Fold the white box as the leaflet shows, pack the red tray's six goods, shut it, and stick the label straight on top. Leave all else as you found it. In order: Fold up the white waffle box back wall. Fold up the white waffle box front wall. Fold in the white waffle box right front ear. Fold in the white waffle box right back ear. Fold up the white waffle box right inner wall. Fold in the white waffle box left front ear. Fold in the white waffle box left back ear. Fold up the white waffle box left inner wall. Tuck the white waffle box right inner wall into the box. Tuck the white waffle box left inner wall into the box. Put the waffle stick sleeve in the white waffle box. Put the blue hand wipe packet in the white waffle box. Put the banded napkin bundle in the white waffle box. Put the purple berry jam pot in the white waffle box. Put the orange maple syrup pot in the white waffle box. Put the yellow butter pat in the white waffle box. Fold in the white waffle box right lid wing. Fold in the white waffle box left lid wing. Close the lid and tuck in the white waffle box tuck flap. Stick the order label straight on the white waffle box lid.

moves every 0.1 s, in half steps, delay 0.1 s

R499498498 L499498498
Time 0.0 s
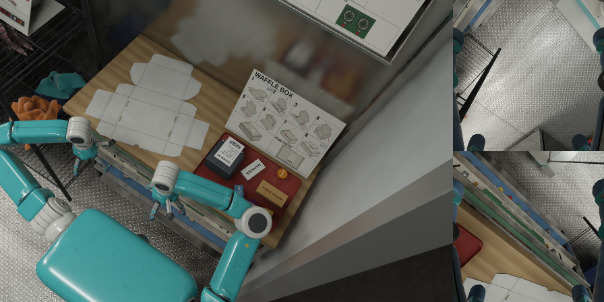C563 R498807347500600500415500553126t500427623i572500623m500572623r428500623e563772322 L427830388499600499585500447126t500573623i573500623m500427623r427500623e357791379

R499494498 L499494498
R499486498e498496501 L499486498e500492500
R499476498e499488503 L499476498e500482500
R499468498e498478501 L499466498e500472500
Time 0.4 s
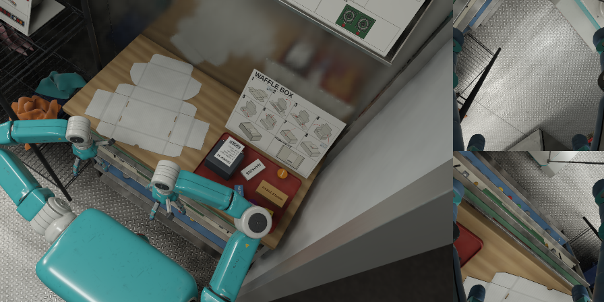C563 R498806347500600500415500553126t500427623i572500623m500572623r428500623e563772322 L427828388500600499585500447126t500573623i573500623m500427623r427500623e357790379

R499460498e497472499 L499460498e501466502
R499450498e496466500 L500450500e503464501
R499448498e496462500 L500450500e501462502
R499454498e497462499 L499454498e501462502
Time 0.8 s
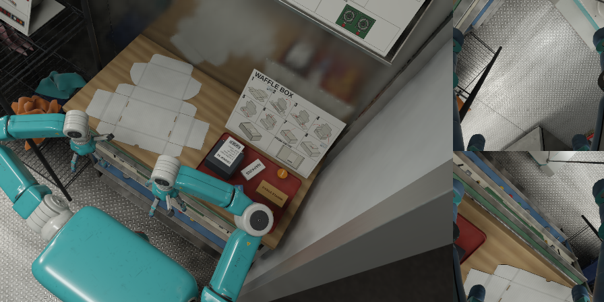C563 R498796347500600500415500553126t500427623i572500623m500572623r428500623e562765322 L427819388500600499585500447126t500573623i573500623m500427623r427500623e357783380

R500454500e497462499 L499454498e500460500
R500458500e499464498 L499458498e500464500
R499462498e500466500 L499462498e500466500
R499460498e500464500 L499458498e501462502
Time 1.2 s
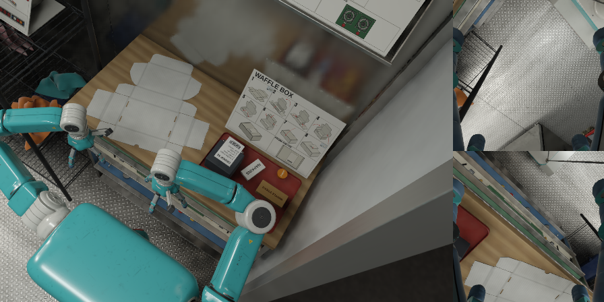C563 R498787347500600500415500553126t500427623i572500623m500572623r428500623e562757322 L427810388500600499585500447126t500573623i573500623m500427623r427500623e357775380

R499454498e500460500 L499454498e501458502
R499450498e499456498 L502452499e501456502
R499454498e499460498 L500454500e500458500
R499460498e500464500 L499458498e500464500
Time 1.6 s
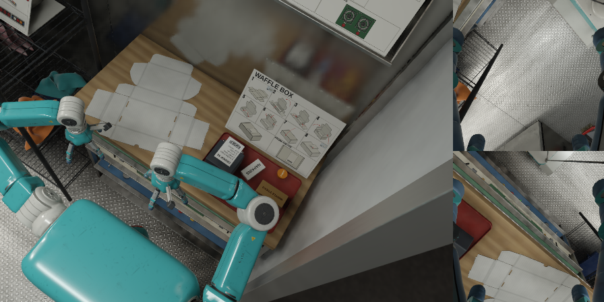C563 R498778347500600500415500553126t500427623i572500623m500572623r428500623e562748322 L427800388500600499585500447126t500573623i573500623m500427623r427500623e357766380

R500458500e500464500 L499458498e500464500
R500458500e500462500 L499458498e500462500
R499456498e500462500 L499456498e500460500
R499456498e500460500 L499456498e500458500
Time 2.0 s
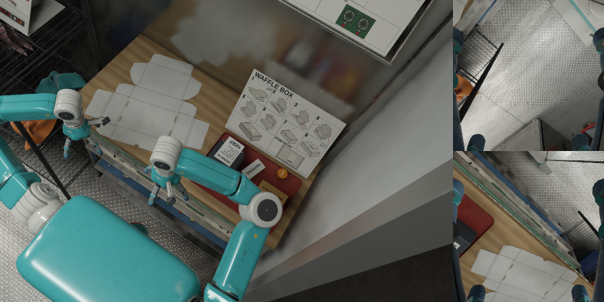C563 R498769347500600500415500553126t500427623i572500623m500572623r428500623e561740322 L427792388499600499585500447126t500573623i573500623m500427623r427500623e357758380

R499454498e500460500 L500456500e500458500
R499456498e500462500 L500456500e500458500
R499458498e500464500 L499458498e500460500
R499458498e500464500 L499458498e500462500
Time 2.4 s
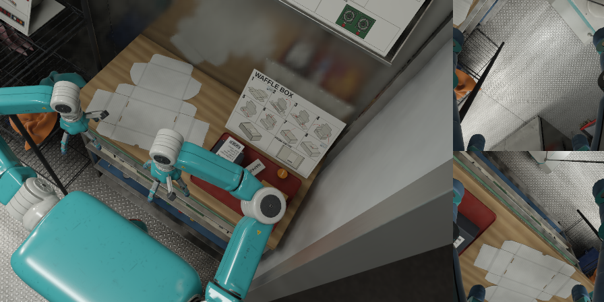C563 R498760347500600500415500553126t500427623i572500623m500572623r428500623e561732322 L427783388500600499585500447126t500573623i573500623m500427623r427500623e357749380

R499458498e498464501 L499458498e501464502
R499464498e501466502 L499462498e500464500
R499472498e501472502 L499472498e497466499
R499482498e501484502 L500482500e499476498
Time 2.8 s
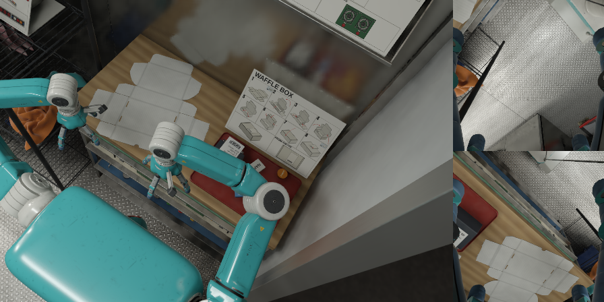C563 R498752347500600500415500553126t500427623i572500623m500572623r428500623e561724322 L427775388500600499585500447126t500573623i573500623m500427623r427500623e357741380

hold
hold
L499496498
hold
hold
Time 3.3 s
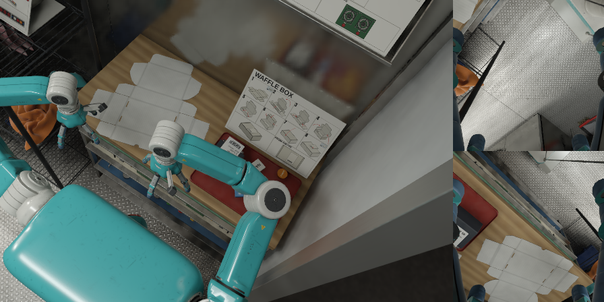C563 R498751347500600500415500553126t500427623i572500623m500572623r428500623e561722322 L427774388500600499585500447126t500573623i573500623m500427623r427500623e357738380

B500500501
R500496500 B500500506
B500500515
B500500527
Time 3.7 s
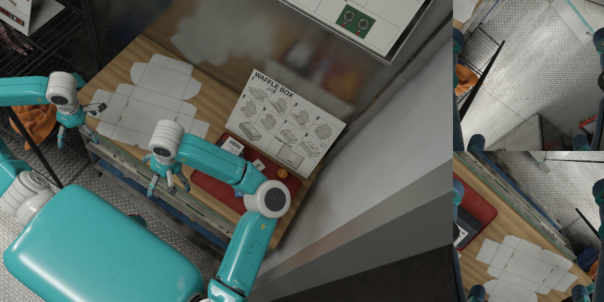C563 R498751347500600500415500553126t500427623i572500623m500572623r428500623e561722323 L426774388499600499585500447126t500573623i573500623m500427623r427500623e357738379

R495496496 B500501538
L495496496 B500502546
B500503555
B500504563
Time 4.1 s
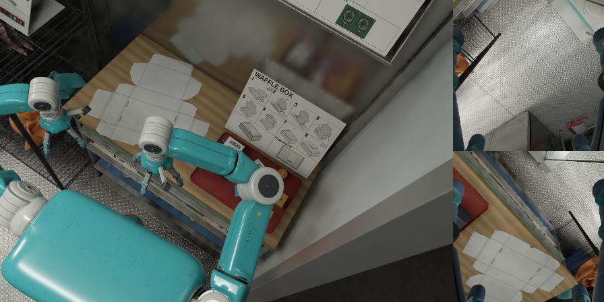C563 R491751349500600500410500543126t500427623i572500623m500572623r428500623e557722331 L415773381500600499590500457126t500573623i573500623m500427623r427500623e349737367

L499498498 B501506569
R497498499 B501508572
B500510575
B500513577
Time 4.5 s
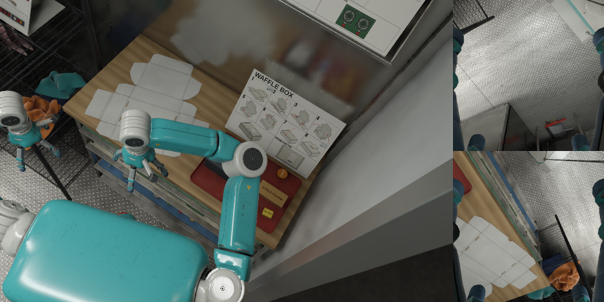C563 R478751352500600500403500523126t500427623i572500623m500572623r428500623e547722347 L397773367500600499597500477126t500573623i573500623m500427623r427500623e335737341

B501515580
B502517579
B503520576
L498498501 B504522572
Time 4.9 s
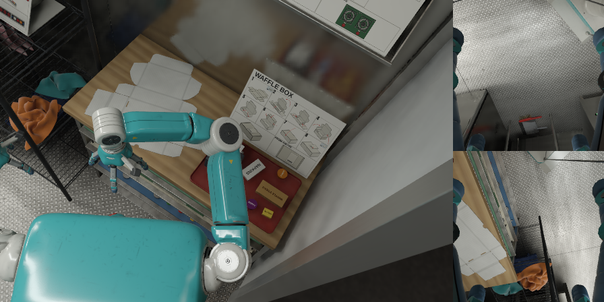C563 R463751352500600500400500499126t500427623i572500623m500572623r428500623e532722363 L381773347500600499600500501126t500573623i573500623m500427623r427500623e327737308

B504523564
B504525553
B503527546
B503528542
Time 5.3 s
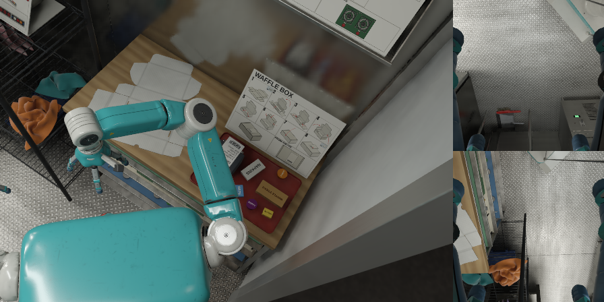C563 R450751350500600500402500479126t500427623i572500623m500572623r428500623e514722376 L370773330500600499598500521126t500573623i573500623m500427623r427500623e326737278

L500498500 B502530534
B501531524
B501532517
L504496498 B501533511
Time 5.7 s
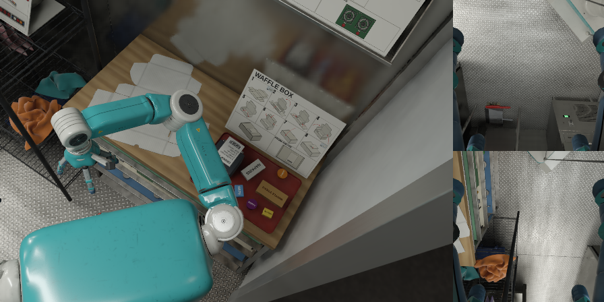C563 R444751349500600500404500470126t500427623i572500623m500572623r428500623e505722381 L367774322500600499596500530126t500573623i573500623m500427623r427500623e328737264

hold
hold
hold
hold
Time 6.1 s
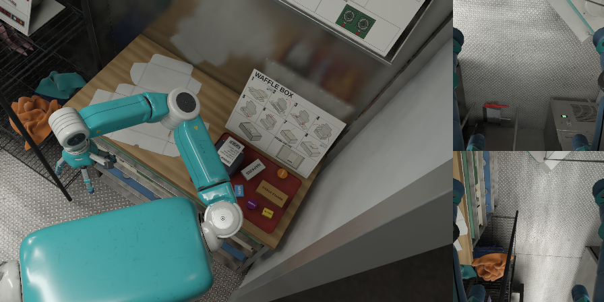C563 R444751350500600500405500469126t500427623i572500623m500572623r428500623e503722382 L367774321500600499595500531126t500573623i573500623m500427623r427500623e328737262

hold
hold
hold
hold
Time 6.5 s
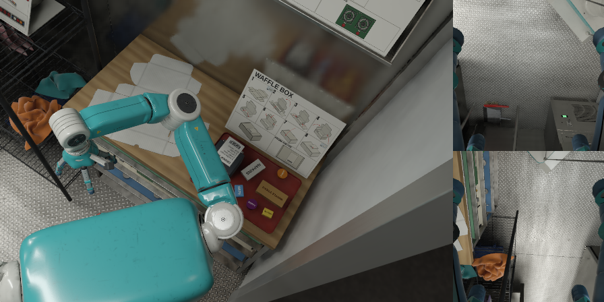C563 R444751349500600500405500469126t500427623i572500623m500572623r428500623e503722382 L367773321500600499595500530126t500573623i573500623m500427623r427500623e328737262

hold
B500500500
L504498498
L508500502500500496500
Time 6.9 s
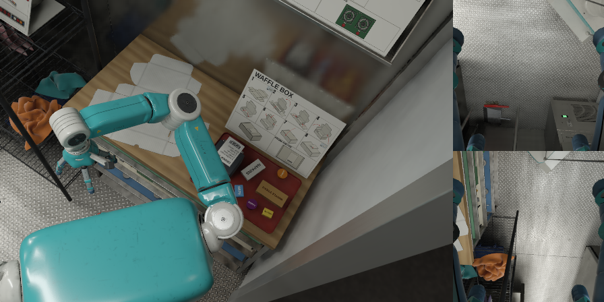C563 R444751349500600500405500470126t500427623i572500623m500572623r428500623e504722382 L367773321500600499595500530126t500573623i573500623m500427623r427500623e328737263

L516504505500502488500
L523506505502502483500e498508496
L532508512504502477500e498506496
L541508516504500470500e498516501
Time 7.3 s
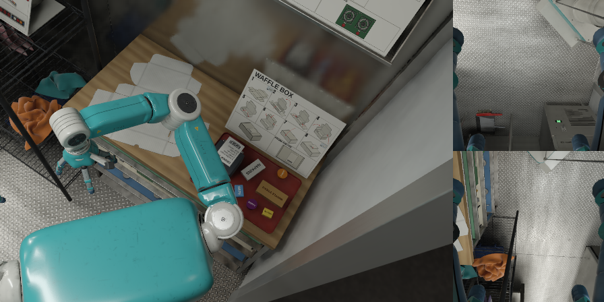C563 R444751349500600500405500470126t500427623i572500623m500572623r428500623e504722382 L371775323510600500595491529126t500573623i573500623m500427623r427500623e328739264

L551506522505500463500e499524510
R499498498e503498501 L557504526505500459500e499524510
Re499502498 L562500530506498453500e499526510
L566494533508496448500e500534509
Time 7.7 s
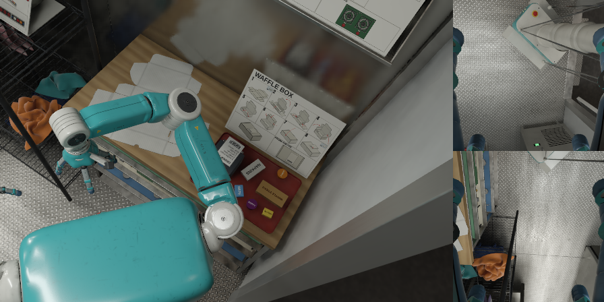C563 R444751349500600500405500470126t500427623i572500623m500572623r428500623e504721382 L383776328537593503589464529126t500573623i573500623m500427623r427500623e328743265

L568484538508492443500e500534509
L566478546508488439500e501538511
L561472553506484435500e502544512
L553464560505478434500e504550511
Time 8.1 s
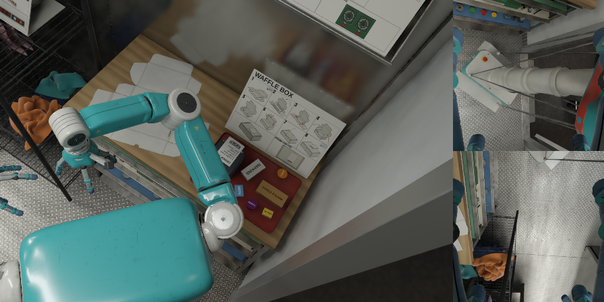C563 R444751349500600500405500470126t500427623i572500623m500572623r428500623e503721382 L398772337572568511563429531126t500573623i573500623m500427623r427500623e328750268

R502498499 L541460571504472432500e507548517
L525460580501464431500e509550513
L508464587497458431500e511554508
L489474593493452433500e515554510
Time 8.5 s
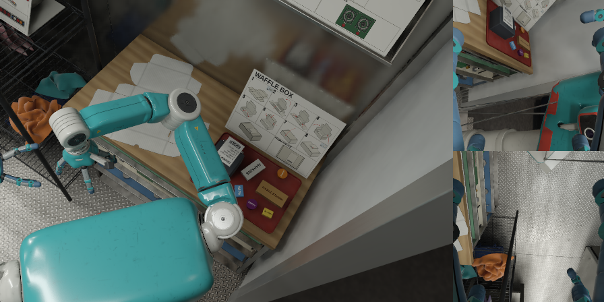C563 R444751349500600500405500469126t500427623i572500623m500572623r428500623e503722382 L406763354591525532512409539126t500573623i573500623m500427623r427500623e329761271

L471488598488448436500e516552512
L454504600480444438500e519556510
L444522599474442439500e522556511
L438540591467440440500e523554513
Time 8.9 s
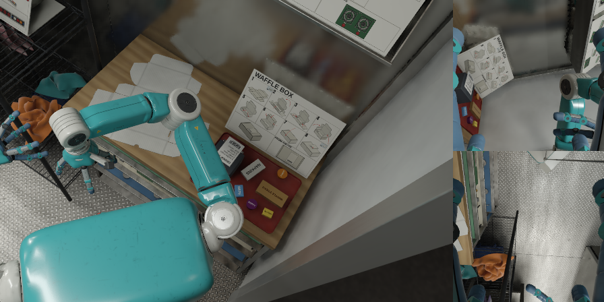C563 R444751349500600500405500470126t500427623i572500623m500572623r428500623e504721382 L398761377576490565453423543126t500573623i573500623m500427623r427500623e333772274

L435556581459442442500
L438566570454446441500
L446568559454448436500
L454570545453452435500
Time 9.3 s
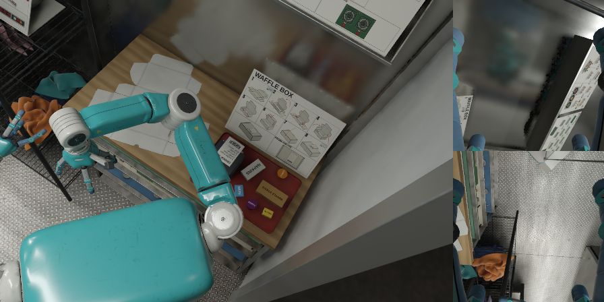C563 R444751349500600500405500469126t500427623i572500623m500572623r428500623e503722382 L383774395537490592412466532126t500573623i573500623m500427623r427500623e338783277

L464568534452454433500
L475564521455456431500
L485560510457456430500e532532526
L496558500458458432500e529524528
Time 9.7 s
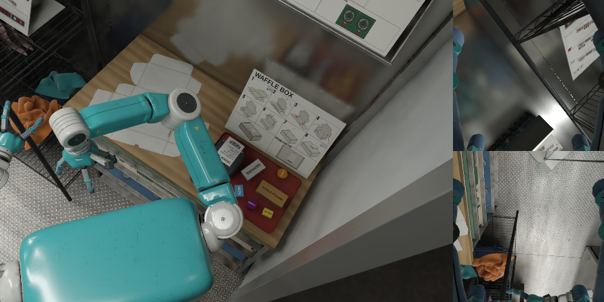C563 R444751349500600500405500469126t500427623i572500623m500572623r428500623e503722382 L375790402506514599403522503126t500573623i573500623m500427623r427500623e345792282

L505554493460460435500e529524528
L514556483461460437500e530526527
L519552476461460441500e530522527
R501496497 L527548470462462448500e530520527
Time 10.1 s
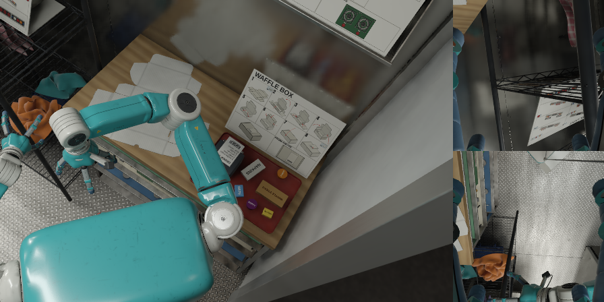C563 R444751349500600500405500470126t500427623i572500623m500572623r428500623e504722382 L376804400491544589428560464126t500573623i573500623m500427623r427500623e351798288

L531542465463466454500e530518525
L534538461464468458500e529516523
L535534460464470463500e529514523
L536528458467472468500e528512521
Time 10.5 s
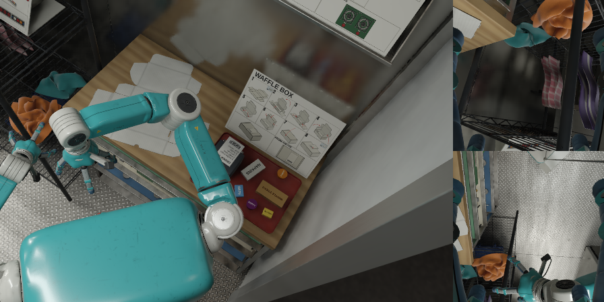C563 R444751349500600500405500469126t500427623i572500623m500572623r428500623e503721382 L383814392491570571463564433126t500573623i573500623m500427623r427500623e357802293

L535522456469474472500e526512518
L532516458471478477500e523510517
L529512461473480483500e520508516
L526508465476482486500e519506515
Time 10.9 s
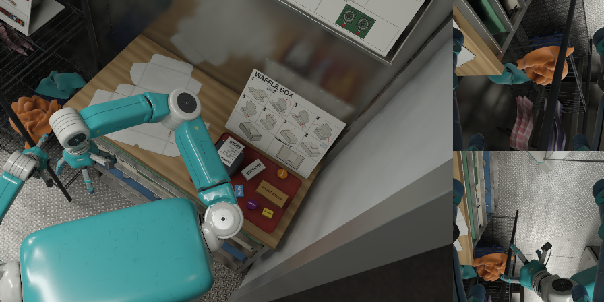C563 R444751349500600500405500469126t500427623i572500623m500572623r428500623e503722382 L390819382495585552489551415126t500573623i573500623m500427623r427500623e363804296

L524506469479486486500e517504511
L519504472484488491500
L514500476485490494500
L511500483488494495500
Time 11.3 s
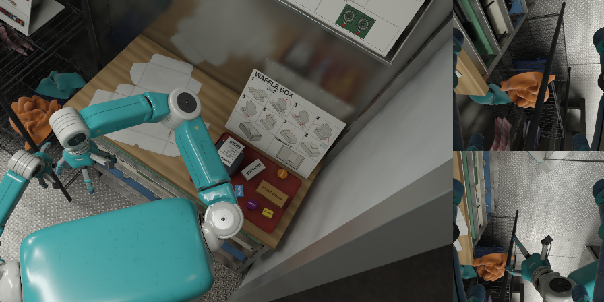C563 R444751349500600500405500469126t500427623i572500623m500572623r428500623e503721382 L395821376497592539502539408126t500573623i573500623m500427623r427500623e367806299

L508498489494496497500
hold
hold
hold
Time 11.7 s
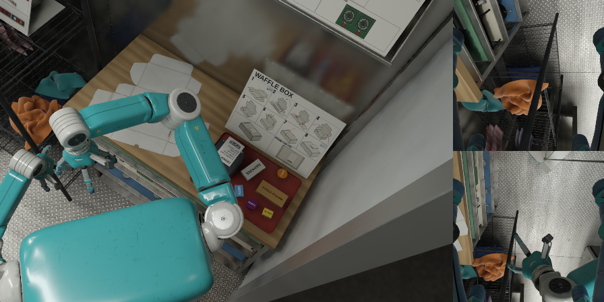C563 R444751349500600500405500469126t500427623i572500623m500572623r428500623e503721382 L396821374498594534505535406126t500573623i573500623m500427623r427500623e368806299

hold
hold
L501496497
hold
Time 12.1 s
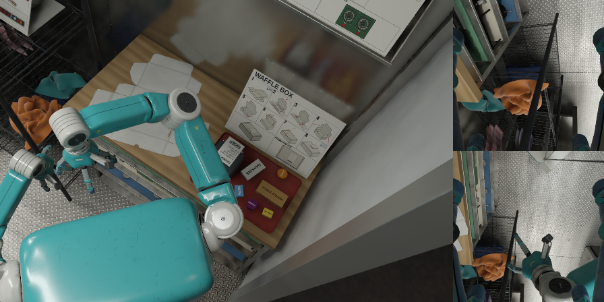C563 R444751349500600500405500469126t500427623i572500623m500572623r428500623e503721382 L396821374498594534505535406126t500573623i573500623m500427623r427500623e368806299

hold
hold
hold
R500500496498502501500
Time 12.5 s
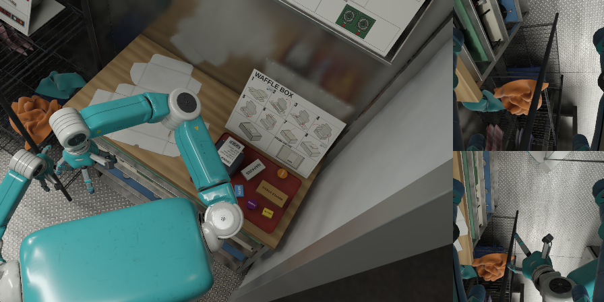C563 R444751349500600500405500469126t500427623i572500623m500572623r428500623e503721382 L396821374498594535505535406126t500573623i573500623m500427623r427500623e368806299

R499502489494506501500
R499504482487512500500e506502503
R501506477480516502500e513502507
R500508470474522503500e514506508
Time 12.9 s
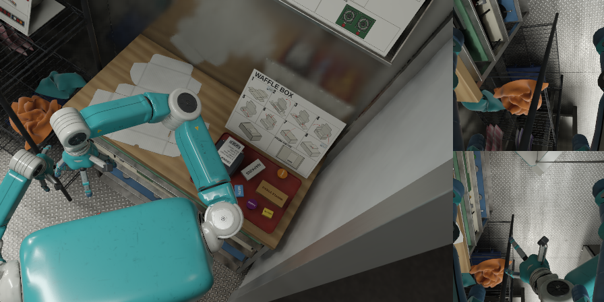C563 R443752347499600493403498476126t500427623i572500623m500572623r428500623e504722382 L396821374498594534505535406126t500573623i573500623m500427623r427500623e368806299

R499508464469528501500e517512511
R496506459462534498500e519508510
R496502455456540494500e522508511
R494496451450546491500e526512513
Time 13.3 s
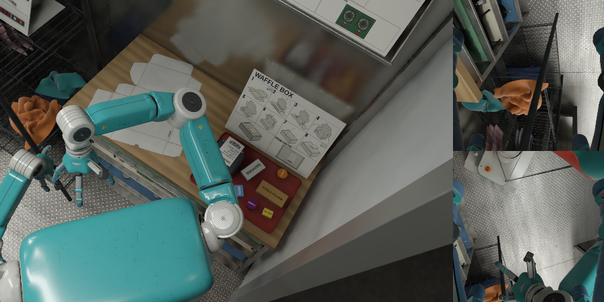C563 R443754338495595469400495499126t500427623i572500623m500572623r428500623e507723384 L396821374498594534505535406126t500573623i573500623m500427623r427500623e368806299

R491486450443554488500e528516514
R488480452438560482500e531518515
R482470459434564475500e533518514
R476462468427568467500e534516513
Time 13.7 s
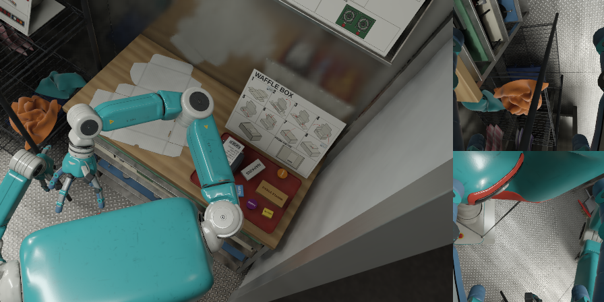C563 R440751327485575436409514539126t500427623i572500623m500572623r428500623e513726387 L396821374498594535505535406126t500573623i573500623m500427623r427500623e368806299

R468456483421572459500e537520514
R460452501415576453500e539518513
R453454523410578449500e543522513
R449460548405578443500e542524511
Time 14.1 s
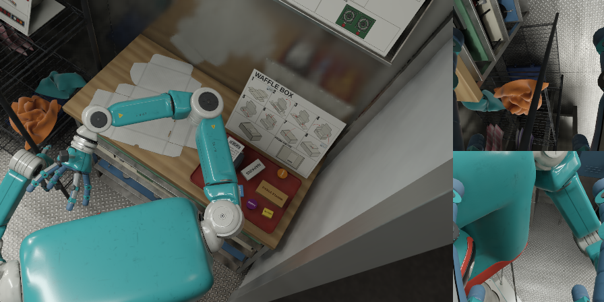C563 R431741325460538416451568554126t500427623i572500623m500572623r428500623e521729390 L396821374498594535505535406126t500573623i573500623m500427623r427500623e368806299

R446472573400576438500e542522509
R448490597397576436500e541520508
R454510616395578437500
R466534630390578437500
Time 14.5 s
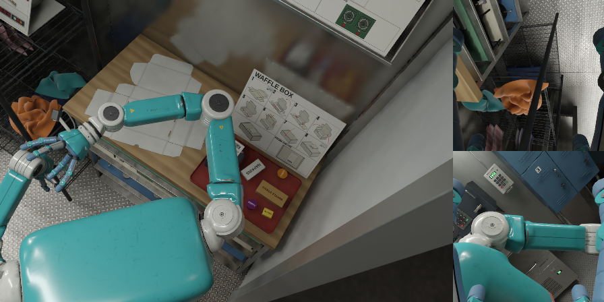C563 R419736344424506435510599498126t500427623i572500623m500572623r428500623e530733392 L396821374498594535505535406126t500573623i573500623m500427623r427500623e368806299

R483560639390578440500
R501584643391578443500
R523604638395578446500
R545620628397580449500
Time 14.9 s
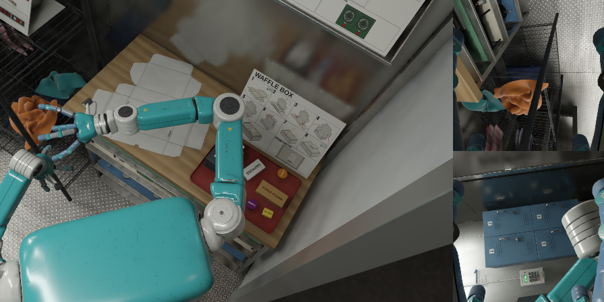C563 R417752375402511483520553418126t500427623i572500623m500572623r428500623e539737392 L396821374498594534505535406126t500573623i573500623m500427623r427500623e368806299

R568632611403582452500
R584636591413580457500e538516498
R598634572420578457500e537510496
R607626551428576460500e534508495
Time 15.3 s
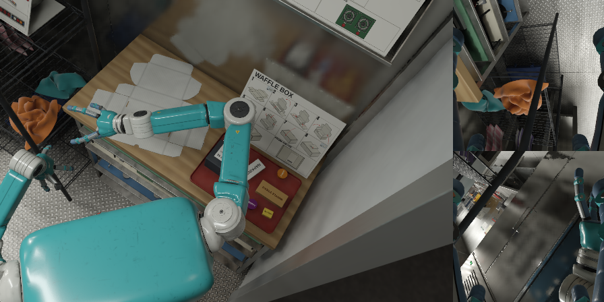C563 R433781399414546521470487405126t500427623i572500623m500572623r428500623e548741392 L396821374498594534505535406126t500573623i573500623m500427623r427500623e368806299

R613614532436574462500e529504495
R613600516446568463500
R608586502454562466500
R599572494460554469500
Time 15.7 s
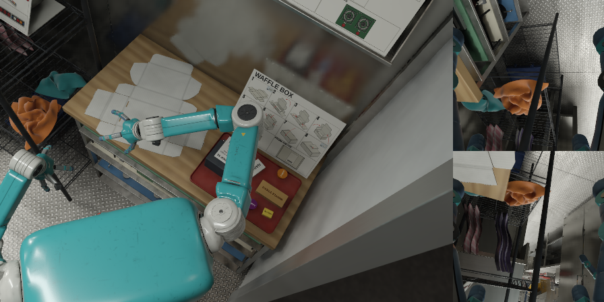C563 R458806405446578530422467447126t500427623i572500623m500572623r428500623e555743391 L396821374498594535505535406126t500573623i573500623m500427623r427500623e368806299

R589558488470546473500
R575544487476538477500e510500497
R560530485481532481500
R543518488487522484500
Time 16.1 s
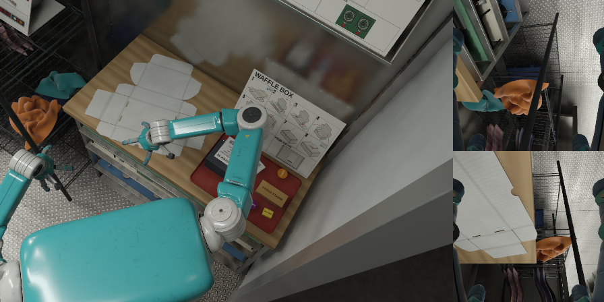C563 R477819403471592525405475483126t500427623i572500623m500572623r428500623e560744389 L396821374498594535505535406126t500573623i573500623m500427623r427500623e368806300

R528512489492514490500
R513504495495506496500
hold
hold
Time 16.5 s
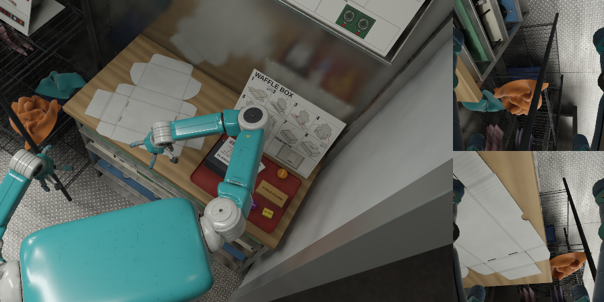C563 R482821401479595522402480493126t500427623i572500623m500572623r428500623e561744389 L396821374498594535505535406126t500573623i573500623m500427623r427500623e368806299

hold
hold
hold
hold
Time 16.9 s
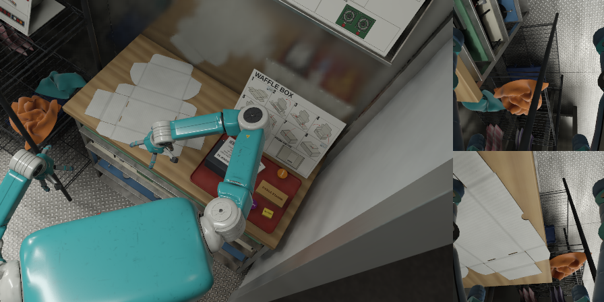C563 R482821401479595522402480492126t500427623i572500623m500572623r428500623e561744389 L396821374498594535505535406126t500573623i573500623m500427623r427500623e368806299

R501494497
hold
hold
hold
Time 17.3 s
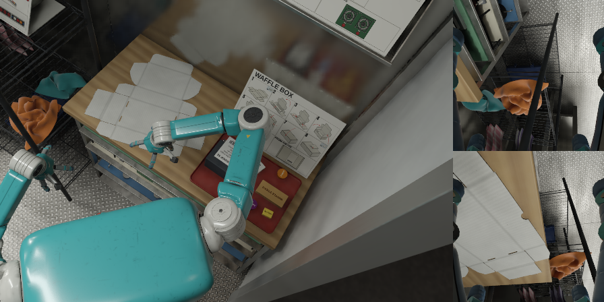C563 R482821401479595522402480492126t500427623i572500623m500572623r428500623e561744389 L396821374498594535505535406126t500573623i573500623m500427623r427500623e368806299

B500500501
B502500508
B506500521
R497498499 B509501537
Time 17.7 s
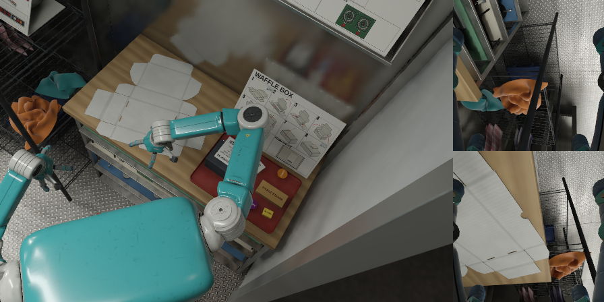C563 R480821402479595522402480491126t500427623i572500623m500572623r428500623e560744390 L395821373498594535506535406126t500573623i573500623m500427623r427500623e368806299

L497498499 B512501550
B515503559
L497498499 B517504565
B519506566
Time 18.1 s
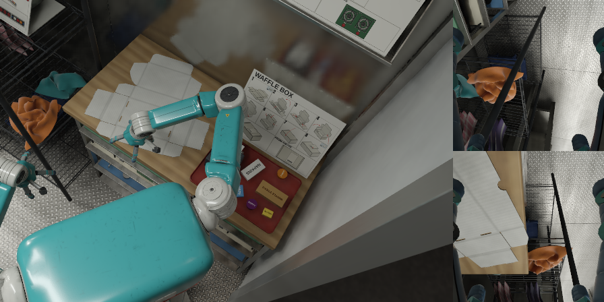C563 R460821407475595518405480475126t500427623i572500623m500572623r428500623e543744406 L380821364492594534521535409126t500573623i573500623m500427623r427500623e366806289

R499498498 B519509561
B519511554
R500498500 B518513548
B515515540
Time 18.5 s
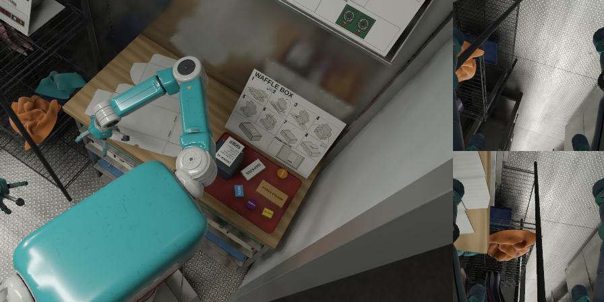C563 R429821409472595512414480454126t500427623i572500623m500572623r428500623e510744428 L362821349485594531542535416126t500573623i573500623m500427623r427500623e366806272

B511517529
B508519517
B504521504
R504498500 L503496501
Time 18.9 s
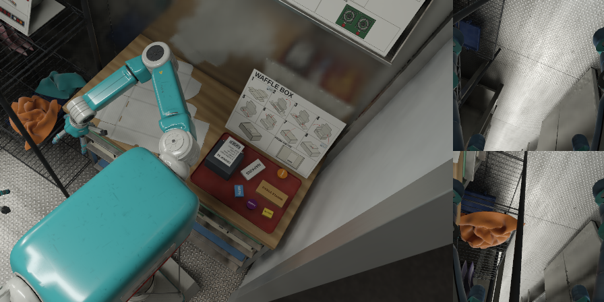C563 R411821408471595508420480443126t500427623i572500623m500572623r428500623e486744439 L353821340481594529553534422126t500573623i573500623m500427623r427500623e368806262

B498522482
B501522476
R501496497 B505521461
R496498502 L496502502 B508520437
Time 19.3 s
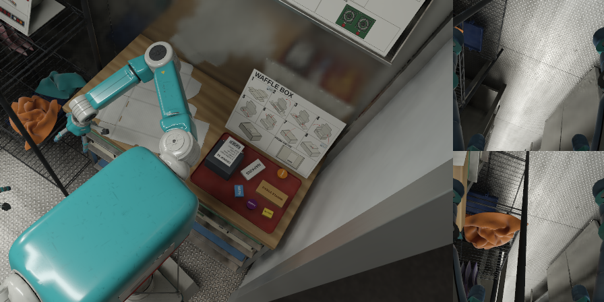C563 R414821410470595509419480445126t500427623i572500623m500572623r428500623e487744439 L353821344481594529551535421126t500573623i573500623m500427623r427500623e365806265

R502498504500502500500 L501500506 B510519419
R505498502 B512517409
B513514407
R500498500 B513511406
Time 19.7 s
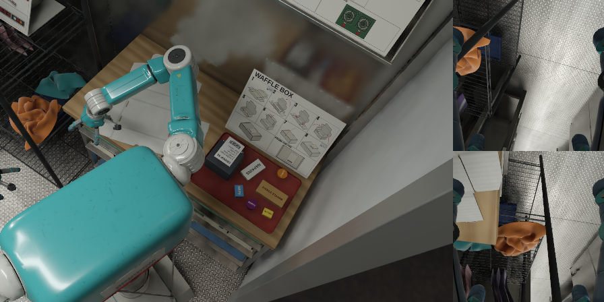C563 R427821421473595514411480460126t500427623i572500623m500572623r428500623e502744438 L356821366486594532537535414126t500573623i573500623m500427623r427500623e356806284

B512509410
B511507424
B508504444
B505502462
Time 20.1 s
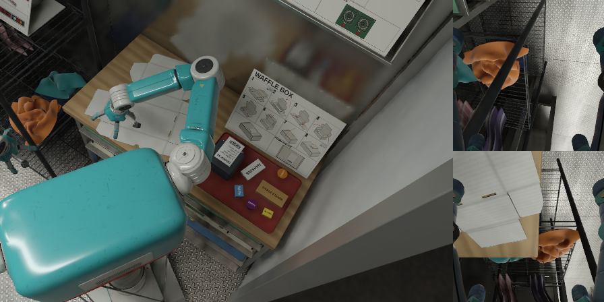C563 R446821429476595519404480479126t500427623i572500623m500572623r428500623e523744430 L365821389493594534519535408126t500573623i573500623m500427623r427500623e348806310

R499498498
R499496498 L500496496 B500499493
L501494493500500500500 B500499497
B501498497
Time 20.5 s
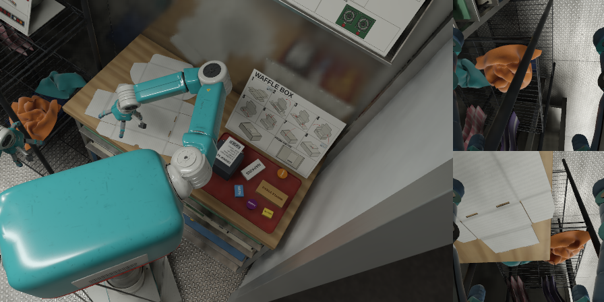C563 R450821430477595520403480484126t500427623i572500623m500572623r428500623e530744426 L368821394495594534514534407126t500573623i573500623m500427623r427500623e347806318

R500498500500498500500 L500498500 B501498495
B502498493
R501498497 B502498491
B502498490
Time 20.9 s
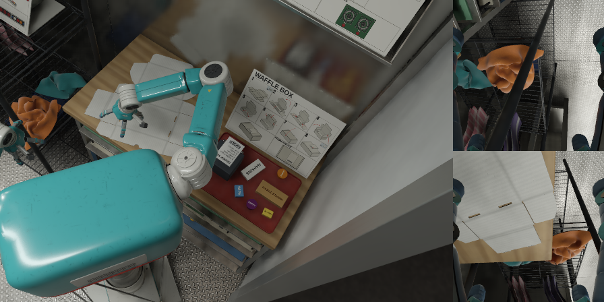C563 R451821431477595520403480484126t500427623i572500623m500572623r428500623e531744425 L368821396495594534513534407126t500573623i573500623m500427623r427500623e347806320

B503497488
B503497487
B503496487
B504495486
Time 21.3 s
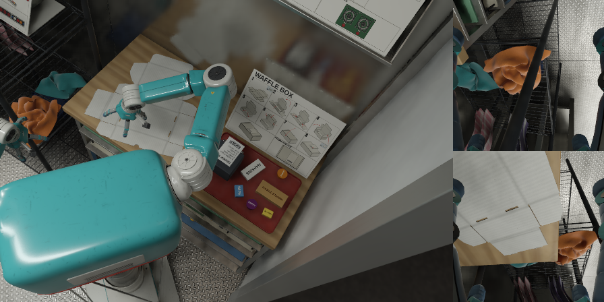C563 R455821432478595521403480488126t500427623i572500623m500572623r428500623e534744423 L370821400497594534509534406126t500573623i573500623m500427623r427500623e346806324

B504495485
B504494486
B504493485
B504493486
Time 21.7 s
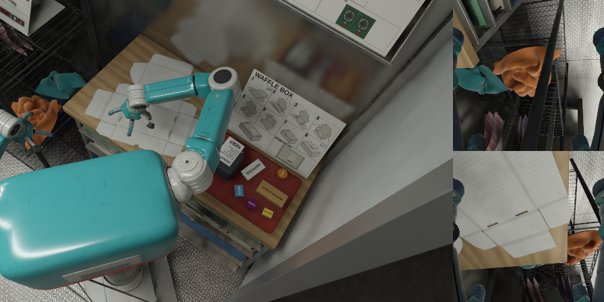C563 R459821433479595522402480493126t500427623i572500623m500572623r428500623e538744421 L374821406498594534504534406126t500573623i573500623m500427623r427500623e345806331

B505492485
B505491483
B505491485
B505490485
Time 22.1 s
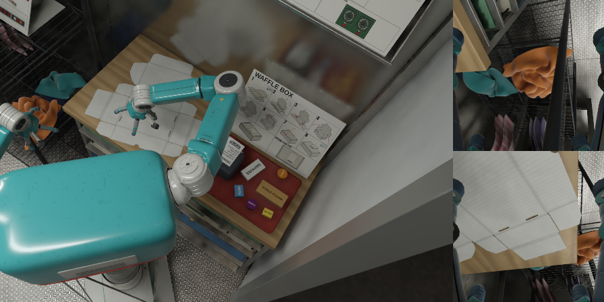C563 R464821434480595523402480498126t500427623i572500623m500572623r428500623e542744418 L377821411500594534500534406126t500573623i573500623m500427623r427500623e345806338

B505489485
B505488485
B505488484
B504487485
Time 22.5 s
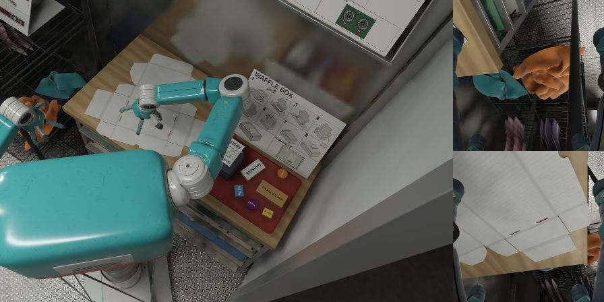C563 R469821435481595524402480503126t500427623i572500623m500572623r428500623e546744415 L381821417502594534495534406126t500573623i573500623m500427623r427500623e345806345

B504486486
B504486485
B503485488
B503484488
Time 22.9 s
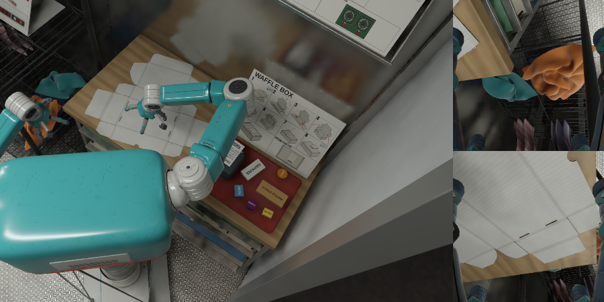C563 R473821436482595525402480507126t500427623i572500623m500572623r428500623e549744412 L385821422503594534491534407126t500573623i573500623m500427623r427500623e346806352

B503484487
B502483491
B502483492
R501496497 B502483491
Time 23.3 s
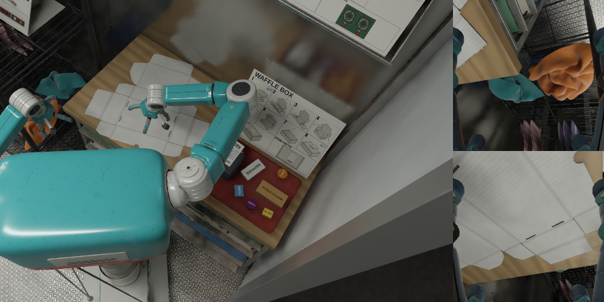C563 R476821437483595526403480510126t500427623i572500623m500572623r428500623e552744410 L387821425504594534488534407126t500573623i573500623m500427623r427500623e346806357

B501482493
B500482495
B500482494
hold
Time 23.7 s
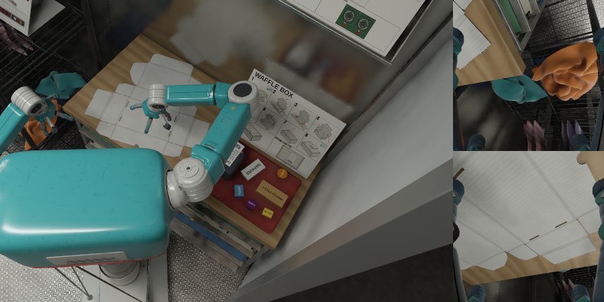C563 R478821437484595526403480512126t500427623i572500623m500572623r428500623e553744409 L388821426505594534486534407126t500573623i573500623m500427623r427500623e346806359

hold
hold
B500500500
hold
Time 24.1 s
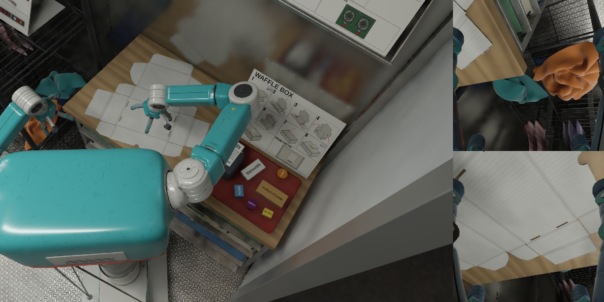C563 R478821437484595526403480512126t500427623i572500623m500572623r428500623e553744409 L389821427505594534486534407126t500573623i573500623m500427623r427500623e346806360

hold
hold
hold
hold
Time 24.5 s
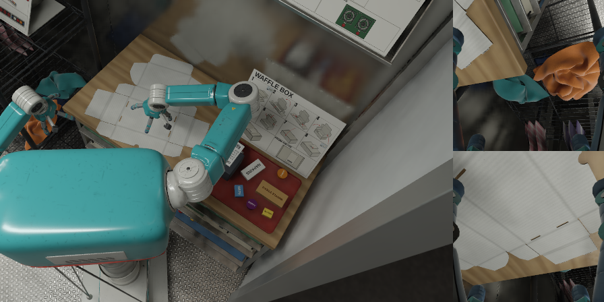C563 R478821437484595526403480512126t500427623i572500623m500572623r428500623e553744409 L389821427505594534486534407126t500573623i573500623m500427623r427500623e346806360

hold
hold
hold
hold
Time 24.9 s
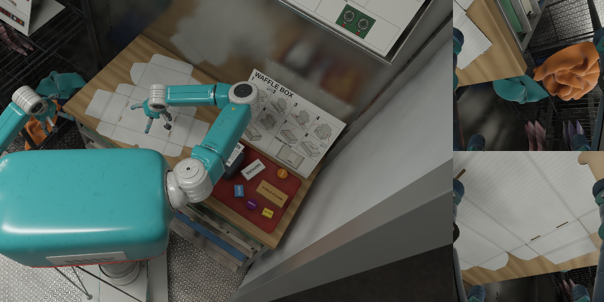C563 R478821437484595526403480512126t500427623i572500623m500572623r428500623e553744409 L389821427505594534486534407126t500573623i573500623m500427623r427500623e346806360

hold
hold
hold
hold
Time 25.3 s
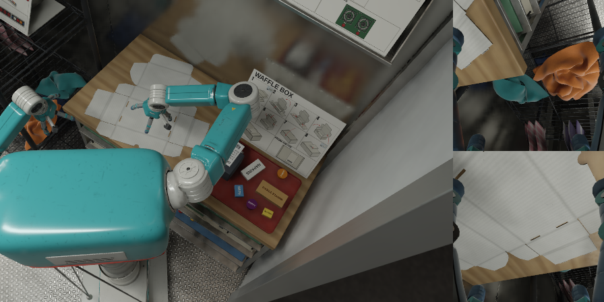C563 R478821437484595526403480512126t500427623i572500623m500572623r428500623e553744409 L389821427505594534486534407126t500573623i573500623m500427623r427500623e346806360

hold
B500500499
B500500490
B500500473
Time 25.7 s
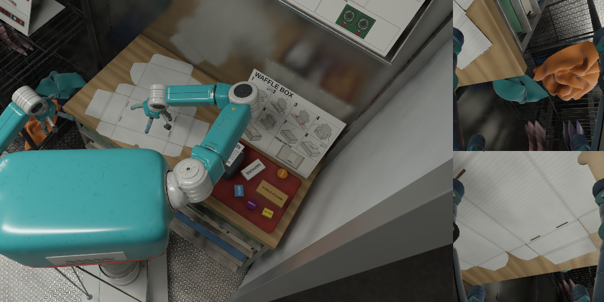C563 R478821437484595526403480512126t500427623i572500623m500572623r428500623e553744409 L389821427505594534486534407126t500573623i573500623m500427623r427500623e346806360

L502496499 B500500455
R503498496 L504496498 B500498444
R504498498 B500497440
R503498501 B500495442
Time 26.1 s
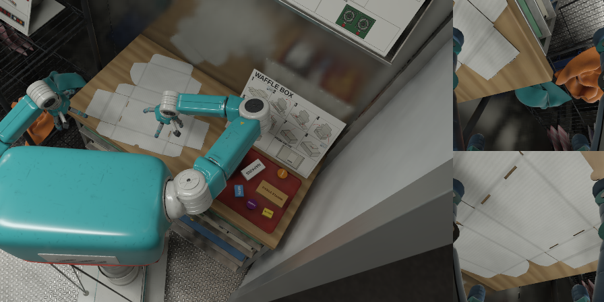C563 R492821431487595528405480525126t500427623i572500623m500572623r428500623e561744397 L402821434510594533473534410126t500573623i573500623m500427623r427500623e350806371

L500498500 B500493453
B499491470
hold
R496498500 L496498497
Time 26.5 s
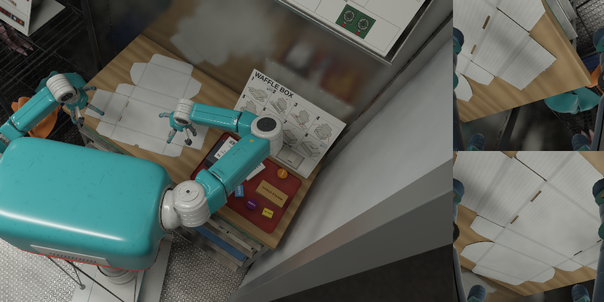C563 R504821427491595529409480536126t500427623i572500623m500572623r428500623e569744381 L415821440513594531463534414126t500573623i573500623m500427623r427500623e357806386

hold
L498496496
hold
hold
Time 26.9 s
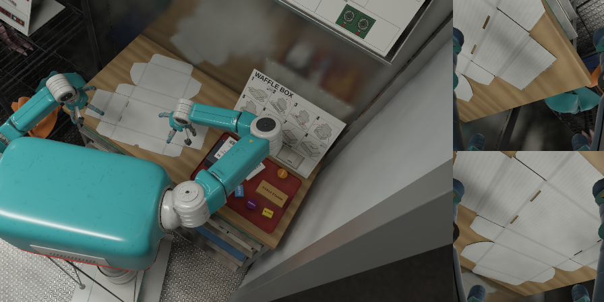C563 R504821427491595529409480536126t500427623i572500623m500572623r428500623e569744381 L415821440514594531463534414126t500573623i573500623m500427623r427500623e357806386

hold
R501498502501502502500t500501500i499500500m500499500r501500500 L500498500502500499500t500499500i499500500m500501500r501500500 B500500500
R513504520507518508500t500509500i491500500m500491500r509500500 L507500517508500498500t500491500i491500500m500509500r509500500
R526510543511536517500t500512500i488500500m500488500r512500500 L517506539515500494500t500488500i488500500m500512500r512500500
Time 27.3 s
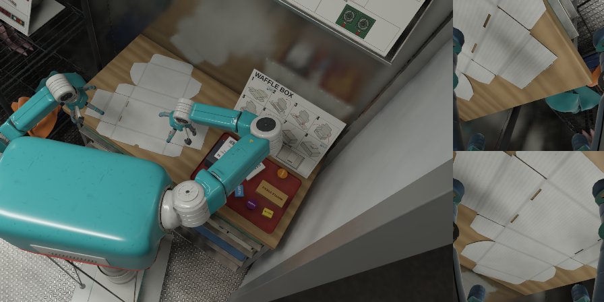C563 R504821428490595530410479538126t500428623i572500623m500572623r428500623e569744381 L415821441514593533463536414126t500572623i572500623m500428623r428500623e357806386

R533514553515546524500t500511500i489500500m500489500r511500500 L525510555524498489500t500489500i489500500m500511500r511500500
R535514556518550524500t500508499i490500499m500490499r510500499 L529512566530498488500t500491500i489500500m500511500r511500500
R536514562520552523500t500506500i489500500m500489500r511500500 L532516580534498488500t500494500i489500500m500511500r511500500
R538516566519554526500t500505500i490500500m500490500r510500500 L536518587538498486500t500495500i490500500m500510500r510500500
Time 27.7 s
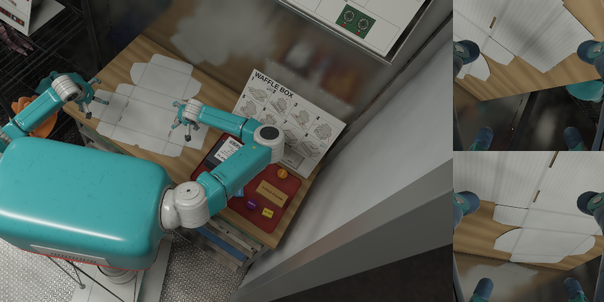C563 R511825440489589545433460562103t500442623i558500623m500558623r442500623e572751377 L420824454520585549467553422103t500558624i558500624m500442624r442500624e358807386

R538518566519554526500t500506500i495500500m500495500r505500500 L537518589537498484500t500495500i496500500m500504500r504500500
R536516562519554526500t500507500i497500500m500497500r503500500 L537516585537498484500t500494500i497500500m500503500r503500500
R536516562520554523500t500500501i493500500m500493500r507500500 L535514577535500485500t500499500i493500500m500507500r507500500
R535516560520552523500t500512500i474500496m500474496r526500496e480548502 L531512570530500488500t500488499i474500496m500526496r526500496
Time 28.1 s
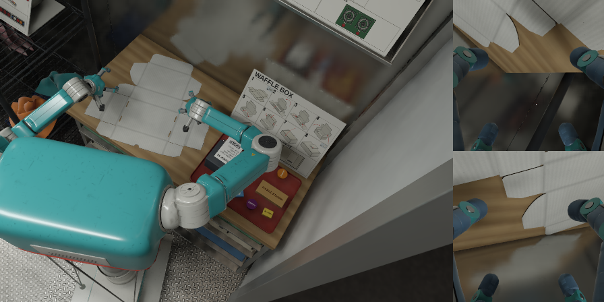C563 R519829454494580560471441575089t500449623i550500623m500550623r450500623e572761374 L428828473527567570476575438089t500552624i551500623m500449623r449500623e364808386

R531512553516544521500t500502500i499500500m500499500r501500500 L523510554525498491500t500498500i499500500m500501500r501500500
R525508541512534518500t500502499i505500500m500505500r495500500 L517506536517498493500i505500500m500495500r495500500
R513504520508520510500i513500501m500513501r487500501 L509500516510500497500
R504500503504508503500
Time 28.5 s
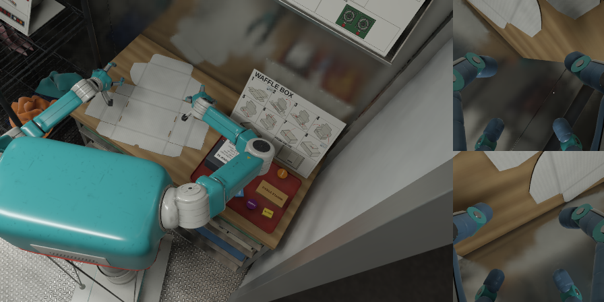C563 R526832465502573569502431573079t500452623i544500623m500545623r455500623e568770374 L433830484530554579481584450080t500548624i545500623m500455623r455500623e370808387

hold
R499496498
R500500500 L499500503
R500520509 L496520514
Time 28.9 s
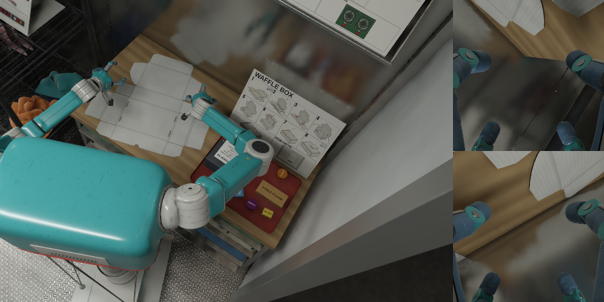C563 R526832465503572569504431572084t500451623i549500623m500549623r451500623e568771374 L433830485530553579481585451084t500549624i549500623m500451623r451500623e370808387

R502544520 L496542525
R502564529 L492562536
R501572531 L492570539
R501562522 L493562529
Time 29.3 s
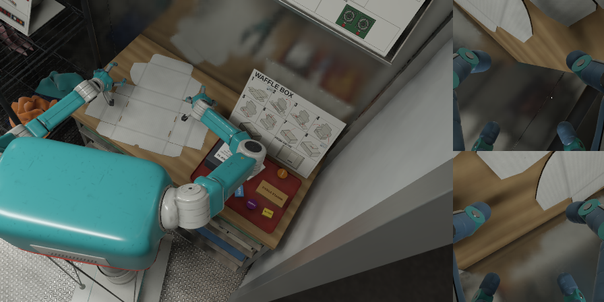C563 R526843470503572569503431572085t500451623i549500623m500549623r451500623e563776376 L432841491530553580481585451085t500549624i549500623m500451623r451500623e373807389

R500548512 L497548515
R499532503 L499534503
R498522496 L501524497
R498510496 L501510497
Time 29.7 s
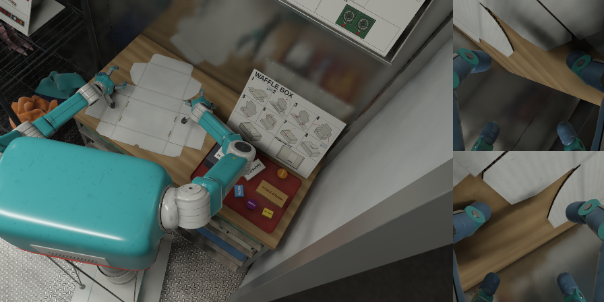C563 R526853473503572569503431572085t500451623i549500623m500549623r451500623e555782378 L431851495530553580481585451084t500548624i549500623m500451623r451500623e379805392

hold
Lt500504500
Lt500505500
R502498499 Lt500506500
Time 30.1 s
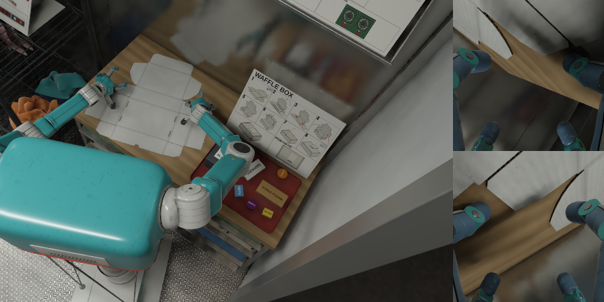C563 R526854473503572569503431572084t500451623i549500623m500549623r451500623e555784378 L431852494530553580481585451081t500546623i549500623m500451623r451500623e380805392

R502502499
R500506500 Lt500507500
R499506498 Lt500507499
Lt500508499
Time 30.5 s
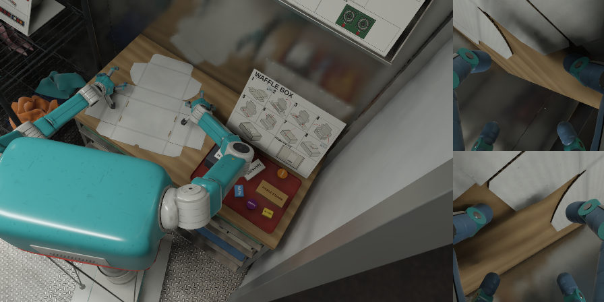C563 R526854473503572569503431572082t500453623i549500623m500549623r451500623e554784378 L431851495530553580481585451082t500546623i549500623m500451623r451500623e380805392

Rt500496501
R500502500 Lt500508500
Rt500494501 L498502496t500508500
R493500495t500494500 L500500488t500508500
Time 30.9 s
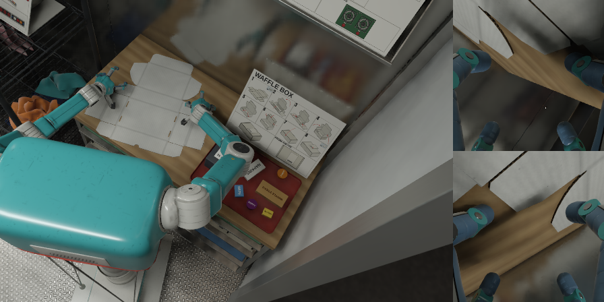C563 R526854473503572569503431572082t500454623i549500623m500549623r451500623e554784378 L431851495530552580481585451083t500548623i549500623m500451623r451500623e380805392

R486498487t500494500e504500498 L504500482t500509500
R478500476498500501500t500493500 L500500479496500500500
R477500470496498500500 L494500481494500501500
R476502465494498501500 L488502486493498504500
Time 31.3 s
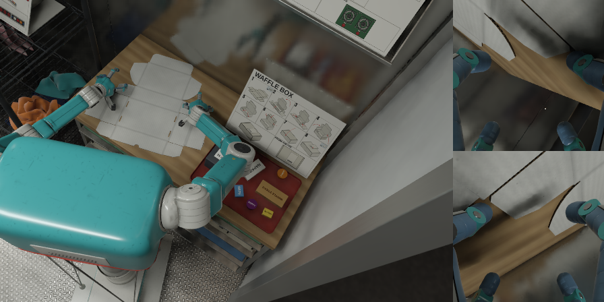C563 R523854470503573569503431573083t500452623i549500623m500549623r451500623e555783377 L432851492530554579481584450085t500549623i549500623m500451623r451500623e379806390

R476502461493498499500t500494500 L485504490491498505500
R474504457491498500500 L483504489490498503500
R471504455491498500500t500493499 L482504487490498503500
R469504451489498501500 L482504487489498504500
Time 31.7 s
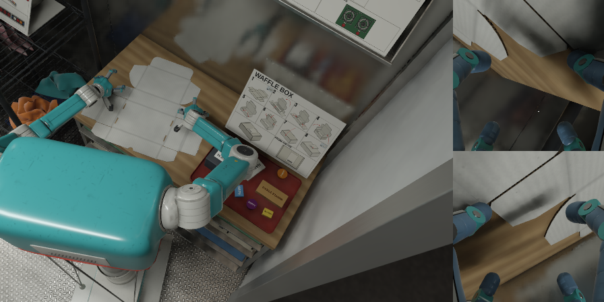C563 R518854462502576565501435576084t500452624i549500623m500549623r451500623e558784375 L429851490528558576480581445085t500550623i549500623m500451623r451500623e376807390

R468504449489498501500 L482506487487500505500
R466504450489496501500e504502495 L481506485487500505500t500506500
R465506448488496500500e504500498 L480506484489498506500
R464504447488498500500e501504497 L480506484489498506500
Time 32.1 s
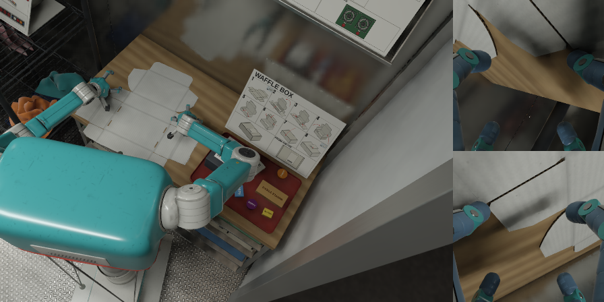C563 R511855452500581559500441581085t500450623i549500623m500549623r451500623e559784374 L426852488526565571478576438085t500550623i549500623m500451623r451500623e373806390

R465504448489498501500e500508496 L482506485489498504500
R466504450491498500500e497508495 L482506485489498504500
R467504452491496500500 L482506485489498504500
R467504456491496500500t500496501 L484506484489500504500
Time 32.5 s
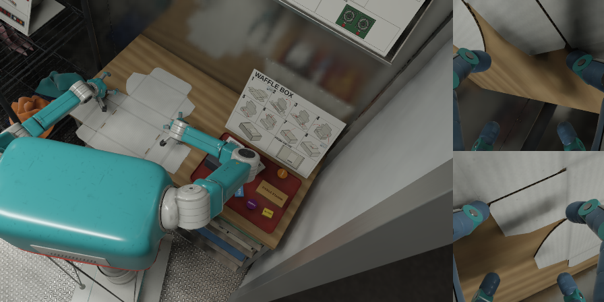C563 R504856442499585553498447585086t500450623i549500623m500549623r451500623e560785373 L423852485523571566477570433084t500549623i549500623m500451623r451500623e370806390

R471504459491498500500 L485506485491500505500
R474504464493498499500 L486506487491498505500
R478504469494498501500 L489504488493498504500
R485504481 L492504490
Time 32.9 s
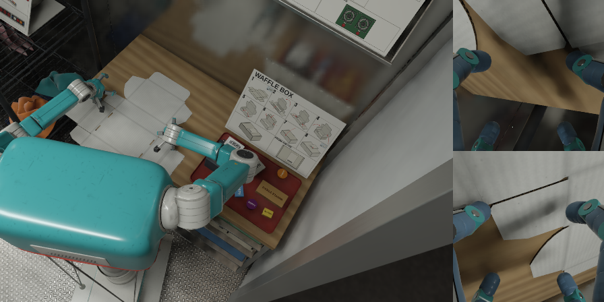C563 R499856434499588548496452588085t500451624i549500623m500549623r451500623e558786373 L421853483521576562476566428084t500549623i549500623m500451623r451500623e369805390

hold
R497502495 L497504495498500501500
R497502495
R498498496t500499500i496500500m500496500r504500500 L498502496
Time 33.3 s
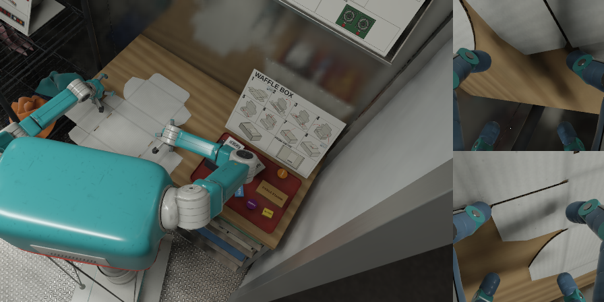C563 R498856433498588547496453588084t500451624i549500623m500549623r451500623e558786373 L420853482521576562476565428085t500549623i549500623m500451623r451500623e368805390

R501476502t500509500i488500500m500488500r512500500 L502488504
R507452508501504502500t500510500 L504470507
R507448508496516514500t500510500i488500500m500488500r512500500 L502450495496504502500t500502500e482488512
R506460499492528527500t500511500i495500500m500495500r505500500e522488490 L500442475494510506500t500496500e468488508
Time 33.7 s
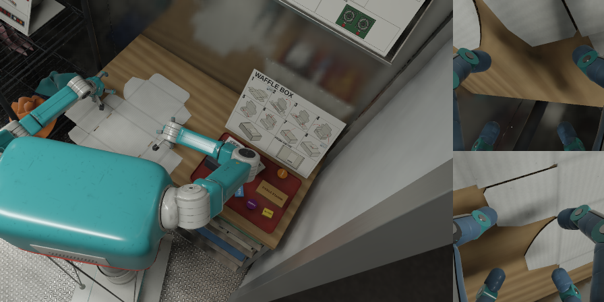C563 R499850434497589546499454589067t500459624i539500623m500539623r461500623e560784373 L421849483521577561475564427090t500555623i549500623m500451623r451500623e369805392

R510482501490538540500t500506500i495500500m500495500r505500500 L505460454491522512500t500494500
R515500508488544545500t500506500i496500500m500496500r504500500 L510488440485532518500
R520510512486546546500t500504499i493500499m500493499r507500499 L514506433480538522500
R519510515488546545500t500511496i483500495m500483495r517500495 L515508435480540522500
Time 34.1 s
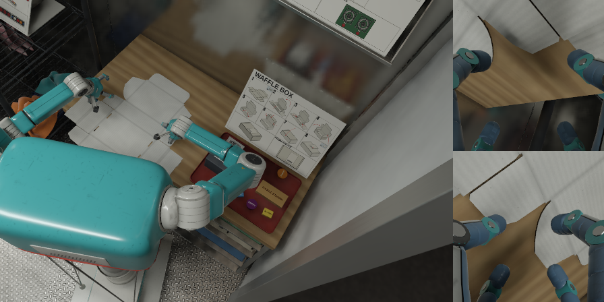C563 R501848435484590542537466587054t500467624i533500623m500533623r467500623e564785369 L422844473522584550456554429085t500550623i549500623m500451623r451500623e362802393

R518510513488546545500t500501500i499500500m500499500r501500500 L516512434479538520500
R517510511486546546500 L516512434479538520500
R520512512487548548500 L517512436480540522500
R518512513489546547500e503522469 L517512436480538522500
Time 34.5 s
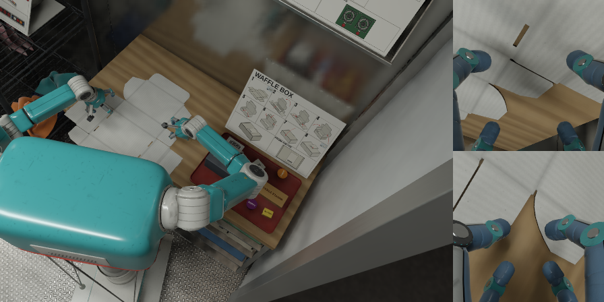C563 R504851438468585541572494569046t500470623i529500623m500529623r471500623e566790362 L426847458520593530429535439085t500549623i549500623m500451623r451500623e361801394

R517510511488546545500t500499500 L517512436478538523500
R518510513488546545500 L517512436480538522500
R517512511488546545500 L517512436479538520500
R517510511488546545500 L517510439481536519500
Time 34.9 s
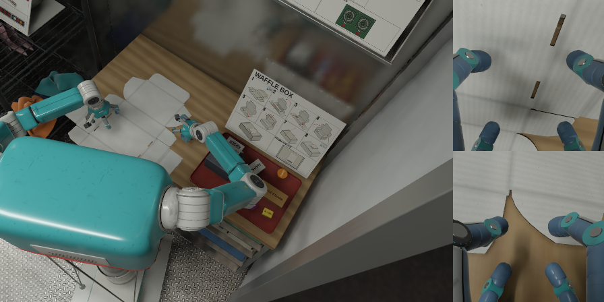C563 R508854441456576547588527539050t500468623i531500623m500531623r469500623e566795355 L429850444510599512410514459085t500549623i549500623m500451623r451500623e364799397

R515508508490540540500 L514508451485528518500
R513508507492532532500 L509506463489520513500
R506504503496518518500 L505502479494512506500
hold
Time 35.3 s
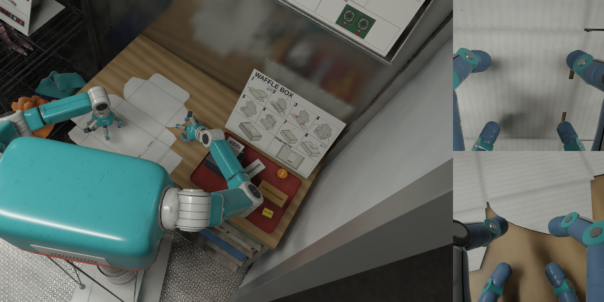C563 R511856443450567555584552512050t500468623i531500623m500531623r469500623e564801349 L432853434500600501403500477085t500549623i549500623m500451623r451500623e369798399

hold
hold
R497498499503498501500 L502518499500500500500
R493498499504496503500 L499536498
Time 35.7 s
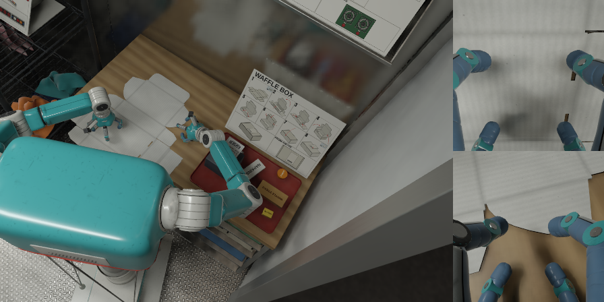C563 R511856443450567556584553512050t500468623i531500623m500531623r469500623e563801348 L432853434500600500402500478085t500549623i549500623m500451623r451500623e369798399

R491500500504496503500 L498538496504502498500
R492500502504496503500 L499524498507502496500
R492500502504498503500 L498512496515500490500
R491500500504498503500 L497502495522500486500
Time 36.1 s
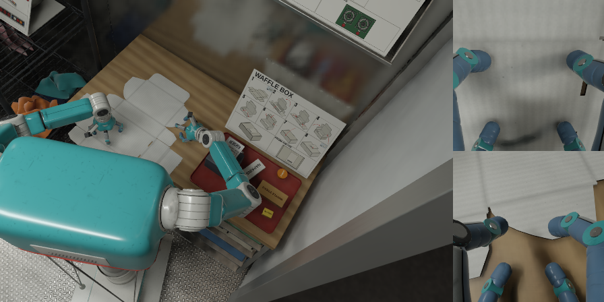C563 R509856444447564556583554516050t500468623i531500623m500531623r469500623e563802349 L432860434502600504402503479085t500549623i549500623m500451623r451500623e369800397

R493502499502498504500 L496502493524500485500
R496500500502498504500 L496504493523500488500
R498498501 L498504496516500491500
hold
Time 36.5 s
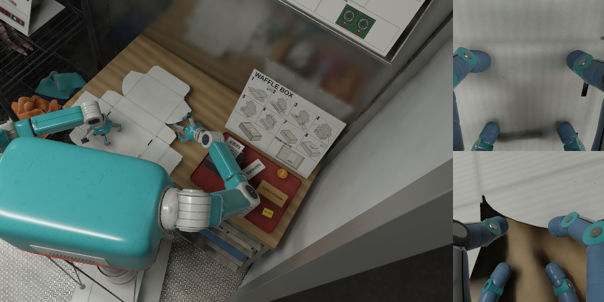C563 R508857444445562556581556518050t500468623i531500623m500531623r469500623e561803349 L432859433513597519403517480085t500549623i549500622m500451623r451500623e361803392

hold
hold
Li501500502
R500500500i501500500
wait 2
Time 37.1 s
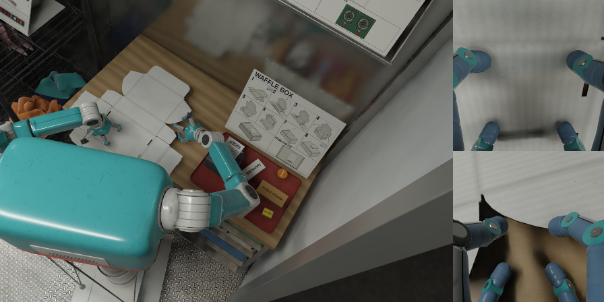C563 R508857444445562556581556518050t500468623i531500623m500531623r469500623e561803349 L432859433514597519403517481085t500549623i549500623m500451623r451500623e360803391

R501498502 Li502500501
hold
hold
R478498514501496502500
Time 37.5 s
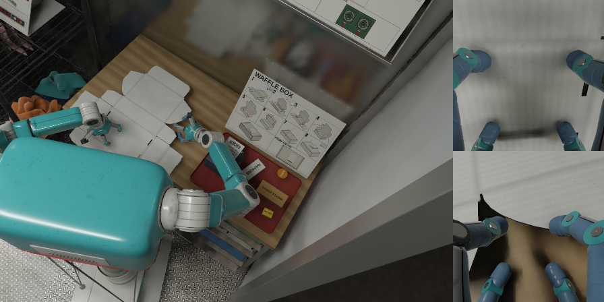C563 R508857444445562556581556518050t500468623i532500623m500531623r469500623e561803349 L432859433514597519403517481085t500549623i549500623m500451623r451500623e360803391

R457500526504492503500 L500508500502498504500
R448500530504492503500 L501514502491498509500
R456500528502494504500i499500500 L502522504481498515500i502500501
R476498518 L503528505476498518500
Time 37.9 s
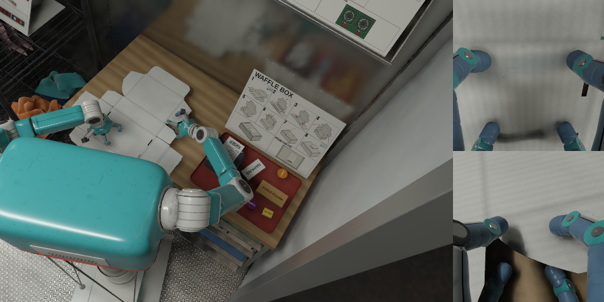C563 R499857449441560555579557523050t500468623i532500623m500531623r469500623e556804354 L432859433510598514403513480085t500549623i549500623m500451623r451500623e362803392

L502532504477498520500
R497498504 L501530502487498514500i502500502
R497498504504500500500 L497528499497498506500
R489490501521496497500r499500500e502508487
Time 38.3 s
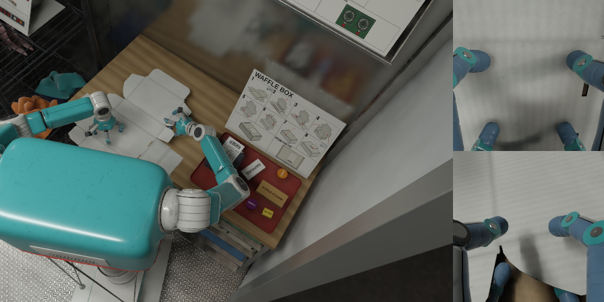C563 R497857450440559555578557524052t500468623i532500623m500533623r469500623e553804357 L432860434501600500402501479085t500549623i549500622m500451622r451500623e370800397

R480482497540488494500 L498528496r499500501
R472478495551482488500 Lm500499501
R466474496555478484500m500497500 Li502500503
R460472497553472476500m500497499 Lr498500501
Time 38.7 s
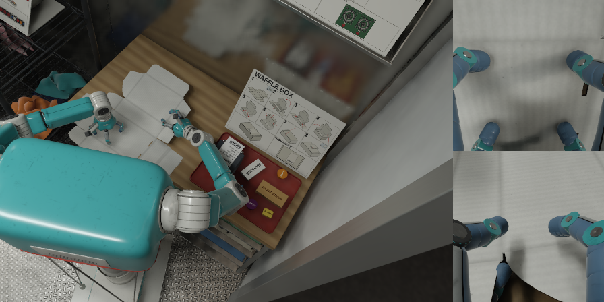C563 R494854449438545564578542547053t500468623i532500623m500534623r469500623e553807352 L432860434502600500402502479085t500549623i549500622m500451623r451500623e370800397

R453470494549468469500m500496499
R447468483550472466500
R446470472551478468500m500496499r496500502
R449472464553482469500r495500503 Lm500497501r498500501
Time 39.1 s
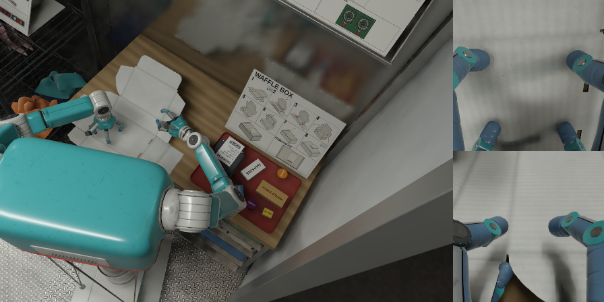C563 R488847447435536567572501570051t500468623i532500623m500532623r472500621e551810349 L432860435502600499402501479083t500549623i550500623m500452623r451500623e370800397

R448474460554484470500m500497500r494500504 L499530494502500504500i501500502
R449482457553488469500r493500504 Lm500496501
R448490455553490467500r492500504e476524456
R448496455549492464500m500499500r492500504e461530449
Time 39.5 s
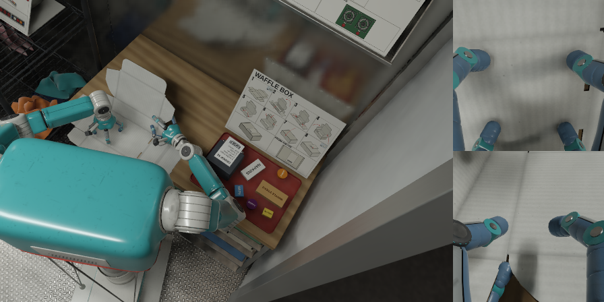C563 R483842439437524574560455566049t500468623i532500623m500530623r471500621e551813340 L432860435501600499402501478083t500549623i550500623m500453623r450500623e370800397

R456498460546494463500r493500503e457530446 Lm500495501
R469500464545498466500r498500501e440534437
R476508468544500467500m500501501r501500500e409538424 Lm500494501
R477512467539500467500r504500499e389532422 Li501500501
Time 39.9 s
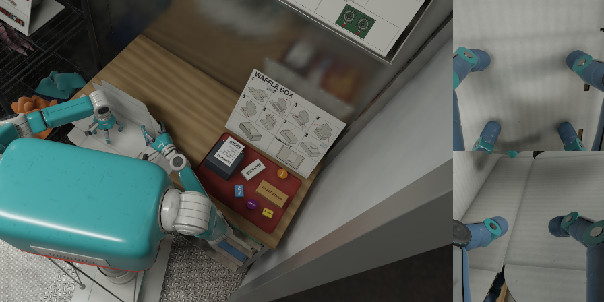C563 R474842431439514578542423547049t500468623i532500623m500530623r462500625e542819328 L432860435502600499402501479083t500549623i550500623m500453623r451500623e370800397

R478514469536500469500r505500498
R481512474529502473500r506500498 L499530494m500493500
R486508483516502484500m500497499r506500498 Lr499500500
R492502493501500497500m500494498r505500498
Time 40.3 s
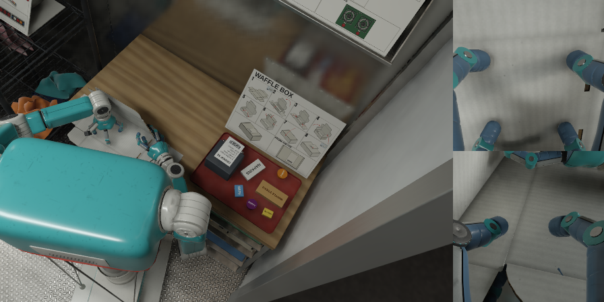C563 R472844426442507581526407527055t500468623i532500623m500536625r466500624e522824316 L432860434502600499402502480083t500549623i550500623m500453623r450500623e370800397

R503494510483500514500m500493498 Lm500492501
R514490522469500526500m500492498 Lm500491501
R522486527463502532500m500493498e563490536 Lr500500501
R526486527463504532500r504500499e523496522
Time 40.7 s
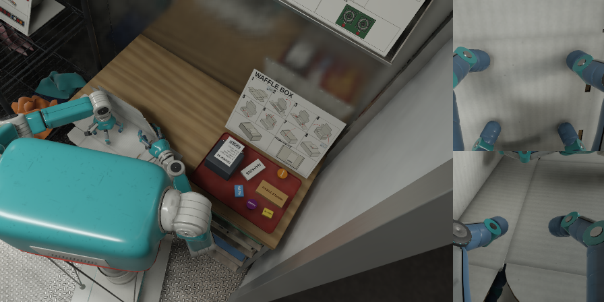C563 R474843428441512580537416540050t500468623i532500623m500531623r468500623e529823319 L432860434502600500402502480083t500549623i550500623m500453623r450500623e370800397

R532488526459508529500e481504506 Li500500502m500490501r500500501
R544494526451512527500r501500500e464506501
R559498525443518524500m500501500r499500500e462506505
R571498521440522519500m500501501r498500501 Lm500490500
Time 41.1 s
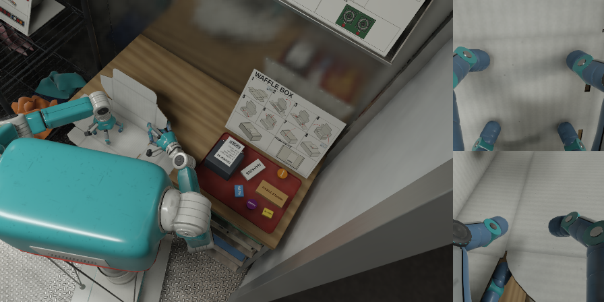C563 R482841433443526578556443560047t500468623i532500623m500528622r470500622e528823321 L432860434502600500402502480084t500549623i550500623m500452623r450500623e370800397

R575488504451524511500m500502501 Lm500489500
R577470478475524496500
R570460462494520485500m500501500 Li499500502r500500501
R555464463504514482500m500501500
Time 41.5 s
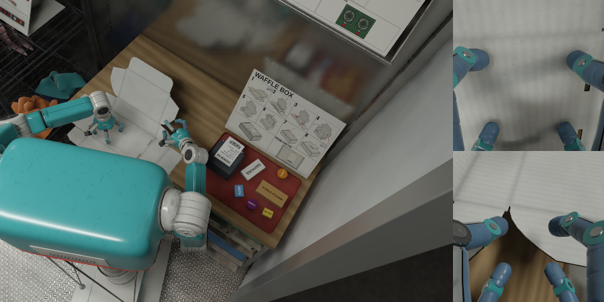C563 R498838431455545577569462562049t500468623i532500623m500530623r468500623e524824321 L432860434502600500402502480086t500549623i550500623m500450623r451500623e370800397

R535476476504510486500
R516488491m500501500
Li498500502m500493500
hold
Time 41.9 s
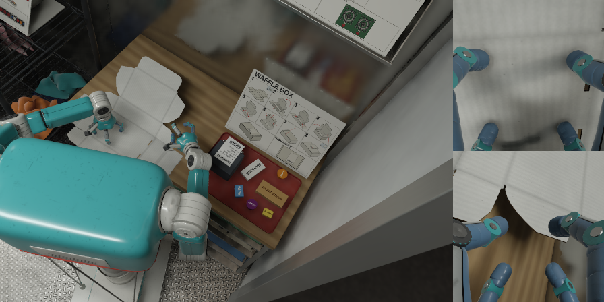C563 R505833427464547581569455557050t500468623i532500623m500531623r468500623e524824314 L432860434502600500402502480087t500549623i550500623m500448623r451500623e370800397

Lm500494500
hold
Li497500502m500495500
R499502507 Lr499500500
Lm500496500r499500500
Lr499500500
Lm500497500r500500501
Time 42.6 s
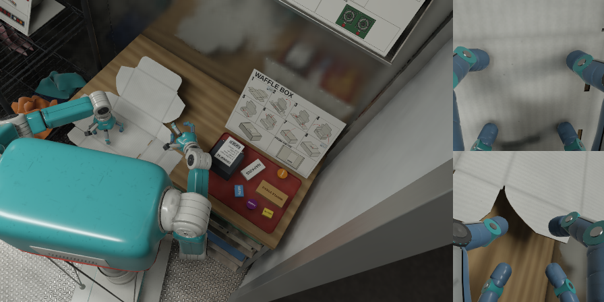C563 R504833427464547581569455557050t500468623i532500623m500531623r468500623e524824314 L432860434502600499402502480087t500549623i550500623m500448623r451500623e370800397

Li496500502
Lm500498500r500500501
Rt500507501i498500502m500498502r502500502
Rt500523501i497500505m500497505r501500505 Lm500499500
Rt500540496i491500506m500491506r511500506
Rt500547487i486500505m500486505r512500506 Li495500502
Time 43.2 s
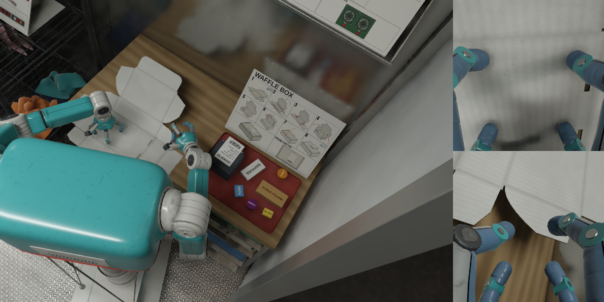C563 R504833427464547581569455557037t500480625i531500626m500531626r468500627e524824314 L432860434501600499402501480087t500549623i550500623m500448623r451500623e370800397

Rt500536485i489500503m500490503r513500503 Lm500500501
Ri493500501m500493501 Lm500501500
Rt500507495m500498500
Rt500502499i497500497m500494497r505500497
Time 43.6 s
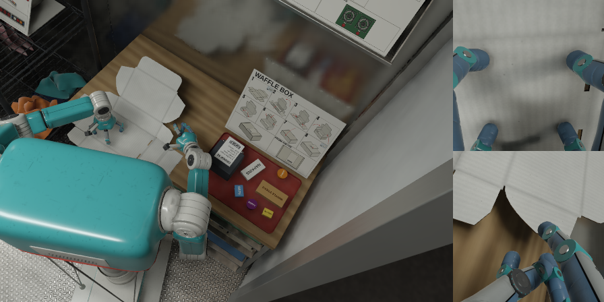C563 R504833427464547581569455557000t500519614i520500631m500524631r480500631e524824314 L432860434501600499402501480087t500549623i550500623m500448623r451500623e371800397

Rt500494504i491500488m500490488r505500489 Li494500502m500502500
Rt500487507i494500473m500492473r503500474
Rt500481509i502500465m500498465r496500466 Lm500503501
Rt500486507i509500472m500495468r492500471
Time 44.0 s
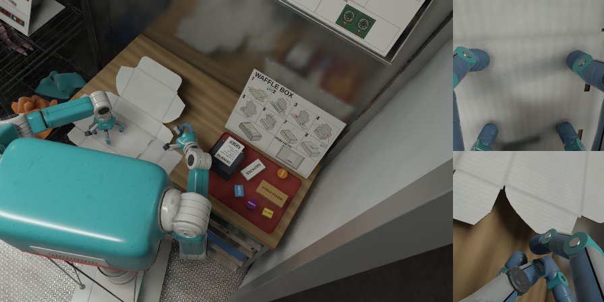C563 R504833427464547581569455557000t500516616i509500613m500522620r490500615e524824314 L432860434501600499402501480087t500549623i550500623m500449623r451500623e371800397

Rt500491505 Lm500504501
Rt500496502m500503494r497500493 Li494500502
Ri502500498m500503497r497500497
R498500501499498498500i501500499r498500499 L498526496i493500502m500505501
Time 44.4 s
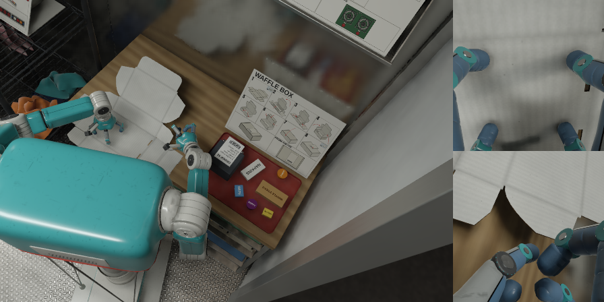C563 R504833427464547581569455557002t500503623i519500592m500518593r482500592e524824314 L432860434501600499402501480087t500549623i550500623m500449623r451500623e371800397

R479504486500490487500m500501498 L499502498501498502500
R456508469499478473500t500499500 L502474504m500506501
R433510452498468462500 L512466534503494501500m500503500
R417510440497462454500 L525476562503492501500i502500499m500499499
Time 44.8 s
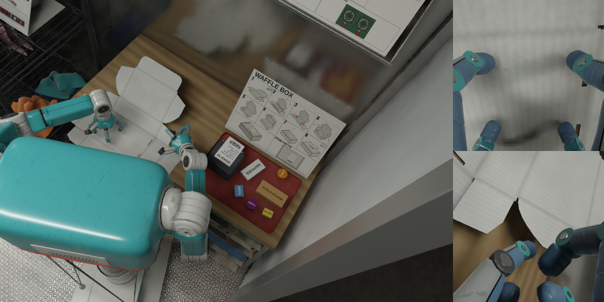C563 R498835423461552576555447564006t500500623i519500591m500519591r481500591e525824312 L433857436501600499402501480083t500549623i545500625m500453624r450500624e370799398

R412514434496458450500 L524504557502492504500i505500498r500500499
R412518434496458450500 L515524540
R413524436497458449500 L505536518m500498500
R410528435497458449500 L500536504
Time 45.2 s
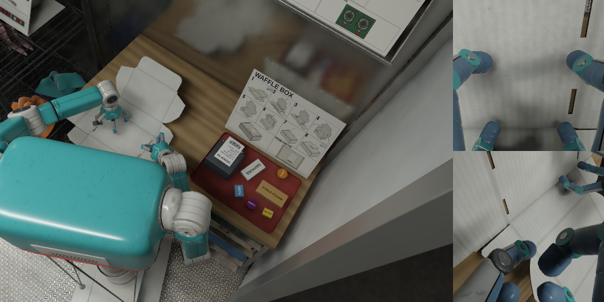C563 R479839409463568563512436576006t500500623i519500591m500519591r480500591e525823311 L437860447500600500403500475084t500549623i548500623m500452623r451500623e380795402

R409536433496458450500 L498528496
R409542438496458450500 L498528496
R411544441496458450500 Li501500502m500498501
R414546442496460450500 Lr500500501
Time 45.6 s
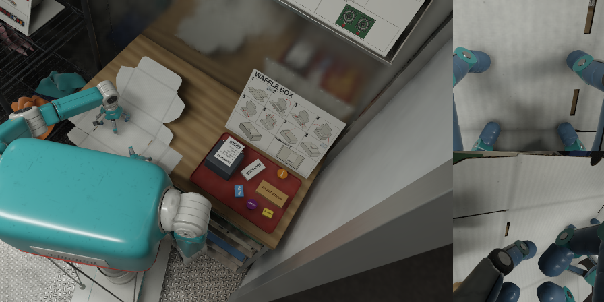C563 R460848394474582551464442573006t500500623i519500591m500519591r480500591e520824314 L437860447501600500403501476084t500550623i549500622m500452622r451500622e382795402

R432560455501470461500 Lm500497502
R456574474508482477500 Li501500503
R483574489510494492500 Lm500496502
R498560501510502501500
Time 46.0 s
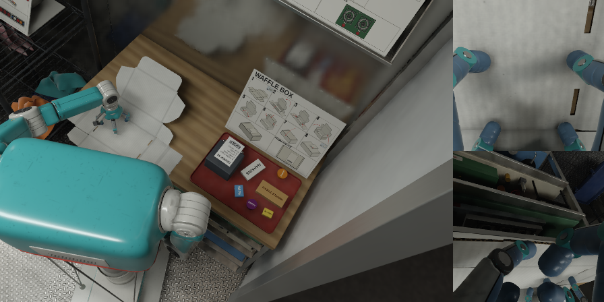C563 R448862385485585550438452562006t500500623i519500591m500519591r480500591e514824317 L437860447502600500403502476083t500549623i549500622m500453623r451500623e382795402

R509534516508504502500
R516510530506502503500 Lm500495501r500500501
R519498535505502502500 Lm500494501
R519496531503502501500
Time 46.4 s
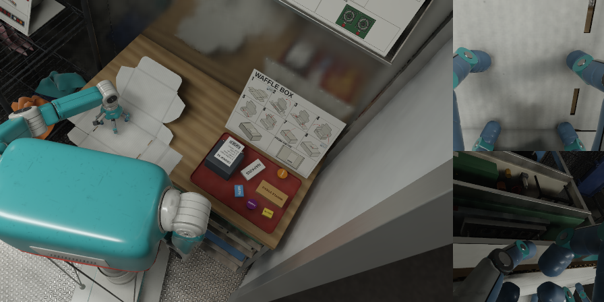C563 R450868389485582556440448560006t500500623i519500591m500519591r480500591e516824316 L437860447502600500403502476083t500549623i549500623m500453623r451500623e382795402

R511476521 Li502500502
R508452514496502502500 Lm500493501
R510438522491504500500
R516436534487508500500t500502499 Lm500492501
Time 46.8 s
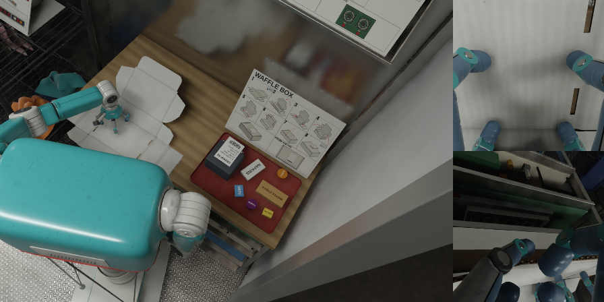C563 R452862392486582555441448562009t500498624i519500591m500519591r480500591e517824318 L437860447502600500403502475083t500549623i549500623m500453623r451500623e382795402

R522444549485510501500t500504498
R529458562485512501500 Lm500491500
R535476568488516502500t500507496 Li502500502
R536496569490520503500 Lm500490500
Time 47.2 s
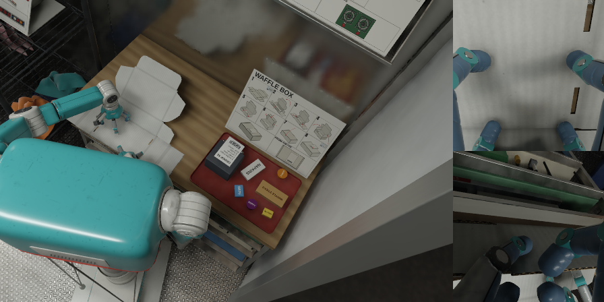C563 R457852401489588547447455572011t500495626i519500591m500519591r480500591e513824326 L438860447502600500403502475083t500549623i549500623m500453624r451500624e382794402

R533512560493520504500t500508495
R526518547497516504500t500508495
R515516528501510502500t500506497 Li503500502m500496500
R507506512t500503498 Lm500497500r501500500
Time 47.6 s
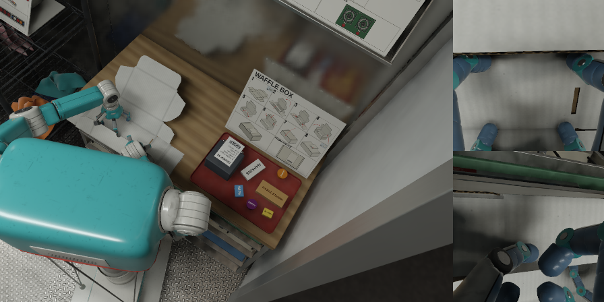C563 R463854411492589544457457579002t500504620i519500591m500519591r480500591e511823332 L438860447502600500403502474088t500549623i549500623m500448624r450500623e382794402

R496490493498500501500t500500501
R485472476496496502500t500498502 Li504500502m500499500
R475456459493496504500t500496503
R473448451491498505500 Lm500500499
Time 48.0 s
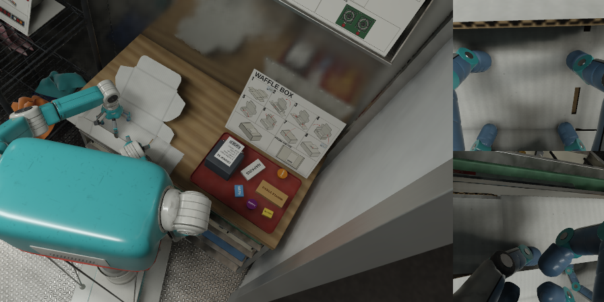C563 R461850408490589544457457579001t500505620i519500591m500519591r480500591e510823331 L438860447502600499403502475089t500549623i549500623m500447623r450500623e382794402

R486450446489502506500t500496502 Li504500502m500501500
R505456443489506508500t500497502
R521468450489506508500 Li504500502m500503500
R530482463491504505500
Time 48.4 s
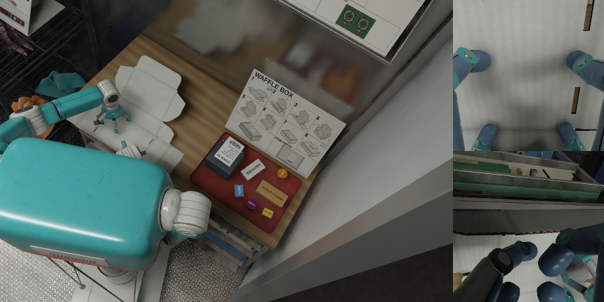C563 R459840395486592537461460583006t500501623i519500591m500519591r480500591e507823326 L438860447502600499403501475088t500549623i549500623m500447623r451500623e382794403

R522492481495502503500 Lm500504500
R509496495
Lm500504501
Li505500502m500504501
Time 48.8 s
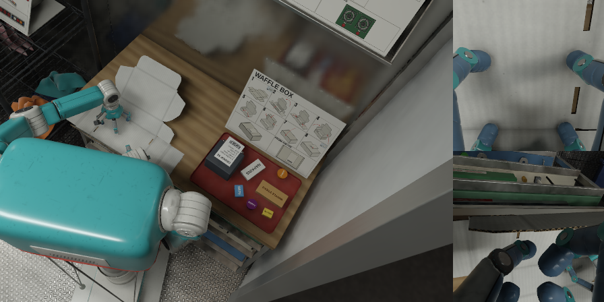C563 R463839391485593535463462585006t500500624i519500591m500519591r480500591e508824322 L438860447501600499403501475087t500549623i549500623m500449623r451500623e382794403

Re508500507 Lm500504501
Re532500526 Lm500505501
R499500503e555498547
Re567494559
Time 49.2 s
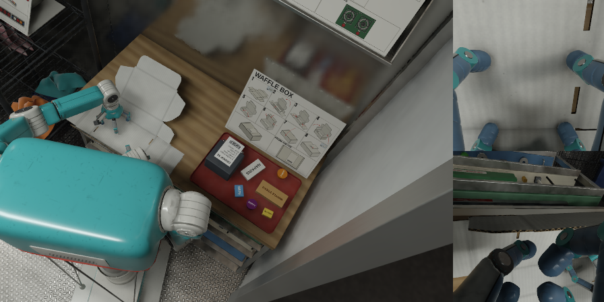C563 R463839391485593535463462585006t500500624i519500591m500519591r480500591e511824324 L438860447502600499403502475087t500549623i549500623m500449623r451500623e382794403

R499498503e565488565 Lm500506500
Re562480568
Re560474568
R501500502498498501500e553472567 Lr501500501
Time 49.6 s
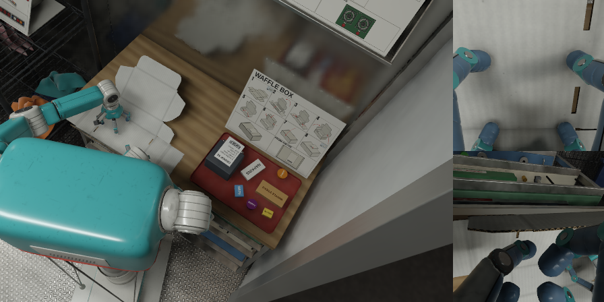C563 R463839391485593535463462585006t500500624i519500591m500519591r480500591e525821338 L438860447502600499403502475085t500549623i549500623m500451623r451500623e382794403

Re534480545
Li505500502
R498498501
hold
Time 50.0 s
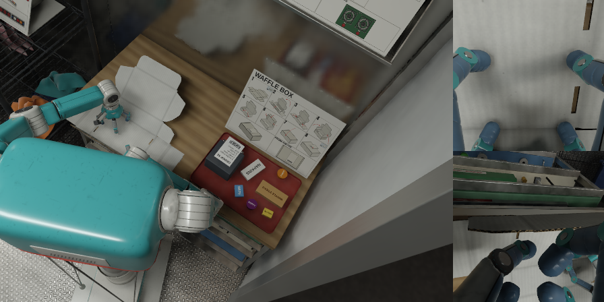C563 R463839391485593534463462585006t500500624i519500591m500519591r480500591e532817347 L438860447502600499403501475084t500549623i549500623m500452623r451500623e382794403

hold
R505526484500502500500 Lm500503501r500500501
R513554470500504500500
R522572481500504500500
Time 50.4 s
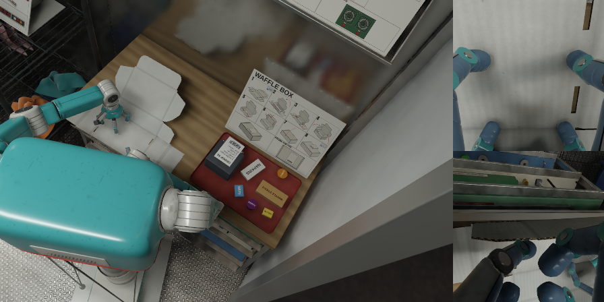C563 R463843389485593534464462585006t500500624i519500591m500519591r480500591e533818345 L438860448502600499403501475084t500549623i549500623m500452623r451500623e382794403

R528572505
R534542534500498500500 Lm500502500
R539502554503494501500
R527482570504488503500e531474545
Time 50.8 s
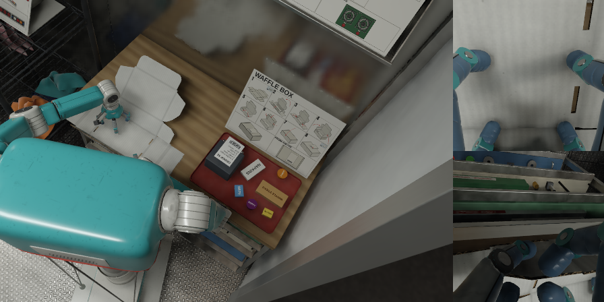C563 R470854392485592535464462585006t500500624i519500591m500519591r480500591e540818339 L438860448502600500403502475084t500549623i549500623m500452623r451500624e382794403

R508478573506482503500 Li505500501m500501500
R480478568506480503500t500501499
R455482556506480503500 Lr499500500
R436488533506480503500t500503498
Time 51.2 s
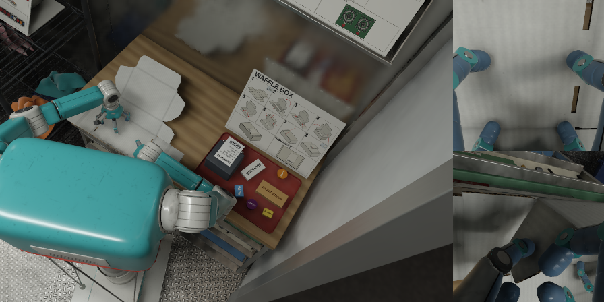C563 R469850406479591536454458578009t500498625i519500591m500519591r480500591e543813349 L438860448501600500403501475084t500549623i549500623m500452623r451500623e382794403

R428494510505480504500 Lm500500501
R433500491505482504500t500503498
R449506482504486503500
R471504489t500502499
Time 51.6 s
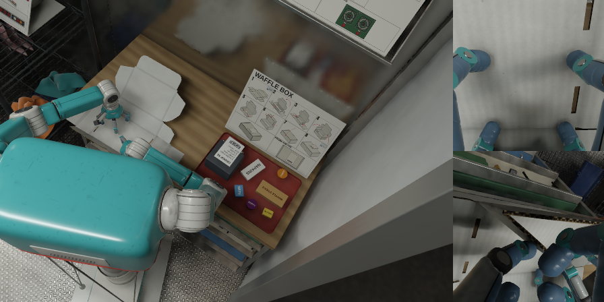C563 R455850407471589536445454569006t500500623i519500591m500519591r480500591e535813356 L438860448502600500403502475084t500549623i549500623m500452623r451500623e382794402

R494498497 Lm500499500
R522480506498506501500
R547462511497514499500t500500501
R569450510498520496500t500499501 Lm500498501
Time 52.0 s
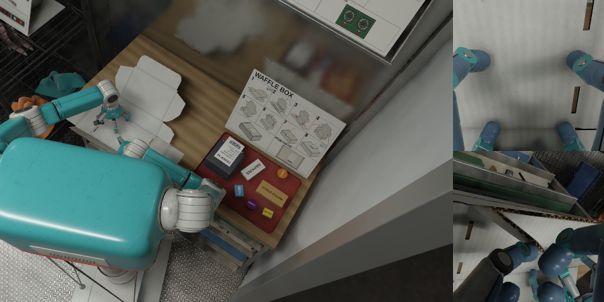C563 R456847406471588537446453570004t500502622i519500591m500519591r480500591e534813355 L438860448502600500403502475084t500549623i549500623m500452623r451500623e382794402

R584452511502524492500t500499501
R597480531507526487500t500499500
R606512556509528484500t500499500
R609526570513530482500 Lm500497501
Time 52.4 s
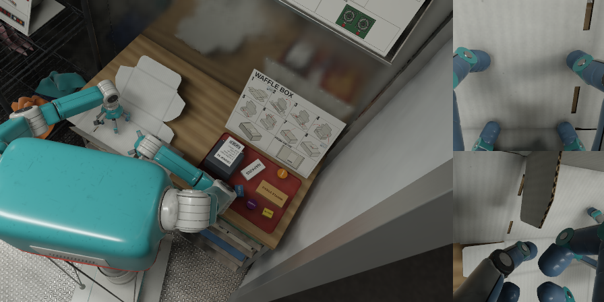C563 R475841411485589543456455578005t500501623i519500591m500519591r480500591e543811354 L438860448502600500403502475084t500549623i549500623m500452623r451500623e382794402

R607528571513530482500 Lr498500500
R606530570512528480500e529484503
R597536565512522480500e522486506
R562556551509502479500e510492506 Lm500496500
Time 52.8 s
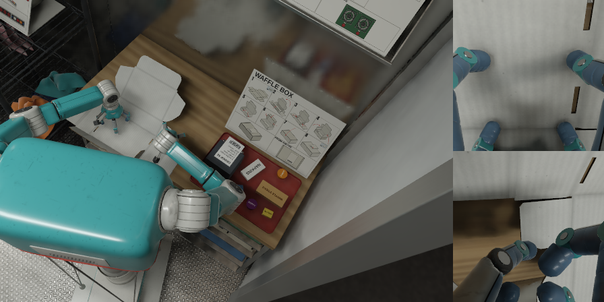C563 R499847426508585552466453581006t500500623i519500591m500519591r480500591e550808353 L438860448502600500403502475084t500549623i549500623m500452623r451500623e382794402

R524574535506480478500 Li505500502
R497562524504462475500 Lr498500501
R482536517504448473500
R474512512501442472500 Lm500495501
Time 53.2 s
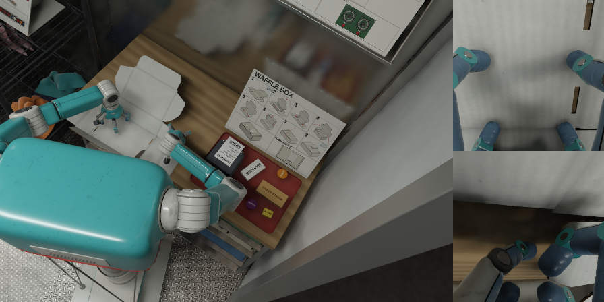C563 R503860433512580558445457571006t500500623i519500591m500519591r480500591e551806355 L438860448502600499403502475084t500549623i549500623m500452623r451500623e382794402

R474494510500440475500
R470470500493442483500
R466448489485450492500 Lm500495500
R457440492478474510500e516456542 Li506500502
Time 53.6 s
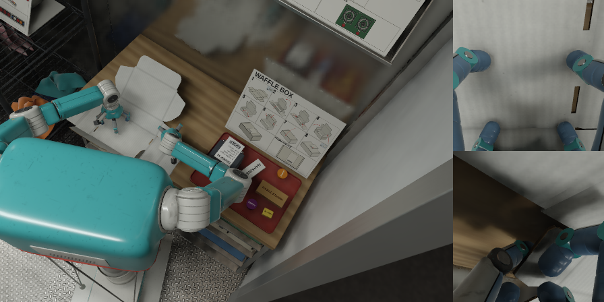C563 R497857434499581558414469541006t500500623i519500591m500519591r480500591e555800361 L438860447502600500403502475084t500549623i549500623m500452623r451500623e382794402

R448444505476502527500e495474537
R448458517481528536500t500501500
R449474523486546537500
R456490524488556536500t500502499
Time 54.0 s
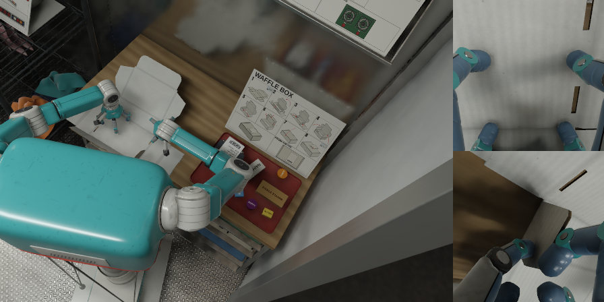C563 R486847435485587547424460551008t500498624i519500591m500519591r480500591e554795368 L438860447502600499403501475087t500549623i549500623m500449623r451500623e382794403

R462498526490558533500 Lm500498500
R468508529491560530500t500503498
R470514532494558526500 Li506500501m500499500
R474524537495544516500
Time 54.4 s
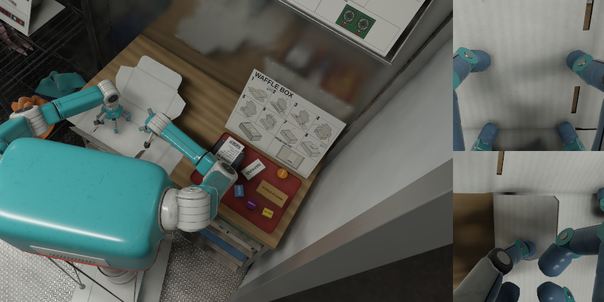C563 R478848440485587548464450579006t500500623i519500591m500519591r480500591e543802368 L438860447502600499403501475087t500549623i549500623m500449623r451500623e382794403

R482530537498526508500
R491518525 Lm500500501
R498502508500502500500
R501478490496500497500 Lm500501500
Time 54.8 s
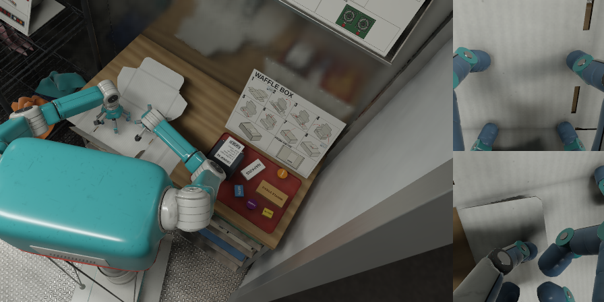C563 R475852446489587549481450584005t500501622i519500591m500519591r480500591e533805369 L438860447502600500403501475087t500549623i549500623m500449623r451500623e382794403

R507456476492500498500t500500501 Lr497500500
R523442462487504498500 Lm500502500
R539438451485508497500t500499501
R541458430485512497500t500499500e540500478
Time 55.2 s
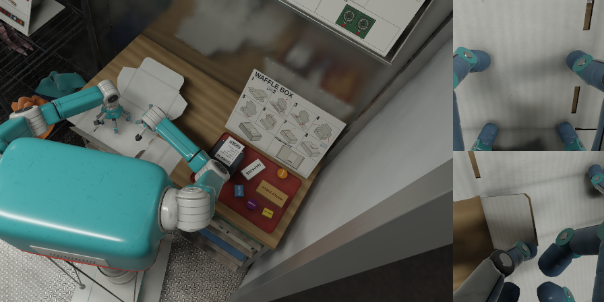C563 R478842439491590543482456588005t500501623i519500591m500519591r480500591e536804369 L438860447502600500403501475087t500549623i549500623m500449623r451500623e382794403

R539480408486516499500 Lm500503500
R533496398486518499500
R529502402487518498500 Li506500502m500504501
R521504422490516499500
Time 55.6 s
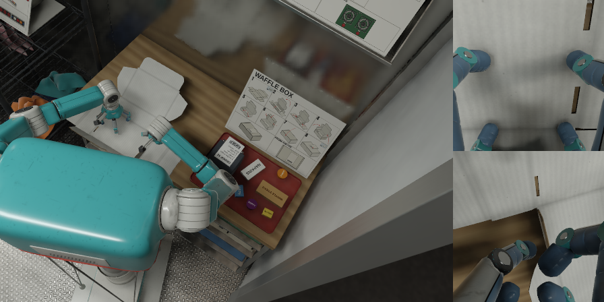C563 R486838419496594535493465593006t500500623i519500591m500519591r480500591e544806361 L438860447502600499403501475087t500549623i549500623m500449623r451500623e382794402

R514502447493512499500
R509502475 Lm500505501
R503500494
hold
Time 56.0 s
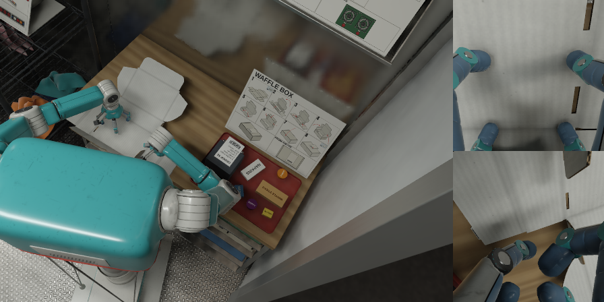C563 R489839409499595531499469595006t500500623i519500591m500519591r480500591e546810354 L438860447502600499403502475087t500549623i549500623m500449623r451500623e382794403

hold
Lm500506500
R499502498
R496510480502508499500 Li507500502
R492522456502516499500 Lm500506500
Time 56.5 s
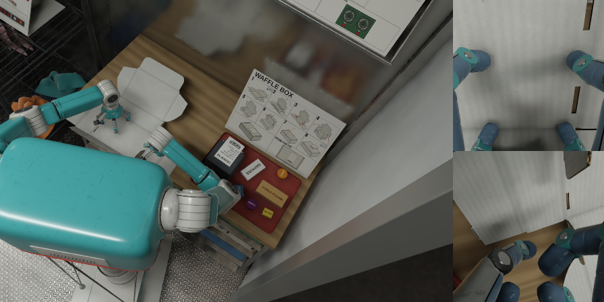C563 R489839409499595531499469595006t500500623i519500591m500519591r480500591e546810353 L438860447502600499403502475086t500549623i549500623m500450623r451500623e382794403

R488534432504524498500
R485544415506530499500 Li507500501
R483550411509532500500e486530421 Lr498500501
R487556423511528499500 Lm500504501
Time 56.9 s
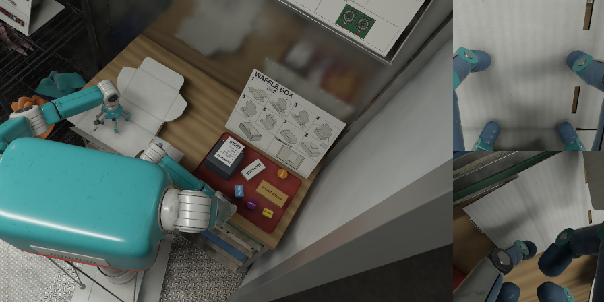C563 R487846395505594534514466593006t500500623i519500591m500519591r480500591e544816342 L438860447502600499403501475084t500549623i549500623m500452623r451500623e382794403

R493568449511520496500
R496576472511514496500 Lm500503501
R499566489511508496500
R503550501510504497500
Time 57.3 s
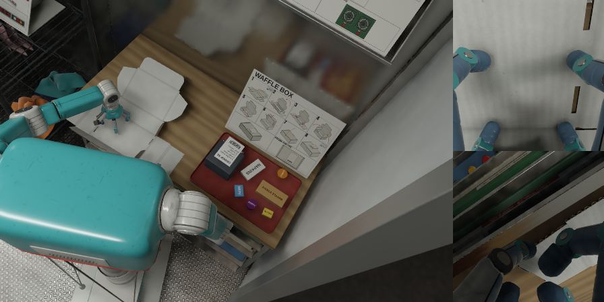C563 R485860383513590541528457586006t500500623i519500591m500519591r480500591e541819328 L438860447502600500403502475084t500549623i549500623m500452623r451500623e382794403

R515526524508502498500e510496506
R527504542506500499500
R527476542504496498500 Lm500502500
R520452532502490499500
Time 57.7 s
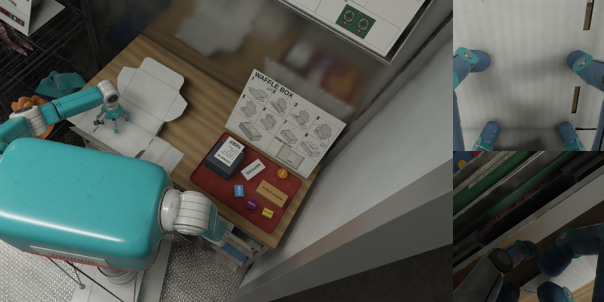C563 R488867387516587546529451582006t500500623i519500591m500519591r480500591e543819328 L438860447502600500403502475084t500549623i549500623m500452623r451500623e382794402

R513430527502480499500
R504418528504470500500e538476541
R489416529506458499500e538470550 Lm500501500
R477420533511450499500t500502499e536466553
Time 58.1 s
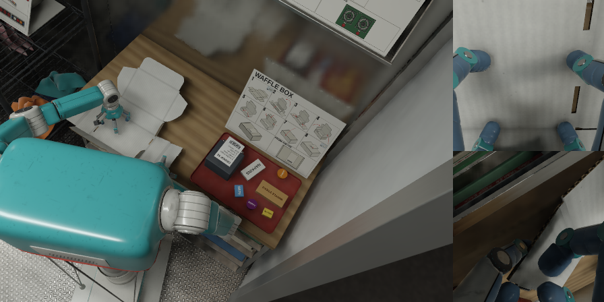C563 R491854393510586550517449584008t500499624i519500591m500519591r480500591e549815334 L438860447502600500403502475084t500549623i549500623m500452623r451500623e382794403

R466430537513442500500e537462555
R455444538513436502500e536458558
R447460545514434504500t500503499e530456559 Li508500502m500500501
R442472548515438506500t500504498e522458557
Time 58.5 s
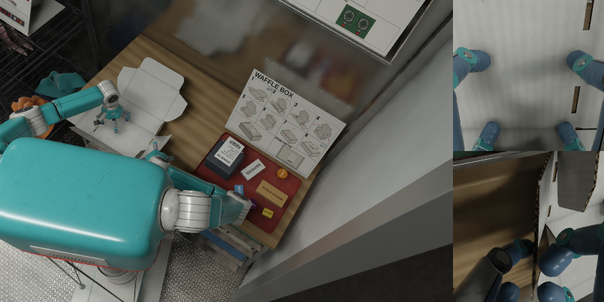C563 R483839400487581557482442579008t500498624i519500591m500519591r480500591e557807346 L438860447502600500403501475084t500549623i549500623m500452623r451500623e382794402

R445484546513448507500
R454494541511462508500t500507496
R474502528506478503500t500507496 Li508500501
R491500509501494502500 Lm500499500
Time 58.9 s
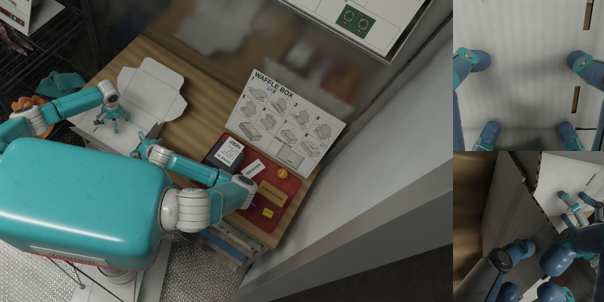C563 R471834409462575554457434561007t500500623i520500591m500519591r480500591e560800356 L438860447502600499403502475084t500549623i549500623m500452623r451500623e382794403

R504496495492516498500
R512492489485532494500 Lr497500500
R516486487479542491500t500501500
R520484487473546488500 Lm500498500
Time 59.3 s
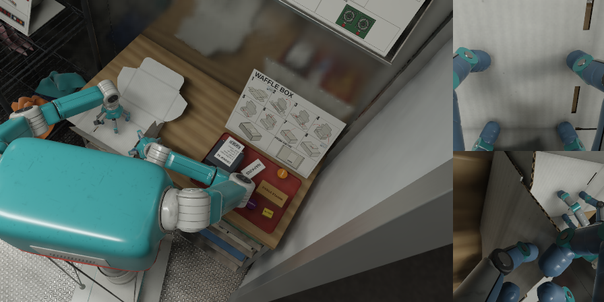C563 R472834408468578554461437567004t500502622i519500591m500519591r480500591e557801357 L438860447502600500403502475084t500549623i549500623m500452623r451500623e382794402

R519476489465538485500t500500501
R517470493457528485500t500499500
R514470497459518488500t500499500e464486547 Lr498500500
R512476498466512491500e480478543
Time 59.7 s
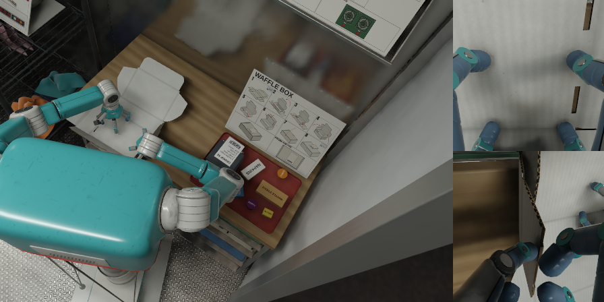C563 R476829405490592539478460589005t500502623i519500591m500519591r480500591e547803364 L438860447502600499403502475084t500549623i549500623m500452623r451500623e382794403

R507486501479506495500t500499500e492482527
R503494501492502498500 Lm500497501
Li508500501
hold
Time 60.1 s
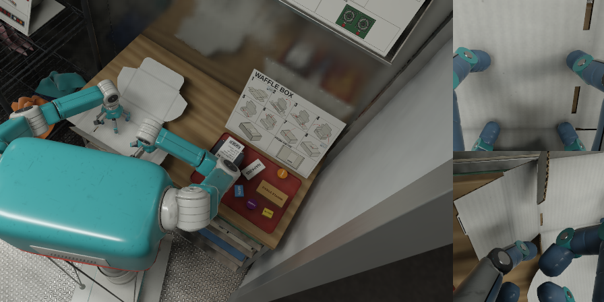C563 R478826404495597524481476595006t500501623i519500591m500519591r480500591e544800369 L438860447502600499403502475084t500549623i549500623m500452623r451500623e382794403

hold
hold
Rt500496502i501500503m500501503r499500503 Lm500496501
Rt500478507i508500518m500508518r492500518 Lr498500501
Rt500454507i528500531m500528531r472500531
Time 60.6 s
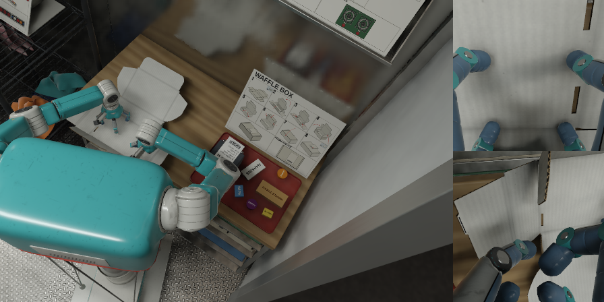C563 R478826404495597524481476595008t500498624i520500592m500520593r480500593e544800369 L438860447502600499403502475084t500549623i549500623m500452623r451500623e382794402

Rt500440501i543500529m500543529r458500529
Rt500448495i546500516m500546516r455500516 Lm500495500
Rt500467492m500531503
Rr484500499
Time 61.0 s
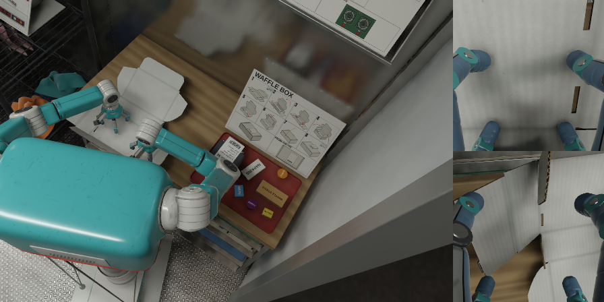C563 R478826404495597524481476595114t500437627i564500625m500564625r437500625e544800369 L438860447502600500403502475084t500549623i549500623m500452623r451500623e382794402

Ri505500499
Rm500502499 Lm500495500
Rt500510501i492500500m500493500r508500500
Rt500516500i488500500m500489500r512500500 Li508500501
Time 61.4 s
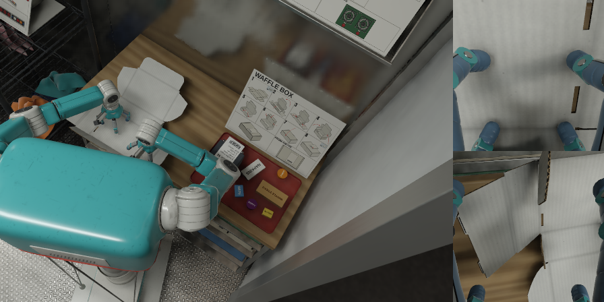C563 R478826404495597524481476595126t500428623i573500623m500572623r427500624e544800369 L438860448502600500403502475085t500549623i549500623m500451623r451500623e382794402

Rt500513500i489500500m500489500
Rt500508499i490500499m500490499r509500499
Rt500504499i489500499m500490499r510500499
Rt500504500i489500500m500489500r510500500
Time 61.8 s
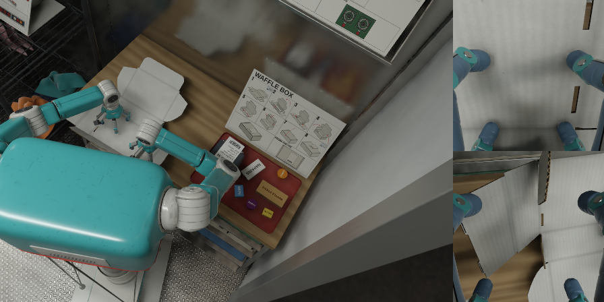C563 R478826404495597524481476595102t500443623i558500623m500558623r441500624e544800369 L438860448502600500403502475086t500549623i550500623m500450623r451500623e382794403

Rt500504500i495500500m500490500r511500500 Lr497500500
Rt500505500i494500500m500495500r505500500
Rt500507500m500496500r504500500
Rt500501501i491500500m500493500r507500500
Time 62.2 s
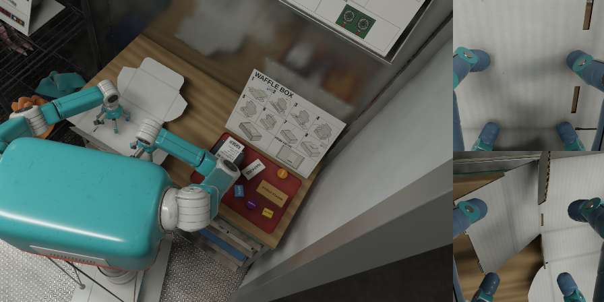C563 R478826404495597524481476595087t500449623i550500623m500548623r451500623e544800369 L438860448502600500403502475086t500549623i550500623m500450623r451500623e382794403

Rt500513500i475500496m500474496r525500496
Rt500502500i499500500m500499500r501500500 Lm500497500
Rt500509499i491500499m500492499r509500499
Rt500496500i512500501m500513501r488500501
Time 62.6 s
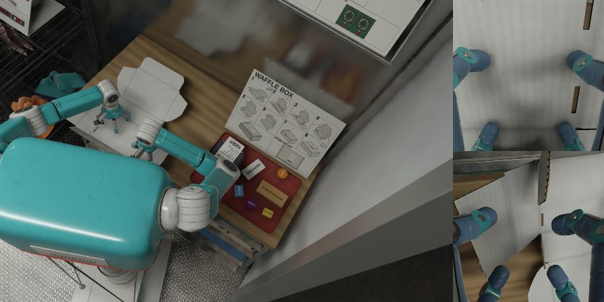C563 R478826404495597524481476595066t500456623i537500622m500536622r463500623e544800369 L438860448502600500403502475086t500549623i550500623m500450623r451500623e382794403

hold
hold
hold
Lm500497501
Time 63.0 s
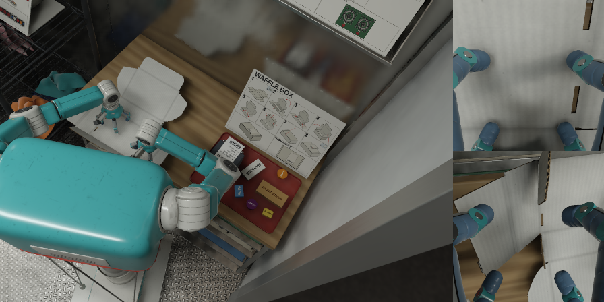C563 R478826404495597524481476595079t500453623i546500623m500546623r454500623e544800369 L438860448502600499403502475086t500549623i550500623m500450623r451500623e382794403

hold
Lr497500501
hold
Lm500498501
R483502502497498499500e490492515
R456504503490496499500e470476541 Lm500498500
R431506503485494497500e452460563
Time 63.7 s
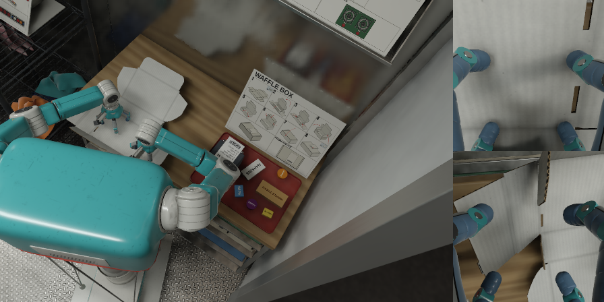C563 R477827404495597523481476595080t500453623i546500623m500546623r454500623e544799371 L438860448502600500403502475086t500549623i550500623m500450623r451500623e382794402

R417508502481494494500e438448570 Lr496500500
R412508502479494495500e427444567
R411508503480494497500e418462547
R421520502483494498500
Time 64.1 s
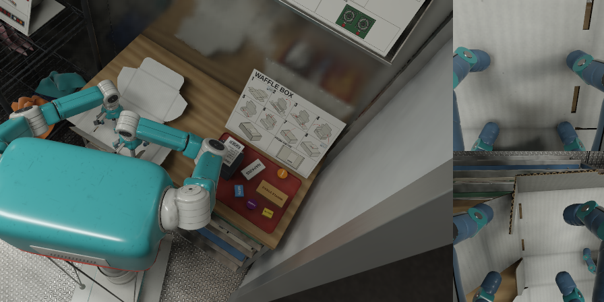C563 R460829404498599511476489597080t500453623i546500623m500546623r454500623e531789385 L438860448502600500403502475086t500549623i550500623m500450623r451500623e382794402

R441538500487494498500 Li507500501
R462554502492496498500
R483564502
R496568502498500501500
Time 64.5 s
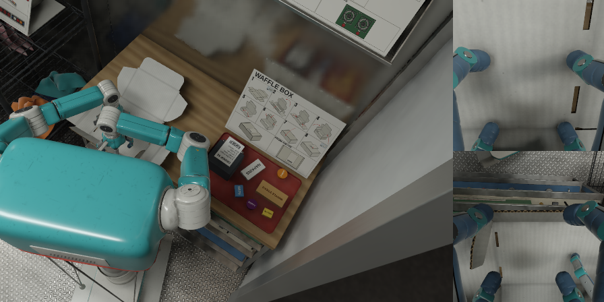C563 R447836404501600501473500596080t500453623i546500623m500546623r454500623e517789386 L438860448502600500403502475086t500549623i550500623m500450623r451500623e382794402

R499570503
R502566508 Lm500499500
R506558515
R514544526
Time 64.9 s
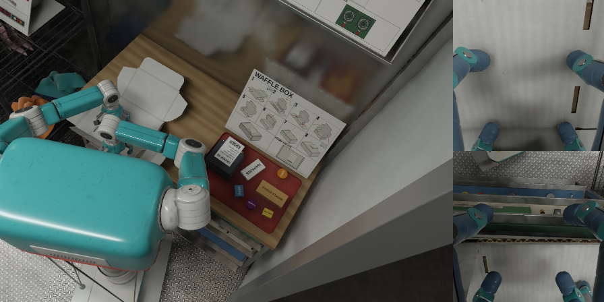C563 R447851404500600500472500596080t500453623i546500623m500546623r454500623e515794383 L438860448502600500403502475086t500549623i550500623m500450623r451500623e382794402

R521524539 Li507500502m500499501
R525512546
R525508550
R522512540
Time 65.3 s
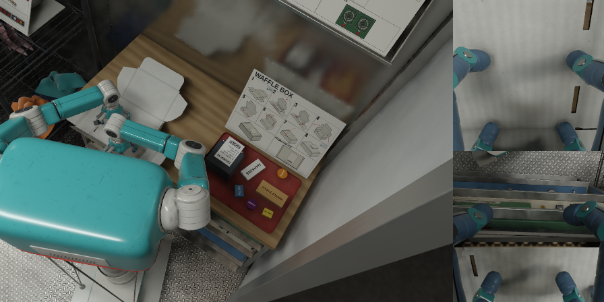C563 R451858411500600500472500596080t500453623i546500623m500546623r454500623e516794382 L438860448502600500403502475086t500549623i550500623m500450623r451500623e382794403

R513518525
R507526512t500501500i500500501
R504528507
R505526504 Lm500500501
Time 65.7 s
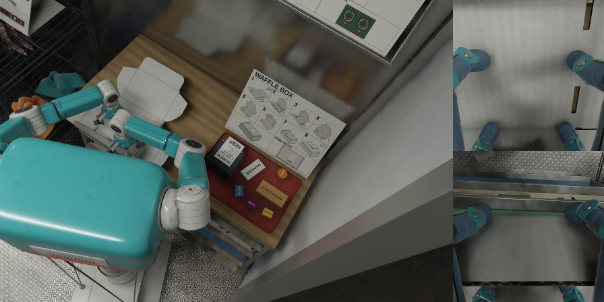C563 R453861417500600500472500596081t500452623i548500623m500546623r454500623e515794383 L438860448502600500403502475086t500549623i549500623m500450623r451500623e382794403

Rt500502500
Rt500503500i497500500m500501501r500500502 Lm500501500
Li509500501r498500500
Rm500501502
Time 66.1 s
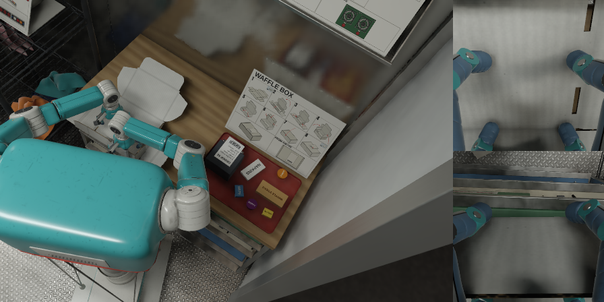C563 R453862417501600502473499596081t500452623i548500623m500546622r453500622e515794383 L438860447502600499403502475086t500549623i548500623m500450624r449500623e382794402

Ri497500500r500500503 L493514495r499500500
L495484496502500504500
Rt500503499i496500500m500502502 L492446498502500499500i510500500r501500500
Rt500504499 L488408500503498494500i500500499r502500500
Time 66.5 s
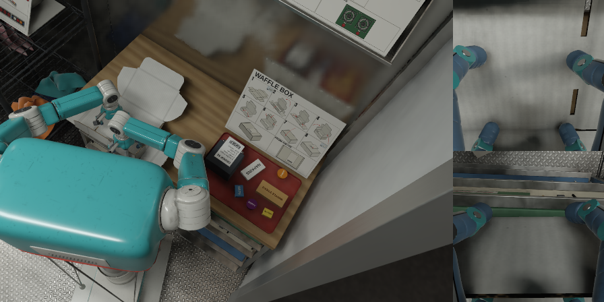C563 R453862417501600502473499596081t500452623i548500623m500546622r453500622e515794383 L437857446501600499403501475085t500549623i555500624m500450623r448500623e381794402

Rr500500503 L467406490505498488500i495500499
Rt500504500i496500500 L436422478505498479500i493500499r502500500e388502483
Rm500503502 L410436469506498474500
Ri495500500 L402442467507498471500
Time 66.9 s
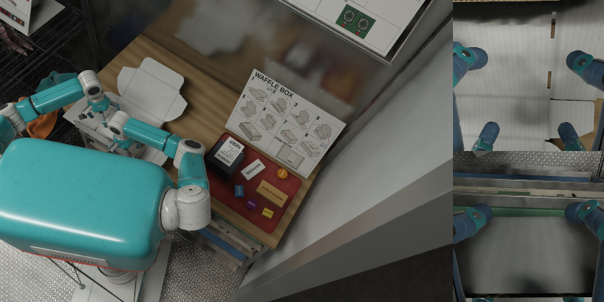C563 R453862417502600502473498596080t500453623i548500623m500546623r453500623e515794383 L427839443513599504404513474085t500549623i551500623m500451623r450500623e365793402

L416452471507498476500
Rt500504500 L437464480504500482500
Rm500504501 L460478490500500488500
hold
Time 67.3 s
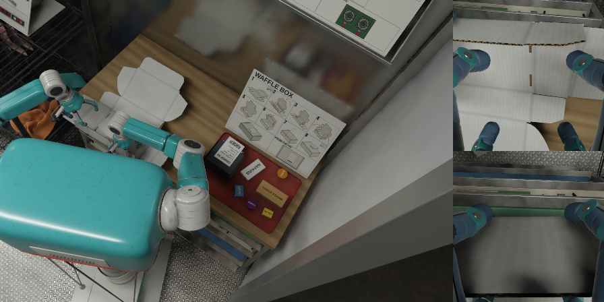C563 R453861417502600502473498596080t500453623i548500623m500546623r453500623e515794383 L411829436529595509408530474085t500549623i550500623m500451623r451500623e341794391

L497500504
Ri495500499 L500502504500500500500
Rt500505500i494500499m500505501 L500500504
hold
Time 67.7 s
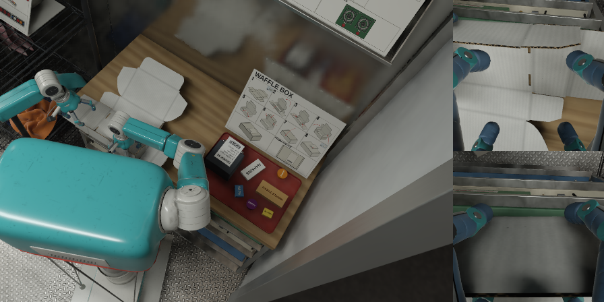C563 R453861417502600502473498596080t500453623i547500623m500546623r453500623e515794383 L410829436530595509409531474085t500549623i550500623m500451623r451500623e338793389

Lt500496501i498500501m500502501r502500501
Ri494500500 Lt500479505i491500505m500508504r508500504
Lt500460503i480500507m500519507r518500507
Rm500506501 Lt500444494i473500507m500526506r525500507
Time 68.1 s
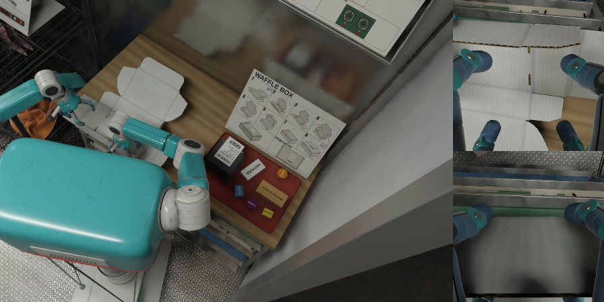C563 R453861417502600502473498596080t500453623i547500623m500546623r453500623e514794383 L410828436530595509409531474072t500539626i547500626m500454626r453500625e338793389

Lt500446484i474500503m500526504r524500504
Lr519500501
Lt500480487m500511499r512500499
Rt500505500 Lt500494496i495500499m500504499r507500498
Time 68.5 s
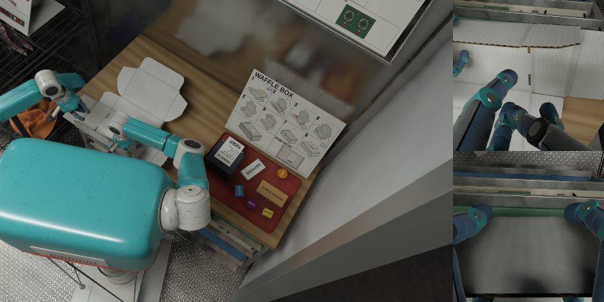C563 R453861417502600502473498596080t500453623i547500623m500546623r453500623e514794383 L410828436530595509409531474000t500483616i521500631m500476632r477500631e338793389

Rm500507500r499500501 Lt500496497i495500494m500510492r512500491
Ri493500500 Lt500509505i495500480m500510479r505500480
Lt500517509i501500466m500507465r498500466
Rm500507501 Lt500517508i506500469m500501464r492500471
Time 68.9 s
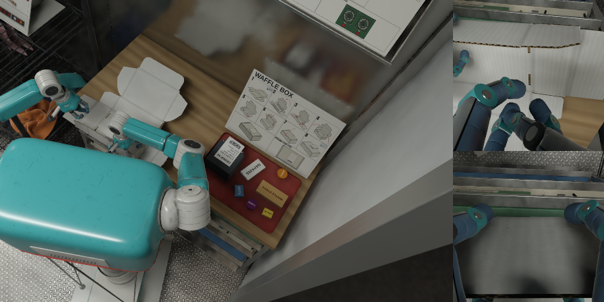C563 R453862417502600502473498596080t500453623i547500623m500546623r453500623e514794383 L410828436530595509409531474000t500481614i511500619m500478624r491500618e338793389

Lt500518509i508500481m500503471
Lt500507502m500499488r495500493
Rm500508501r499500502 Lt500504501i504500498m500498497r496500498
Li502500497m500499498r498500497
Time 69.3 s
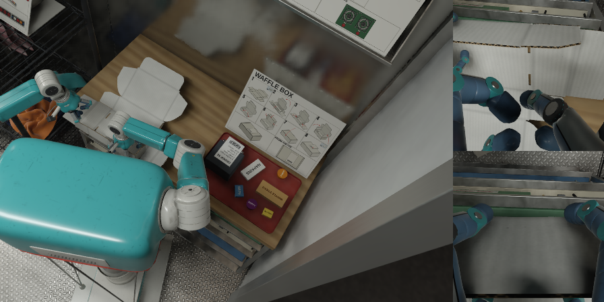C563 R453862417502600502473499596080t500453623i547500623m500546623r453500623e514794383 L410828436530595509409531474005t500499623i518500594m500481593r482500594e338793389

Lt500501501m500500498r499500497e511514494
Le525534484
Ri493500500 L502502504e538546477
Le545548473
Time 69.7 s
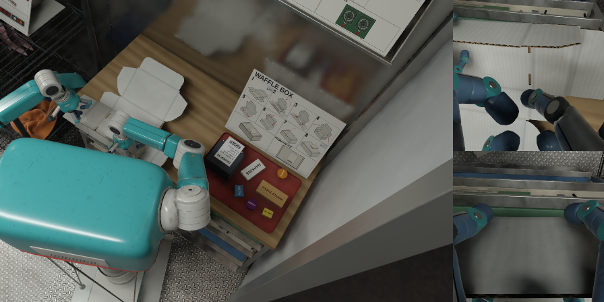C563 R453862417502600502473499596080t500453623i547500623m500546623r453500623e515794383 L410828436530595509409531474006t500500623i519500591m500481591r481500591e341797388

Rr499500503 Le549546473
Rm500509502 L502500504498500501500e547540477
Le531524485
R507524505496500505500i493500500 L500500504
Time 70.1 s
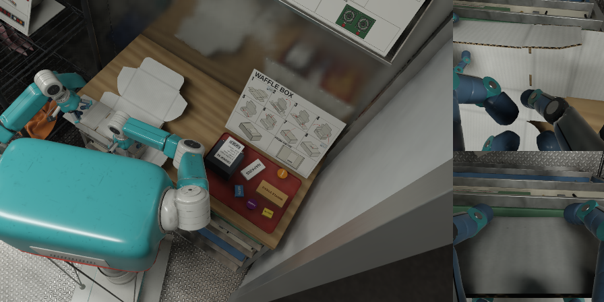C563 R453861417502600502473499596080t500453623i547500623m500546623r453500623e514794383 L411829436530595509409531474006t500500623i519500591m500481591r481500591e350806382

hold
hold
Ri493500499m500509500
L498506501500504500500
L485526490500518496500
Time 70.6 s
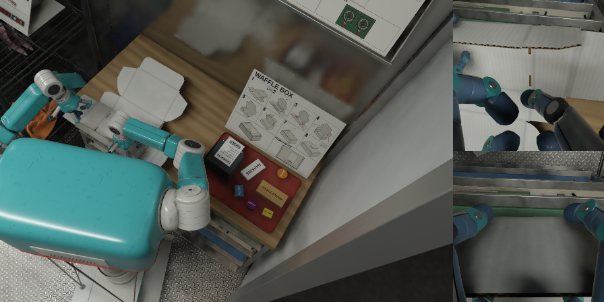C563 R453861417502600503473498596080t500453623i547500623m500546624r453500623e515794383 L410829436530595509408531474006t500500623i519500591m500481591r481500591e352807382

L472548479499534494500
Rr500500501 L463568470500546491500
L466580471500546491500
Rt500505499 L481578494499522494500
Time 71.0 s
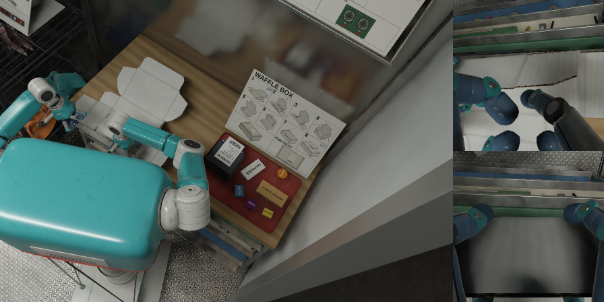C563 R453861417502600502473498596080t500453623i547500623m500547623r453500623e514794383 L405840430536593500407536499006t500500623i519500591m500481591r481500591e345808376

L501564522500496496500
L522536545501482497500
L533512557501484497500e543506529
Rt500505500 L546500550500512496500e546494548
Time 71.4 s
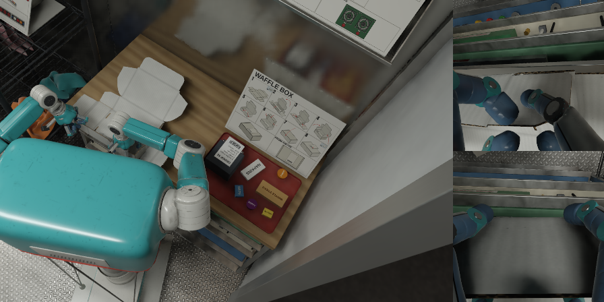C563 R453862417502600503473498596080t500453623i547500623m500547623r453500623e515794383 L406851435539592501408539497006t500500623i519500591m500481591r481500591e346810373

Rm500508500 L556498536499538494500
L563494516499544494500t500499499
Ri495500500m500506500r501500502 L563492495499538494500
Rt500504500i496500500m500505500 L559494475499530494500t500497498
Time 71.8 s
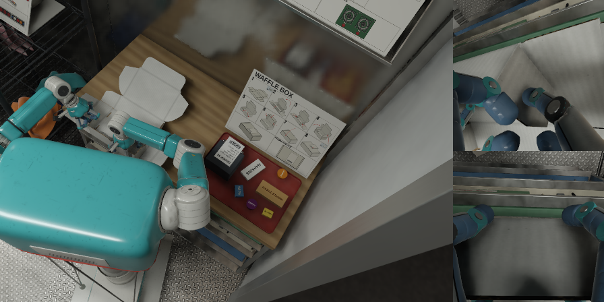C563 R453862417502600503473498596082t500454623i545500623m500549623r452500623e515794383 L418850440542590491411543519008t500502624i519500591m500481591r481500591e355807384

L554496457499522494500
Ri497500500m500504501r501500503 L533498452497516495500t500496498
Rm500503501 L517498456497512495500
Ri497500500r502500503 L505498477
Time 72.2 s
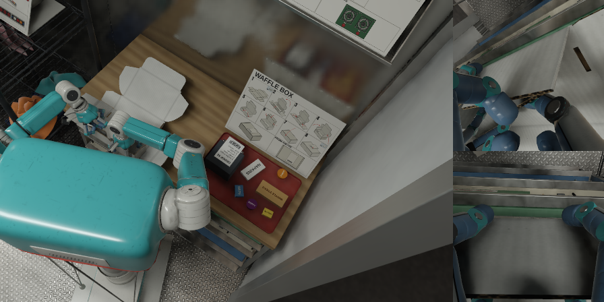C563 R453862417502600502473498596082t500454623i545500623m500549623r452500623e514794383 L427849431544589484417547532006t500500623i520500591m500481591r481500591e359808384

Rm500502501 L500498500
Rt500503500i498500500 L493488529499494503500
Rm500501501 L484472554500484504500
L472460574504472503500
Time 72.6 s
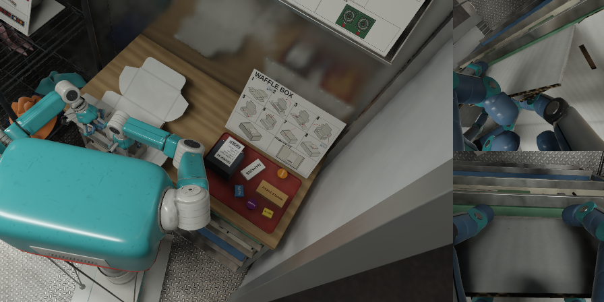C563 R453862417502600503473498596082t500454623i545500623m500549623r452500623e514794383 L426847433543589484417546531004t500498622i520500591m500481591r481500591e359808384

Ri499500500 L465462585509464500500t500501501
Rm500500501 L470486596516452500500
Rr503500502 L481510604521444500500
Ri499500500m500499500 L489522609524440498500t500501500
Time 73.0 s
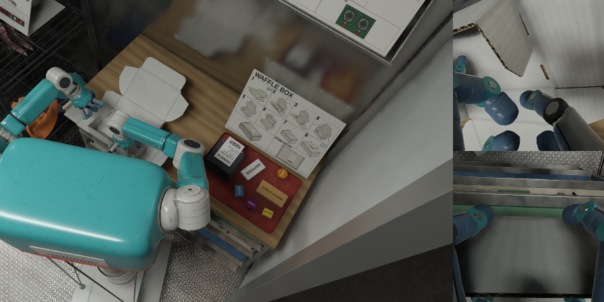C563 R453861417502600503473498596082t500454623i545500623m500549623r452500623e514794383 L420842451545589505411544508005t500499623i520500591m500481591r481500591e358804389

L491526609526440497500e537510500
Ri500500501m500498500 L494532606527442499500
L496540593526454502500
Rm500497501 L505562559523488505500
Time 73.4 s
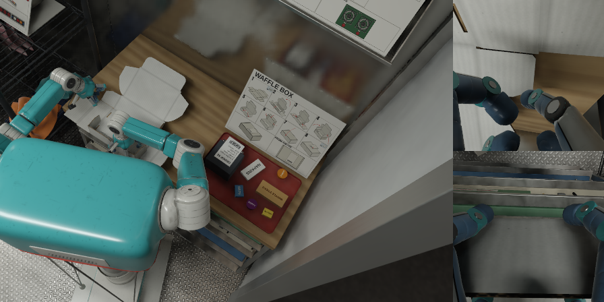C563 R453862417502600503473498596082t500454623i546500623m500549623r453500623e514794383 L418848475537585538414547478006t500500623i519500591m500481591r481500591e365806390

Rt500503500 L514576526521522509500
Rm500496501 L520558503521546514500
Ri500500499 L523528492522556515500
Rm500495500 L521506489522560515500
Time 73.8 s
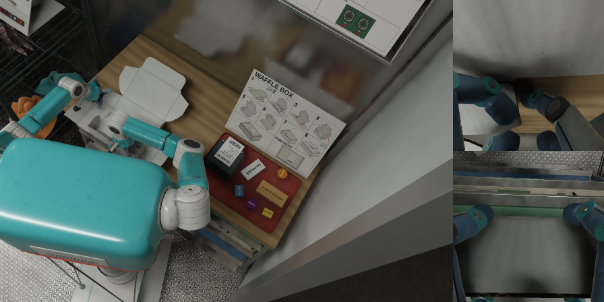C563 R453861417502600503473498596082t500454623i546500624m500549623r453500623e514794383 L420861479539580545410543502006t500500623i519500591m500481591r481500591e370805392

Rr504500501 L519492485518558515500
Rm500494500 L515466481505552518500
L513442474492544515500
R507524501m500493501r504500502 L523436471477528508500t500499500
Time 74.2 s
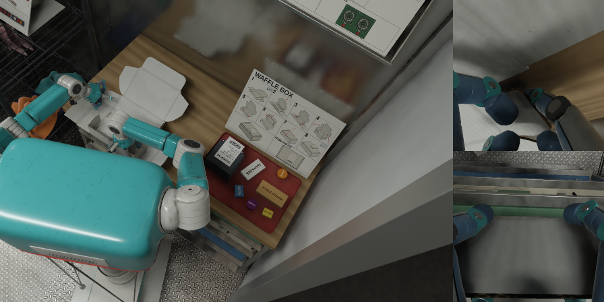C563 R453862417502600503473498596082t500454623i546500623m500549623r452500623e514794383 L424856475546582535414530542007t500501623i519500591m500481591r481500591e366802394

L537444471464510501500
Rr505500502 L546460475459484495500t500498500
Rt500502500m500492501 L548478476460462490500t500497499
L545494478464450488500
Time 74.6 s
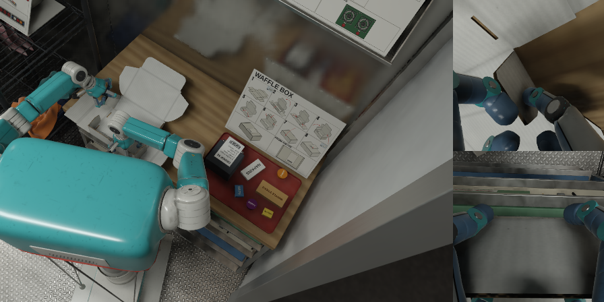C563 R453862417502600503473498596082t500453623i547500623m500549623r452500623e514794383 L432846468547587514415541533008t500502625i519500591m500481591r481500591e368797400

Rm500491501 L541502482469444489500
L540510490473440492500t500497498
Rm500490500 L540518494477444492500
Rr506500502 L540528499485460494500
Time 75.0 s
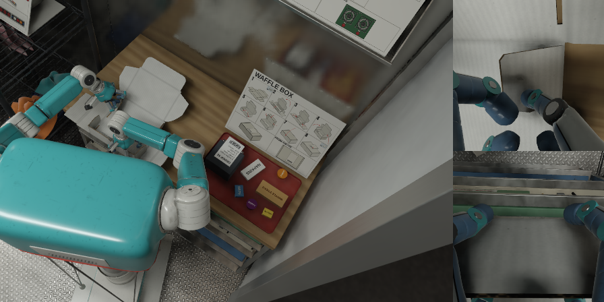C563 R453862417502600503473498596082t500453623i547500623m500549623r452500623e514794383 L441847464548587514414550486006t500500623i519500591m500481591r481500591e374800398

Rr506500503 L537532500495478498500
Rm500489500 L523520504498492501500
L504502503498498501500
L486470503497498504500
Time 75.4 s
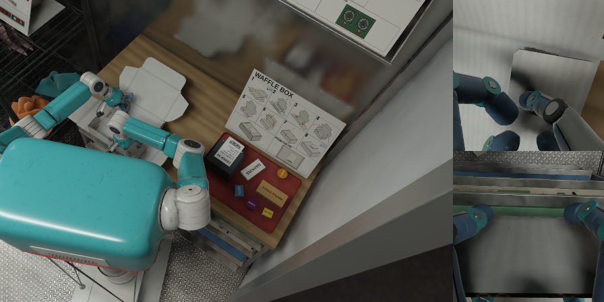C563 R453862418502600503473498596080t500453623i547500623m500546623r453500623e514794383 L447852464547587517418550472004t500498622i519500591m500481591r481500591e381801396

Rr506500502 L469446501496496509500t500501500
L447430508496490514500
Rt500503500 L425430509494480515500t500501501
Rm500493501 L406446487494460510500t500501501
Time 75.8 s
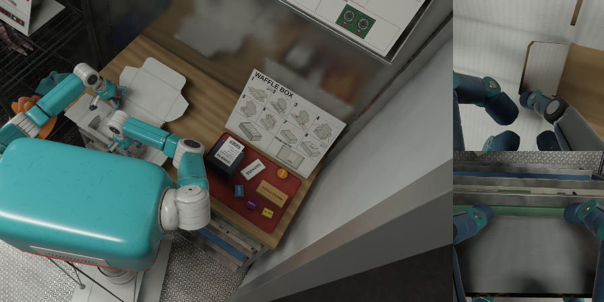C563 R453862418502600503473498596079t500453623i547500623m500546623r453500623e514794383 L438840464540590517417543466005t500499622i519500591m500481591r481500591e375800398

L395470462496442505500
Ri500500501 L389484447497434504500e432548425
L387496443497434504500
L394526439498442501500
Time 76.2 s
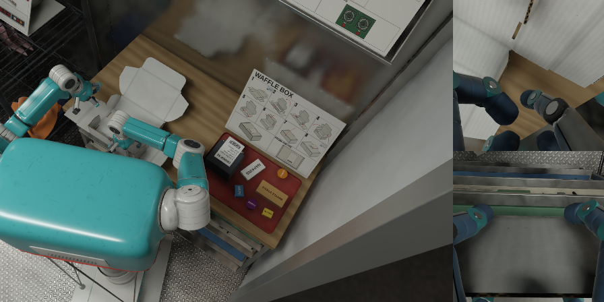C563 R453861418502600503474498596079t500453623i547500623m500546623r453500623e514794383 L415833455526592528436539433006t500500623i519500591m500481591r481500591e361805388

Ri499500500m500494500 L401556436498452501500
L411570437500460500500
L425566445500468500500
L458542468500482500500
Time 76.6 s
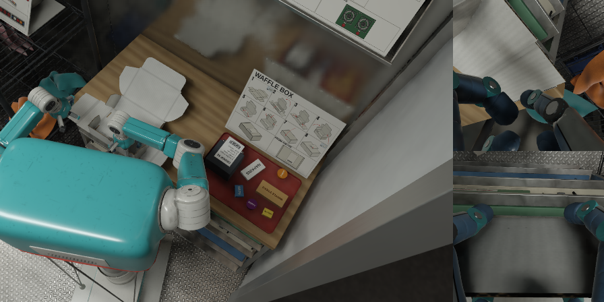C563 R453861418502600503474498596079t500453623i547500624m500546623r453500623e514794383 L394845441515592535463538415006t500500623i519500591m500481591r481500591e349814367

Rm500495501
Ri499500500
hold
Ri498500499
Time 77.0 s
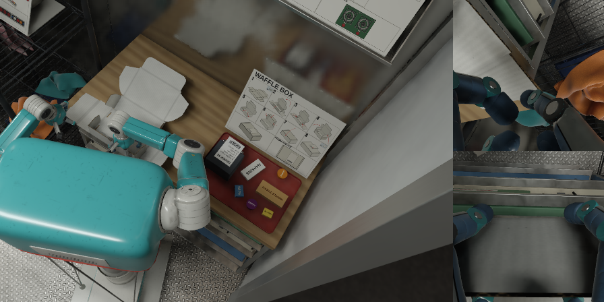C563 R453861418502600503473498596079t500453623i547500624m500546623r453500623e514793383 L390848439513592536467538414006t500500623i519500591m500481591r481500591e347815360

Rm500496500
L501502506
L502502508
hold
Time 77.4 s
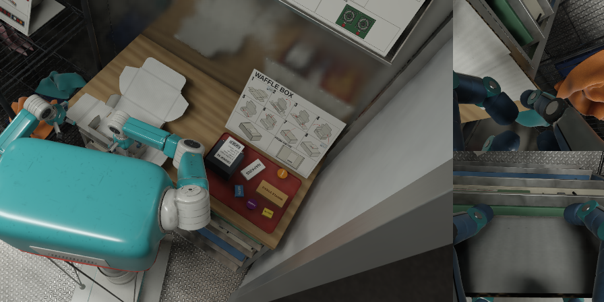C563 R453862418502600503473498596079t500453623i547500623m500546623r453500623e514793383 L390848439513592536467538414006t500500623i519500591m500481591r481500591e347815360

Rr506500501
Rm500497500
hold
Rm500497501 L496516500502498499500
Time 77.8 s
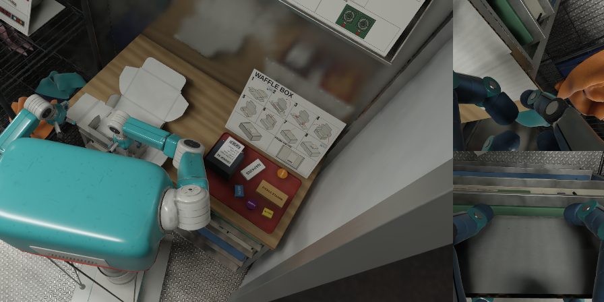C563 R453862418502600503473498596080t500453623i547500623m500546623r453500623e514793383 L390848439513592536467538414006t500500623i519500591m500481591r481500591e347815360

L486556496508492498500
Ri499500501 L483584493511488496500
Rr507500502 L490578499511492496500
Rm500498501 L502554512510496497500
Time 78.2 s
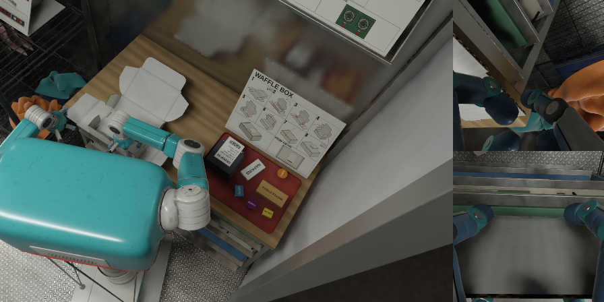C563 R453862418502600503473498596080t500453623i547500623m500546623r453500623e514794383 L388861438513590542473544414006t500500623i519500591m500481591r481500591e348817354

L516528534508498498500
Rt500503499i498500500 L522498549506502499500
Rm500498502 L518468545504506498500
L512444530504512498500
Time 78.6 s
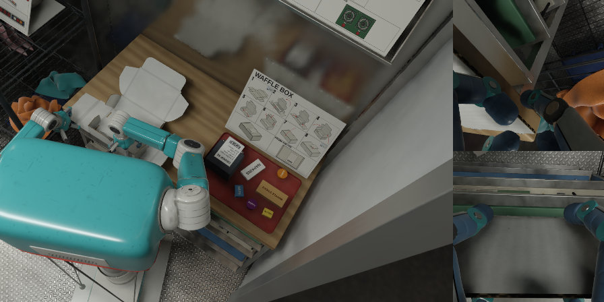C563 R453862418502600503473498596079t500453623i547500623m500546623r453500623e514794383 L391864446514587547474549417006t500500623i519500591m500481591r481500591e351818355

Rm500499502 L511424517502524499500
Rt500503500r507500502 L517416507504536498500
L530414500506546494500t500498499
L542422493510552492500
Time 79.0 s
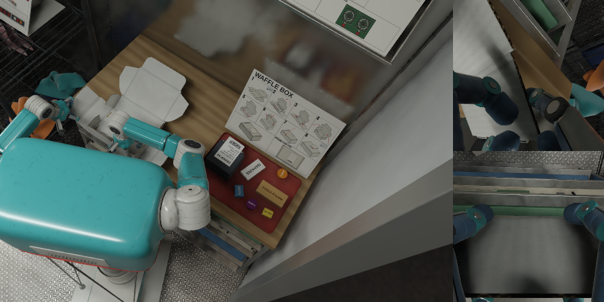C563 R453861418502600503473498596079t500453623i547500623m500546623r453500623e515794383 L395848448525585546458552426008t500502624i519500591m500481591r481500591e347815361

Rm500500501 L557434487510558490500t500497498e477482521
Rr507500502 L565452481509562488500
Rt500503500i498500499 L568468479507564487500t500497498
Rt500503501 L564482479507562487500
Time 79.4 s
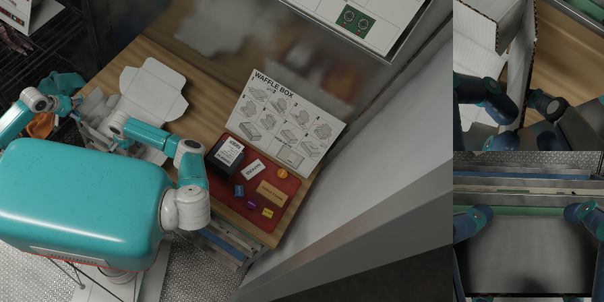C563 R453861418502600503473497596079t500453623i547500623m500546623r453500623e515794383 L407835443549579536435561454006t500500623i519500591m500481591r481500591e341810367

L555492484505554488500
Rm500501501 L540498490502540492500
Rm500501500 L525502496500522496500i497500498
Ri499500500 L510500501495506503500i492500497
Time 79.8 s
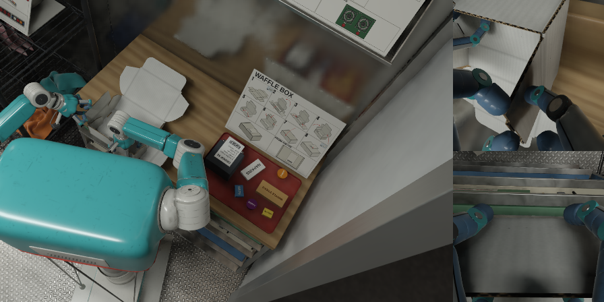C563 R453861418502600503474498596079t500453624i546500623m500546623r453500623e515794383 L417833439564575519428566481008t500502624i524500594m500481591r481500591e340807373

L480486513489492522500t500496498i497500498
Rr507500502 L464478517483478536500
Rm500501501 L471474518482460537500
Ri499500501 L484476513482448530500
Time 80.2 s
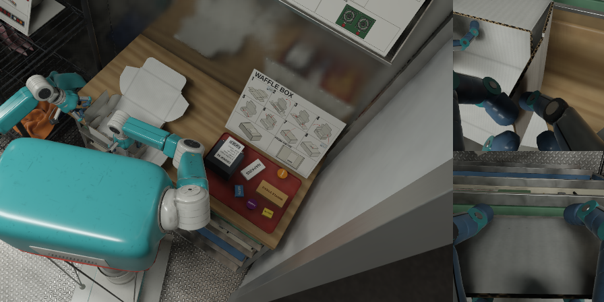C563 R453862418503600503473498596080t500453624i546500623m500546623r453500623e514794383 L412830441548586518420551468004t500498622i519500591m500481591r481500591e340803379

Rm500502501 L491478509483444527500
L494480510484446525500t500501500
Rt500503499 L496482509486452521500t500501501
L497488506490464515500t500502501
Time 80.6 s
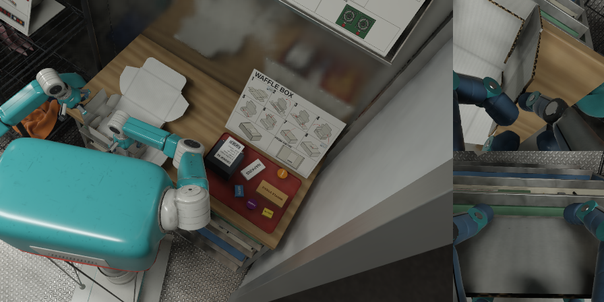C563 R453862418502600503473498596080t500453624i547500623m500546623r453500623e514793383 L410826443522595520432530433004t500498622i519500591m500481591r481500591e346801387

Ri499500500 L498494505495482507500
hold
hold
Rm500503501 Lt500501501
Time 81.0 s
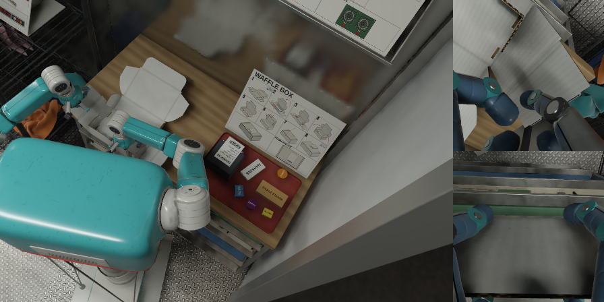C563 R453862418502600503473498596080t500453623i547500624m500546623r453500623e514794383 L409825443515597519439525424005t500499623i519500591m500481591r481500591e350800390

Lt500508503i502500507m500498506r498500506
Ri499500499 Lt500529508i513500524m500487523r487500523
Lt500550506i535500532m500465532r464500532
Rr507500501 Lt500562498i549500525m500451525r451500525
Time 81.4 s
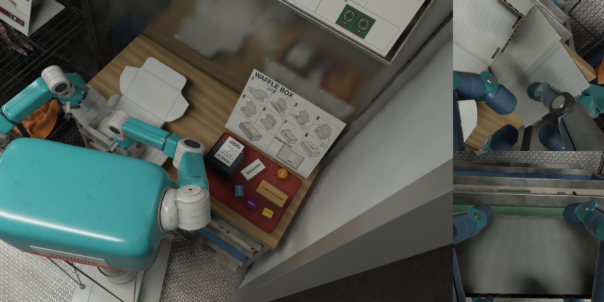C563 R453862418502600503473498596080t500453623i547500623m500546623r453500623e514794383 L409825443515597519439525425026t500515628i524500605m500475605r476500605e350800390

Li539500512m500461512r461500512
Rt500503500i499500500 Lt500528493i525500501m500475501r475500501
Rm500504501
Lt500505498
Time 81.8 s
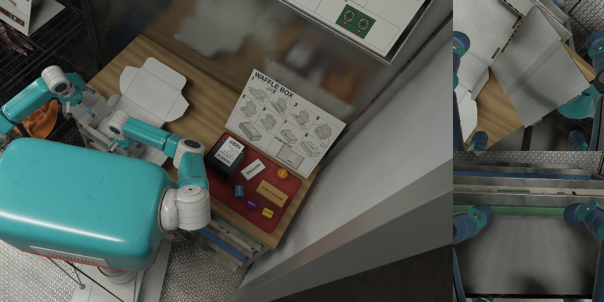C563 R453862418502600503473498596080t500453623i547500623m500546623r453500623e514794383 L409825443515597519439525425126t500570625i570500624m500430624r430500624e350800390

Rr507500502 Lt500499499i498500500m500501500r502500500
L512504514497488499500t500495500i496500500m500505500r505500500
L529508528495474496500t500495500i496500500
Rt500503501i499500501 L537508534496466493500t500495499i496500499m500503499r503500499
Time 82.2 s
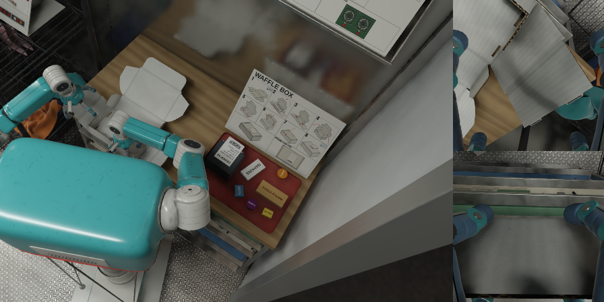C563 R453862418502600503473498596080t500453623i547500623m500546623r453500623e514794383 L411826444515597519444524421124t500569624i569500624m500431624r432500624e351800391

L536508537496464493500t500497499i496500499m500503499r504500499
L536510537496462493500t500497500i496500500m500503500r504500500
Rm500505501 L538508536497462495500t500497500i495500500m500504500r505500500
L538508536497464495500t500497500i495500500m500505500r505500500
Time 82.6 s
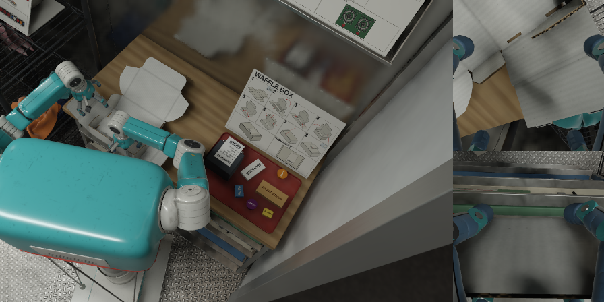C563 R453862418502600503473498596080t500453624i547500624m500546623r453500623e514794383 L419828452514597520469524408116t500565623i564500623m500435623r436500623e362801394

L536508537496464493500t500497500i495500500r505500500
Rt500503499 L536510537496464493500t500497500i495500500m500504500r505500500
L536508537496464493500t500497500i495500500m500504500r505500500
L535510535497466495500t500497500i495500500m500504500r505500500
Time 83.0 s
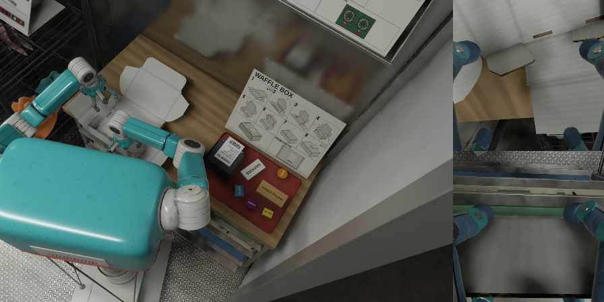C563 R453862418502600503473498596080t500453623i547500624m500546623r453500623e514794383 L427830459514597521496521402107t500561623i558500623m500440623r442500623e372800397

L533510532497470495500t500497500i495500500m500504500r505500500
Ri499500499m500506501 L530514529497474495500t500497500i495500500m500504500r505500500
L523522526498478496500t500496500i495500500m500504500r505500500
L520528523499484498500t500496500i495500500m500505500r505500500
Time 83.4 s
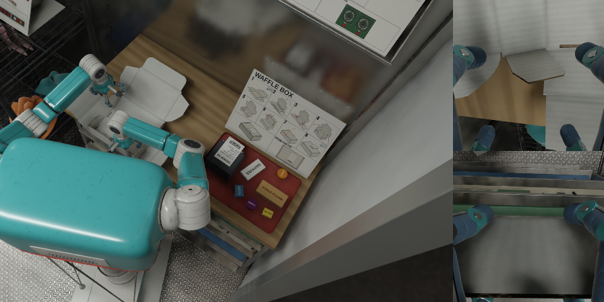C563 R453862418502600503473498596080t500453623i547500623m500546623r453500623e514794383 L433832466513597521518518403099t500557623i553500623m500445623r447500623e382797400

L515534519499488498500t500496500i495500500m500505500r505500500
L510534515t500496500i495500500m500505500r505500500
L504532511t500496500i495500500m500505500r505500500
L503528510500500500500t500496500i495500500m500505500r505500500
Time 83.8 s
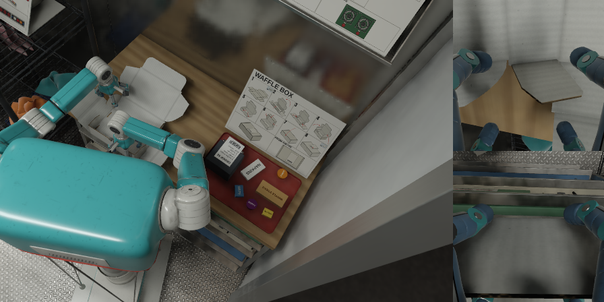C563 R453862418502600503473498596080t500453623i547500623m500546623r453500623e514794383 L436840469512597521526517405089t500552623i547500623m500450623r453500623e387796400

L504528507t500496500i495500500m500505500r505500500
Rt500503500m500507501 L504528507t500496500i495500500m500505500r505500500
L502528508t500496500i495500500m500505500r505500500
Ri499500501 L503526510t500496500i495500500m500505500r505500500
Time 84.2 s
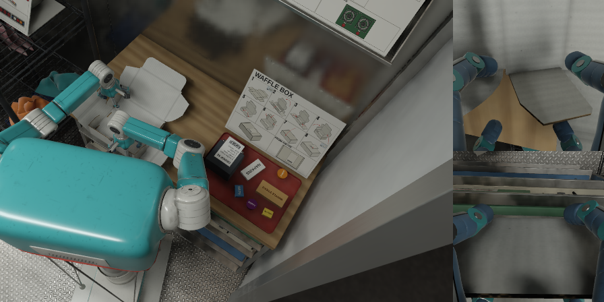C563 R453862418502600503473498596080t500453623i547500623m500546623r453500623e514794383 L437846470512597521526517405079t500547623i542500623m500455623r458500623e389796400

L505524509t500495500i495500500m500505500r505500500
L503516505t500495500i495500500m500505500r505500500
Lt500495500i495500500m500505500r505500500
L499502503t500495500i495500500m500505500r505500500
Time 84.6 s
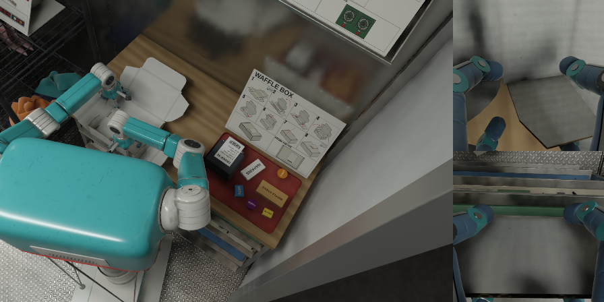C563 R453862418502600503473498596080t500453623i547500624m500546623r453500623e514794383 L438850471512597521526517405068t500542623i537500623m500461623r463500623e391795400

Lt500495500i495500500m500505500r505500500
Lt500495500i495500500m500505500r505500500
Rm500508501 Lt500495500i495500500m500505500r505500500
Ri500500499 Lt500495500i495500500m500505500r505500500
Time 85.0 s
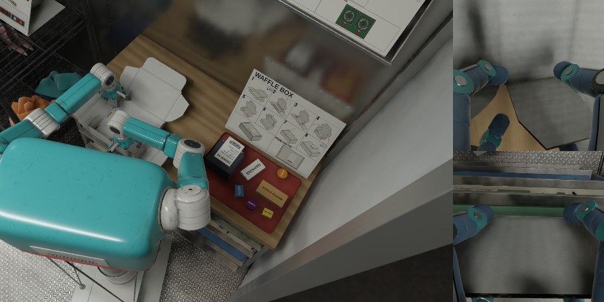C563 R453862418502600503473498596080t500453623i547500624m500546623r453500623e514794383 L437850471512597521526517405057t500536623i531500623m500466623r469500623e391795400

Lt500495500i495500500m500505500r505500500
Lt500495500i495500500m500505500r505500500
Lt500495500i495500500m500505500r505500500
Lt500495500i495500500m500505500r505500500
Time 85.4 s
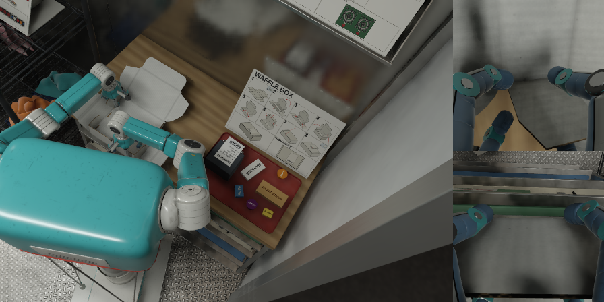C563 R453862418502600503473498596080t500453623i547500623m500546623r453500623e514794383 L437850471512597521526517405045t500530623i526500623m500471623r474500623e391795400

Lt500495500i495500500m500505500r505500500
Lt500495500i495500500m500506500r505500500
Lt500495500i495500500m500506500r505500500
Lt500495500i495500500m500506500r505500500
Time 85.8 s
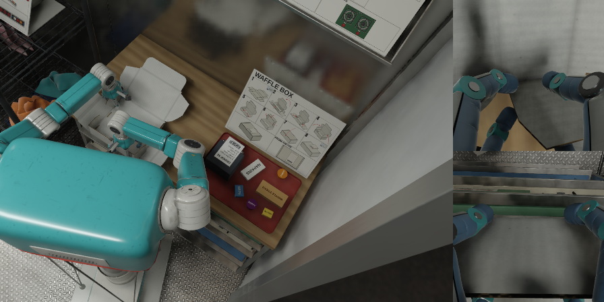C563 R453862418502600503473498596080t500453623i547500623m500546623r453500623e514794383 L437850471512597521526517405034t500524623i520500623m500477623r480500623e391795400

Rm500509500 Lt500495500i495500500m500506500r505500500
Lt500495500i495500500m500506500r505500500
Lt500495500i494500500m500506500r505500500
Lt500495500i494500500m500506500r506500500
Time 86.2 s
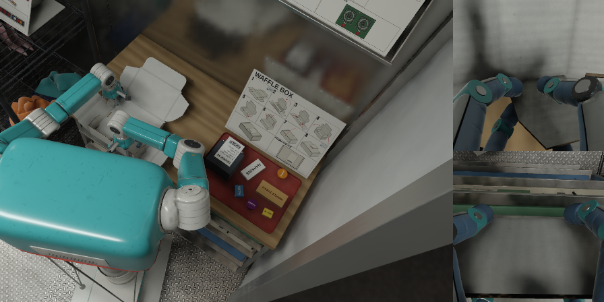C563 R453862418502600503473498596081t500453623i547500623m500547623r453500623e514794383 L437850471512597521526517405021t500518623i515500623m500483624r485500623e391795400

Rm500508501 Lt500495500i494500500m500506500r506500500
Rt500503501 Lt500495500i494500500m500506500r506500500
Rr507500502 Lt500495500i494500499m500506499r507500499
Rm500507501 Lt500495500i499500499m500507499r501500499
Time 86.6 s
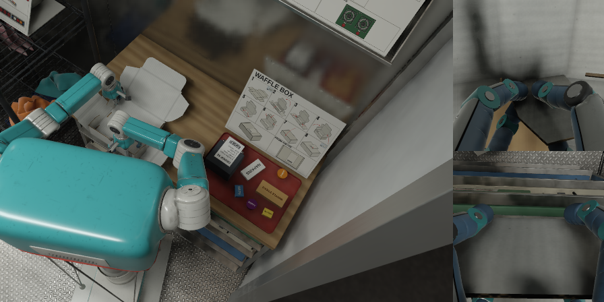C563 R453862418502600503473498596081t500453623i547500623m500548623r453500623e514794383 L437850471512597521526517405010t500512623i510500624m500489624r489500624e391795400

Rt500503500 Lt500495500m500502499
L498500501504500498500t500497500i497500499m500503499r503500499
L495496491515500490500t500497498i490500496m500508496r510500496
Rt500503499 L489494481525500484500t500494495i485500493m500514492r515500493
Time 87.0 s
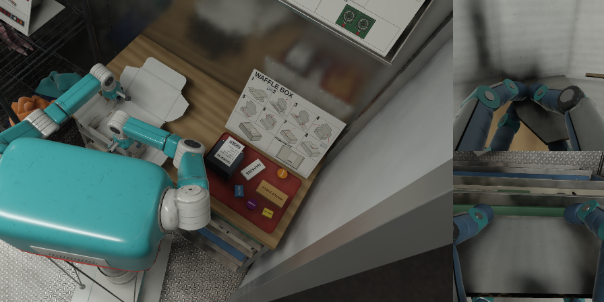C563 R453861418502600503473498596081t500453624i547500623m500547623r453500623e514794383 L437850471514596524526520406006t500509624i510500624m500490624r489500624e390796400

L486494474531500481500t500491494i483500490m500517490r517500490
L486496474532500480500i484500491r516500491
Rm500506501 L487500473531500481500i485500491m500515491
L487504473531502481500
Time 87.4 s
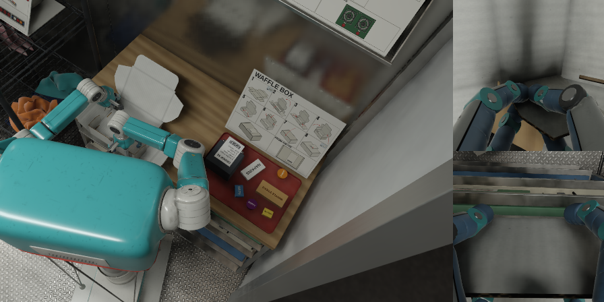C563 R453861418502600503473498596081t500453623i547500623m500547623r453500623e514794383 L434848466526585545530537412003t500508623i508500624m500492623r492500624e378809387

L486506471531502481500
Rt500502500 L486510471529500482500
L488512474527500483500
L491512480523502488500
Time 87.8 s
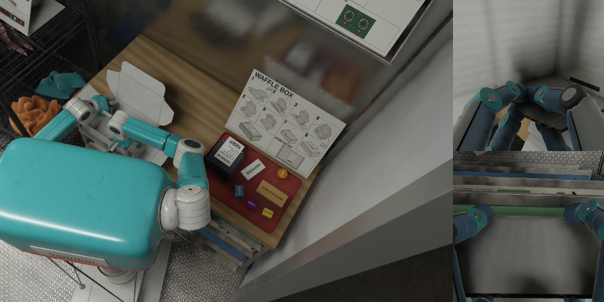C563 R453861418502600503473498596081t500453623i547500623m500547623r453500623e514794383 L432848460537568563537552423004t500509623i508500623m500492623r492500624e370817371

L495508487512502493500
hold
hold
Rm500505501 L504516500
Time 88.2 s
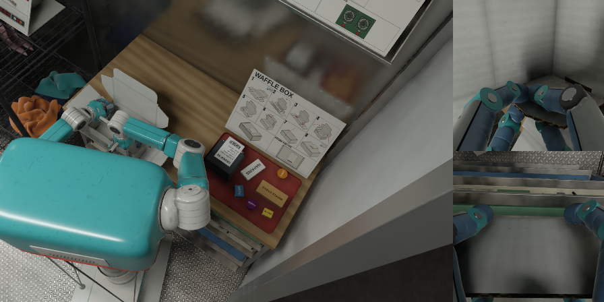C563 R453861418502600503473498596081t500453623i547500623m500547623r453500623e514794383 L431849458540560569539557427004t500509623i508500623m500492623r492500624e367820364

Rm500505500 L504528500t500493496i489500494m500512494r511500494
L502540499t500495497i491500495m500510495r508500495
L502548499t500497498i492500496m500508496r508500496
L503546501t500498499i493500497m500507497r506500497
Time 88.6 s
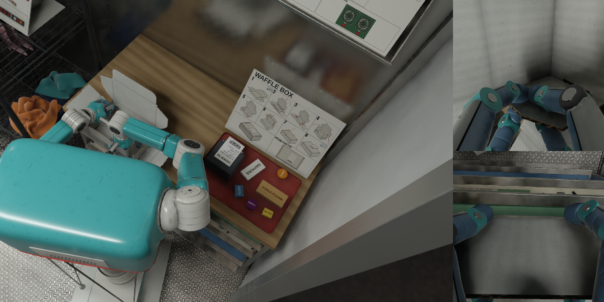C563 R453862418502600503473498596081t500453623i547500623m500548623r453500623e514793383 L431850458541559570540558429004t500508622i508500623m500491624r493500623e367820363

Li494500498m500507497r506500498
Lt500499500i495500498m500507497r505500498
Lm500506497
Rm500503501 Lr504500498
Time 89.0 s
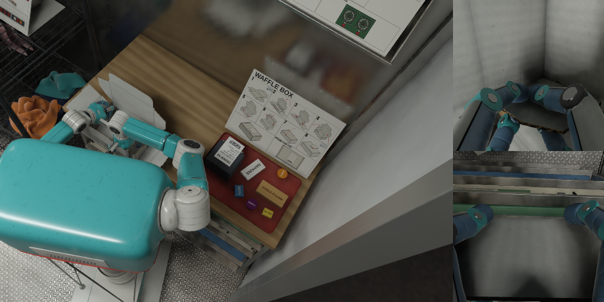C563 R453862418502600503473498596081t500453623i547500623m500548623r453500623e514793383 L431852458540560569539557428005t500509623i508500624m500490624r493500623e367820363

hold
L502536504t500495497i490500494m500512494r509500495
L501544502t500491495i484500491m500517491r515500492
Rm500503500 L501552502t500489494i482500489m500520489r517500490
Rm500502500 L503562501
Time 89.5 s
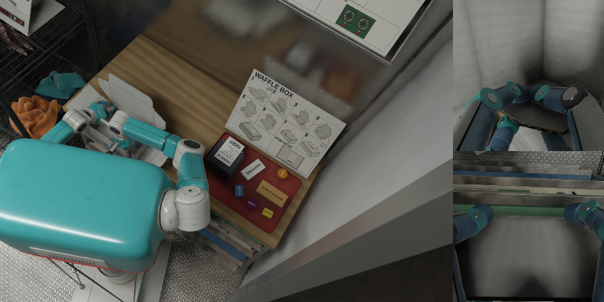C563 R453862418502600503473498596081t500453623i547500623m500548623r453500623e514793383 L431853458540561569538557427005t500509622i507500623m500490624r493500622e368820364

L503564501m500519489
R502502508498500501500 L502504508498500501500
hold
Rm500501500
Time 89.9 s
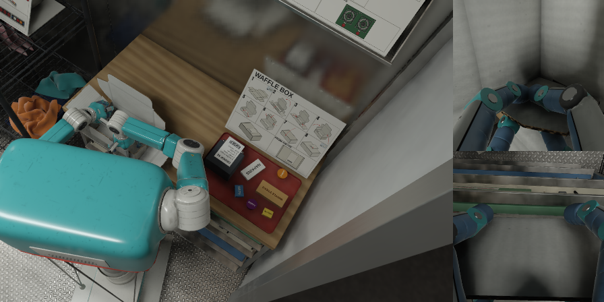C563 R453861419504600503473498596083t500453623i547500623m500549623r455500624e514793383 L430852459539564567537556425004t500508622i507500623m500491624r493500623e368820364

Ri500500501m500498500r505500500
hold
Rr504500500 L500508500
Rr503500500 L500514500
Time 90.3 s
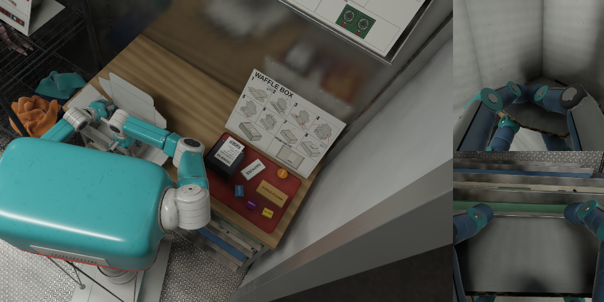C563 R454861419503600503473498596082t500453623i547500623m500548623r455500624e514793383 L431852459539562568538557427004t500508622i507500623m500491624r493500623e368820364

Rm500499500r503500500 L499520498
Rr502500499 L499528498
R499504498 L499534498
L500534500
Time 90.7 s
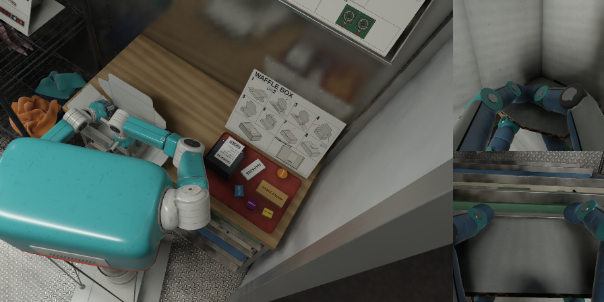C563 R453861419503600503473498596080t500454623i547500624m500547623r455500624e514793383 L431853459540560569538558428003t500508622i507500623m500492624r493500622e368820364

Rr501500500
hold
Rm500499500r500500499
R500500500i497500500m500497500r505500500
R499474498i490500500m500489500
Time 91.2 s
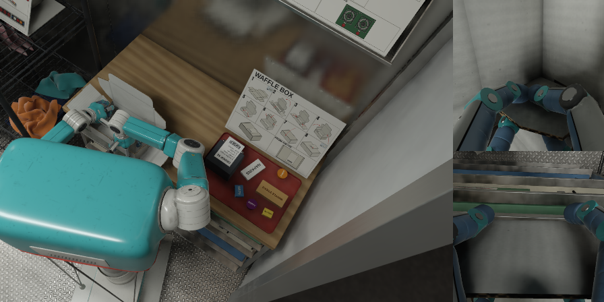C563 R453861418502600503473498596080t500454623i547500624m500547623r456500623e514793383 L431853459540559570538558428003t500508622i507500623m500492624r493500622e368820363

R499440494t500499500r505500501
R498414492499498503500t500499500i495500500m500495500r505500500
R500402491499494503500t500505500i494500499m500494499r506500499
R522416490503476501500t500520496i474500492m500476492r525500492
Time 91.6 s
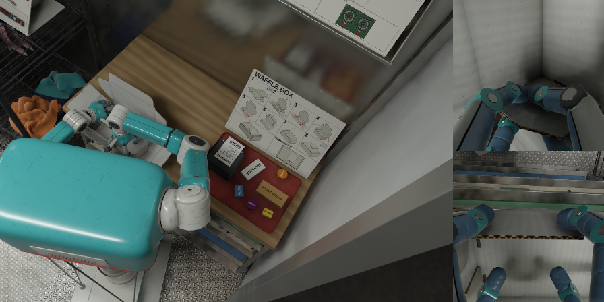C563 R453848416501600503472498596071t500454623i540500624m500538623r462500623e518791385 L431853459540559570538558428003t500508622i507500623m500492624r493500622e368820363

R548442488505450502500t500534489i458500479m500459480r541500480
R568468488505432502500t500535485i457500475m500458476r541500476
R577482487508422502500t500491503i517500505m500517506r482500506e596468496
R580488488508418502500i529500513m500529513r470500513
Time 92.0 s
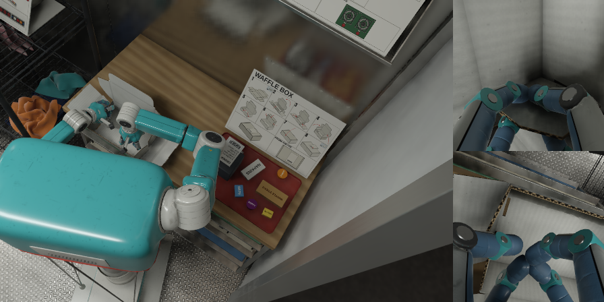C563 R464837413498600507437493578005t500488612i506500610m500507610r494500610e531785387 L431853459540559570538558428003t500508622i507500623m500492624r493500622e368820363

R583490489508418502500i530500512m500529512r470500512
R583490489508418502500
R582490487508418502500
R585492485510418501500
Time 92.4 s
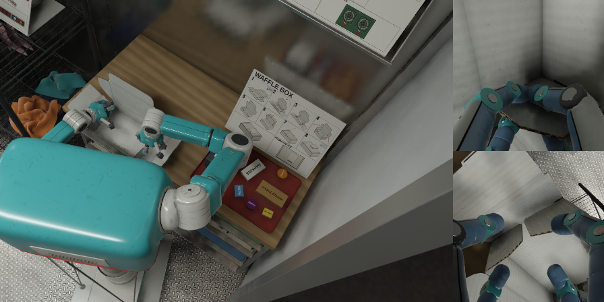C563 R481834410490599510404488527058t500464623i535500623m500535623r465500623e552777383 L431853459540559570538558428003t500508622i507500623m500492624r493500622e368820363

R589496479514422501500
R587508459524444498500
R581518440535470497500
R560520440536490499500
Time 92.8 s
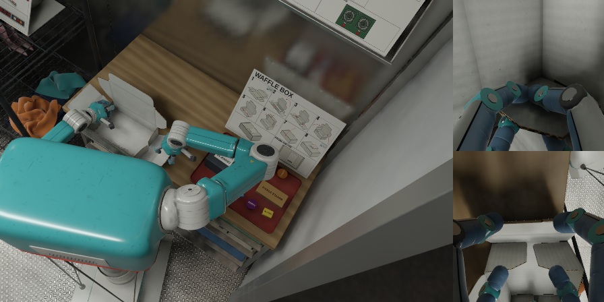C563 R499835403485597518403489478060t500463623i536500623m500536624r464500623e572769371 L431853459540559570538558428003t500508622i507500623m500492624r493500622e368820363

R542518452528502501500
R521510475516504500500
R508504493
hold
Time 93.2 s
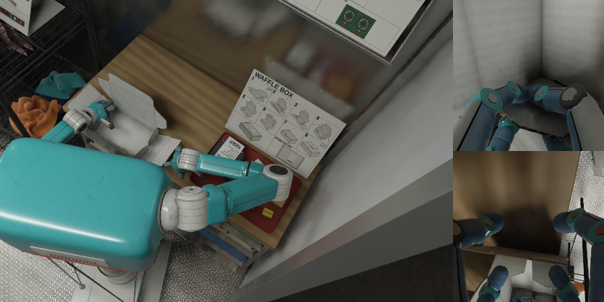C563 R507837394484592535403493475060t500463623i536500623m500536624r464500623e582771355 L431853459540559570538558428003t500508622i507500623m500492624r493500622e368820363

hold
L500530500497500499500
L500528500503500496500
L501526502505500497500
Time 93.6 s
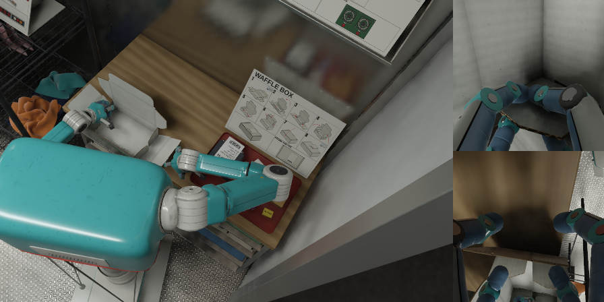C563 R507838394485592535403493475060t500463623i536500623m500536624r464500623e582771354 L431853459541557571539559429003t500508622i507500623m500491624r493500622e368820363

L502526504505500497500
L502524504509500495500
L502522504510502492500
hold
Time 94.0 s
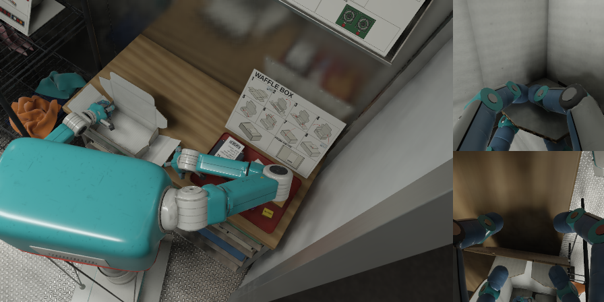C563 R507838394485592535403493476060t500463623i536500623m500536624r464500623e582771354 L431853460542553574541561433003t500508622i507500623m500491624r493500623e368820361

hold
L501524502504500498500
hold
hold
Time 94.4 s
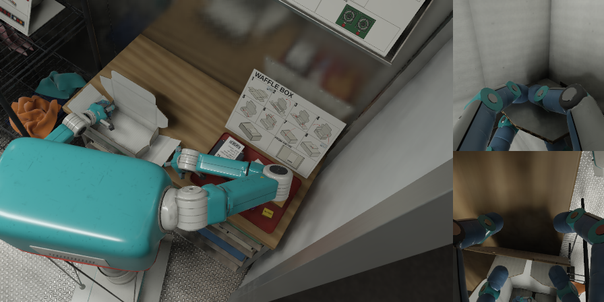C563 R507838394485592535403493476060t500463623i536500623m500536624r464500623e582771354 L431852460543551574542562433003t500508622i507500623m500491624r493500623e368820361

R504518503501502502500 L502524504509500495500
R508538502502504504500 L503524505514500492500
R505546502503504505500 L502526504512502493500
R497544504504502507500 L500528500
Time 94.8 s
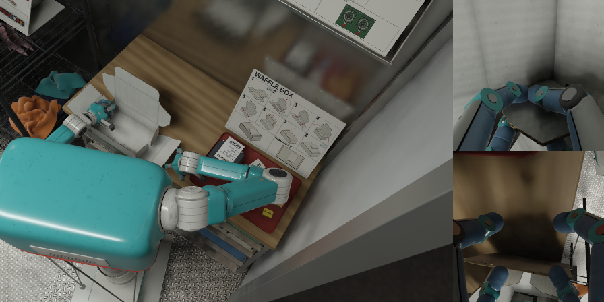C563 R508843394484592536403492477060t500463623i536500623m500536624r464500623e582773352 L432852461544548576543563436003t500508622i507500623m500491624r493500623e369821360

R492542507504500507500
R487538509504500507500
R474514519506500511500
R460488526508500514500
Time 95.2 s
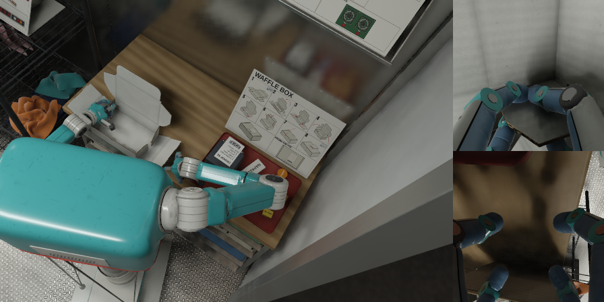C563 R506852395479590539403487477060t500463623i536500623m500536624r464500623e581779349 L432852461544548576543564436003t500508622i507500623m500491624r493500623e369821360

R459472529505500513500
R468470524503498510500
R484480516
R494492506
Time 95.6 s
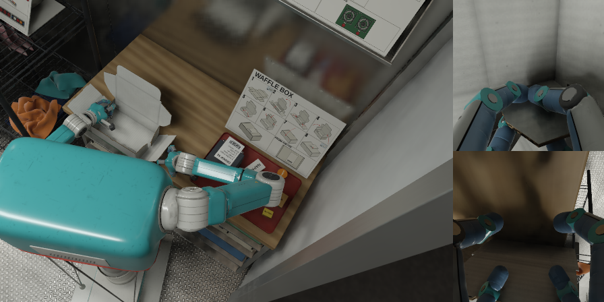C563 R498846400471586542405480476060t500463623i536500623m500536624r464500623e578781352 L432852461544547576543564436003t500508622i507500623m500491624r493500623e369821360

hold
hold
hold
hold
R482490517503500510500
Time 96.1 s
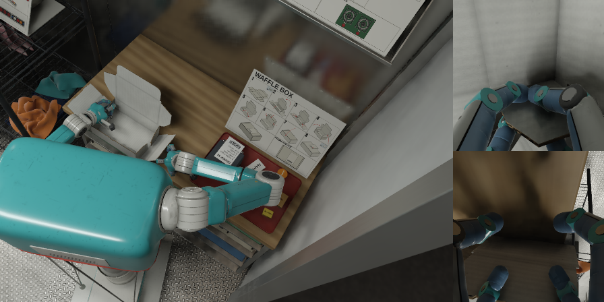C563 R498846400471586542405480476060t500463623i536500623m500536624r464500623e578781353 L432852461544547576543564436003t500508622i507500623m500491624r493500623e369821360

R463480532506498519500
R452480542508498523500
R447486545508498523500m500500499
R445494546507498521500
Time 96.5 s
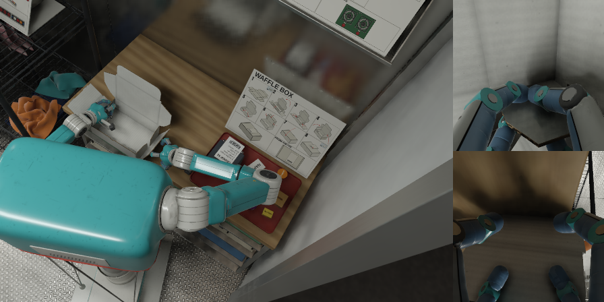C563 R490843407460579546409469473060t500463623i536500623m500536624r464500623e576782355 L432852461544547576543564436003t500508622i507500623m500491624r493500623e369821360

R447500545504498516500m500501499
R448508542503498510500 L495530496503500496500
R451516536501498502500 L494530494501500497500
R457520530494500489500m500502501
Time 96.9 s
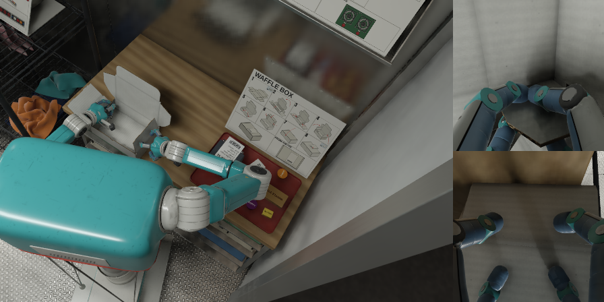C563 R478844416451573548413461471059t500463623i536500623m500535622r464500623e569787360 L432852461544548576543563435003t500508622i507500623m500492624r493500623e369821360

R466522530487502475500
R474522528480502459500m500504502
R485524522476504443500m500504502
R496526518482506434500m500503502
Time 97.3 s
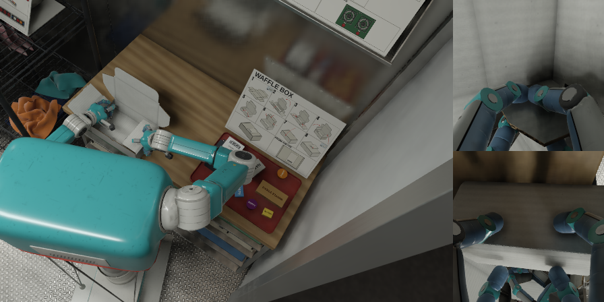C563 R472848421468586539406477474061t500463623i537500623m500537622r464500623e557787373 L432852460544549576543563435003t500508622i507500623m500492624r493500623e369821360

R504528516495508432500e398484564
R513528516518512440500e412498539
R518522515539512451500m500498500
R519516515553512460500m500496500
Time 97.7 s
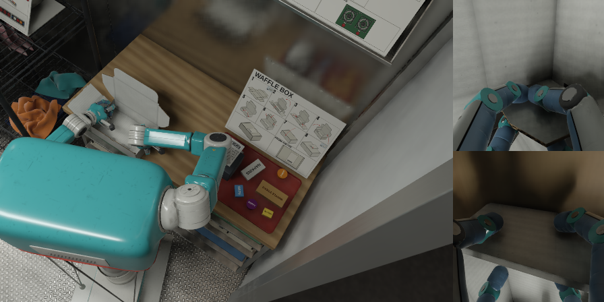C563 R474853424511589544404520482065t500463623i537500623m500541624r464500623e538784386 L432852460544549576543563435003t500508622i507500623m500492624r493500623e369821360

R517510514557510467500m500495499
R515506510551508472500m500494499
R515506506541508480500m500494499
R511506503524504489500m500494499
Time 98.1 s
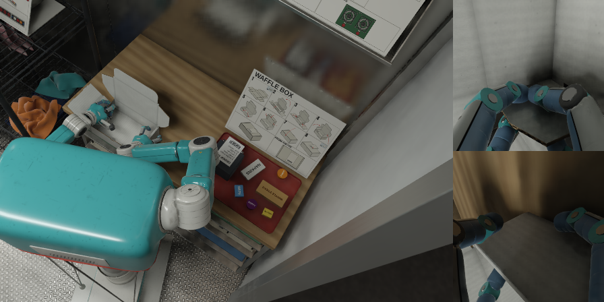C563 R478854427532561572411545501064t500463623i537500623m500540624r464500623e527790385 L432852460544549576543563435003t500508622i507500623m500492624r493500623e369821360

Rm500494499
R502504504501502497500m500494499
hold
Rm500494499
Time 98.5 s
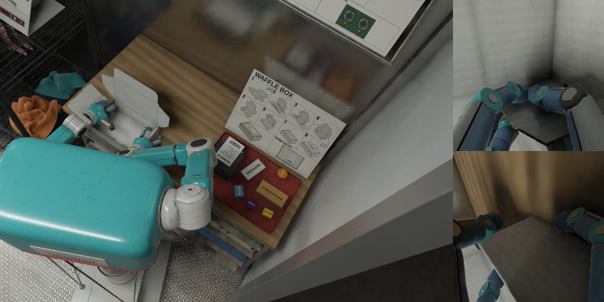C563 R478854427534555576412547505062t500463623i537500623m500538623r464500623e525792384 L432852460544549576543563435003t500508622i507500623m500492624r493500623e369821360

Rm500494499 L497526499502502499500
L496522497498502501500
Rm500494499 L495518496495502503500
R502502504 L495514496493500504500
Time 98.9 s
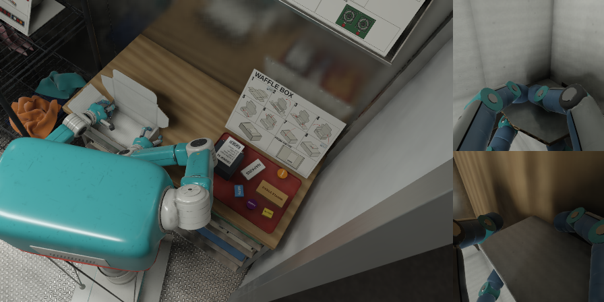C563 R478854427534556576412547505061t500463623i537500623m500537623r464500623e525792384 L431852460543551574542562433003t500508622i507500623m500492624r493500623e368821361

R508502502 L504512498495500503500
R521502500 L520510498
R536502499m500495500 L537510496
R548504496 L550510496498502501500
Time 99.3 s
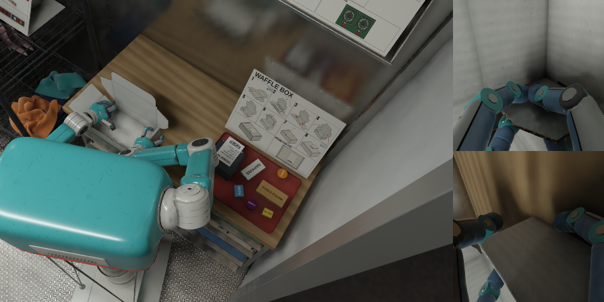C563 R481854427534556576412547505060t500463623i537500623m500536623r464500623e526791384 L433853459542554573541561432003t500508622i507500623m500492624r493500623e369821361

R556504494501504497500 L556510494
R561504494e542490498 L560508492498502501500
R562504496m500496499e544486497 L561508492498502501500
R563504495e546488493 L564508492
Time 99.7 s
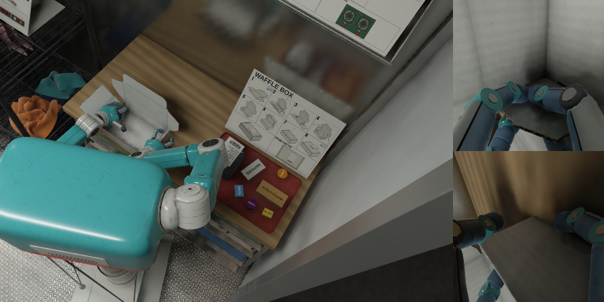C563 R491854426535555576412547506060t500463623i537500623m500536623r464500623e535790383 L444853459543554573540561431003t500508622i507500623m500492624r493500623e378821362

R563504495501504497500m500497499e544490489 L564508492498504501500
R561504494 L560506492
R554504495 L553506494
R546506497 L547506495
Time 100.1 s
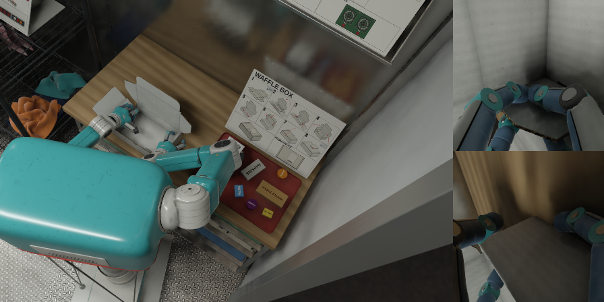C563 R503854424536555575412547507060t500463623i537500623m500536623r464500623e545787381 L457853458544554572540561431003t500508622i507500623m500492624r493500623e388820362

R536506499 L536506494
R521504500m500498500 L519506494
R510504501501502497500
L504506495498502501500
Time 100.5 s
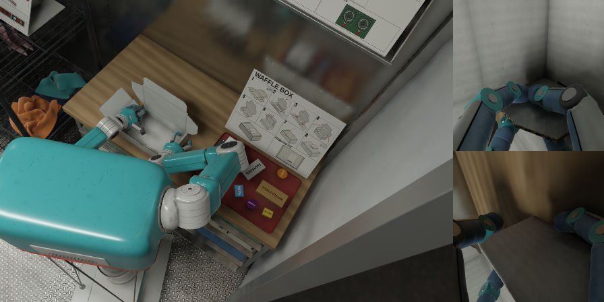C563 R508854424536556575412547507060t500463623i537500623m500536623r464500623e550785380 L462853458544554572540561431003t500508622i507500623m500492624r493500623e394819363

hold
hold
Rm500498500 L505516497505502497500
L504522495509502495500
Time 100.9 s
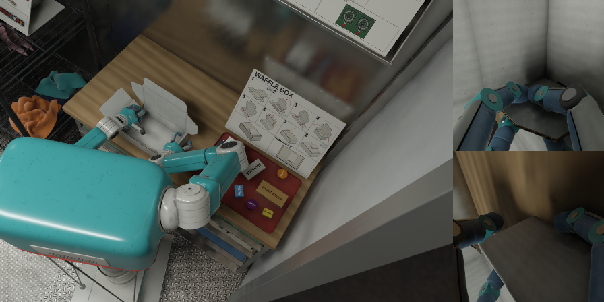C563 R508854424536556575412547507060t500463623i537500623m500536623r464500623e550785380 L462853458544553572540561431003t500508622i507500623m500492624r493500623e394819363

L503524494505502497500
Rm500498500
hold
hold
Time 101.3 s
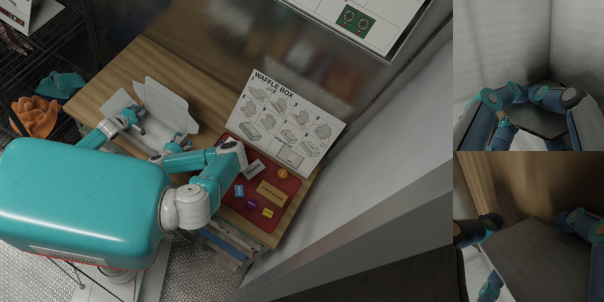C563 R509854424536555575412547507060t500463623i537500623m500536623r464500623e550785380 L462853458545551574540562433004t500508622i507500623m500491624r493500623e394819362

Rm500499500 L502530495
L502534495
L502536495
hold
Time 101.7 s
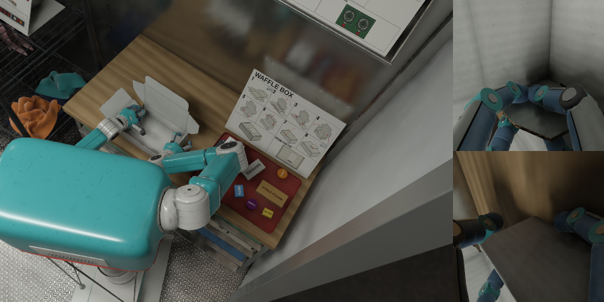C563 R509854424536555575412547508060t500463623i537500623m500537623r464500623e550785380 L462853458545550574540562433004t500508622i507500623m500491624r493500623e394818362

hold
R507504501492500486500
R509502500487500475500
R509500500482500471500m500498499
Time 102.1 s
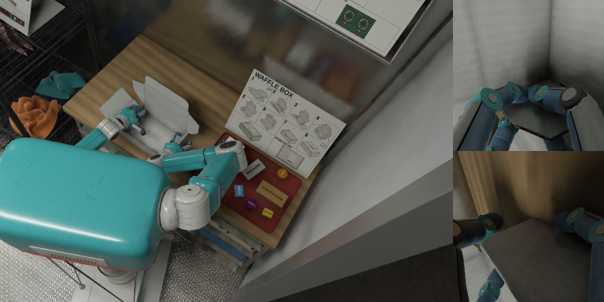C563 R509854424539556574415552506062t500463623i537500623m500538623r464500623e549785380 L462853458545550574540562433004t500508622i507500623m500491624r493500623e394818362

R511502499481502469500m500496499
R513504495478502469500
R515506494477504467500m500492500
R518506495476506465500m500491500
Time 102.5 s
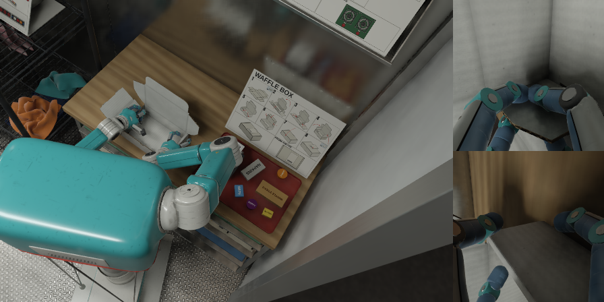C563 R509852424547554569426567498066t500463623i537500623m500542623r464500623e545784383 L463853457545551573540562433003t500508622i507500623m500491624r493500623e395818363

R519508494474506464500m500490500 L495534496504500498500
R520508496474506464500m500489500e465498515
R520506496476506465500m500490500
R515500499479504466500m500491500
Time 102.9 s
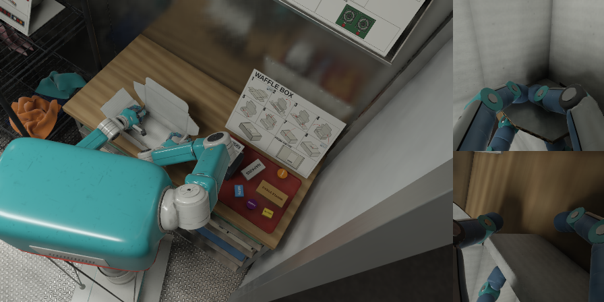C563 R510852423559552562441580488063t500463623i537500623m500539623r464500623e539783386 L463853457545551573540562432003t500508622i507500623m500491624r493500623e395819362

R518502495480504468500
R520504496m500487499
R521508497492506486500
R520514498495506491500m500485498
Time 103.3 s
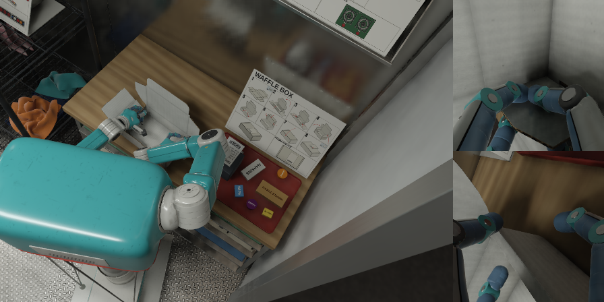C563 R510851422565549558452586481066t500463623i537500623m500542624r464500623e535782388 L464853457546551573540562432002t500508622i507500623m500492624r493500623e395818362

R520522498499506494500m500484498
R520528498500508496500m500484498
R518532499500508496500m500484498
R518532499m500485497
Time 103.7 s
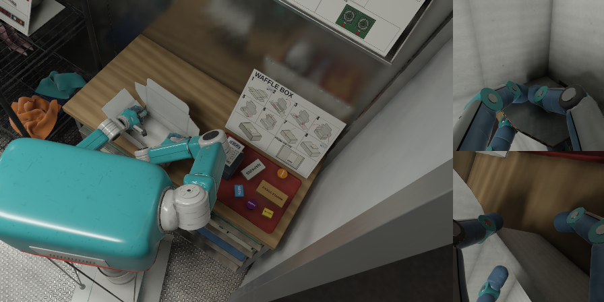C563 R510852422563552558449584481062t500463623i537500623m500538623r464500623e536783388 L464853457546551573540562432002t500508622i507500623m500492624r493500623e395818363

R518530499503508489500m500486497
R516530500511510496500
R516532500519510506500
R513534502522510511500m500489498
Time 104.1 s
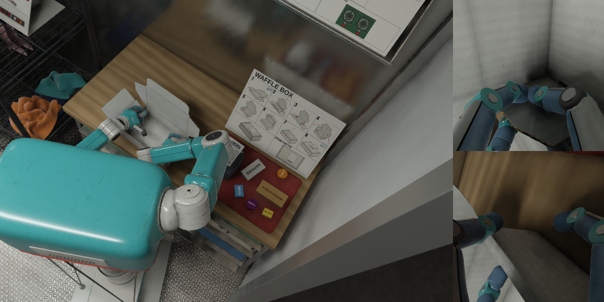C563 R510853422559556559443580481058t500463623i537500623m500534623r464500623e538782387 L464853457546551573540562432002t500508622i507500623m500492624r493500623e395818363

R508532507522510511500 L488534502
R507532508523510513500m500494499
R505534509524508510500m500497499
R505532509519506501500m500501500
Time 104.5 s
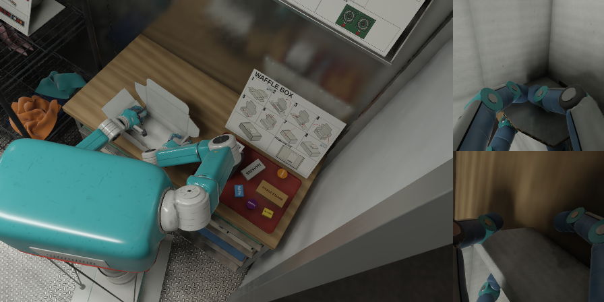C563 R510855422550560562429569490051t500463623i537500623m500527622r464500623e543783385 L464853457546551573540562432002t500508622i507500623m500492624r493500623e395818363

R505530509514506492500m500503501
Rm500508501
Rm500508501 L489534501
Rm500507501 L501502506500500500500
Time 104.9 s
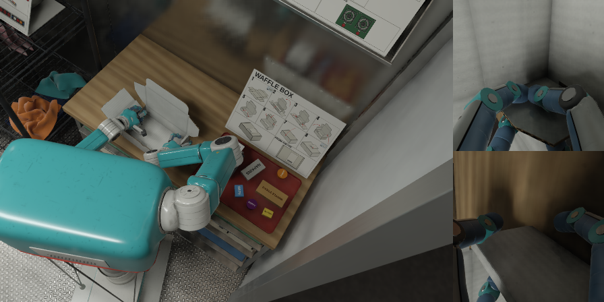C563 R510855422548561564426566492055t500463623i537500623m500531622r464500623e545783384 L464853457546551573540562432003t500508622i507500623m500492624r493500623e395818363

hold
hold
hold
L502504504502500499500
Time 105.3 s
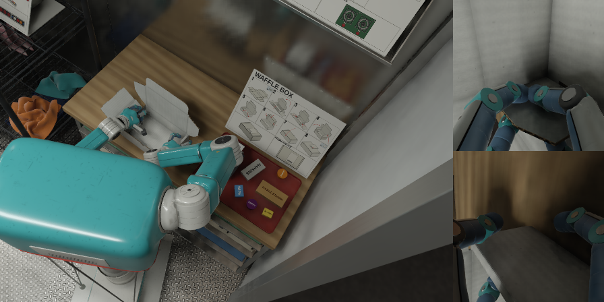C563 R510855422548561563426566492060t500463623i537500623m500536623r464500623e545783384 L464853457545552573540561432003t500508622i507500623m500492624r493500623e395818363

L502500504500500500500
hold
L502500504500500500500
hold
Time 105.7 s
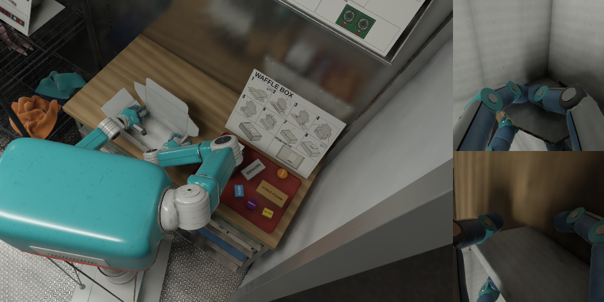C563 R510855423548561563426566492060t500463623i537500623m500536623r464500623e545783384 L464853457545552573540561432003t500508622i507500623m500492624r493500623e395818363

hold
hold
hold
hold
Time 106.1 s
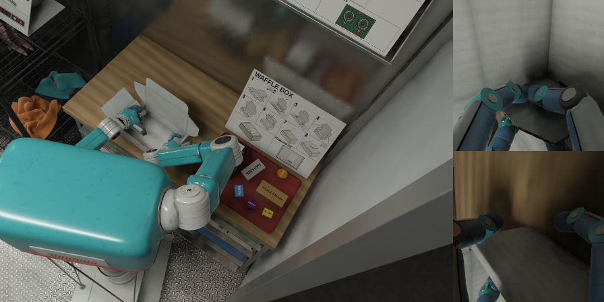C563 R510855423548561563426566492060t500463623i537500623m500536623r464500623e545783384 L464853457545552573540561432003t500508622i507500623m500492624r493500623e395818363

R506526503513504491500 Lt500492495i485500491m500515491r515500491
R506524503517506493500 Lt500496498i493500497m500507497r507500497
R506524503516506491500 Lt500501500i501500500m500499500r499500500
L498500501502500499500t500502500i502500500m500498500r498500500
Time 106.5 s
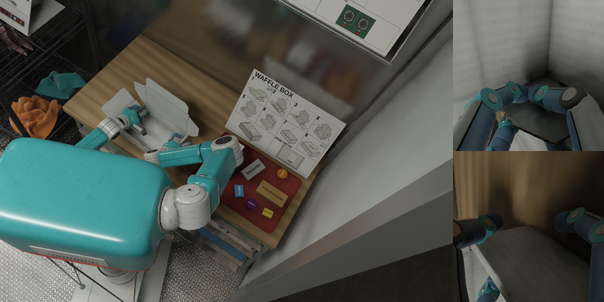C563 R510855423547561564424565494060t500463623i537500623m500536623r464500623e546783383 L464853457545552573540561432004t500509622i508500624m500491624r492500623e395818363

L490494490505500497500t500503500i503500500m500497500r497500500
L477484478t500504499i504500499m500496499r496500499
L469460472496500502500t500511500i512500499m500489499r489500499
L463438474485500506500t500521499i519500499m500480498r481500499
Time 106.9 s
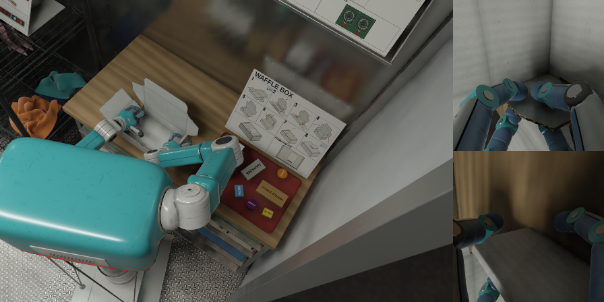C563 R510855423546561565424565494060t500463623i537500623m500536623r464500623e546783383 L460850454546550573540562433012t500513622i511500623m500488624r489500623e392820359

L452434483465500515500t500525500i525500500m500476499r475500500
L439440492446502523500t500516500i519500500m500482500
L429446507436506526500r488500500
L420452521435508526500t500501501i505500500r495500500
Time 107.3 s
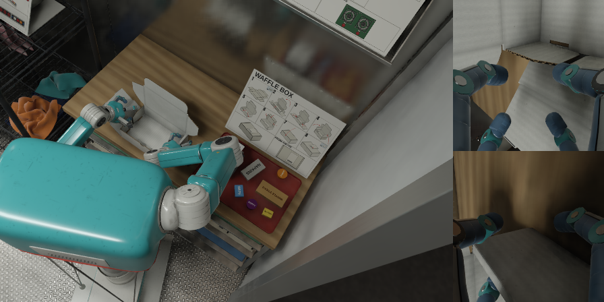C563 R510855423547560565424565494060t500463623i537500623m500536623r464500623e545783383 L449837449540574555532545417057t500536622i534500623m500466623r466500623e387820363

L414462542439508522500e488442620
L413474561445506516500e483432614
L418494563458504507500
L430514552470502496500
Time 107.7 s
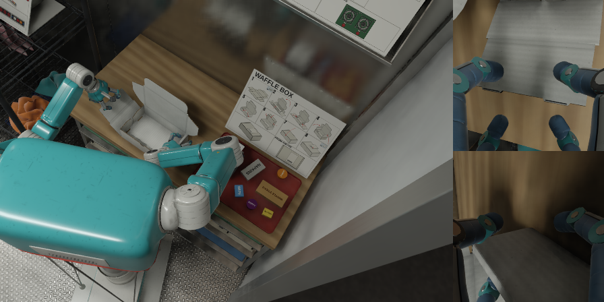C563 R510855423547561565424565494060t500463623i537500623m500536623r464500623e546783383 L431831458531594517523511403059t500537623i537500623m500464623r463500623e384808387

L446528539482500492500
L457528530490500490500
L478520519
L491508509499500498500
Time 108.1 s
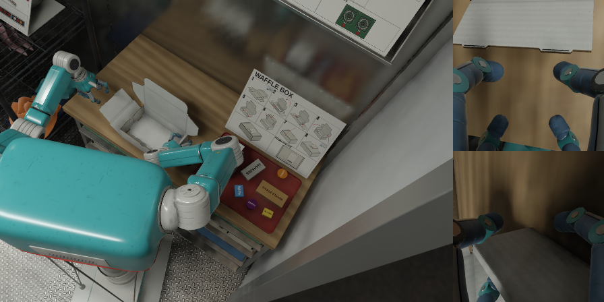C563 R510855423546561565424564494060t500463623i537500623m500536623r464500623e546783383 L420836464537593506522497403059t500537623i537500623m500464623r463500623e379802395

hold
hold
L500518500
L502538499497500499500
L501546497
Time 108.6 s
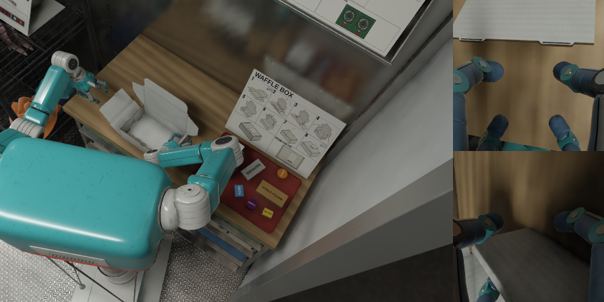C563 R510855423546561565424565494060t500463623i537500623m500536623r464500623e546783383 L419838465537593506522498402059t500537623i537500623m500464623r463500623e379803394

L503542496499498498500
L512538489496498493500
L524528482490500485500
L537500480484500479500
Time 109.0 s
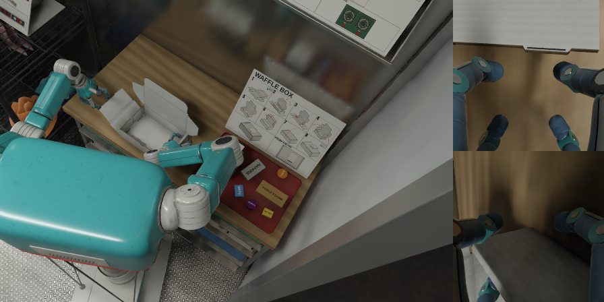C563 R510855423546561565424565494060t500463623i537500623m500536623r464500623e546783383 L420847463539592504523495403059t500537623i537500623m500464623r463500623e379805392

L547476477481502478500
L556468477481502478500
L559472475482502480500
L561480474482502480500
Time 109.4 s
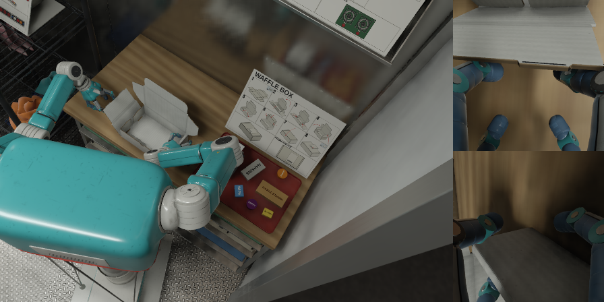C563 R510855423546561565424565494060t500463623i537500623m500536623r464500623e546783383 L430844457553584493520479404059t500536623i537500623m500464623r463500623e384804392

L563488473483504482500
L563498473483504486500
L563504473488502491500
L558510473493502495500t500501500
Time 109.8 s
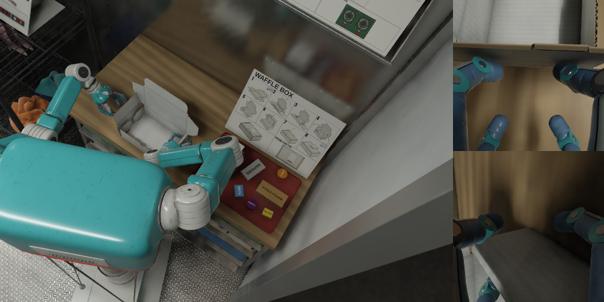C563 R510855423546561565424565494060t500463623i537500623m500536623r464500623e546783383 L443841451563575481514466407059t500536623i537500623m500464623r463500623e390804392

L550518475
L546520480508500511500t500503500
L542522484519498526500
L533522493532496537500t500504501
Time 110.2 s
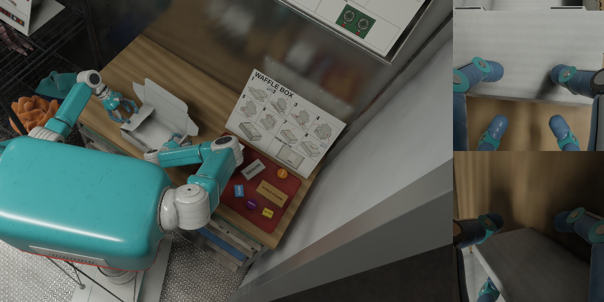C563 R510855423546561565424565494060t500463623i537500623m500536623r464500623e546783383 L454844445563575480513465407057t500534622i537500623m500464623r463500623e396805389

L522522502542494543500t500503501
L518524508550492541500
L515526515556490531500t500498500i497500500m500503500r503500500e495526462
L511524519560490506500e475538450
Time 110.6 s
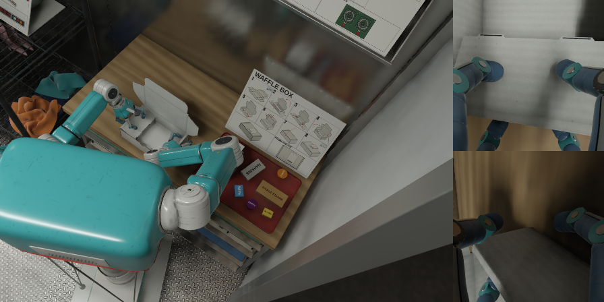C563 R510855423546561565424564494060t500463623i537500623m500536623r464500623e546783383 L459849445538592506523497403062t500539623i537500623m500464623r462500623e399808383

L508522523561490483500e462546434
L505516522558492468500m500501500e460544426
L504510523555492463500i502500500m500497500r499500500
L498508522547494465500i503500500r499500500
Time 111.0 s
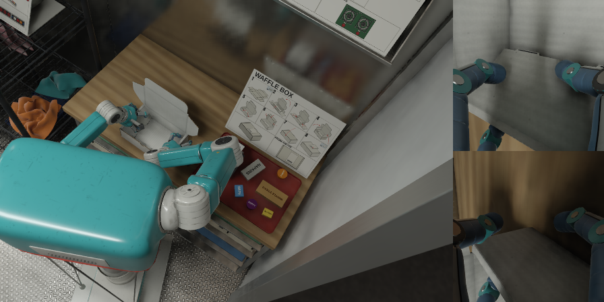C563 R510855423547561565424565494060t500463623i537500623m500536623r464500623e545783383 L461852449542578546532534412059t500538623i534500623m500466623r464500623e393816370

L495508516537494471500
L492514511521496484500t500497500
hold
hold
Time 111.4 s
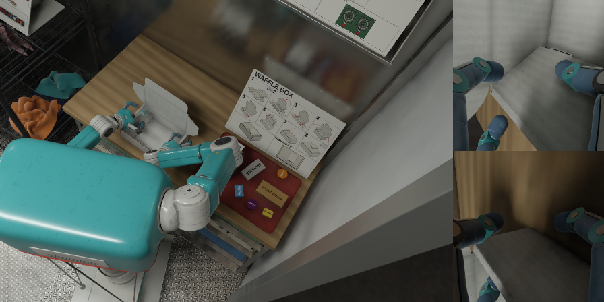C563 R510855423547560565424565495060t500463623i537500623m500536623r464500623e545783383 L461850452553556564543548424062t500538623i536500623m500463623r463500623e389819362

Lt500496499
hold
L492524507511498499500
L491522509516498509500
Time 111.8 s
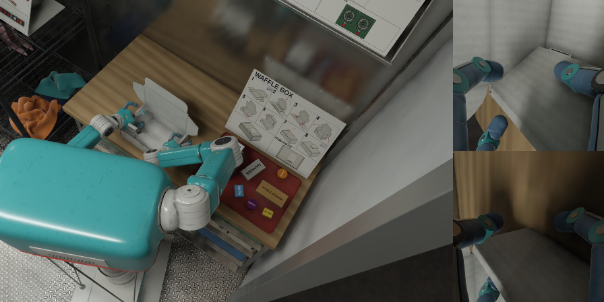C563 R510855423547560564424565495060t500463623i537500623m500536623r464500623e545783383 L461850452552557564543548423061t500537623i537500623m500463623r463500623e389819362

L491518509523500517500
L490514508525500521500
L489510508526500522500
L490506510525500525500
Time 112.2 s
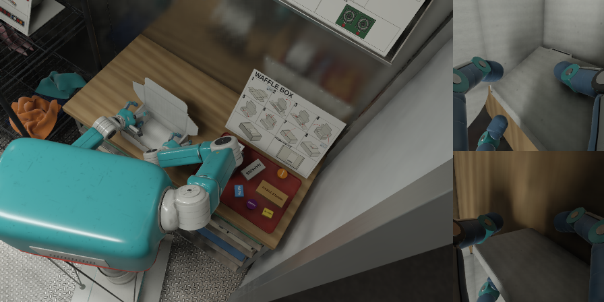C563 R510855423547560564424565495060t500463623i537500623m500536623r464500623e545783383 L461850453545556569535560428060t500537623i537500623m500463623r463500623e392820360

L490504510525498525500
L490500510523500526500e498502496
L487498509522500527500t500496499e488502507
L484496513522498527500e492500507
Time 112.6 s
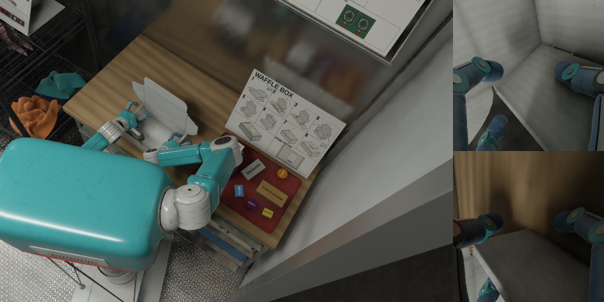C563 R510855423547560564424565495060t500463623i537500623m500536623r464500623e545784383 L460849453535553577522576438061t500538623i537500623m500463623r463500623e395820358

L481498515523498529500t500494499e494500506
L480498518521498530500t500492499
L477498520517498527500
L477502520512498518500t500490500
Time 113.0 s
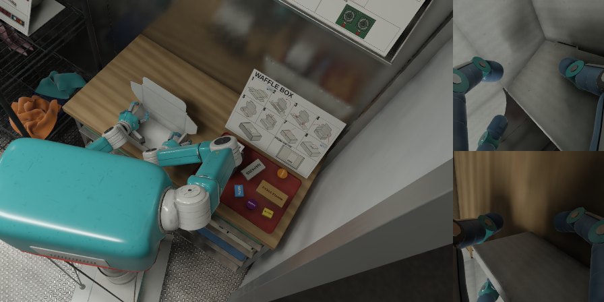C563 R509855424548560564424565496060t500463623i537500623m500536623r464500623e544784384 L460848453526548584509585449065t500542623i537500623m500463623r463500623e395820358

L478508519t500489499
L482514517503498505500t500488499
L483520519501498502500t500488499
L483524519500498500500
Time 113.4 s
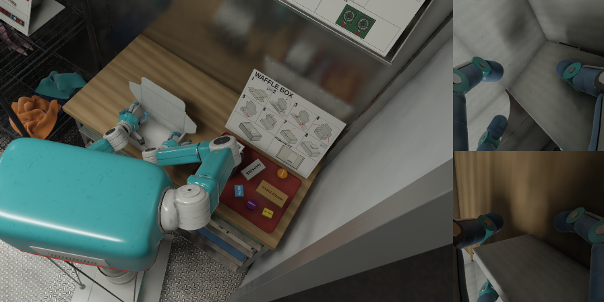C563 R509855424549560563424565497061t500463623i537500623m500537623r464500623e544784384 L459848453524546585505587451062t500538623i537500623m500463623r463500623e395820358

L483524519501498502500
L483518519502498504500
L482516517499498503500t500499501
L484516516493498492500
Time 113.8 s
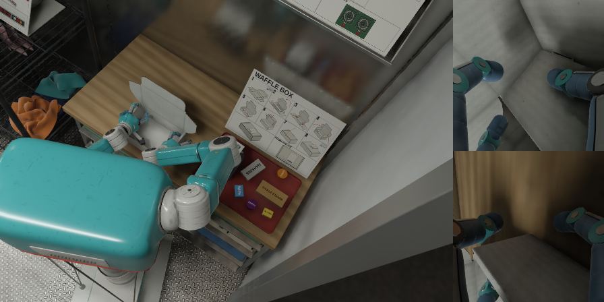C563 R509855424549560563424565497061t500463623i537500623m500537623r464500623e544784384 L460850453526547584508586450053t500530622i537500623m500463623r463500623e396819358

L484518513489498483500t500501501
L486522512486500478500t500502501
L489524508487502475500t500506501
L488526507487502475500t500507501
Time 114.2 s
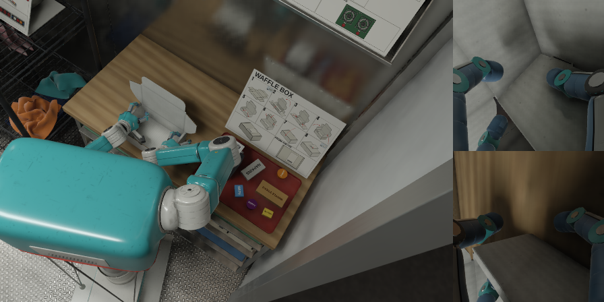C563 R509855424549560563424565497061t500463623i537500623m500537623r464500623e544784384 L460851454530552580517580442053t500530623i537500623m500463623r463500623e395819359

L488530507489502476500t500506500
hold
hold
L484528509
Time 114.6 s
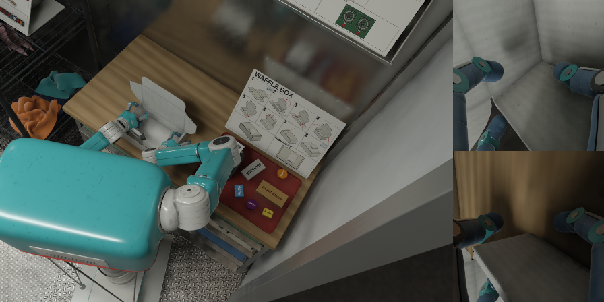C563 R509855424549560563424565497061t500463623i537500623m500537623r464500623e544784384 L461851453536555575527571435060t500536623i537500623m500463623r463500623e394819360

hold
L486522508
L489512506
L489500506505502493500
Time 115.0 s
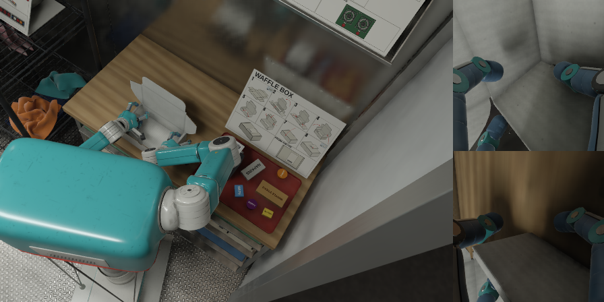C563 R509855424549560563424565497061t500463623i537500623m500537623r464500623e544784384 L461851453535556575527571435061t500537623i537500623m500463623r463500623e394819361

L485496510504502491500
L479496516e471502509
L475500521507500501500e474502512
L475504521509500509500e484502509
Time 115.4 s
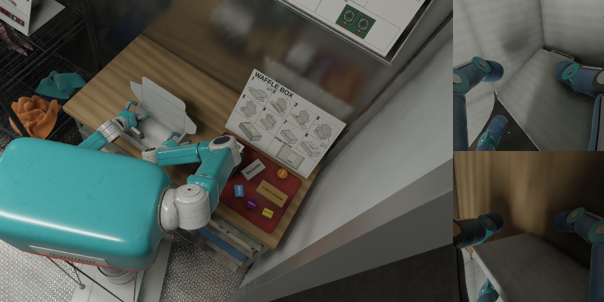C563 R509855424549560563424565497061t500463623i537500623m500537623r464500623e544784384 L460849454537554576529570435062t500538623i537500623m500463623r463500623e392820361

L484504513514502517500t500497500
L486504512519500526500
L483506514520500532500t500494500
L479508516521498534500t500493499
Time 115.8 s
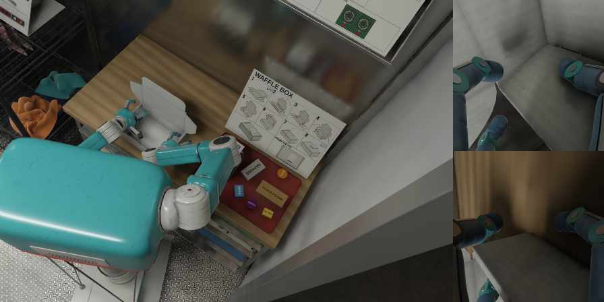C563 R509855424549560563424565497061t500463623i537500623m500537623r464500623e544784384 L458849455532551580522578442065t500541623i537500623m500463623r463500623e392820360

L474510519520498532500t500492499
L474510519518498529500t500491499
Lt500491499
hold
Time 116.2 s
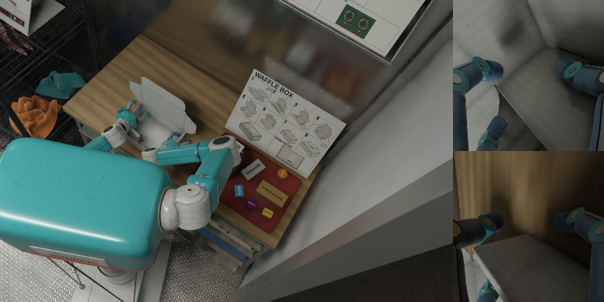C563 R509855424549560563424565497061t500463623i537500623m500537623r464500623e544784384 L457849456523546586507587451064t500540623i537500623m500463623r463500623e394819359

Lt500490499
Lt500489499
L480508518
L480516518503498505500t500488499
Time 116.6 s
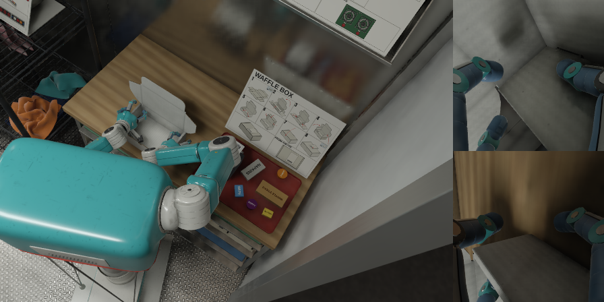C563 R509855424549560563424565497061t500463623i537500623m500537623r464500623e544784384 L457849456523546586506587451063t500540623i537500623m500463623r463500623e395819359

L480522518501498502500
L481528519500496500500t500489499
L483530519503496501500
L482530517
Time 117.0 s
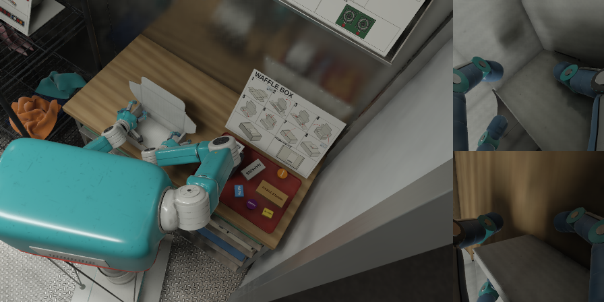C563 R509855424549560563424565498061t500463623i537500623m500537623r464500623e543784384 L457850456523549584507586449060t500536623i537500623m500463623r463500623e395819360

L482528517505496497500
L482528517501496486500t500494499
Rm500499500 L484530516497494474500t500496499
L485534515495494471500
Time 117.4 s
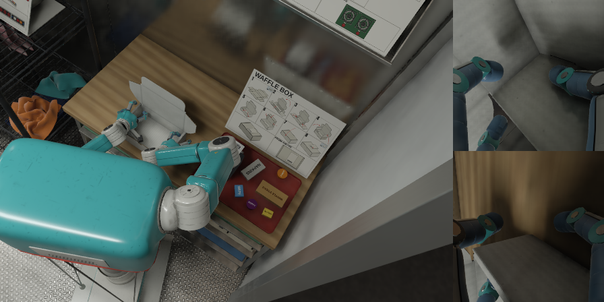C563 R509855424549560563424565498061t500463623i537500623m500537623r464500623e543784384 L457851455525552581508583444055t500532623i537500623m500463623r463500623e394819361

L487536514493496470500t500498500
L486540512494498469500t500503500
L485540510498496471500t500506501
Lt500507501
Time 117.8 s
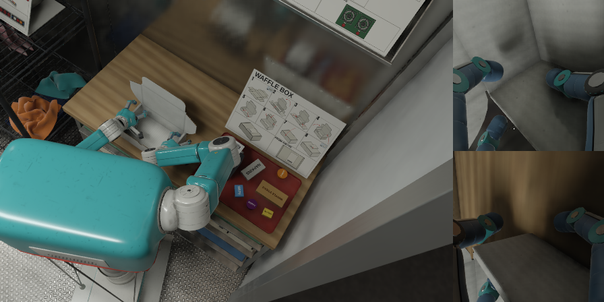C563 R509855424549560563424565497061t500463623i537500623m500537623r464500623e544784384 L458851456533557575522573435053t500529622i537500623m500463623r463500623e392819363

hold
L482542510t500503500
hold
R514520497510496490500 L486532508508496489500
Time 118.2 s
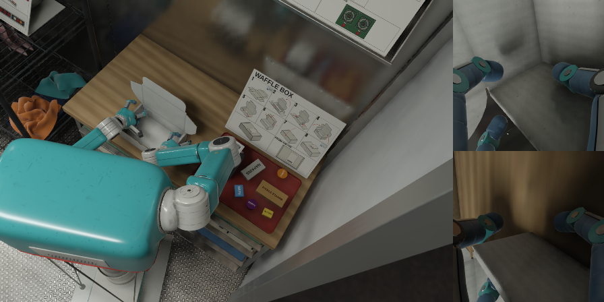C563 R509855423549560563424565497060t500463623i537500623m500537623r464500623e544784383 L458851456535557574526570433060t500536623i537500623m500463623r463500623e391819364

R511508499513498495500 L499500503506496481500
R506494499514500501500 L496482497493494479500e481504494
R498476496509500513500 L496458484476494486500e483498507
R486460492499500523500 L489436472461494499500e495492521
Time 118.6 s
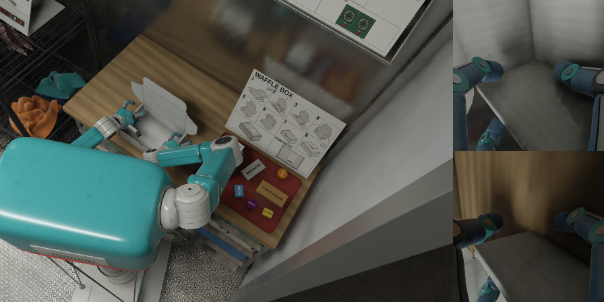C563 R510855423547560565423563498060t500463623i537500623m500537623r464500623e546784383 L457852456539559571532564430061t500537623i537500623m500463623r463500623e388819364

R478446480480500529500 L472422465451496515500e506482540
R476440472463500532500 L449422469454500520500
R475436470454500532500 L421434480468500513500
R475440470455500529500 L400450488483500502500
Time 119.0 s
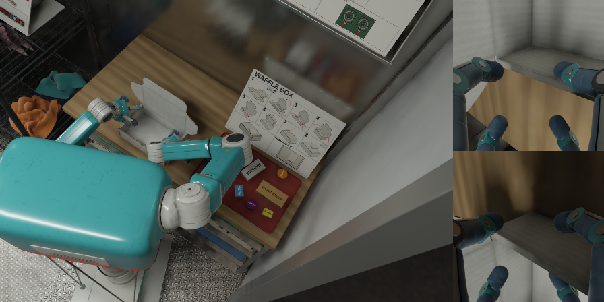C563 R506845419534577555411545492060t500463623i537500623m500536623r464500623e554776383 L451838449533580550530541414061t500537623i537500623m500463623r463500623e388817371

R475446470461498524500 L391460493494500494500
R478458476471498518500 L399468498501500490500
R489478488485500510500 L418476499502500492500
R498492496 L445484500502500495500
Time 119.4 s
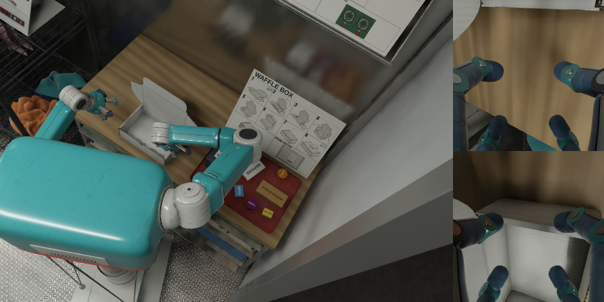C563 R500835413518594530405524481060t500463623i537500623m500536623r464500623e560767383 L430829447535582545531535412061t500537623i537500623m500463623r463500623e376818370

R502498499 L475492500
L493496499
hold
hold
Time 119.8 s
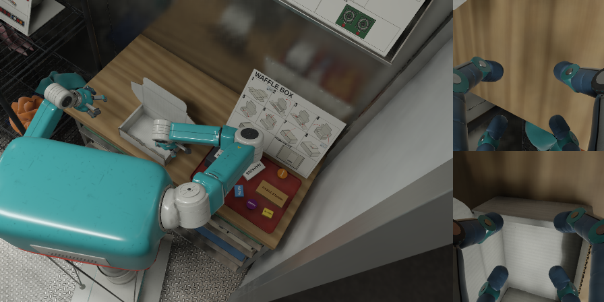C563 R500834413517595528404522481060t500463623i537500623m500536623r464500623e560767383 L423827448537581545532535412061t500537623i537500623m500463623r463500623e371818369

hold
hold
R500498496 L500498496
R499496494 L499496494
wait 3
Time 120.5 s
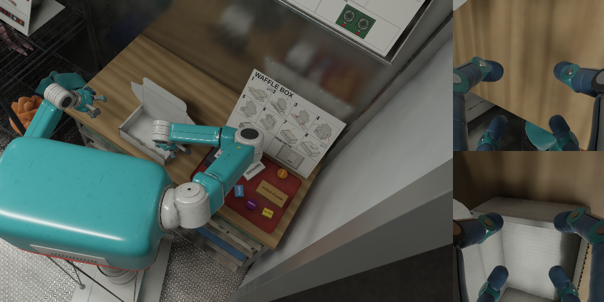C563 R500834412517595528404522481060t500463623i537500623m500536623r464500623e560767383 L423827447537581545532535412061t500537623i537500623m500463623r463500623e371818368

hold
Re501532486
Re502566467
Re497584456
R502498499e490584453
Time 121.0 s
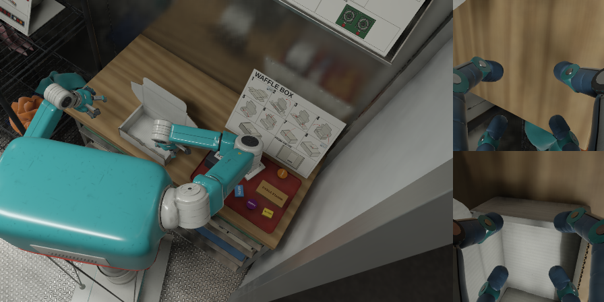C563 R500834412517595528404522481060t500463623i537500623m500536623r464500623e561774380 L423827447537581545532534412061t500537623i537500623m500463623r463500623e371819368

R502498499502500499500e483582452
R500498500e476578452
Re469576451
Re462572450
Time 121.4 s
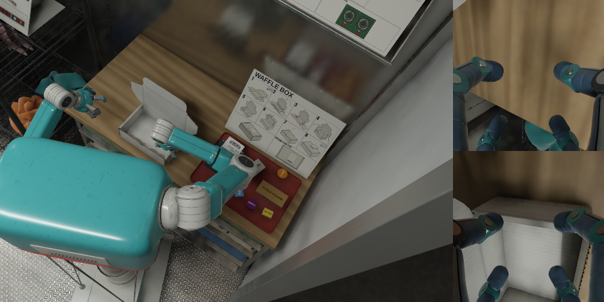C563 R500834412517595528404522481060t500463623i537500623m500536623r464500623e557791369 L423827447537581545532535412061t500537623i537500623m500463623r463500623e371818368

Re455568451
R500498500e449562453
R502498499e449554457
Re468530474
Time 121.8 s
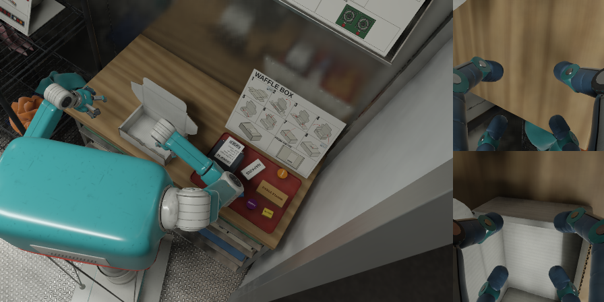C563 R500834412516595528404522481060t500463623i537500623m500536623r464500623e548806359 L423827447537581545532535412061t500537623i537500623m500463623r463500623e371818368

hold
hold
hold
hold
R512506484503514519500t500492500i507500500m500508500r492500500
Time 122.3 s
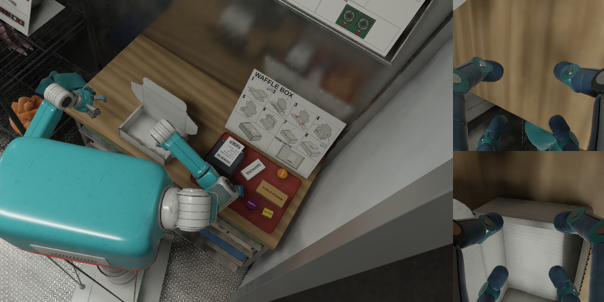C563 R500834412517594528404523481060t500463623i537500623m500536623r464500623e544809356 L423827447537581545532535412061t500537623i537500623m500463623r463500623e371818368

R530514468505530538500t500484500i516500500m500516500r483500500
R566516455507544542500t500477500i524500500m500524500r476500500
R599512453508552535500t500476501i527500500m500527500r473500500
R620508457504552520500t500484500e541502387
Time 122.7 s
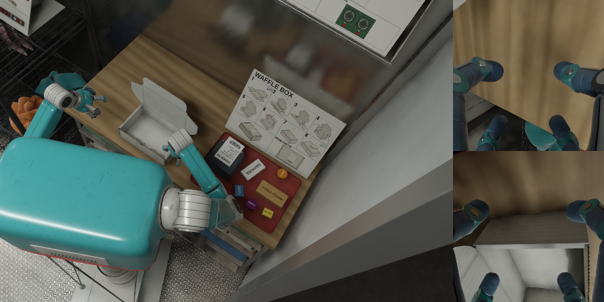C563 R510837405501595530400499506095t500445623i554500624m500553624r446500624e549813341 L423827447537581545532535412061t500537623i537500623m500463623r463500623e371818368

R629504461501550506500t500489499e533494407
R632500462500550500500t500495499m500504499e530486422
R633498464500550500500e526484431
R631500465500550500500t500499500
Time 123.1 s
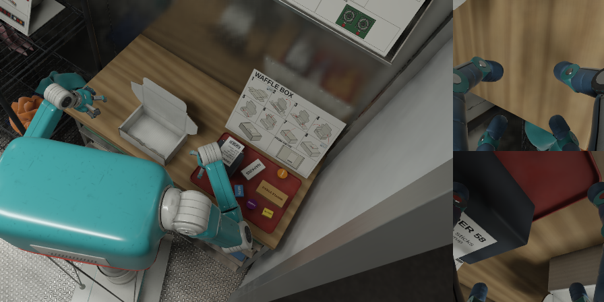C563 R538838397506595530410492542125t500431623i569500623m500569623r431500624e558812319 L423827447537581545532534412061t500537623i537500623m500463623r463500623e371818368

R631502465497550499500t500501500
R630504463496550502500t500501500
R630510463496548505500
R629526461491548509500e506492481
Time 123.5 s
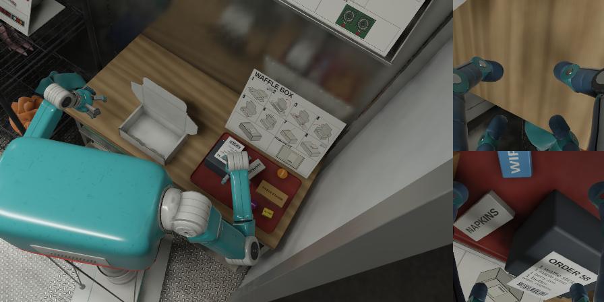C563 R566839389515596524431492572125t500431623i569500623m500569623r431500623e562808308 L423827447537581545532535412061t500537623i537500623m500463623r463500623e371819368

R625540462489548513500
R618546461485548515500
R612544464485544515500
R588534470489536513500
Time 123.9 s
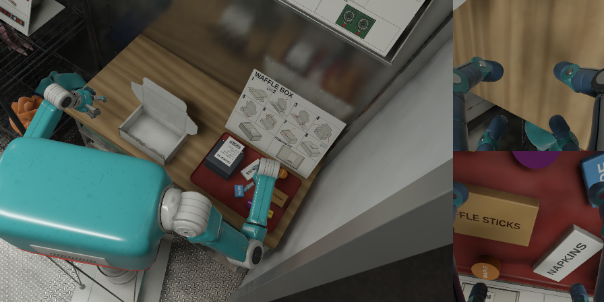C563 R593848381511599510462495592125t500431623i569500623m500569623r431500623e564806306 L423827447537581545532535412061t500537623i537500623m500463623r463500623e371818368

R562522480493526508500
R533510489497514504500
hold
hold
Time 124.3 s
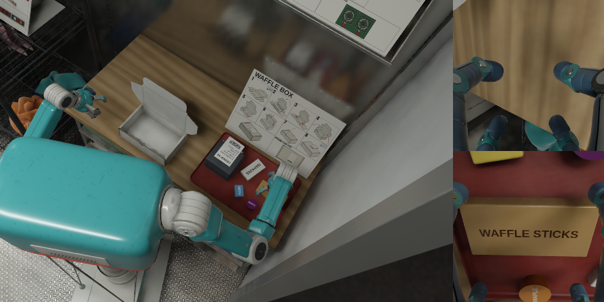C563 R604852377507600505477497597125t500431623i569500623m500569623r431500623e567804310 L423827447537581545532535412061t500537623i537500623m500463623r463500623e371818368

hold
R498516496495500507500t500504500i497500500m500496500r503500500
R498532496489500513500t500505500i496500500m500495500r504500500
R499536498492500511500t500505500i496500500m500495500
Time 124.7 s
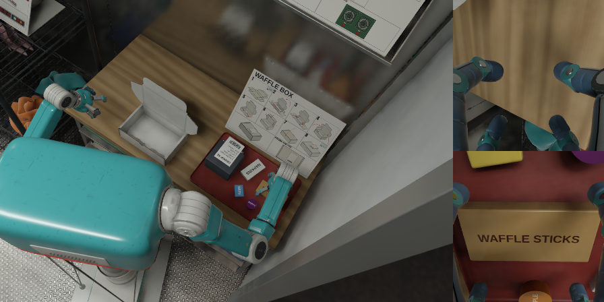C563 R604855376503600502478499597121t500433623i567500624m500567623r433500624e567804311 L422827447537581545532535412061t500537623i537500623m500463623r463500623e371818368

R500530500497500504500t500503500i496500500m500495500r504500500
R499516498t500502500i496500500m500495500r504500500
Rt500502500m500495500
Rt500502500i496500500m500495500r504500500
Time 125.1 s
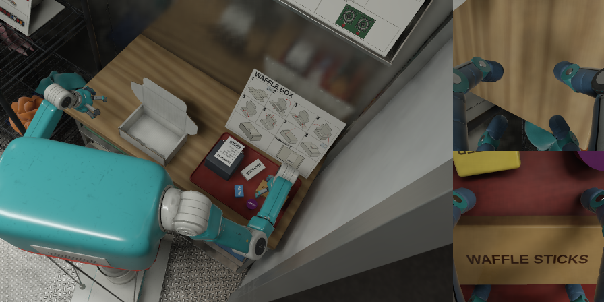C563 R604860376500600500478500597110t500438623i562500624m500561623r438500624e567805314 L423827447537581545532535412061t500537623i537500623m500463623r463500623e371818368

Rt500503500m500495500
R499498498t500503500i496500500m500495500r504500500
Rt500503500i496500500m500495500r504500500
Rt500503500m500495500
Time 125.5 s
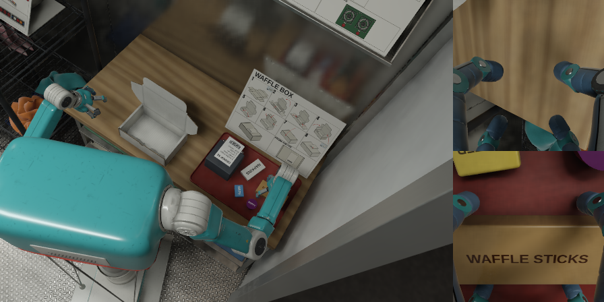C563 R603860376500600500478500597101t500441623i558500624m500555623r441500624e567805314 L423827447537581545532535412061t500537623i537500623m500463623r463500623e371818368

Rt500503500i496500500m500495500r504500500
Rt500503500i496500500m500495500r504500500
Rt500504500m500495500
Rt500504500i496500500m500495500r504500500
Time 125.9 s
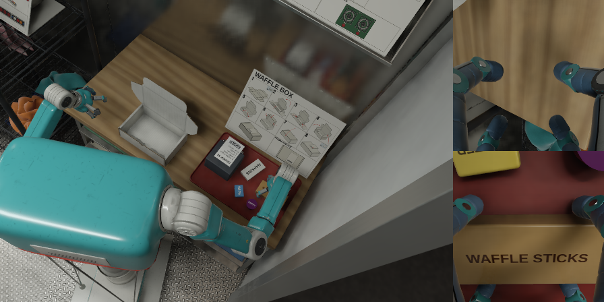C563 R603860376500600500478500597093t500444623i554500624m500550623r446500624e567805314 L423827447537581545532535412061t500537623i537500623m500463623r463500623e371818368

Rt500504500i496500500m500495500r504500500
Rt500503500i496500500m500499500r504500500
Rt500501500i501500500m500506500r498500500
Rt500490500i510500500m500515500r490500500
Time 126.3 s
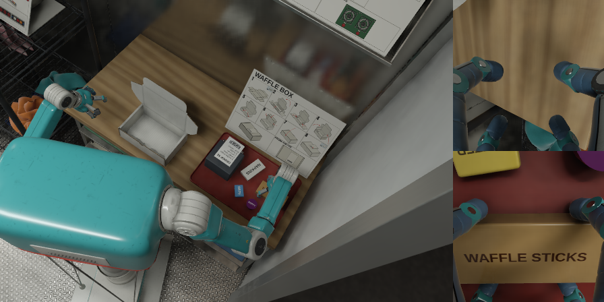C563 R603860376500600500478500597087t500448623i552500623m500548623r449500624e567805314 L423827447537581545532535412061t500537623i537500623m500463623r463500623e371818368

R500498500t500488499i512500499m500517499
Rt500491500i509500500m500510500
Rt500498500i503500500m500502500
Ri499500500
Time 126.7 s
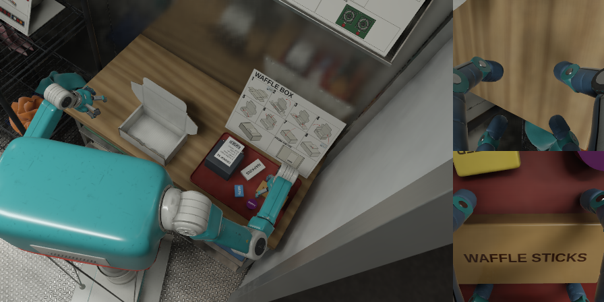C563 R603860376500600500478500597113t500438623i563500623m500564623r440500624e567805314 L423827447537581545532535412061t500537623i537500623m500463623r463500623e371818368

Rm500498500
hold
hold
hold
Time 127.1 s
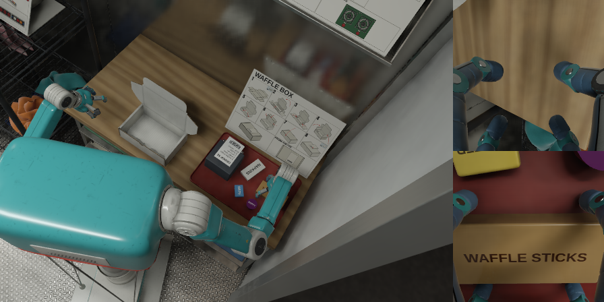C563 R603860376500600500478500597109t500439623i561500623m500561623r440500624e567805314 L423827447537581545532535412061t500537623i537500623m500463623r463500623e371818368

hold
hold
R499480498
R499462498
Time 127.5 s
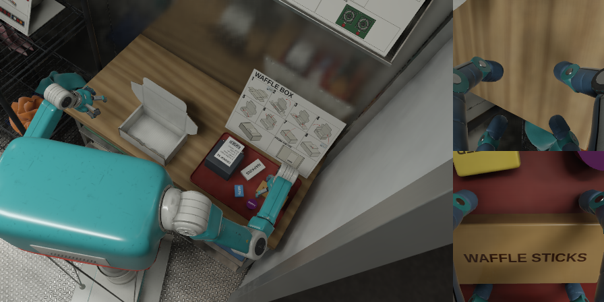C563 R603860376500600500478500597109t500439623i561500623m500561623r440500624e567805314 L423827447537581545532535412061t500537623i537500623m500463623r463500623e371818368

R499456498
R499462498
R499476498
hold
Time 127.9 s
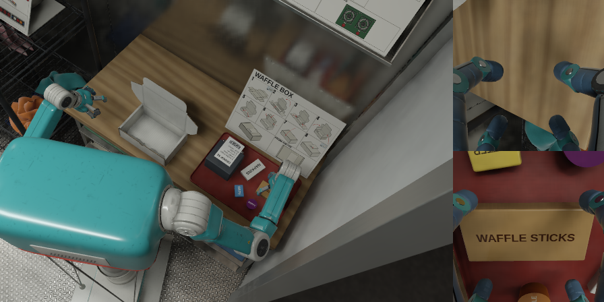C563 R603852376500600500478500597109t500439623i561500623m500561623r440500624e569803313 L423827447537581545532535412061t500537623i537500623m500463623r463500623e371818368

hold
hold
R502498499503522496500t500492500i508500500m500508500r491500500
R503496501508548493500e474522503
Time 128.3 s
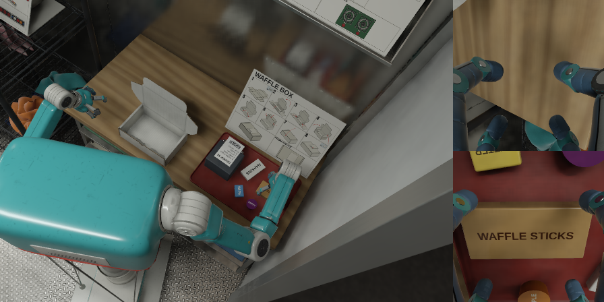C563 R603852376501600500479500598109t500439623i561500623m500561623r439500624e569803313 L423827447537581545532535412061t500537623i537500623m500463623r463500623e371818368

R501496502508566493500
R501496502509574495500
R501496502508580498500
R500496500507580501500
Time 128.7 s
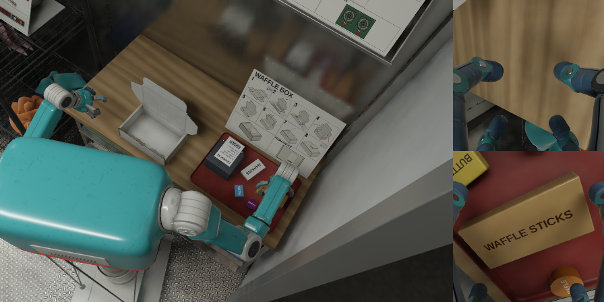C563 R604851377506600504528494596125t500431623i569500623m500569623r431500623e563808314 L423827447537581545532535412061t500537623i537500623m500463623r463500623e371818368

R500496500506580503500
R500494500506582503500
R497494499506582503500
R497496499506576503500
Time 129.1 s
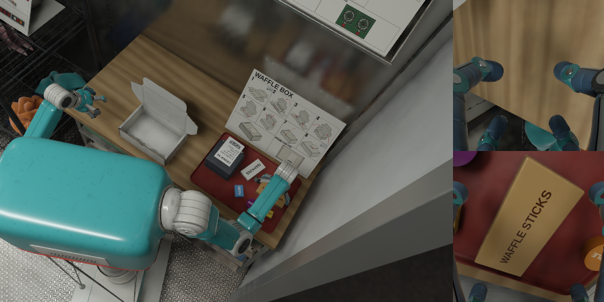C563 R604851377507600505578491562125t500431623i569500623m500569623r431500624e557813319 L423827447537581545532535412061t500537623i537500623m500463623r463500623e371818368

R497496499505564502500
R497496499503548501500
R499498498501526502500
hold
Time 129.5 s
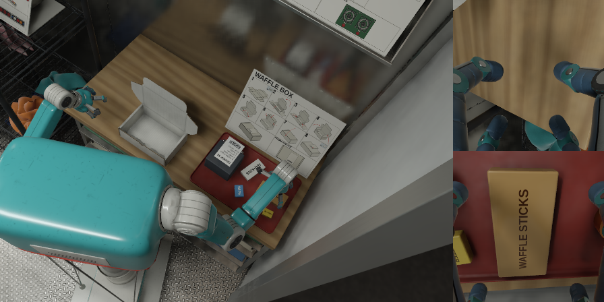C563 R603850377508600505597491523125t500431623i569500623m500569623r431500624e551816324 L423827447537581545532535412061t500537623i537500623m500463623r463500623e371818368

hold
hold
Rt500505500i495500500m500495500r508500500
Rr510500500
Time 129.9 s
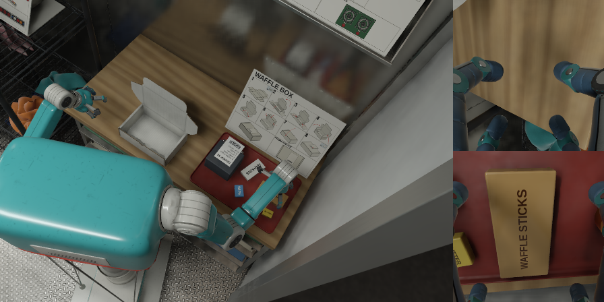C563 R603851377508600505597491522125t500431623i569500623m500569623r431500624e551816324 L423827447537581545532535412061t500537623i537500623m500463623r463500623e371818368

Rt500505500m500495500
Rt500503500i496500500m500495500r503500499
Rt500502500i496500500m500495500r501500500
Rt500502500i496500500
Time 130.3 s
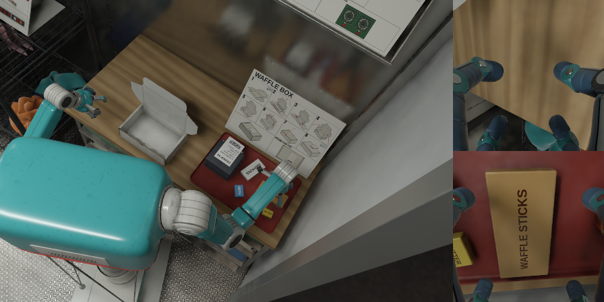C563 R603851377508600505597491523112t500437623i563500623m500562623r440500623e551816324 L423827447537581545532535412061t500537623i537500623m500463623r463500623e371818368

Rt500503500
Rt500501500i497500500m500497500r504500500
Rt500505501i491500501m500490501r510500501
Rt500501500i498500500m500498500r501500500
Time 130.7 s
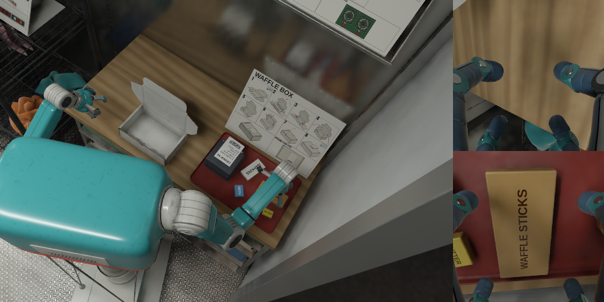C563 R603851377508600505597491523106t500440623i559500623m500559623r442500624e551816324 L423827447537581545532535412061t500537623i537500623m500463623r463500623e371818368

Ri501500500m500502500r497500500
hold
R501508497497500504500r497500499
R503530496491498512500
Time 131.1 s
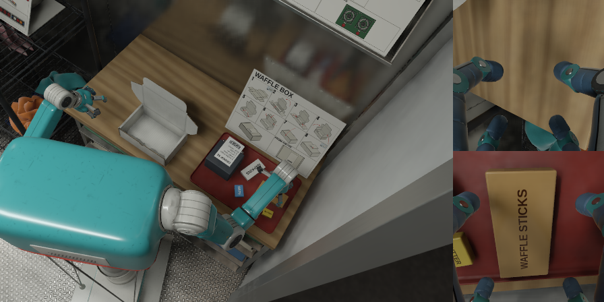C563 R603851377508600505597492523104t500441623i558500624m500558623r442500624e551816324 L423827447537581545532535412061t500537623i537500623m500463623r463500623e371818368

R504544495490498515500
R503544496 L502498499
R499530498
hold
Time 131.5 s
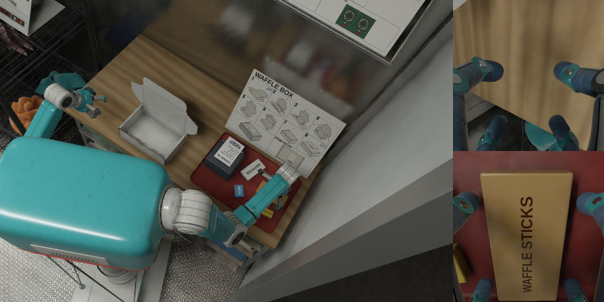C563 R604860376500600499597500524105t500441623i559500623m500559623r441500623e552815326 L423827447537581545532535412061t500537623i537500623m500463623r463500623e371818368

R500500500
hold
hold
hold
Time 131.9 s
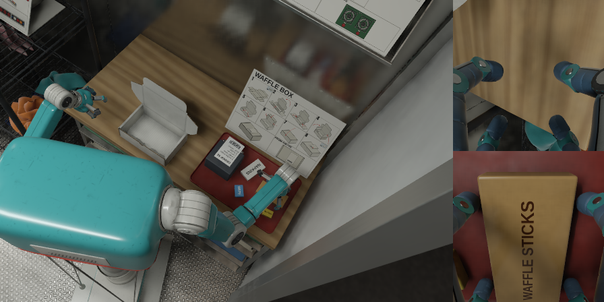C563 R604861376500600499597500524105t500441623i559500623m500559623r441500623e552815326 L423827447537581545532535412061t500537623i537500623m500463623r463500623e371818368

hold
R499496498
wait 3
Rt500507500i496500500m500496500r505500500
hold
R500498500m500496500r505500500
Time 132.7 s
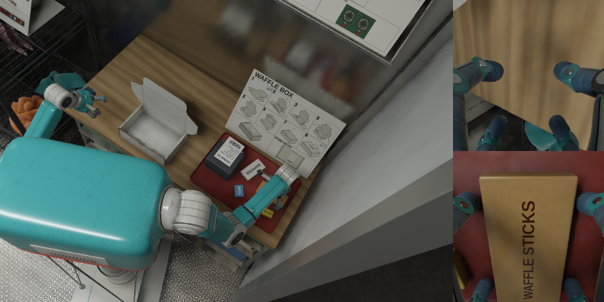C563 R604860376500600499597500524104t500442623i558500623m500559623r442500623e552815326 L423827447537581545532535412061t500537623i537500623m500463623r463500623e371818368

Rt500502500i496500500m500496500r505500500
Ri496500500m500496500r505500500
Ri496500500m500496500r505500500
Rt500502500i496500500m500496500r505500500
Rt500503500i496500500m500496500r505500500
Rt500503500i495500500m500495500r501500500
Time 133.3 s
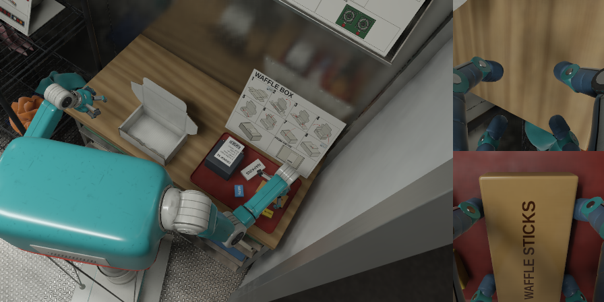C563 R604860376500600499597500524090t500448623i551500623m500552623r450500623e552815326 L423827447537581545532535412061t500537623i537500623m500463623r463500623e371818368

Rt500503500i501500500m500501500
Rt500501500i498500500m500498500r504500500
Rt500504500i492500500m500492500r510500500
Rt500508500i485500499m500485499r516500499
Rt500509500i485500499m500484499r516500499
hold
Rt500508499
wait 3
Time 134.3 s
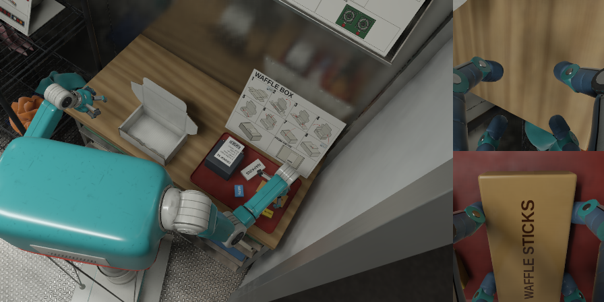C563 R604860376500600499597500524085t500451623i548500623m500549623r452500623e552815326 L423827447537581545532535412061t500537623i537500623m500463623r463500623e371818368

R502468499503500494500
R503434501510500485500
R499404503520498473500
R487392505525494466500
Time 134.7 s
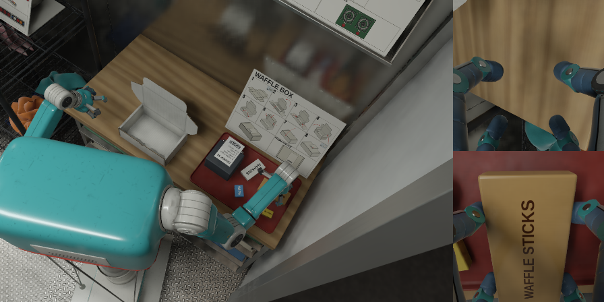C563 R604852377508600505597491524085t500451623i548500623m500549623r452500623e551815325 L423827447537581545532535412061t500537623i537500623m500463623r463500623e371818368

R450406513525484470500
R410436524519474481500
R384466529510466490500
R375488530505464497500
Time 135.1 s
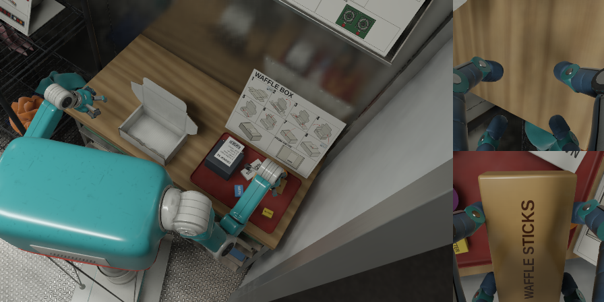C563 R591834381524594523589469534085t500451623i548500623m500549623r452500623e544819318 L423827447537581545532535412061t500537623i537500623m500463623r463500623e371818368

R372498529503464501500
R372498529502462504500
R370498530502462504500
R370498530502462504500
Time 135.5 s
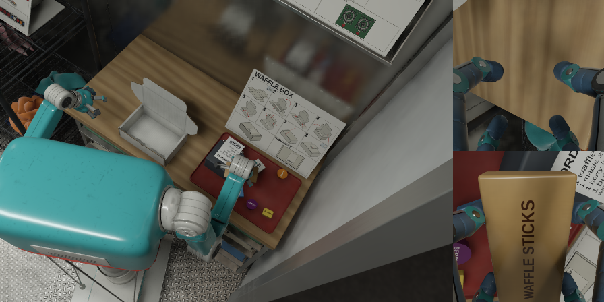C563 R563834388516594531576468556085t500451623i548500623m500549623r452500623e533822315 L423827447537581545532535412061t500537623i537500623m500463623r463500623e371818368

R370498530502462504500
R372498529503462501500
R370498530503462501500
R372498529502462504500
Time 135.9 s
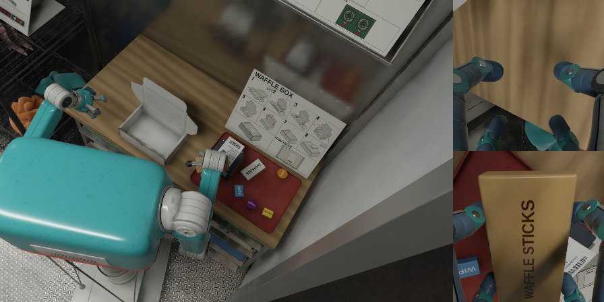C563 R535834395506593535558468575085t500451623i548500623m500549623r452500623e525823315 L423827447537581545532535412061t500537623i537500623m500463623r463500623e371818368

R371498531502462504500
R375498534504462503500
R377500546503462501500
R385502560502462499500
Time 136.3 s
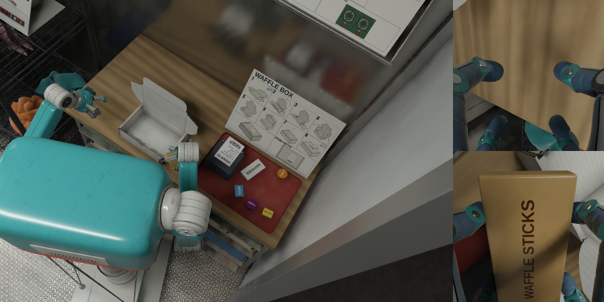C563 R507834402495593537535467588085t500451623i548500623m500549623r452500623e518824320 L423827447537581545532535412061t500537623i537500623m500463623r463500623e371818368

R395504580501462497500
R408506594500462496500
R415506599499462494500
R418506600499462494500
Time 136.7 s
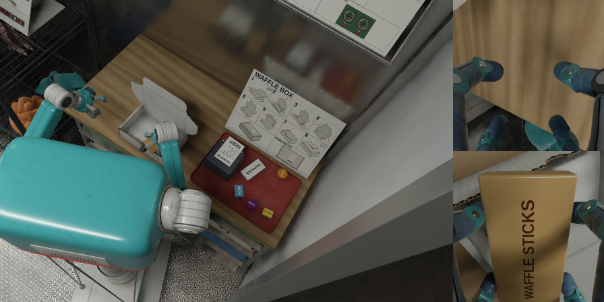C563 R485836420488593534508466594085t500451623i548500623m500549623r452500623e513821338 L423827447537581545532535412061t500537623i537500623m500463623r463500623e371818368

R419510599498464492500
R427522588493468492500
R455552552476480490500m499486499e487448585
R485578515463492486500m499486499e491454567
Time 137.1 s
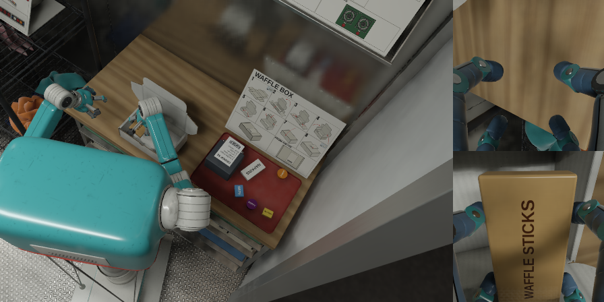C563 R469841439486596526482472594085t500451623i548500623m500549623r453500623e508812361 L423827447537581545532535412061t500537623i537500623m500463623r463500623e371818368

R504582498466498487500m499486499
R503568494476500493500m499486499
R500552496489500497500m499486499
R501538497497500499500m499486499
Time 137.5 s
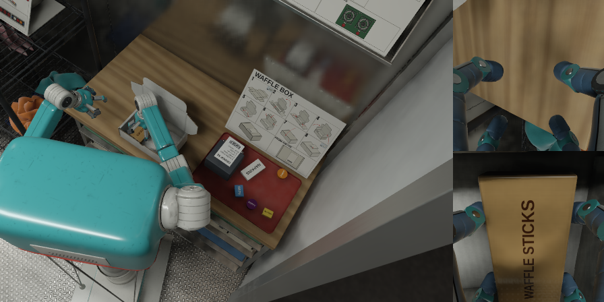C563 R469858439494600504479495598085t500451623i548500623m500549623r453500623e505804371 L423827447537581545532535412061t500537623i537500623m500463623r463500623e371818368

R501520497m498486499
Rm498486499
Rm498486499
Rt500507500m498486499
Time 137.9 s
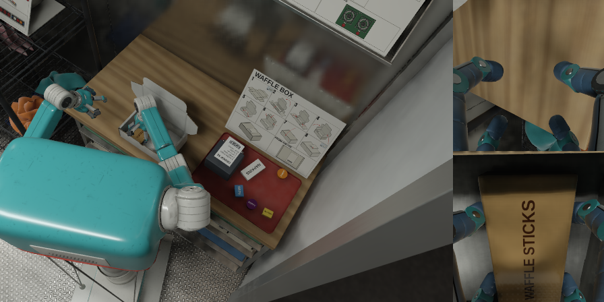C563 R469861439495600504479495598084t500451623i548500623m500549623r453500623e504803372 L423827447537581545532535412061t500537623i537500623m500463623r463500623e371818368

R500498500500500500500m498486499
Rm498486499
Rm498486499
Rm498486499
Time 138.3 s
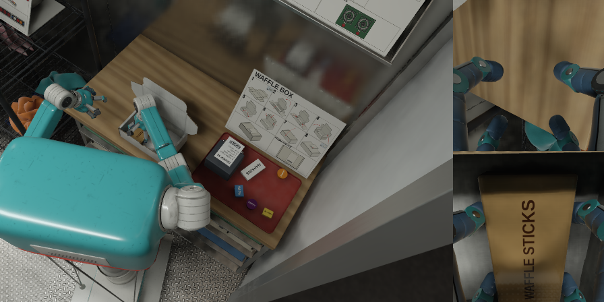C563 R469861439495600503479496598084t500451623i548500623m500549623r453500623e503803372 L423827447537581545532535412061t500537623i537500623m500463623r463500623e371818368

Rm498486499
R500498500500500500500m498486499
Rm498486499
Rm498486499
Rm498486499
Rt500506500i490500499m499490499r511500499
Rt500502500i497500500m500496500r504500500
Rt500499500i501500500m500501500r499500500
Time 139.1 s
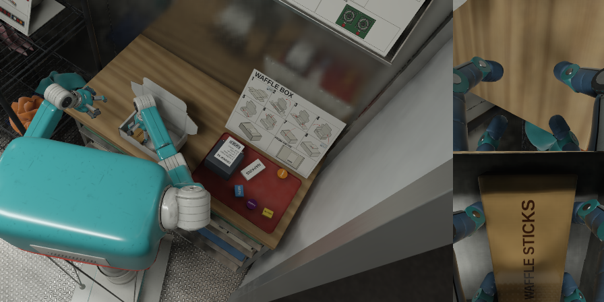C563 R469861439495600503479496598085t500451623i548500623m500549623r452500623e503803372 L423827447537581545532535412061t500537623i537500623m500463623r463500623e371818368

Rt500498500i502500500m500502500r498500500
Rt500497500i503500500m500503500r497500500
Rt500496500i504500500m500504500r496500500
Rt500491500i509500500m500509500r490500500
Rt500493500m500508500r489500500
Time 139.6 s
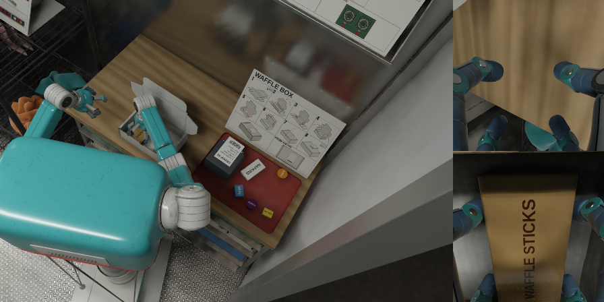C563 R469861439495600503479496598092t500448623i552500623m500552623r450500623e503803372 L423827447537581545532535412061t500537623i537500623m500463623r463500623e371818368

Rt500496500i505500500m500504500r489500500
Rr492500500
hold
Rr498500500
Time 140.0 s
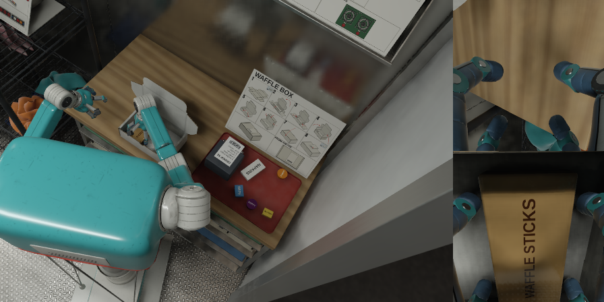C563 R469861439495600503479496598104t500442623i558500623m500559623r437500623e503803372 L423827447537581545532535412061t500537623i537500623m500463623r463500623e371818368

Rr501500500
Rr504500500
R501494497r505500500
R501474497502500504500r505500500
R502448499507500505500
R503422501521502509500
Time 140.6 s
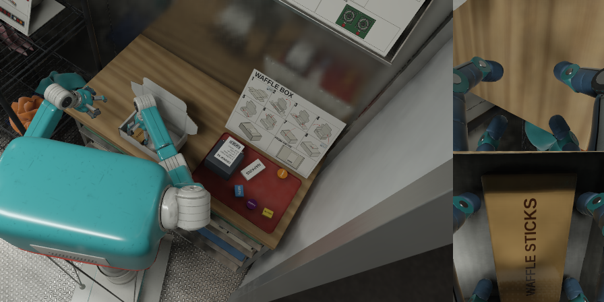C563 R469859439494600504479495598104t500442623i558500623m500559623r440500623e504803372 L423827447537581545532535412061t500537623i537500623m500463623r463500623e371818368

R504406500537502514500
R530418475538502511500
R565446440527504504500
R588470420515504499500
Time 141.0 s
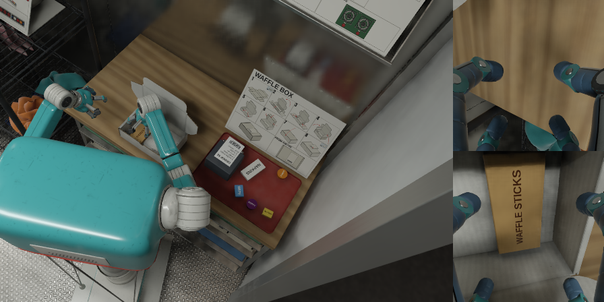C563 R471842438487596525481473594104t500442623i558500623m500559623r442500623e510811363 L423827447537581545532534412061t500537623i537500623m500463623r463500623e371818368

R595482412509504495500
R597488411507506492500
R598490412506506490500
R602492419504506491500
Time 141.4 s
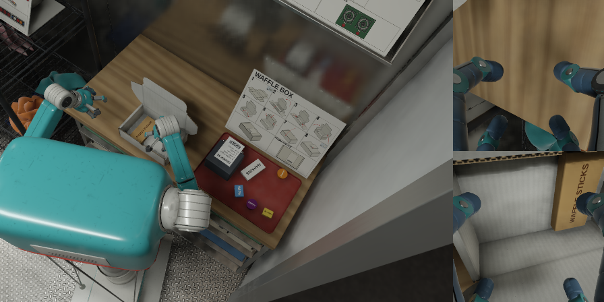C563 R491837420490593535484464592104t500442623i558500623m500559623r442500623e524820344 L423827447537581545532534412061t500537623i537500623m500463623r463500623e371818368

R608494427501506490500
R610496435500506487500
R614496442498508483500
R618498445496508484500
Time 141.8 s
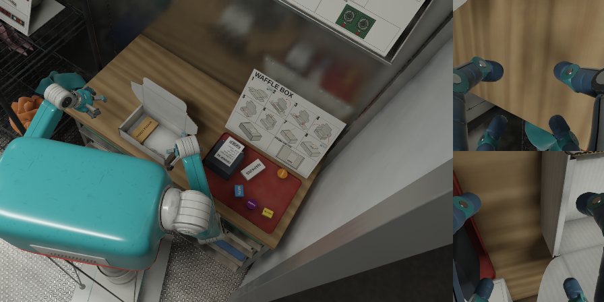C563 R514836405499593537485464592104t500442623i558500623m500559623r442500623e538820326 L423827447537581545532535412061t500537623i537500623m500463623r463500623e371818368

R617498447496506484500
R617498447498506483500
R617498447498508483500
R617498447498508483500
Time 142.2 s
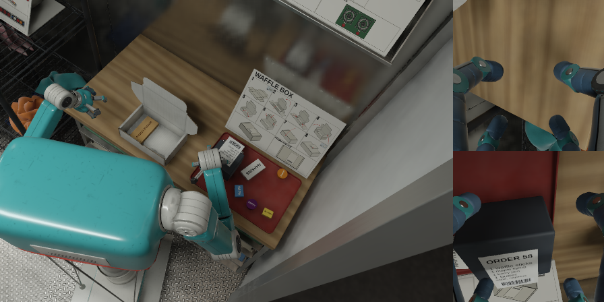C563 R540836393512593534486467593104t500442623i558500623m500559623r442500623e551815311 L423827447537581545532535412061t500537623i537500623m500463623r463500623e371818368

R617500447496506484500
R599522453487506493500
R576552461478504505500
R544566476471502518500
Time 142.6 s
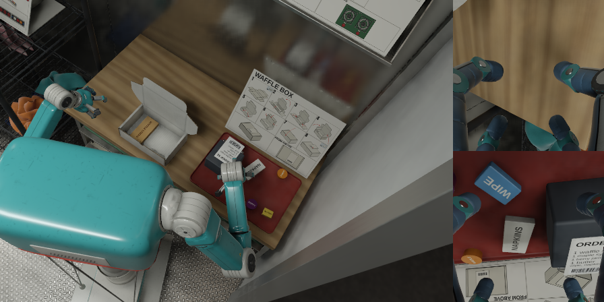C563 R564838382522593529487474596104t500442623i558500623m500559623r442500623e560807297 L423827447537581545532535412061t500537623i537500623m500463623r463500623e371818368

R516560487465502528500
R500536496474502523500
R497512499
hold
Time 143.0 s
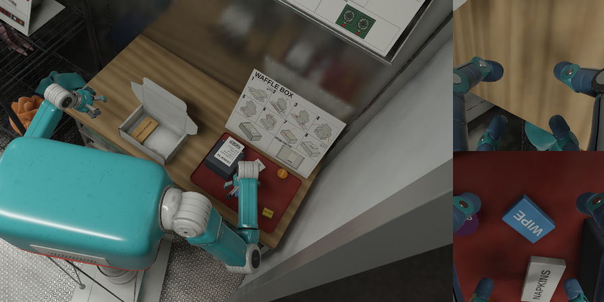C563 R570850378507599508492493599104t500442623i558500623m500559623r442500623e563807302 L423827447537581545532535412061t500537623i537500623m500463623r463500623e371818368

hold
R499520498492500507500t500501500i499500500m500499500r502500500
R499542498484500513500t500504500i496500500m500496500r505500500
R500546500488500511500r505500500
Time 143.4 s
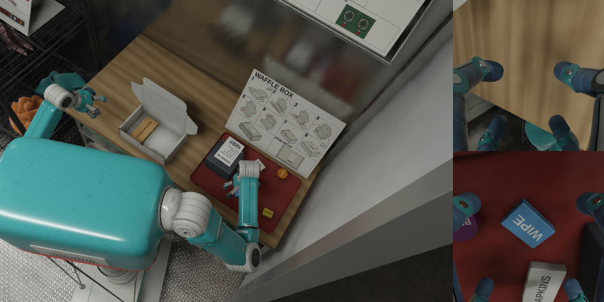C563 R569852378505600505492496600104t500442623i558500623m500558623r442500623e563807303 L423827447537581545532535412061t500537623i537500623m500463623r463500623e371818368

R500536500t500504500i496500500m500495500r505500500
R499520498i496500500m500495500r505500500
Rt500502500i496500500m500495500r505500500
Rt500502500i496500500m500495500r505500500
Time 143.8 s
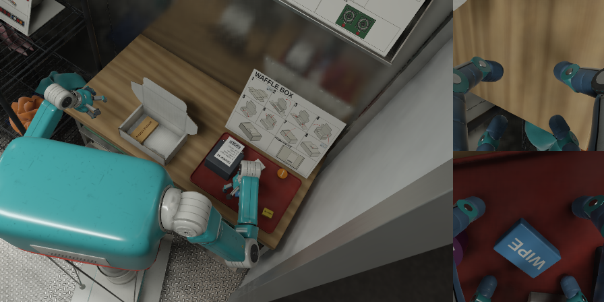C563 R569860377500600499492501600094t500446623i554500623m500554623r448500623e562808306 L423827447537581545532535412061t500537623i537500623m500463623r463500623e371818368

Rt500503500i496500500m500495500r505500500
Rt500503500i495500500m500495500r505500500
Rt500504500m500495500r505500500
Ri495500500m500495500r505500500
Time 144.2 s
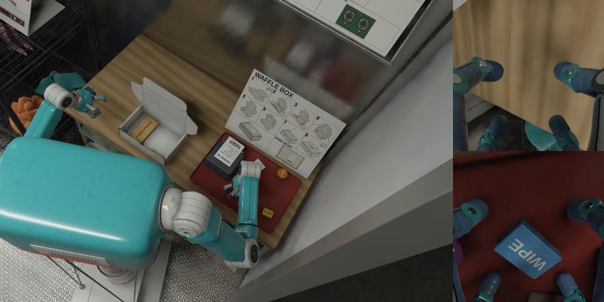C563 R569860377500600499492501600086t500449623i549500623m500548623r453500623e562808306 L423827447537581545532535412061t500537623i537500623m500463623r463500623e371818368

Rt500503500i495500500m500495500r505500500
Rt500504500i495500500m500495500r505500500
Rt500504500i495500500m500495500r505500500
Rt500505500i495500500m500495500r505500500
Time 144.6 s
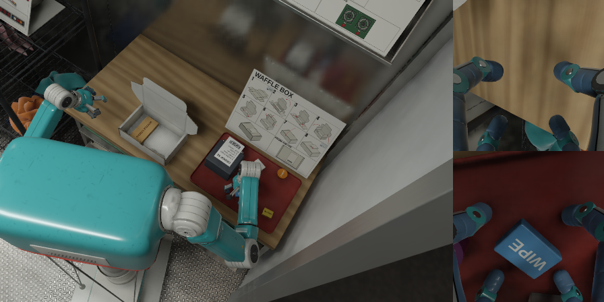C563 R569860377500600499492501600077t500453623i544500623m500543623r458500623e562808306 L423827447537581545532535412061t500537623i537500623m500463623r463500623e371818368

Rt500505500i495500500m500495500r505500500
Rt500505500i495500500m500495500r505500500
Rt500505500i495500500m500495500r505500500
Rt500505500i495500500m500495500r505500500
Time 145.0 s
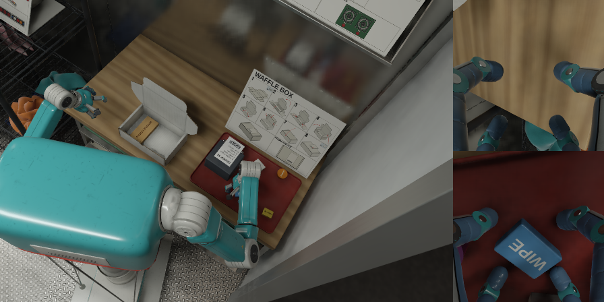C563 R569860377500600499492501600066t500459623i539500623m500537623r464500623e562808306 L423827447537581545532535412061t500537623i537500623m500463623r463500623e371818368

Rt500505500i495500500m500495500r505500500
Rt500505500i494500500m500495500r505500500
Rt500505500i494500500m500495500r505500500
Rt500505500i494500500m500495500r505500500
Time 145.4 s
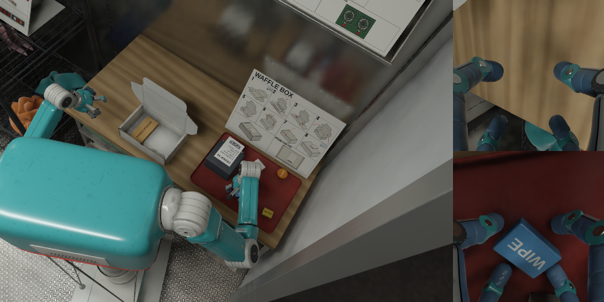C563 R569860377500600499492501600055t500464623i533500623m500532623r469500623e562808306 L423827447537581545532535412061t500537623i537500623m500463623r463500623e371818368

Rt500505500i494500500m500495500r505500500
Rt500505500i494500500m500494500r505500500
Rt500500499i494500500m500499500r505500500
Rt500499499i494500499m500500499r505500500
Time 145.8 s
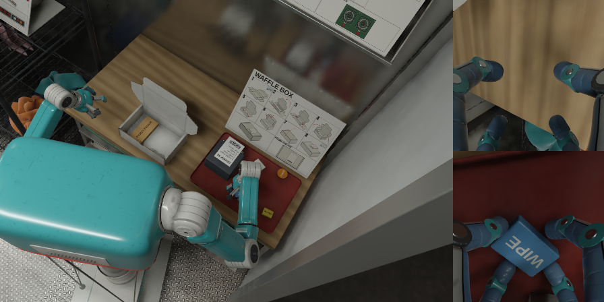C563 R569860377500600499492501600047t500468624i527500623m500529624r474500623e562808306 L423827447537581545532535412061t500537623i537500623m500463623r463500623e371818368

Ri494500500r499500500
R500494500502500499500i495500500r499500500
R500466500506500494500t500502500i497500499m500495499r504500499e497500490
R501432502514498488500t500506499i493500496m500490497r511500496
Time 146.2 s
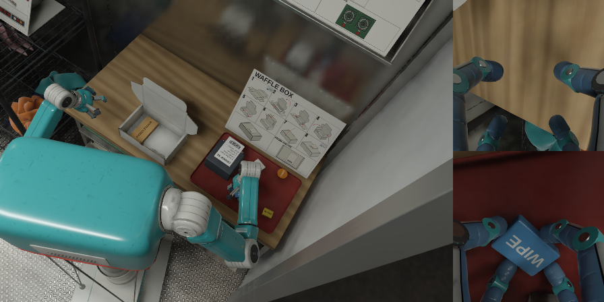C563 R569860377500600500492500600049t500467623i522500624m500529623r475500624e562808305 L423827447537581545532535412061t500537623i537500623m500463623r463500623e371818368

R492404507526494477500t500509498i488500494m500485495r516500494
R479394516534486470500t500509497i487500494
R439420531525466475500
R401456547511446483500i488500495
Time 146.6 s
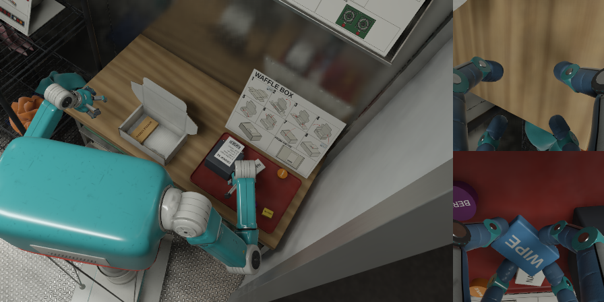C563 R568842380515597518485485598046t500469623i520500623m500527623r477500623e563806300 L423827447537581545532535412061t500537623i537500623m500463623r463500623e371818368

R380480556502436487500
R376492556497434490500e497516586
R374498553492434490500e487518598
R374498553492434490500e480514605
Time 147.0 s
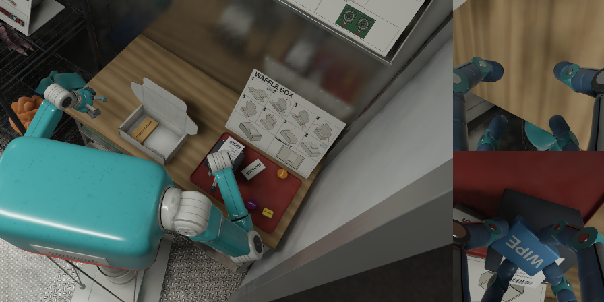C563 R544836391515595528444484581045t500469622i520500623m500527623r477500623e564807313 L423827447537581545532535412061t500537623i537500623m500463623r463500623e371818368

R375498555493434492500e473508608
R376500556493434492500e463504611
R382502567494432489500e458496619
R393504579492430486500e452484622
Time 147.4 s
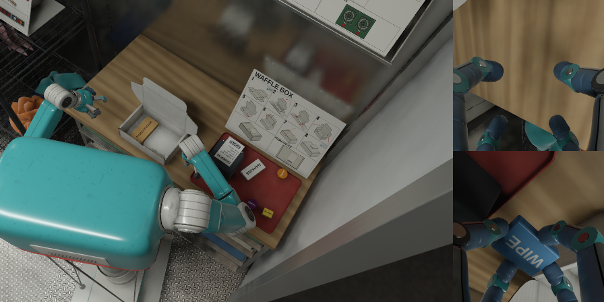C563 R517836403508595529411493545045t500469622i520500623m500527623r477500623e558809337 L423827447537581545532535412061t500537623i537500623m500463623r463500623e371818368

R411508596491430484500
R434518604489436481500
R459548579475452484500
R477574545462470489500
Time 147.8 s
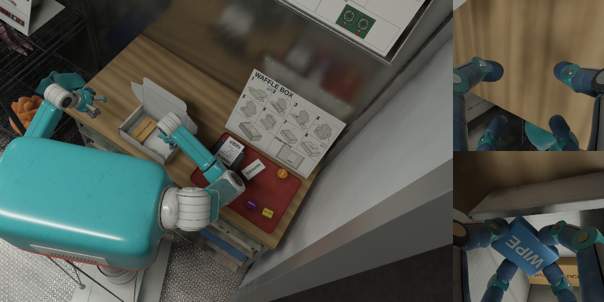C563 R498839423506597525400507496045t500469622i520500623m500527623r477500623e548803363 L423827447537581545532535412061t500537623i537500623m500463623r463500623e371818368

R491580516464486492500i489500495m501486495
R498572501474496494500
R502556495486500499500m501486495
R503540496496500500500m501486495
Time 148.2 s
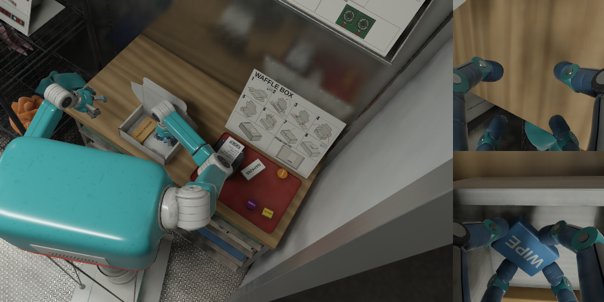C563 R495856429511599502403511479045t500469622i520500622m500527623r477500623e537800373 L423827447537581545532535412061t500537623i537500623m500463623r463500623e371818368

R501520497m501486495
R501506497i489500496m502487496
Rt500509497m502488496
Rm502488497
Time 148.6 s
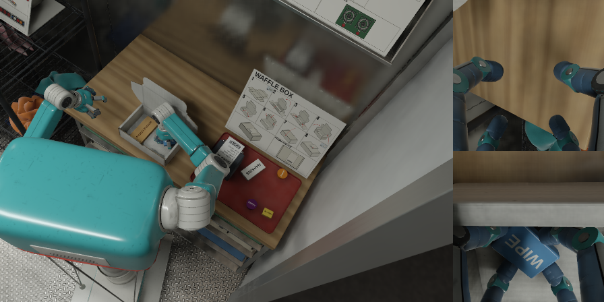C563 R495861428511599500403510479045t500468622i521500622m500527622r477500623e535801373 L423827447537581545532535412061t500537623i537500623m500463623r463500623e371818368

R500498500500500500500m502488496
Rm502488496
Rm502487496
Ri489499495m502487496r513499495
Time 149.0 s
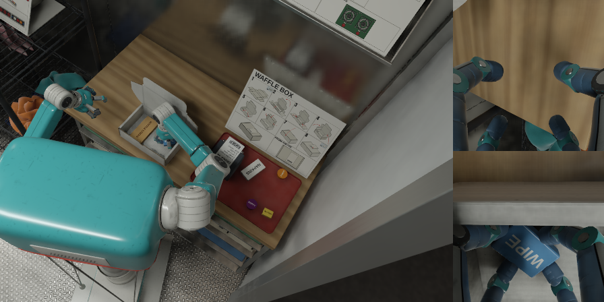C563 R495860428510599500403510479045t500469622i521500623m500527622r477500623e535801373 L423827447537581545532535412061t500537623i537500623m500463623r463500623e371818368

R500498500500500500500i489499495m502487496r513499495
Ri489499495m502487496r513499495
Ri489499495m503487496r513499495
Ri489499496m503487496r513499495
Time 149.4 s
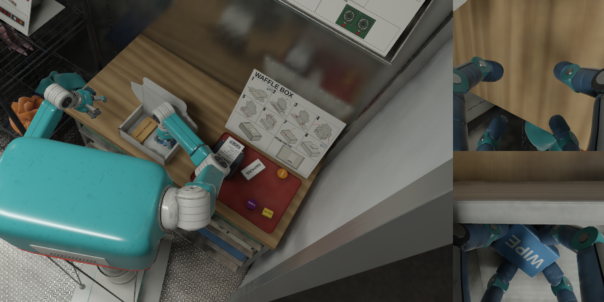C563 R495860429510599500403510478045t500469622i521500623m500527622r477500623e535801373 L423827447537581545532535412061t500537623i537500623m500463623r463500623e371818368

Rt500509498i489499496m503488496r512499496
Rt500504499i495500498m501494498r506500498
Rt500499500i500500499m500500501r500500501
Rt500498500i502500500m500502500r498500500
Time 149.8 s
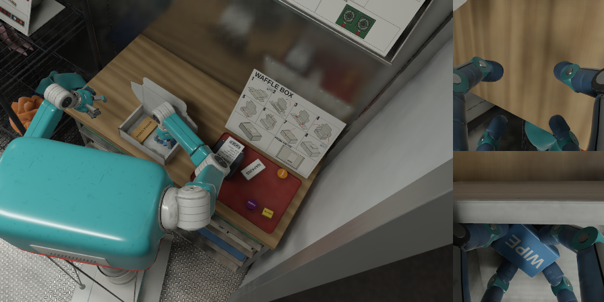C563 R495860429510599500403510478046t500468623i521500623m500527622r477500623e535801373 L423827447537581545532535412061t500537623i537500623m500463623r463500623e371818368

Rt500497500i503500500m500503500r497500500
Rt500497500i504500500m500504499r496500499
Rt500492500i514500500m500509500r486500500
Rt500484500i523500500m500517500r478500500
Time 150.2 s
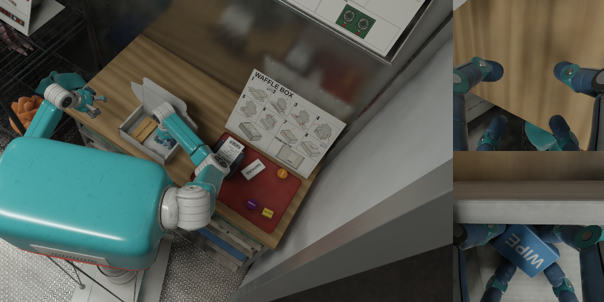C563 R495861429510599500403510479052t500465623i524500623m500530623r474500623e535801373 L423827447537581545532535412061t500537623i537500623m500463623r463500623e371818368

Ri522500500m500517500r479500500
Rt500492500m500515500r486500500
Rm500512500
R501498497m500510500
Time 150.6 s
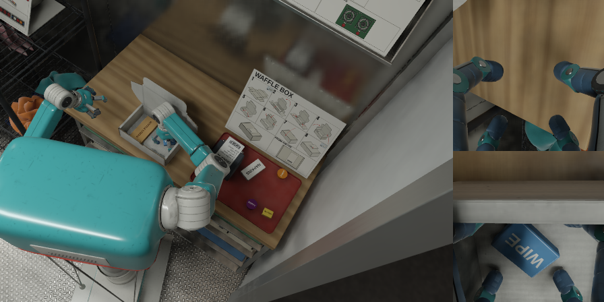C563 R495860429510599500403510479080t500451623i545500623m500544622r454500623e535801373 L423827447537581545532535412061t500537623i537500623m500463623r463500623e371818368

Rm500509500
Rm500507501
Rm500505501
R501484497502502499500m500504501
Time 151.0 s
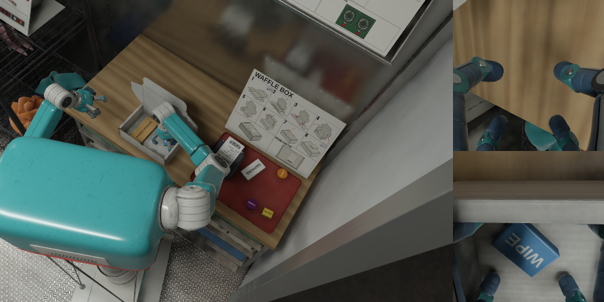C563 R495860429510599500403510479087t500451623i548500623m500551622r452500623e535801373 L423827447537581545532535412061t500537623i537500623m500463623r463500623e371818368

R500458496504502498500t500500501m500503501
R495428491517502502500m500497500
R490406482536504508500m500495500
R491408459542512514500
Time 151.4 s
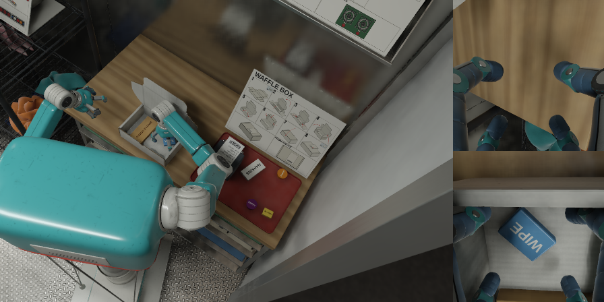C563 R495852428510599505403511480090t500451624i548500623m500554624r452500623e539800372 L423827447537581545532534412061t500537623i537500623m500463623r463500623e371818368

R498434417529530520500t500500499m500497500
R509460383516548525500
R521476372508558527500e527554378
R545482391504560525500e529540373
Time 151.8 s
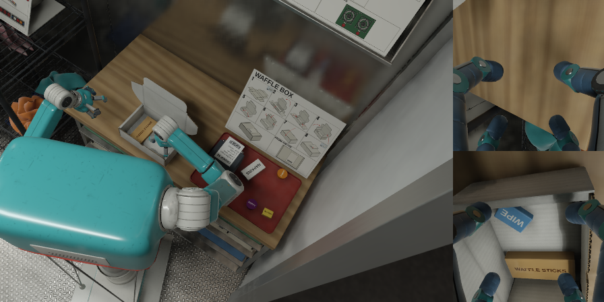C563 R494838413500596527400500502085t500451623i548500623m500550623r452500623e549806356 L423827447537581545532534412061t500537623i537500623m500463623r463500623e371818368

R587488439504560520500e542516386
R620492482506558515500e551494402
R634494504508556510500
R634494511508554510500
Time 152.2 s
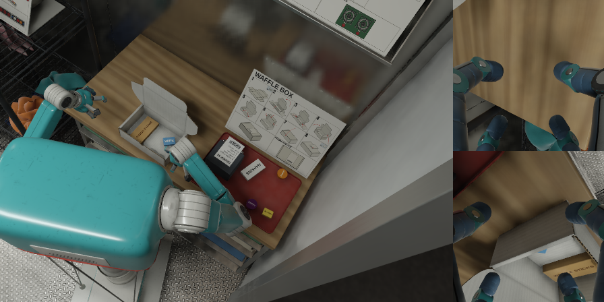C563 R511835398498595532412483544085t500451623i548500623m500549623r452500623e558811332 L423827447537581545532535412061t500537623i537500623m500463623r463500623e371818368

R634494511508554510500
R633494510507554508500
R634494511507554508500
R632494512509554509500e507494471
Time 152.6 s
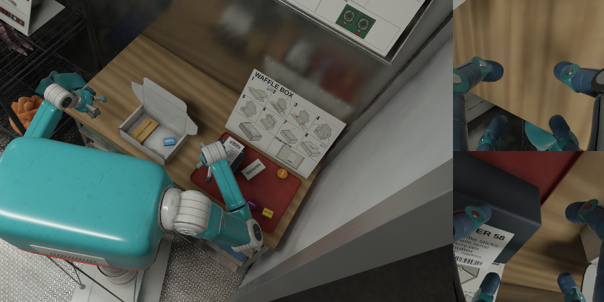C563 R540834401505593536438475574085t500451623i548500623m500549623r452500623e565807319 L423827447537581545532535412061t500537623i537500623m500463623r463500623e371818368

R632494512509554509500e503498480
R634494511508554510500e503496494
R635492513507554508500
R619508510503548510500
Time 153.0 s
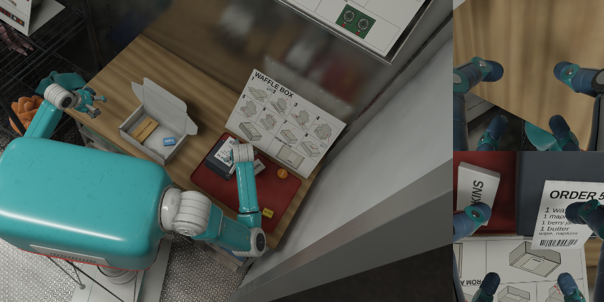C563 R569833404513592538474467591085t500451623i548500623m500549623r452500623e567805314 L423827447537581545532535412061t500537623i537500623m500463623r463500623e371818368

R584548504489536517500
R548576501475522525500
R518572499467510527500
R499552498470502525500
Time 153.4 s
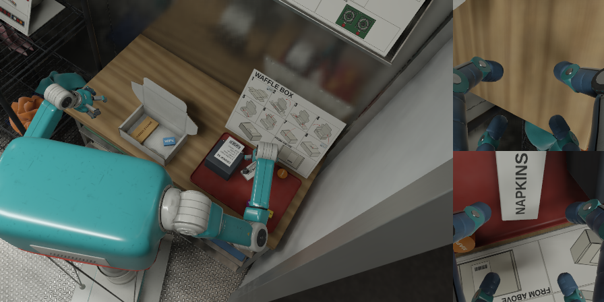C563 R588843405511596526504473596085t500451623i548500623m500549623r452500623e568804321 L423827447537581545532535412061t500537623i537500623m500463623r463500623e371818368

R495524496483500514500
hold
hold
hold
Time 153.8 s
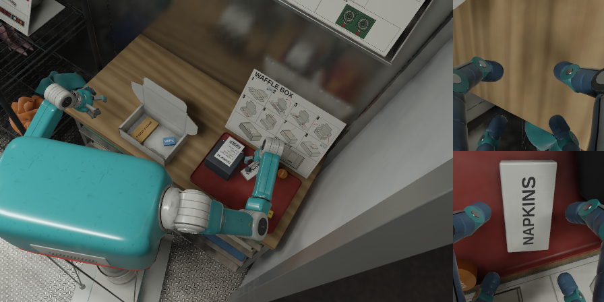C563 R588850404499599512508488599085t500451623i548500623m500549623r452500623e568803328 L423827447537581545532535412061t500537623i537500623m500463623r463500623e371818368

R497514499492500507500
R497530499484498513500
R496534502488498511500
R498530501494500506500
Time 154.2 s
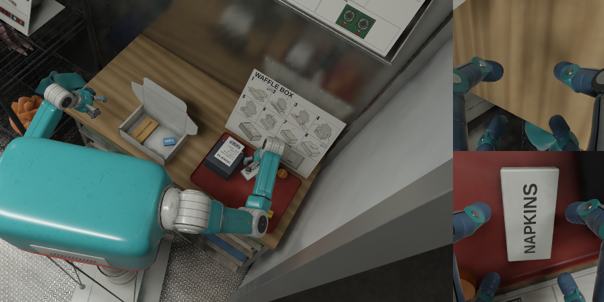C563 R588853404495600507508494599085t500451623i548500623m500549623r452500623e568803331 L423827447537581545532535412061t500537623i537500623m500463623r463500623e371818368

R497526499
R497520499
R497510499
R500502500
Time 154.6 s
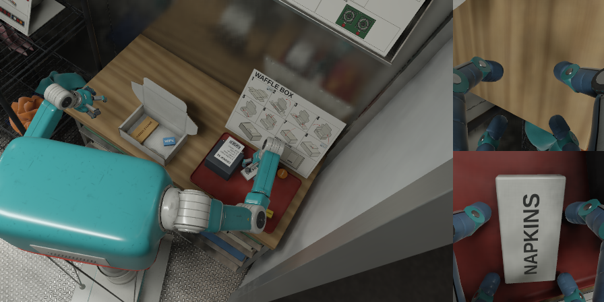C563 R587859404492600504508497600085t500451623i548500623m500549623r452500623e567803334 L423827447537581545532535412061t500537623i537500623m500463623r463500623e371818368

hold
hold
Rt500504501i495500501m500496500r504500500
Rr505500500
Rt500505500i495500500m500496500
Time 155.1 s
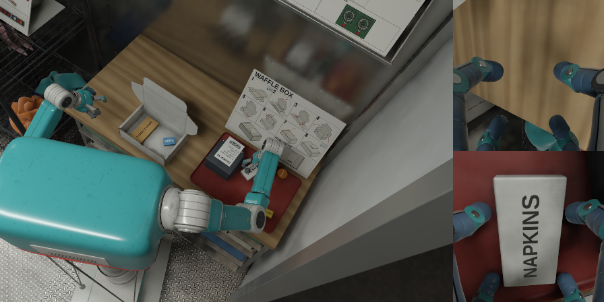C563 R587860404492600504508497600084t500452623i548500623m500549623r452500623e567803334 L423827447537581545532535412061t500537623i537500623m500463623r463500623e371818368

Rt500504500i495500500m500495500r505500500
Rt500504500i495500500m500495500r505500500
Rt500499500i500500499m500495500r505500500
Rt500502500i497500500m500498500r503500500
Rt500506499i491500499m500493499r508500499
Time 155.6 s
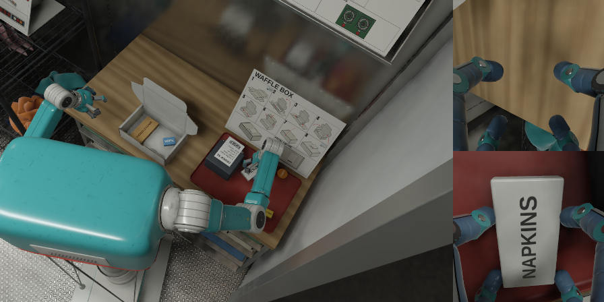C563 R587860404492600504508497600075t500456624i543500623m500544624r457500623e567803334 L423827447537581545532535412061t500537623i537500623m500463623r463500623e371818368

Rt500511498i486500498m500488498r512500498
Rt500511498i485500497m500486497r514500497
hold
Rm500487498
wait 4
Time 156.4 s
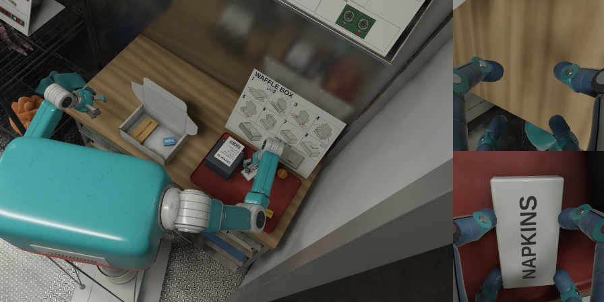C563 R587860404492600504508497600071t500458623i541500623m500542623r459500623e567803334 L423827447537581545532535412061t500537623i537500623m500463623r463500623e371818368

R505468497506500494500
R511432496514500488500
R511402496523500480500
R504388498530500477500
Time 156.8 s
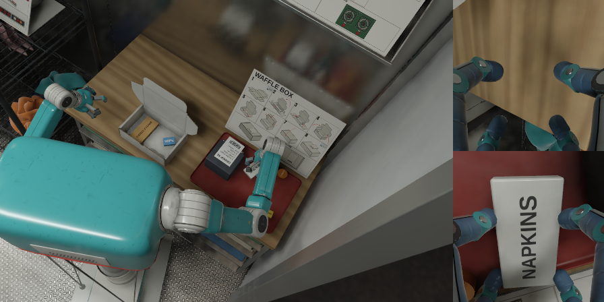C563 R589851404499599511508489599071t500458623i541500623m500542623r459500623e568803330 L423827447537581545532535412061t500537623i537500623m500463623r463500623e371818368

R473398496530498479500e499506453
R436422496525494487500
R400458493515492499500
R378488489508492507500
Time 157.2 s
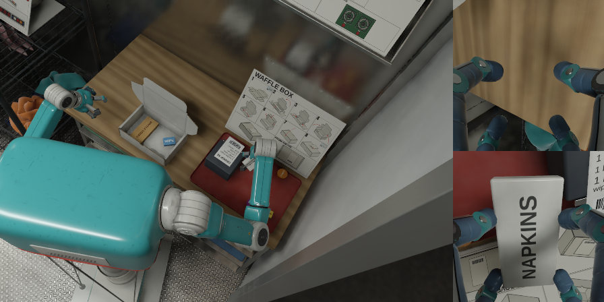C563 R581832404511595531502469595071t500458623i541500623m500542623r459500623e569804320 L423827447537581545532535412061t500537623i537500623m500463623r463500623e371818368

R368502488504490511500
R365504487502490512500
R365504487503490514500
R368504488502490512500
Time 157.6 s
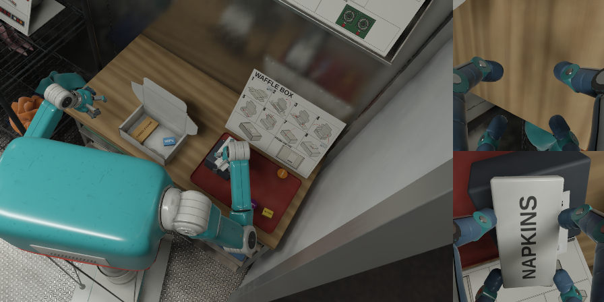C563 R552832402501594534498466594071t500458623i541500623m500542623r459500623e561810318 L423827447537581545532535412061t500537623i537500623m500463623r463500623e371818368

R368502488504490511500e441534505
R366502489504490511500
R367504486502490512500
R366504489503490514500
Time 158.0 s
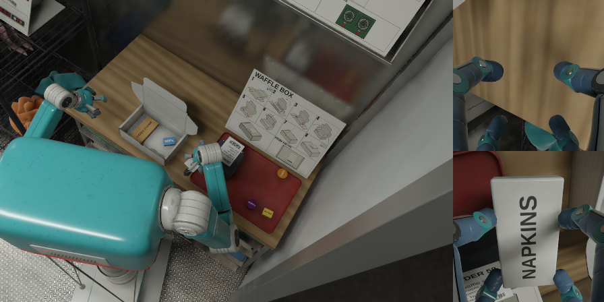C563 R523833399490593536495463593071t500458623i541500623m500542623r459500623e548817319 L423827447537581545532535412061t500537623i537500623m500463623r463500623e371818368

R368504497502490512500
R373502514501490511500
R392504552502490508500
R409506588500492504500
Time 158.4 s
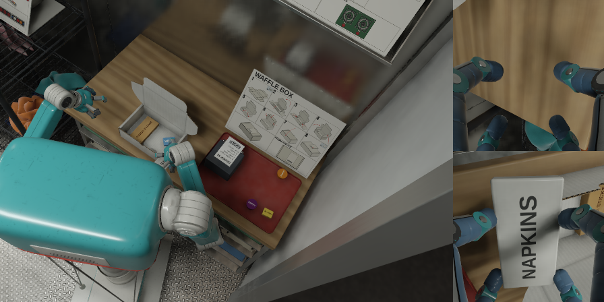C563 R495834401480591537491461592071t500458623i541500623m500542623r459500623e535822323 L423827447537581545532535412061t500537623i537500623m500463623r463500623e371818368

R425508609496492502500
R428506614496492502500i487499498r513499498
R431506615498492501500
R434510609496492500500i487499498r513499498
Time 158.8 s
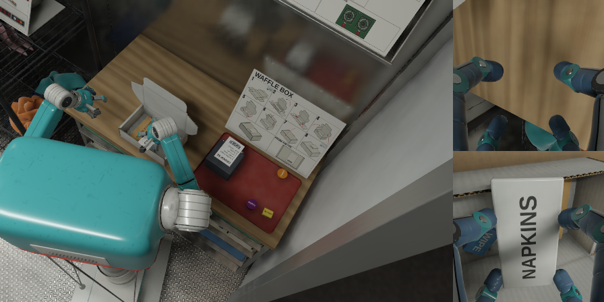C563 R478837424477591534486462592071t500458623i541500623m500542623r459500623e524819346 L423827447537581545532535412061t500537623i537500623m500463623r463500623e371818368

R452532583481494494500i487499498r513499498
R469554551466496489500i487499498r513499498
R487564518463498486500i487499498r513499498
R497564499468498488500i487499498r513499498
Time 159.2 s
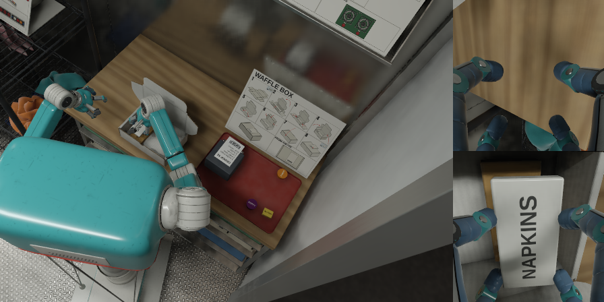C563 R469846439482597517481480596071t500458623i541500623m500542623r459500623e514809366 L423827447537581545532535412061t500537623i537500623m500463623r463500623e371818368

R502554495483500493500i487499498r513499498
R503538496i487499498r513499498
R502520499i487498498r513498498
R501510497i486498497r513498498
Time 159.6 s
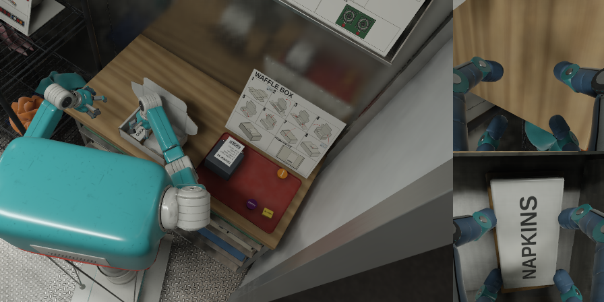C563 R469855439486599506480491598071t500458623i541500623m500542623r459500622e510805371 L423827447537581545532535412061t500537623i537500623m500463623r463500623e371818368

Ri486498498m501487498r512498499
Ri486498498m501487498r512498499
R500498500500500500500i486498498m501487498r512498499
Ri486498498m501487498r512498499
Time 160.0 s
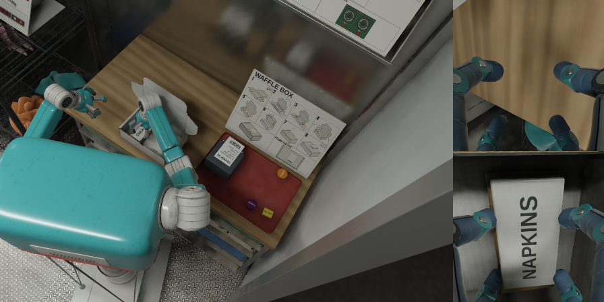C563 R469855439487599506480492598071t500459623i541500623m500542623r459500622e509805371 L423827447537581545532535412061t500537623i537500623m500463623r463500623e371818368

Ri486498497m501487498r513498498
Ri486498498m501487498r513498498
Ri486498498m501487498r513498498
R500498500500500500500i486498498m501487498r513498498
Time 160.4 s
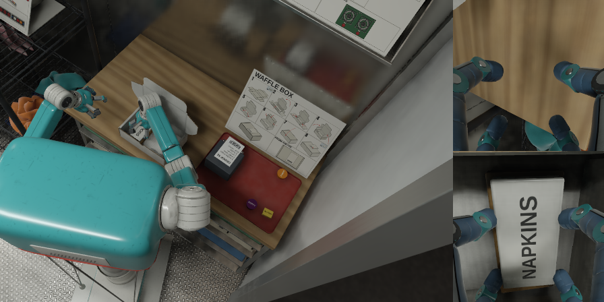C563 R469855439487599506480492598071t500458623i541500623m500542623r459500623e509805372 L423827447537581545532535412061t500537623i537500623m500463623r463500623e371818368

Ri486498498m501487498r513498498
Ri486498498m501487498r513498498
Ri486498498m501487498r513498498
Rt500507499i490499499m501490499r510499499
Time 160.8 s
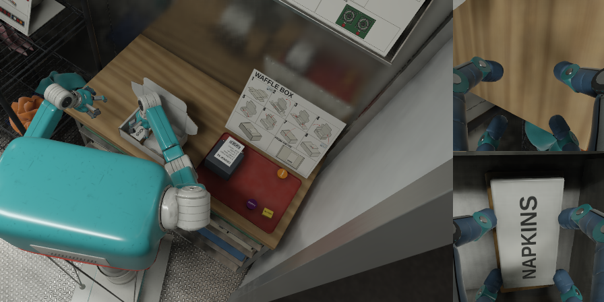C563 R469855439487599505480492598071t500458623i541500623m500542623r459500623e509804372 L423827447537581545532535412061t500537623i537500623m500463623r463500623e371818368

Rt500502500i496500500m500497500r503500500
Rt500499500i501500500m500501500r499500500
Rt500498500i502500500m500502500r498500500
Rt500497500i503500500m500503500r497500500
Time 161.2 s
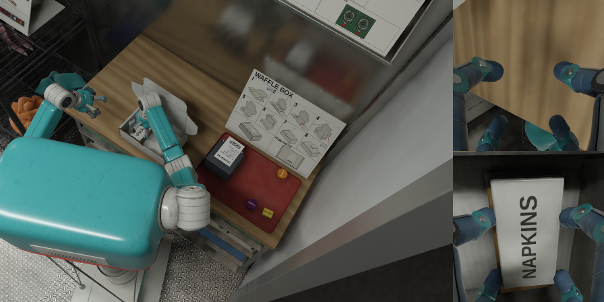C563 R469855439487599505480492598073t500457623i543500623m500544623r458500623e509804372 L423827447537581545532535412061t500537623i537500623m500463623r463500623e371818368

Rt500496500i504500500m500504500r496500500
Rt500492500i508500500m500508500r491500500
Rt500494500r490500500
Ri504500500m500503500r490500500
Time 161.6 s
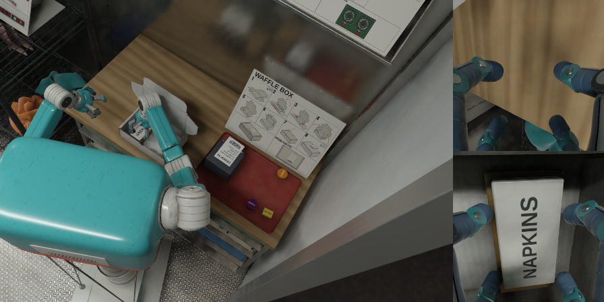C563 R469855439487599506480492598085t500451623i548500623m500549623r454500623e509804372 L423827447537581545532535412061t500537623i537500623m500463623r463500623e371818368

Rt500499500r495500500
Rr500500501
Rr502500500
R499492498
R501474497504500503500
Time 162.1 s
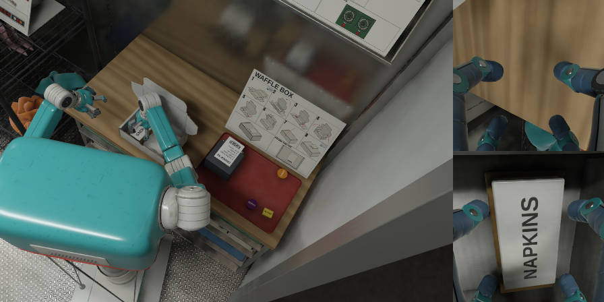C563 R469855439487599505480492598089t500449623i550500623m500551623r448500623e509804372 L423827447537581545532535412061t500537623i537500623m500463623r463500623e371818368

R503452496510500506500r501500500
R511434492526506511500
R522426486541510516500
R547440461538520516500
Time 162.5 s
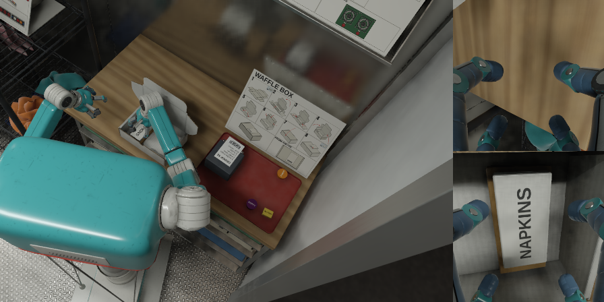C563 R470846439483597515482482597089t500449623i550500623m500551623r449500623e513808368 L423827447537581545532534412061t500537623i537500623m500463623r463500623e371818368

R576464431522534511500
R595482412508542507500
R600488407503544505500
R601490409500544504500
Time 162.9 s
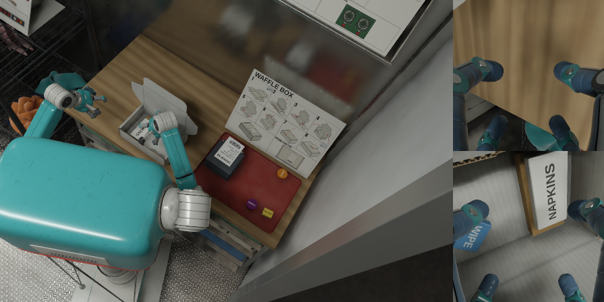C563 R484838427481591537505463593089t500449623i550500623m500551623r450500623e522819347 L423827447537581545532534412061t500537623i537500623m500463623r463500623e371818368

R602492412500546504500
R606494419501546502500
R612496425499544498500
R614496433498544496500
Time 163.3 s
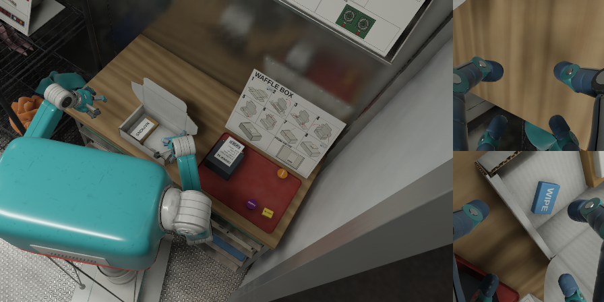C563 R507836408491590543537463585089t500449623i550500623m500551623r450500623e528823324 L423827447537581545532534412061t500537623i537500623m500463623r463500623e371818368

R616498437498544496500
R616498437498544496500
R618498436498544496500
R616500437496544497500
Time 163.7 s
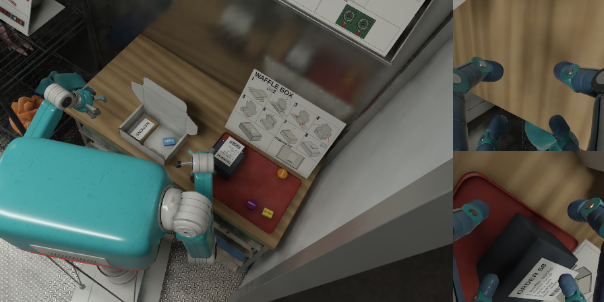C563 R532836394507590542561463570089t500449623i550500623m500551623r450500623e532822308 L423827447537581545532535412061t500537623i537500623m500463623r463500623e371818368

R616506437495544498500
R613516436491544500500
R610526435487544505500
R607534437482542510500
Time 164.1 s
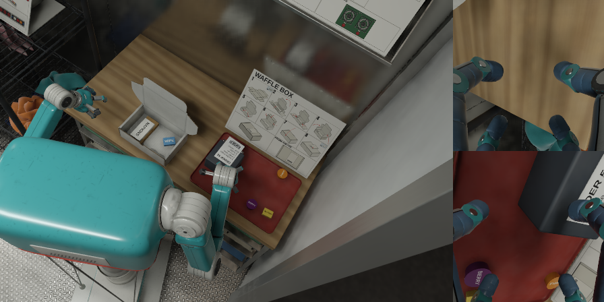C563 R557838380520592534581465547089t500449623i550500623m500551623r450500623e534820298 L423827447537581545532535412061t500537623i537500623m500463623r463500623e371818368

R603540439482540512500
R582542451478532519500
R554540466475520525500
R527528483480510522500
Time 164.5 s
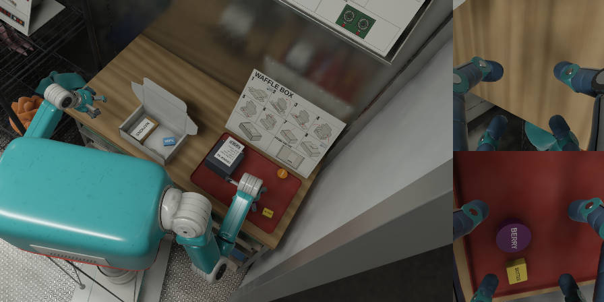C563 R578846367517597515594479526089t500449623i550500623m500551623r450500623e538818298 L423827447537581545532535412061t500537623i537500623m500463623r463500623e371818368

hold
R499500498
R498496496500500500500
R499498498
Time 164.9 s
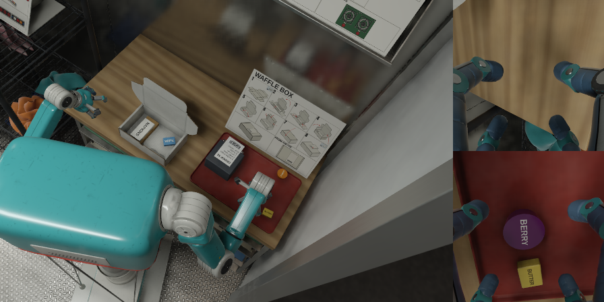C563 R582850365508600506597491523089t500449623i550500623m500551623r450500623e542818302 L423827447537581545532535412061t500537623i537500623m500463623r463500623e371818368

hold
hold
R500518500493500508500t500505500i495500500m500495500r505500500
R503540501488500516500
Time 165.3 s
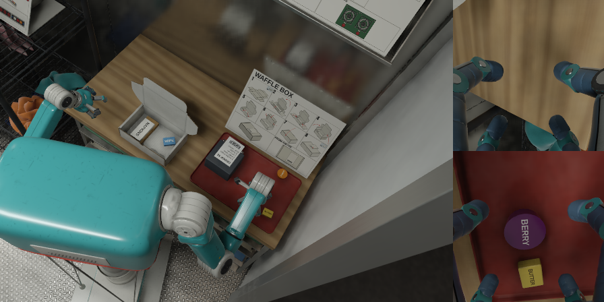C563 R582850365508600505597491523089t500449623i550500623m500551623r450500623e542818302 L423827447537581545532535412061t500537623i537500623m500463623r463500623e371818368

R503546501491500512500t500504500i495500500r505500500
R500538500t500503500i495500500m500495500r505500500
R499520498t500504500i495500500m500495500r505500500
Rt500504500i495500500m500495500r505500500
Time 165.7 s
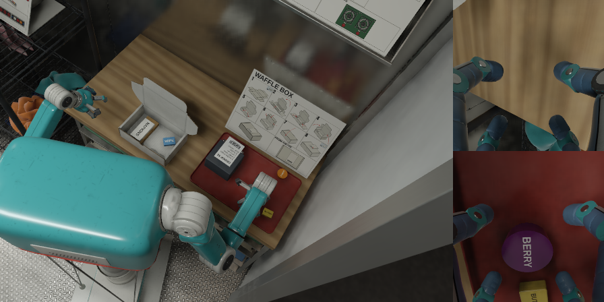C563 R582859365500600499597500523079t500454623i545500623m500546623r455500623e543818305 L423827447537581545532535412061t500537623i537500623m500463623r463500623e371818368

Rt500505500i495500500m500495500r505500500
R500498500t500505500i495500500m500495500r505500500
Rt500505500i495500500m500495500r505500500
Rt500505500i495500500m500495500r505500500
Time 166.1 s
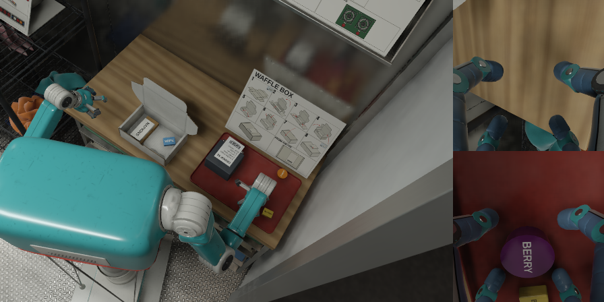C563 R582860365500600499597500523068t500459623i540500623m500540623r460500623e543818305 L423827447537581545532535412061t500537623i537500623m500463623r463500623e371818368

Rt500505500i495500500m500495500r505500500
Rt500505500i495500500m500495500r505500500
Rt500505500i495500500m500495500r505500500
Rt500505500i495500500m500494500r505500500
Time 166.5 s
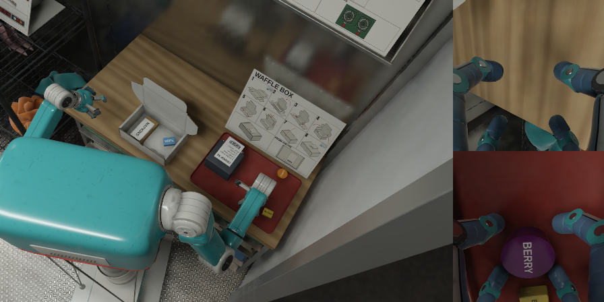C563 R582860365500600499597500523057t500465623i535500623m500535623r465500623e543818305 L423827447537581545532535412061t500537623i537500623m500463623r463500623e371818368

Rt500505500i495500500m500494500r505500500
Rt500505500i495500500m500494500r505500500
Rt500505500i495500500m500494500r505500500
Rt500505500i495500500m500494500r505500500
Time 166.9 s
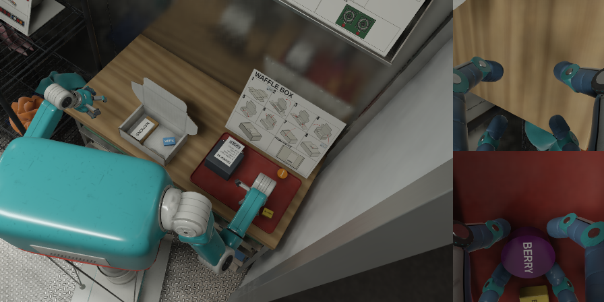C563 R582860365500600499597500523044t500471623i529500623m500529623r471500623e543818305 L423827447537581545532535412061t500537623i537500623m500463623r463500623e371818368

Rt500505500i495500500m500494500r505500500
Rt500499500i497500500m500499500r499500500
Rt500504498i494500498m500493497r505500498
Rt500508497i490500496m500488495r511500496
Rt500509496i488500495m500487494r513500495
Rt500507498i491500497m500490497r510500497
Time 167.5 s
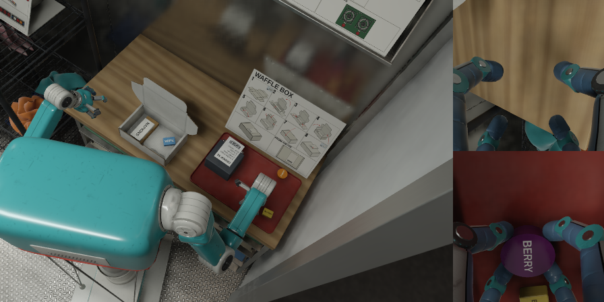C563 R582860365500600499597500523038t500474623i525500623m500525623r474500623e543818305 L423827447537581545532535412061t500537623i537500623m500463623r463500623e371818368

R500492500m500490497
R498466501506500494500
R492438507511496487500m500490496
R471416518518486479500
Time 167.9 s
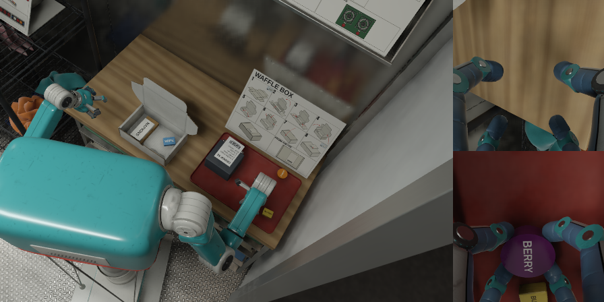C563 R582858365502600501597498523038t500474623i525500623m500525623r474500623e543818304 L423827447537581545532535412061t500537623i537500623m500463623r463500623e371818368

R446408534523474471500
R419422549521462475500
R402442558516454480500t500508497i490500496m500489496r511500496
R390468562509450488500t500509497i488500496m500487496r512500496e499504519
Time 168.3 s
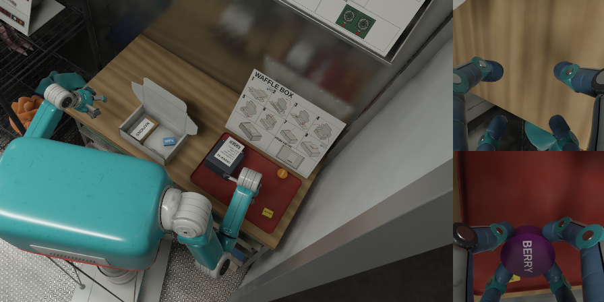C563 R571840372518597518589477538038t500474623i525500623m500525623r474500623e540818301 L423827447537581545532535412061t500537623i537500623m500463623r463500623e371818368

R385486560503448496500
R383496561499448498500i488500495m500487495r513500495
R381498562497448499500t500510496i487500495m500486495
R381498562497448499500
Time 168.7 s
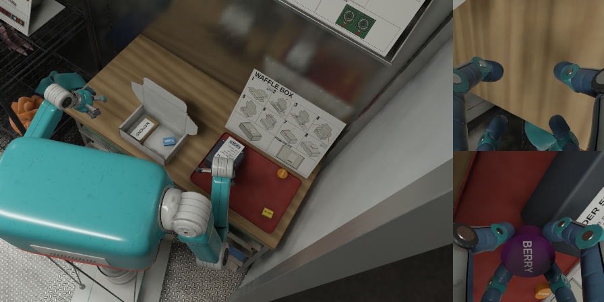C563 R547836386515595528567470568037t500475623i525500623m500525623r474500623e539820308 L423827447537581545532535412061t500537623i537500623m500463623r463500623e371819368

R383498561497448499500
R383498561499448498500
R383498561499448498500
R382500564496448497500
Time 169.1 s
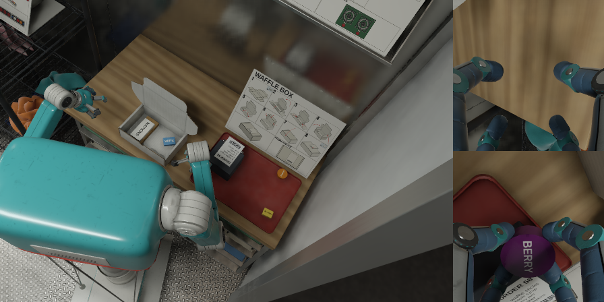C563 R521836400505595530536471589037t500475623i525500623m500525623r474500623e537821324 L423827447537581545532535412061t500537623i537500623m500463623r463500623e371819368

R385504565495448496500
R388510566493448495500
R398522563489452492500
R425548543475464491500
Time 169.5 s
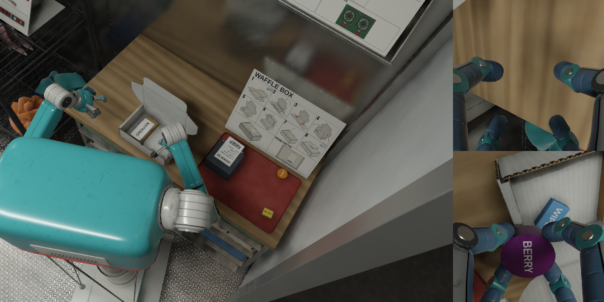C563 R496838414498597526498474597037t500475623i525500623m500525623r474500623e530819344 L423827447537581545532535412061t500537623i537500623m500463623r463500623e371819368

R459574520462480489500
R484580504463492491500
R496570497474498494500
R500554496
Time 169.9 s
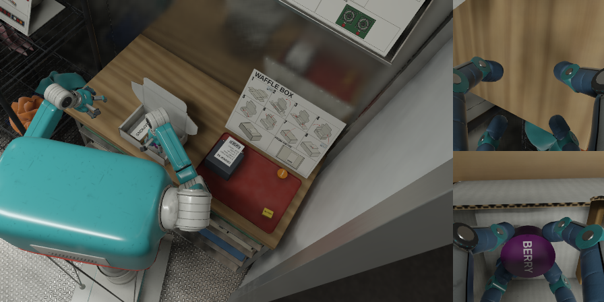C563 R486852419502600503480498598037t500475623i525500623m500525623r474500623e522814358 L423827447537581545532535412061t500537623i537500623m500463623r463500623e371819368

R500538496497500499500
R501520497
hold
hold
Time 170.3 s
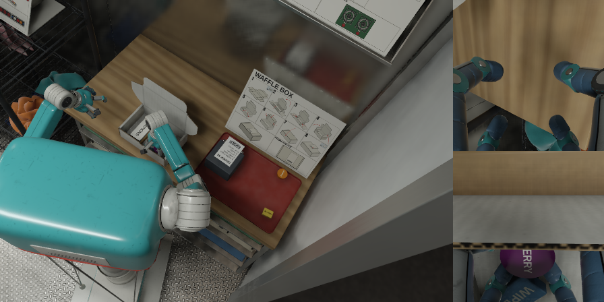C563 R486861419503600497479503598037t500475623i524500623m500525623r474500623e521814358 L423827447537581545532535412061t500537623i537500623m500463623r463500623e371818368

R500498500
Ri488499495m499487495r513499495
Ri488499495m499487495r513499495
Ri488499495m499487495r513499495
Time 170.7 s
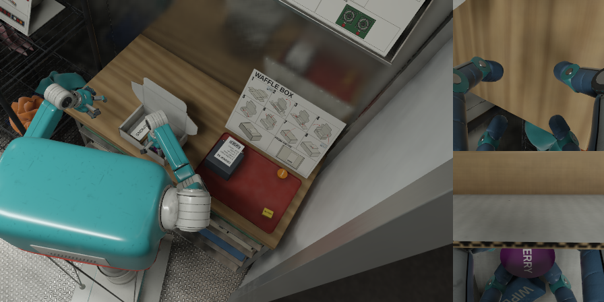C563 R486861419503600497479503598037t500475623i524500623m500525623r474500623e521814358 L423827447537581545532535412061t500537623i537500623m500463623r463500623e371819368

Ri488499495m499487495r513499495
R500498500i488499495m499487495r513499495
Ri488499495m498487495r513499495
Ri488499495m498487495r513499495
Ri488499496m498487495r513499495
Ri488499496m498487495r513499495
Ri488499496m498487495r513499495
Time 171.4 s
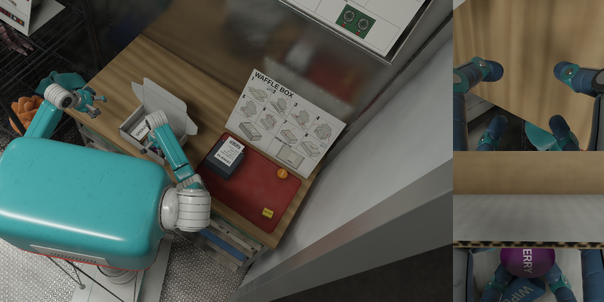C563 R486861419503600497479503598037t500475623i525500623m500525623r474500623e520814358 L423827447537581545532535412061t500537623i537500623m500463623r463500623e371819368

Ri488499495m498487495r513499495
Ri488499495m498487495r513499495
Rt500505498i493499498m499492498r507499498
Rt500501500i499500500m500499500r501500500
Rt500499500i501500500m500501500r499500500
Rt500498500i503500500m500503500r498500500
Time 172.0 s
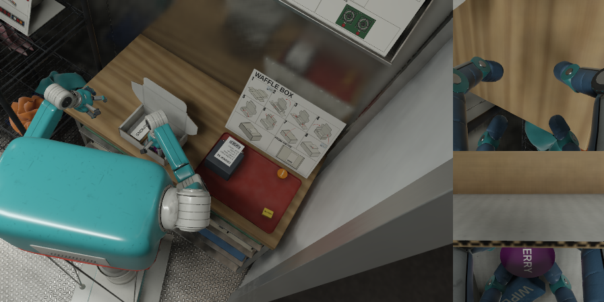C563 R486861419503600497479503598039t500474623i525500623m500526623r473500623e520814358 L423827447537581545532535412061t500537623i537500623m500463623r463500623e371819368

Rt500496500i504500500m500504500r497500500
Rt500493500i507500500m500508500r493500500
Rt500491500i508500500m500508500r493500500
Rt500491499
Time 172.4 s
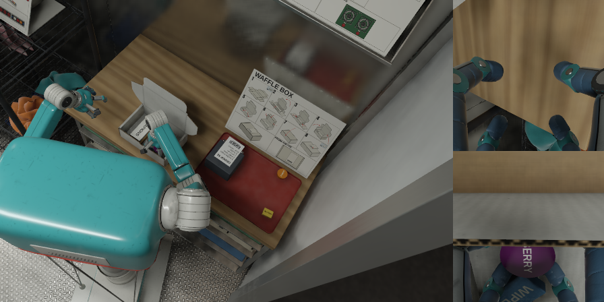C563 R486861419503600497479503598049t500469623i530500623m500531623r469500623e520814358 L423827447537581545532535412061t500537623i537500623m500463623r463500623e371819368

Rt500493499r497500500
hold
hold
Rt500501500i497500499m500497499r503500499
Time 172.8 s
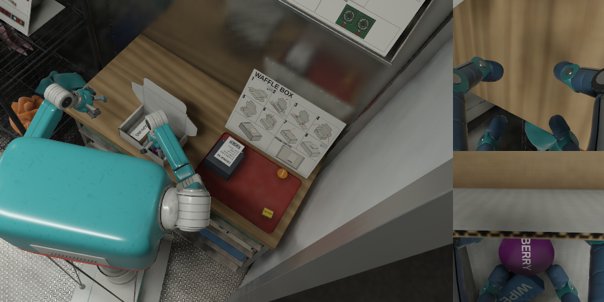C563 R486861419503600497479503598061t500461622i535500623m500535623r465500623e520814358 L423827447537581545532535412061t500537623i537500623m500463623r463500623e371819368

Rt500507499i491500498m500491498r509500498
Rt500511498i486500496m500486496r514500496
R501484497
R501456497504500500500t500498502i507500502m500507502r493500502
R505426497516502505500t500495502i511500503r489500503
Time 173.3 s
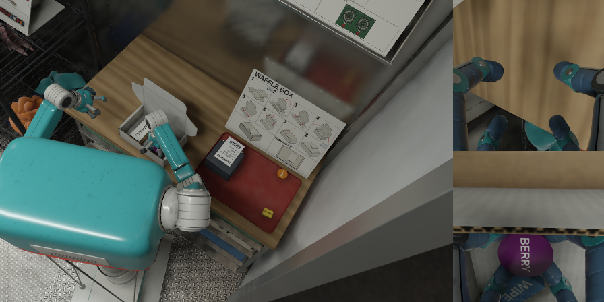C563 R486859419503600497479503598041t500470621i526500620m500524620r474500621e521814358 L423827447537581545532535412061t500537623i537500623m500463623r463500623e371819368

R510400497538504511500t500494502i512500503m500513503r487500503
R531400485546512514500t500498501i505500501m500506501r494500501
R574428460536528512500t500499500i501500500m500502500r499500500
R610462442521542509500
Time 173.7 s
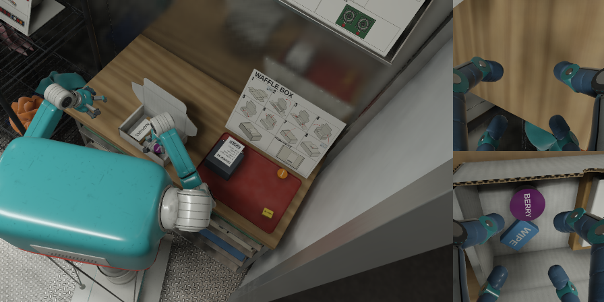C563 R490839418496597523487476596059t500464623i537500624m500536624r463500624e527816352 L423827447537581545532535412061t500537623i537500623m500463623r463500623e371819368

R629480448513546507500i499500500
R634488461507546505500
R637494475506546503500
R639498483505546502500
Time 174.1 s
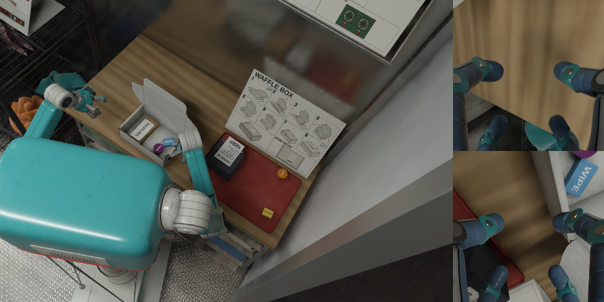C563 R518836408501595533521468592058t500464623i536500623m500536623r464500624e538820333 L423827447537581545532535412061t500537623i537500623m500463623r463500623e371819368

R639498488505546502500
R639498488505546502500
R638498486505546502500
R640500485505546502500
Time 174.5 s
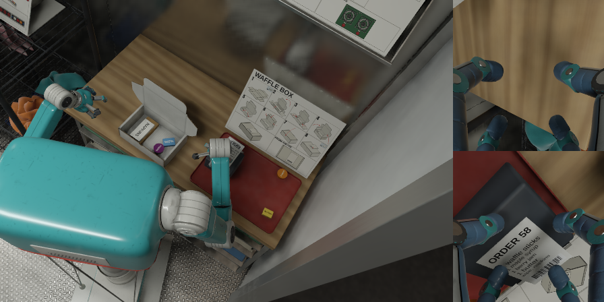C563 R548836405511593534551465579058t500464623i536500623m500536623r464500624e545818323 L423827447537581545532535412061t500537623i537500623m500463623r463500623e371819368

R636498487505546502500
R639498488504546500500
R639498488504546500500
R639498488507546501500
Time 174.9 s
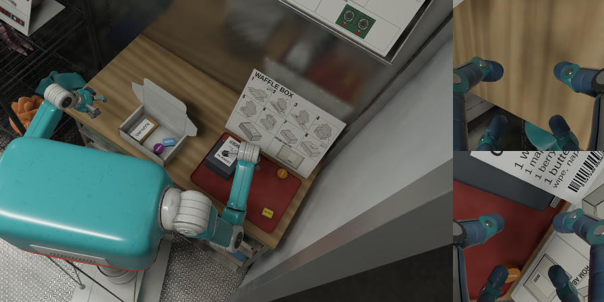C563 R579836403521592532575464556058t500464623i536500623m500536623r464500624e551816321 L423827447537581545532535412061t500537623i537500623m500463623r463500623e371819368

R637496489507546501500
R629508486500544504500
R610536488492536514500
R579558491481526524500
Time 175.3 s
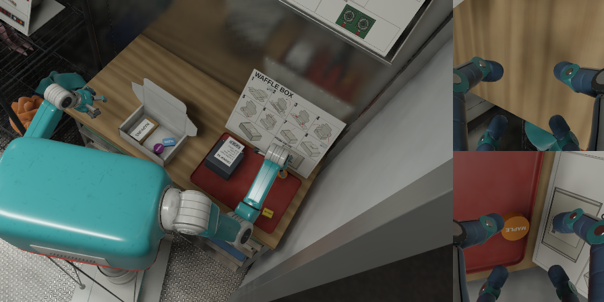C563 R607838400528593525590466528058t500464623i536500623m500536623r464500624e557812326 L423827447537581545532535412061t500537623i537500623m500463623r463500623e371819368

R536564492473514533500
R506552494473504533500
R494528497484500520500
hold
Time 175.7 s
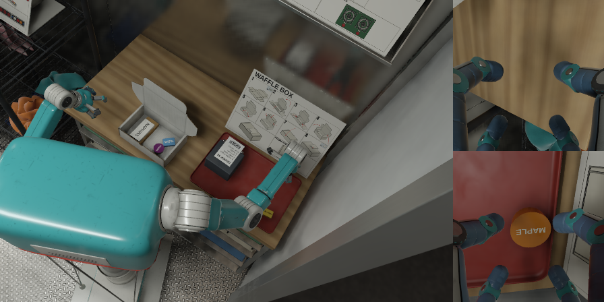C563 R614850398508600506597491523058t500464623i536500623m500536623r464500624e564805338 L423827447537581545532535412061t500537623i537500623m500463623r463500623e371819368

hold
hold
R504514503495500507500
R507530505487500514500
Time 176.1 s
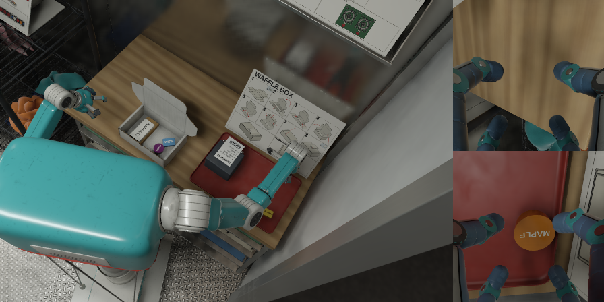C563 R614851398506600505597493523058t500464623i536500623m500536623r464500624e564804339 L423827447537581545532535412061t500537623i537500623m500463623r463500623e371819368

R505536504491500512500
R499532498
R496524493
R496516493
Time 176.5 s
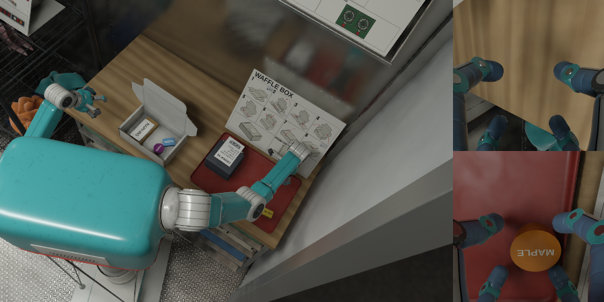C563 R614859398499600500597501523058t500464623i536500623m500536623r464500624e566801345 L423827447537581545532535412061t500537623i537500623m500463623r463500623e371819368

R498508496
hold
hold
hold
Rt500505500i494500500m500494500r506500500
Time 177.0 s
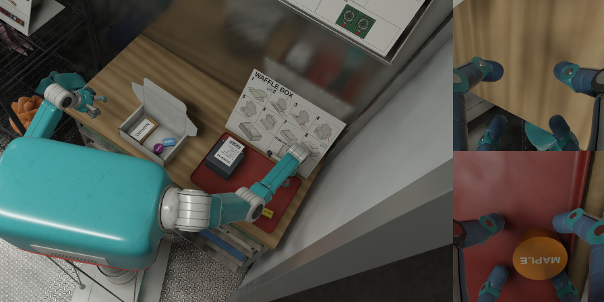C563 R614860398500600500597500523058t500464623i536500623m500536623r464500624e565801344 L423827447537581545532535412061t500537623i537500623m500463623r463500623e371819368

hold
Rt500505500r506500500
Rt500505500i494500500m500494500r506500500
Rt500505500i499500500m500499500r506500500
Rt500505500r506500500
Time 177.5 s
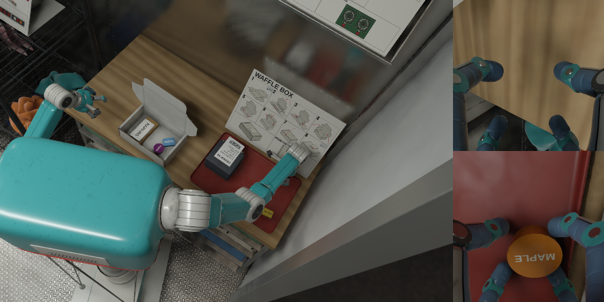C563 R614860398500600500597500523047t500470623i530500623m500530623r470500624e565801344 L423827447537581545532535412061t500537623i537500623m500463623r463500623e371819368

Rt500505500r506500500
Rt500505500r506500500
Rt500505500r506500500
Rt500505500r507500499
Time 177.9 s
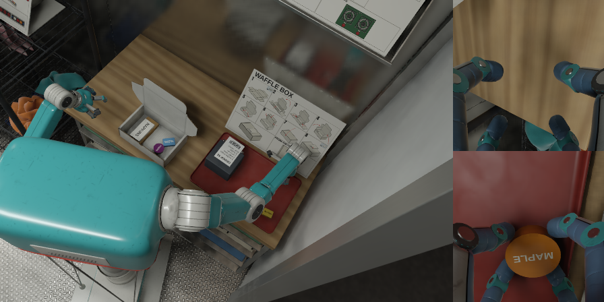C563 R614860398500600500597500523041t500476623i530500624m500530624r476500624e565801344 L423827447537581545532535412061t500537623i537500623m500463623r463500623e371819368

Rt500502499i495500499m500496499r504500498
Rt500504498i489500497m500490497r509500496
Rt500507496i484500494m500485495r512500494
Rt500506498i487500496m500489497r510500496
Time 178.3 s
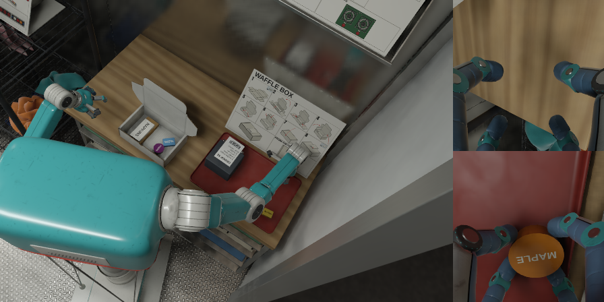C563 R614860398500600500597500523038t500478623i530500624m500529623r479500623e565801344 L423827447537581545532535412061t500537623i537500623m500463623r463500623e371819368

Rt500505498i489500496r509500496
R500498500i489500497
hold
Rm501490497
hold
R501498497
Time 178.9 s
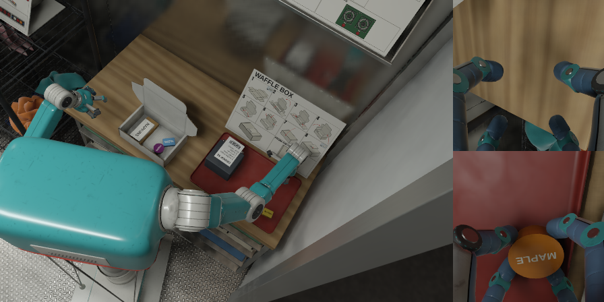C563 R614861398500600500597500523037t500479623i529500623m500528623r480500623e565801345 L423827447537581545532535412061t500537623i537500623m500463623r463500623e371819368

hold
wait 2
R496464500505500493500
R489432501510496485500m501490497
R466420505516490480500m501490497
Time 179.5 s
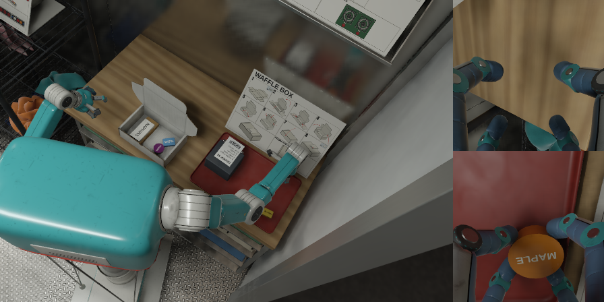C563 R614856398503600502597496524037t500479623i529500623m500528623r480500623e565802343 L423827447537581545532534412061t500537623i537500623m500463623r463500623e371819368

R442422507521484475500t500506498i487500496m502489497r510500496
R416428509521476475500t500507497i486500495m502487496r511500495
R392436511520468478500i484500494m502486495r512500494
R372454513515464485500m502486495
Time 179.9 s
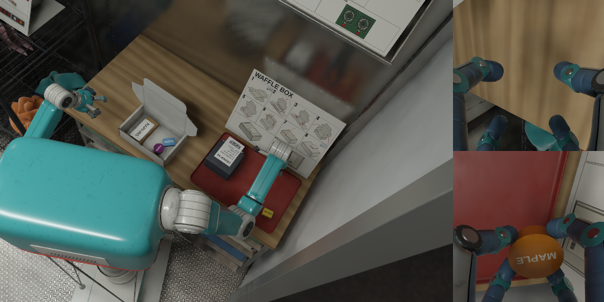C563 R600840400519596518590475535036t500479623i529500623m500528623r480500623e559810331 L423827447537581545532535412061t500537623i537500623m500463623r463500623e371819368

R364478510508462493500t500507497i485500495m502486495r512500495
R363494511504462498500m502486495
R361498512502462499500m502486495
R361496512502460499500m502486495e467514490
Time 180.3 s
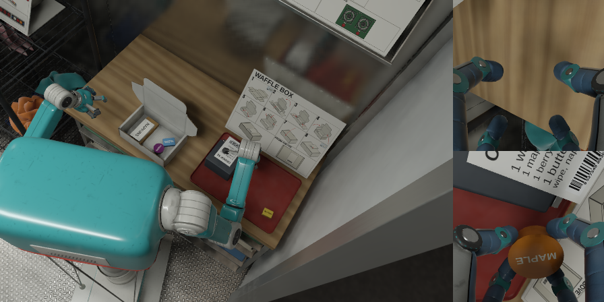C563 R571836403517594529576468557036t500479623i529500623m500528623r480500623e549817324 L423827447537581545532535412061t500537623i537500623m500463623r463500623e371819368

R362498509503460501500t500504498i490500497m502491497r508500497e470512496
R362498509503462501500t500505498i489500497m502490497
R363498511502462499500t500506497i487500495m502488496r510500496
R361496512502460499500t500505498i488500496m502490497r508500497
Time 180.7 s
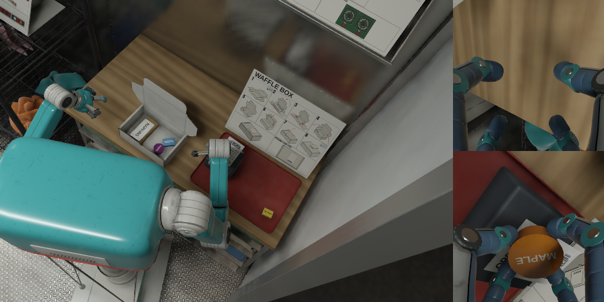C563 R540836406509593535556466576037t500479622i529500623m500528623r479500623e542820323 L423827447537581545532535412061t500537623i537500623m500463623r463500623e371819368

R361498512503460501500m502490497
R365498519502462499500m502490497
R369500531501460497500m502490497
R376502552501460497500m502490497
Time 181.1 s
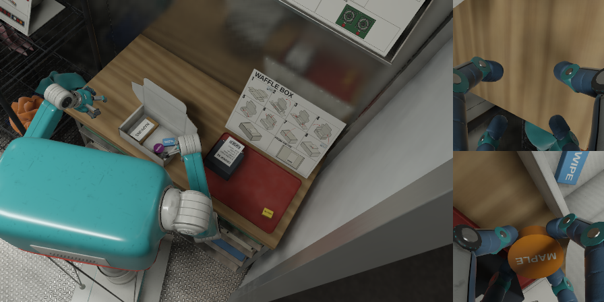C563 R511836410500593537531465588037t500479622i529500623m500528623r479500623e533822329 L423827447537581545532535412061t500537623i537500623m500463623r463500623e371819368

R387506577500460496500m502490497
R396506593500460496500t500506497i486500495m502488496r510500496
R402508599499460494500t500507497i485500495m503487495r511500495
R409512593494464494500i484500495m503486495r512500495
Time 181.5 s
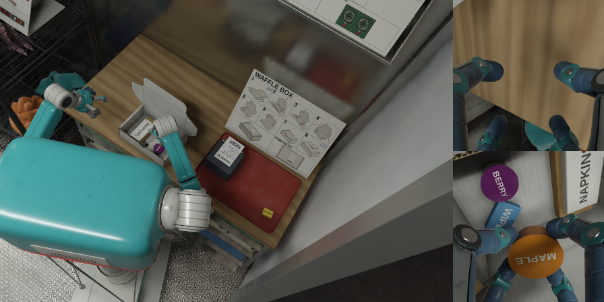C563 R486838427492593535502465594036t500479622i529500623m500528623r479500623e525818348 L423827447537581545532535412061t500537623i537500623m500463623r463500623e371819368

R420520583485468492500i485500495m503486495
R445532557474476489500m503486495
R476548522464488488500m503486495
R497554499469496489500m503486495
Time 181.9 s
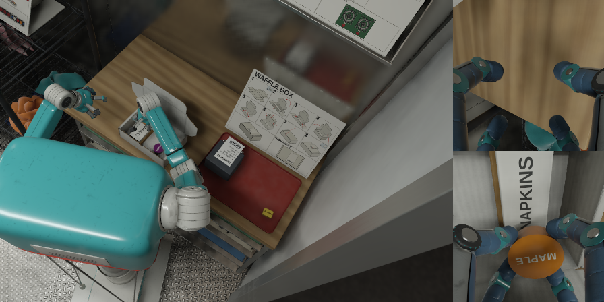C563 R472845442494598520480480596036t500479622i529500623m500528623r480500623e514807369 L423827447537581545532535412061t500537623i537500623m500463623r463500623e371819368

R502546495484500495500m503486495
R500530496t500506498i488500496m503488496r509500497
R501512497500500500500t500504499i490500497m503491497r507500498
Rt500504499i488500497m503489497
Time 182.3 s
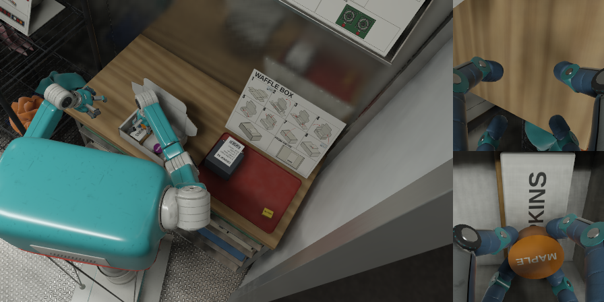C563 R472853441497600508479491597036t500479622i529500623m500528623r480500623e510803374 L423827447537581545532535412061t500537623i537500623m500463623r463500623e371819368

Rt500505498i485500495m503487496r509500496
Rt500506498i484500495m503486495r511500496
R500498500i484500494m503485495
Ri485500495m503485495r511500496
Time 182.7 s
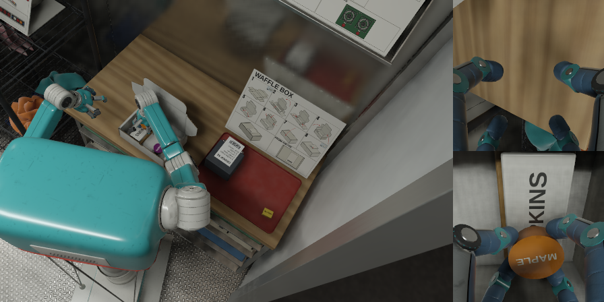C563 R472853441497600508479492597036t500479622i529500623m500529623r480500623e510803374 L423827447537581545532535412061t500537623i537500623m500463623r463500623e371819368

Rm503486495
Rm503486495
R499498498500500500500m503486495
Rm503486495
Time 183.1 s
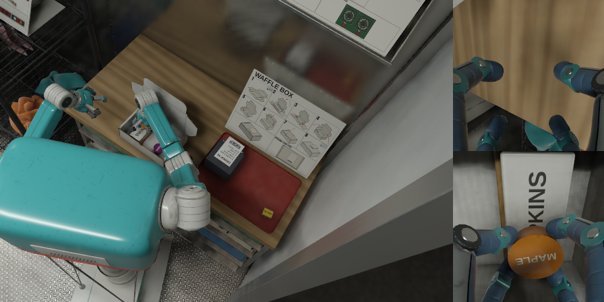C563 R472853441497600508479492597036t500479622i529500623m500528623r480500623e510803374 L423827447537581545532535412061t500537623i537500623m500463623r463500623e371819368

Rm503486495
Rm503486495
Rm503486495
Rt500503499i492500498m502493498r506500498
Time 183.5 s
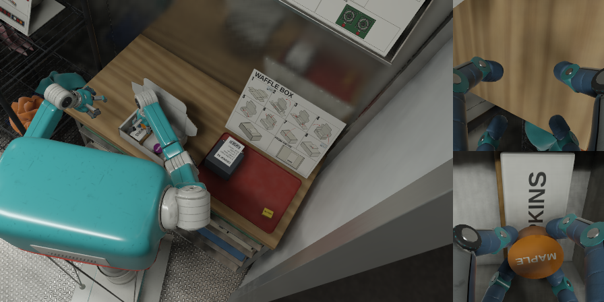C563 R472852441498600508479492597036t500479622i529500623m500528623r480500623e509802374 L423827447537581545532535412061t500537623i537500623m500463623r463500623e371819368

Rt500499500i499500500m500499500r501500500
Rt500498500i501500500m500501500r498500500
Rt500497500i503500500m500503500r497500500
Rt500496500i503500500m500504500r496500500
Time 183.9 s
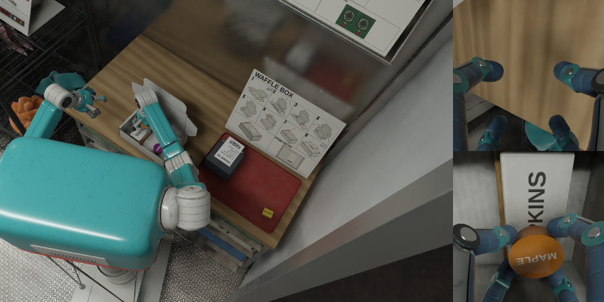C563 R472852441497600508479492597039t500478622i531500623m500530623r478500623e509802374 L423827447537581545532535412061t500537623i537500623m500463623r463500623e371819368

Rt500489501i508500500m500508500r488500500
Rt500478501i515500500m500515500r481500500
Rt500475500i512500500m500512500r481500500
Rt500477500i506500500m500506500r487500500
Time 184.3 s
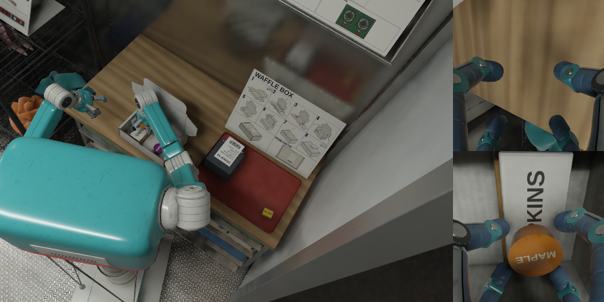C563 R472852441497600508479492597062t500464623i540500623m500540624r466500624e509802374 L423827447537581545532535412061t500537623i537500623m500463623r463500623e371819368

Rt500495500r494500500
Rt500503501
Rt500507501
Rt500504500
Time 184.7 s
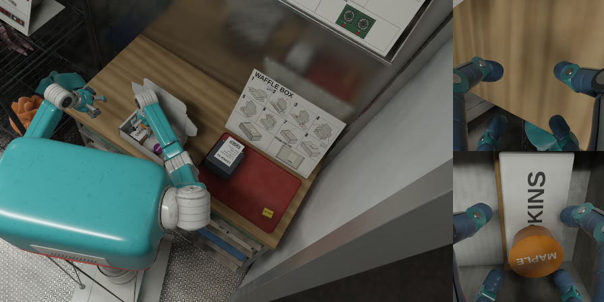C563 R472853441497600508479492597076t500454623i543500623m500543623r457500624e509803374 L423827447537581545532535412061t500537623i537500623m500463623r463500623e371819368

hold
hold
hold
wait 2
R502484499503500501500
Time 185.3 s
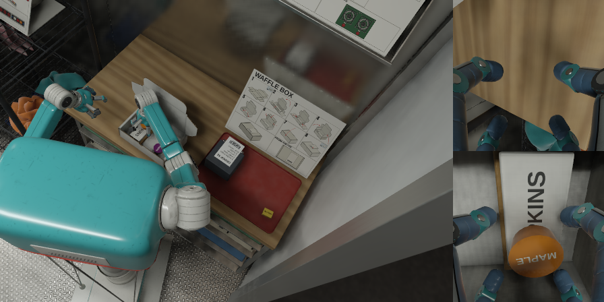C563 R472853441497600508479492597073t500457623i543500623m500543623r457500624e509803374 L423827447537581545532535412061t500537623i537500623m500463623r463500623e371819368

R502460499508500502500
R508444493520504507500
R518440483535512515500
R534446466542522518500
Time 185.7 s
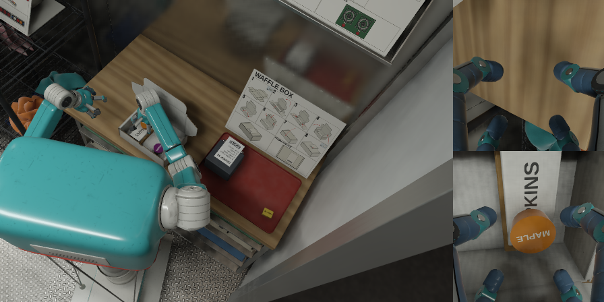C563 R473844441494598519482481596073t500457623i543500623m500543623r457500624e512805372 L423827447537581545532534412061t500537623i537500623m500463623r463500623e371819368

R559464433527538517500
R580480409510548515500
R590488398502554512500
R593490399500554513500
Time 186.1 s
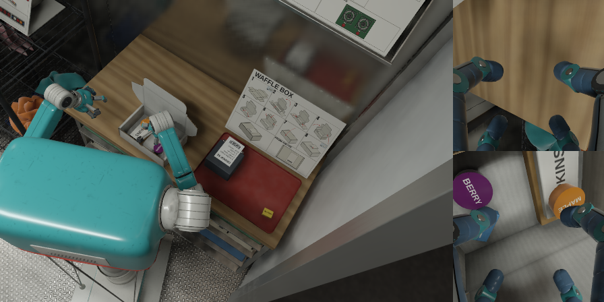C563 R486837426491592538512463592073t500457623i543500623m500543623r457500624e522817351 L423827447537581545532534412061t500537623i537500623m500463623r463500623e371819368

R597490402500554512500
R603492409499556510500
R609496420500556509500
R615498431501554506500
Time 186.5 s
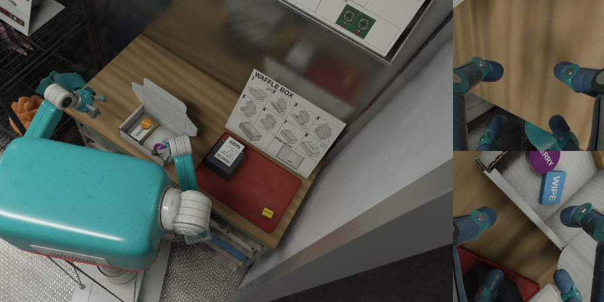C563 R508836406498591540551466579073t500457623i543500623m500543623r457500624e526823328 L423827447537581545532535412061t500537623i537500623m500463623r463500623e371819368

R618498436500554504500
R619498438499554503500
R620502439499554503500
R620506439498554505500
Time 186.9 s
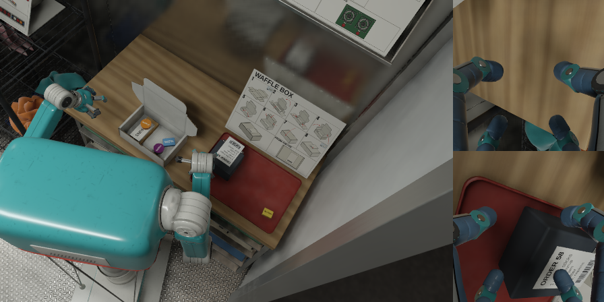C563 R533836392511592539579468552073t500457623i543500623m500543623r457500624e527823311 L423827447537581545532535412061t500537623i537500623m500463623r463500623e371819368

R619512438497554506500e508492459
R618518436495552507500
R616520437493552508500
R616522437493554508500
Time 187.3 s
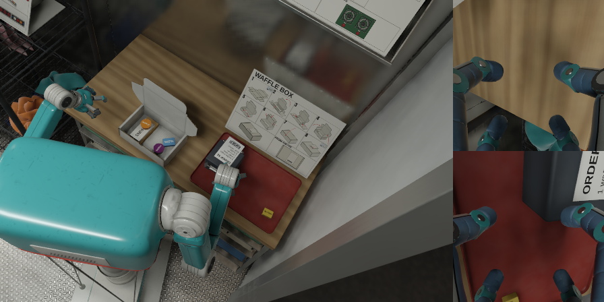C563 R559839379520593530595474518073t500457623i543500623m500543623r457500624e529821302 L423827447537581545532535412061t500537623i537500623m500463623r463500623e371819368

R617522439493554508500
R617522439496552509500
R613520440496552509500
R602522444491548512500
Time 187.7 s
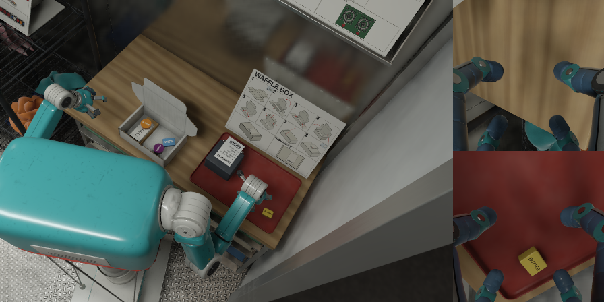C563 R585844365522596517596481480073t500457623i543500623m500543623r457500624e532821302 L423827447537581545532535412061t500537623i537500623m500463623r463500623e371819368

R571526459485534522500
R543526474485520526500
R519514489491508516500
R504502495
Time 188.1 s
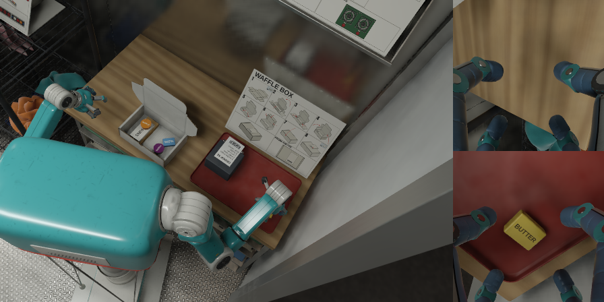C563 R598850357510599504592493460073t500457623i543500623m500543623r457500624e542819307 L423827447537581545532535412061t500537623i537500623m500463623r463500623e371819368

R497498499500500500500
hold
R500504500499500503500t500505500i495500500m500495500r505500500
R504522498495500512500
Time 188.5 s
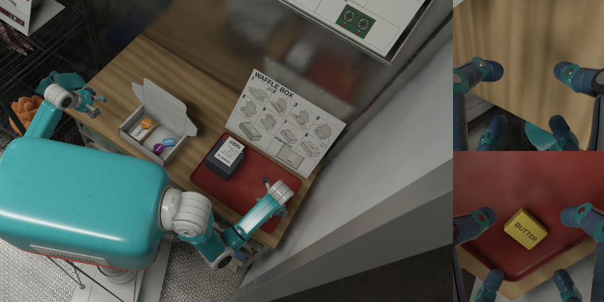C563 R598850357509600504591494460073t500457623i543500623m500543623r457500624e543819308 L423827447537581545532535412061t500537623i537500623m500463623r463500623e371819368

R505540497493500517500t500505500i495500500m500495500r505500500
R504544498495500512500t500505500i495500500m500495500r505500500
R502536499t500505500i495500500m500494500r506500500
Rt500505500i494500500m500494500r506500500
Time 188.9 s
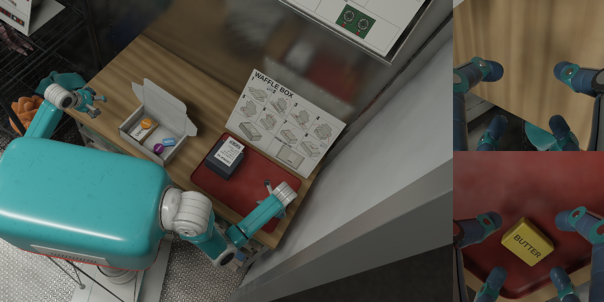C563 R599859357500600500592500460061t500463623i538500623m500537624r463500624e545818311 L423827447537581545532535412061t500537623i537500623m500463623r463500623e371819368

R497502499t500505500i494500500m500494500r506500500
Rt500505500i494500500m500494500r506500500
Rt500505500i494500500m500494500r506500500
Rt500505500i494500500m500494500r506500500
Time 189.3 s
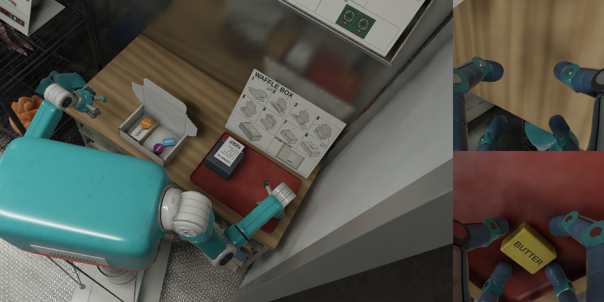C563 R598860357500600500592500460048t500469623i531500624m500531624r469500624e544819311 L423827447537581545532535412061t500537623i537500623m500463623r463500623e371819368

Rt500505500i494500499m500494499r506500499
Rt500505500i494500499m500494499r506500499
Rt500505500i494500500m500494500r506500500
Rt500499500m500499500r505500500
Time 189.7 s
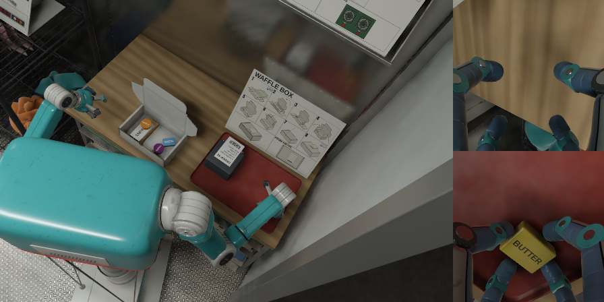C563 R598860357500600500592500460038t500474623i525500623m500525623r476500623e544819311 L423827447537581545532535412061t500537623i537500623m500463623r463500623e371819368

Rt500499500i496500500r505500500
Ri495500500m500500499r505500500
Ri495500500r503500500
Rt500502499i498500499m500497499r503500499
Rt500506498i493500496m500491497r508500496
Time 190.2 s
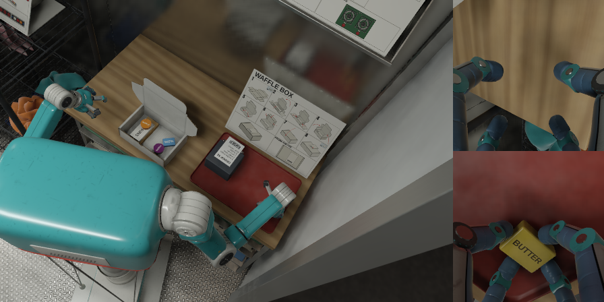C563 R598860357500600500592500460039t500473623i520500624m500526623r480500624e544819311 L423827447537581545532535412061t500537623i537500623m500463623r463500623e371819368

R502500499t500508497i490500495m500488496r511500495
hold
Rm500490497r509500496
hold
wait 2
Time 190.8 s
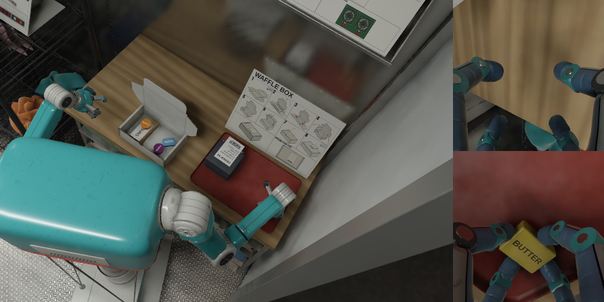C563 R598860357500600500592500460036t500475623i520500623m500524623r481500623e544819311 L423827447537581545532535412061t500537623i537500623m500463623r463500623e371819368

hold
R502466499504500491500e502498487
R501430502508500482500
R493400508515494469500
R479394516519486460500
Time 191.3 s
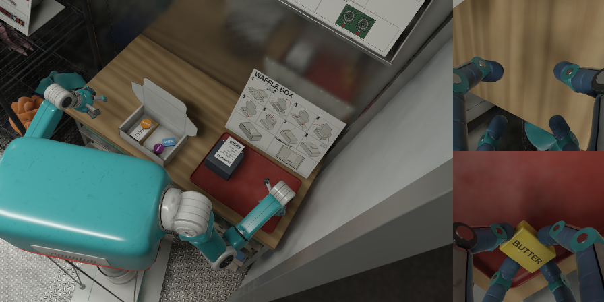C563 R599851357509599504592493461036t500475623i520500623m500524623r481500623e544818308 L423827447537581545532535412061t500537623i537500623m500463623r463500623e371819368

R439420534516466466500
R401456552506448478500t500508497i489500495m500488495r511500495
R381482562498440488500t500509497i488500495m500487494r512500494
R377494563495436491500t500508497i489500495m500488495r511500495e486502492
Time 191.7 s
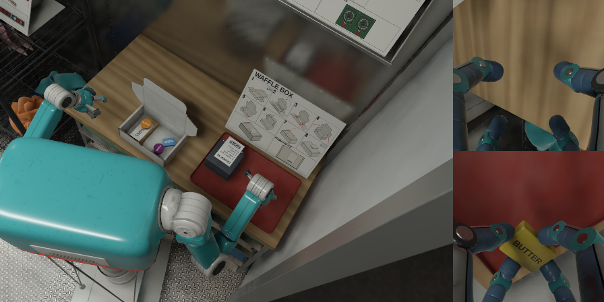C563 R584836366527594519596476486036t500475623i520500623m500524623r481500623e537820302 L423827447537581545532535412061t500537623i537500623m500463623r463500623e371819368

R377498563494436494500i488500495m500487495r512500495
R376498561493436495500t500509497m500486495r513500495
R377498563493436495500
R377498563494436494500t500508497i489500496m500488495r511500495
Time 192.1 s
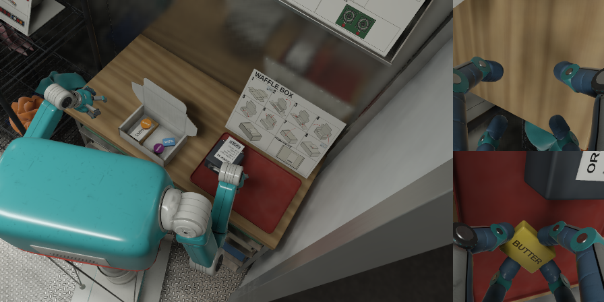C563 R557836380521594526590471533035t500475623i520500623m500523623r481500623e535821303 L423827447537581545532535412061t500537623i537500623m500463623r463500623e371819368

R379500562494438494500t500509497i488500495m500486494r513500494
R376498561493438495500t500508497i490500496m501488495r511500495
R377498563493438495500t500509497i488500495m501487495r512500495
R378498564494436494500m501486494r513500494
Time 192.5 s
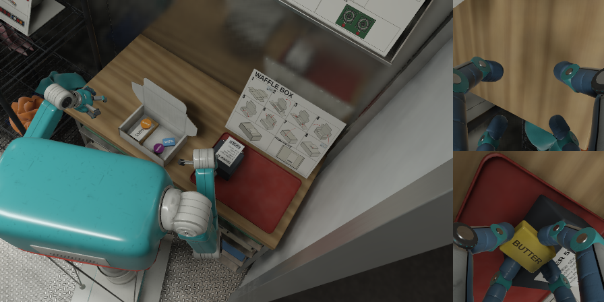C563 R530836394513595529563470571035t500475623i520500623m500523623r481500623e535822315 L423827447537581545532535412061t500537623i537500623m500463623r463500623e371819368

R380500568493436492500
R386500576493436492500m501486494
R405506593492434489500
R426514606490434485500
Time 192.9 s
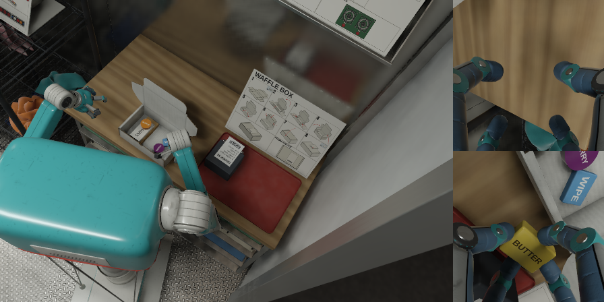C563 R505837410506596528521471594035t500475623i520500623m500523623r481500623e533821335 L423827447537581545532535412061t500537623i537500623m500463623r463500623e371819368

R450534596478446485500
R468554570467460486500
R482566535463478491500
R497566506468494495500
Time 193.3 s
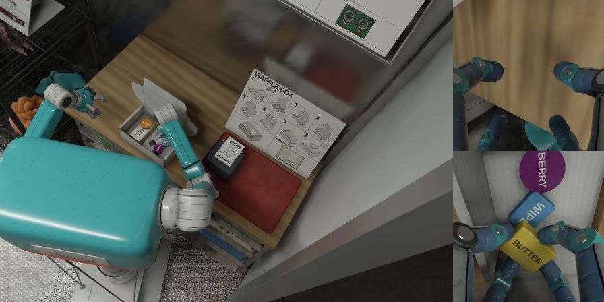C563 R496846427509599511483490598035t500475623i520500623m500523623r481500623e528812360 L423827447537581545532535412061t500537623i537500623m500463623r463500623e371819368

R502556495480500497500
R503542496
R499522498t500508497i490499496m501488495r510499495
R499506498t500507497i493499497m501490496r509499496
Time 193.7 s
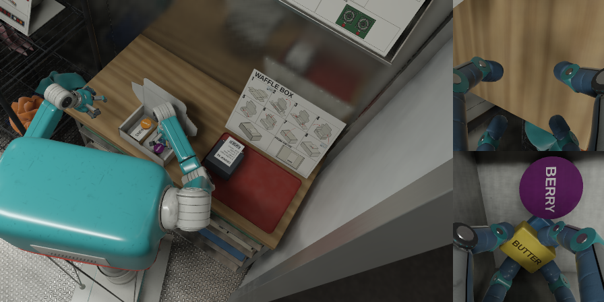C563 R496857427511599499482503598035t500475623i519500622m500523622r481500623e524810364 L423827447537581545532535412061t500537623i537500623m500463623r463500623e371819368

Ri492499497m501489496r511499495
Rt500509497i491499497m501488496r513499495
R500498500i490499497m501486495r514499494
Rt500510497i490499497m501487495r514499494
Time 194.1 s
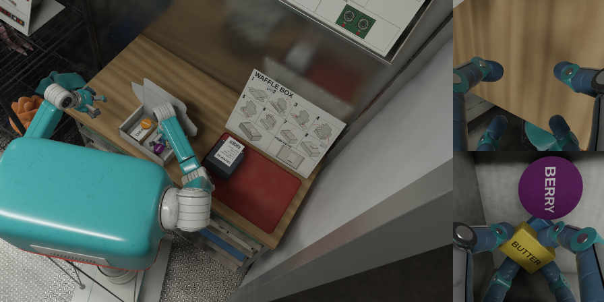C563 R496857427511599499482503598035t500475623i519500622m500523622r480500623e524810364 L423827447537581545532535412061t500537623i537500623m500463623r463500623e371819368

Ri489499496m501486495r513499494
Ri489499496m501486495r513499494
R500498500500500500500
hold
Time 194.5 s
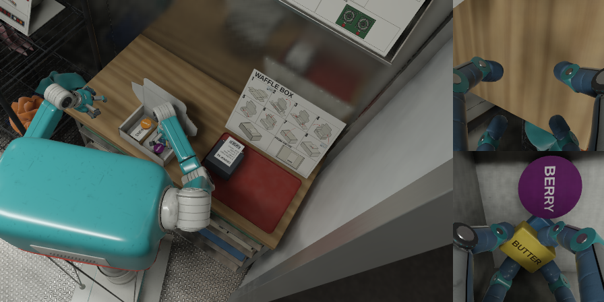C563 R496857427511599499482503598035t500475623i519500623m500523623r481500623e524810364 L423827447537581545532535412061t500537623i537500623m500463623r463500623e371819368

hold
Rt500510496i489499496m501486494r513499494
R500498500500500500500i489499496m501486494r513499494
Ri489499496m501486494r513499494
Ri489499496m501486495r513499494
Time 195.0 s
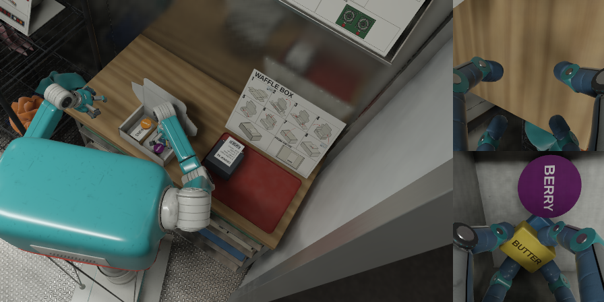C563 R496857427510599499482503598035t500475623i520500623m500523623r481500623e524810364 L423827447537581545532535412061t500537623i537500623m500463623r463500623e371819368

Ri489499496m501486495r513499494
Ri489498496m501486495r513499494
Rt500505498i494499498m500492497r507499497 Lt500495500i495500500m500505500r505500500
Rt500501500i499500500m500499500r501500500
Rt500499500i501500500m500501500r499500500 Lt500495500i495500500
Rt500497500i503500500m500503500r497500500 Lt500496500i496500500m500505500r504500500
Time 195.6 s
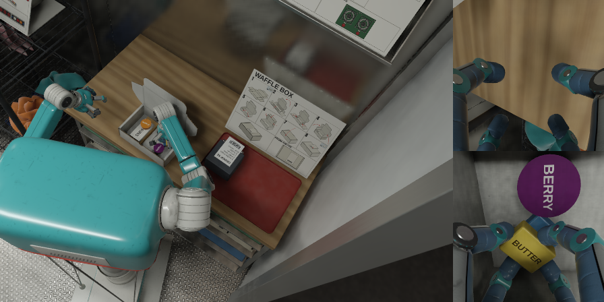C563 R496857428510599499482503598036t500474623i520500623m500524623r480500623e524810365 L423827447537581545532535412055t500534623i534500623m500466623r466500623e371819368

Rt500496500i504500500m500503500r497500500 Lt500498500m500502500
Rt500493500i511500500m500507500r490500500 Lt500498500i498500500m500502500
Rt500495500m500506500r490500500 Lt500498500i497500500m500502500r502500500
Rt500498500 Lt500499500i499500500m500501500r501500500
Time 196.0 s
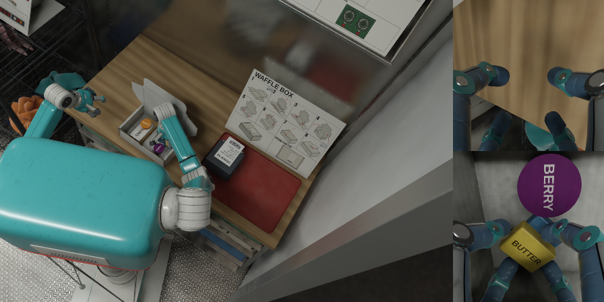C563 R496857428510599499482503598044t500470623i524500623m500527623r476500624e524810364 L423827447537581545532535412048t500530623i530500623m500469623r470500623e371819368

Rt500501500i505500500
hold
Ri501500500
hold
R500484496503500501500
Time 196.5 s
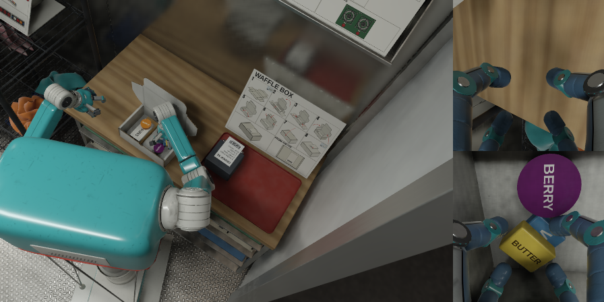C563 R496857428510599499482503598050t500468623i532500623m500532623r468500624e524810364 L423827447537581545532535412046t500529623i529500623m500470623r470500623e371819368

R497460490505500502500
R492438477515502503500
R484424458532502508500
R491420441542500514500 L504490498
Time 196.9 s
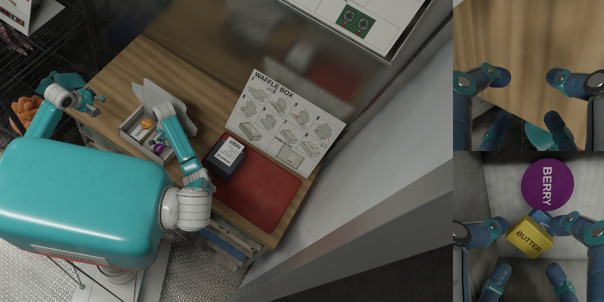C563 R495850426509599505482497598050t500468623i532500623m500532623r468500624e526811362 L423827447537581545532534412046t500529623i529500623m500470623r470500623e371819368

R527424428537498526500 L517468498497500504500
R570434423527498538500 L534440500492502507500
R601444427519496542500 L551412502490502510500
R614452429512494543500 L563394502487502514500
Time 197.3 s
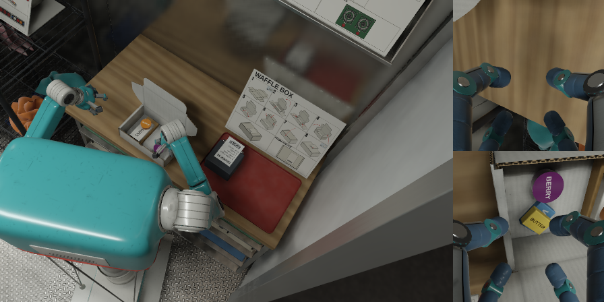C563 R499834412491595530486469594050t500468623i532500623m500532623r468500624e537818342 L426821447536583543531533411046t500529623i529500623m500470623r470500623e375816374

R619454430511492544500 L567384502485502515500e572426602
R616456446511492546500 L573386504485504515500e530394622
R601460506522494552500 L584400511486504517500e515370624
R579468571529496557500e502500520 L592422523486502517500e537364601
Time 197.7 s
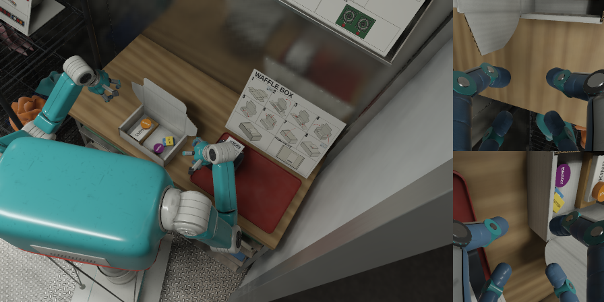C563 R523824398459583537493457590050t500468623i532500623m500532623r468500624e551816317 L441798447528590533525527407046t500529623i529500623m500470623r470500623e386800397

R559478612532498555500e487506568 L608444530485502515500e560364572
R538488620530500547500e482504587 L615464531486502512500e568366549
R507506605523502533500 L610486522491502509500e578394521
R481520581513502520500 L596504509496502505500e582432496
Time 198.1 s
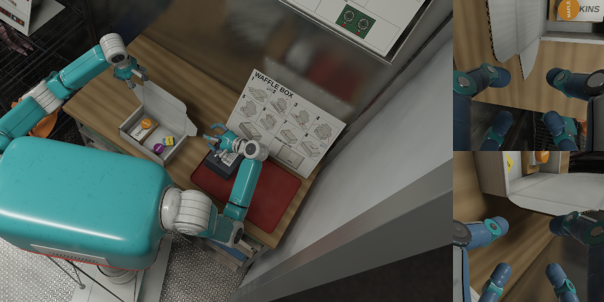C563 R536819419431551551513439579050t500468623i532500623m500532623r468500624e550816328 L463786453516596523521519404046t500529623i529500623m500470623r470500623e398770414

R466528555508500510500 L577516499498502501500
R465526533 L553520494
R477516512 L527514495
hold
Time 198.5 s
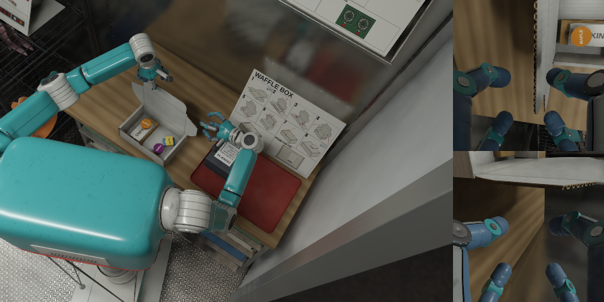C563 R531824432426540554519436574050t500468623i532500623m500532623r468500624e544817337 L480789454514597519520517403046t500529623i529500623m500470623r470500623e412760412

hold
hold
hold
L501500497
R498496496 L500522491500498500500
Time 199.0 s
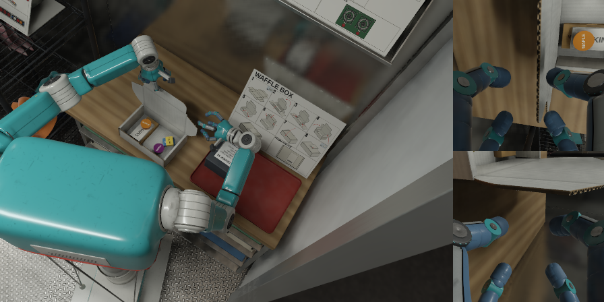C563 R530825433426541554519436574050t500468623i532500623m500532623r468500624e544817337 L481789454514597520519517403046t500529623i529500623m500470623r470500623e413761411

R495496496500498500500 L500548484
R495498496 L500568487502498499500
R499498498500498500500 L499578494
L501574497
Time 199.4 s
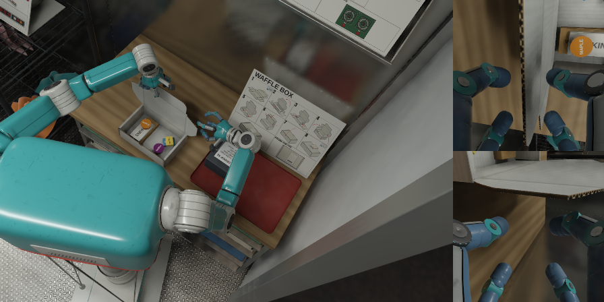C563 R529825432426541553518436574050t500468623i532500623m500532623r468500624e544817337 L481799452514597520521517404046t500529623i529500623m500470623r470500623e411767410

R499496498 L501560497
L499534498
hold
hold
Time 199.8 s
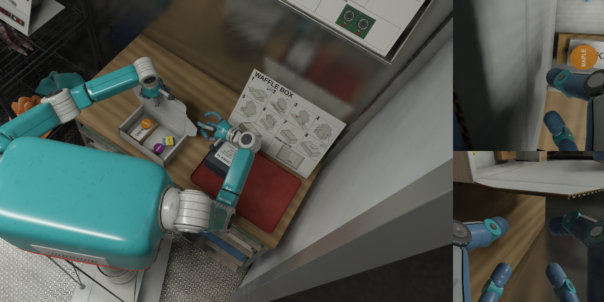C563 R529825432426541553518436575050t500468623i532500623m500532623r468500624e544817337 L481812452514597521521517404046t500529623i529500623m500470623r470500623e411774407

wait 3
L499496498
hold
L499496498
hold
hold
Lt500496500i496500500m500504500r504500500
Lt500495500i495500500
Lt500495500m500504500r504500500
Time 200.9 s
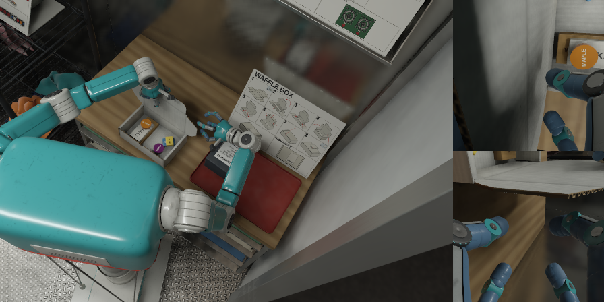C563 R529825432426541553518436575050t500468623i532500623m500532623r468500624e544817337 L481812452515597521521517404043t500528623i528500623m500471623r472500623e410774407

Lt500495500i495500500m500504500r504500500
Lt500495500i495500500m500504500r504500500
Lt500495500i495500500m500504500r504500500
Lt500495500i495500500m500504500r505500500
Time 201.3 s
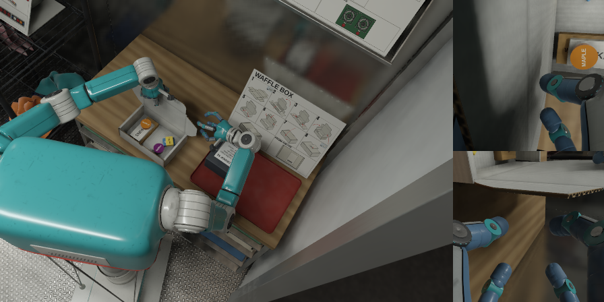C563 R529825432426541553518436575050t500468623i532500623m500532623r468500624e544817337 L481812452515597521521517404032t500521623i522500623m500476623r476500623e410774407

Lt500495500i495500500m500504500r505500500
Lt500495500i495500500m500504500r505500500
Lt500495500i495500500m500505500r505500500
Lt500495500i495500500m500505500r505500500
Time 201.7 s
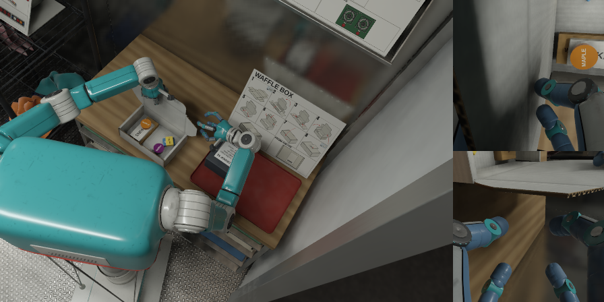C563 R529825432426541553518436575050t500468623i532500623m500532623r468500624e544817337 L481812452514597521521517404022t500516623i517500623m500480623r481500623e410774407

Lt500495500i495500500m500505500r505500500
Lt500495500i495500500m500505500r505500500
Lt500501500i494500500m500505500r505500500
Li499500500m500505500r505500500
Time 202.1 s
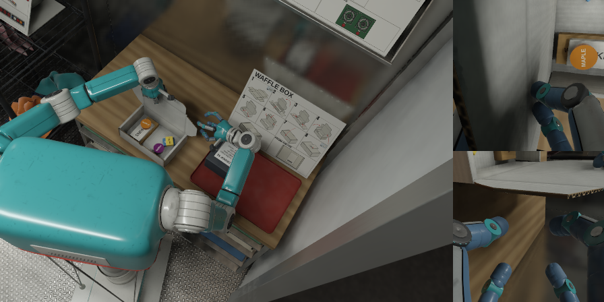C563 R529825432426541553518436575050t500468623i532500623m500532623r468500624e544817337 L481812451514597521521517404012t500511624i512500624m500486623r487500623e410774407

Lm500505500r505500500
Lm500505500r501500500
Lm500505500
Lt500492497i489500495m500510495r511500494
Lt500481488i473500481m500525480r528500480
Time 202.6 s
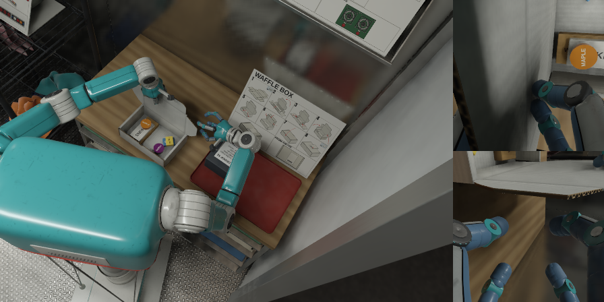C563 R529825432426541553518436575050t500468623i532500623m500532623r468500624e544817337 L481812452514597521521517404010t500513624i511500623m500490624r489500624e410774407

Lt500472479i463500466m500535464r539500464
Lt500474478i463500462m500537460r541500458
Lt500476480m500536462
Li465500464m500535464r539500460
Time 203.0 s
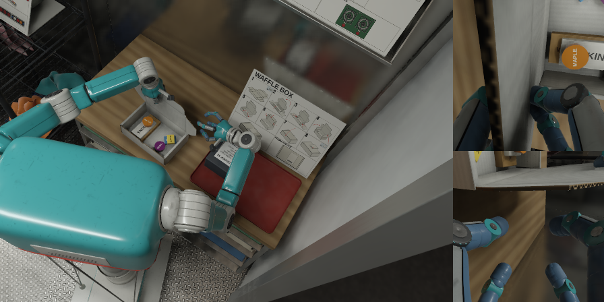C563 R529825432426541553518436575050t500468623i532500623m500532623r468500624e544817337 L481812452514597520521517404001t500507621i507500621m500493622r492500623e411774407

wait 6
Li465499464r539499459
hold
hold
L498498496
L497498495
L496500493t500477481i465499464r539499458
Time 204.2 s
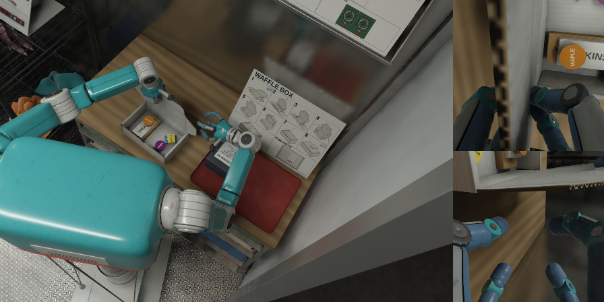C563 R529825432426541553518436575050t500468623i532500623m500532623r468500624e544817337 L481812451514597520521517404001t500507621i506500621m500493622r492500623e411774407

L495502491i465499464r539499458
L496500493500500500500i465499464r539499458
Li465499464m499535464r539499458
Li465498464m499535464r539499458
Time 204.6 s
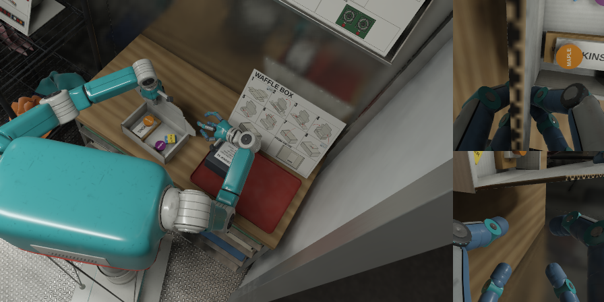C563 R529825432426541553518436575050t500468623i532500623m500532623r468500624e544817337 L480813450514597521521517404001t500507621i506500621m500493622r492500623e409775407

Li465498465r539499458
R498498496502500499500 Lt500477482i465498465r539498458
R488498486509498495500 Li465498464m499535464r539498457
R474498473517496493500 Li465498464m499535464r539498457
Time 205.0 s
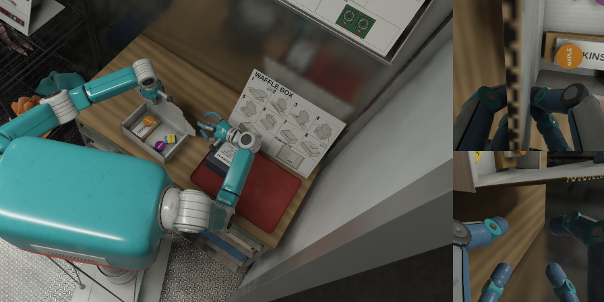C563 R529825432426541553517435574050t500468623i532500623m500532623r468500624e544817337 L480813450514597520521517404001t500507621i506500621m500493622r492500623e409775407

R467498468521496493500 Li465498464m499535464r539498457
R463498470519496494500 Li465498464m499535465r539498457
R461500478513496495500 Li465498464m499535464r539498457
R457502487 Li465498464m499535464r539498457
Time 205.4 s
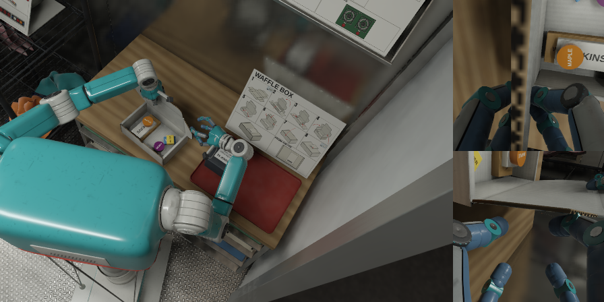C563 R522825426426537556512425565050t500468623i531500623m500532623r468500624e539820330 L480813450514597520521517404001t500507621i506500621m500493622r492500623e409775407

R456500499i501500500 Li465498465m499535464r538498458
R458500507 Li465498464m499535464r538498457
R473498508 Li465498464m499535464r538498457
R487498505i505500502 L504496498i465498464m499535464r538498457
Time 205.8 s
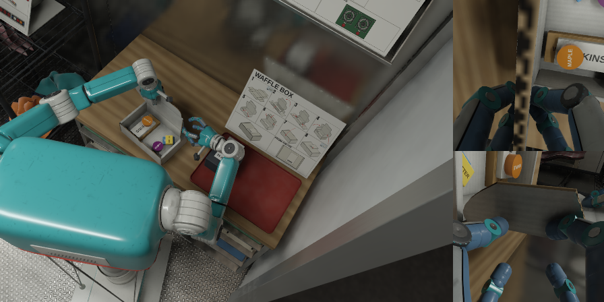C563 R514826426426536556511424564050t500468623i528500622m500532623r468500624e534822328 L480813450514597520520517404001t500507621i506500621m500493622r492500622e409775407

Ri506500502 Li465498464m499535464r539498457
Ri507500503 Lt500478482i465497464m499535464r539498456
R495498503t500505500i501500502m500496500r505500500 Li465497464m499535464r539498456
R483498511i499500502m500495500r506500500 Li465497464m499535464r539498456
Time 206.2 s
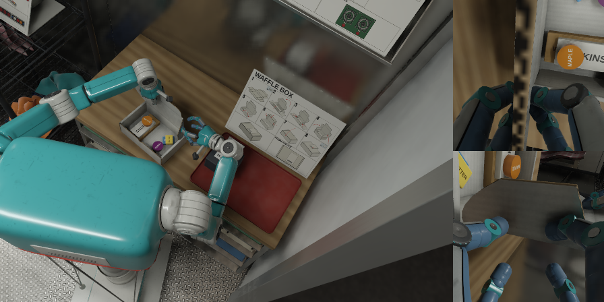C563 R513826426426536556511424564050t500468623i528500622m500532623r468500624e534822328 L479813451513597520520517404001t500507621i506500621m500493622r492500622e409775408

R472498520t500505500i498500501 Lt500478483i465497465m499535464r539498456
R470498523t500505500i498500502m500495500r506500500 Li465497464m499535464r539498456
R476498522t500505500i499500502m500495500r506500500 Li465497464m499535464r539498456
R482496521t500505500i499500502r506500500 Li465497464m499535464r539498456
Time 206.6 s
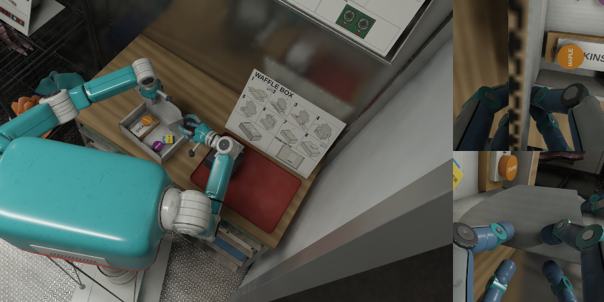C563 R509826430425536556511424564038t500475623i522500621m500526623r475500624e532822331 L479813451513597521521518404001t500507621i506500621m500493622r492500622e409775408

R489496517t500505500i498500501m500495500r506500500 Li465497464m499535464r539498456
R492496511t500505500i496500501m500495500r506500500 Li465497464m499535464r539497456
Rt500505500i501500500m500495500r506500500 Li465497464m499535464r539497456
Rt500505500i501500500m500495500r506500499 Li465497464m499535464r539497456
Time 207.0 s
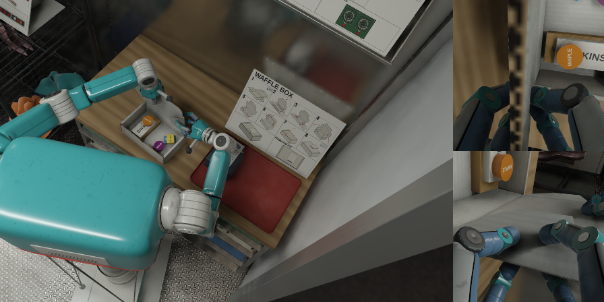C563 R506826433426536556511424564027t500481623i521500624m500521623r481500624e531821333 L480813451514597521521517404001t500507621i506500621m500493622r492500622e410775407

Rt500505500m500495500r506500500 Lt500479484i465497464m499535464r539497456
Rt500501500m500495500r506500500 Li465497464m499535464r539497456
Rm500495500r505500500 Li465497464m499535464r539497456
Rm500495500r501500499 Li465497464m499535464r539497456
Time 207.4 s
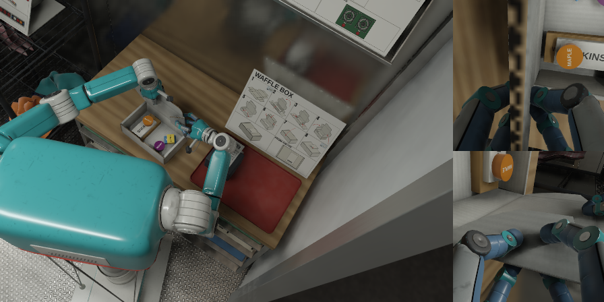C563 R506826433426537556511424564019t500484624i523500623m500516623r487500624e531821333 L480812451514597521521517404001t500507621i506500621m500493622r492500622e410775407

Rm500495500 Li465497464m499535464r539497455
Rm500494500 Li465497464m499535464r539497455
R496496502t500508496i490500496m500491495r512500494 Li465497464m499535464r539497455
R495496503t500520488i473500485m500475482r528500482 Li465497464m499535464r539497455
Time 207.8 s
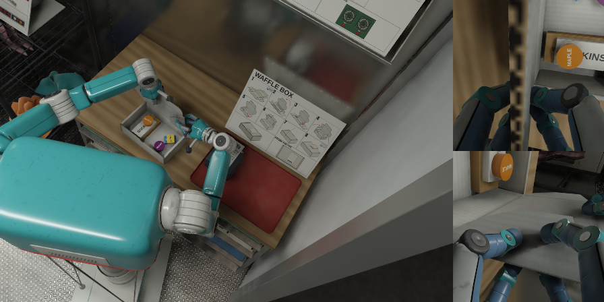C563 R506826433426537556511424564016t500483624i523500623m500512624r487500623e531821333 L480812451514597521522517404001t500507621i506500621m500493622r492500622e410775407

R495498503t500530478i461500470m500464465r538500466 Li465496464m499535464r539497455
Rt500528479i468500476m500468469r533500469 Lt500479485i465496464m499535464r539497455
Ri469500476m500468468r534500467 Li465496464m499535464r539497455
Rt500527478i467500471m500466465r535500464 Li465496464m499535464r539497455
Li465496464m499535464r539497455
Li465496465m499535465r539497455
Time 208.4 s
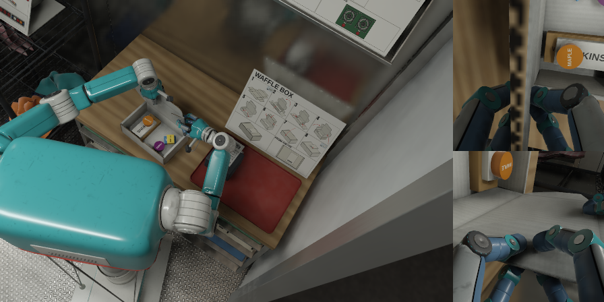C563 R506826433426537557511424564005t500489621i514500620m500507621r493500621e531821334 L480812451514597520521517404001t500507621i506500621m500493622r492500622e409775407

Lt500484489i471497475m499529475r534497468
Lt500494497i489498493m500512493r514498492
Lt500501500i501500500m500499500r499500500
Lt500502500i502500500m500498500r498500500
Lt500503500i503500500m500497500r497500500
Lt500504500i503500500m500497500r496500500
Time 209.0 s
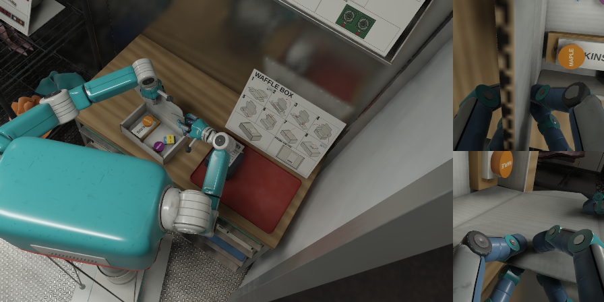C563 R506826433426536557511424564005t500489621i514500620m500507621r493500620e531821334 L480812451514597521521517404006t500510621i509500622m500491623r490500623e409775407

Lt500515501i515500501m500485500r485500500
Lt500526500i526500500m500474499r478500499
Lt500520501i520500501m500480500r482500500
Lt500509501m500488501
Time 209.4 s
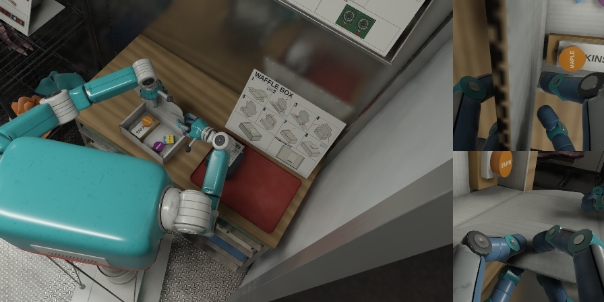C563 R506826434426536557511424564005t500489621i514500620m500507621r493500621e531821334 L480813450514597520521517404039t500528622i524500622m500475622r476500623e409775407

Li504500501
hold
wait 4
L499492498
L497470495
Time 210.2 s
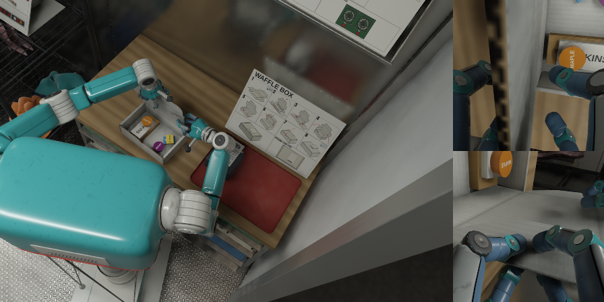C563 R506826434426536557511424564006t500489621i514500620m500507621r493500621e531821334 L480813450514597521521517404050t500532623i532500623m500468623r469500623e409775407

L494444489
L491426487
L489418488
L473420492504500498500
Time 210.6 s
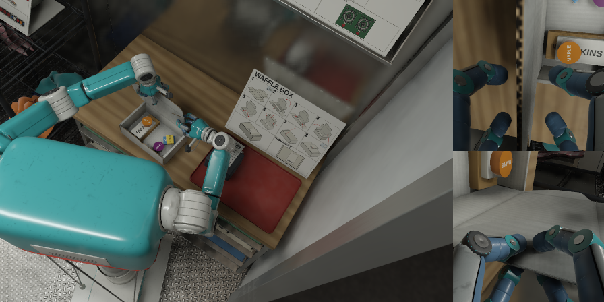C563 R506826433426536557511424564006t500489621i514500620m500507621r493500621e531821334 L479803449514597521521517404050t500532623i532500623m500468623r469500623e409772409

L452434499508502493500e451496522
L415462512513506491500
L390492524519510485500
L386526537520524478500
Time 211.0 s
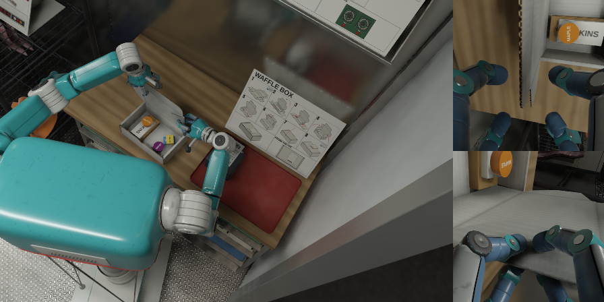C563 R506826433426536556511424564006t500489621i514500620m500507621r493500621e531822334 L468790449519595526520523405050t500532623i532500623m500468623r469500623e398772413

L395550546521540475500
L409568550520550473500
L426578547517554473500
L455588534517556473500
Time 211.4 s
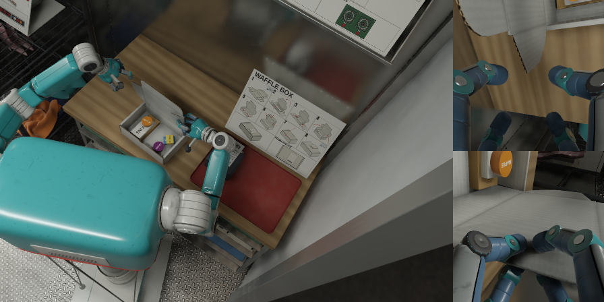C563 R506826433426536556511424564006t500489621i514500620m500507621r493500621e531822334 L447799459543584532500535406050t500532623i532500623m500468623r468500623e369786408

L488590520519556472500
L518582520518554470500
L535564526516550471500
L539536534511542474500
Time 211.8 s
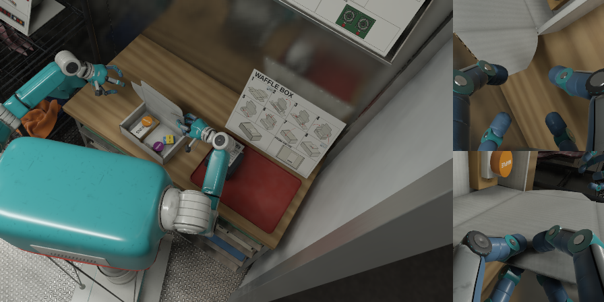C563 R506826433426536557511424564006t500489621i514500620m500507621r493500621e531822334 L443817465570569518474549417050t500532623i532500623m500468623r468500623e361795400

L534512534506530478500
L521502518505516488500
L506498503503506496500
hold
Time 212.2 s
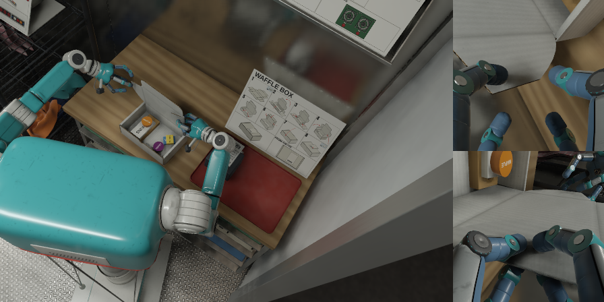C563 R506826434426536556511424564006t500489621i514500620m500507621r493500621e531822334 L450822472583555505465559427050t500532623i532500623m500468623r468500623e372792405

hold
L511496492t500495500i495500500m500505500r504500500
L521496484
L525494479t500495500i494500500m500506500r504500500
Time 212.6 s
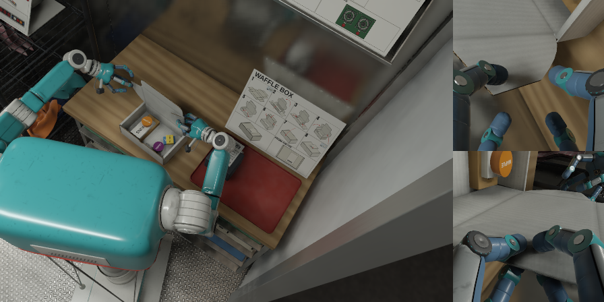C563 R506826434426536557511424564006t500489621i514500620m500507621r493500621e531822334 L451822471583555505465559428049t500531623i532500623m500468623r469500623e373792405

L523494480t500495500i494500500m500506500r504500500
L516494487t500495500i494500500m500506500r504500500
L506496494500502500500t500495500i494500500m500506500r504500500
Lt500495500i494500500m500506500r505500500
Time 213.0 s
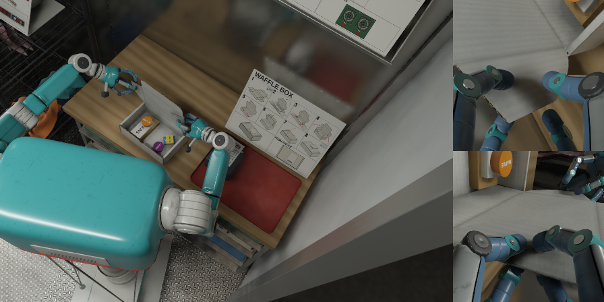C563 R506826433426536557511424564006t500489621i514500620m500507621r493500621e531822334 L456821468583556505465559428035t500524623i525500623m500475623r474500623e374793403

Lt500495500i494500500m500506500
Lt500495500i494500500m500506500r505500500
Lt500495500i494500500m500506500r499500500
Lt500495500i494500500m500506500r499500500
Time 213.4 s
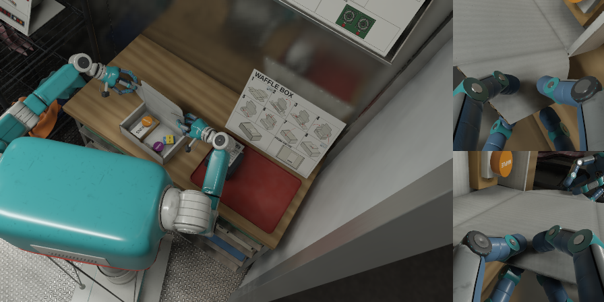C563 R506826433426536557511424564006t500489621i514500620m500507621r493500621e531822334 L456821468583555504464559428023t500518623i519500624m500482624r477500623e374793404

Lt500495500i493500499m500506500r499500500
Lt500495500i493500499m500506500
Lt500495500i492500499m500502499
Lt500495500
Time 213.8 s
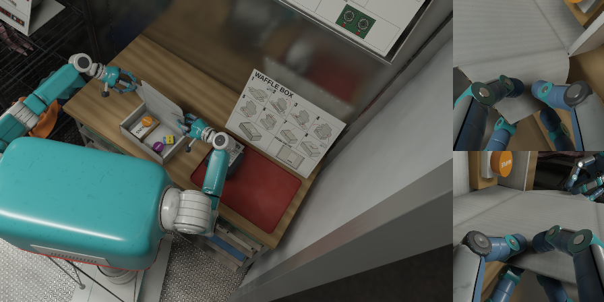C563 R506826433426536557511424564006t500489621i514500620m500507621r493500621e531822334 L456821468583555504464559428013t500512623i514500624m500486625r476500624e374793404

Lt500495500i492500499
Lt500495500i491500499
Lt500496499i493500498m500504498r502500499
Lt500497498i491500495m500509496r507500498
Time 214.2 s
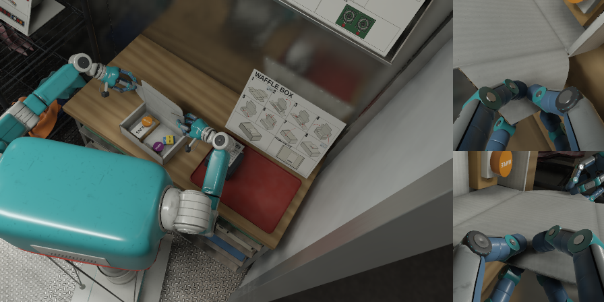C563 R506826433426536557511424564006t500489621i514500620m500507621r493500621e531822334 L456821468583555504464559428009t500507624i510500625m500485625r476500624e374793404

L498498496500496500500t500494495i487500491m500515493r512500495
R500496500497500499500 L496500489499486503500t500499498i492500495m500509496r506500498
R501496502496502500500 L495500482499480503500i493500496
R503494501495502503500t500526480i468500474m500467467r534500466 L495498478499478503500r504500499
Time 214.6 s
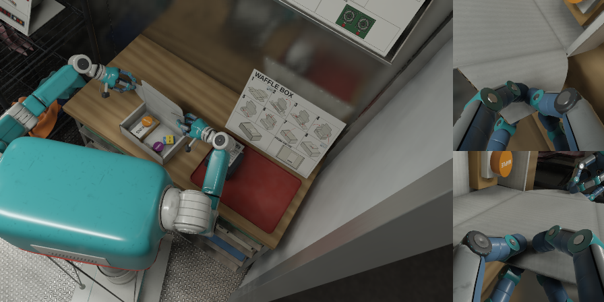C563 R506826434426537556512425565006t500489621i514500620m500507621r493500621e531822334 L455822467582556507466558426005t500504621i508500624m500486624r479500622e372795402

R504494503495502503500 L496498477499478503500
R503496505494502501500t500527479i467500472m500466465r535500464 L503498476499478503500
R503496505492504502500e493498508 L506498474497478504500i494500497
R500496504493504504500 L508498473496480502500
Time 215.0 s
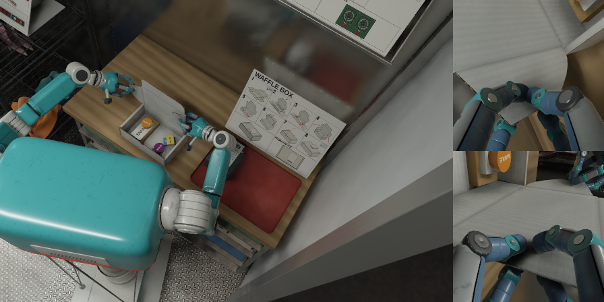C563 R507825434426538556514427567005t500489621i514500619m500507621r493500621e532821335 L454822463578559520478557421006t500505622i508500624m500486624r479500622e367800397

R498496505493504504500 L511498471498480501500i495500497
R498496505492504502500 L519496472499480503500
R498496505492504502500 L524496473497480504500
R499498507492504502500 L523496476497480504500
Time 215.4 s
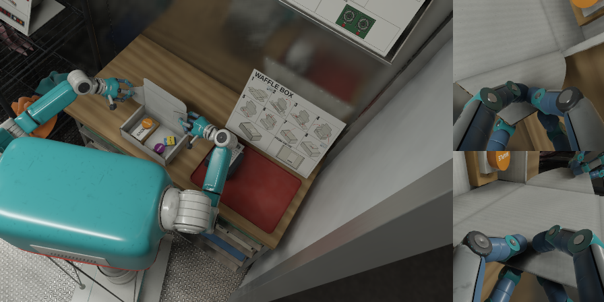C563 R508825435427539555516431571005t500489621i514500619m500507621r493500621e531821337 L455822459573561532490555417005t500505622i508500624m500487624r480500622e366804392

R499498507493504504500 L522496477497480504500t500497498i491500495m500509496r505500498
R498498505493504504500 L524496482496484502500t500493496i486500492m500513493r509500496
R498498505493502504500 L528496485498488501500
R499498507495502503500 L530496484499490503500t500492496i486500492
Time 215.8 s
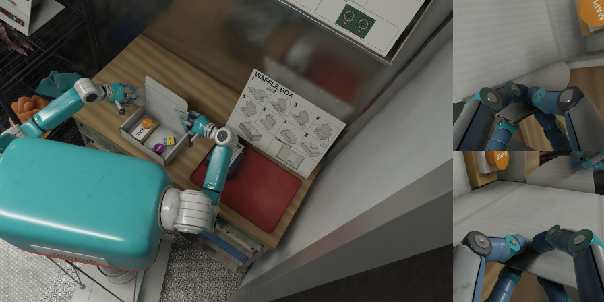C563 R508825436426540555519435573005t500489621i514500619m500507621r493500621e531820338 L459821455566563541501553415004t500506622i507500623m500488623r485500620e371807389

R497498504500500500500 L526498481499492503500m500514493r502500499
R487498493511496494500 L513502474503498501500
R479498486522492490500 L502508470504502500500
R474498482527490487500 L496512468506506499500
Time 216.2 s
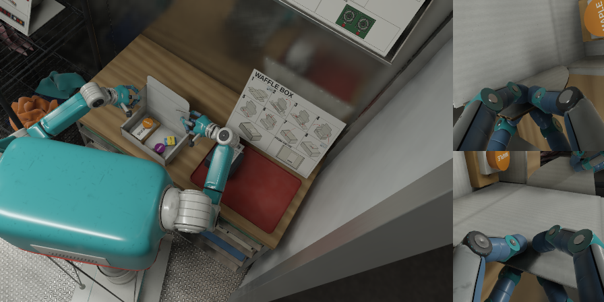C563 R509826436426540554518434573005t500489621i514500619m500507621r493500621e532820338 L462821453561564546507554416006t500506623i507500623m500487623r489500618e374809387

R474500482527490487500 L497514470506506499500
R476502486527488487500 L497516474506506499500
R476504486527486487500 L498518476506506499500
R476504486527486487500 L498520476506506499500
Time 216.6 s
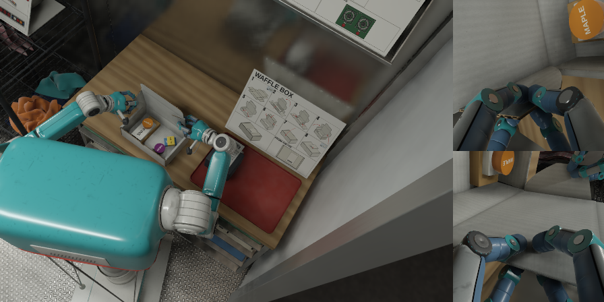C563 R506826432426536557507420560006t500489621i514500620m500507621r493500621e531822332 L459824449562561550508558419007t500507623i507500623m500487623r490500618e371813381

R476506486526484486500 L498522476506506499500
R476508486526484486500 L500524479504504500500
R477510487525484487500 L501526481504504500500
R477510487524482485500 L501526481504506500500
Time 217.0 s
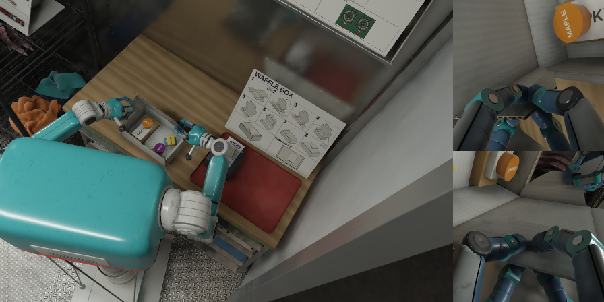C563 R504828428424533556494410544006t500488621i513500620m500508621r494500620e531822328 L456828445563557553509562422008t500507623i506500623m500486623r490500618e368816375

R477512487523482483500 L502526483503506501500
R478514489522482486500 L502526487501504502500
R479514491520484487500 L503524489500504504500
R479514491517484486500 L501522490500504504500
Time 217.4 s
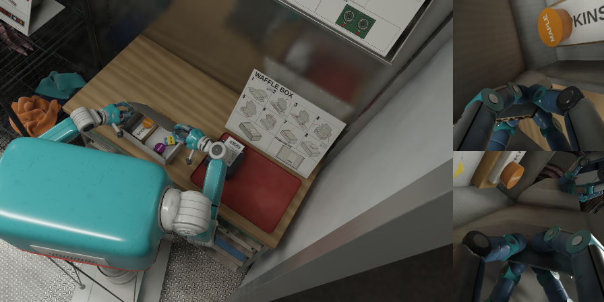C563 R502830425423532555481406528007t500488622i513500620m500508621r493500620e531823325 L454833442563555555510564424008t500508624i506500623m500486623r490500618e365817370

R482512492516484484500 L502520492
R483512493513486486500 L502518495502504504500
R483512493511488487500 L501516497
R485510492509488488500e496500502 L499514498
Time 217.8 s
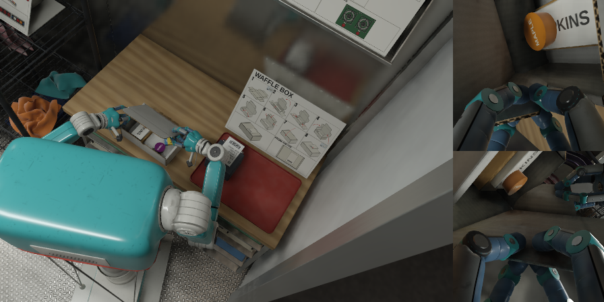C563 R500832423422533554470406516007t500487622i513500620m500508621r493500620e531823324 L453837441562555555510565425009t500509624i506500623m500486623r490500618e365818367

R485510494508490489500 L500512500500504504500
hold
R492504498502492495500
hold
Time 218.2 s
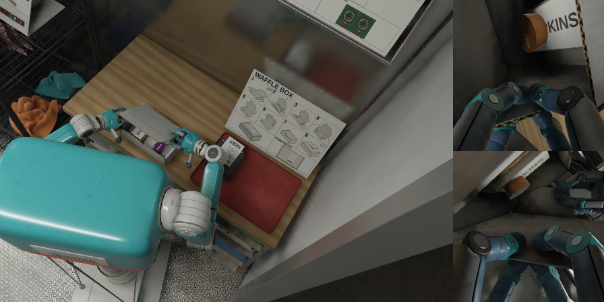C563 R499833423423535554465407510007t500487622i513500620m500508621r493500620e530823323 L453839441562555556509566425010t500509624i506500623m500486623r490500618e364819366

hold
Lt500493496i492500496m500510496
L503498501t500499499i499500499m500502499
Lt500501500i501500500m500499500r499500500
L504496500t500502500i503500500m500497500r497500500
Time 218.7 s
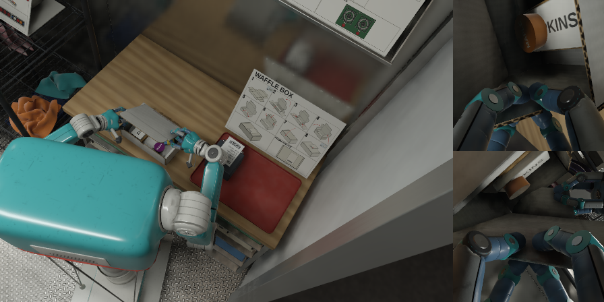C563 R499834423423535554464407510007t500487622i514500620m500508621r493500620e530823323 L453839441562555556509566425011t500510624i507500623m500486623r490500618e364819366

L504496500t500503500i503500500m500495501r495500501
Lt500508499i509500500m500492501r492500502
L503490501t500515498i515500500m500486500r484500504
L501484497t500513498m500486499
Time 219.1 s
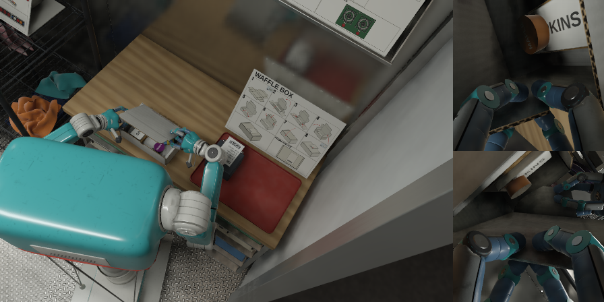C563 R498834423423535553464407509007t500487622i514500620m500508621r493500620e530823323 L453839441562556555508565425018t500514624i510500623m500482623r486500619e364818367

L493478492499500503500t500506499m500488499r491500503
L486476483497498504500m500498500r498500502
L476470468497498504500m500505500r502500501e478502485
L464464458499496503500e468502474
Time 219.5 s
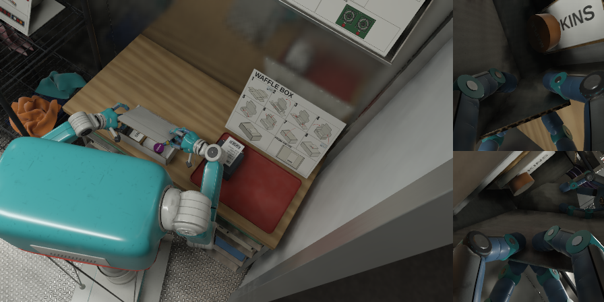C563 R498834423422535552464407508007t500488622i513500620m500508621r493500621e531823323 L452835439561557555507565424042t500525623i523500623m500469623r474500623e363818367

L448460462497494504500m500505500
L438456479496492505500
L434450513488490511500
L442440541477488517500
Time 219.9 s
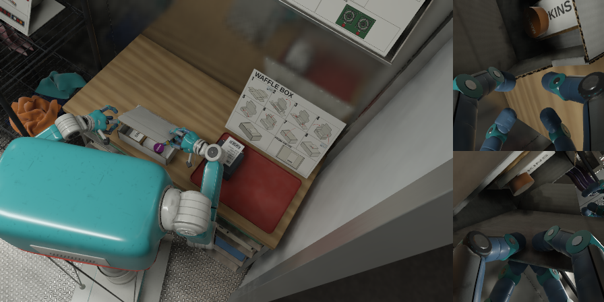C563 R498834423422535552464407508007t500488622i513500620m500508621r493500621e531823324 L441827432557560556508564423035t500524623i524500623m500476623r476500623e355818362

L486430546466478521500e548464613
L533426535458468523500e604456628
L550432521460468522500
L542446511468474517500
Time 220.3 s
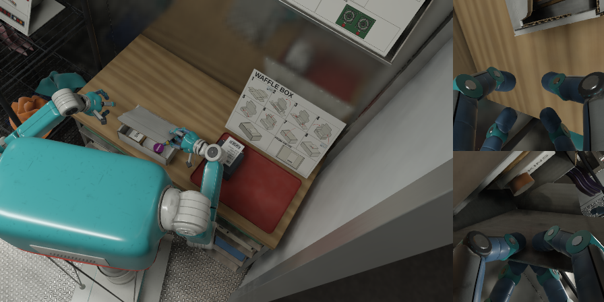C563 R498834423422535552464407508007t500488622i513500620m500508621r493500621e531823323 L437814440540579547513546412035t500524623i524500623m500476623r476500623e364811383

L523470504482486510500
hold
hold
hold
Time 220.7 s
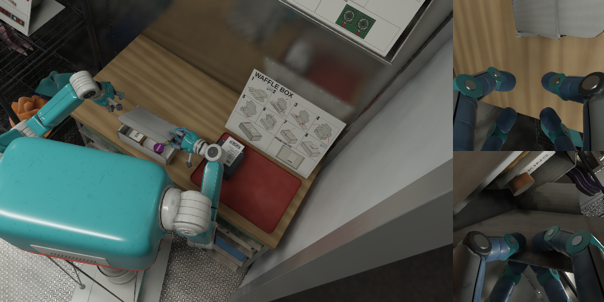C563 R498834423422535552464407508007t500488622i513500620m500508621r493500621e531823323 L443807441528588538520534408035t500524623i524500623m500476623r476500623e378804393

L500498500
hold
L513496491498496501500t500492500i491500500m500508500r508500500
L538494473498494501500t500489500i488500500m500511500r511500500
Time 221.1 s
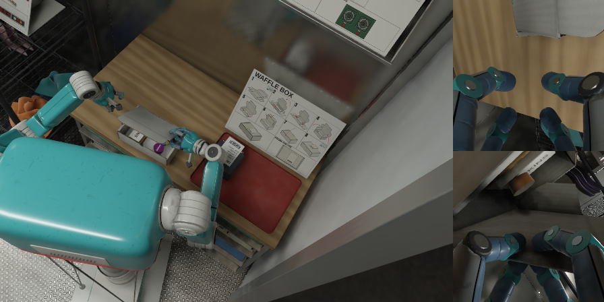C563 R498834423422535552464407508007t500488622i513500620m500508621r493500621e531823324 L442807441528588538520534408035t500524623i524500623m500476623r476500623e378804393

L564492454496492502500t500489500i487500500m500512500r512500500
L584490441496488502500t500497500i497500499m500503499r503500499
L590490435495486503500t500495498i492500496m500508497r507500497
L586492437493488504500t500497500i498500499m500503500r503500500e579482494
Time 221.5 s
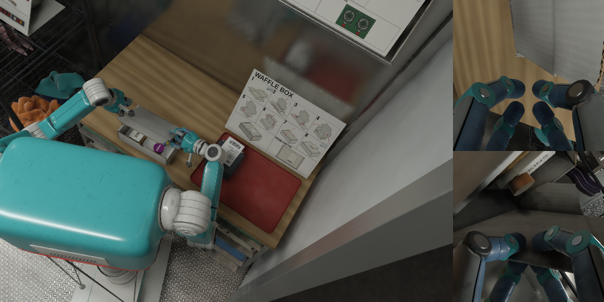C563 R498834423422535552464407508007t500488622i513500620m500508621r493500621e531823324 L455806433524589538525532409014t500514623i513500624m500486623r486500623e389804392

L582496442491490505500t500497499i494500498m500505499r505500499e560466515
L575506445488492507500t500495498i491500497m500508497r508500497e551458522
L563512452484496509500t500501500i502500501m500499500r499500500e548464513
L551512461483500507500t500498500i499500500m500503499r502500499e541472505
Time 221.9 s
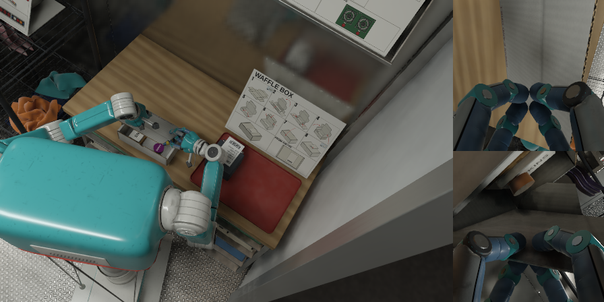C563 R498834423422535552464407508007t500488622i513500620m500508621r493500621e531823324 L472807420518593533531526409006t500510622i508500621m500491622r491500622e404797394

L534508475489500504500t500500502i503500502m500499502r498500502e526482502
L514502488t500499500i498500500m500502500r501500500
Lt500496498i492500497m500507497r507500497
Lt500500501i501500501m500500501r500500501
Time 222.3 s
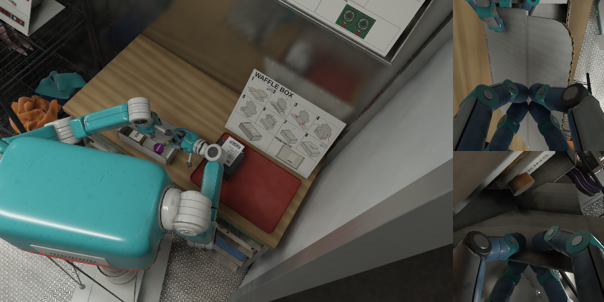C563 R498834423422535552464407508007t500488622i513500620m500508621r493500621e531823324 L480809414514596525531520407006t500510623i509500622m500491623r491500622e410793394

Lt500501501i502500501m500499501
Lt500501501
L500498500
L501500502
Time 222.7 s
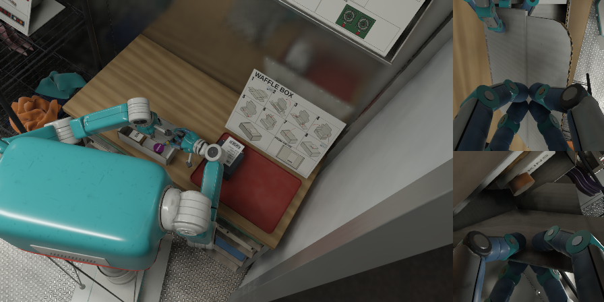C563 R498834423422535552464407508007t500488622i513500620m500508621r493500621e531823324 L480809414514596525531520407006t500510623i509500623m500491623r490500623e410793394

hold
hold
hold
Le494492510
Le486478528
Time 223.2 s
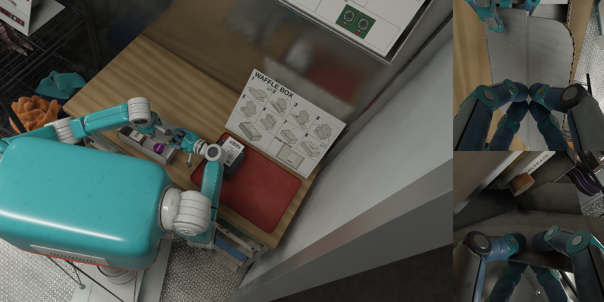C563 R498834423422535552464407508007t500488622i513500620m500508621r493500621e531823324 L480809414514596525531520407006t500510623i510500623m500491623r490500623e410793394

L498498501e482468537
Le481464540
Le487470530
hold
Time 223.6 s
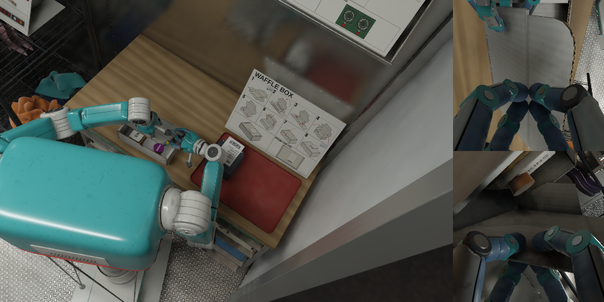C563 R498834423422535552464407508007t500488622i513500620m500508621r493500621e531823324 L480809414514596525531520407006t500510623i510500623m500491623r490500623e407787401

hold
hold
R501502497497498499500 L498502496498500501500
R502502499496500500500 L497506495496500502500e497494506
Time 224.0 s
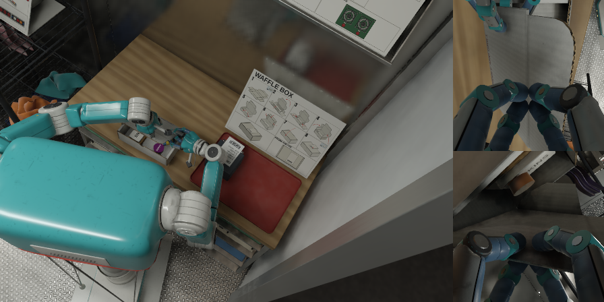C563 R498834423422535552464407508007t500488622i513500620m500508621r493500621e531823323 L480809414514596525531520407006t500510623i510500623m500491623r490500623e406785403

R502500499496500500500 L497506495496500502500e494488510
R502500499496500500500 L496506493496500502500e493490508
L493514488502500499500e484496509
L491524480509500495500e476502511
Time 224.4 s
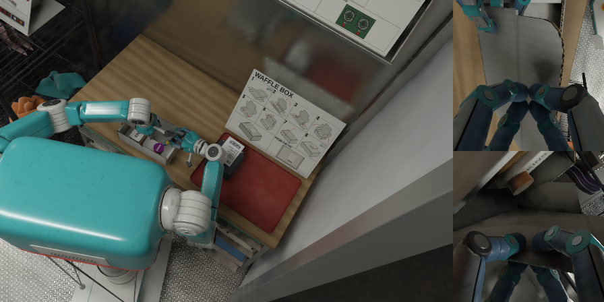C563 R498833423422534552465407509007t500488622i513500620m500508621r493500621e531823324 L479811413512597522531518407006t500510623i510500623m500491623r490500623e405784404

L489526479512500493500e475510504
L489528479512502493500
L490530482514502492500
L493530488518500490500t500502501r498500501
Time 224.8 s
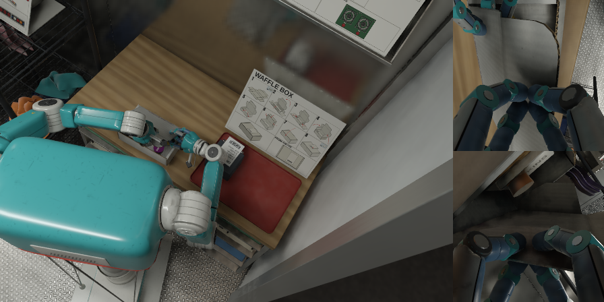C563 R498834422422535551465407509006t500488622i514500621m500507621r493500621e531823324 L477817409517593531531525408004t500508622i510500623m500491623r492500623e400785405

L494530489518500490500
L496530493518500490500t500503502
L498530496520500491500t500504502
L501530502520500491500r497500501
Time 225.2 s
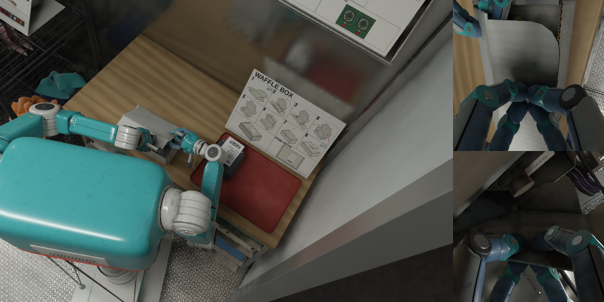C563 R498834422422535552464407508006t500488622i514500621m500507621r493500621e531823323 L476822408524587544534535413004t500508622i510500623m500490623r492500622e396790404

L502532504519500489500t500505502
L503532505519500489500
L504528511520500491500r497500502e488522486
L506524515519500492500t500504502
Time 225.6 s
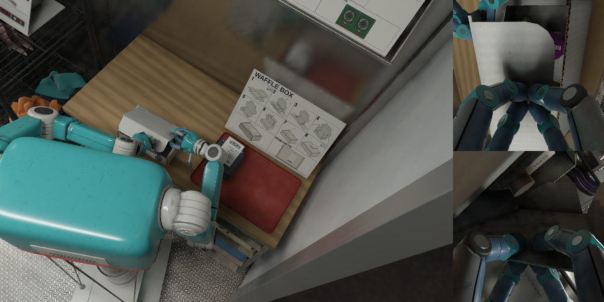C563 R498834423422535552464407509006t500488622i514500621m500507621r493500621e531823324 L477828409530577556537544418006t500510623i510500623m500491623r490500623e393793402

L507522517516500491500t500502501r500500501
L508520519516500491500t500498500r501500500
R499500498497498499500 L508520519517500493500t500497499m500498501r502500499
R498500496498498496500 L510516518514500492500i501500501
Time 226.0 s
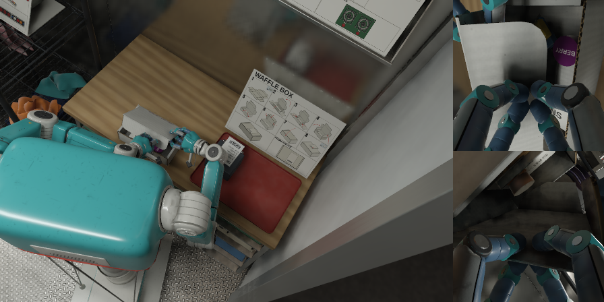C563 R498834423422535552465407509006t500488622i514500621m500507621r493500621e531823324 L479832412535568565540552424006t500512624i509500622m500492622r489500624e392796400

R498502496500498496500 L510514518512500493500
R497504495502498495500 L510512518512500493500i502500502
R496508493504496491500 L507514512511500494500m500497502
R495510491506496485500 L504514507507500496500
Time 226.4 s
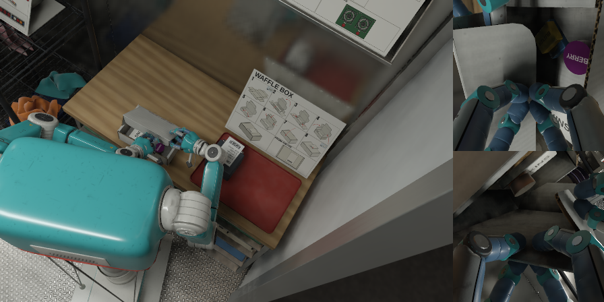C563 R498834423422535552462408507007t500488622i514500621m500507621r493500621e531823323 L481835415538560570543556429005t500510623i508500623m500492622r490500623e391798398

R492512490507496483500 L501512506508500498500i503500502m500496502
R492512490508494482500 L501512506508500498500
R492514490508494482500 L502510508505500497500i504500502m500495502
R492514490508494485500 L501506506504498498500
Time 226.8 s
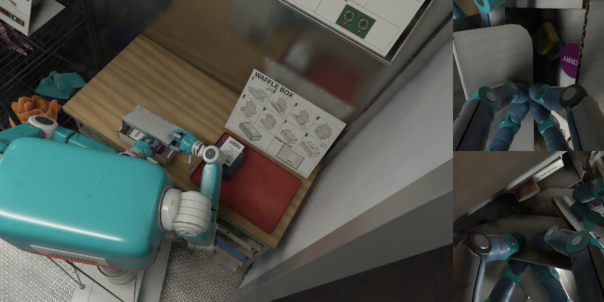C563 R498836422425539553453412499007t500487622i513500621m500508621r493500621e531823322 L480839414540556573544558432004t500510623i508500623m500492622r490500623e391800396

R491514491507496483500 L500504504504498498500
R492516490507496483500 L501502502i505500502m500494503e503498501
R492518490507496483500 L500500500
R492518490507496483500 L500498500i506500502
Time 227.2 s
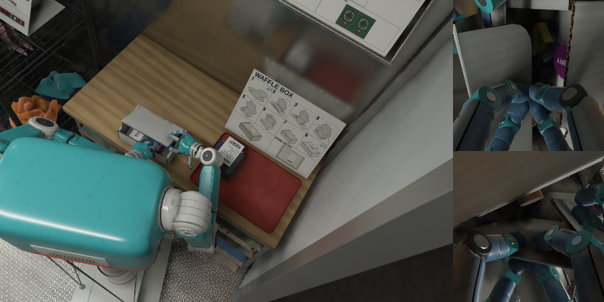C563 R497838421428541555446416492008t500487623i514500620m500508621r494500621e531823320 L480841414540555574545559432005t500510623i508500623m500492623r490500623e391801396

R492520490508496482500 L498498501
R492520490508496485500t500529476i467500470 L498496501i505500501m500493502
R493518492504496486500
Li505500501
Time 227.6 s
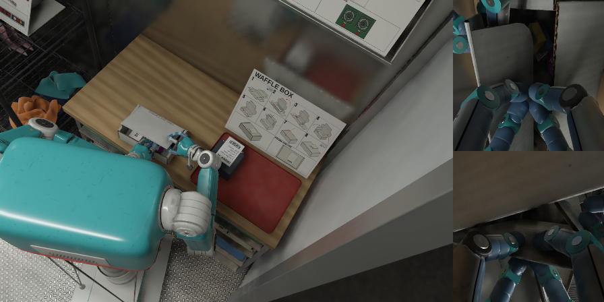C563 R497839420430541559441420486008t500487623i514500620m500508620r494500621e530823317 L479843412540555574544559432005t500510623i509500623m500492623r490500623e390801395

R494512494
Lm500492503
L503486505i506500502
L493476488496500502500
L486460474488500507500m500491503
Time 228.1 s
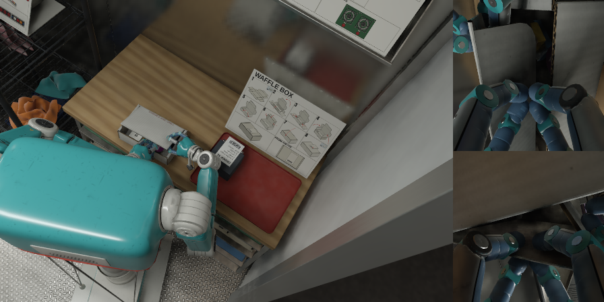C563 R497840420431542559440421486008t500486623i514500620m500508620r494500621e530823317 L479842412540555574544559432005t500510623i509500623m500491623r490500623e390801395

L486440478475498513500e502480520
L492428493467498518500i502500502e513468527
L496442525463500520500i497500500m500502499e510464531
L493464554463500520500i496500499m500506498e504464532
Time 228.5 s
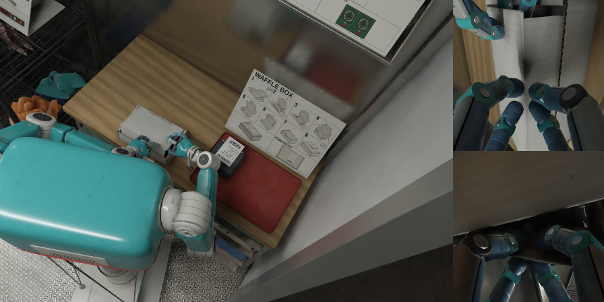C563 R496840420431542558440422485008t500487623i514500621m500508620r493500621e530823316 L476830408533572561539549422013t500510623i514500625m500484625r490500623e390798398

L492486573468500517500e499468528
L492502573474500514500e498472522
L492514552474500514500
L494516526474500514500
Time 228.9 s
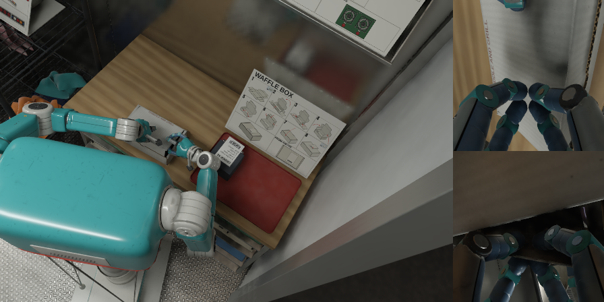C563 R496840420431542558439422485008t500487623i514500621m500508620r493500621e530823316 L474829422523587543533534412007t500510623i511500624m500489624r490500623e390791404

L498510508482500510500i499500500
hold
hold
hold
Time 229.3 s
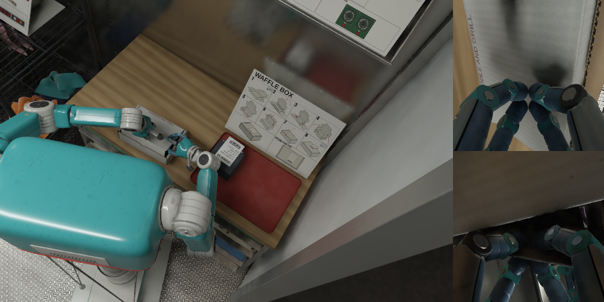C563 R496840420431542558439422485008t500487623i514500621m500508620r493500621e530823316 L474831424518592533532527409007t500510623i510500624m500490624r490500623e392789405

R497502499494498497500t500517490i480500487m500479486r521500485
R498498501492498498500t500501500i499500500m500499500r501500500
Rt500498500i501500500m500502500r499500500
Rt500497499i502500499m500503500r497500500
Rt500496499i503500499m500504500r496500500
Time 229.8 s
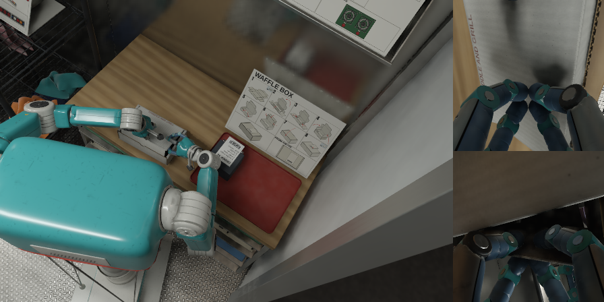C563 R496840420430544557440421487010t500485624i516500622m500509621r492500621e531823317 L474831424518592534532527409007t500510623i510500624m500490624r490500623e392789405

R501496497t500492500i509500500m500511501r487500501
R515492490t500488500i514500501m500518502r481500501
R532490480i515500501m500519502r484500502e512498484 L499498498
R545484473t500496500i514500501m500513501r491500501
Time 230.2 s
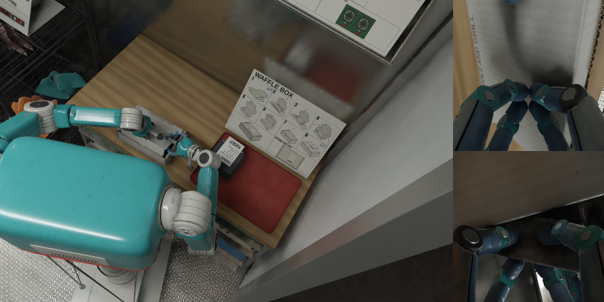C563 R497840419431545556439422487028t500477623i524500622m500518622r483500622e532823317 L474831424519592534532527409006t500509623i510500624m500490624r490500623e392789405

R550474470i504500501m500504501r497500501
R551456472i496500501m500498501
R545442478i492500500m500497500
R534444484m500498500 Lt500501500
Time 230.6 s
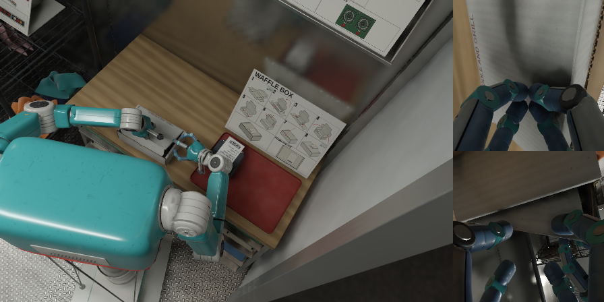C563 R508835413431545556439422487043t500473623i533500623m500529623r474500623e538821312 L474831424518592534532527409006t500509623i510500624m500490624r490500623e392789405

R523456488
R512474493
hold
hold
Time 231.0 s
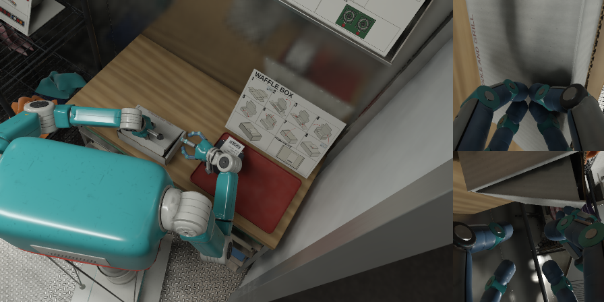C563 R513826411431545556439422488041t500473623i527500623m500527623r474500623e543819311 L474831424518592534532527409006t500510623i510500624m500490624r490500623e392789405

hold
R499498498 L493514492
L490530485
L488538486t500501501
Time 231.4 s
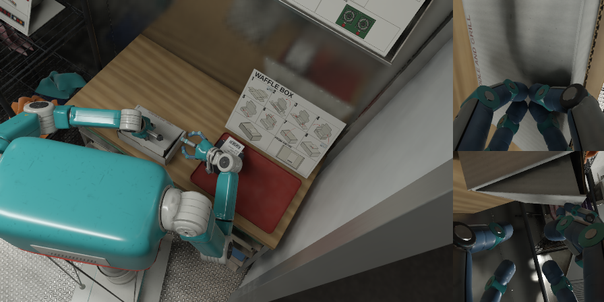C563 R513826411431545556439422487041t500473623i527500623m500527623r474500623e543819311 L473834423519592534532527409006t500509623i510500624m500490624r491500623e392790405

L492536489
L495536491
L496532493t500502501
L498518496
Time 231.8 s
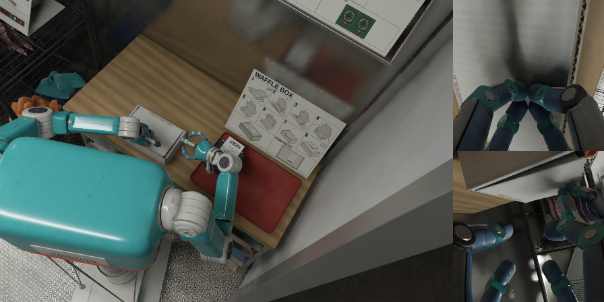C563 R513826411431545556439422487041t500473623i527500623m500527623r474500623e543819311 L472842421518592534532527409005t500509623i510500624m500490624r491500623e390794402

hold
Lt500503501
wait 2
R521486505484512491500t500491500i509500500m500509500r491500500e513496516 L492478515491496491500t500503502e483490511
R542474511466526480500t500483500i517500500m500517500r482500500e532490537 L488458536479492482500
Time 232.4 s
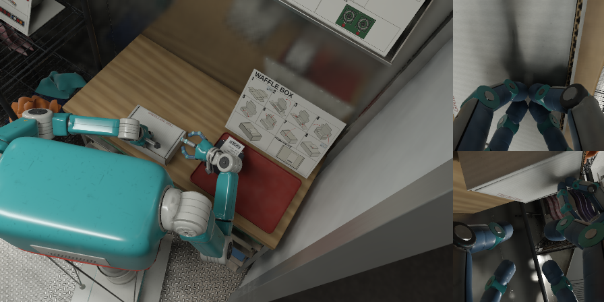C563 R514826411432546556438422489041t500473623i527500623m500527623r474500623e543819311 L471843421519593533532526409007t500510623i510500624m500490624r491500623e390795401

R561464519450538470500t500482500i519500500m500519500r481500500e553480567 L481460561467490473500t500500501
R575464525439546467500i514500500r486500500e563468598 L476474577457488467500t500498499
R583472527434550470500t500494500 L474480585454486461500
R583484527430552477500e574432615 L475480584454484461500
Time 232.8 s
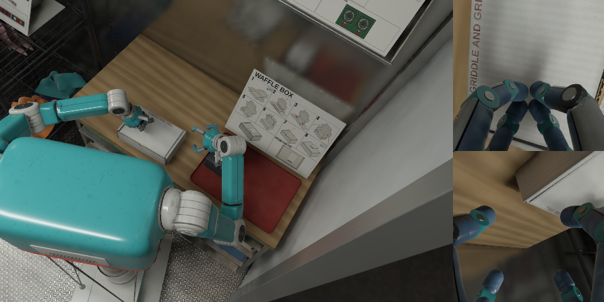C563 R529820415461579547427442536077t500455623i545500623m500545623r455500623e553815325 L468836435537592510542493410008t500511624i510500624m500490624r491500623e381792404

R580498525429550482500m500501500e586408603 L477482572459486467500
R580510525431548485500e577396590 L484484554468490474500
R572522523436542492500e554404578 L493490529483496486500
R563528520443538497500e533418569 L498494508495498496500
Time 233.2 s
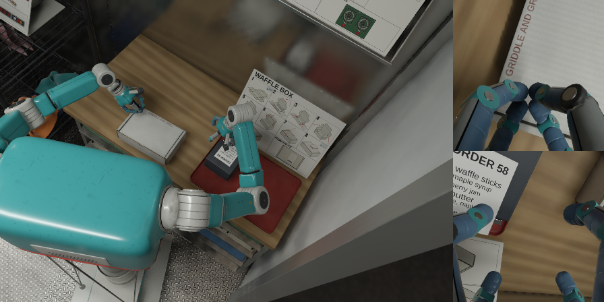C563 R547821420484598510444483581080t500453623i546500623m500547623r454500623e569797347 L464832449557582491545460420007t500510623i510500624m500490624r491500623e379790406

R561534519448536501500e513432566 L499498498
R560536518452534504500e497440570
R552536515456530503500e485446568
R543530513463526504500e475454566
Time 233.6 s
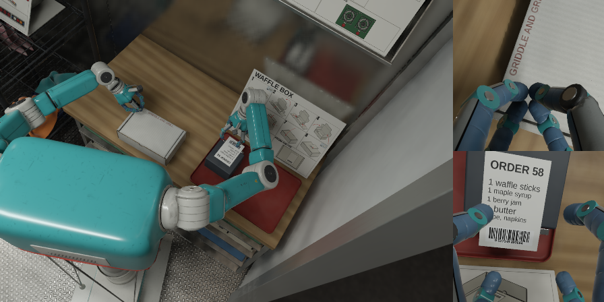C563 R560829424482595476467517593080t500453623i546500623m500547623r454500623e572782362 L464832449557582491545459420007t500510623i510500624m500490624r491500623e379790406

R527518508478516501500e477470546
R510506501493506499500
hold
hold
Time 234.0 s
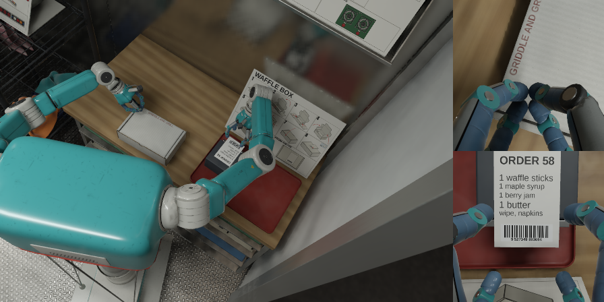C563 R564832425478591465476529592080t500453623i546500623m500547623r454500623e568775372 L464832449557582491545459420007t500510623i510500624m500490624r491500623e379790406

R501498497
hold
R500504496 Lt500506500i506500500m500494500r493500500
R498522492 Lt500512500i512500500m500489500r488500500
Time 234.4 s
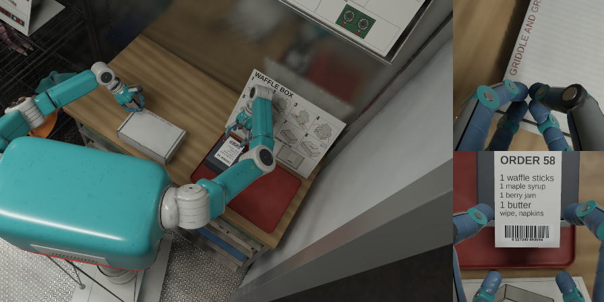C563 R565833425478591466476529593080t500453623i546500623m500547623r454500623e569775372 L464832449557582491545459420007t500510623i510500624m500490623r491500623e379790406

R494538489500502500500
R492540486 Li508500500m500492500r492500500
R491534484
R489524483
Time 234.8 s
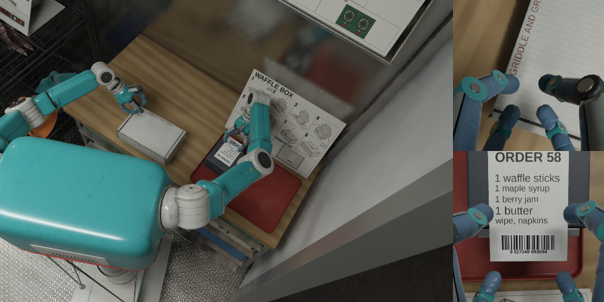C563 R563840423478591466477529593080t500453623i546500623m500547623r454500623e568778370 L464832449557582491545460420028t500521623i521500623m500480623r480500623e379790406

R489516483
R489514483
R491512484
hold
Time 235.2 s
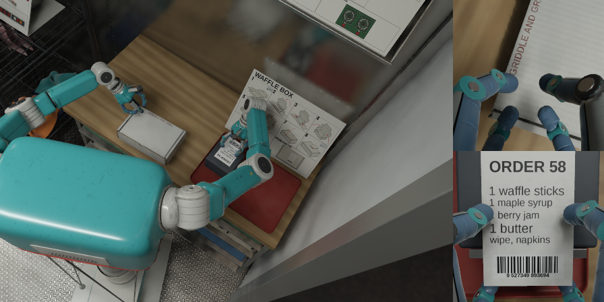C563 R561845419478591466476529593080t500453623i546500623m500547623r454500623e568782367 L464832449557582491545460420030t500522623i521500623m500478623r479500623e379790406

hold
R499498498
hold
hold
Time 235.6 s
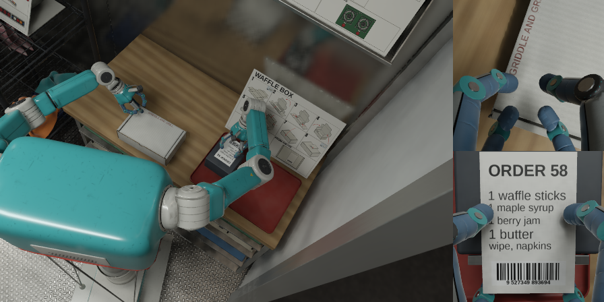C563 R561845419478591466477529593080t500453623i546500623m500547623r454500623e569782366 L464832449557582491545460420030t500522623i521500623m500478623r479500623e379790406

hold
hold
L500496496
hold
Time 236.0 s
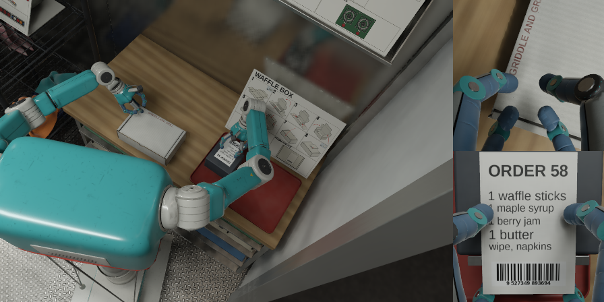C563 R561845419478591466477529593080t500453623i547500623m500547623r454500623e569782366 L464832449557582491545460420030t500522623i521500623m500478623r479500623e379790406

hold
hold
R500494500t500505500i495500500m500495500r505500500
R503490501
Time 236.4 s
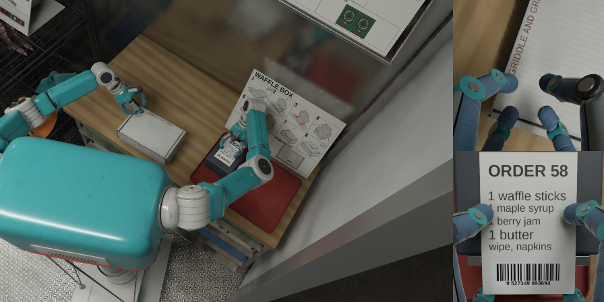C563 R561845419478591466476529593080t500453623i547500623m500547623r454500623e569782366 L464832449557582491545460420030t500522623i521500623m500478623r479500623e379790406

R504490503t500505500i495500500m500495500r505500500
R504492503t500505500i495500500m500495500r505500500
R501494502t500505500i495500500m500495500r505500500
R501494502t500505500i495500500m500495500r505500500
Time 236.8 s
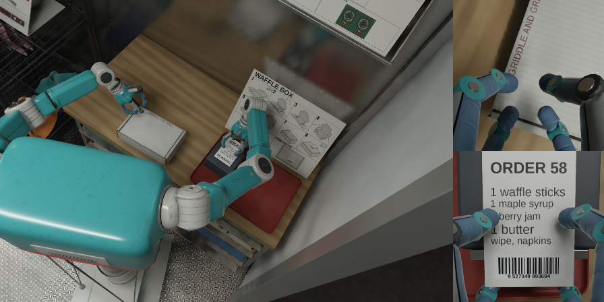C563 R562844420478591466476529593068t500460623i541500623m500541623r459500623e569782367 L464832449557582491545460420030t500522623i521500623m500478623r479500623e379790406

R501492502t500505500i495500500m500495500r505500500
R503492501t500505500i495500500m500495500r505500500
R503494501t500505500i495500500m500495500r505500500
R503494501t500506500i495500500m500495500r505500500
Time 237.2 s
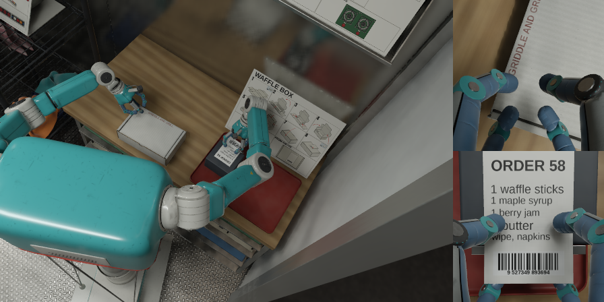C563 R562843420478591466477529593057t500466623i535500623m500535623r465500623e568781368 L464832449557582491545460420030t500522623i521500623m500478623r479500623e379790406

R501494502t500505500i495500500m500495500r505500500
R501494502t500505500i495500500m500495500r505500500
Rt500505500i495500500m500495500r505500500
R500496500t500505500i495500500m500495500r505500500
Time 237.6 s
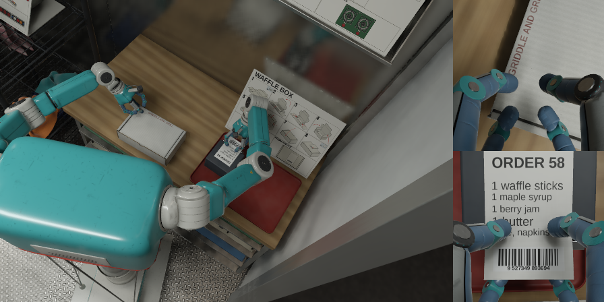C563 R562843421478591466477529593045t500472623i530500623m500530623r470500623e568780368 L464832449557582491545460420030t500522623i521500623m500478623r479500623e379790406

R500496500t500505500i495500500m500495500r505500500
Rt500505500i495500500m500495500r505500500
R502496499t500505500i495500500m500495500r505500500
Rt500505500i495500500m500494500r505500500
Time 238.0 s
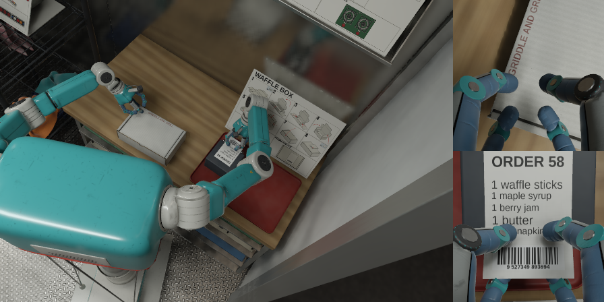C563 R562843421478591466476529593033t500478623i525500623m500525623r476500623e568780369 L464832449557582491545460420030t500522623i521500623m500478623r479500623e379790406

R500496500t500505500i495500500m500494500r505500500
R500494500t500505500i495500500m500494500r505500500
Rt500505500i495500500m500494500r505500500
Rt500505500i495500500m500494500r505500500
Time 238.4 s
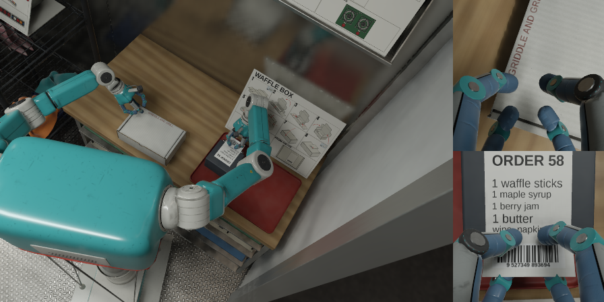C563 R563842422478591466476529593021t500484623i519500623m500518624r481500623e568780369 L464832449557582491545460420030t500522623i521500623m500478623r479500623e379790406

Rt500505500i495500500m500494500r506500500
R499496498t500505500i495500500m500494500r506500500
Rt500502500i495500500m500494500r506500500
R499496498t500500499i495500499m500493499r506500499
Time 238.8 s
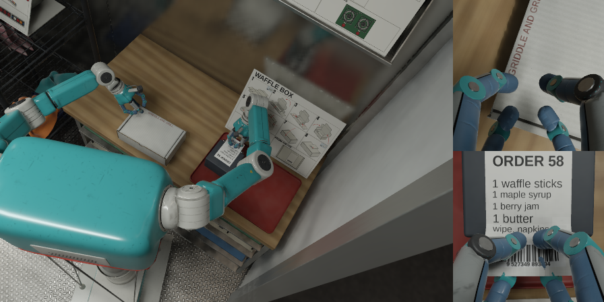C563 R563842422478591466477529593011t500488624i514500623m500513624r487500624e568780369 L464832449557582491545460420030t500522623i521500623m500478623r479500623e379790406

Ri496500500m500499499r506500499
Ri499500499r506500499
R501498497t500505498i493500497m500492496r506500497
Rt500512494i483500490m500482490r515500490
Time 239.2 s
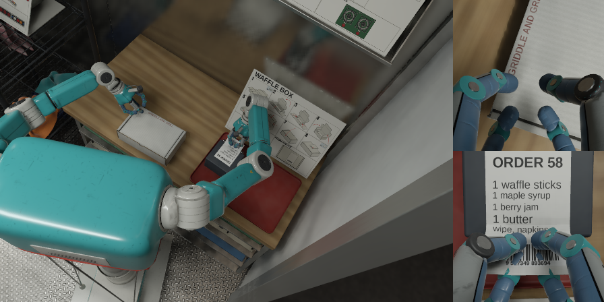C563 R562842422478591466476529593009t500488623i513500624m500510623r491500624e568780369 L464832449557582491545460420030t500522623i521500623m500478623r479500623e379790406

Rt500518490i474500483m500474483r523500483
Rt500517489i474500482m500475482r523500482
Rm500477483r522500484
Rt500515490
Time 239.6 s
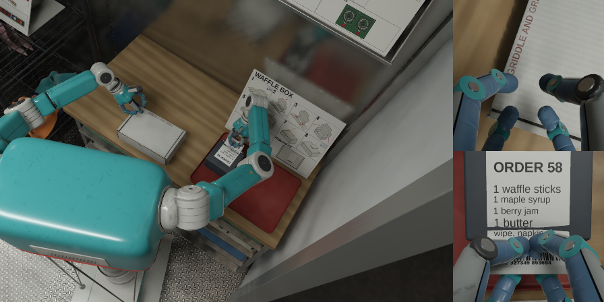C563 R562841421477591465476529593000t500492622i510500622m500506622r494500622e568780368 L464832448557582491545460420030t500522623i521500623m500478623r479500623e379790406

Ri477500484
hold
R504500503
R499496498
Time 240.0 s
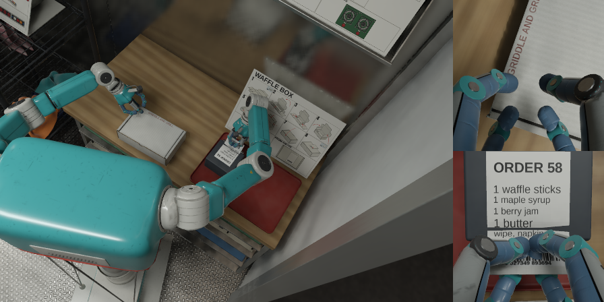C563 R562841421477591465476530593000t500493622i510500622m500506622r494500622e568780368 L464832449557582491545460420030t500522623i521500623m500478623r479500623e379790406

R495488491
R492482486
R489476481t500511494i485500490m500481487r518500488
R487474475t500509495i487500492m500483489r516500490e523492479
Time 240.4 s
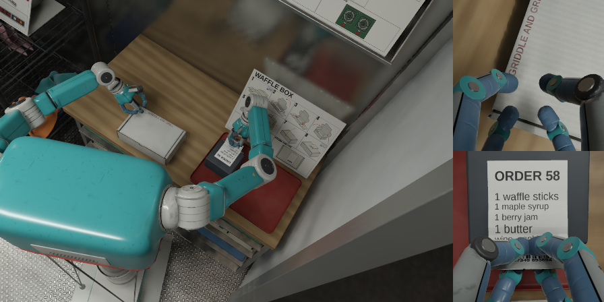C563 R561839419478591466477529593000t500494621i507500621m500506621r494500621e570780366 L464832449557582490545459420030t500522623i521500623m500478623r479500623e379790406

R488472477i488500493m500484490r515500490e525482479
R488472477502500499500e528476480
R485470476504500498500e529474477 L500498500
R483468473505500497500e528480471
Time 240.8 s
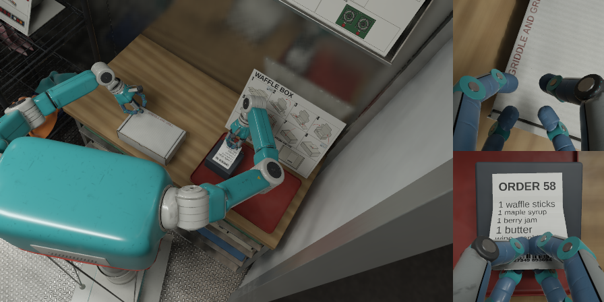C563 R558833415478592467477528593000t500493622i507500622m500506622r494500622e576777361 L464832449557582491545460420030t500522623i521500623m500478623r479500623e379790406

R483468473509500495500e525486470
R483468473511500494500
R483468473511500494500
R483464473510500492500
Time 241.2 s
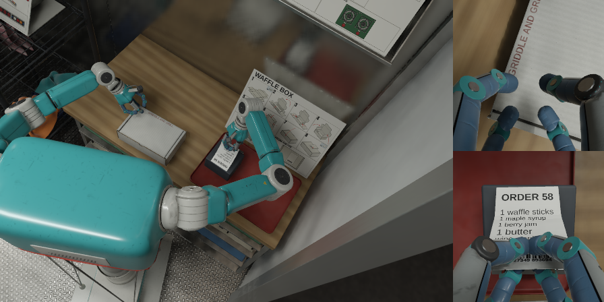C563 R555827409482595473478523595000t500493622i507500622m500506622r494500622e581773355 L464832449557582491545459420030t500522623i521500623m500478623r479500623e379790406

R485462472510500492500
R483460473511500494500
R483456473511500494500
R484448479511496494500
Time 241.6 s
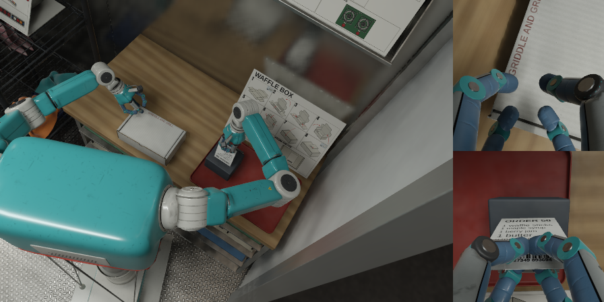C563 R551819404487597481479517596000t500493622i507500622m500506622r494500622e586770348 L464832449557582491545460420030t500522623i521500623m500478623r479500623e379790406

R481446485507488496500
R465464499502460499500e497472529
R448484513497428499500e484472559
R436496521496412500500e472478574
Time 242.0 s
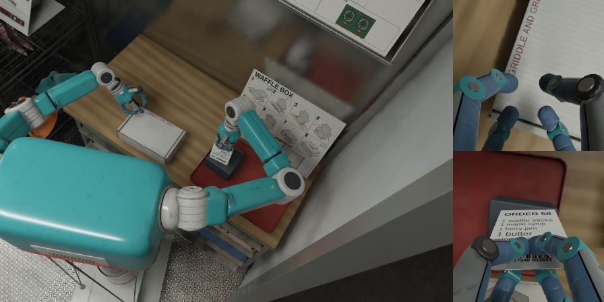C563 R545811403493598483459513590000t500493622i507500622m500506622r494500622e587764349 L464832449557582491545460420030t500522623i521500623m500478623r479500623e379790406

R434500520496408502500e466480575
R433500519498406501500i488499493e462472576
R433500519497404499500t500510493i487499492m500483489r516500489e456476574
R433498519496406497500t499512492i485499490m500481487r518500487e451474572
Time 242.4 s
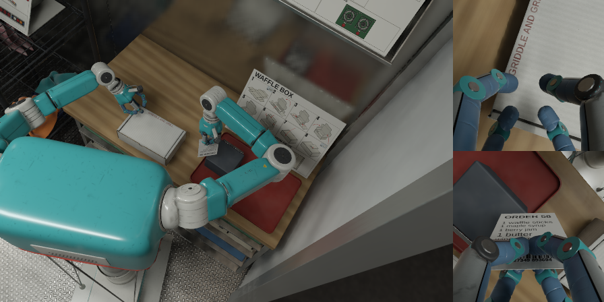C563 R531811407507598480411515543000t500493622i507500622m500506622r494500622e580759365 L464832449557582491545460420030t500522623i521500623m500478623r479500623e379790406

R433500519496406497500t499510493i487499492m500483489r516500489e449484564
R433500519499404498500t499512492i485499490m500481487r518500487e449482557
R433500516499404498500t499513491i483499488m500478485r520500485e447478554
R433498516499406498500t499514490i482499487m500477483r521500484e447478549
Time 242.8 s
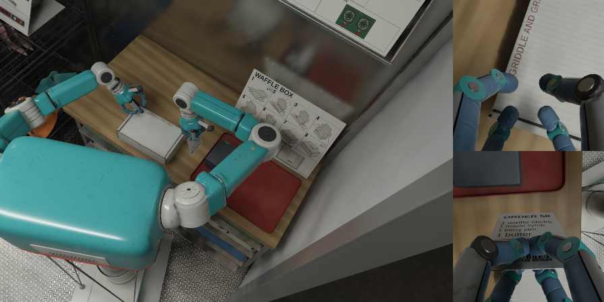C563 R517812412521597488405517474000t500494621i507500621m500506622r494500621e569755379 L464832449557582491545460420030t500522623i521500623m500478623r479500623e379790406

R434500518500406496500t499514490i482499487e448490542
R434500518501406497500i482498488m500478484
R436498517501406497500t499514491i482498488
R437500514503404496500t499514491i482498488
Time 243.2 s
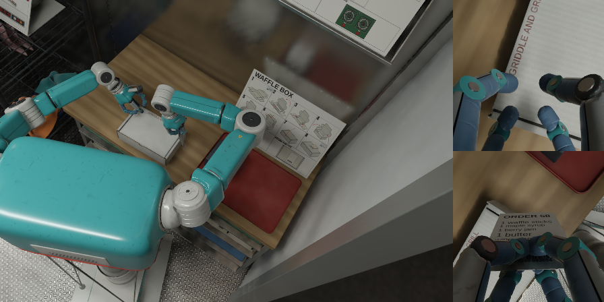C563 R503812417526596504444519419000t500494621i507500621m500506622r494500621e558751389 L464832449557582491545460420030t500522623i521500623m500478623r479500623e379790406

R436498517505406497500t499514491i482498488
R438500516505412497500i482498488
R441504514508420493500t499514490i482498488
R442514511523442483500t499514490i482498488
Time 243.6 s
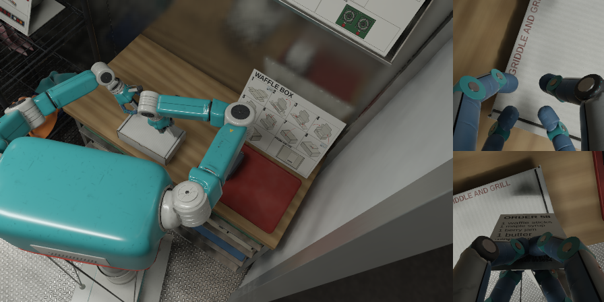C563 R490813421520595523508522403000t500494621i507500621m500506622r494500621e550750393 L464832449557582491545460420030t500522623i521500623m500478623r479500623e379790406

R444524510540464474500t499514490i483498488
R446530509552484470500t499511492i486498491m500481487r518500488
R454534507558496468500t499509494i490498494m500484490r514500490
R471536502560500467500t499510494i489498493m500483489r516500490
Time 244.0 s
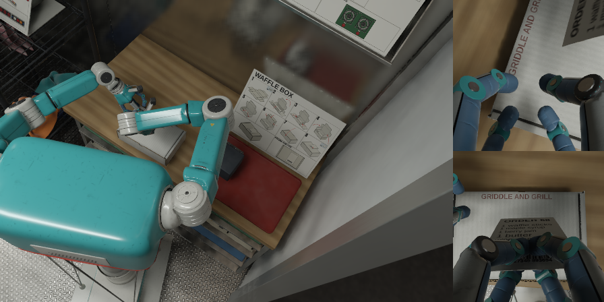C563 R478818425530578555537544418000t500494621i507500621m500506622r494500621e534752399 L464832449557582491545460420030t500522623i521500623m500478623r479500623e379790406

R486532499560500467500t499510494i488498493e387528502
R495528496554500473500t499509494i489498494m500484490r515500491e392510498
R498520496543500479500t499509494i490498494e405504493
R499510498524500489500t499510494i489497494r515500490e446504493
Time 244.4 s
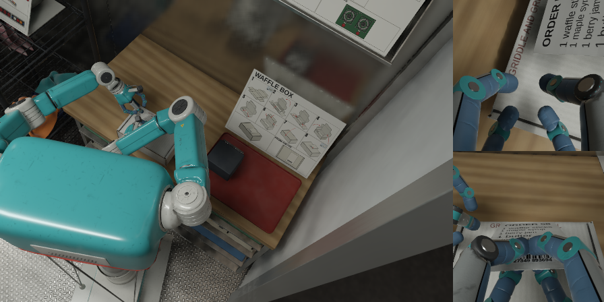C563 R476825425543542580549564441000t500493621i507500622m500506622r494500622e510758400 L464832449557582491545460420030t500522623i521500623m500478623r479500623e379790406

R501502497507500496500t499510494i489497494
Rt499510494i489497494
R501498497t499510494i489497494
R499500498t499510494i489497494
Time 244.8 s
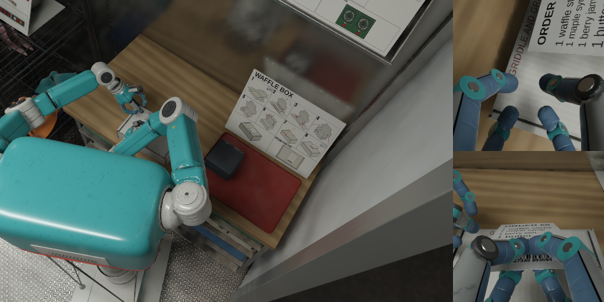C563 R476825425544535583551566445000t500493621i507500622m500506622r494500622e503758399 L464832449557582491545460420030t500522623i521500623m500478623r479500623e379790406

R499510503501504502500t499510494i489497494e486506496
R498524505502506504500t499510494i489497494e474506494
R497530504502506504500t499510494i489497494
R498530501t499510494i489497494
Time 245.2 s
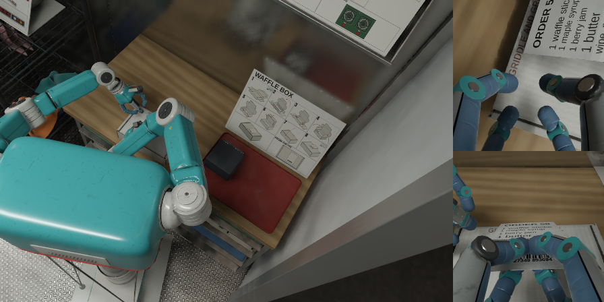C563 R476829426546534582549568445000t500493621i507500622m500506622r494500622e501759398 L464832449557582491545460420030t500522623i521500623m500478623r479500623e379790406

R499530498498502501500t499510494i489497494
R497530495495500503500t499510494i489497494
R495526491491500505500t499510493i489497493
R496524489488500507500t499510493i489497493 L504498495
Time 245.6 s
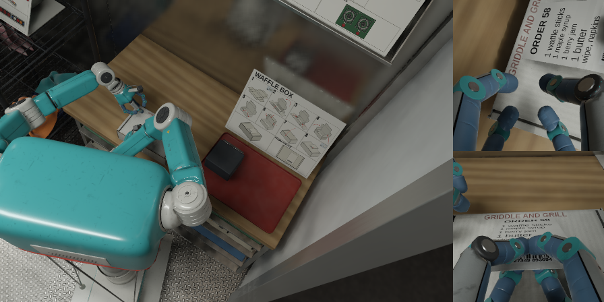C563 R475836426546537581547567442000t500493621i507500622m500506622r494500622e499764397 L464832449557582491545460420030t500522623i521500623m500478623r479500623e379790406

R497520490483500511500t499510493i490497493 L527504483
R498518492482500512500t499510494i490497494 L553512469
R500510496488500507500t499510494i490497494 L569518460
R499500498495500503500t499510494i490497494 L570520457
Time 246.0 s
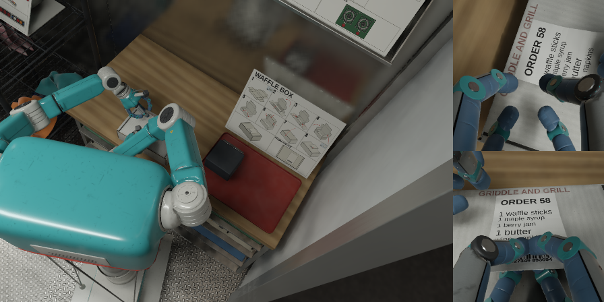C563 R475841424543549576542563435000t500493621i507500621m500506622r494500622e502765397 L471834445557582490545459420030t500522623i521500623m500478623r479500623e383791405

Rt499510493i490497494 L558522464
Rt499510493i490497494 L543526474
Rt499510493i490496494 L524528485
Rt499510493i490496494 L508526493
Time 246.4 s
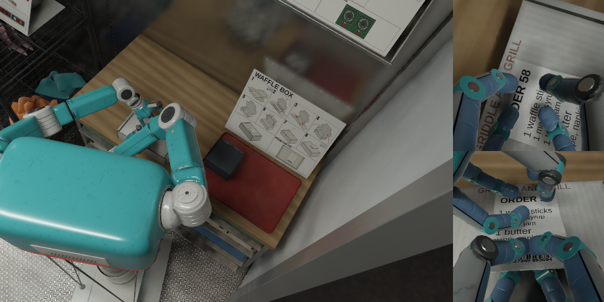C563 R474841424543551575542562434000t500494621i507500621m500506622r494500622e503764397 L483840438557582490545459420030t500522623i521500623m500478623r479500623e393793402

Rt499510494i490496495 L498516496
Rt499512493i487496493m500482488r517500489 Lr496500502
Rt499513491i485496490m500480485r520500486 L498510496r495500502
Rt499515490i482496488m500477483r522500484 Lm500496502r494500502
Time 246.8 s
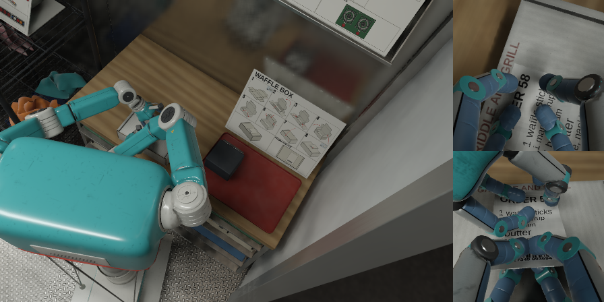C563 R474841424543551575542562434000t500494621i507500622m500506622r494500622e503764397 L484841438557581491545459420027t500522623i521500623m500481622r482500622e394793401

Rt499514490i483496488 Lm500495502r493500502
R500498500t499514490i483496489
Rt499514490i483496489 Lm500494503r492500503
Rt499514490i483496489 Lm500493503r491500503
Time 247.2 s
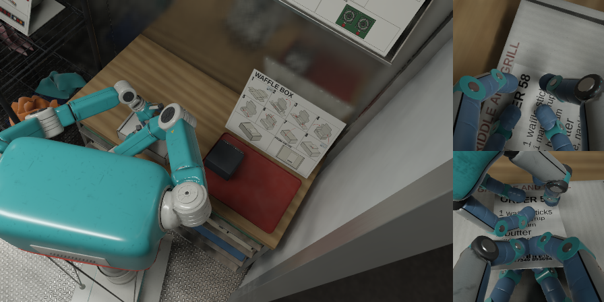C563 R474842424543551575542562434000t500494621i507500621m500506622r494500622e503765397 L484841438557582491545459420027t500522623i521500623m500481622r482500622e395793401

Rt499514490i483496489 Lr490500503
R500498500t499514490i484496489 Lm500492503
Rt499514490i484496489 Lr489500503
Rt499514490i484496489 Lm500491503r488500503
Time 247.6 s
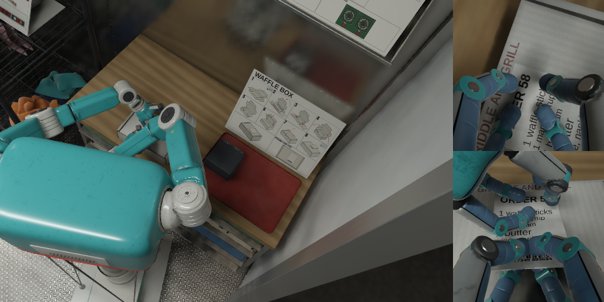C563 R474842424543551575542562434000t500494621i507500621m500506622r494500622e503765397 L484841438557582491545460420027t500522623i521500623m500481622r482500622e395793401

Rm500478483r521500484 Lm500490503
Rt500510493i488500492m500483488r516500489 Lr487500503
Rt500503498i496500498m500495497r505500497 Lm500489504
Rt500498500i502500500m500502500r498500500 Lr486500504
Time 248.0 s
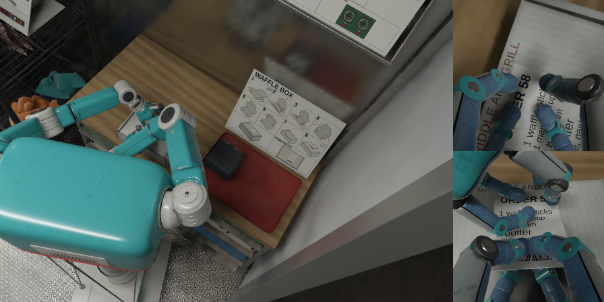C563 R474842424543551575542562434000t500494621i507500621m500506622r494500621e503765397 L484841438557582491545460420027t500522623i521500623m500481622r481500622e395793401

Rt500497500i503500500m500504500r496500500 Lm500488504r486500504
Rt500496500i504500500m500505500r495500500 Lr485500504
Rt500495500i505500500m500506500r495500500 L496510497m500487504
Rt500492501i508500501m500512501r490500501 Lr484500504
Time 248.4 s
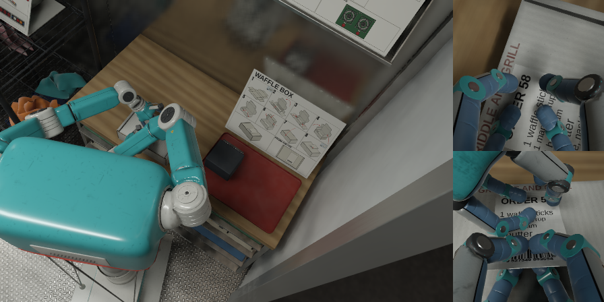C563 R474842425543550575542563434005t500490621i511500622m500508621r489500622e503765397 L484841438557581491545460420028t500522623i521500623m500481622r481500622e394793401

Rt500493501i507500501m500514502 Lm500486504
Rt500494501i506500501m500514502r494500501 Lr483500504
Rt500497501m500513503
Rm500511503 Lm500486503
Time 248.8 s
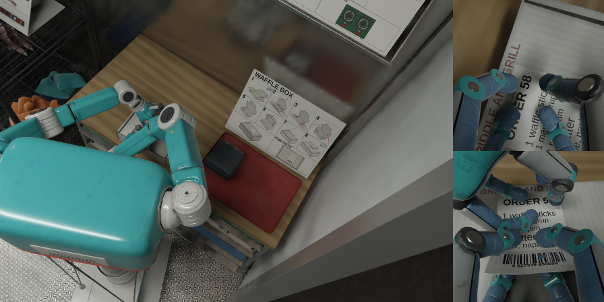C563 R474842425542550575542563434021t500482622i518500623m500516621r481500623e502765397 L484841438558581491544459420029t500522623i521500623m500479623r479500623e394793401

hold
R503498494m500509503
R499494485497500499500m500508503
R494490476494500501500
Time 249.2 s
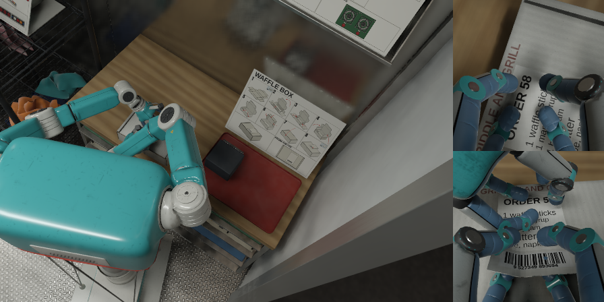C563 R474841424542550575542563434026t500481623i519500623m500520622r481500623e502765397 L484841438558581491544459420030t500522623i521500623m500478623r478500623e395793401

R488488470493500504500m500504502
R485486469493500504500m500496499
R481478465488500507500m500493498
R478470460482500510500 Lm500488504
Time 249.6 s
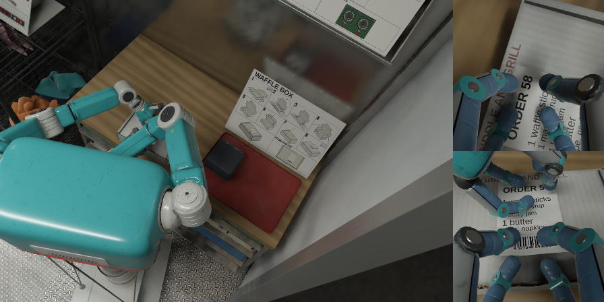C563 R471839418541556572540560431030t500481623i519500623m500524624r481500623e502764397 L484841438558581491544459420031t500522623i521500623m500477623r477500623e394793401

R482470462481500511500m500496499 Lr487500504
R485474469484500509500
R491484484491500505500 Lr488500504
hold
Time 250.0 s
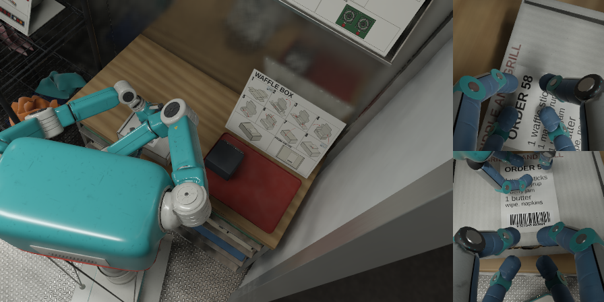C563 R467834410537567565536554424025t500481623i519500623m500519623r481500623e504760399 L484841438558581491544459420031t500522623i521500623m500478623r477500623e394793401

Lm500489504
hold
Lm500489503r488500503
Lr489500503
hold
R501500502
hold
Lr490500503
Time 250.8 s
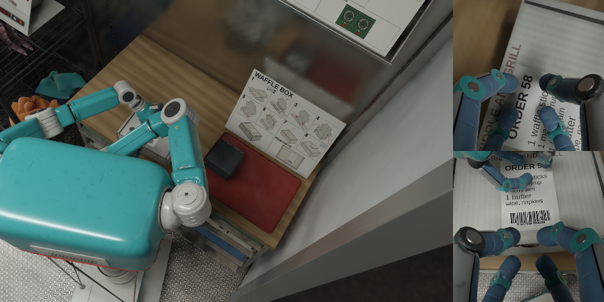C563 R467834410537567565536554424024t500481623i519500623m500519623r481500623e504760399 L484841438558581491545459420031t500522623i521500623m500478623r477500624e394793401

hold
Lm500490503
Rt500492500i508500500m500508500r492500500 L489504501500500500500
L482484505500498496500
L459474520499492489500r491500502
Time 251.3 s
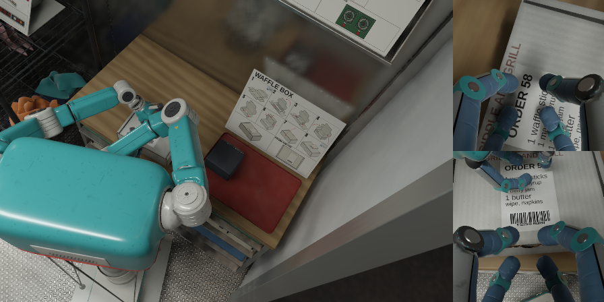C563 R467834410537567565536554424030t500478623i522500623m500521623r478500623e504760399 L483840438558581491544459420033t500522623i521500623m500476624r475500625e394793401

L429478537498488480500m500498500r498500500
L413492545496486477500m500506498r507500498
L417504543496486480500m500509497r509500497
L442518532497490486500
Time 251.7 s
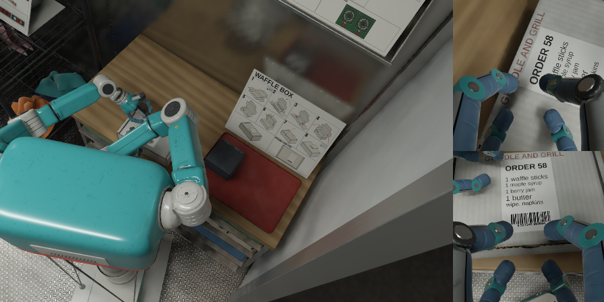C563 R467834410537567565536554424040t500473623i527500623m500526623r473500623e505760399 L468837446569572495545452425036t500522623i521500623m500472625r472500625e381797400

L475530513
R508498510496490502500 L496528500
R518496529490470503500 L501516497
R527496549486454503500 L501514497
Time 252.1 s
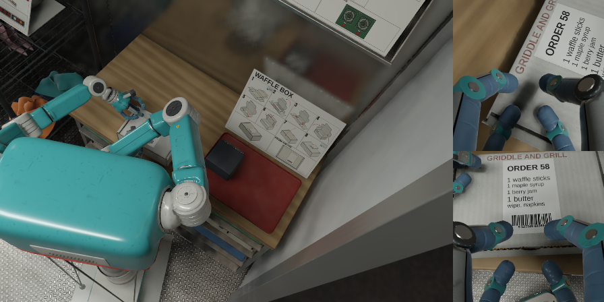C563 R468834412532569565540552425040t500473623i527500623m500527623r473500623e506759399 L463841449573569497545449427027t500522623i521500623m500481622r481500622e376800398

R533496560483446502500 Lm500496502r497500502
R535498565483446502500 Lm500495503
R538502570484452504500 Lm500493503r495500503
R538508573489466504500 Lr494500503
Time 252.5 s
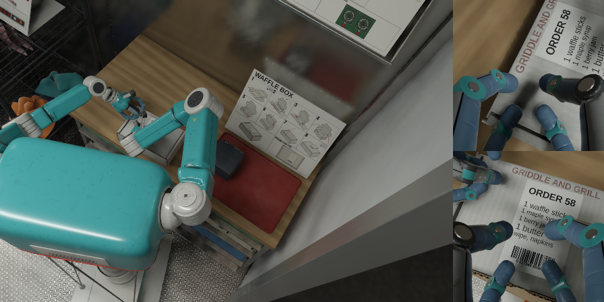C563 R474834425506577564566545440040t500473623i527500623m500527623r473500623e522746401 L463841450572569497545449427026t500522623i521500623m500483622r482500622e376800398

R537516571495482503500 Lm500492503r493500503
R531522565 Lm500491503r492500503
R527526554500500500500 Lm500490504
R518528538 Lm500489504r491500504
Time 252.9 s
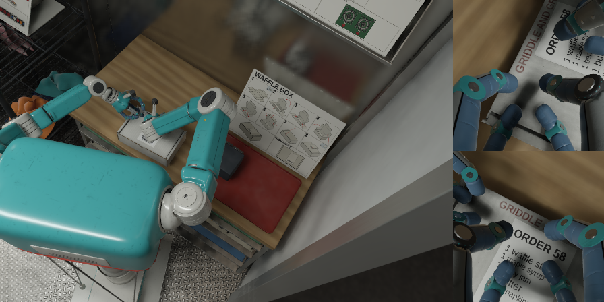C563 R481838440498579561572543446040t500473623i527500623m500527623r473500623e532743400 L463841450572569497545449427026t500522623i521500623m500482622r482500622e376800398

R511530519 Lm500488504r490500504
R505522509 Lm500487504r489500504
Rr499500501 Lm500486504
R503512501m500504502 Lm500486504r488500504
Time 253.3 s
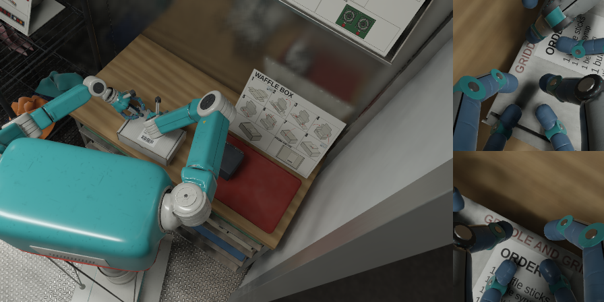C563 R483842443498579561572543446037t500473623i527500623m500523621r476500621e532746400 L463841450573569497545449427026t500522623i521500623m500482622r482500622e376800398

Rm500506502r497500502 Lm500485504r487500504
Rm500507503r496500503
R499510494r495500503 Lm500484505r486500504
R492510481m500508504r494500503
R485512469m500509504r493500503 Lm500483505r485500504
R481510460m500511504r491500503
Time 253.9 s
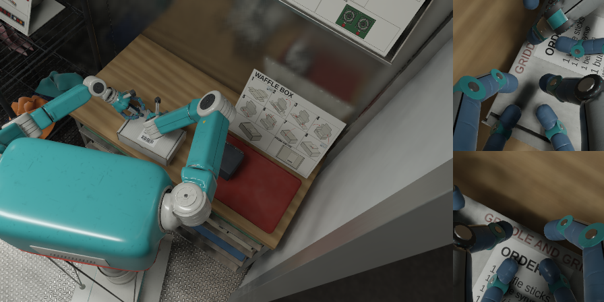C563 R483842443499579562572543446036t500473623i527500623m500522621r478500622e531746400 L463841450573569497545449427027t500522623i521500623m500481622r481500623e376800398

R481510458m500512504r490500503 Lm500482504r484500503
R482510459m500513504r489500503 Lm500481504
R482510459m500514504r488500503 Lr483500503
R482510459m500515503r488500503 Lm500480505
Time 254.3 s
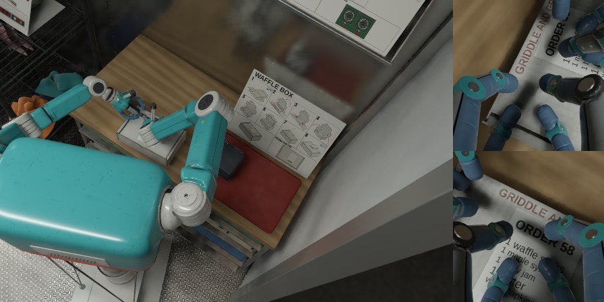C563 R479842436499578562572544446036t500473623i527500623m500522622r477500622e530748400 L463841450573569497545449427027t500522623i521500623m500481622r480500622e376800398

R482510459m500516503r488500502 Lr483500504
R482510459m500516503r487500502
R482512459m500516503 Lm500480504
R483512461m500516503 Lm500479504
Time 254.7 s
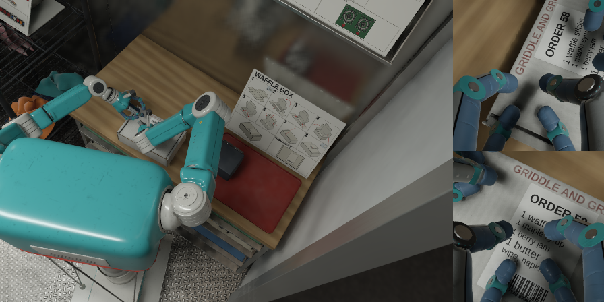C563 R476842429499578562572544446038t500473623i527500623m500524623r475500623e528749400 L463841450573569497545449427028t500522623i521500623m500480623r479500622e376800398

R485494469496500500500r488500503
R493466483494500501500m500516503 Lr483500504
R513434500489500501500m500513502r492500502 Lm500479504
R540410503482500501500m500497499r505500499 Lm500478504
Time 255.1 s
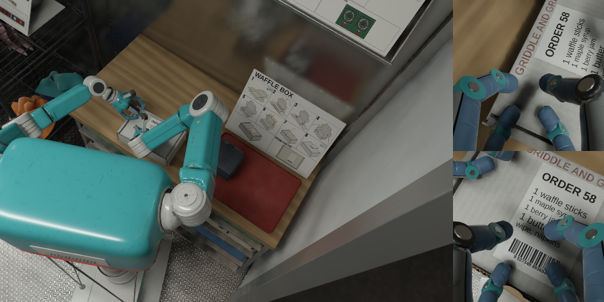C563 R473840423499580560572542446049t500473623i527500623m500536625r465500625e526747401 L463841450573569497545449427028t500522623i521500623m500480623r479500623e376800398

R570416491481500499500m500490498r509500498 L499504498
R598440474487500500500m500488498r509500498 L498482496r483500504
R613460461491500500500 L488456495498494505500
R615466456493500499500r503500499 L473432492500482512500m500488502r493500502
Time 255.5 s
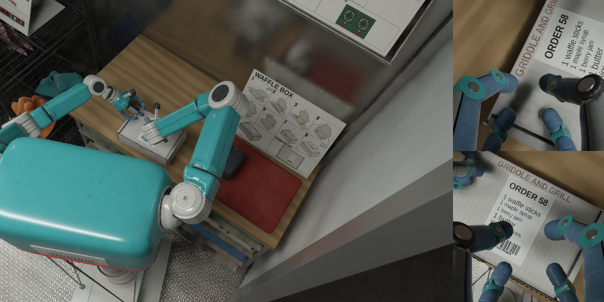C563 R487824421498586551572536441045t500473623i527500623m500531624r470500624e541728396 L463839449572569497545449427038t500522623i521500623m500470625r470500625e376800398

R601468459 L458416486500474516500m500508499r510500498
R576474468497500499500 L447414483499470519500m500516497r514500497e445478512
R547484481497500499500 L454426486498472517500m500517497r514500497e458474514
R520494491 L466444491499478514500m500511497r508500498
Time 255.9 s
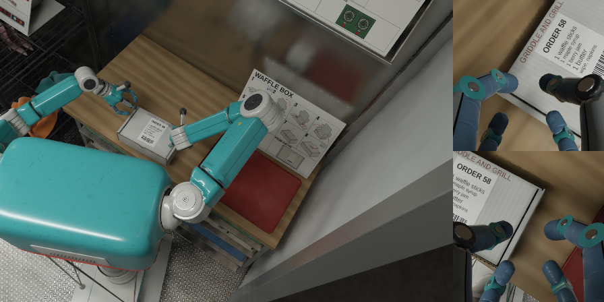C563 R509818413498588548572534440041t500473623i527500623m500528624r473500623e561719383 L455823447564577508562455436042t500522623i521500623m500467626r470500626e365797400

L478466494499486510500
L489484497m500503499r502500499
hold
L501498497500500500500
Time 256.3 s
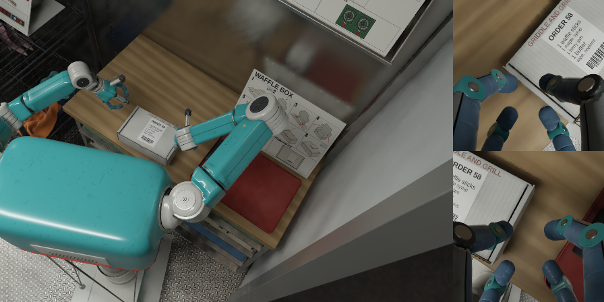C563 R511817412498588547572533440041t500473623i527500623m500527624r473500623e563718381 L449816446556581514572459444031t500522623i521500623m500477623r478500624e361793401

L501498497
hold
hold
hold
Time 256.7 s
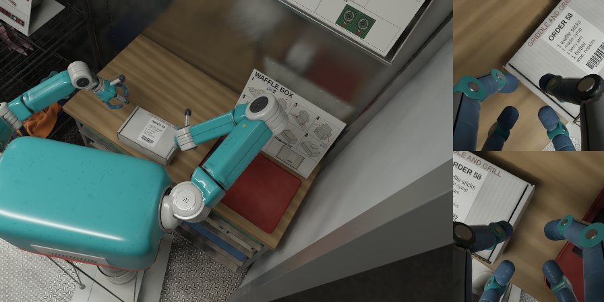C563 R511817412499588547572533439041t500473623i527500623m500527624r473500623e563718381 L450816446556581514572459444030t500522623i521500623m500478623r478500623e362793401

R499496498
hold
hold
R501498497
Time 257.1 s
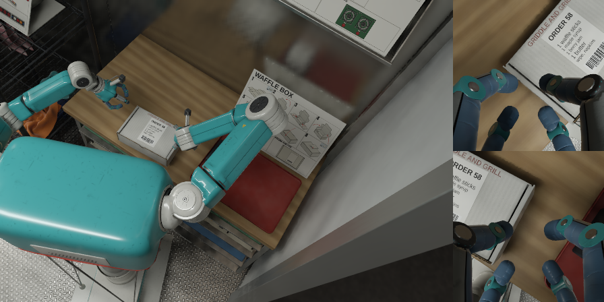C563 R511817412499588547572533439041t500473623i527500623m500527624r473500623e563718381 L450816446556581514572459444030t500522623i521500623m500478623r478500623e362793401

hold
hold
hold
hold
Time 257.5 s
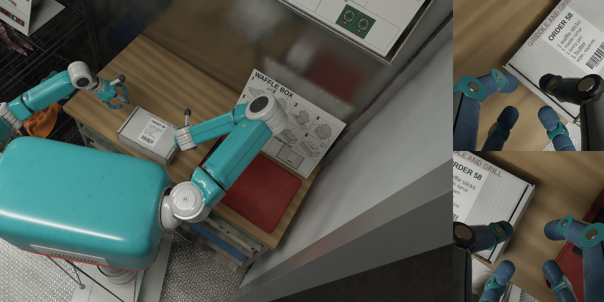C563 R511817412499588547572533439041t500473623i527500623m500527624r473500623e563718381 L449816446556581514572459444030t500522623i521500623m500478623r478500623e362793401

done
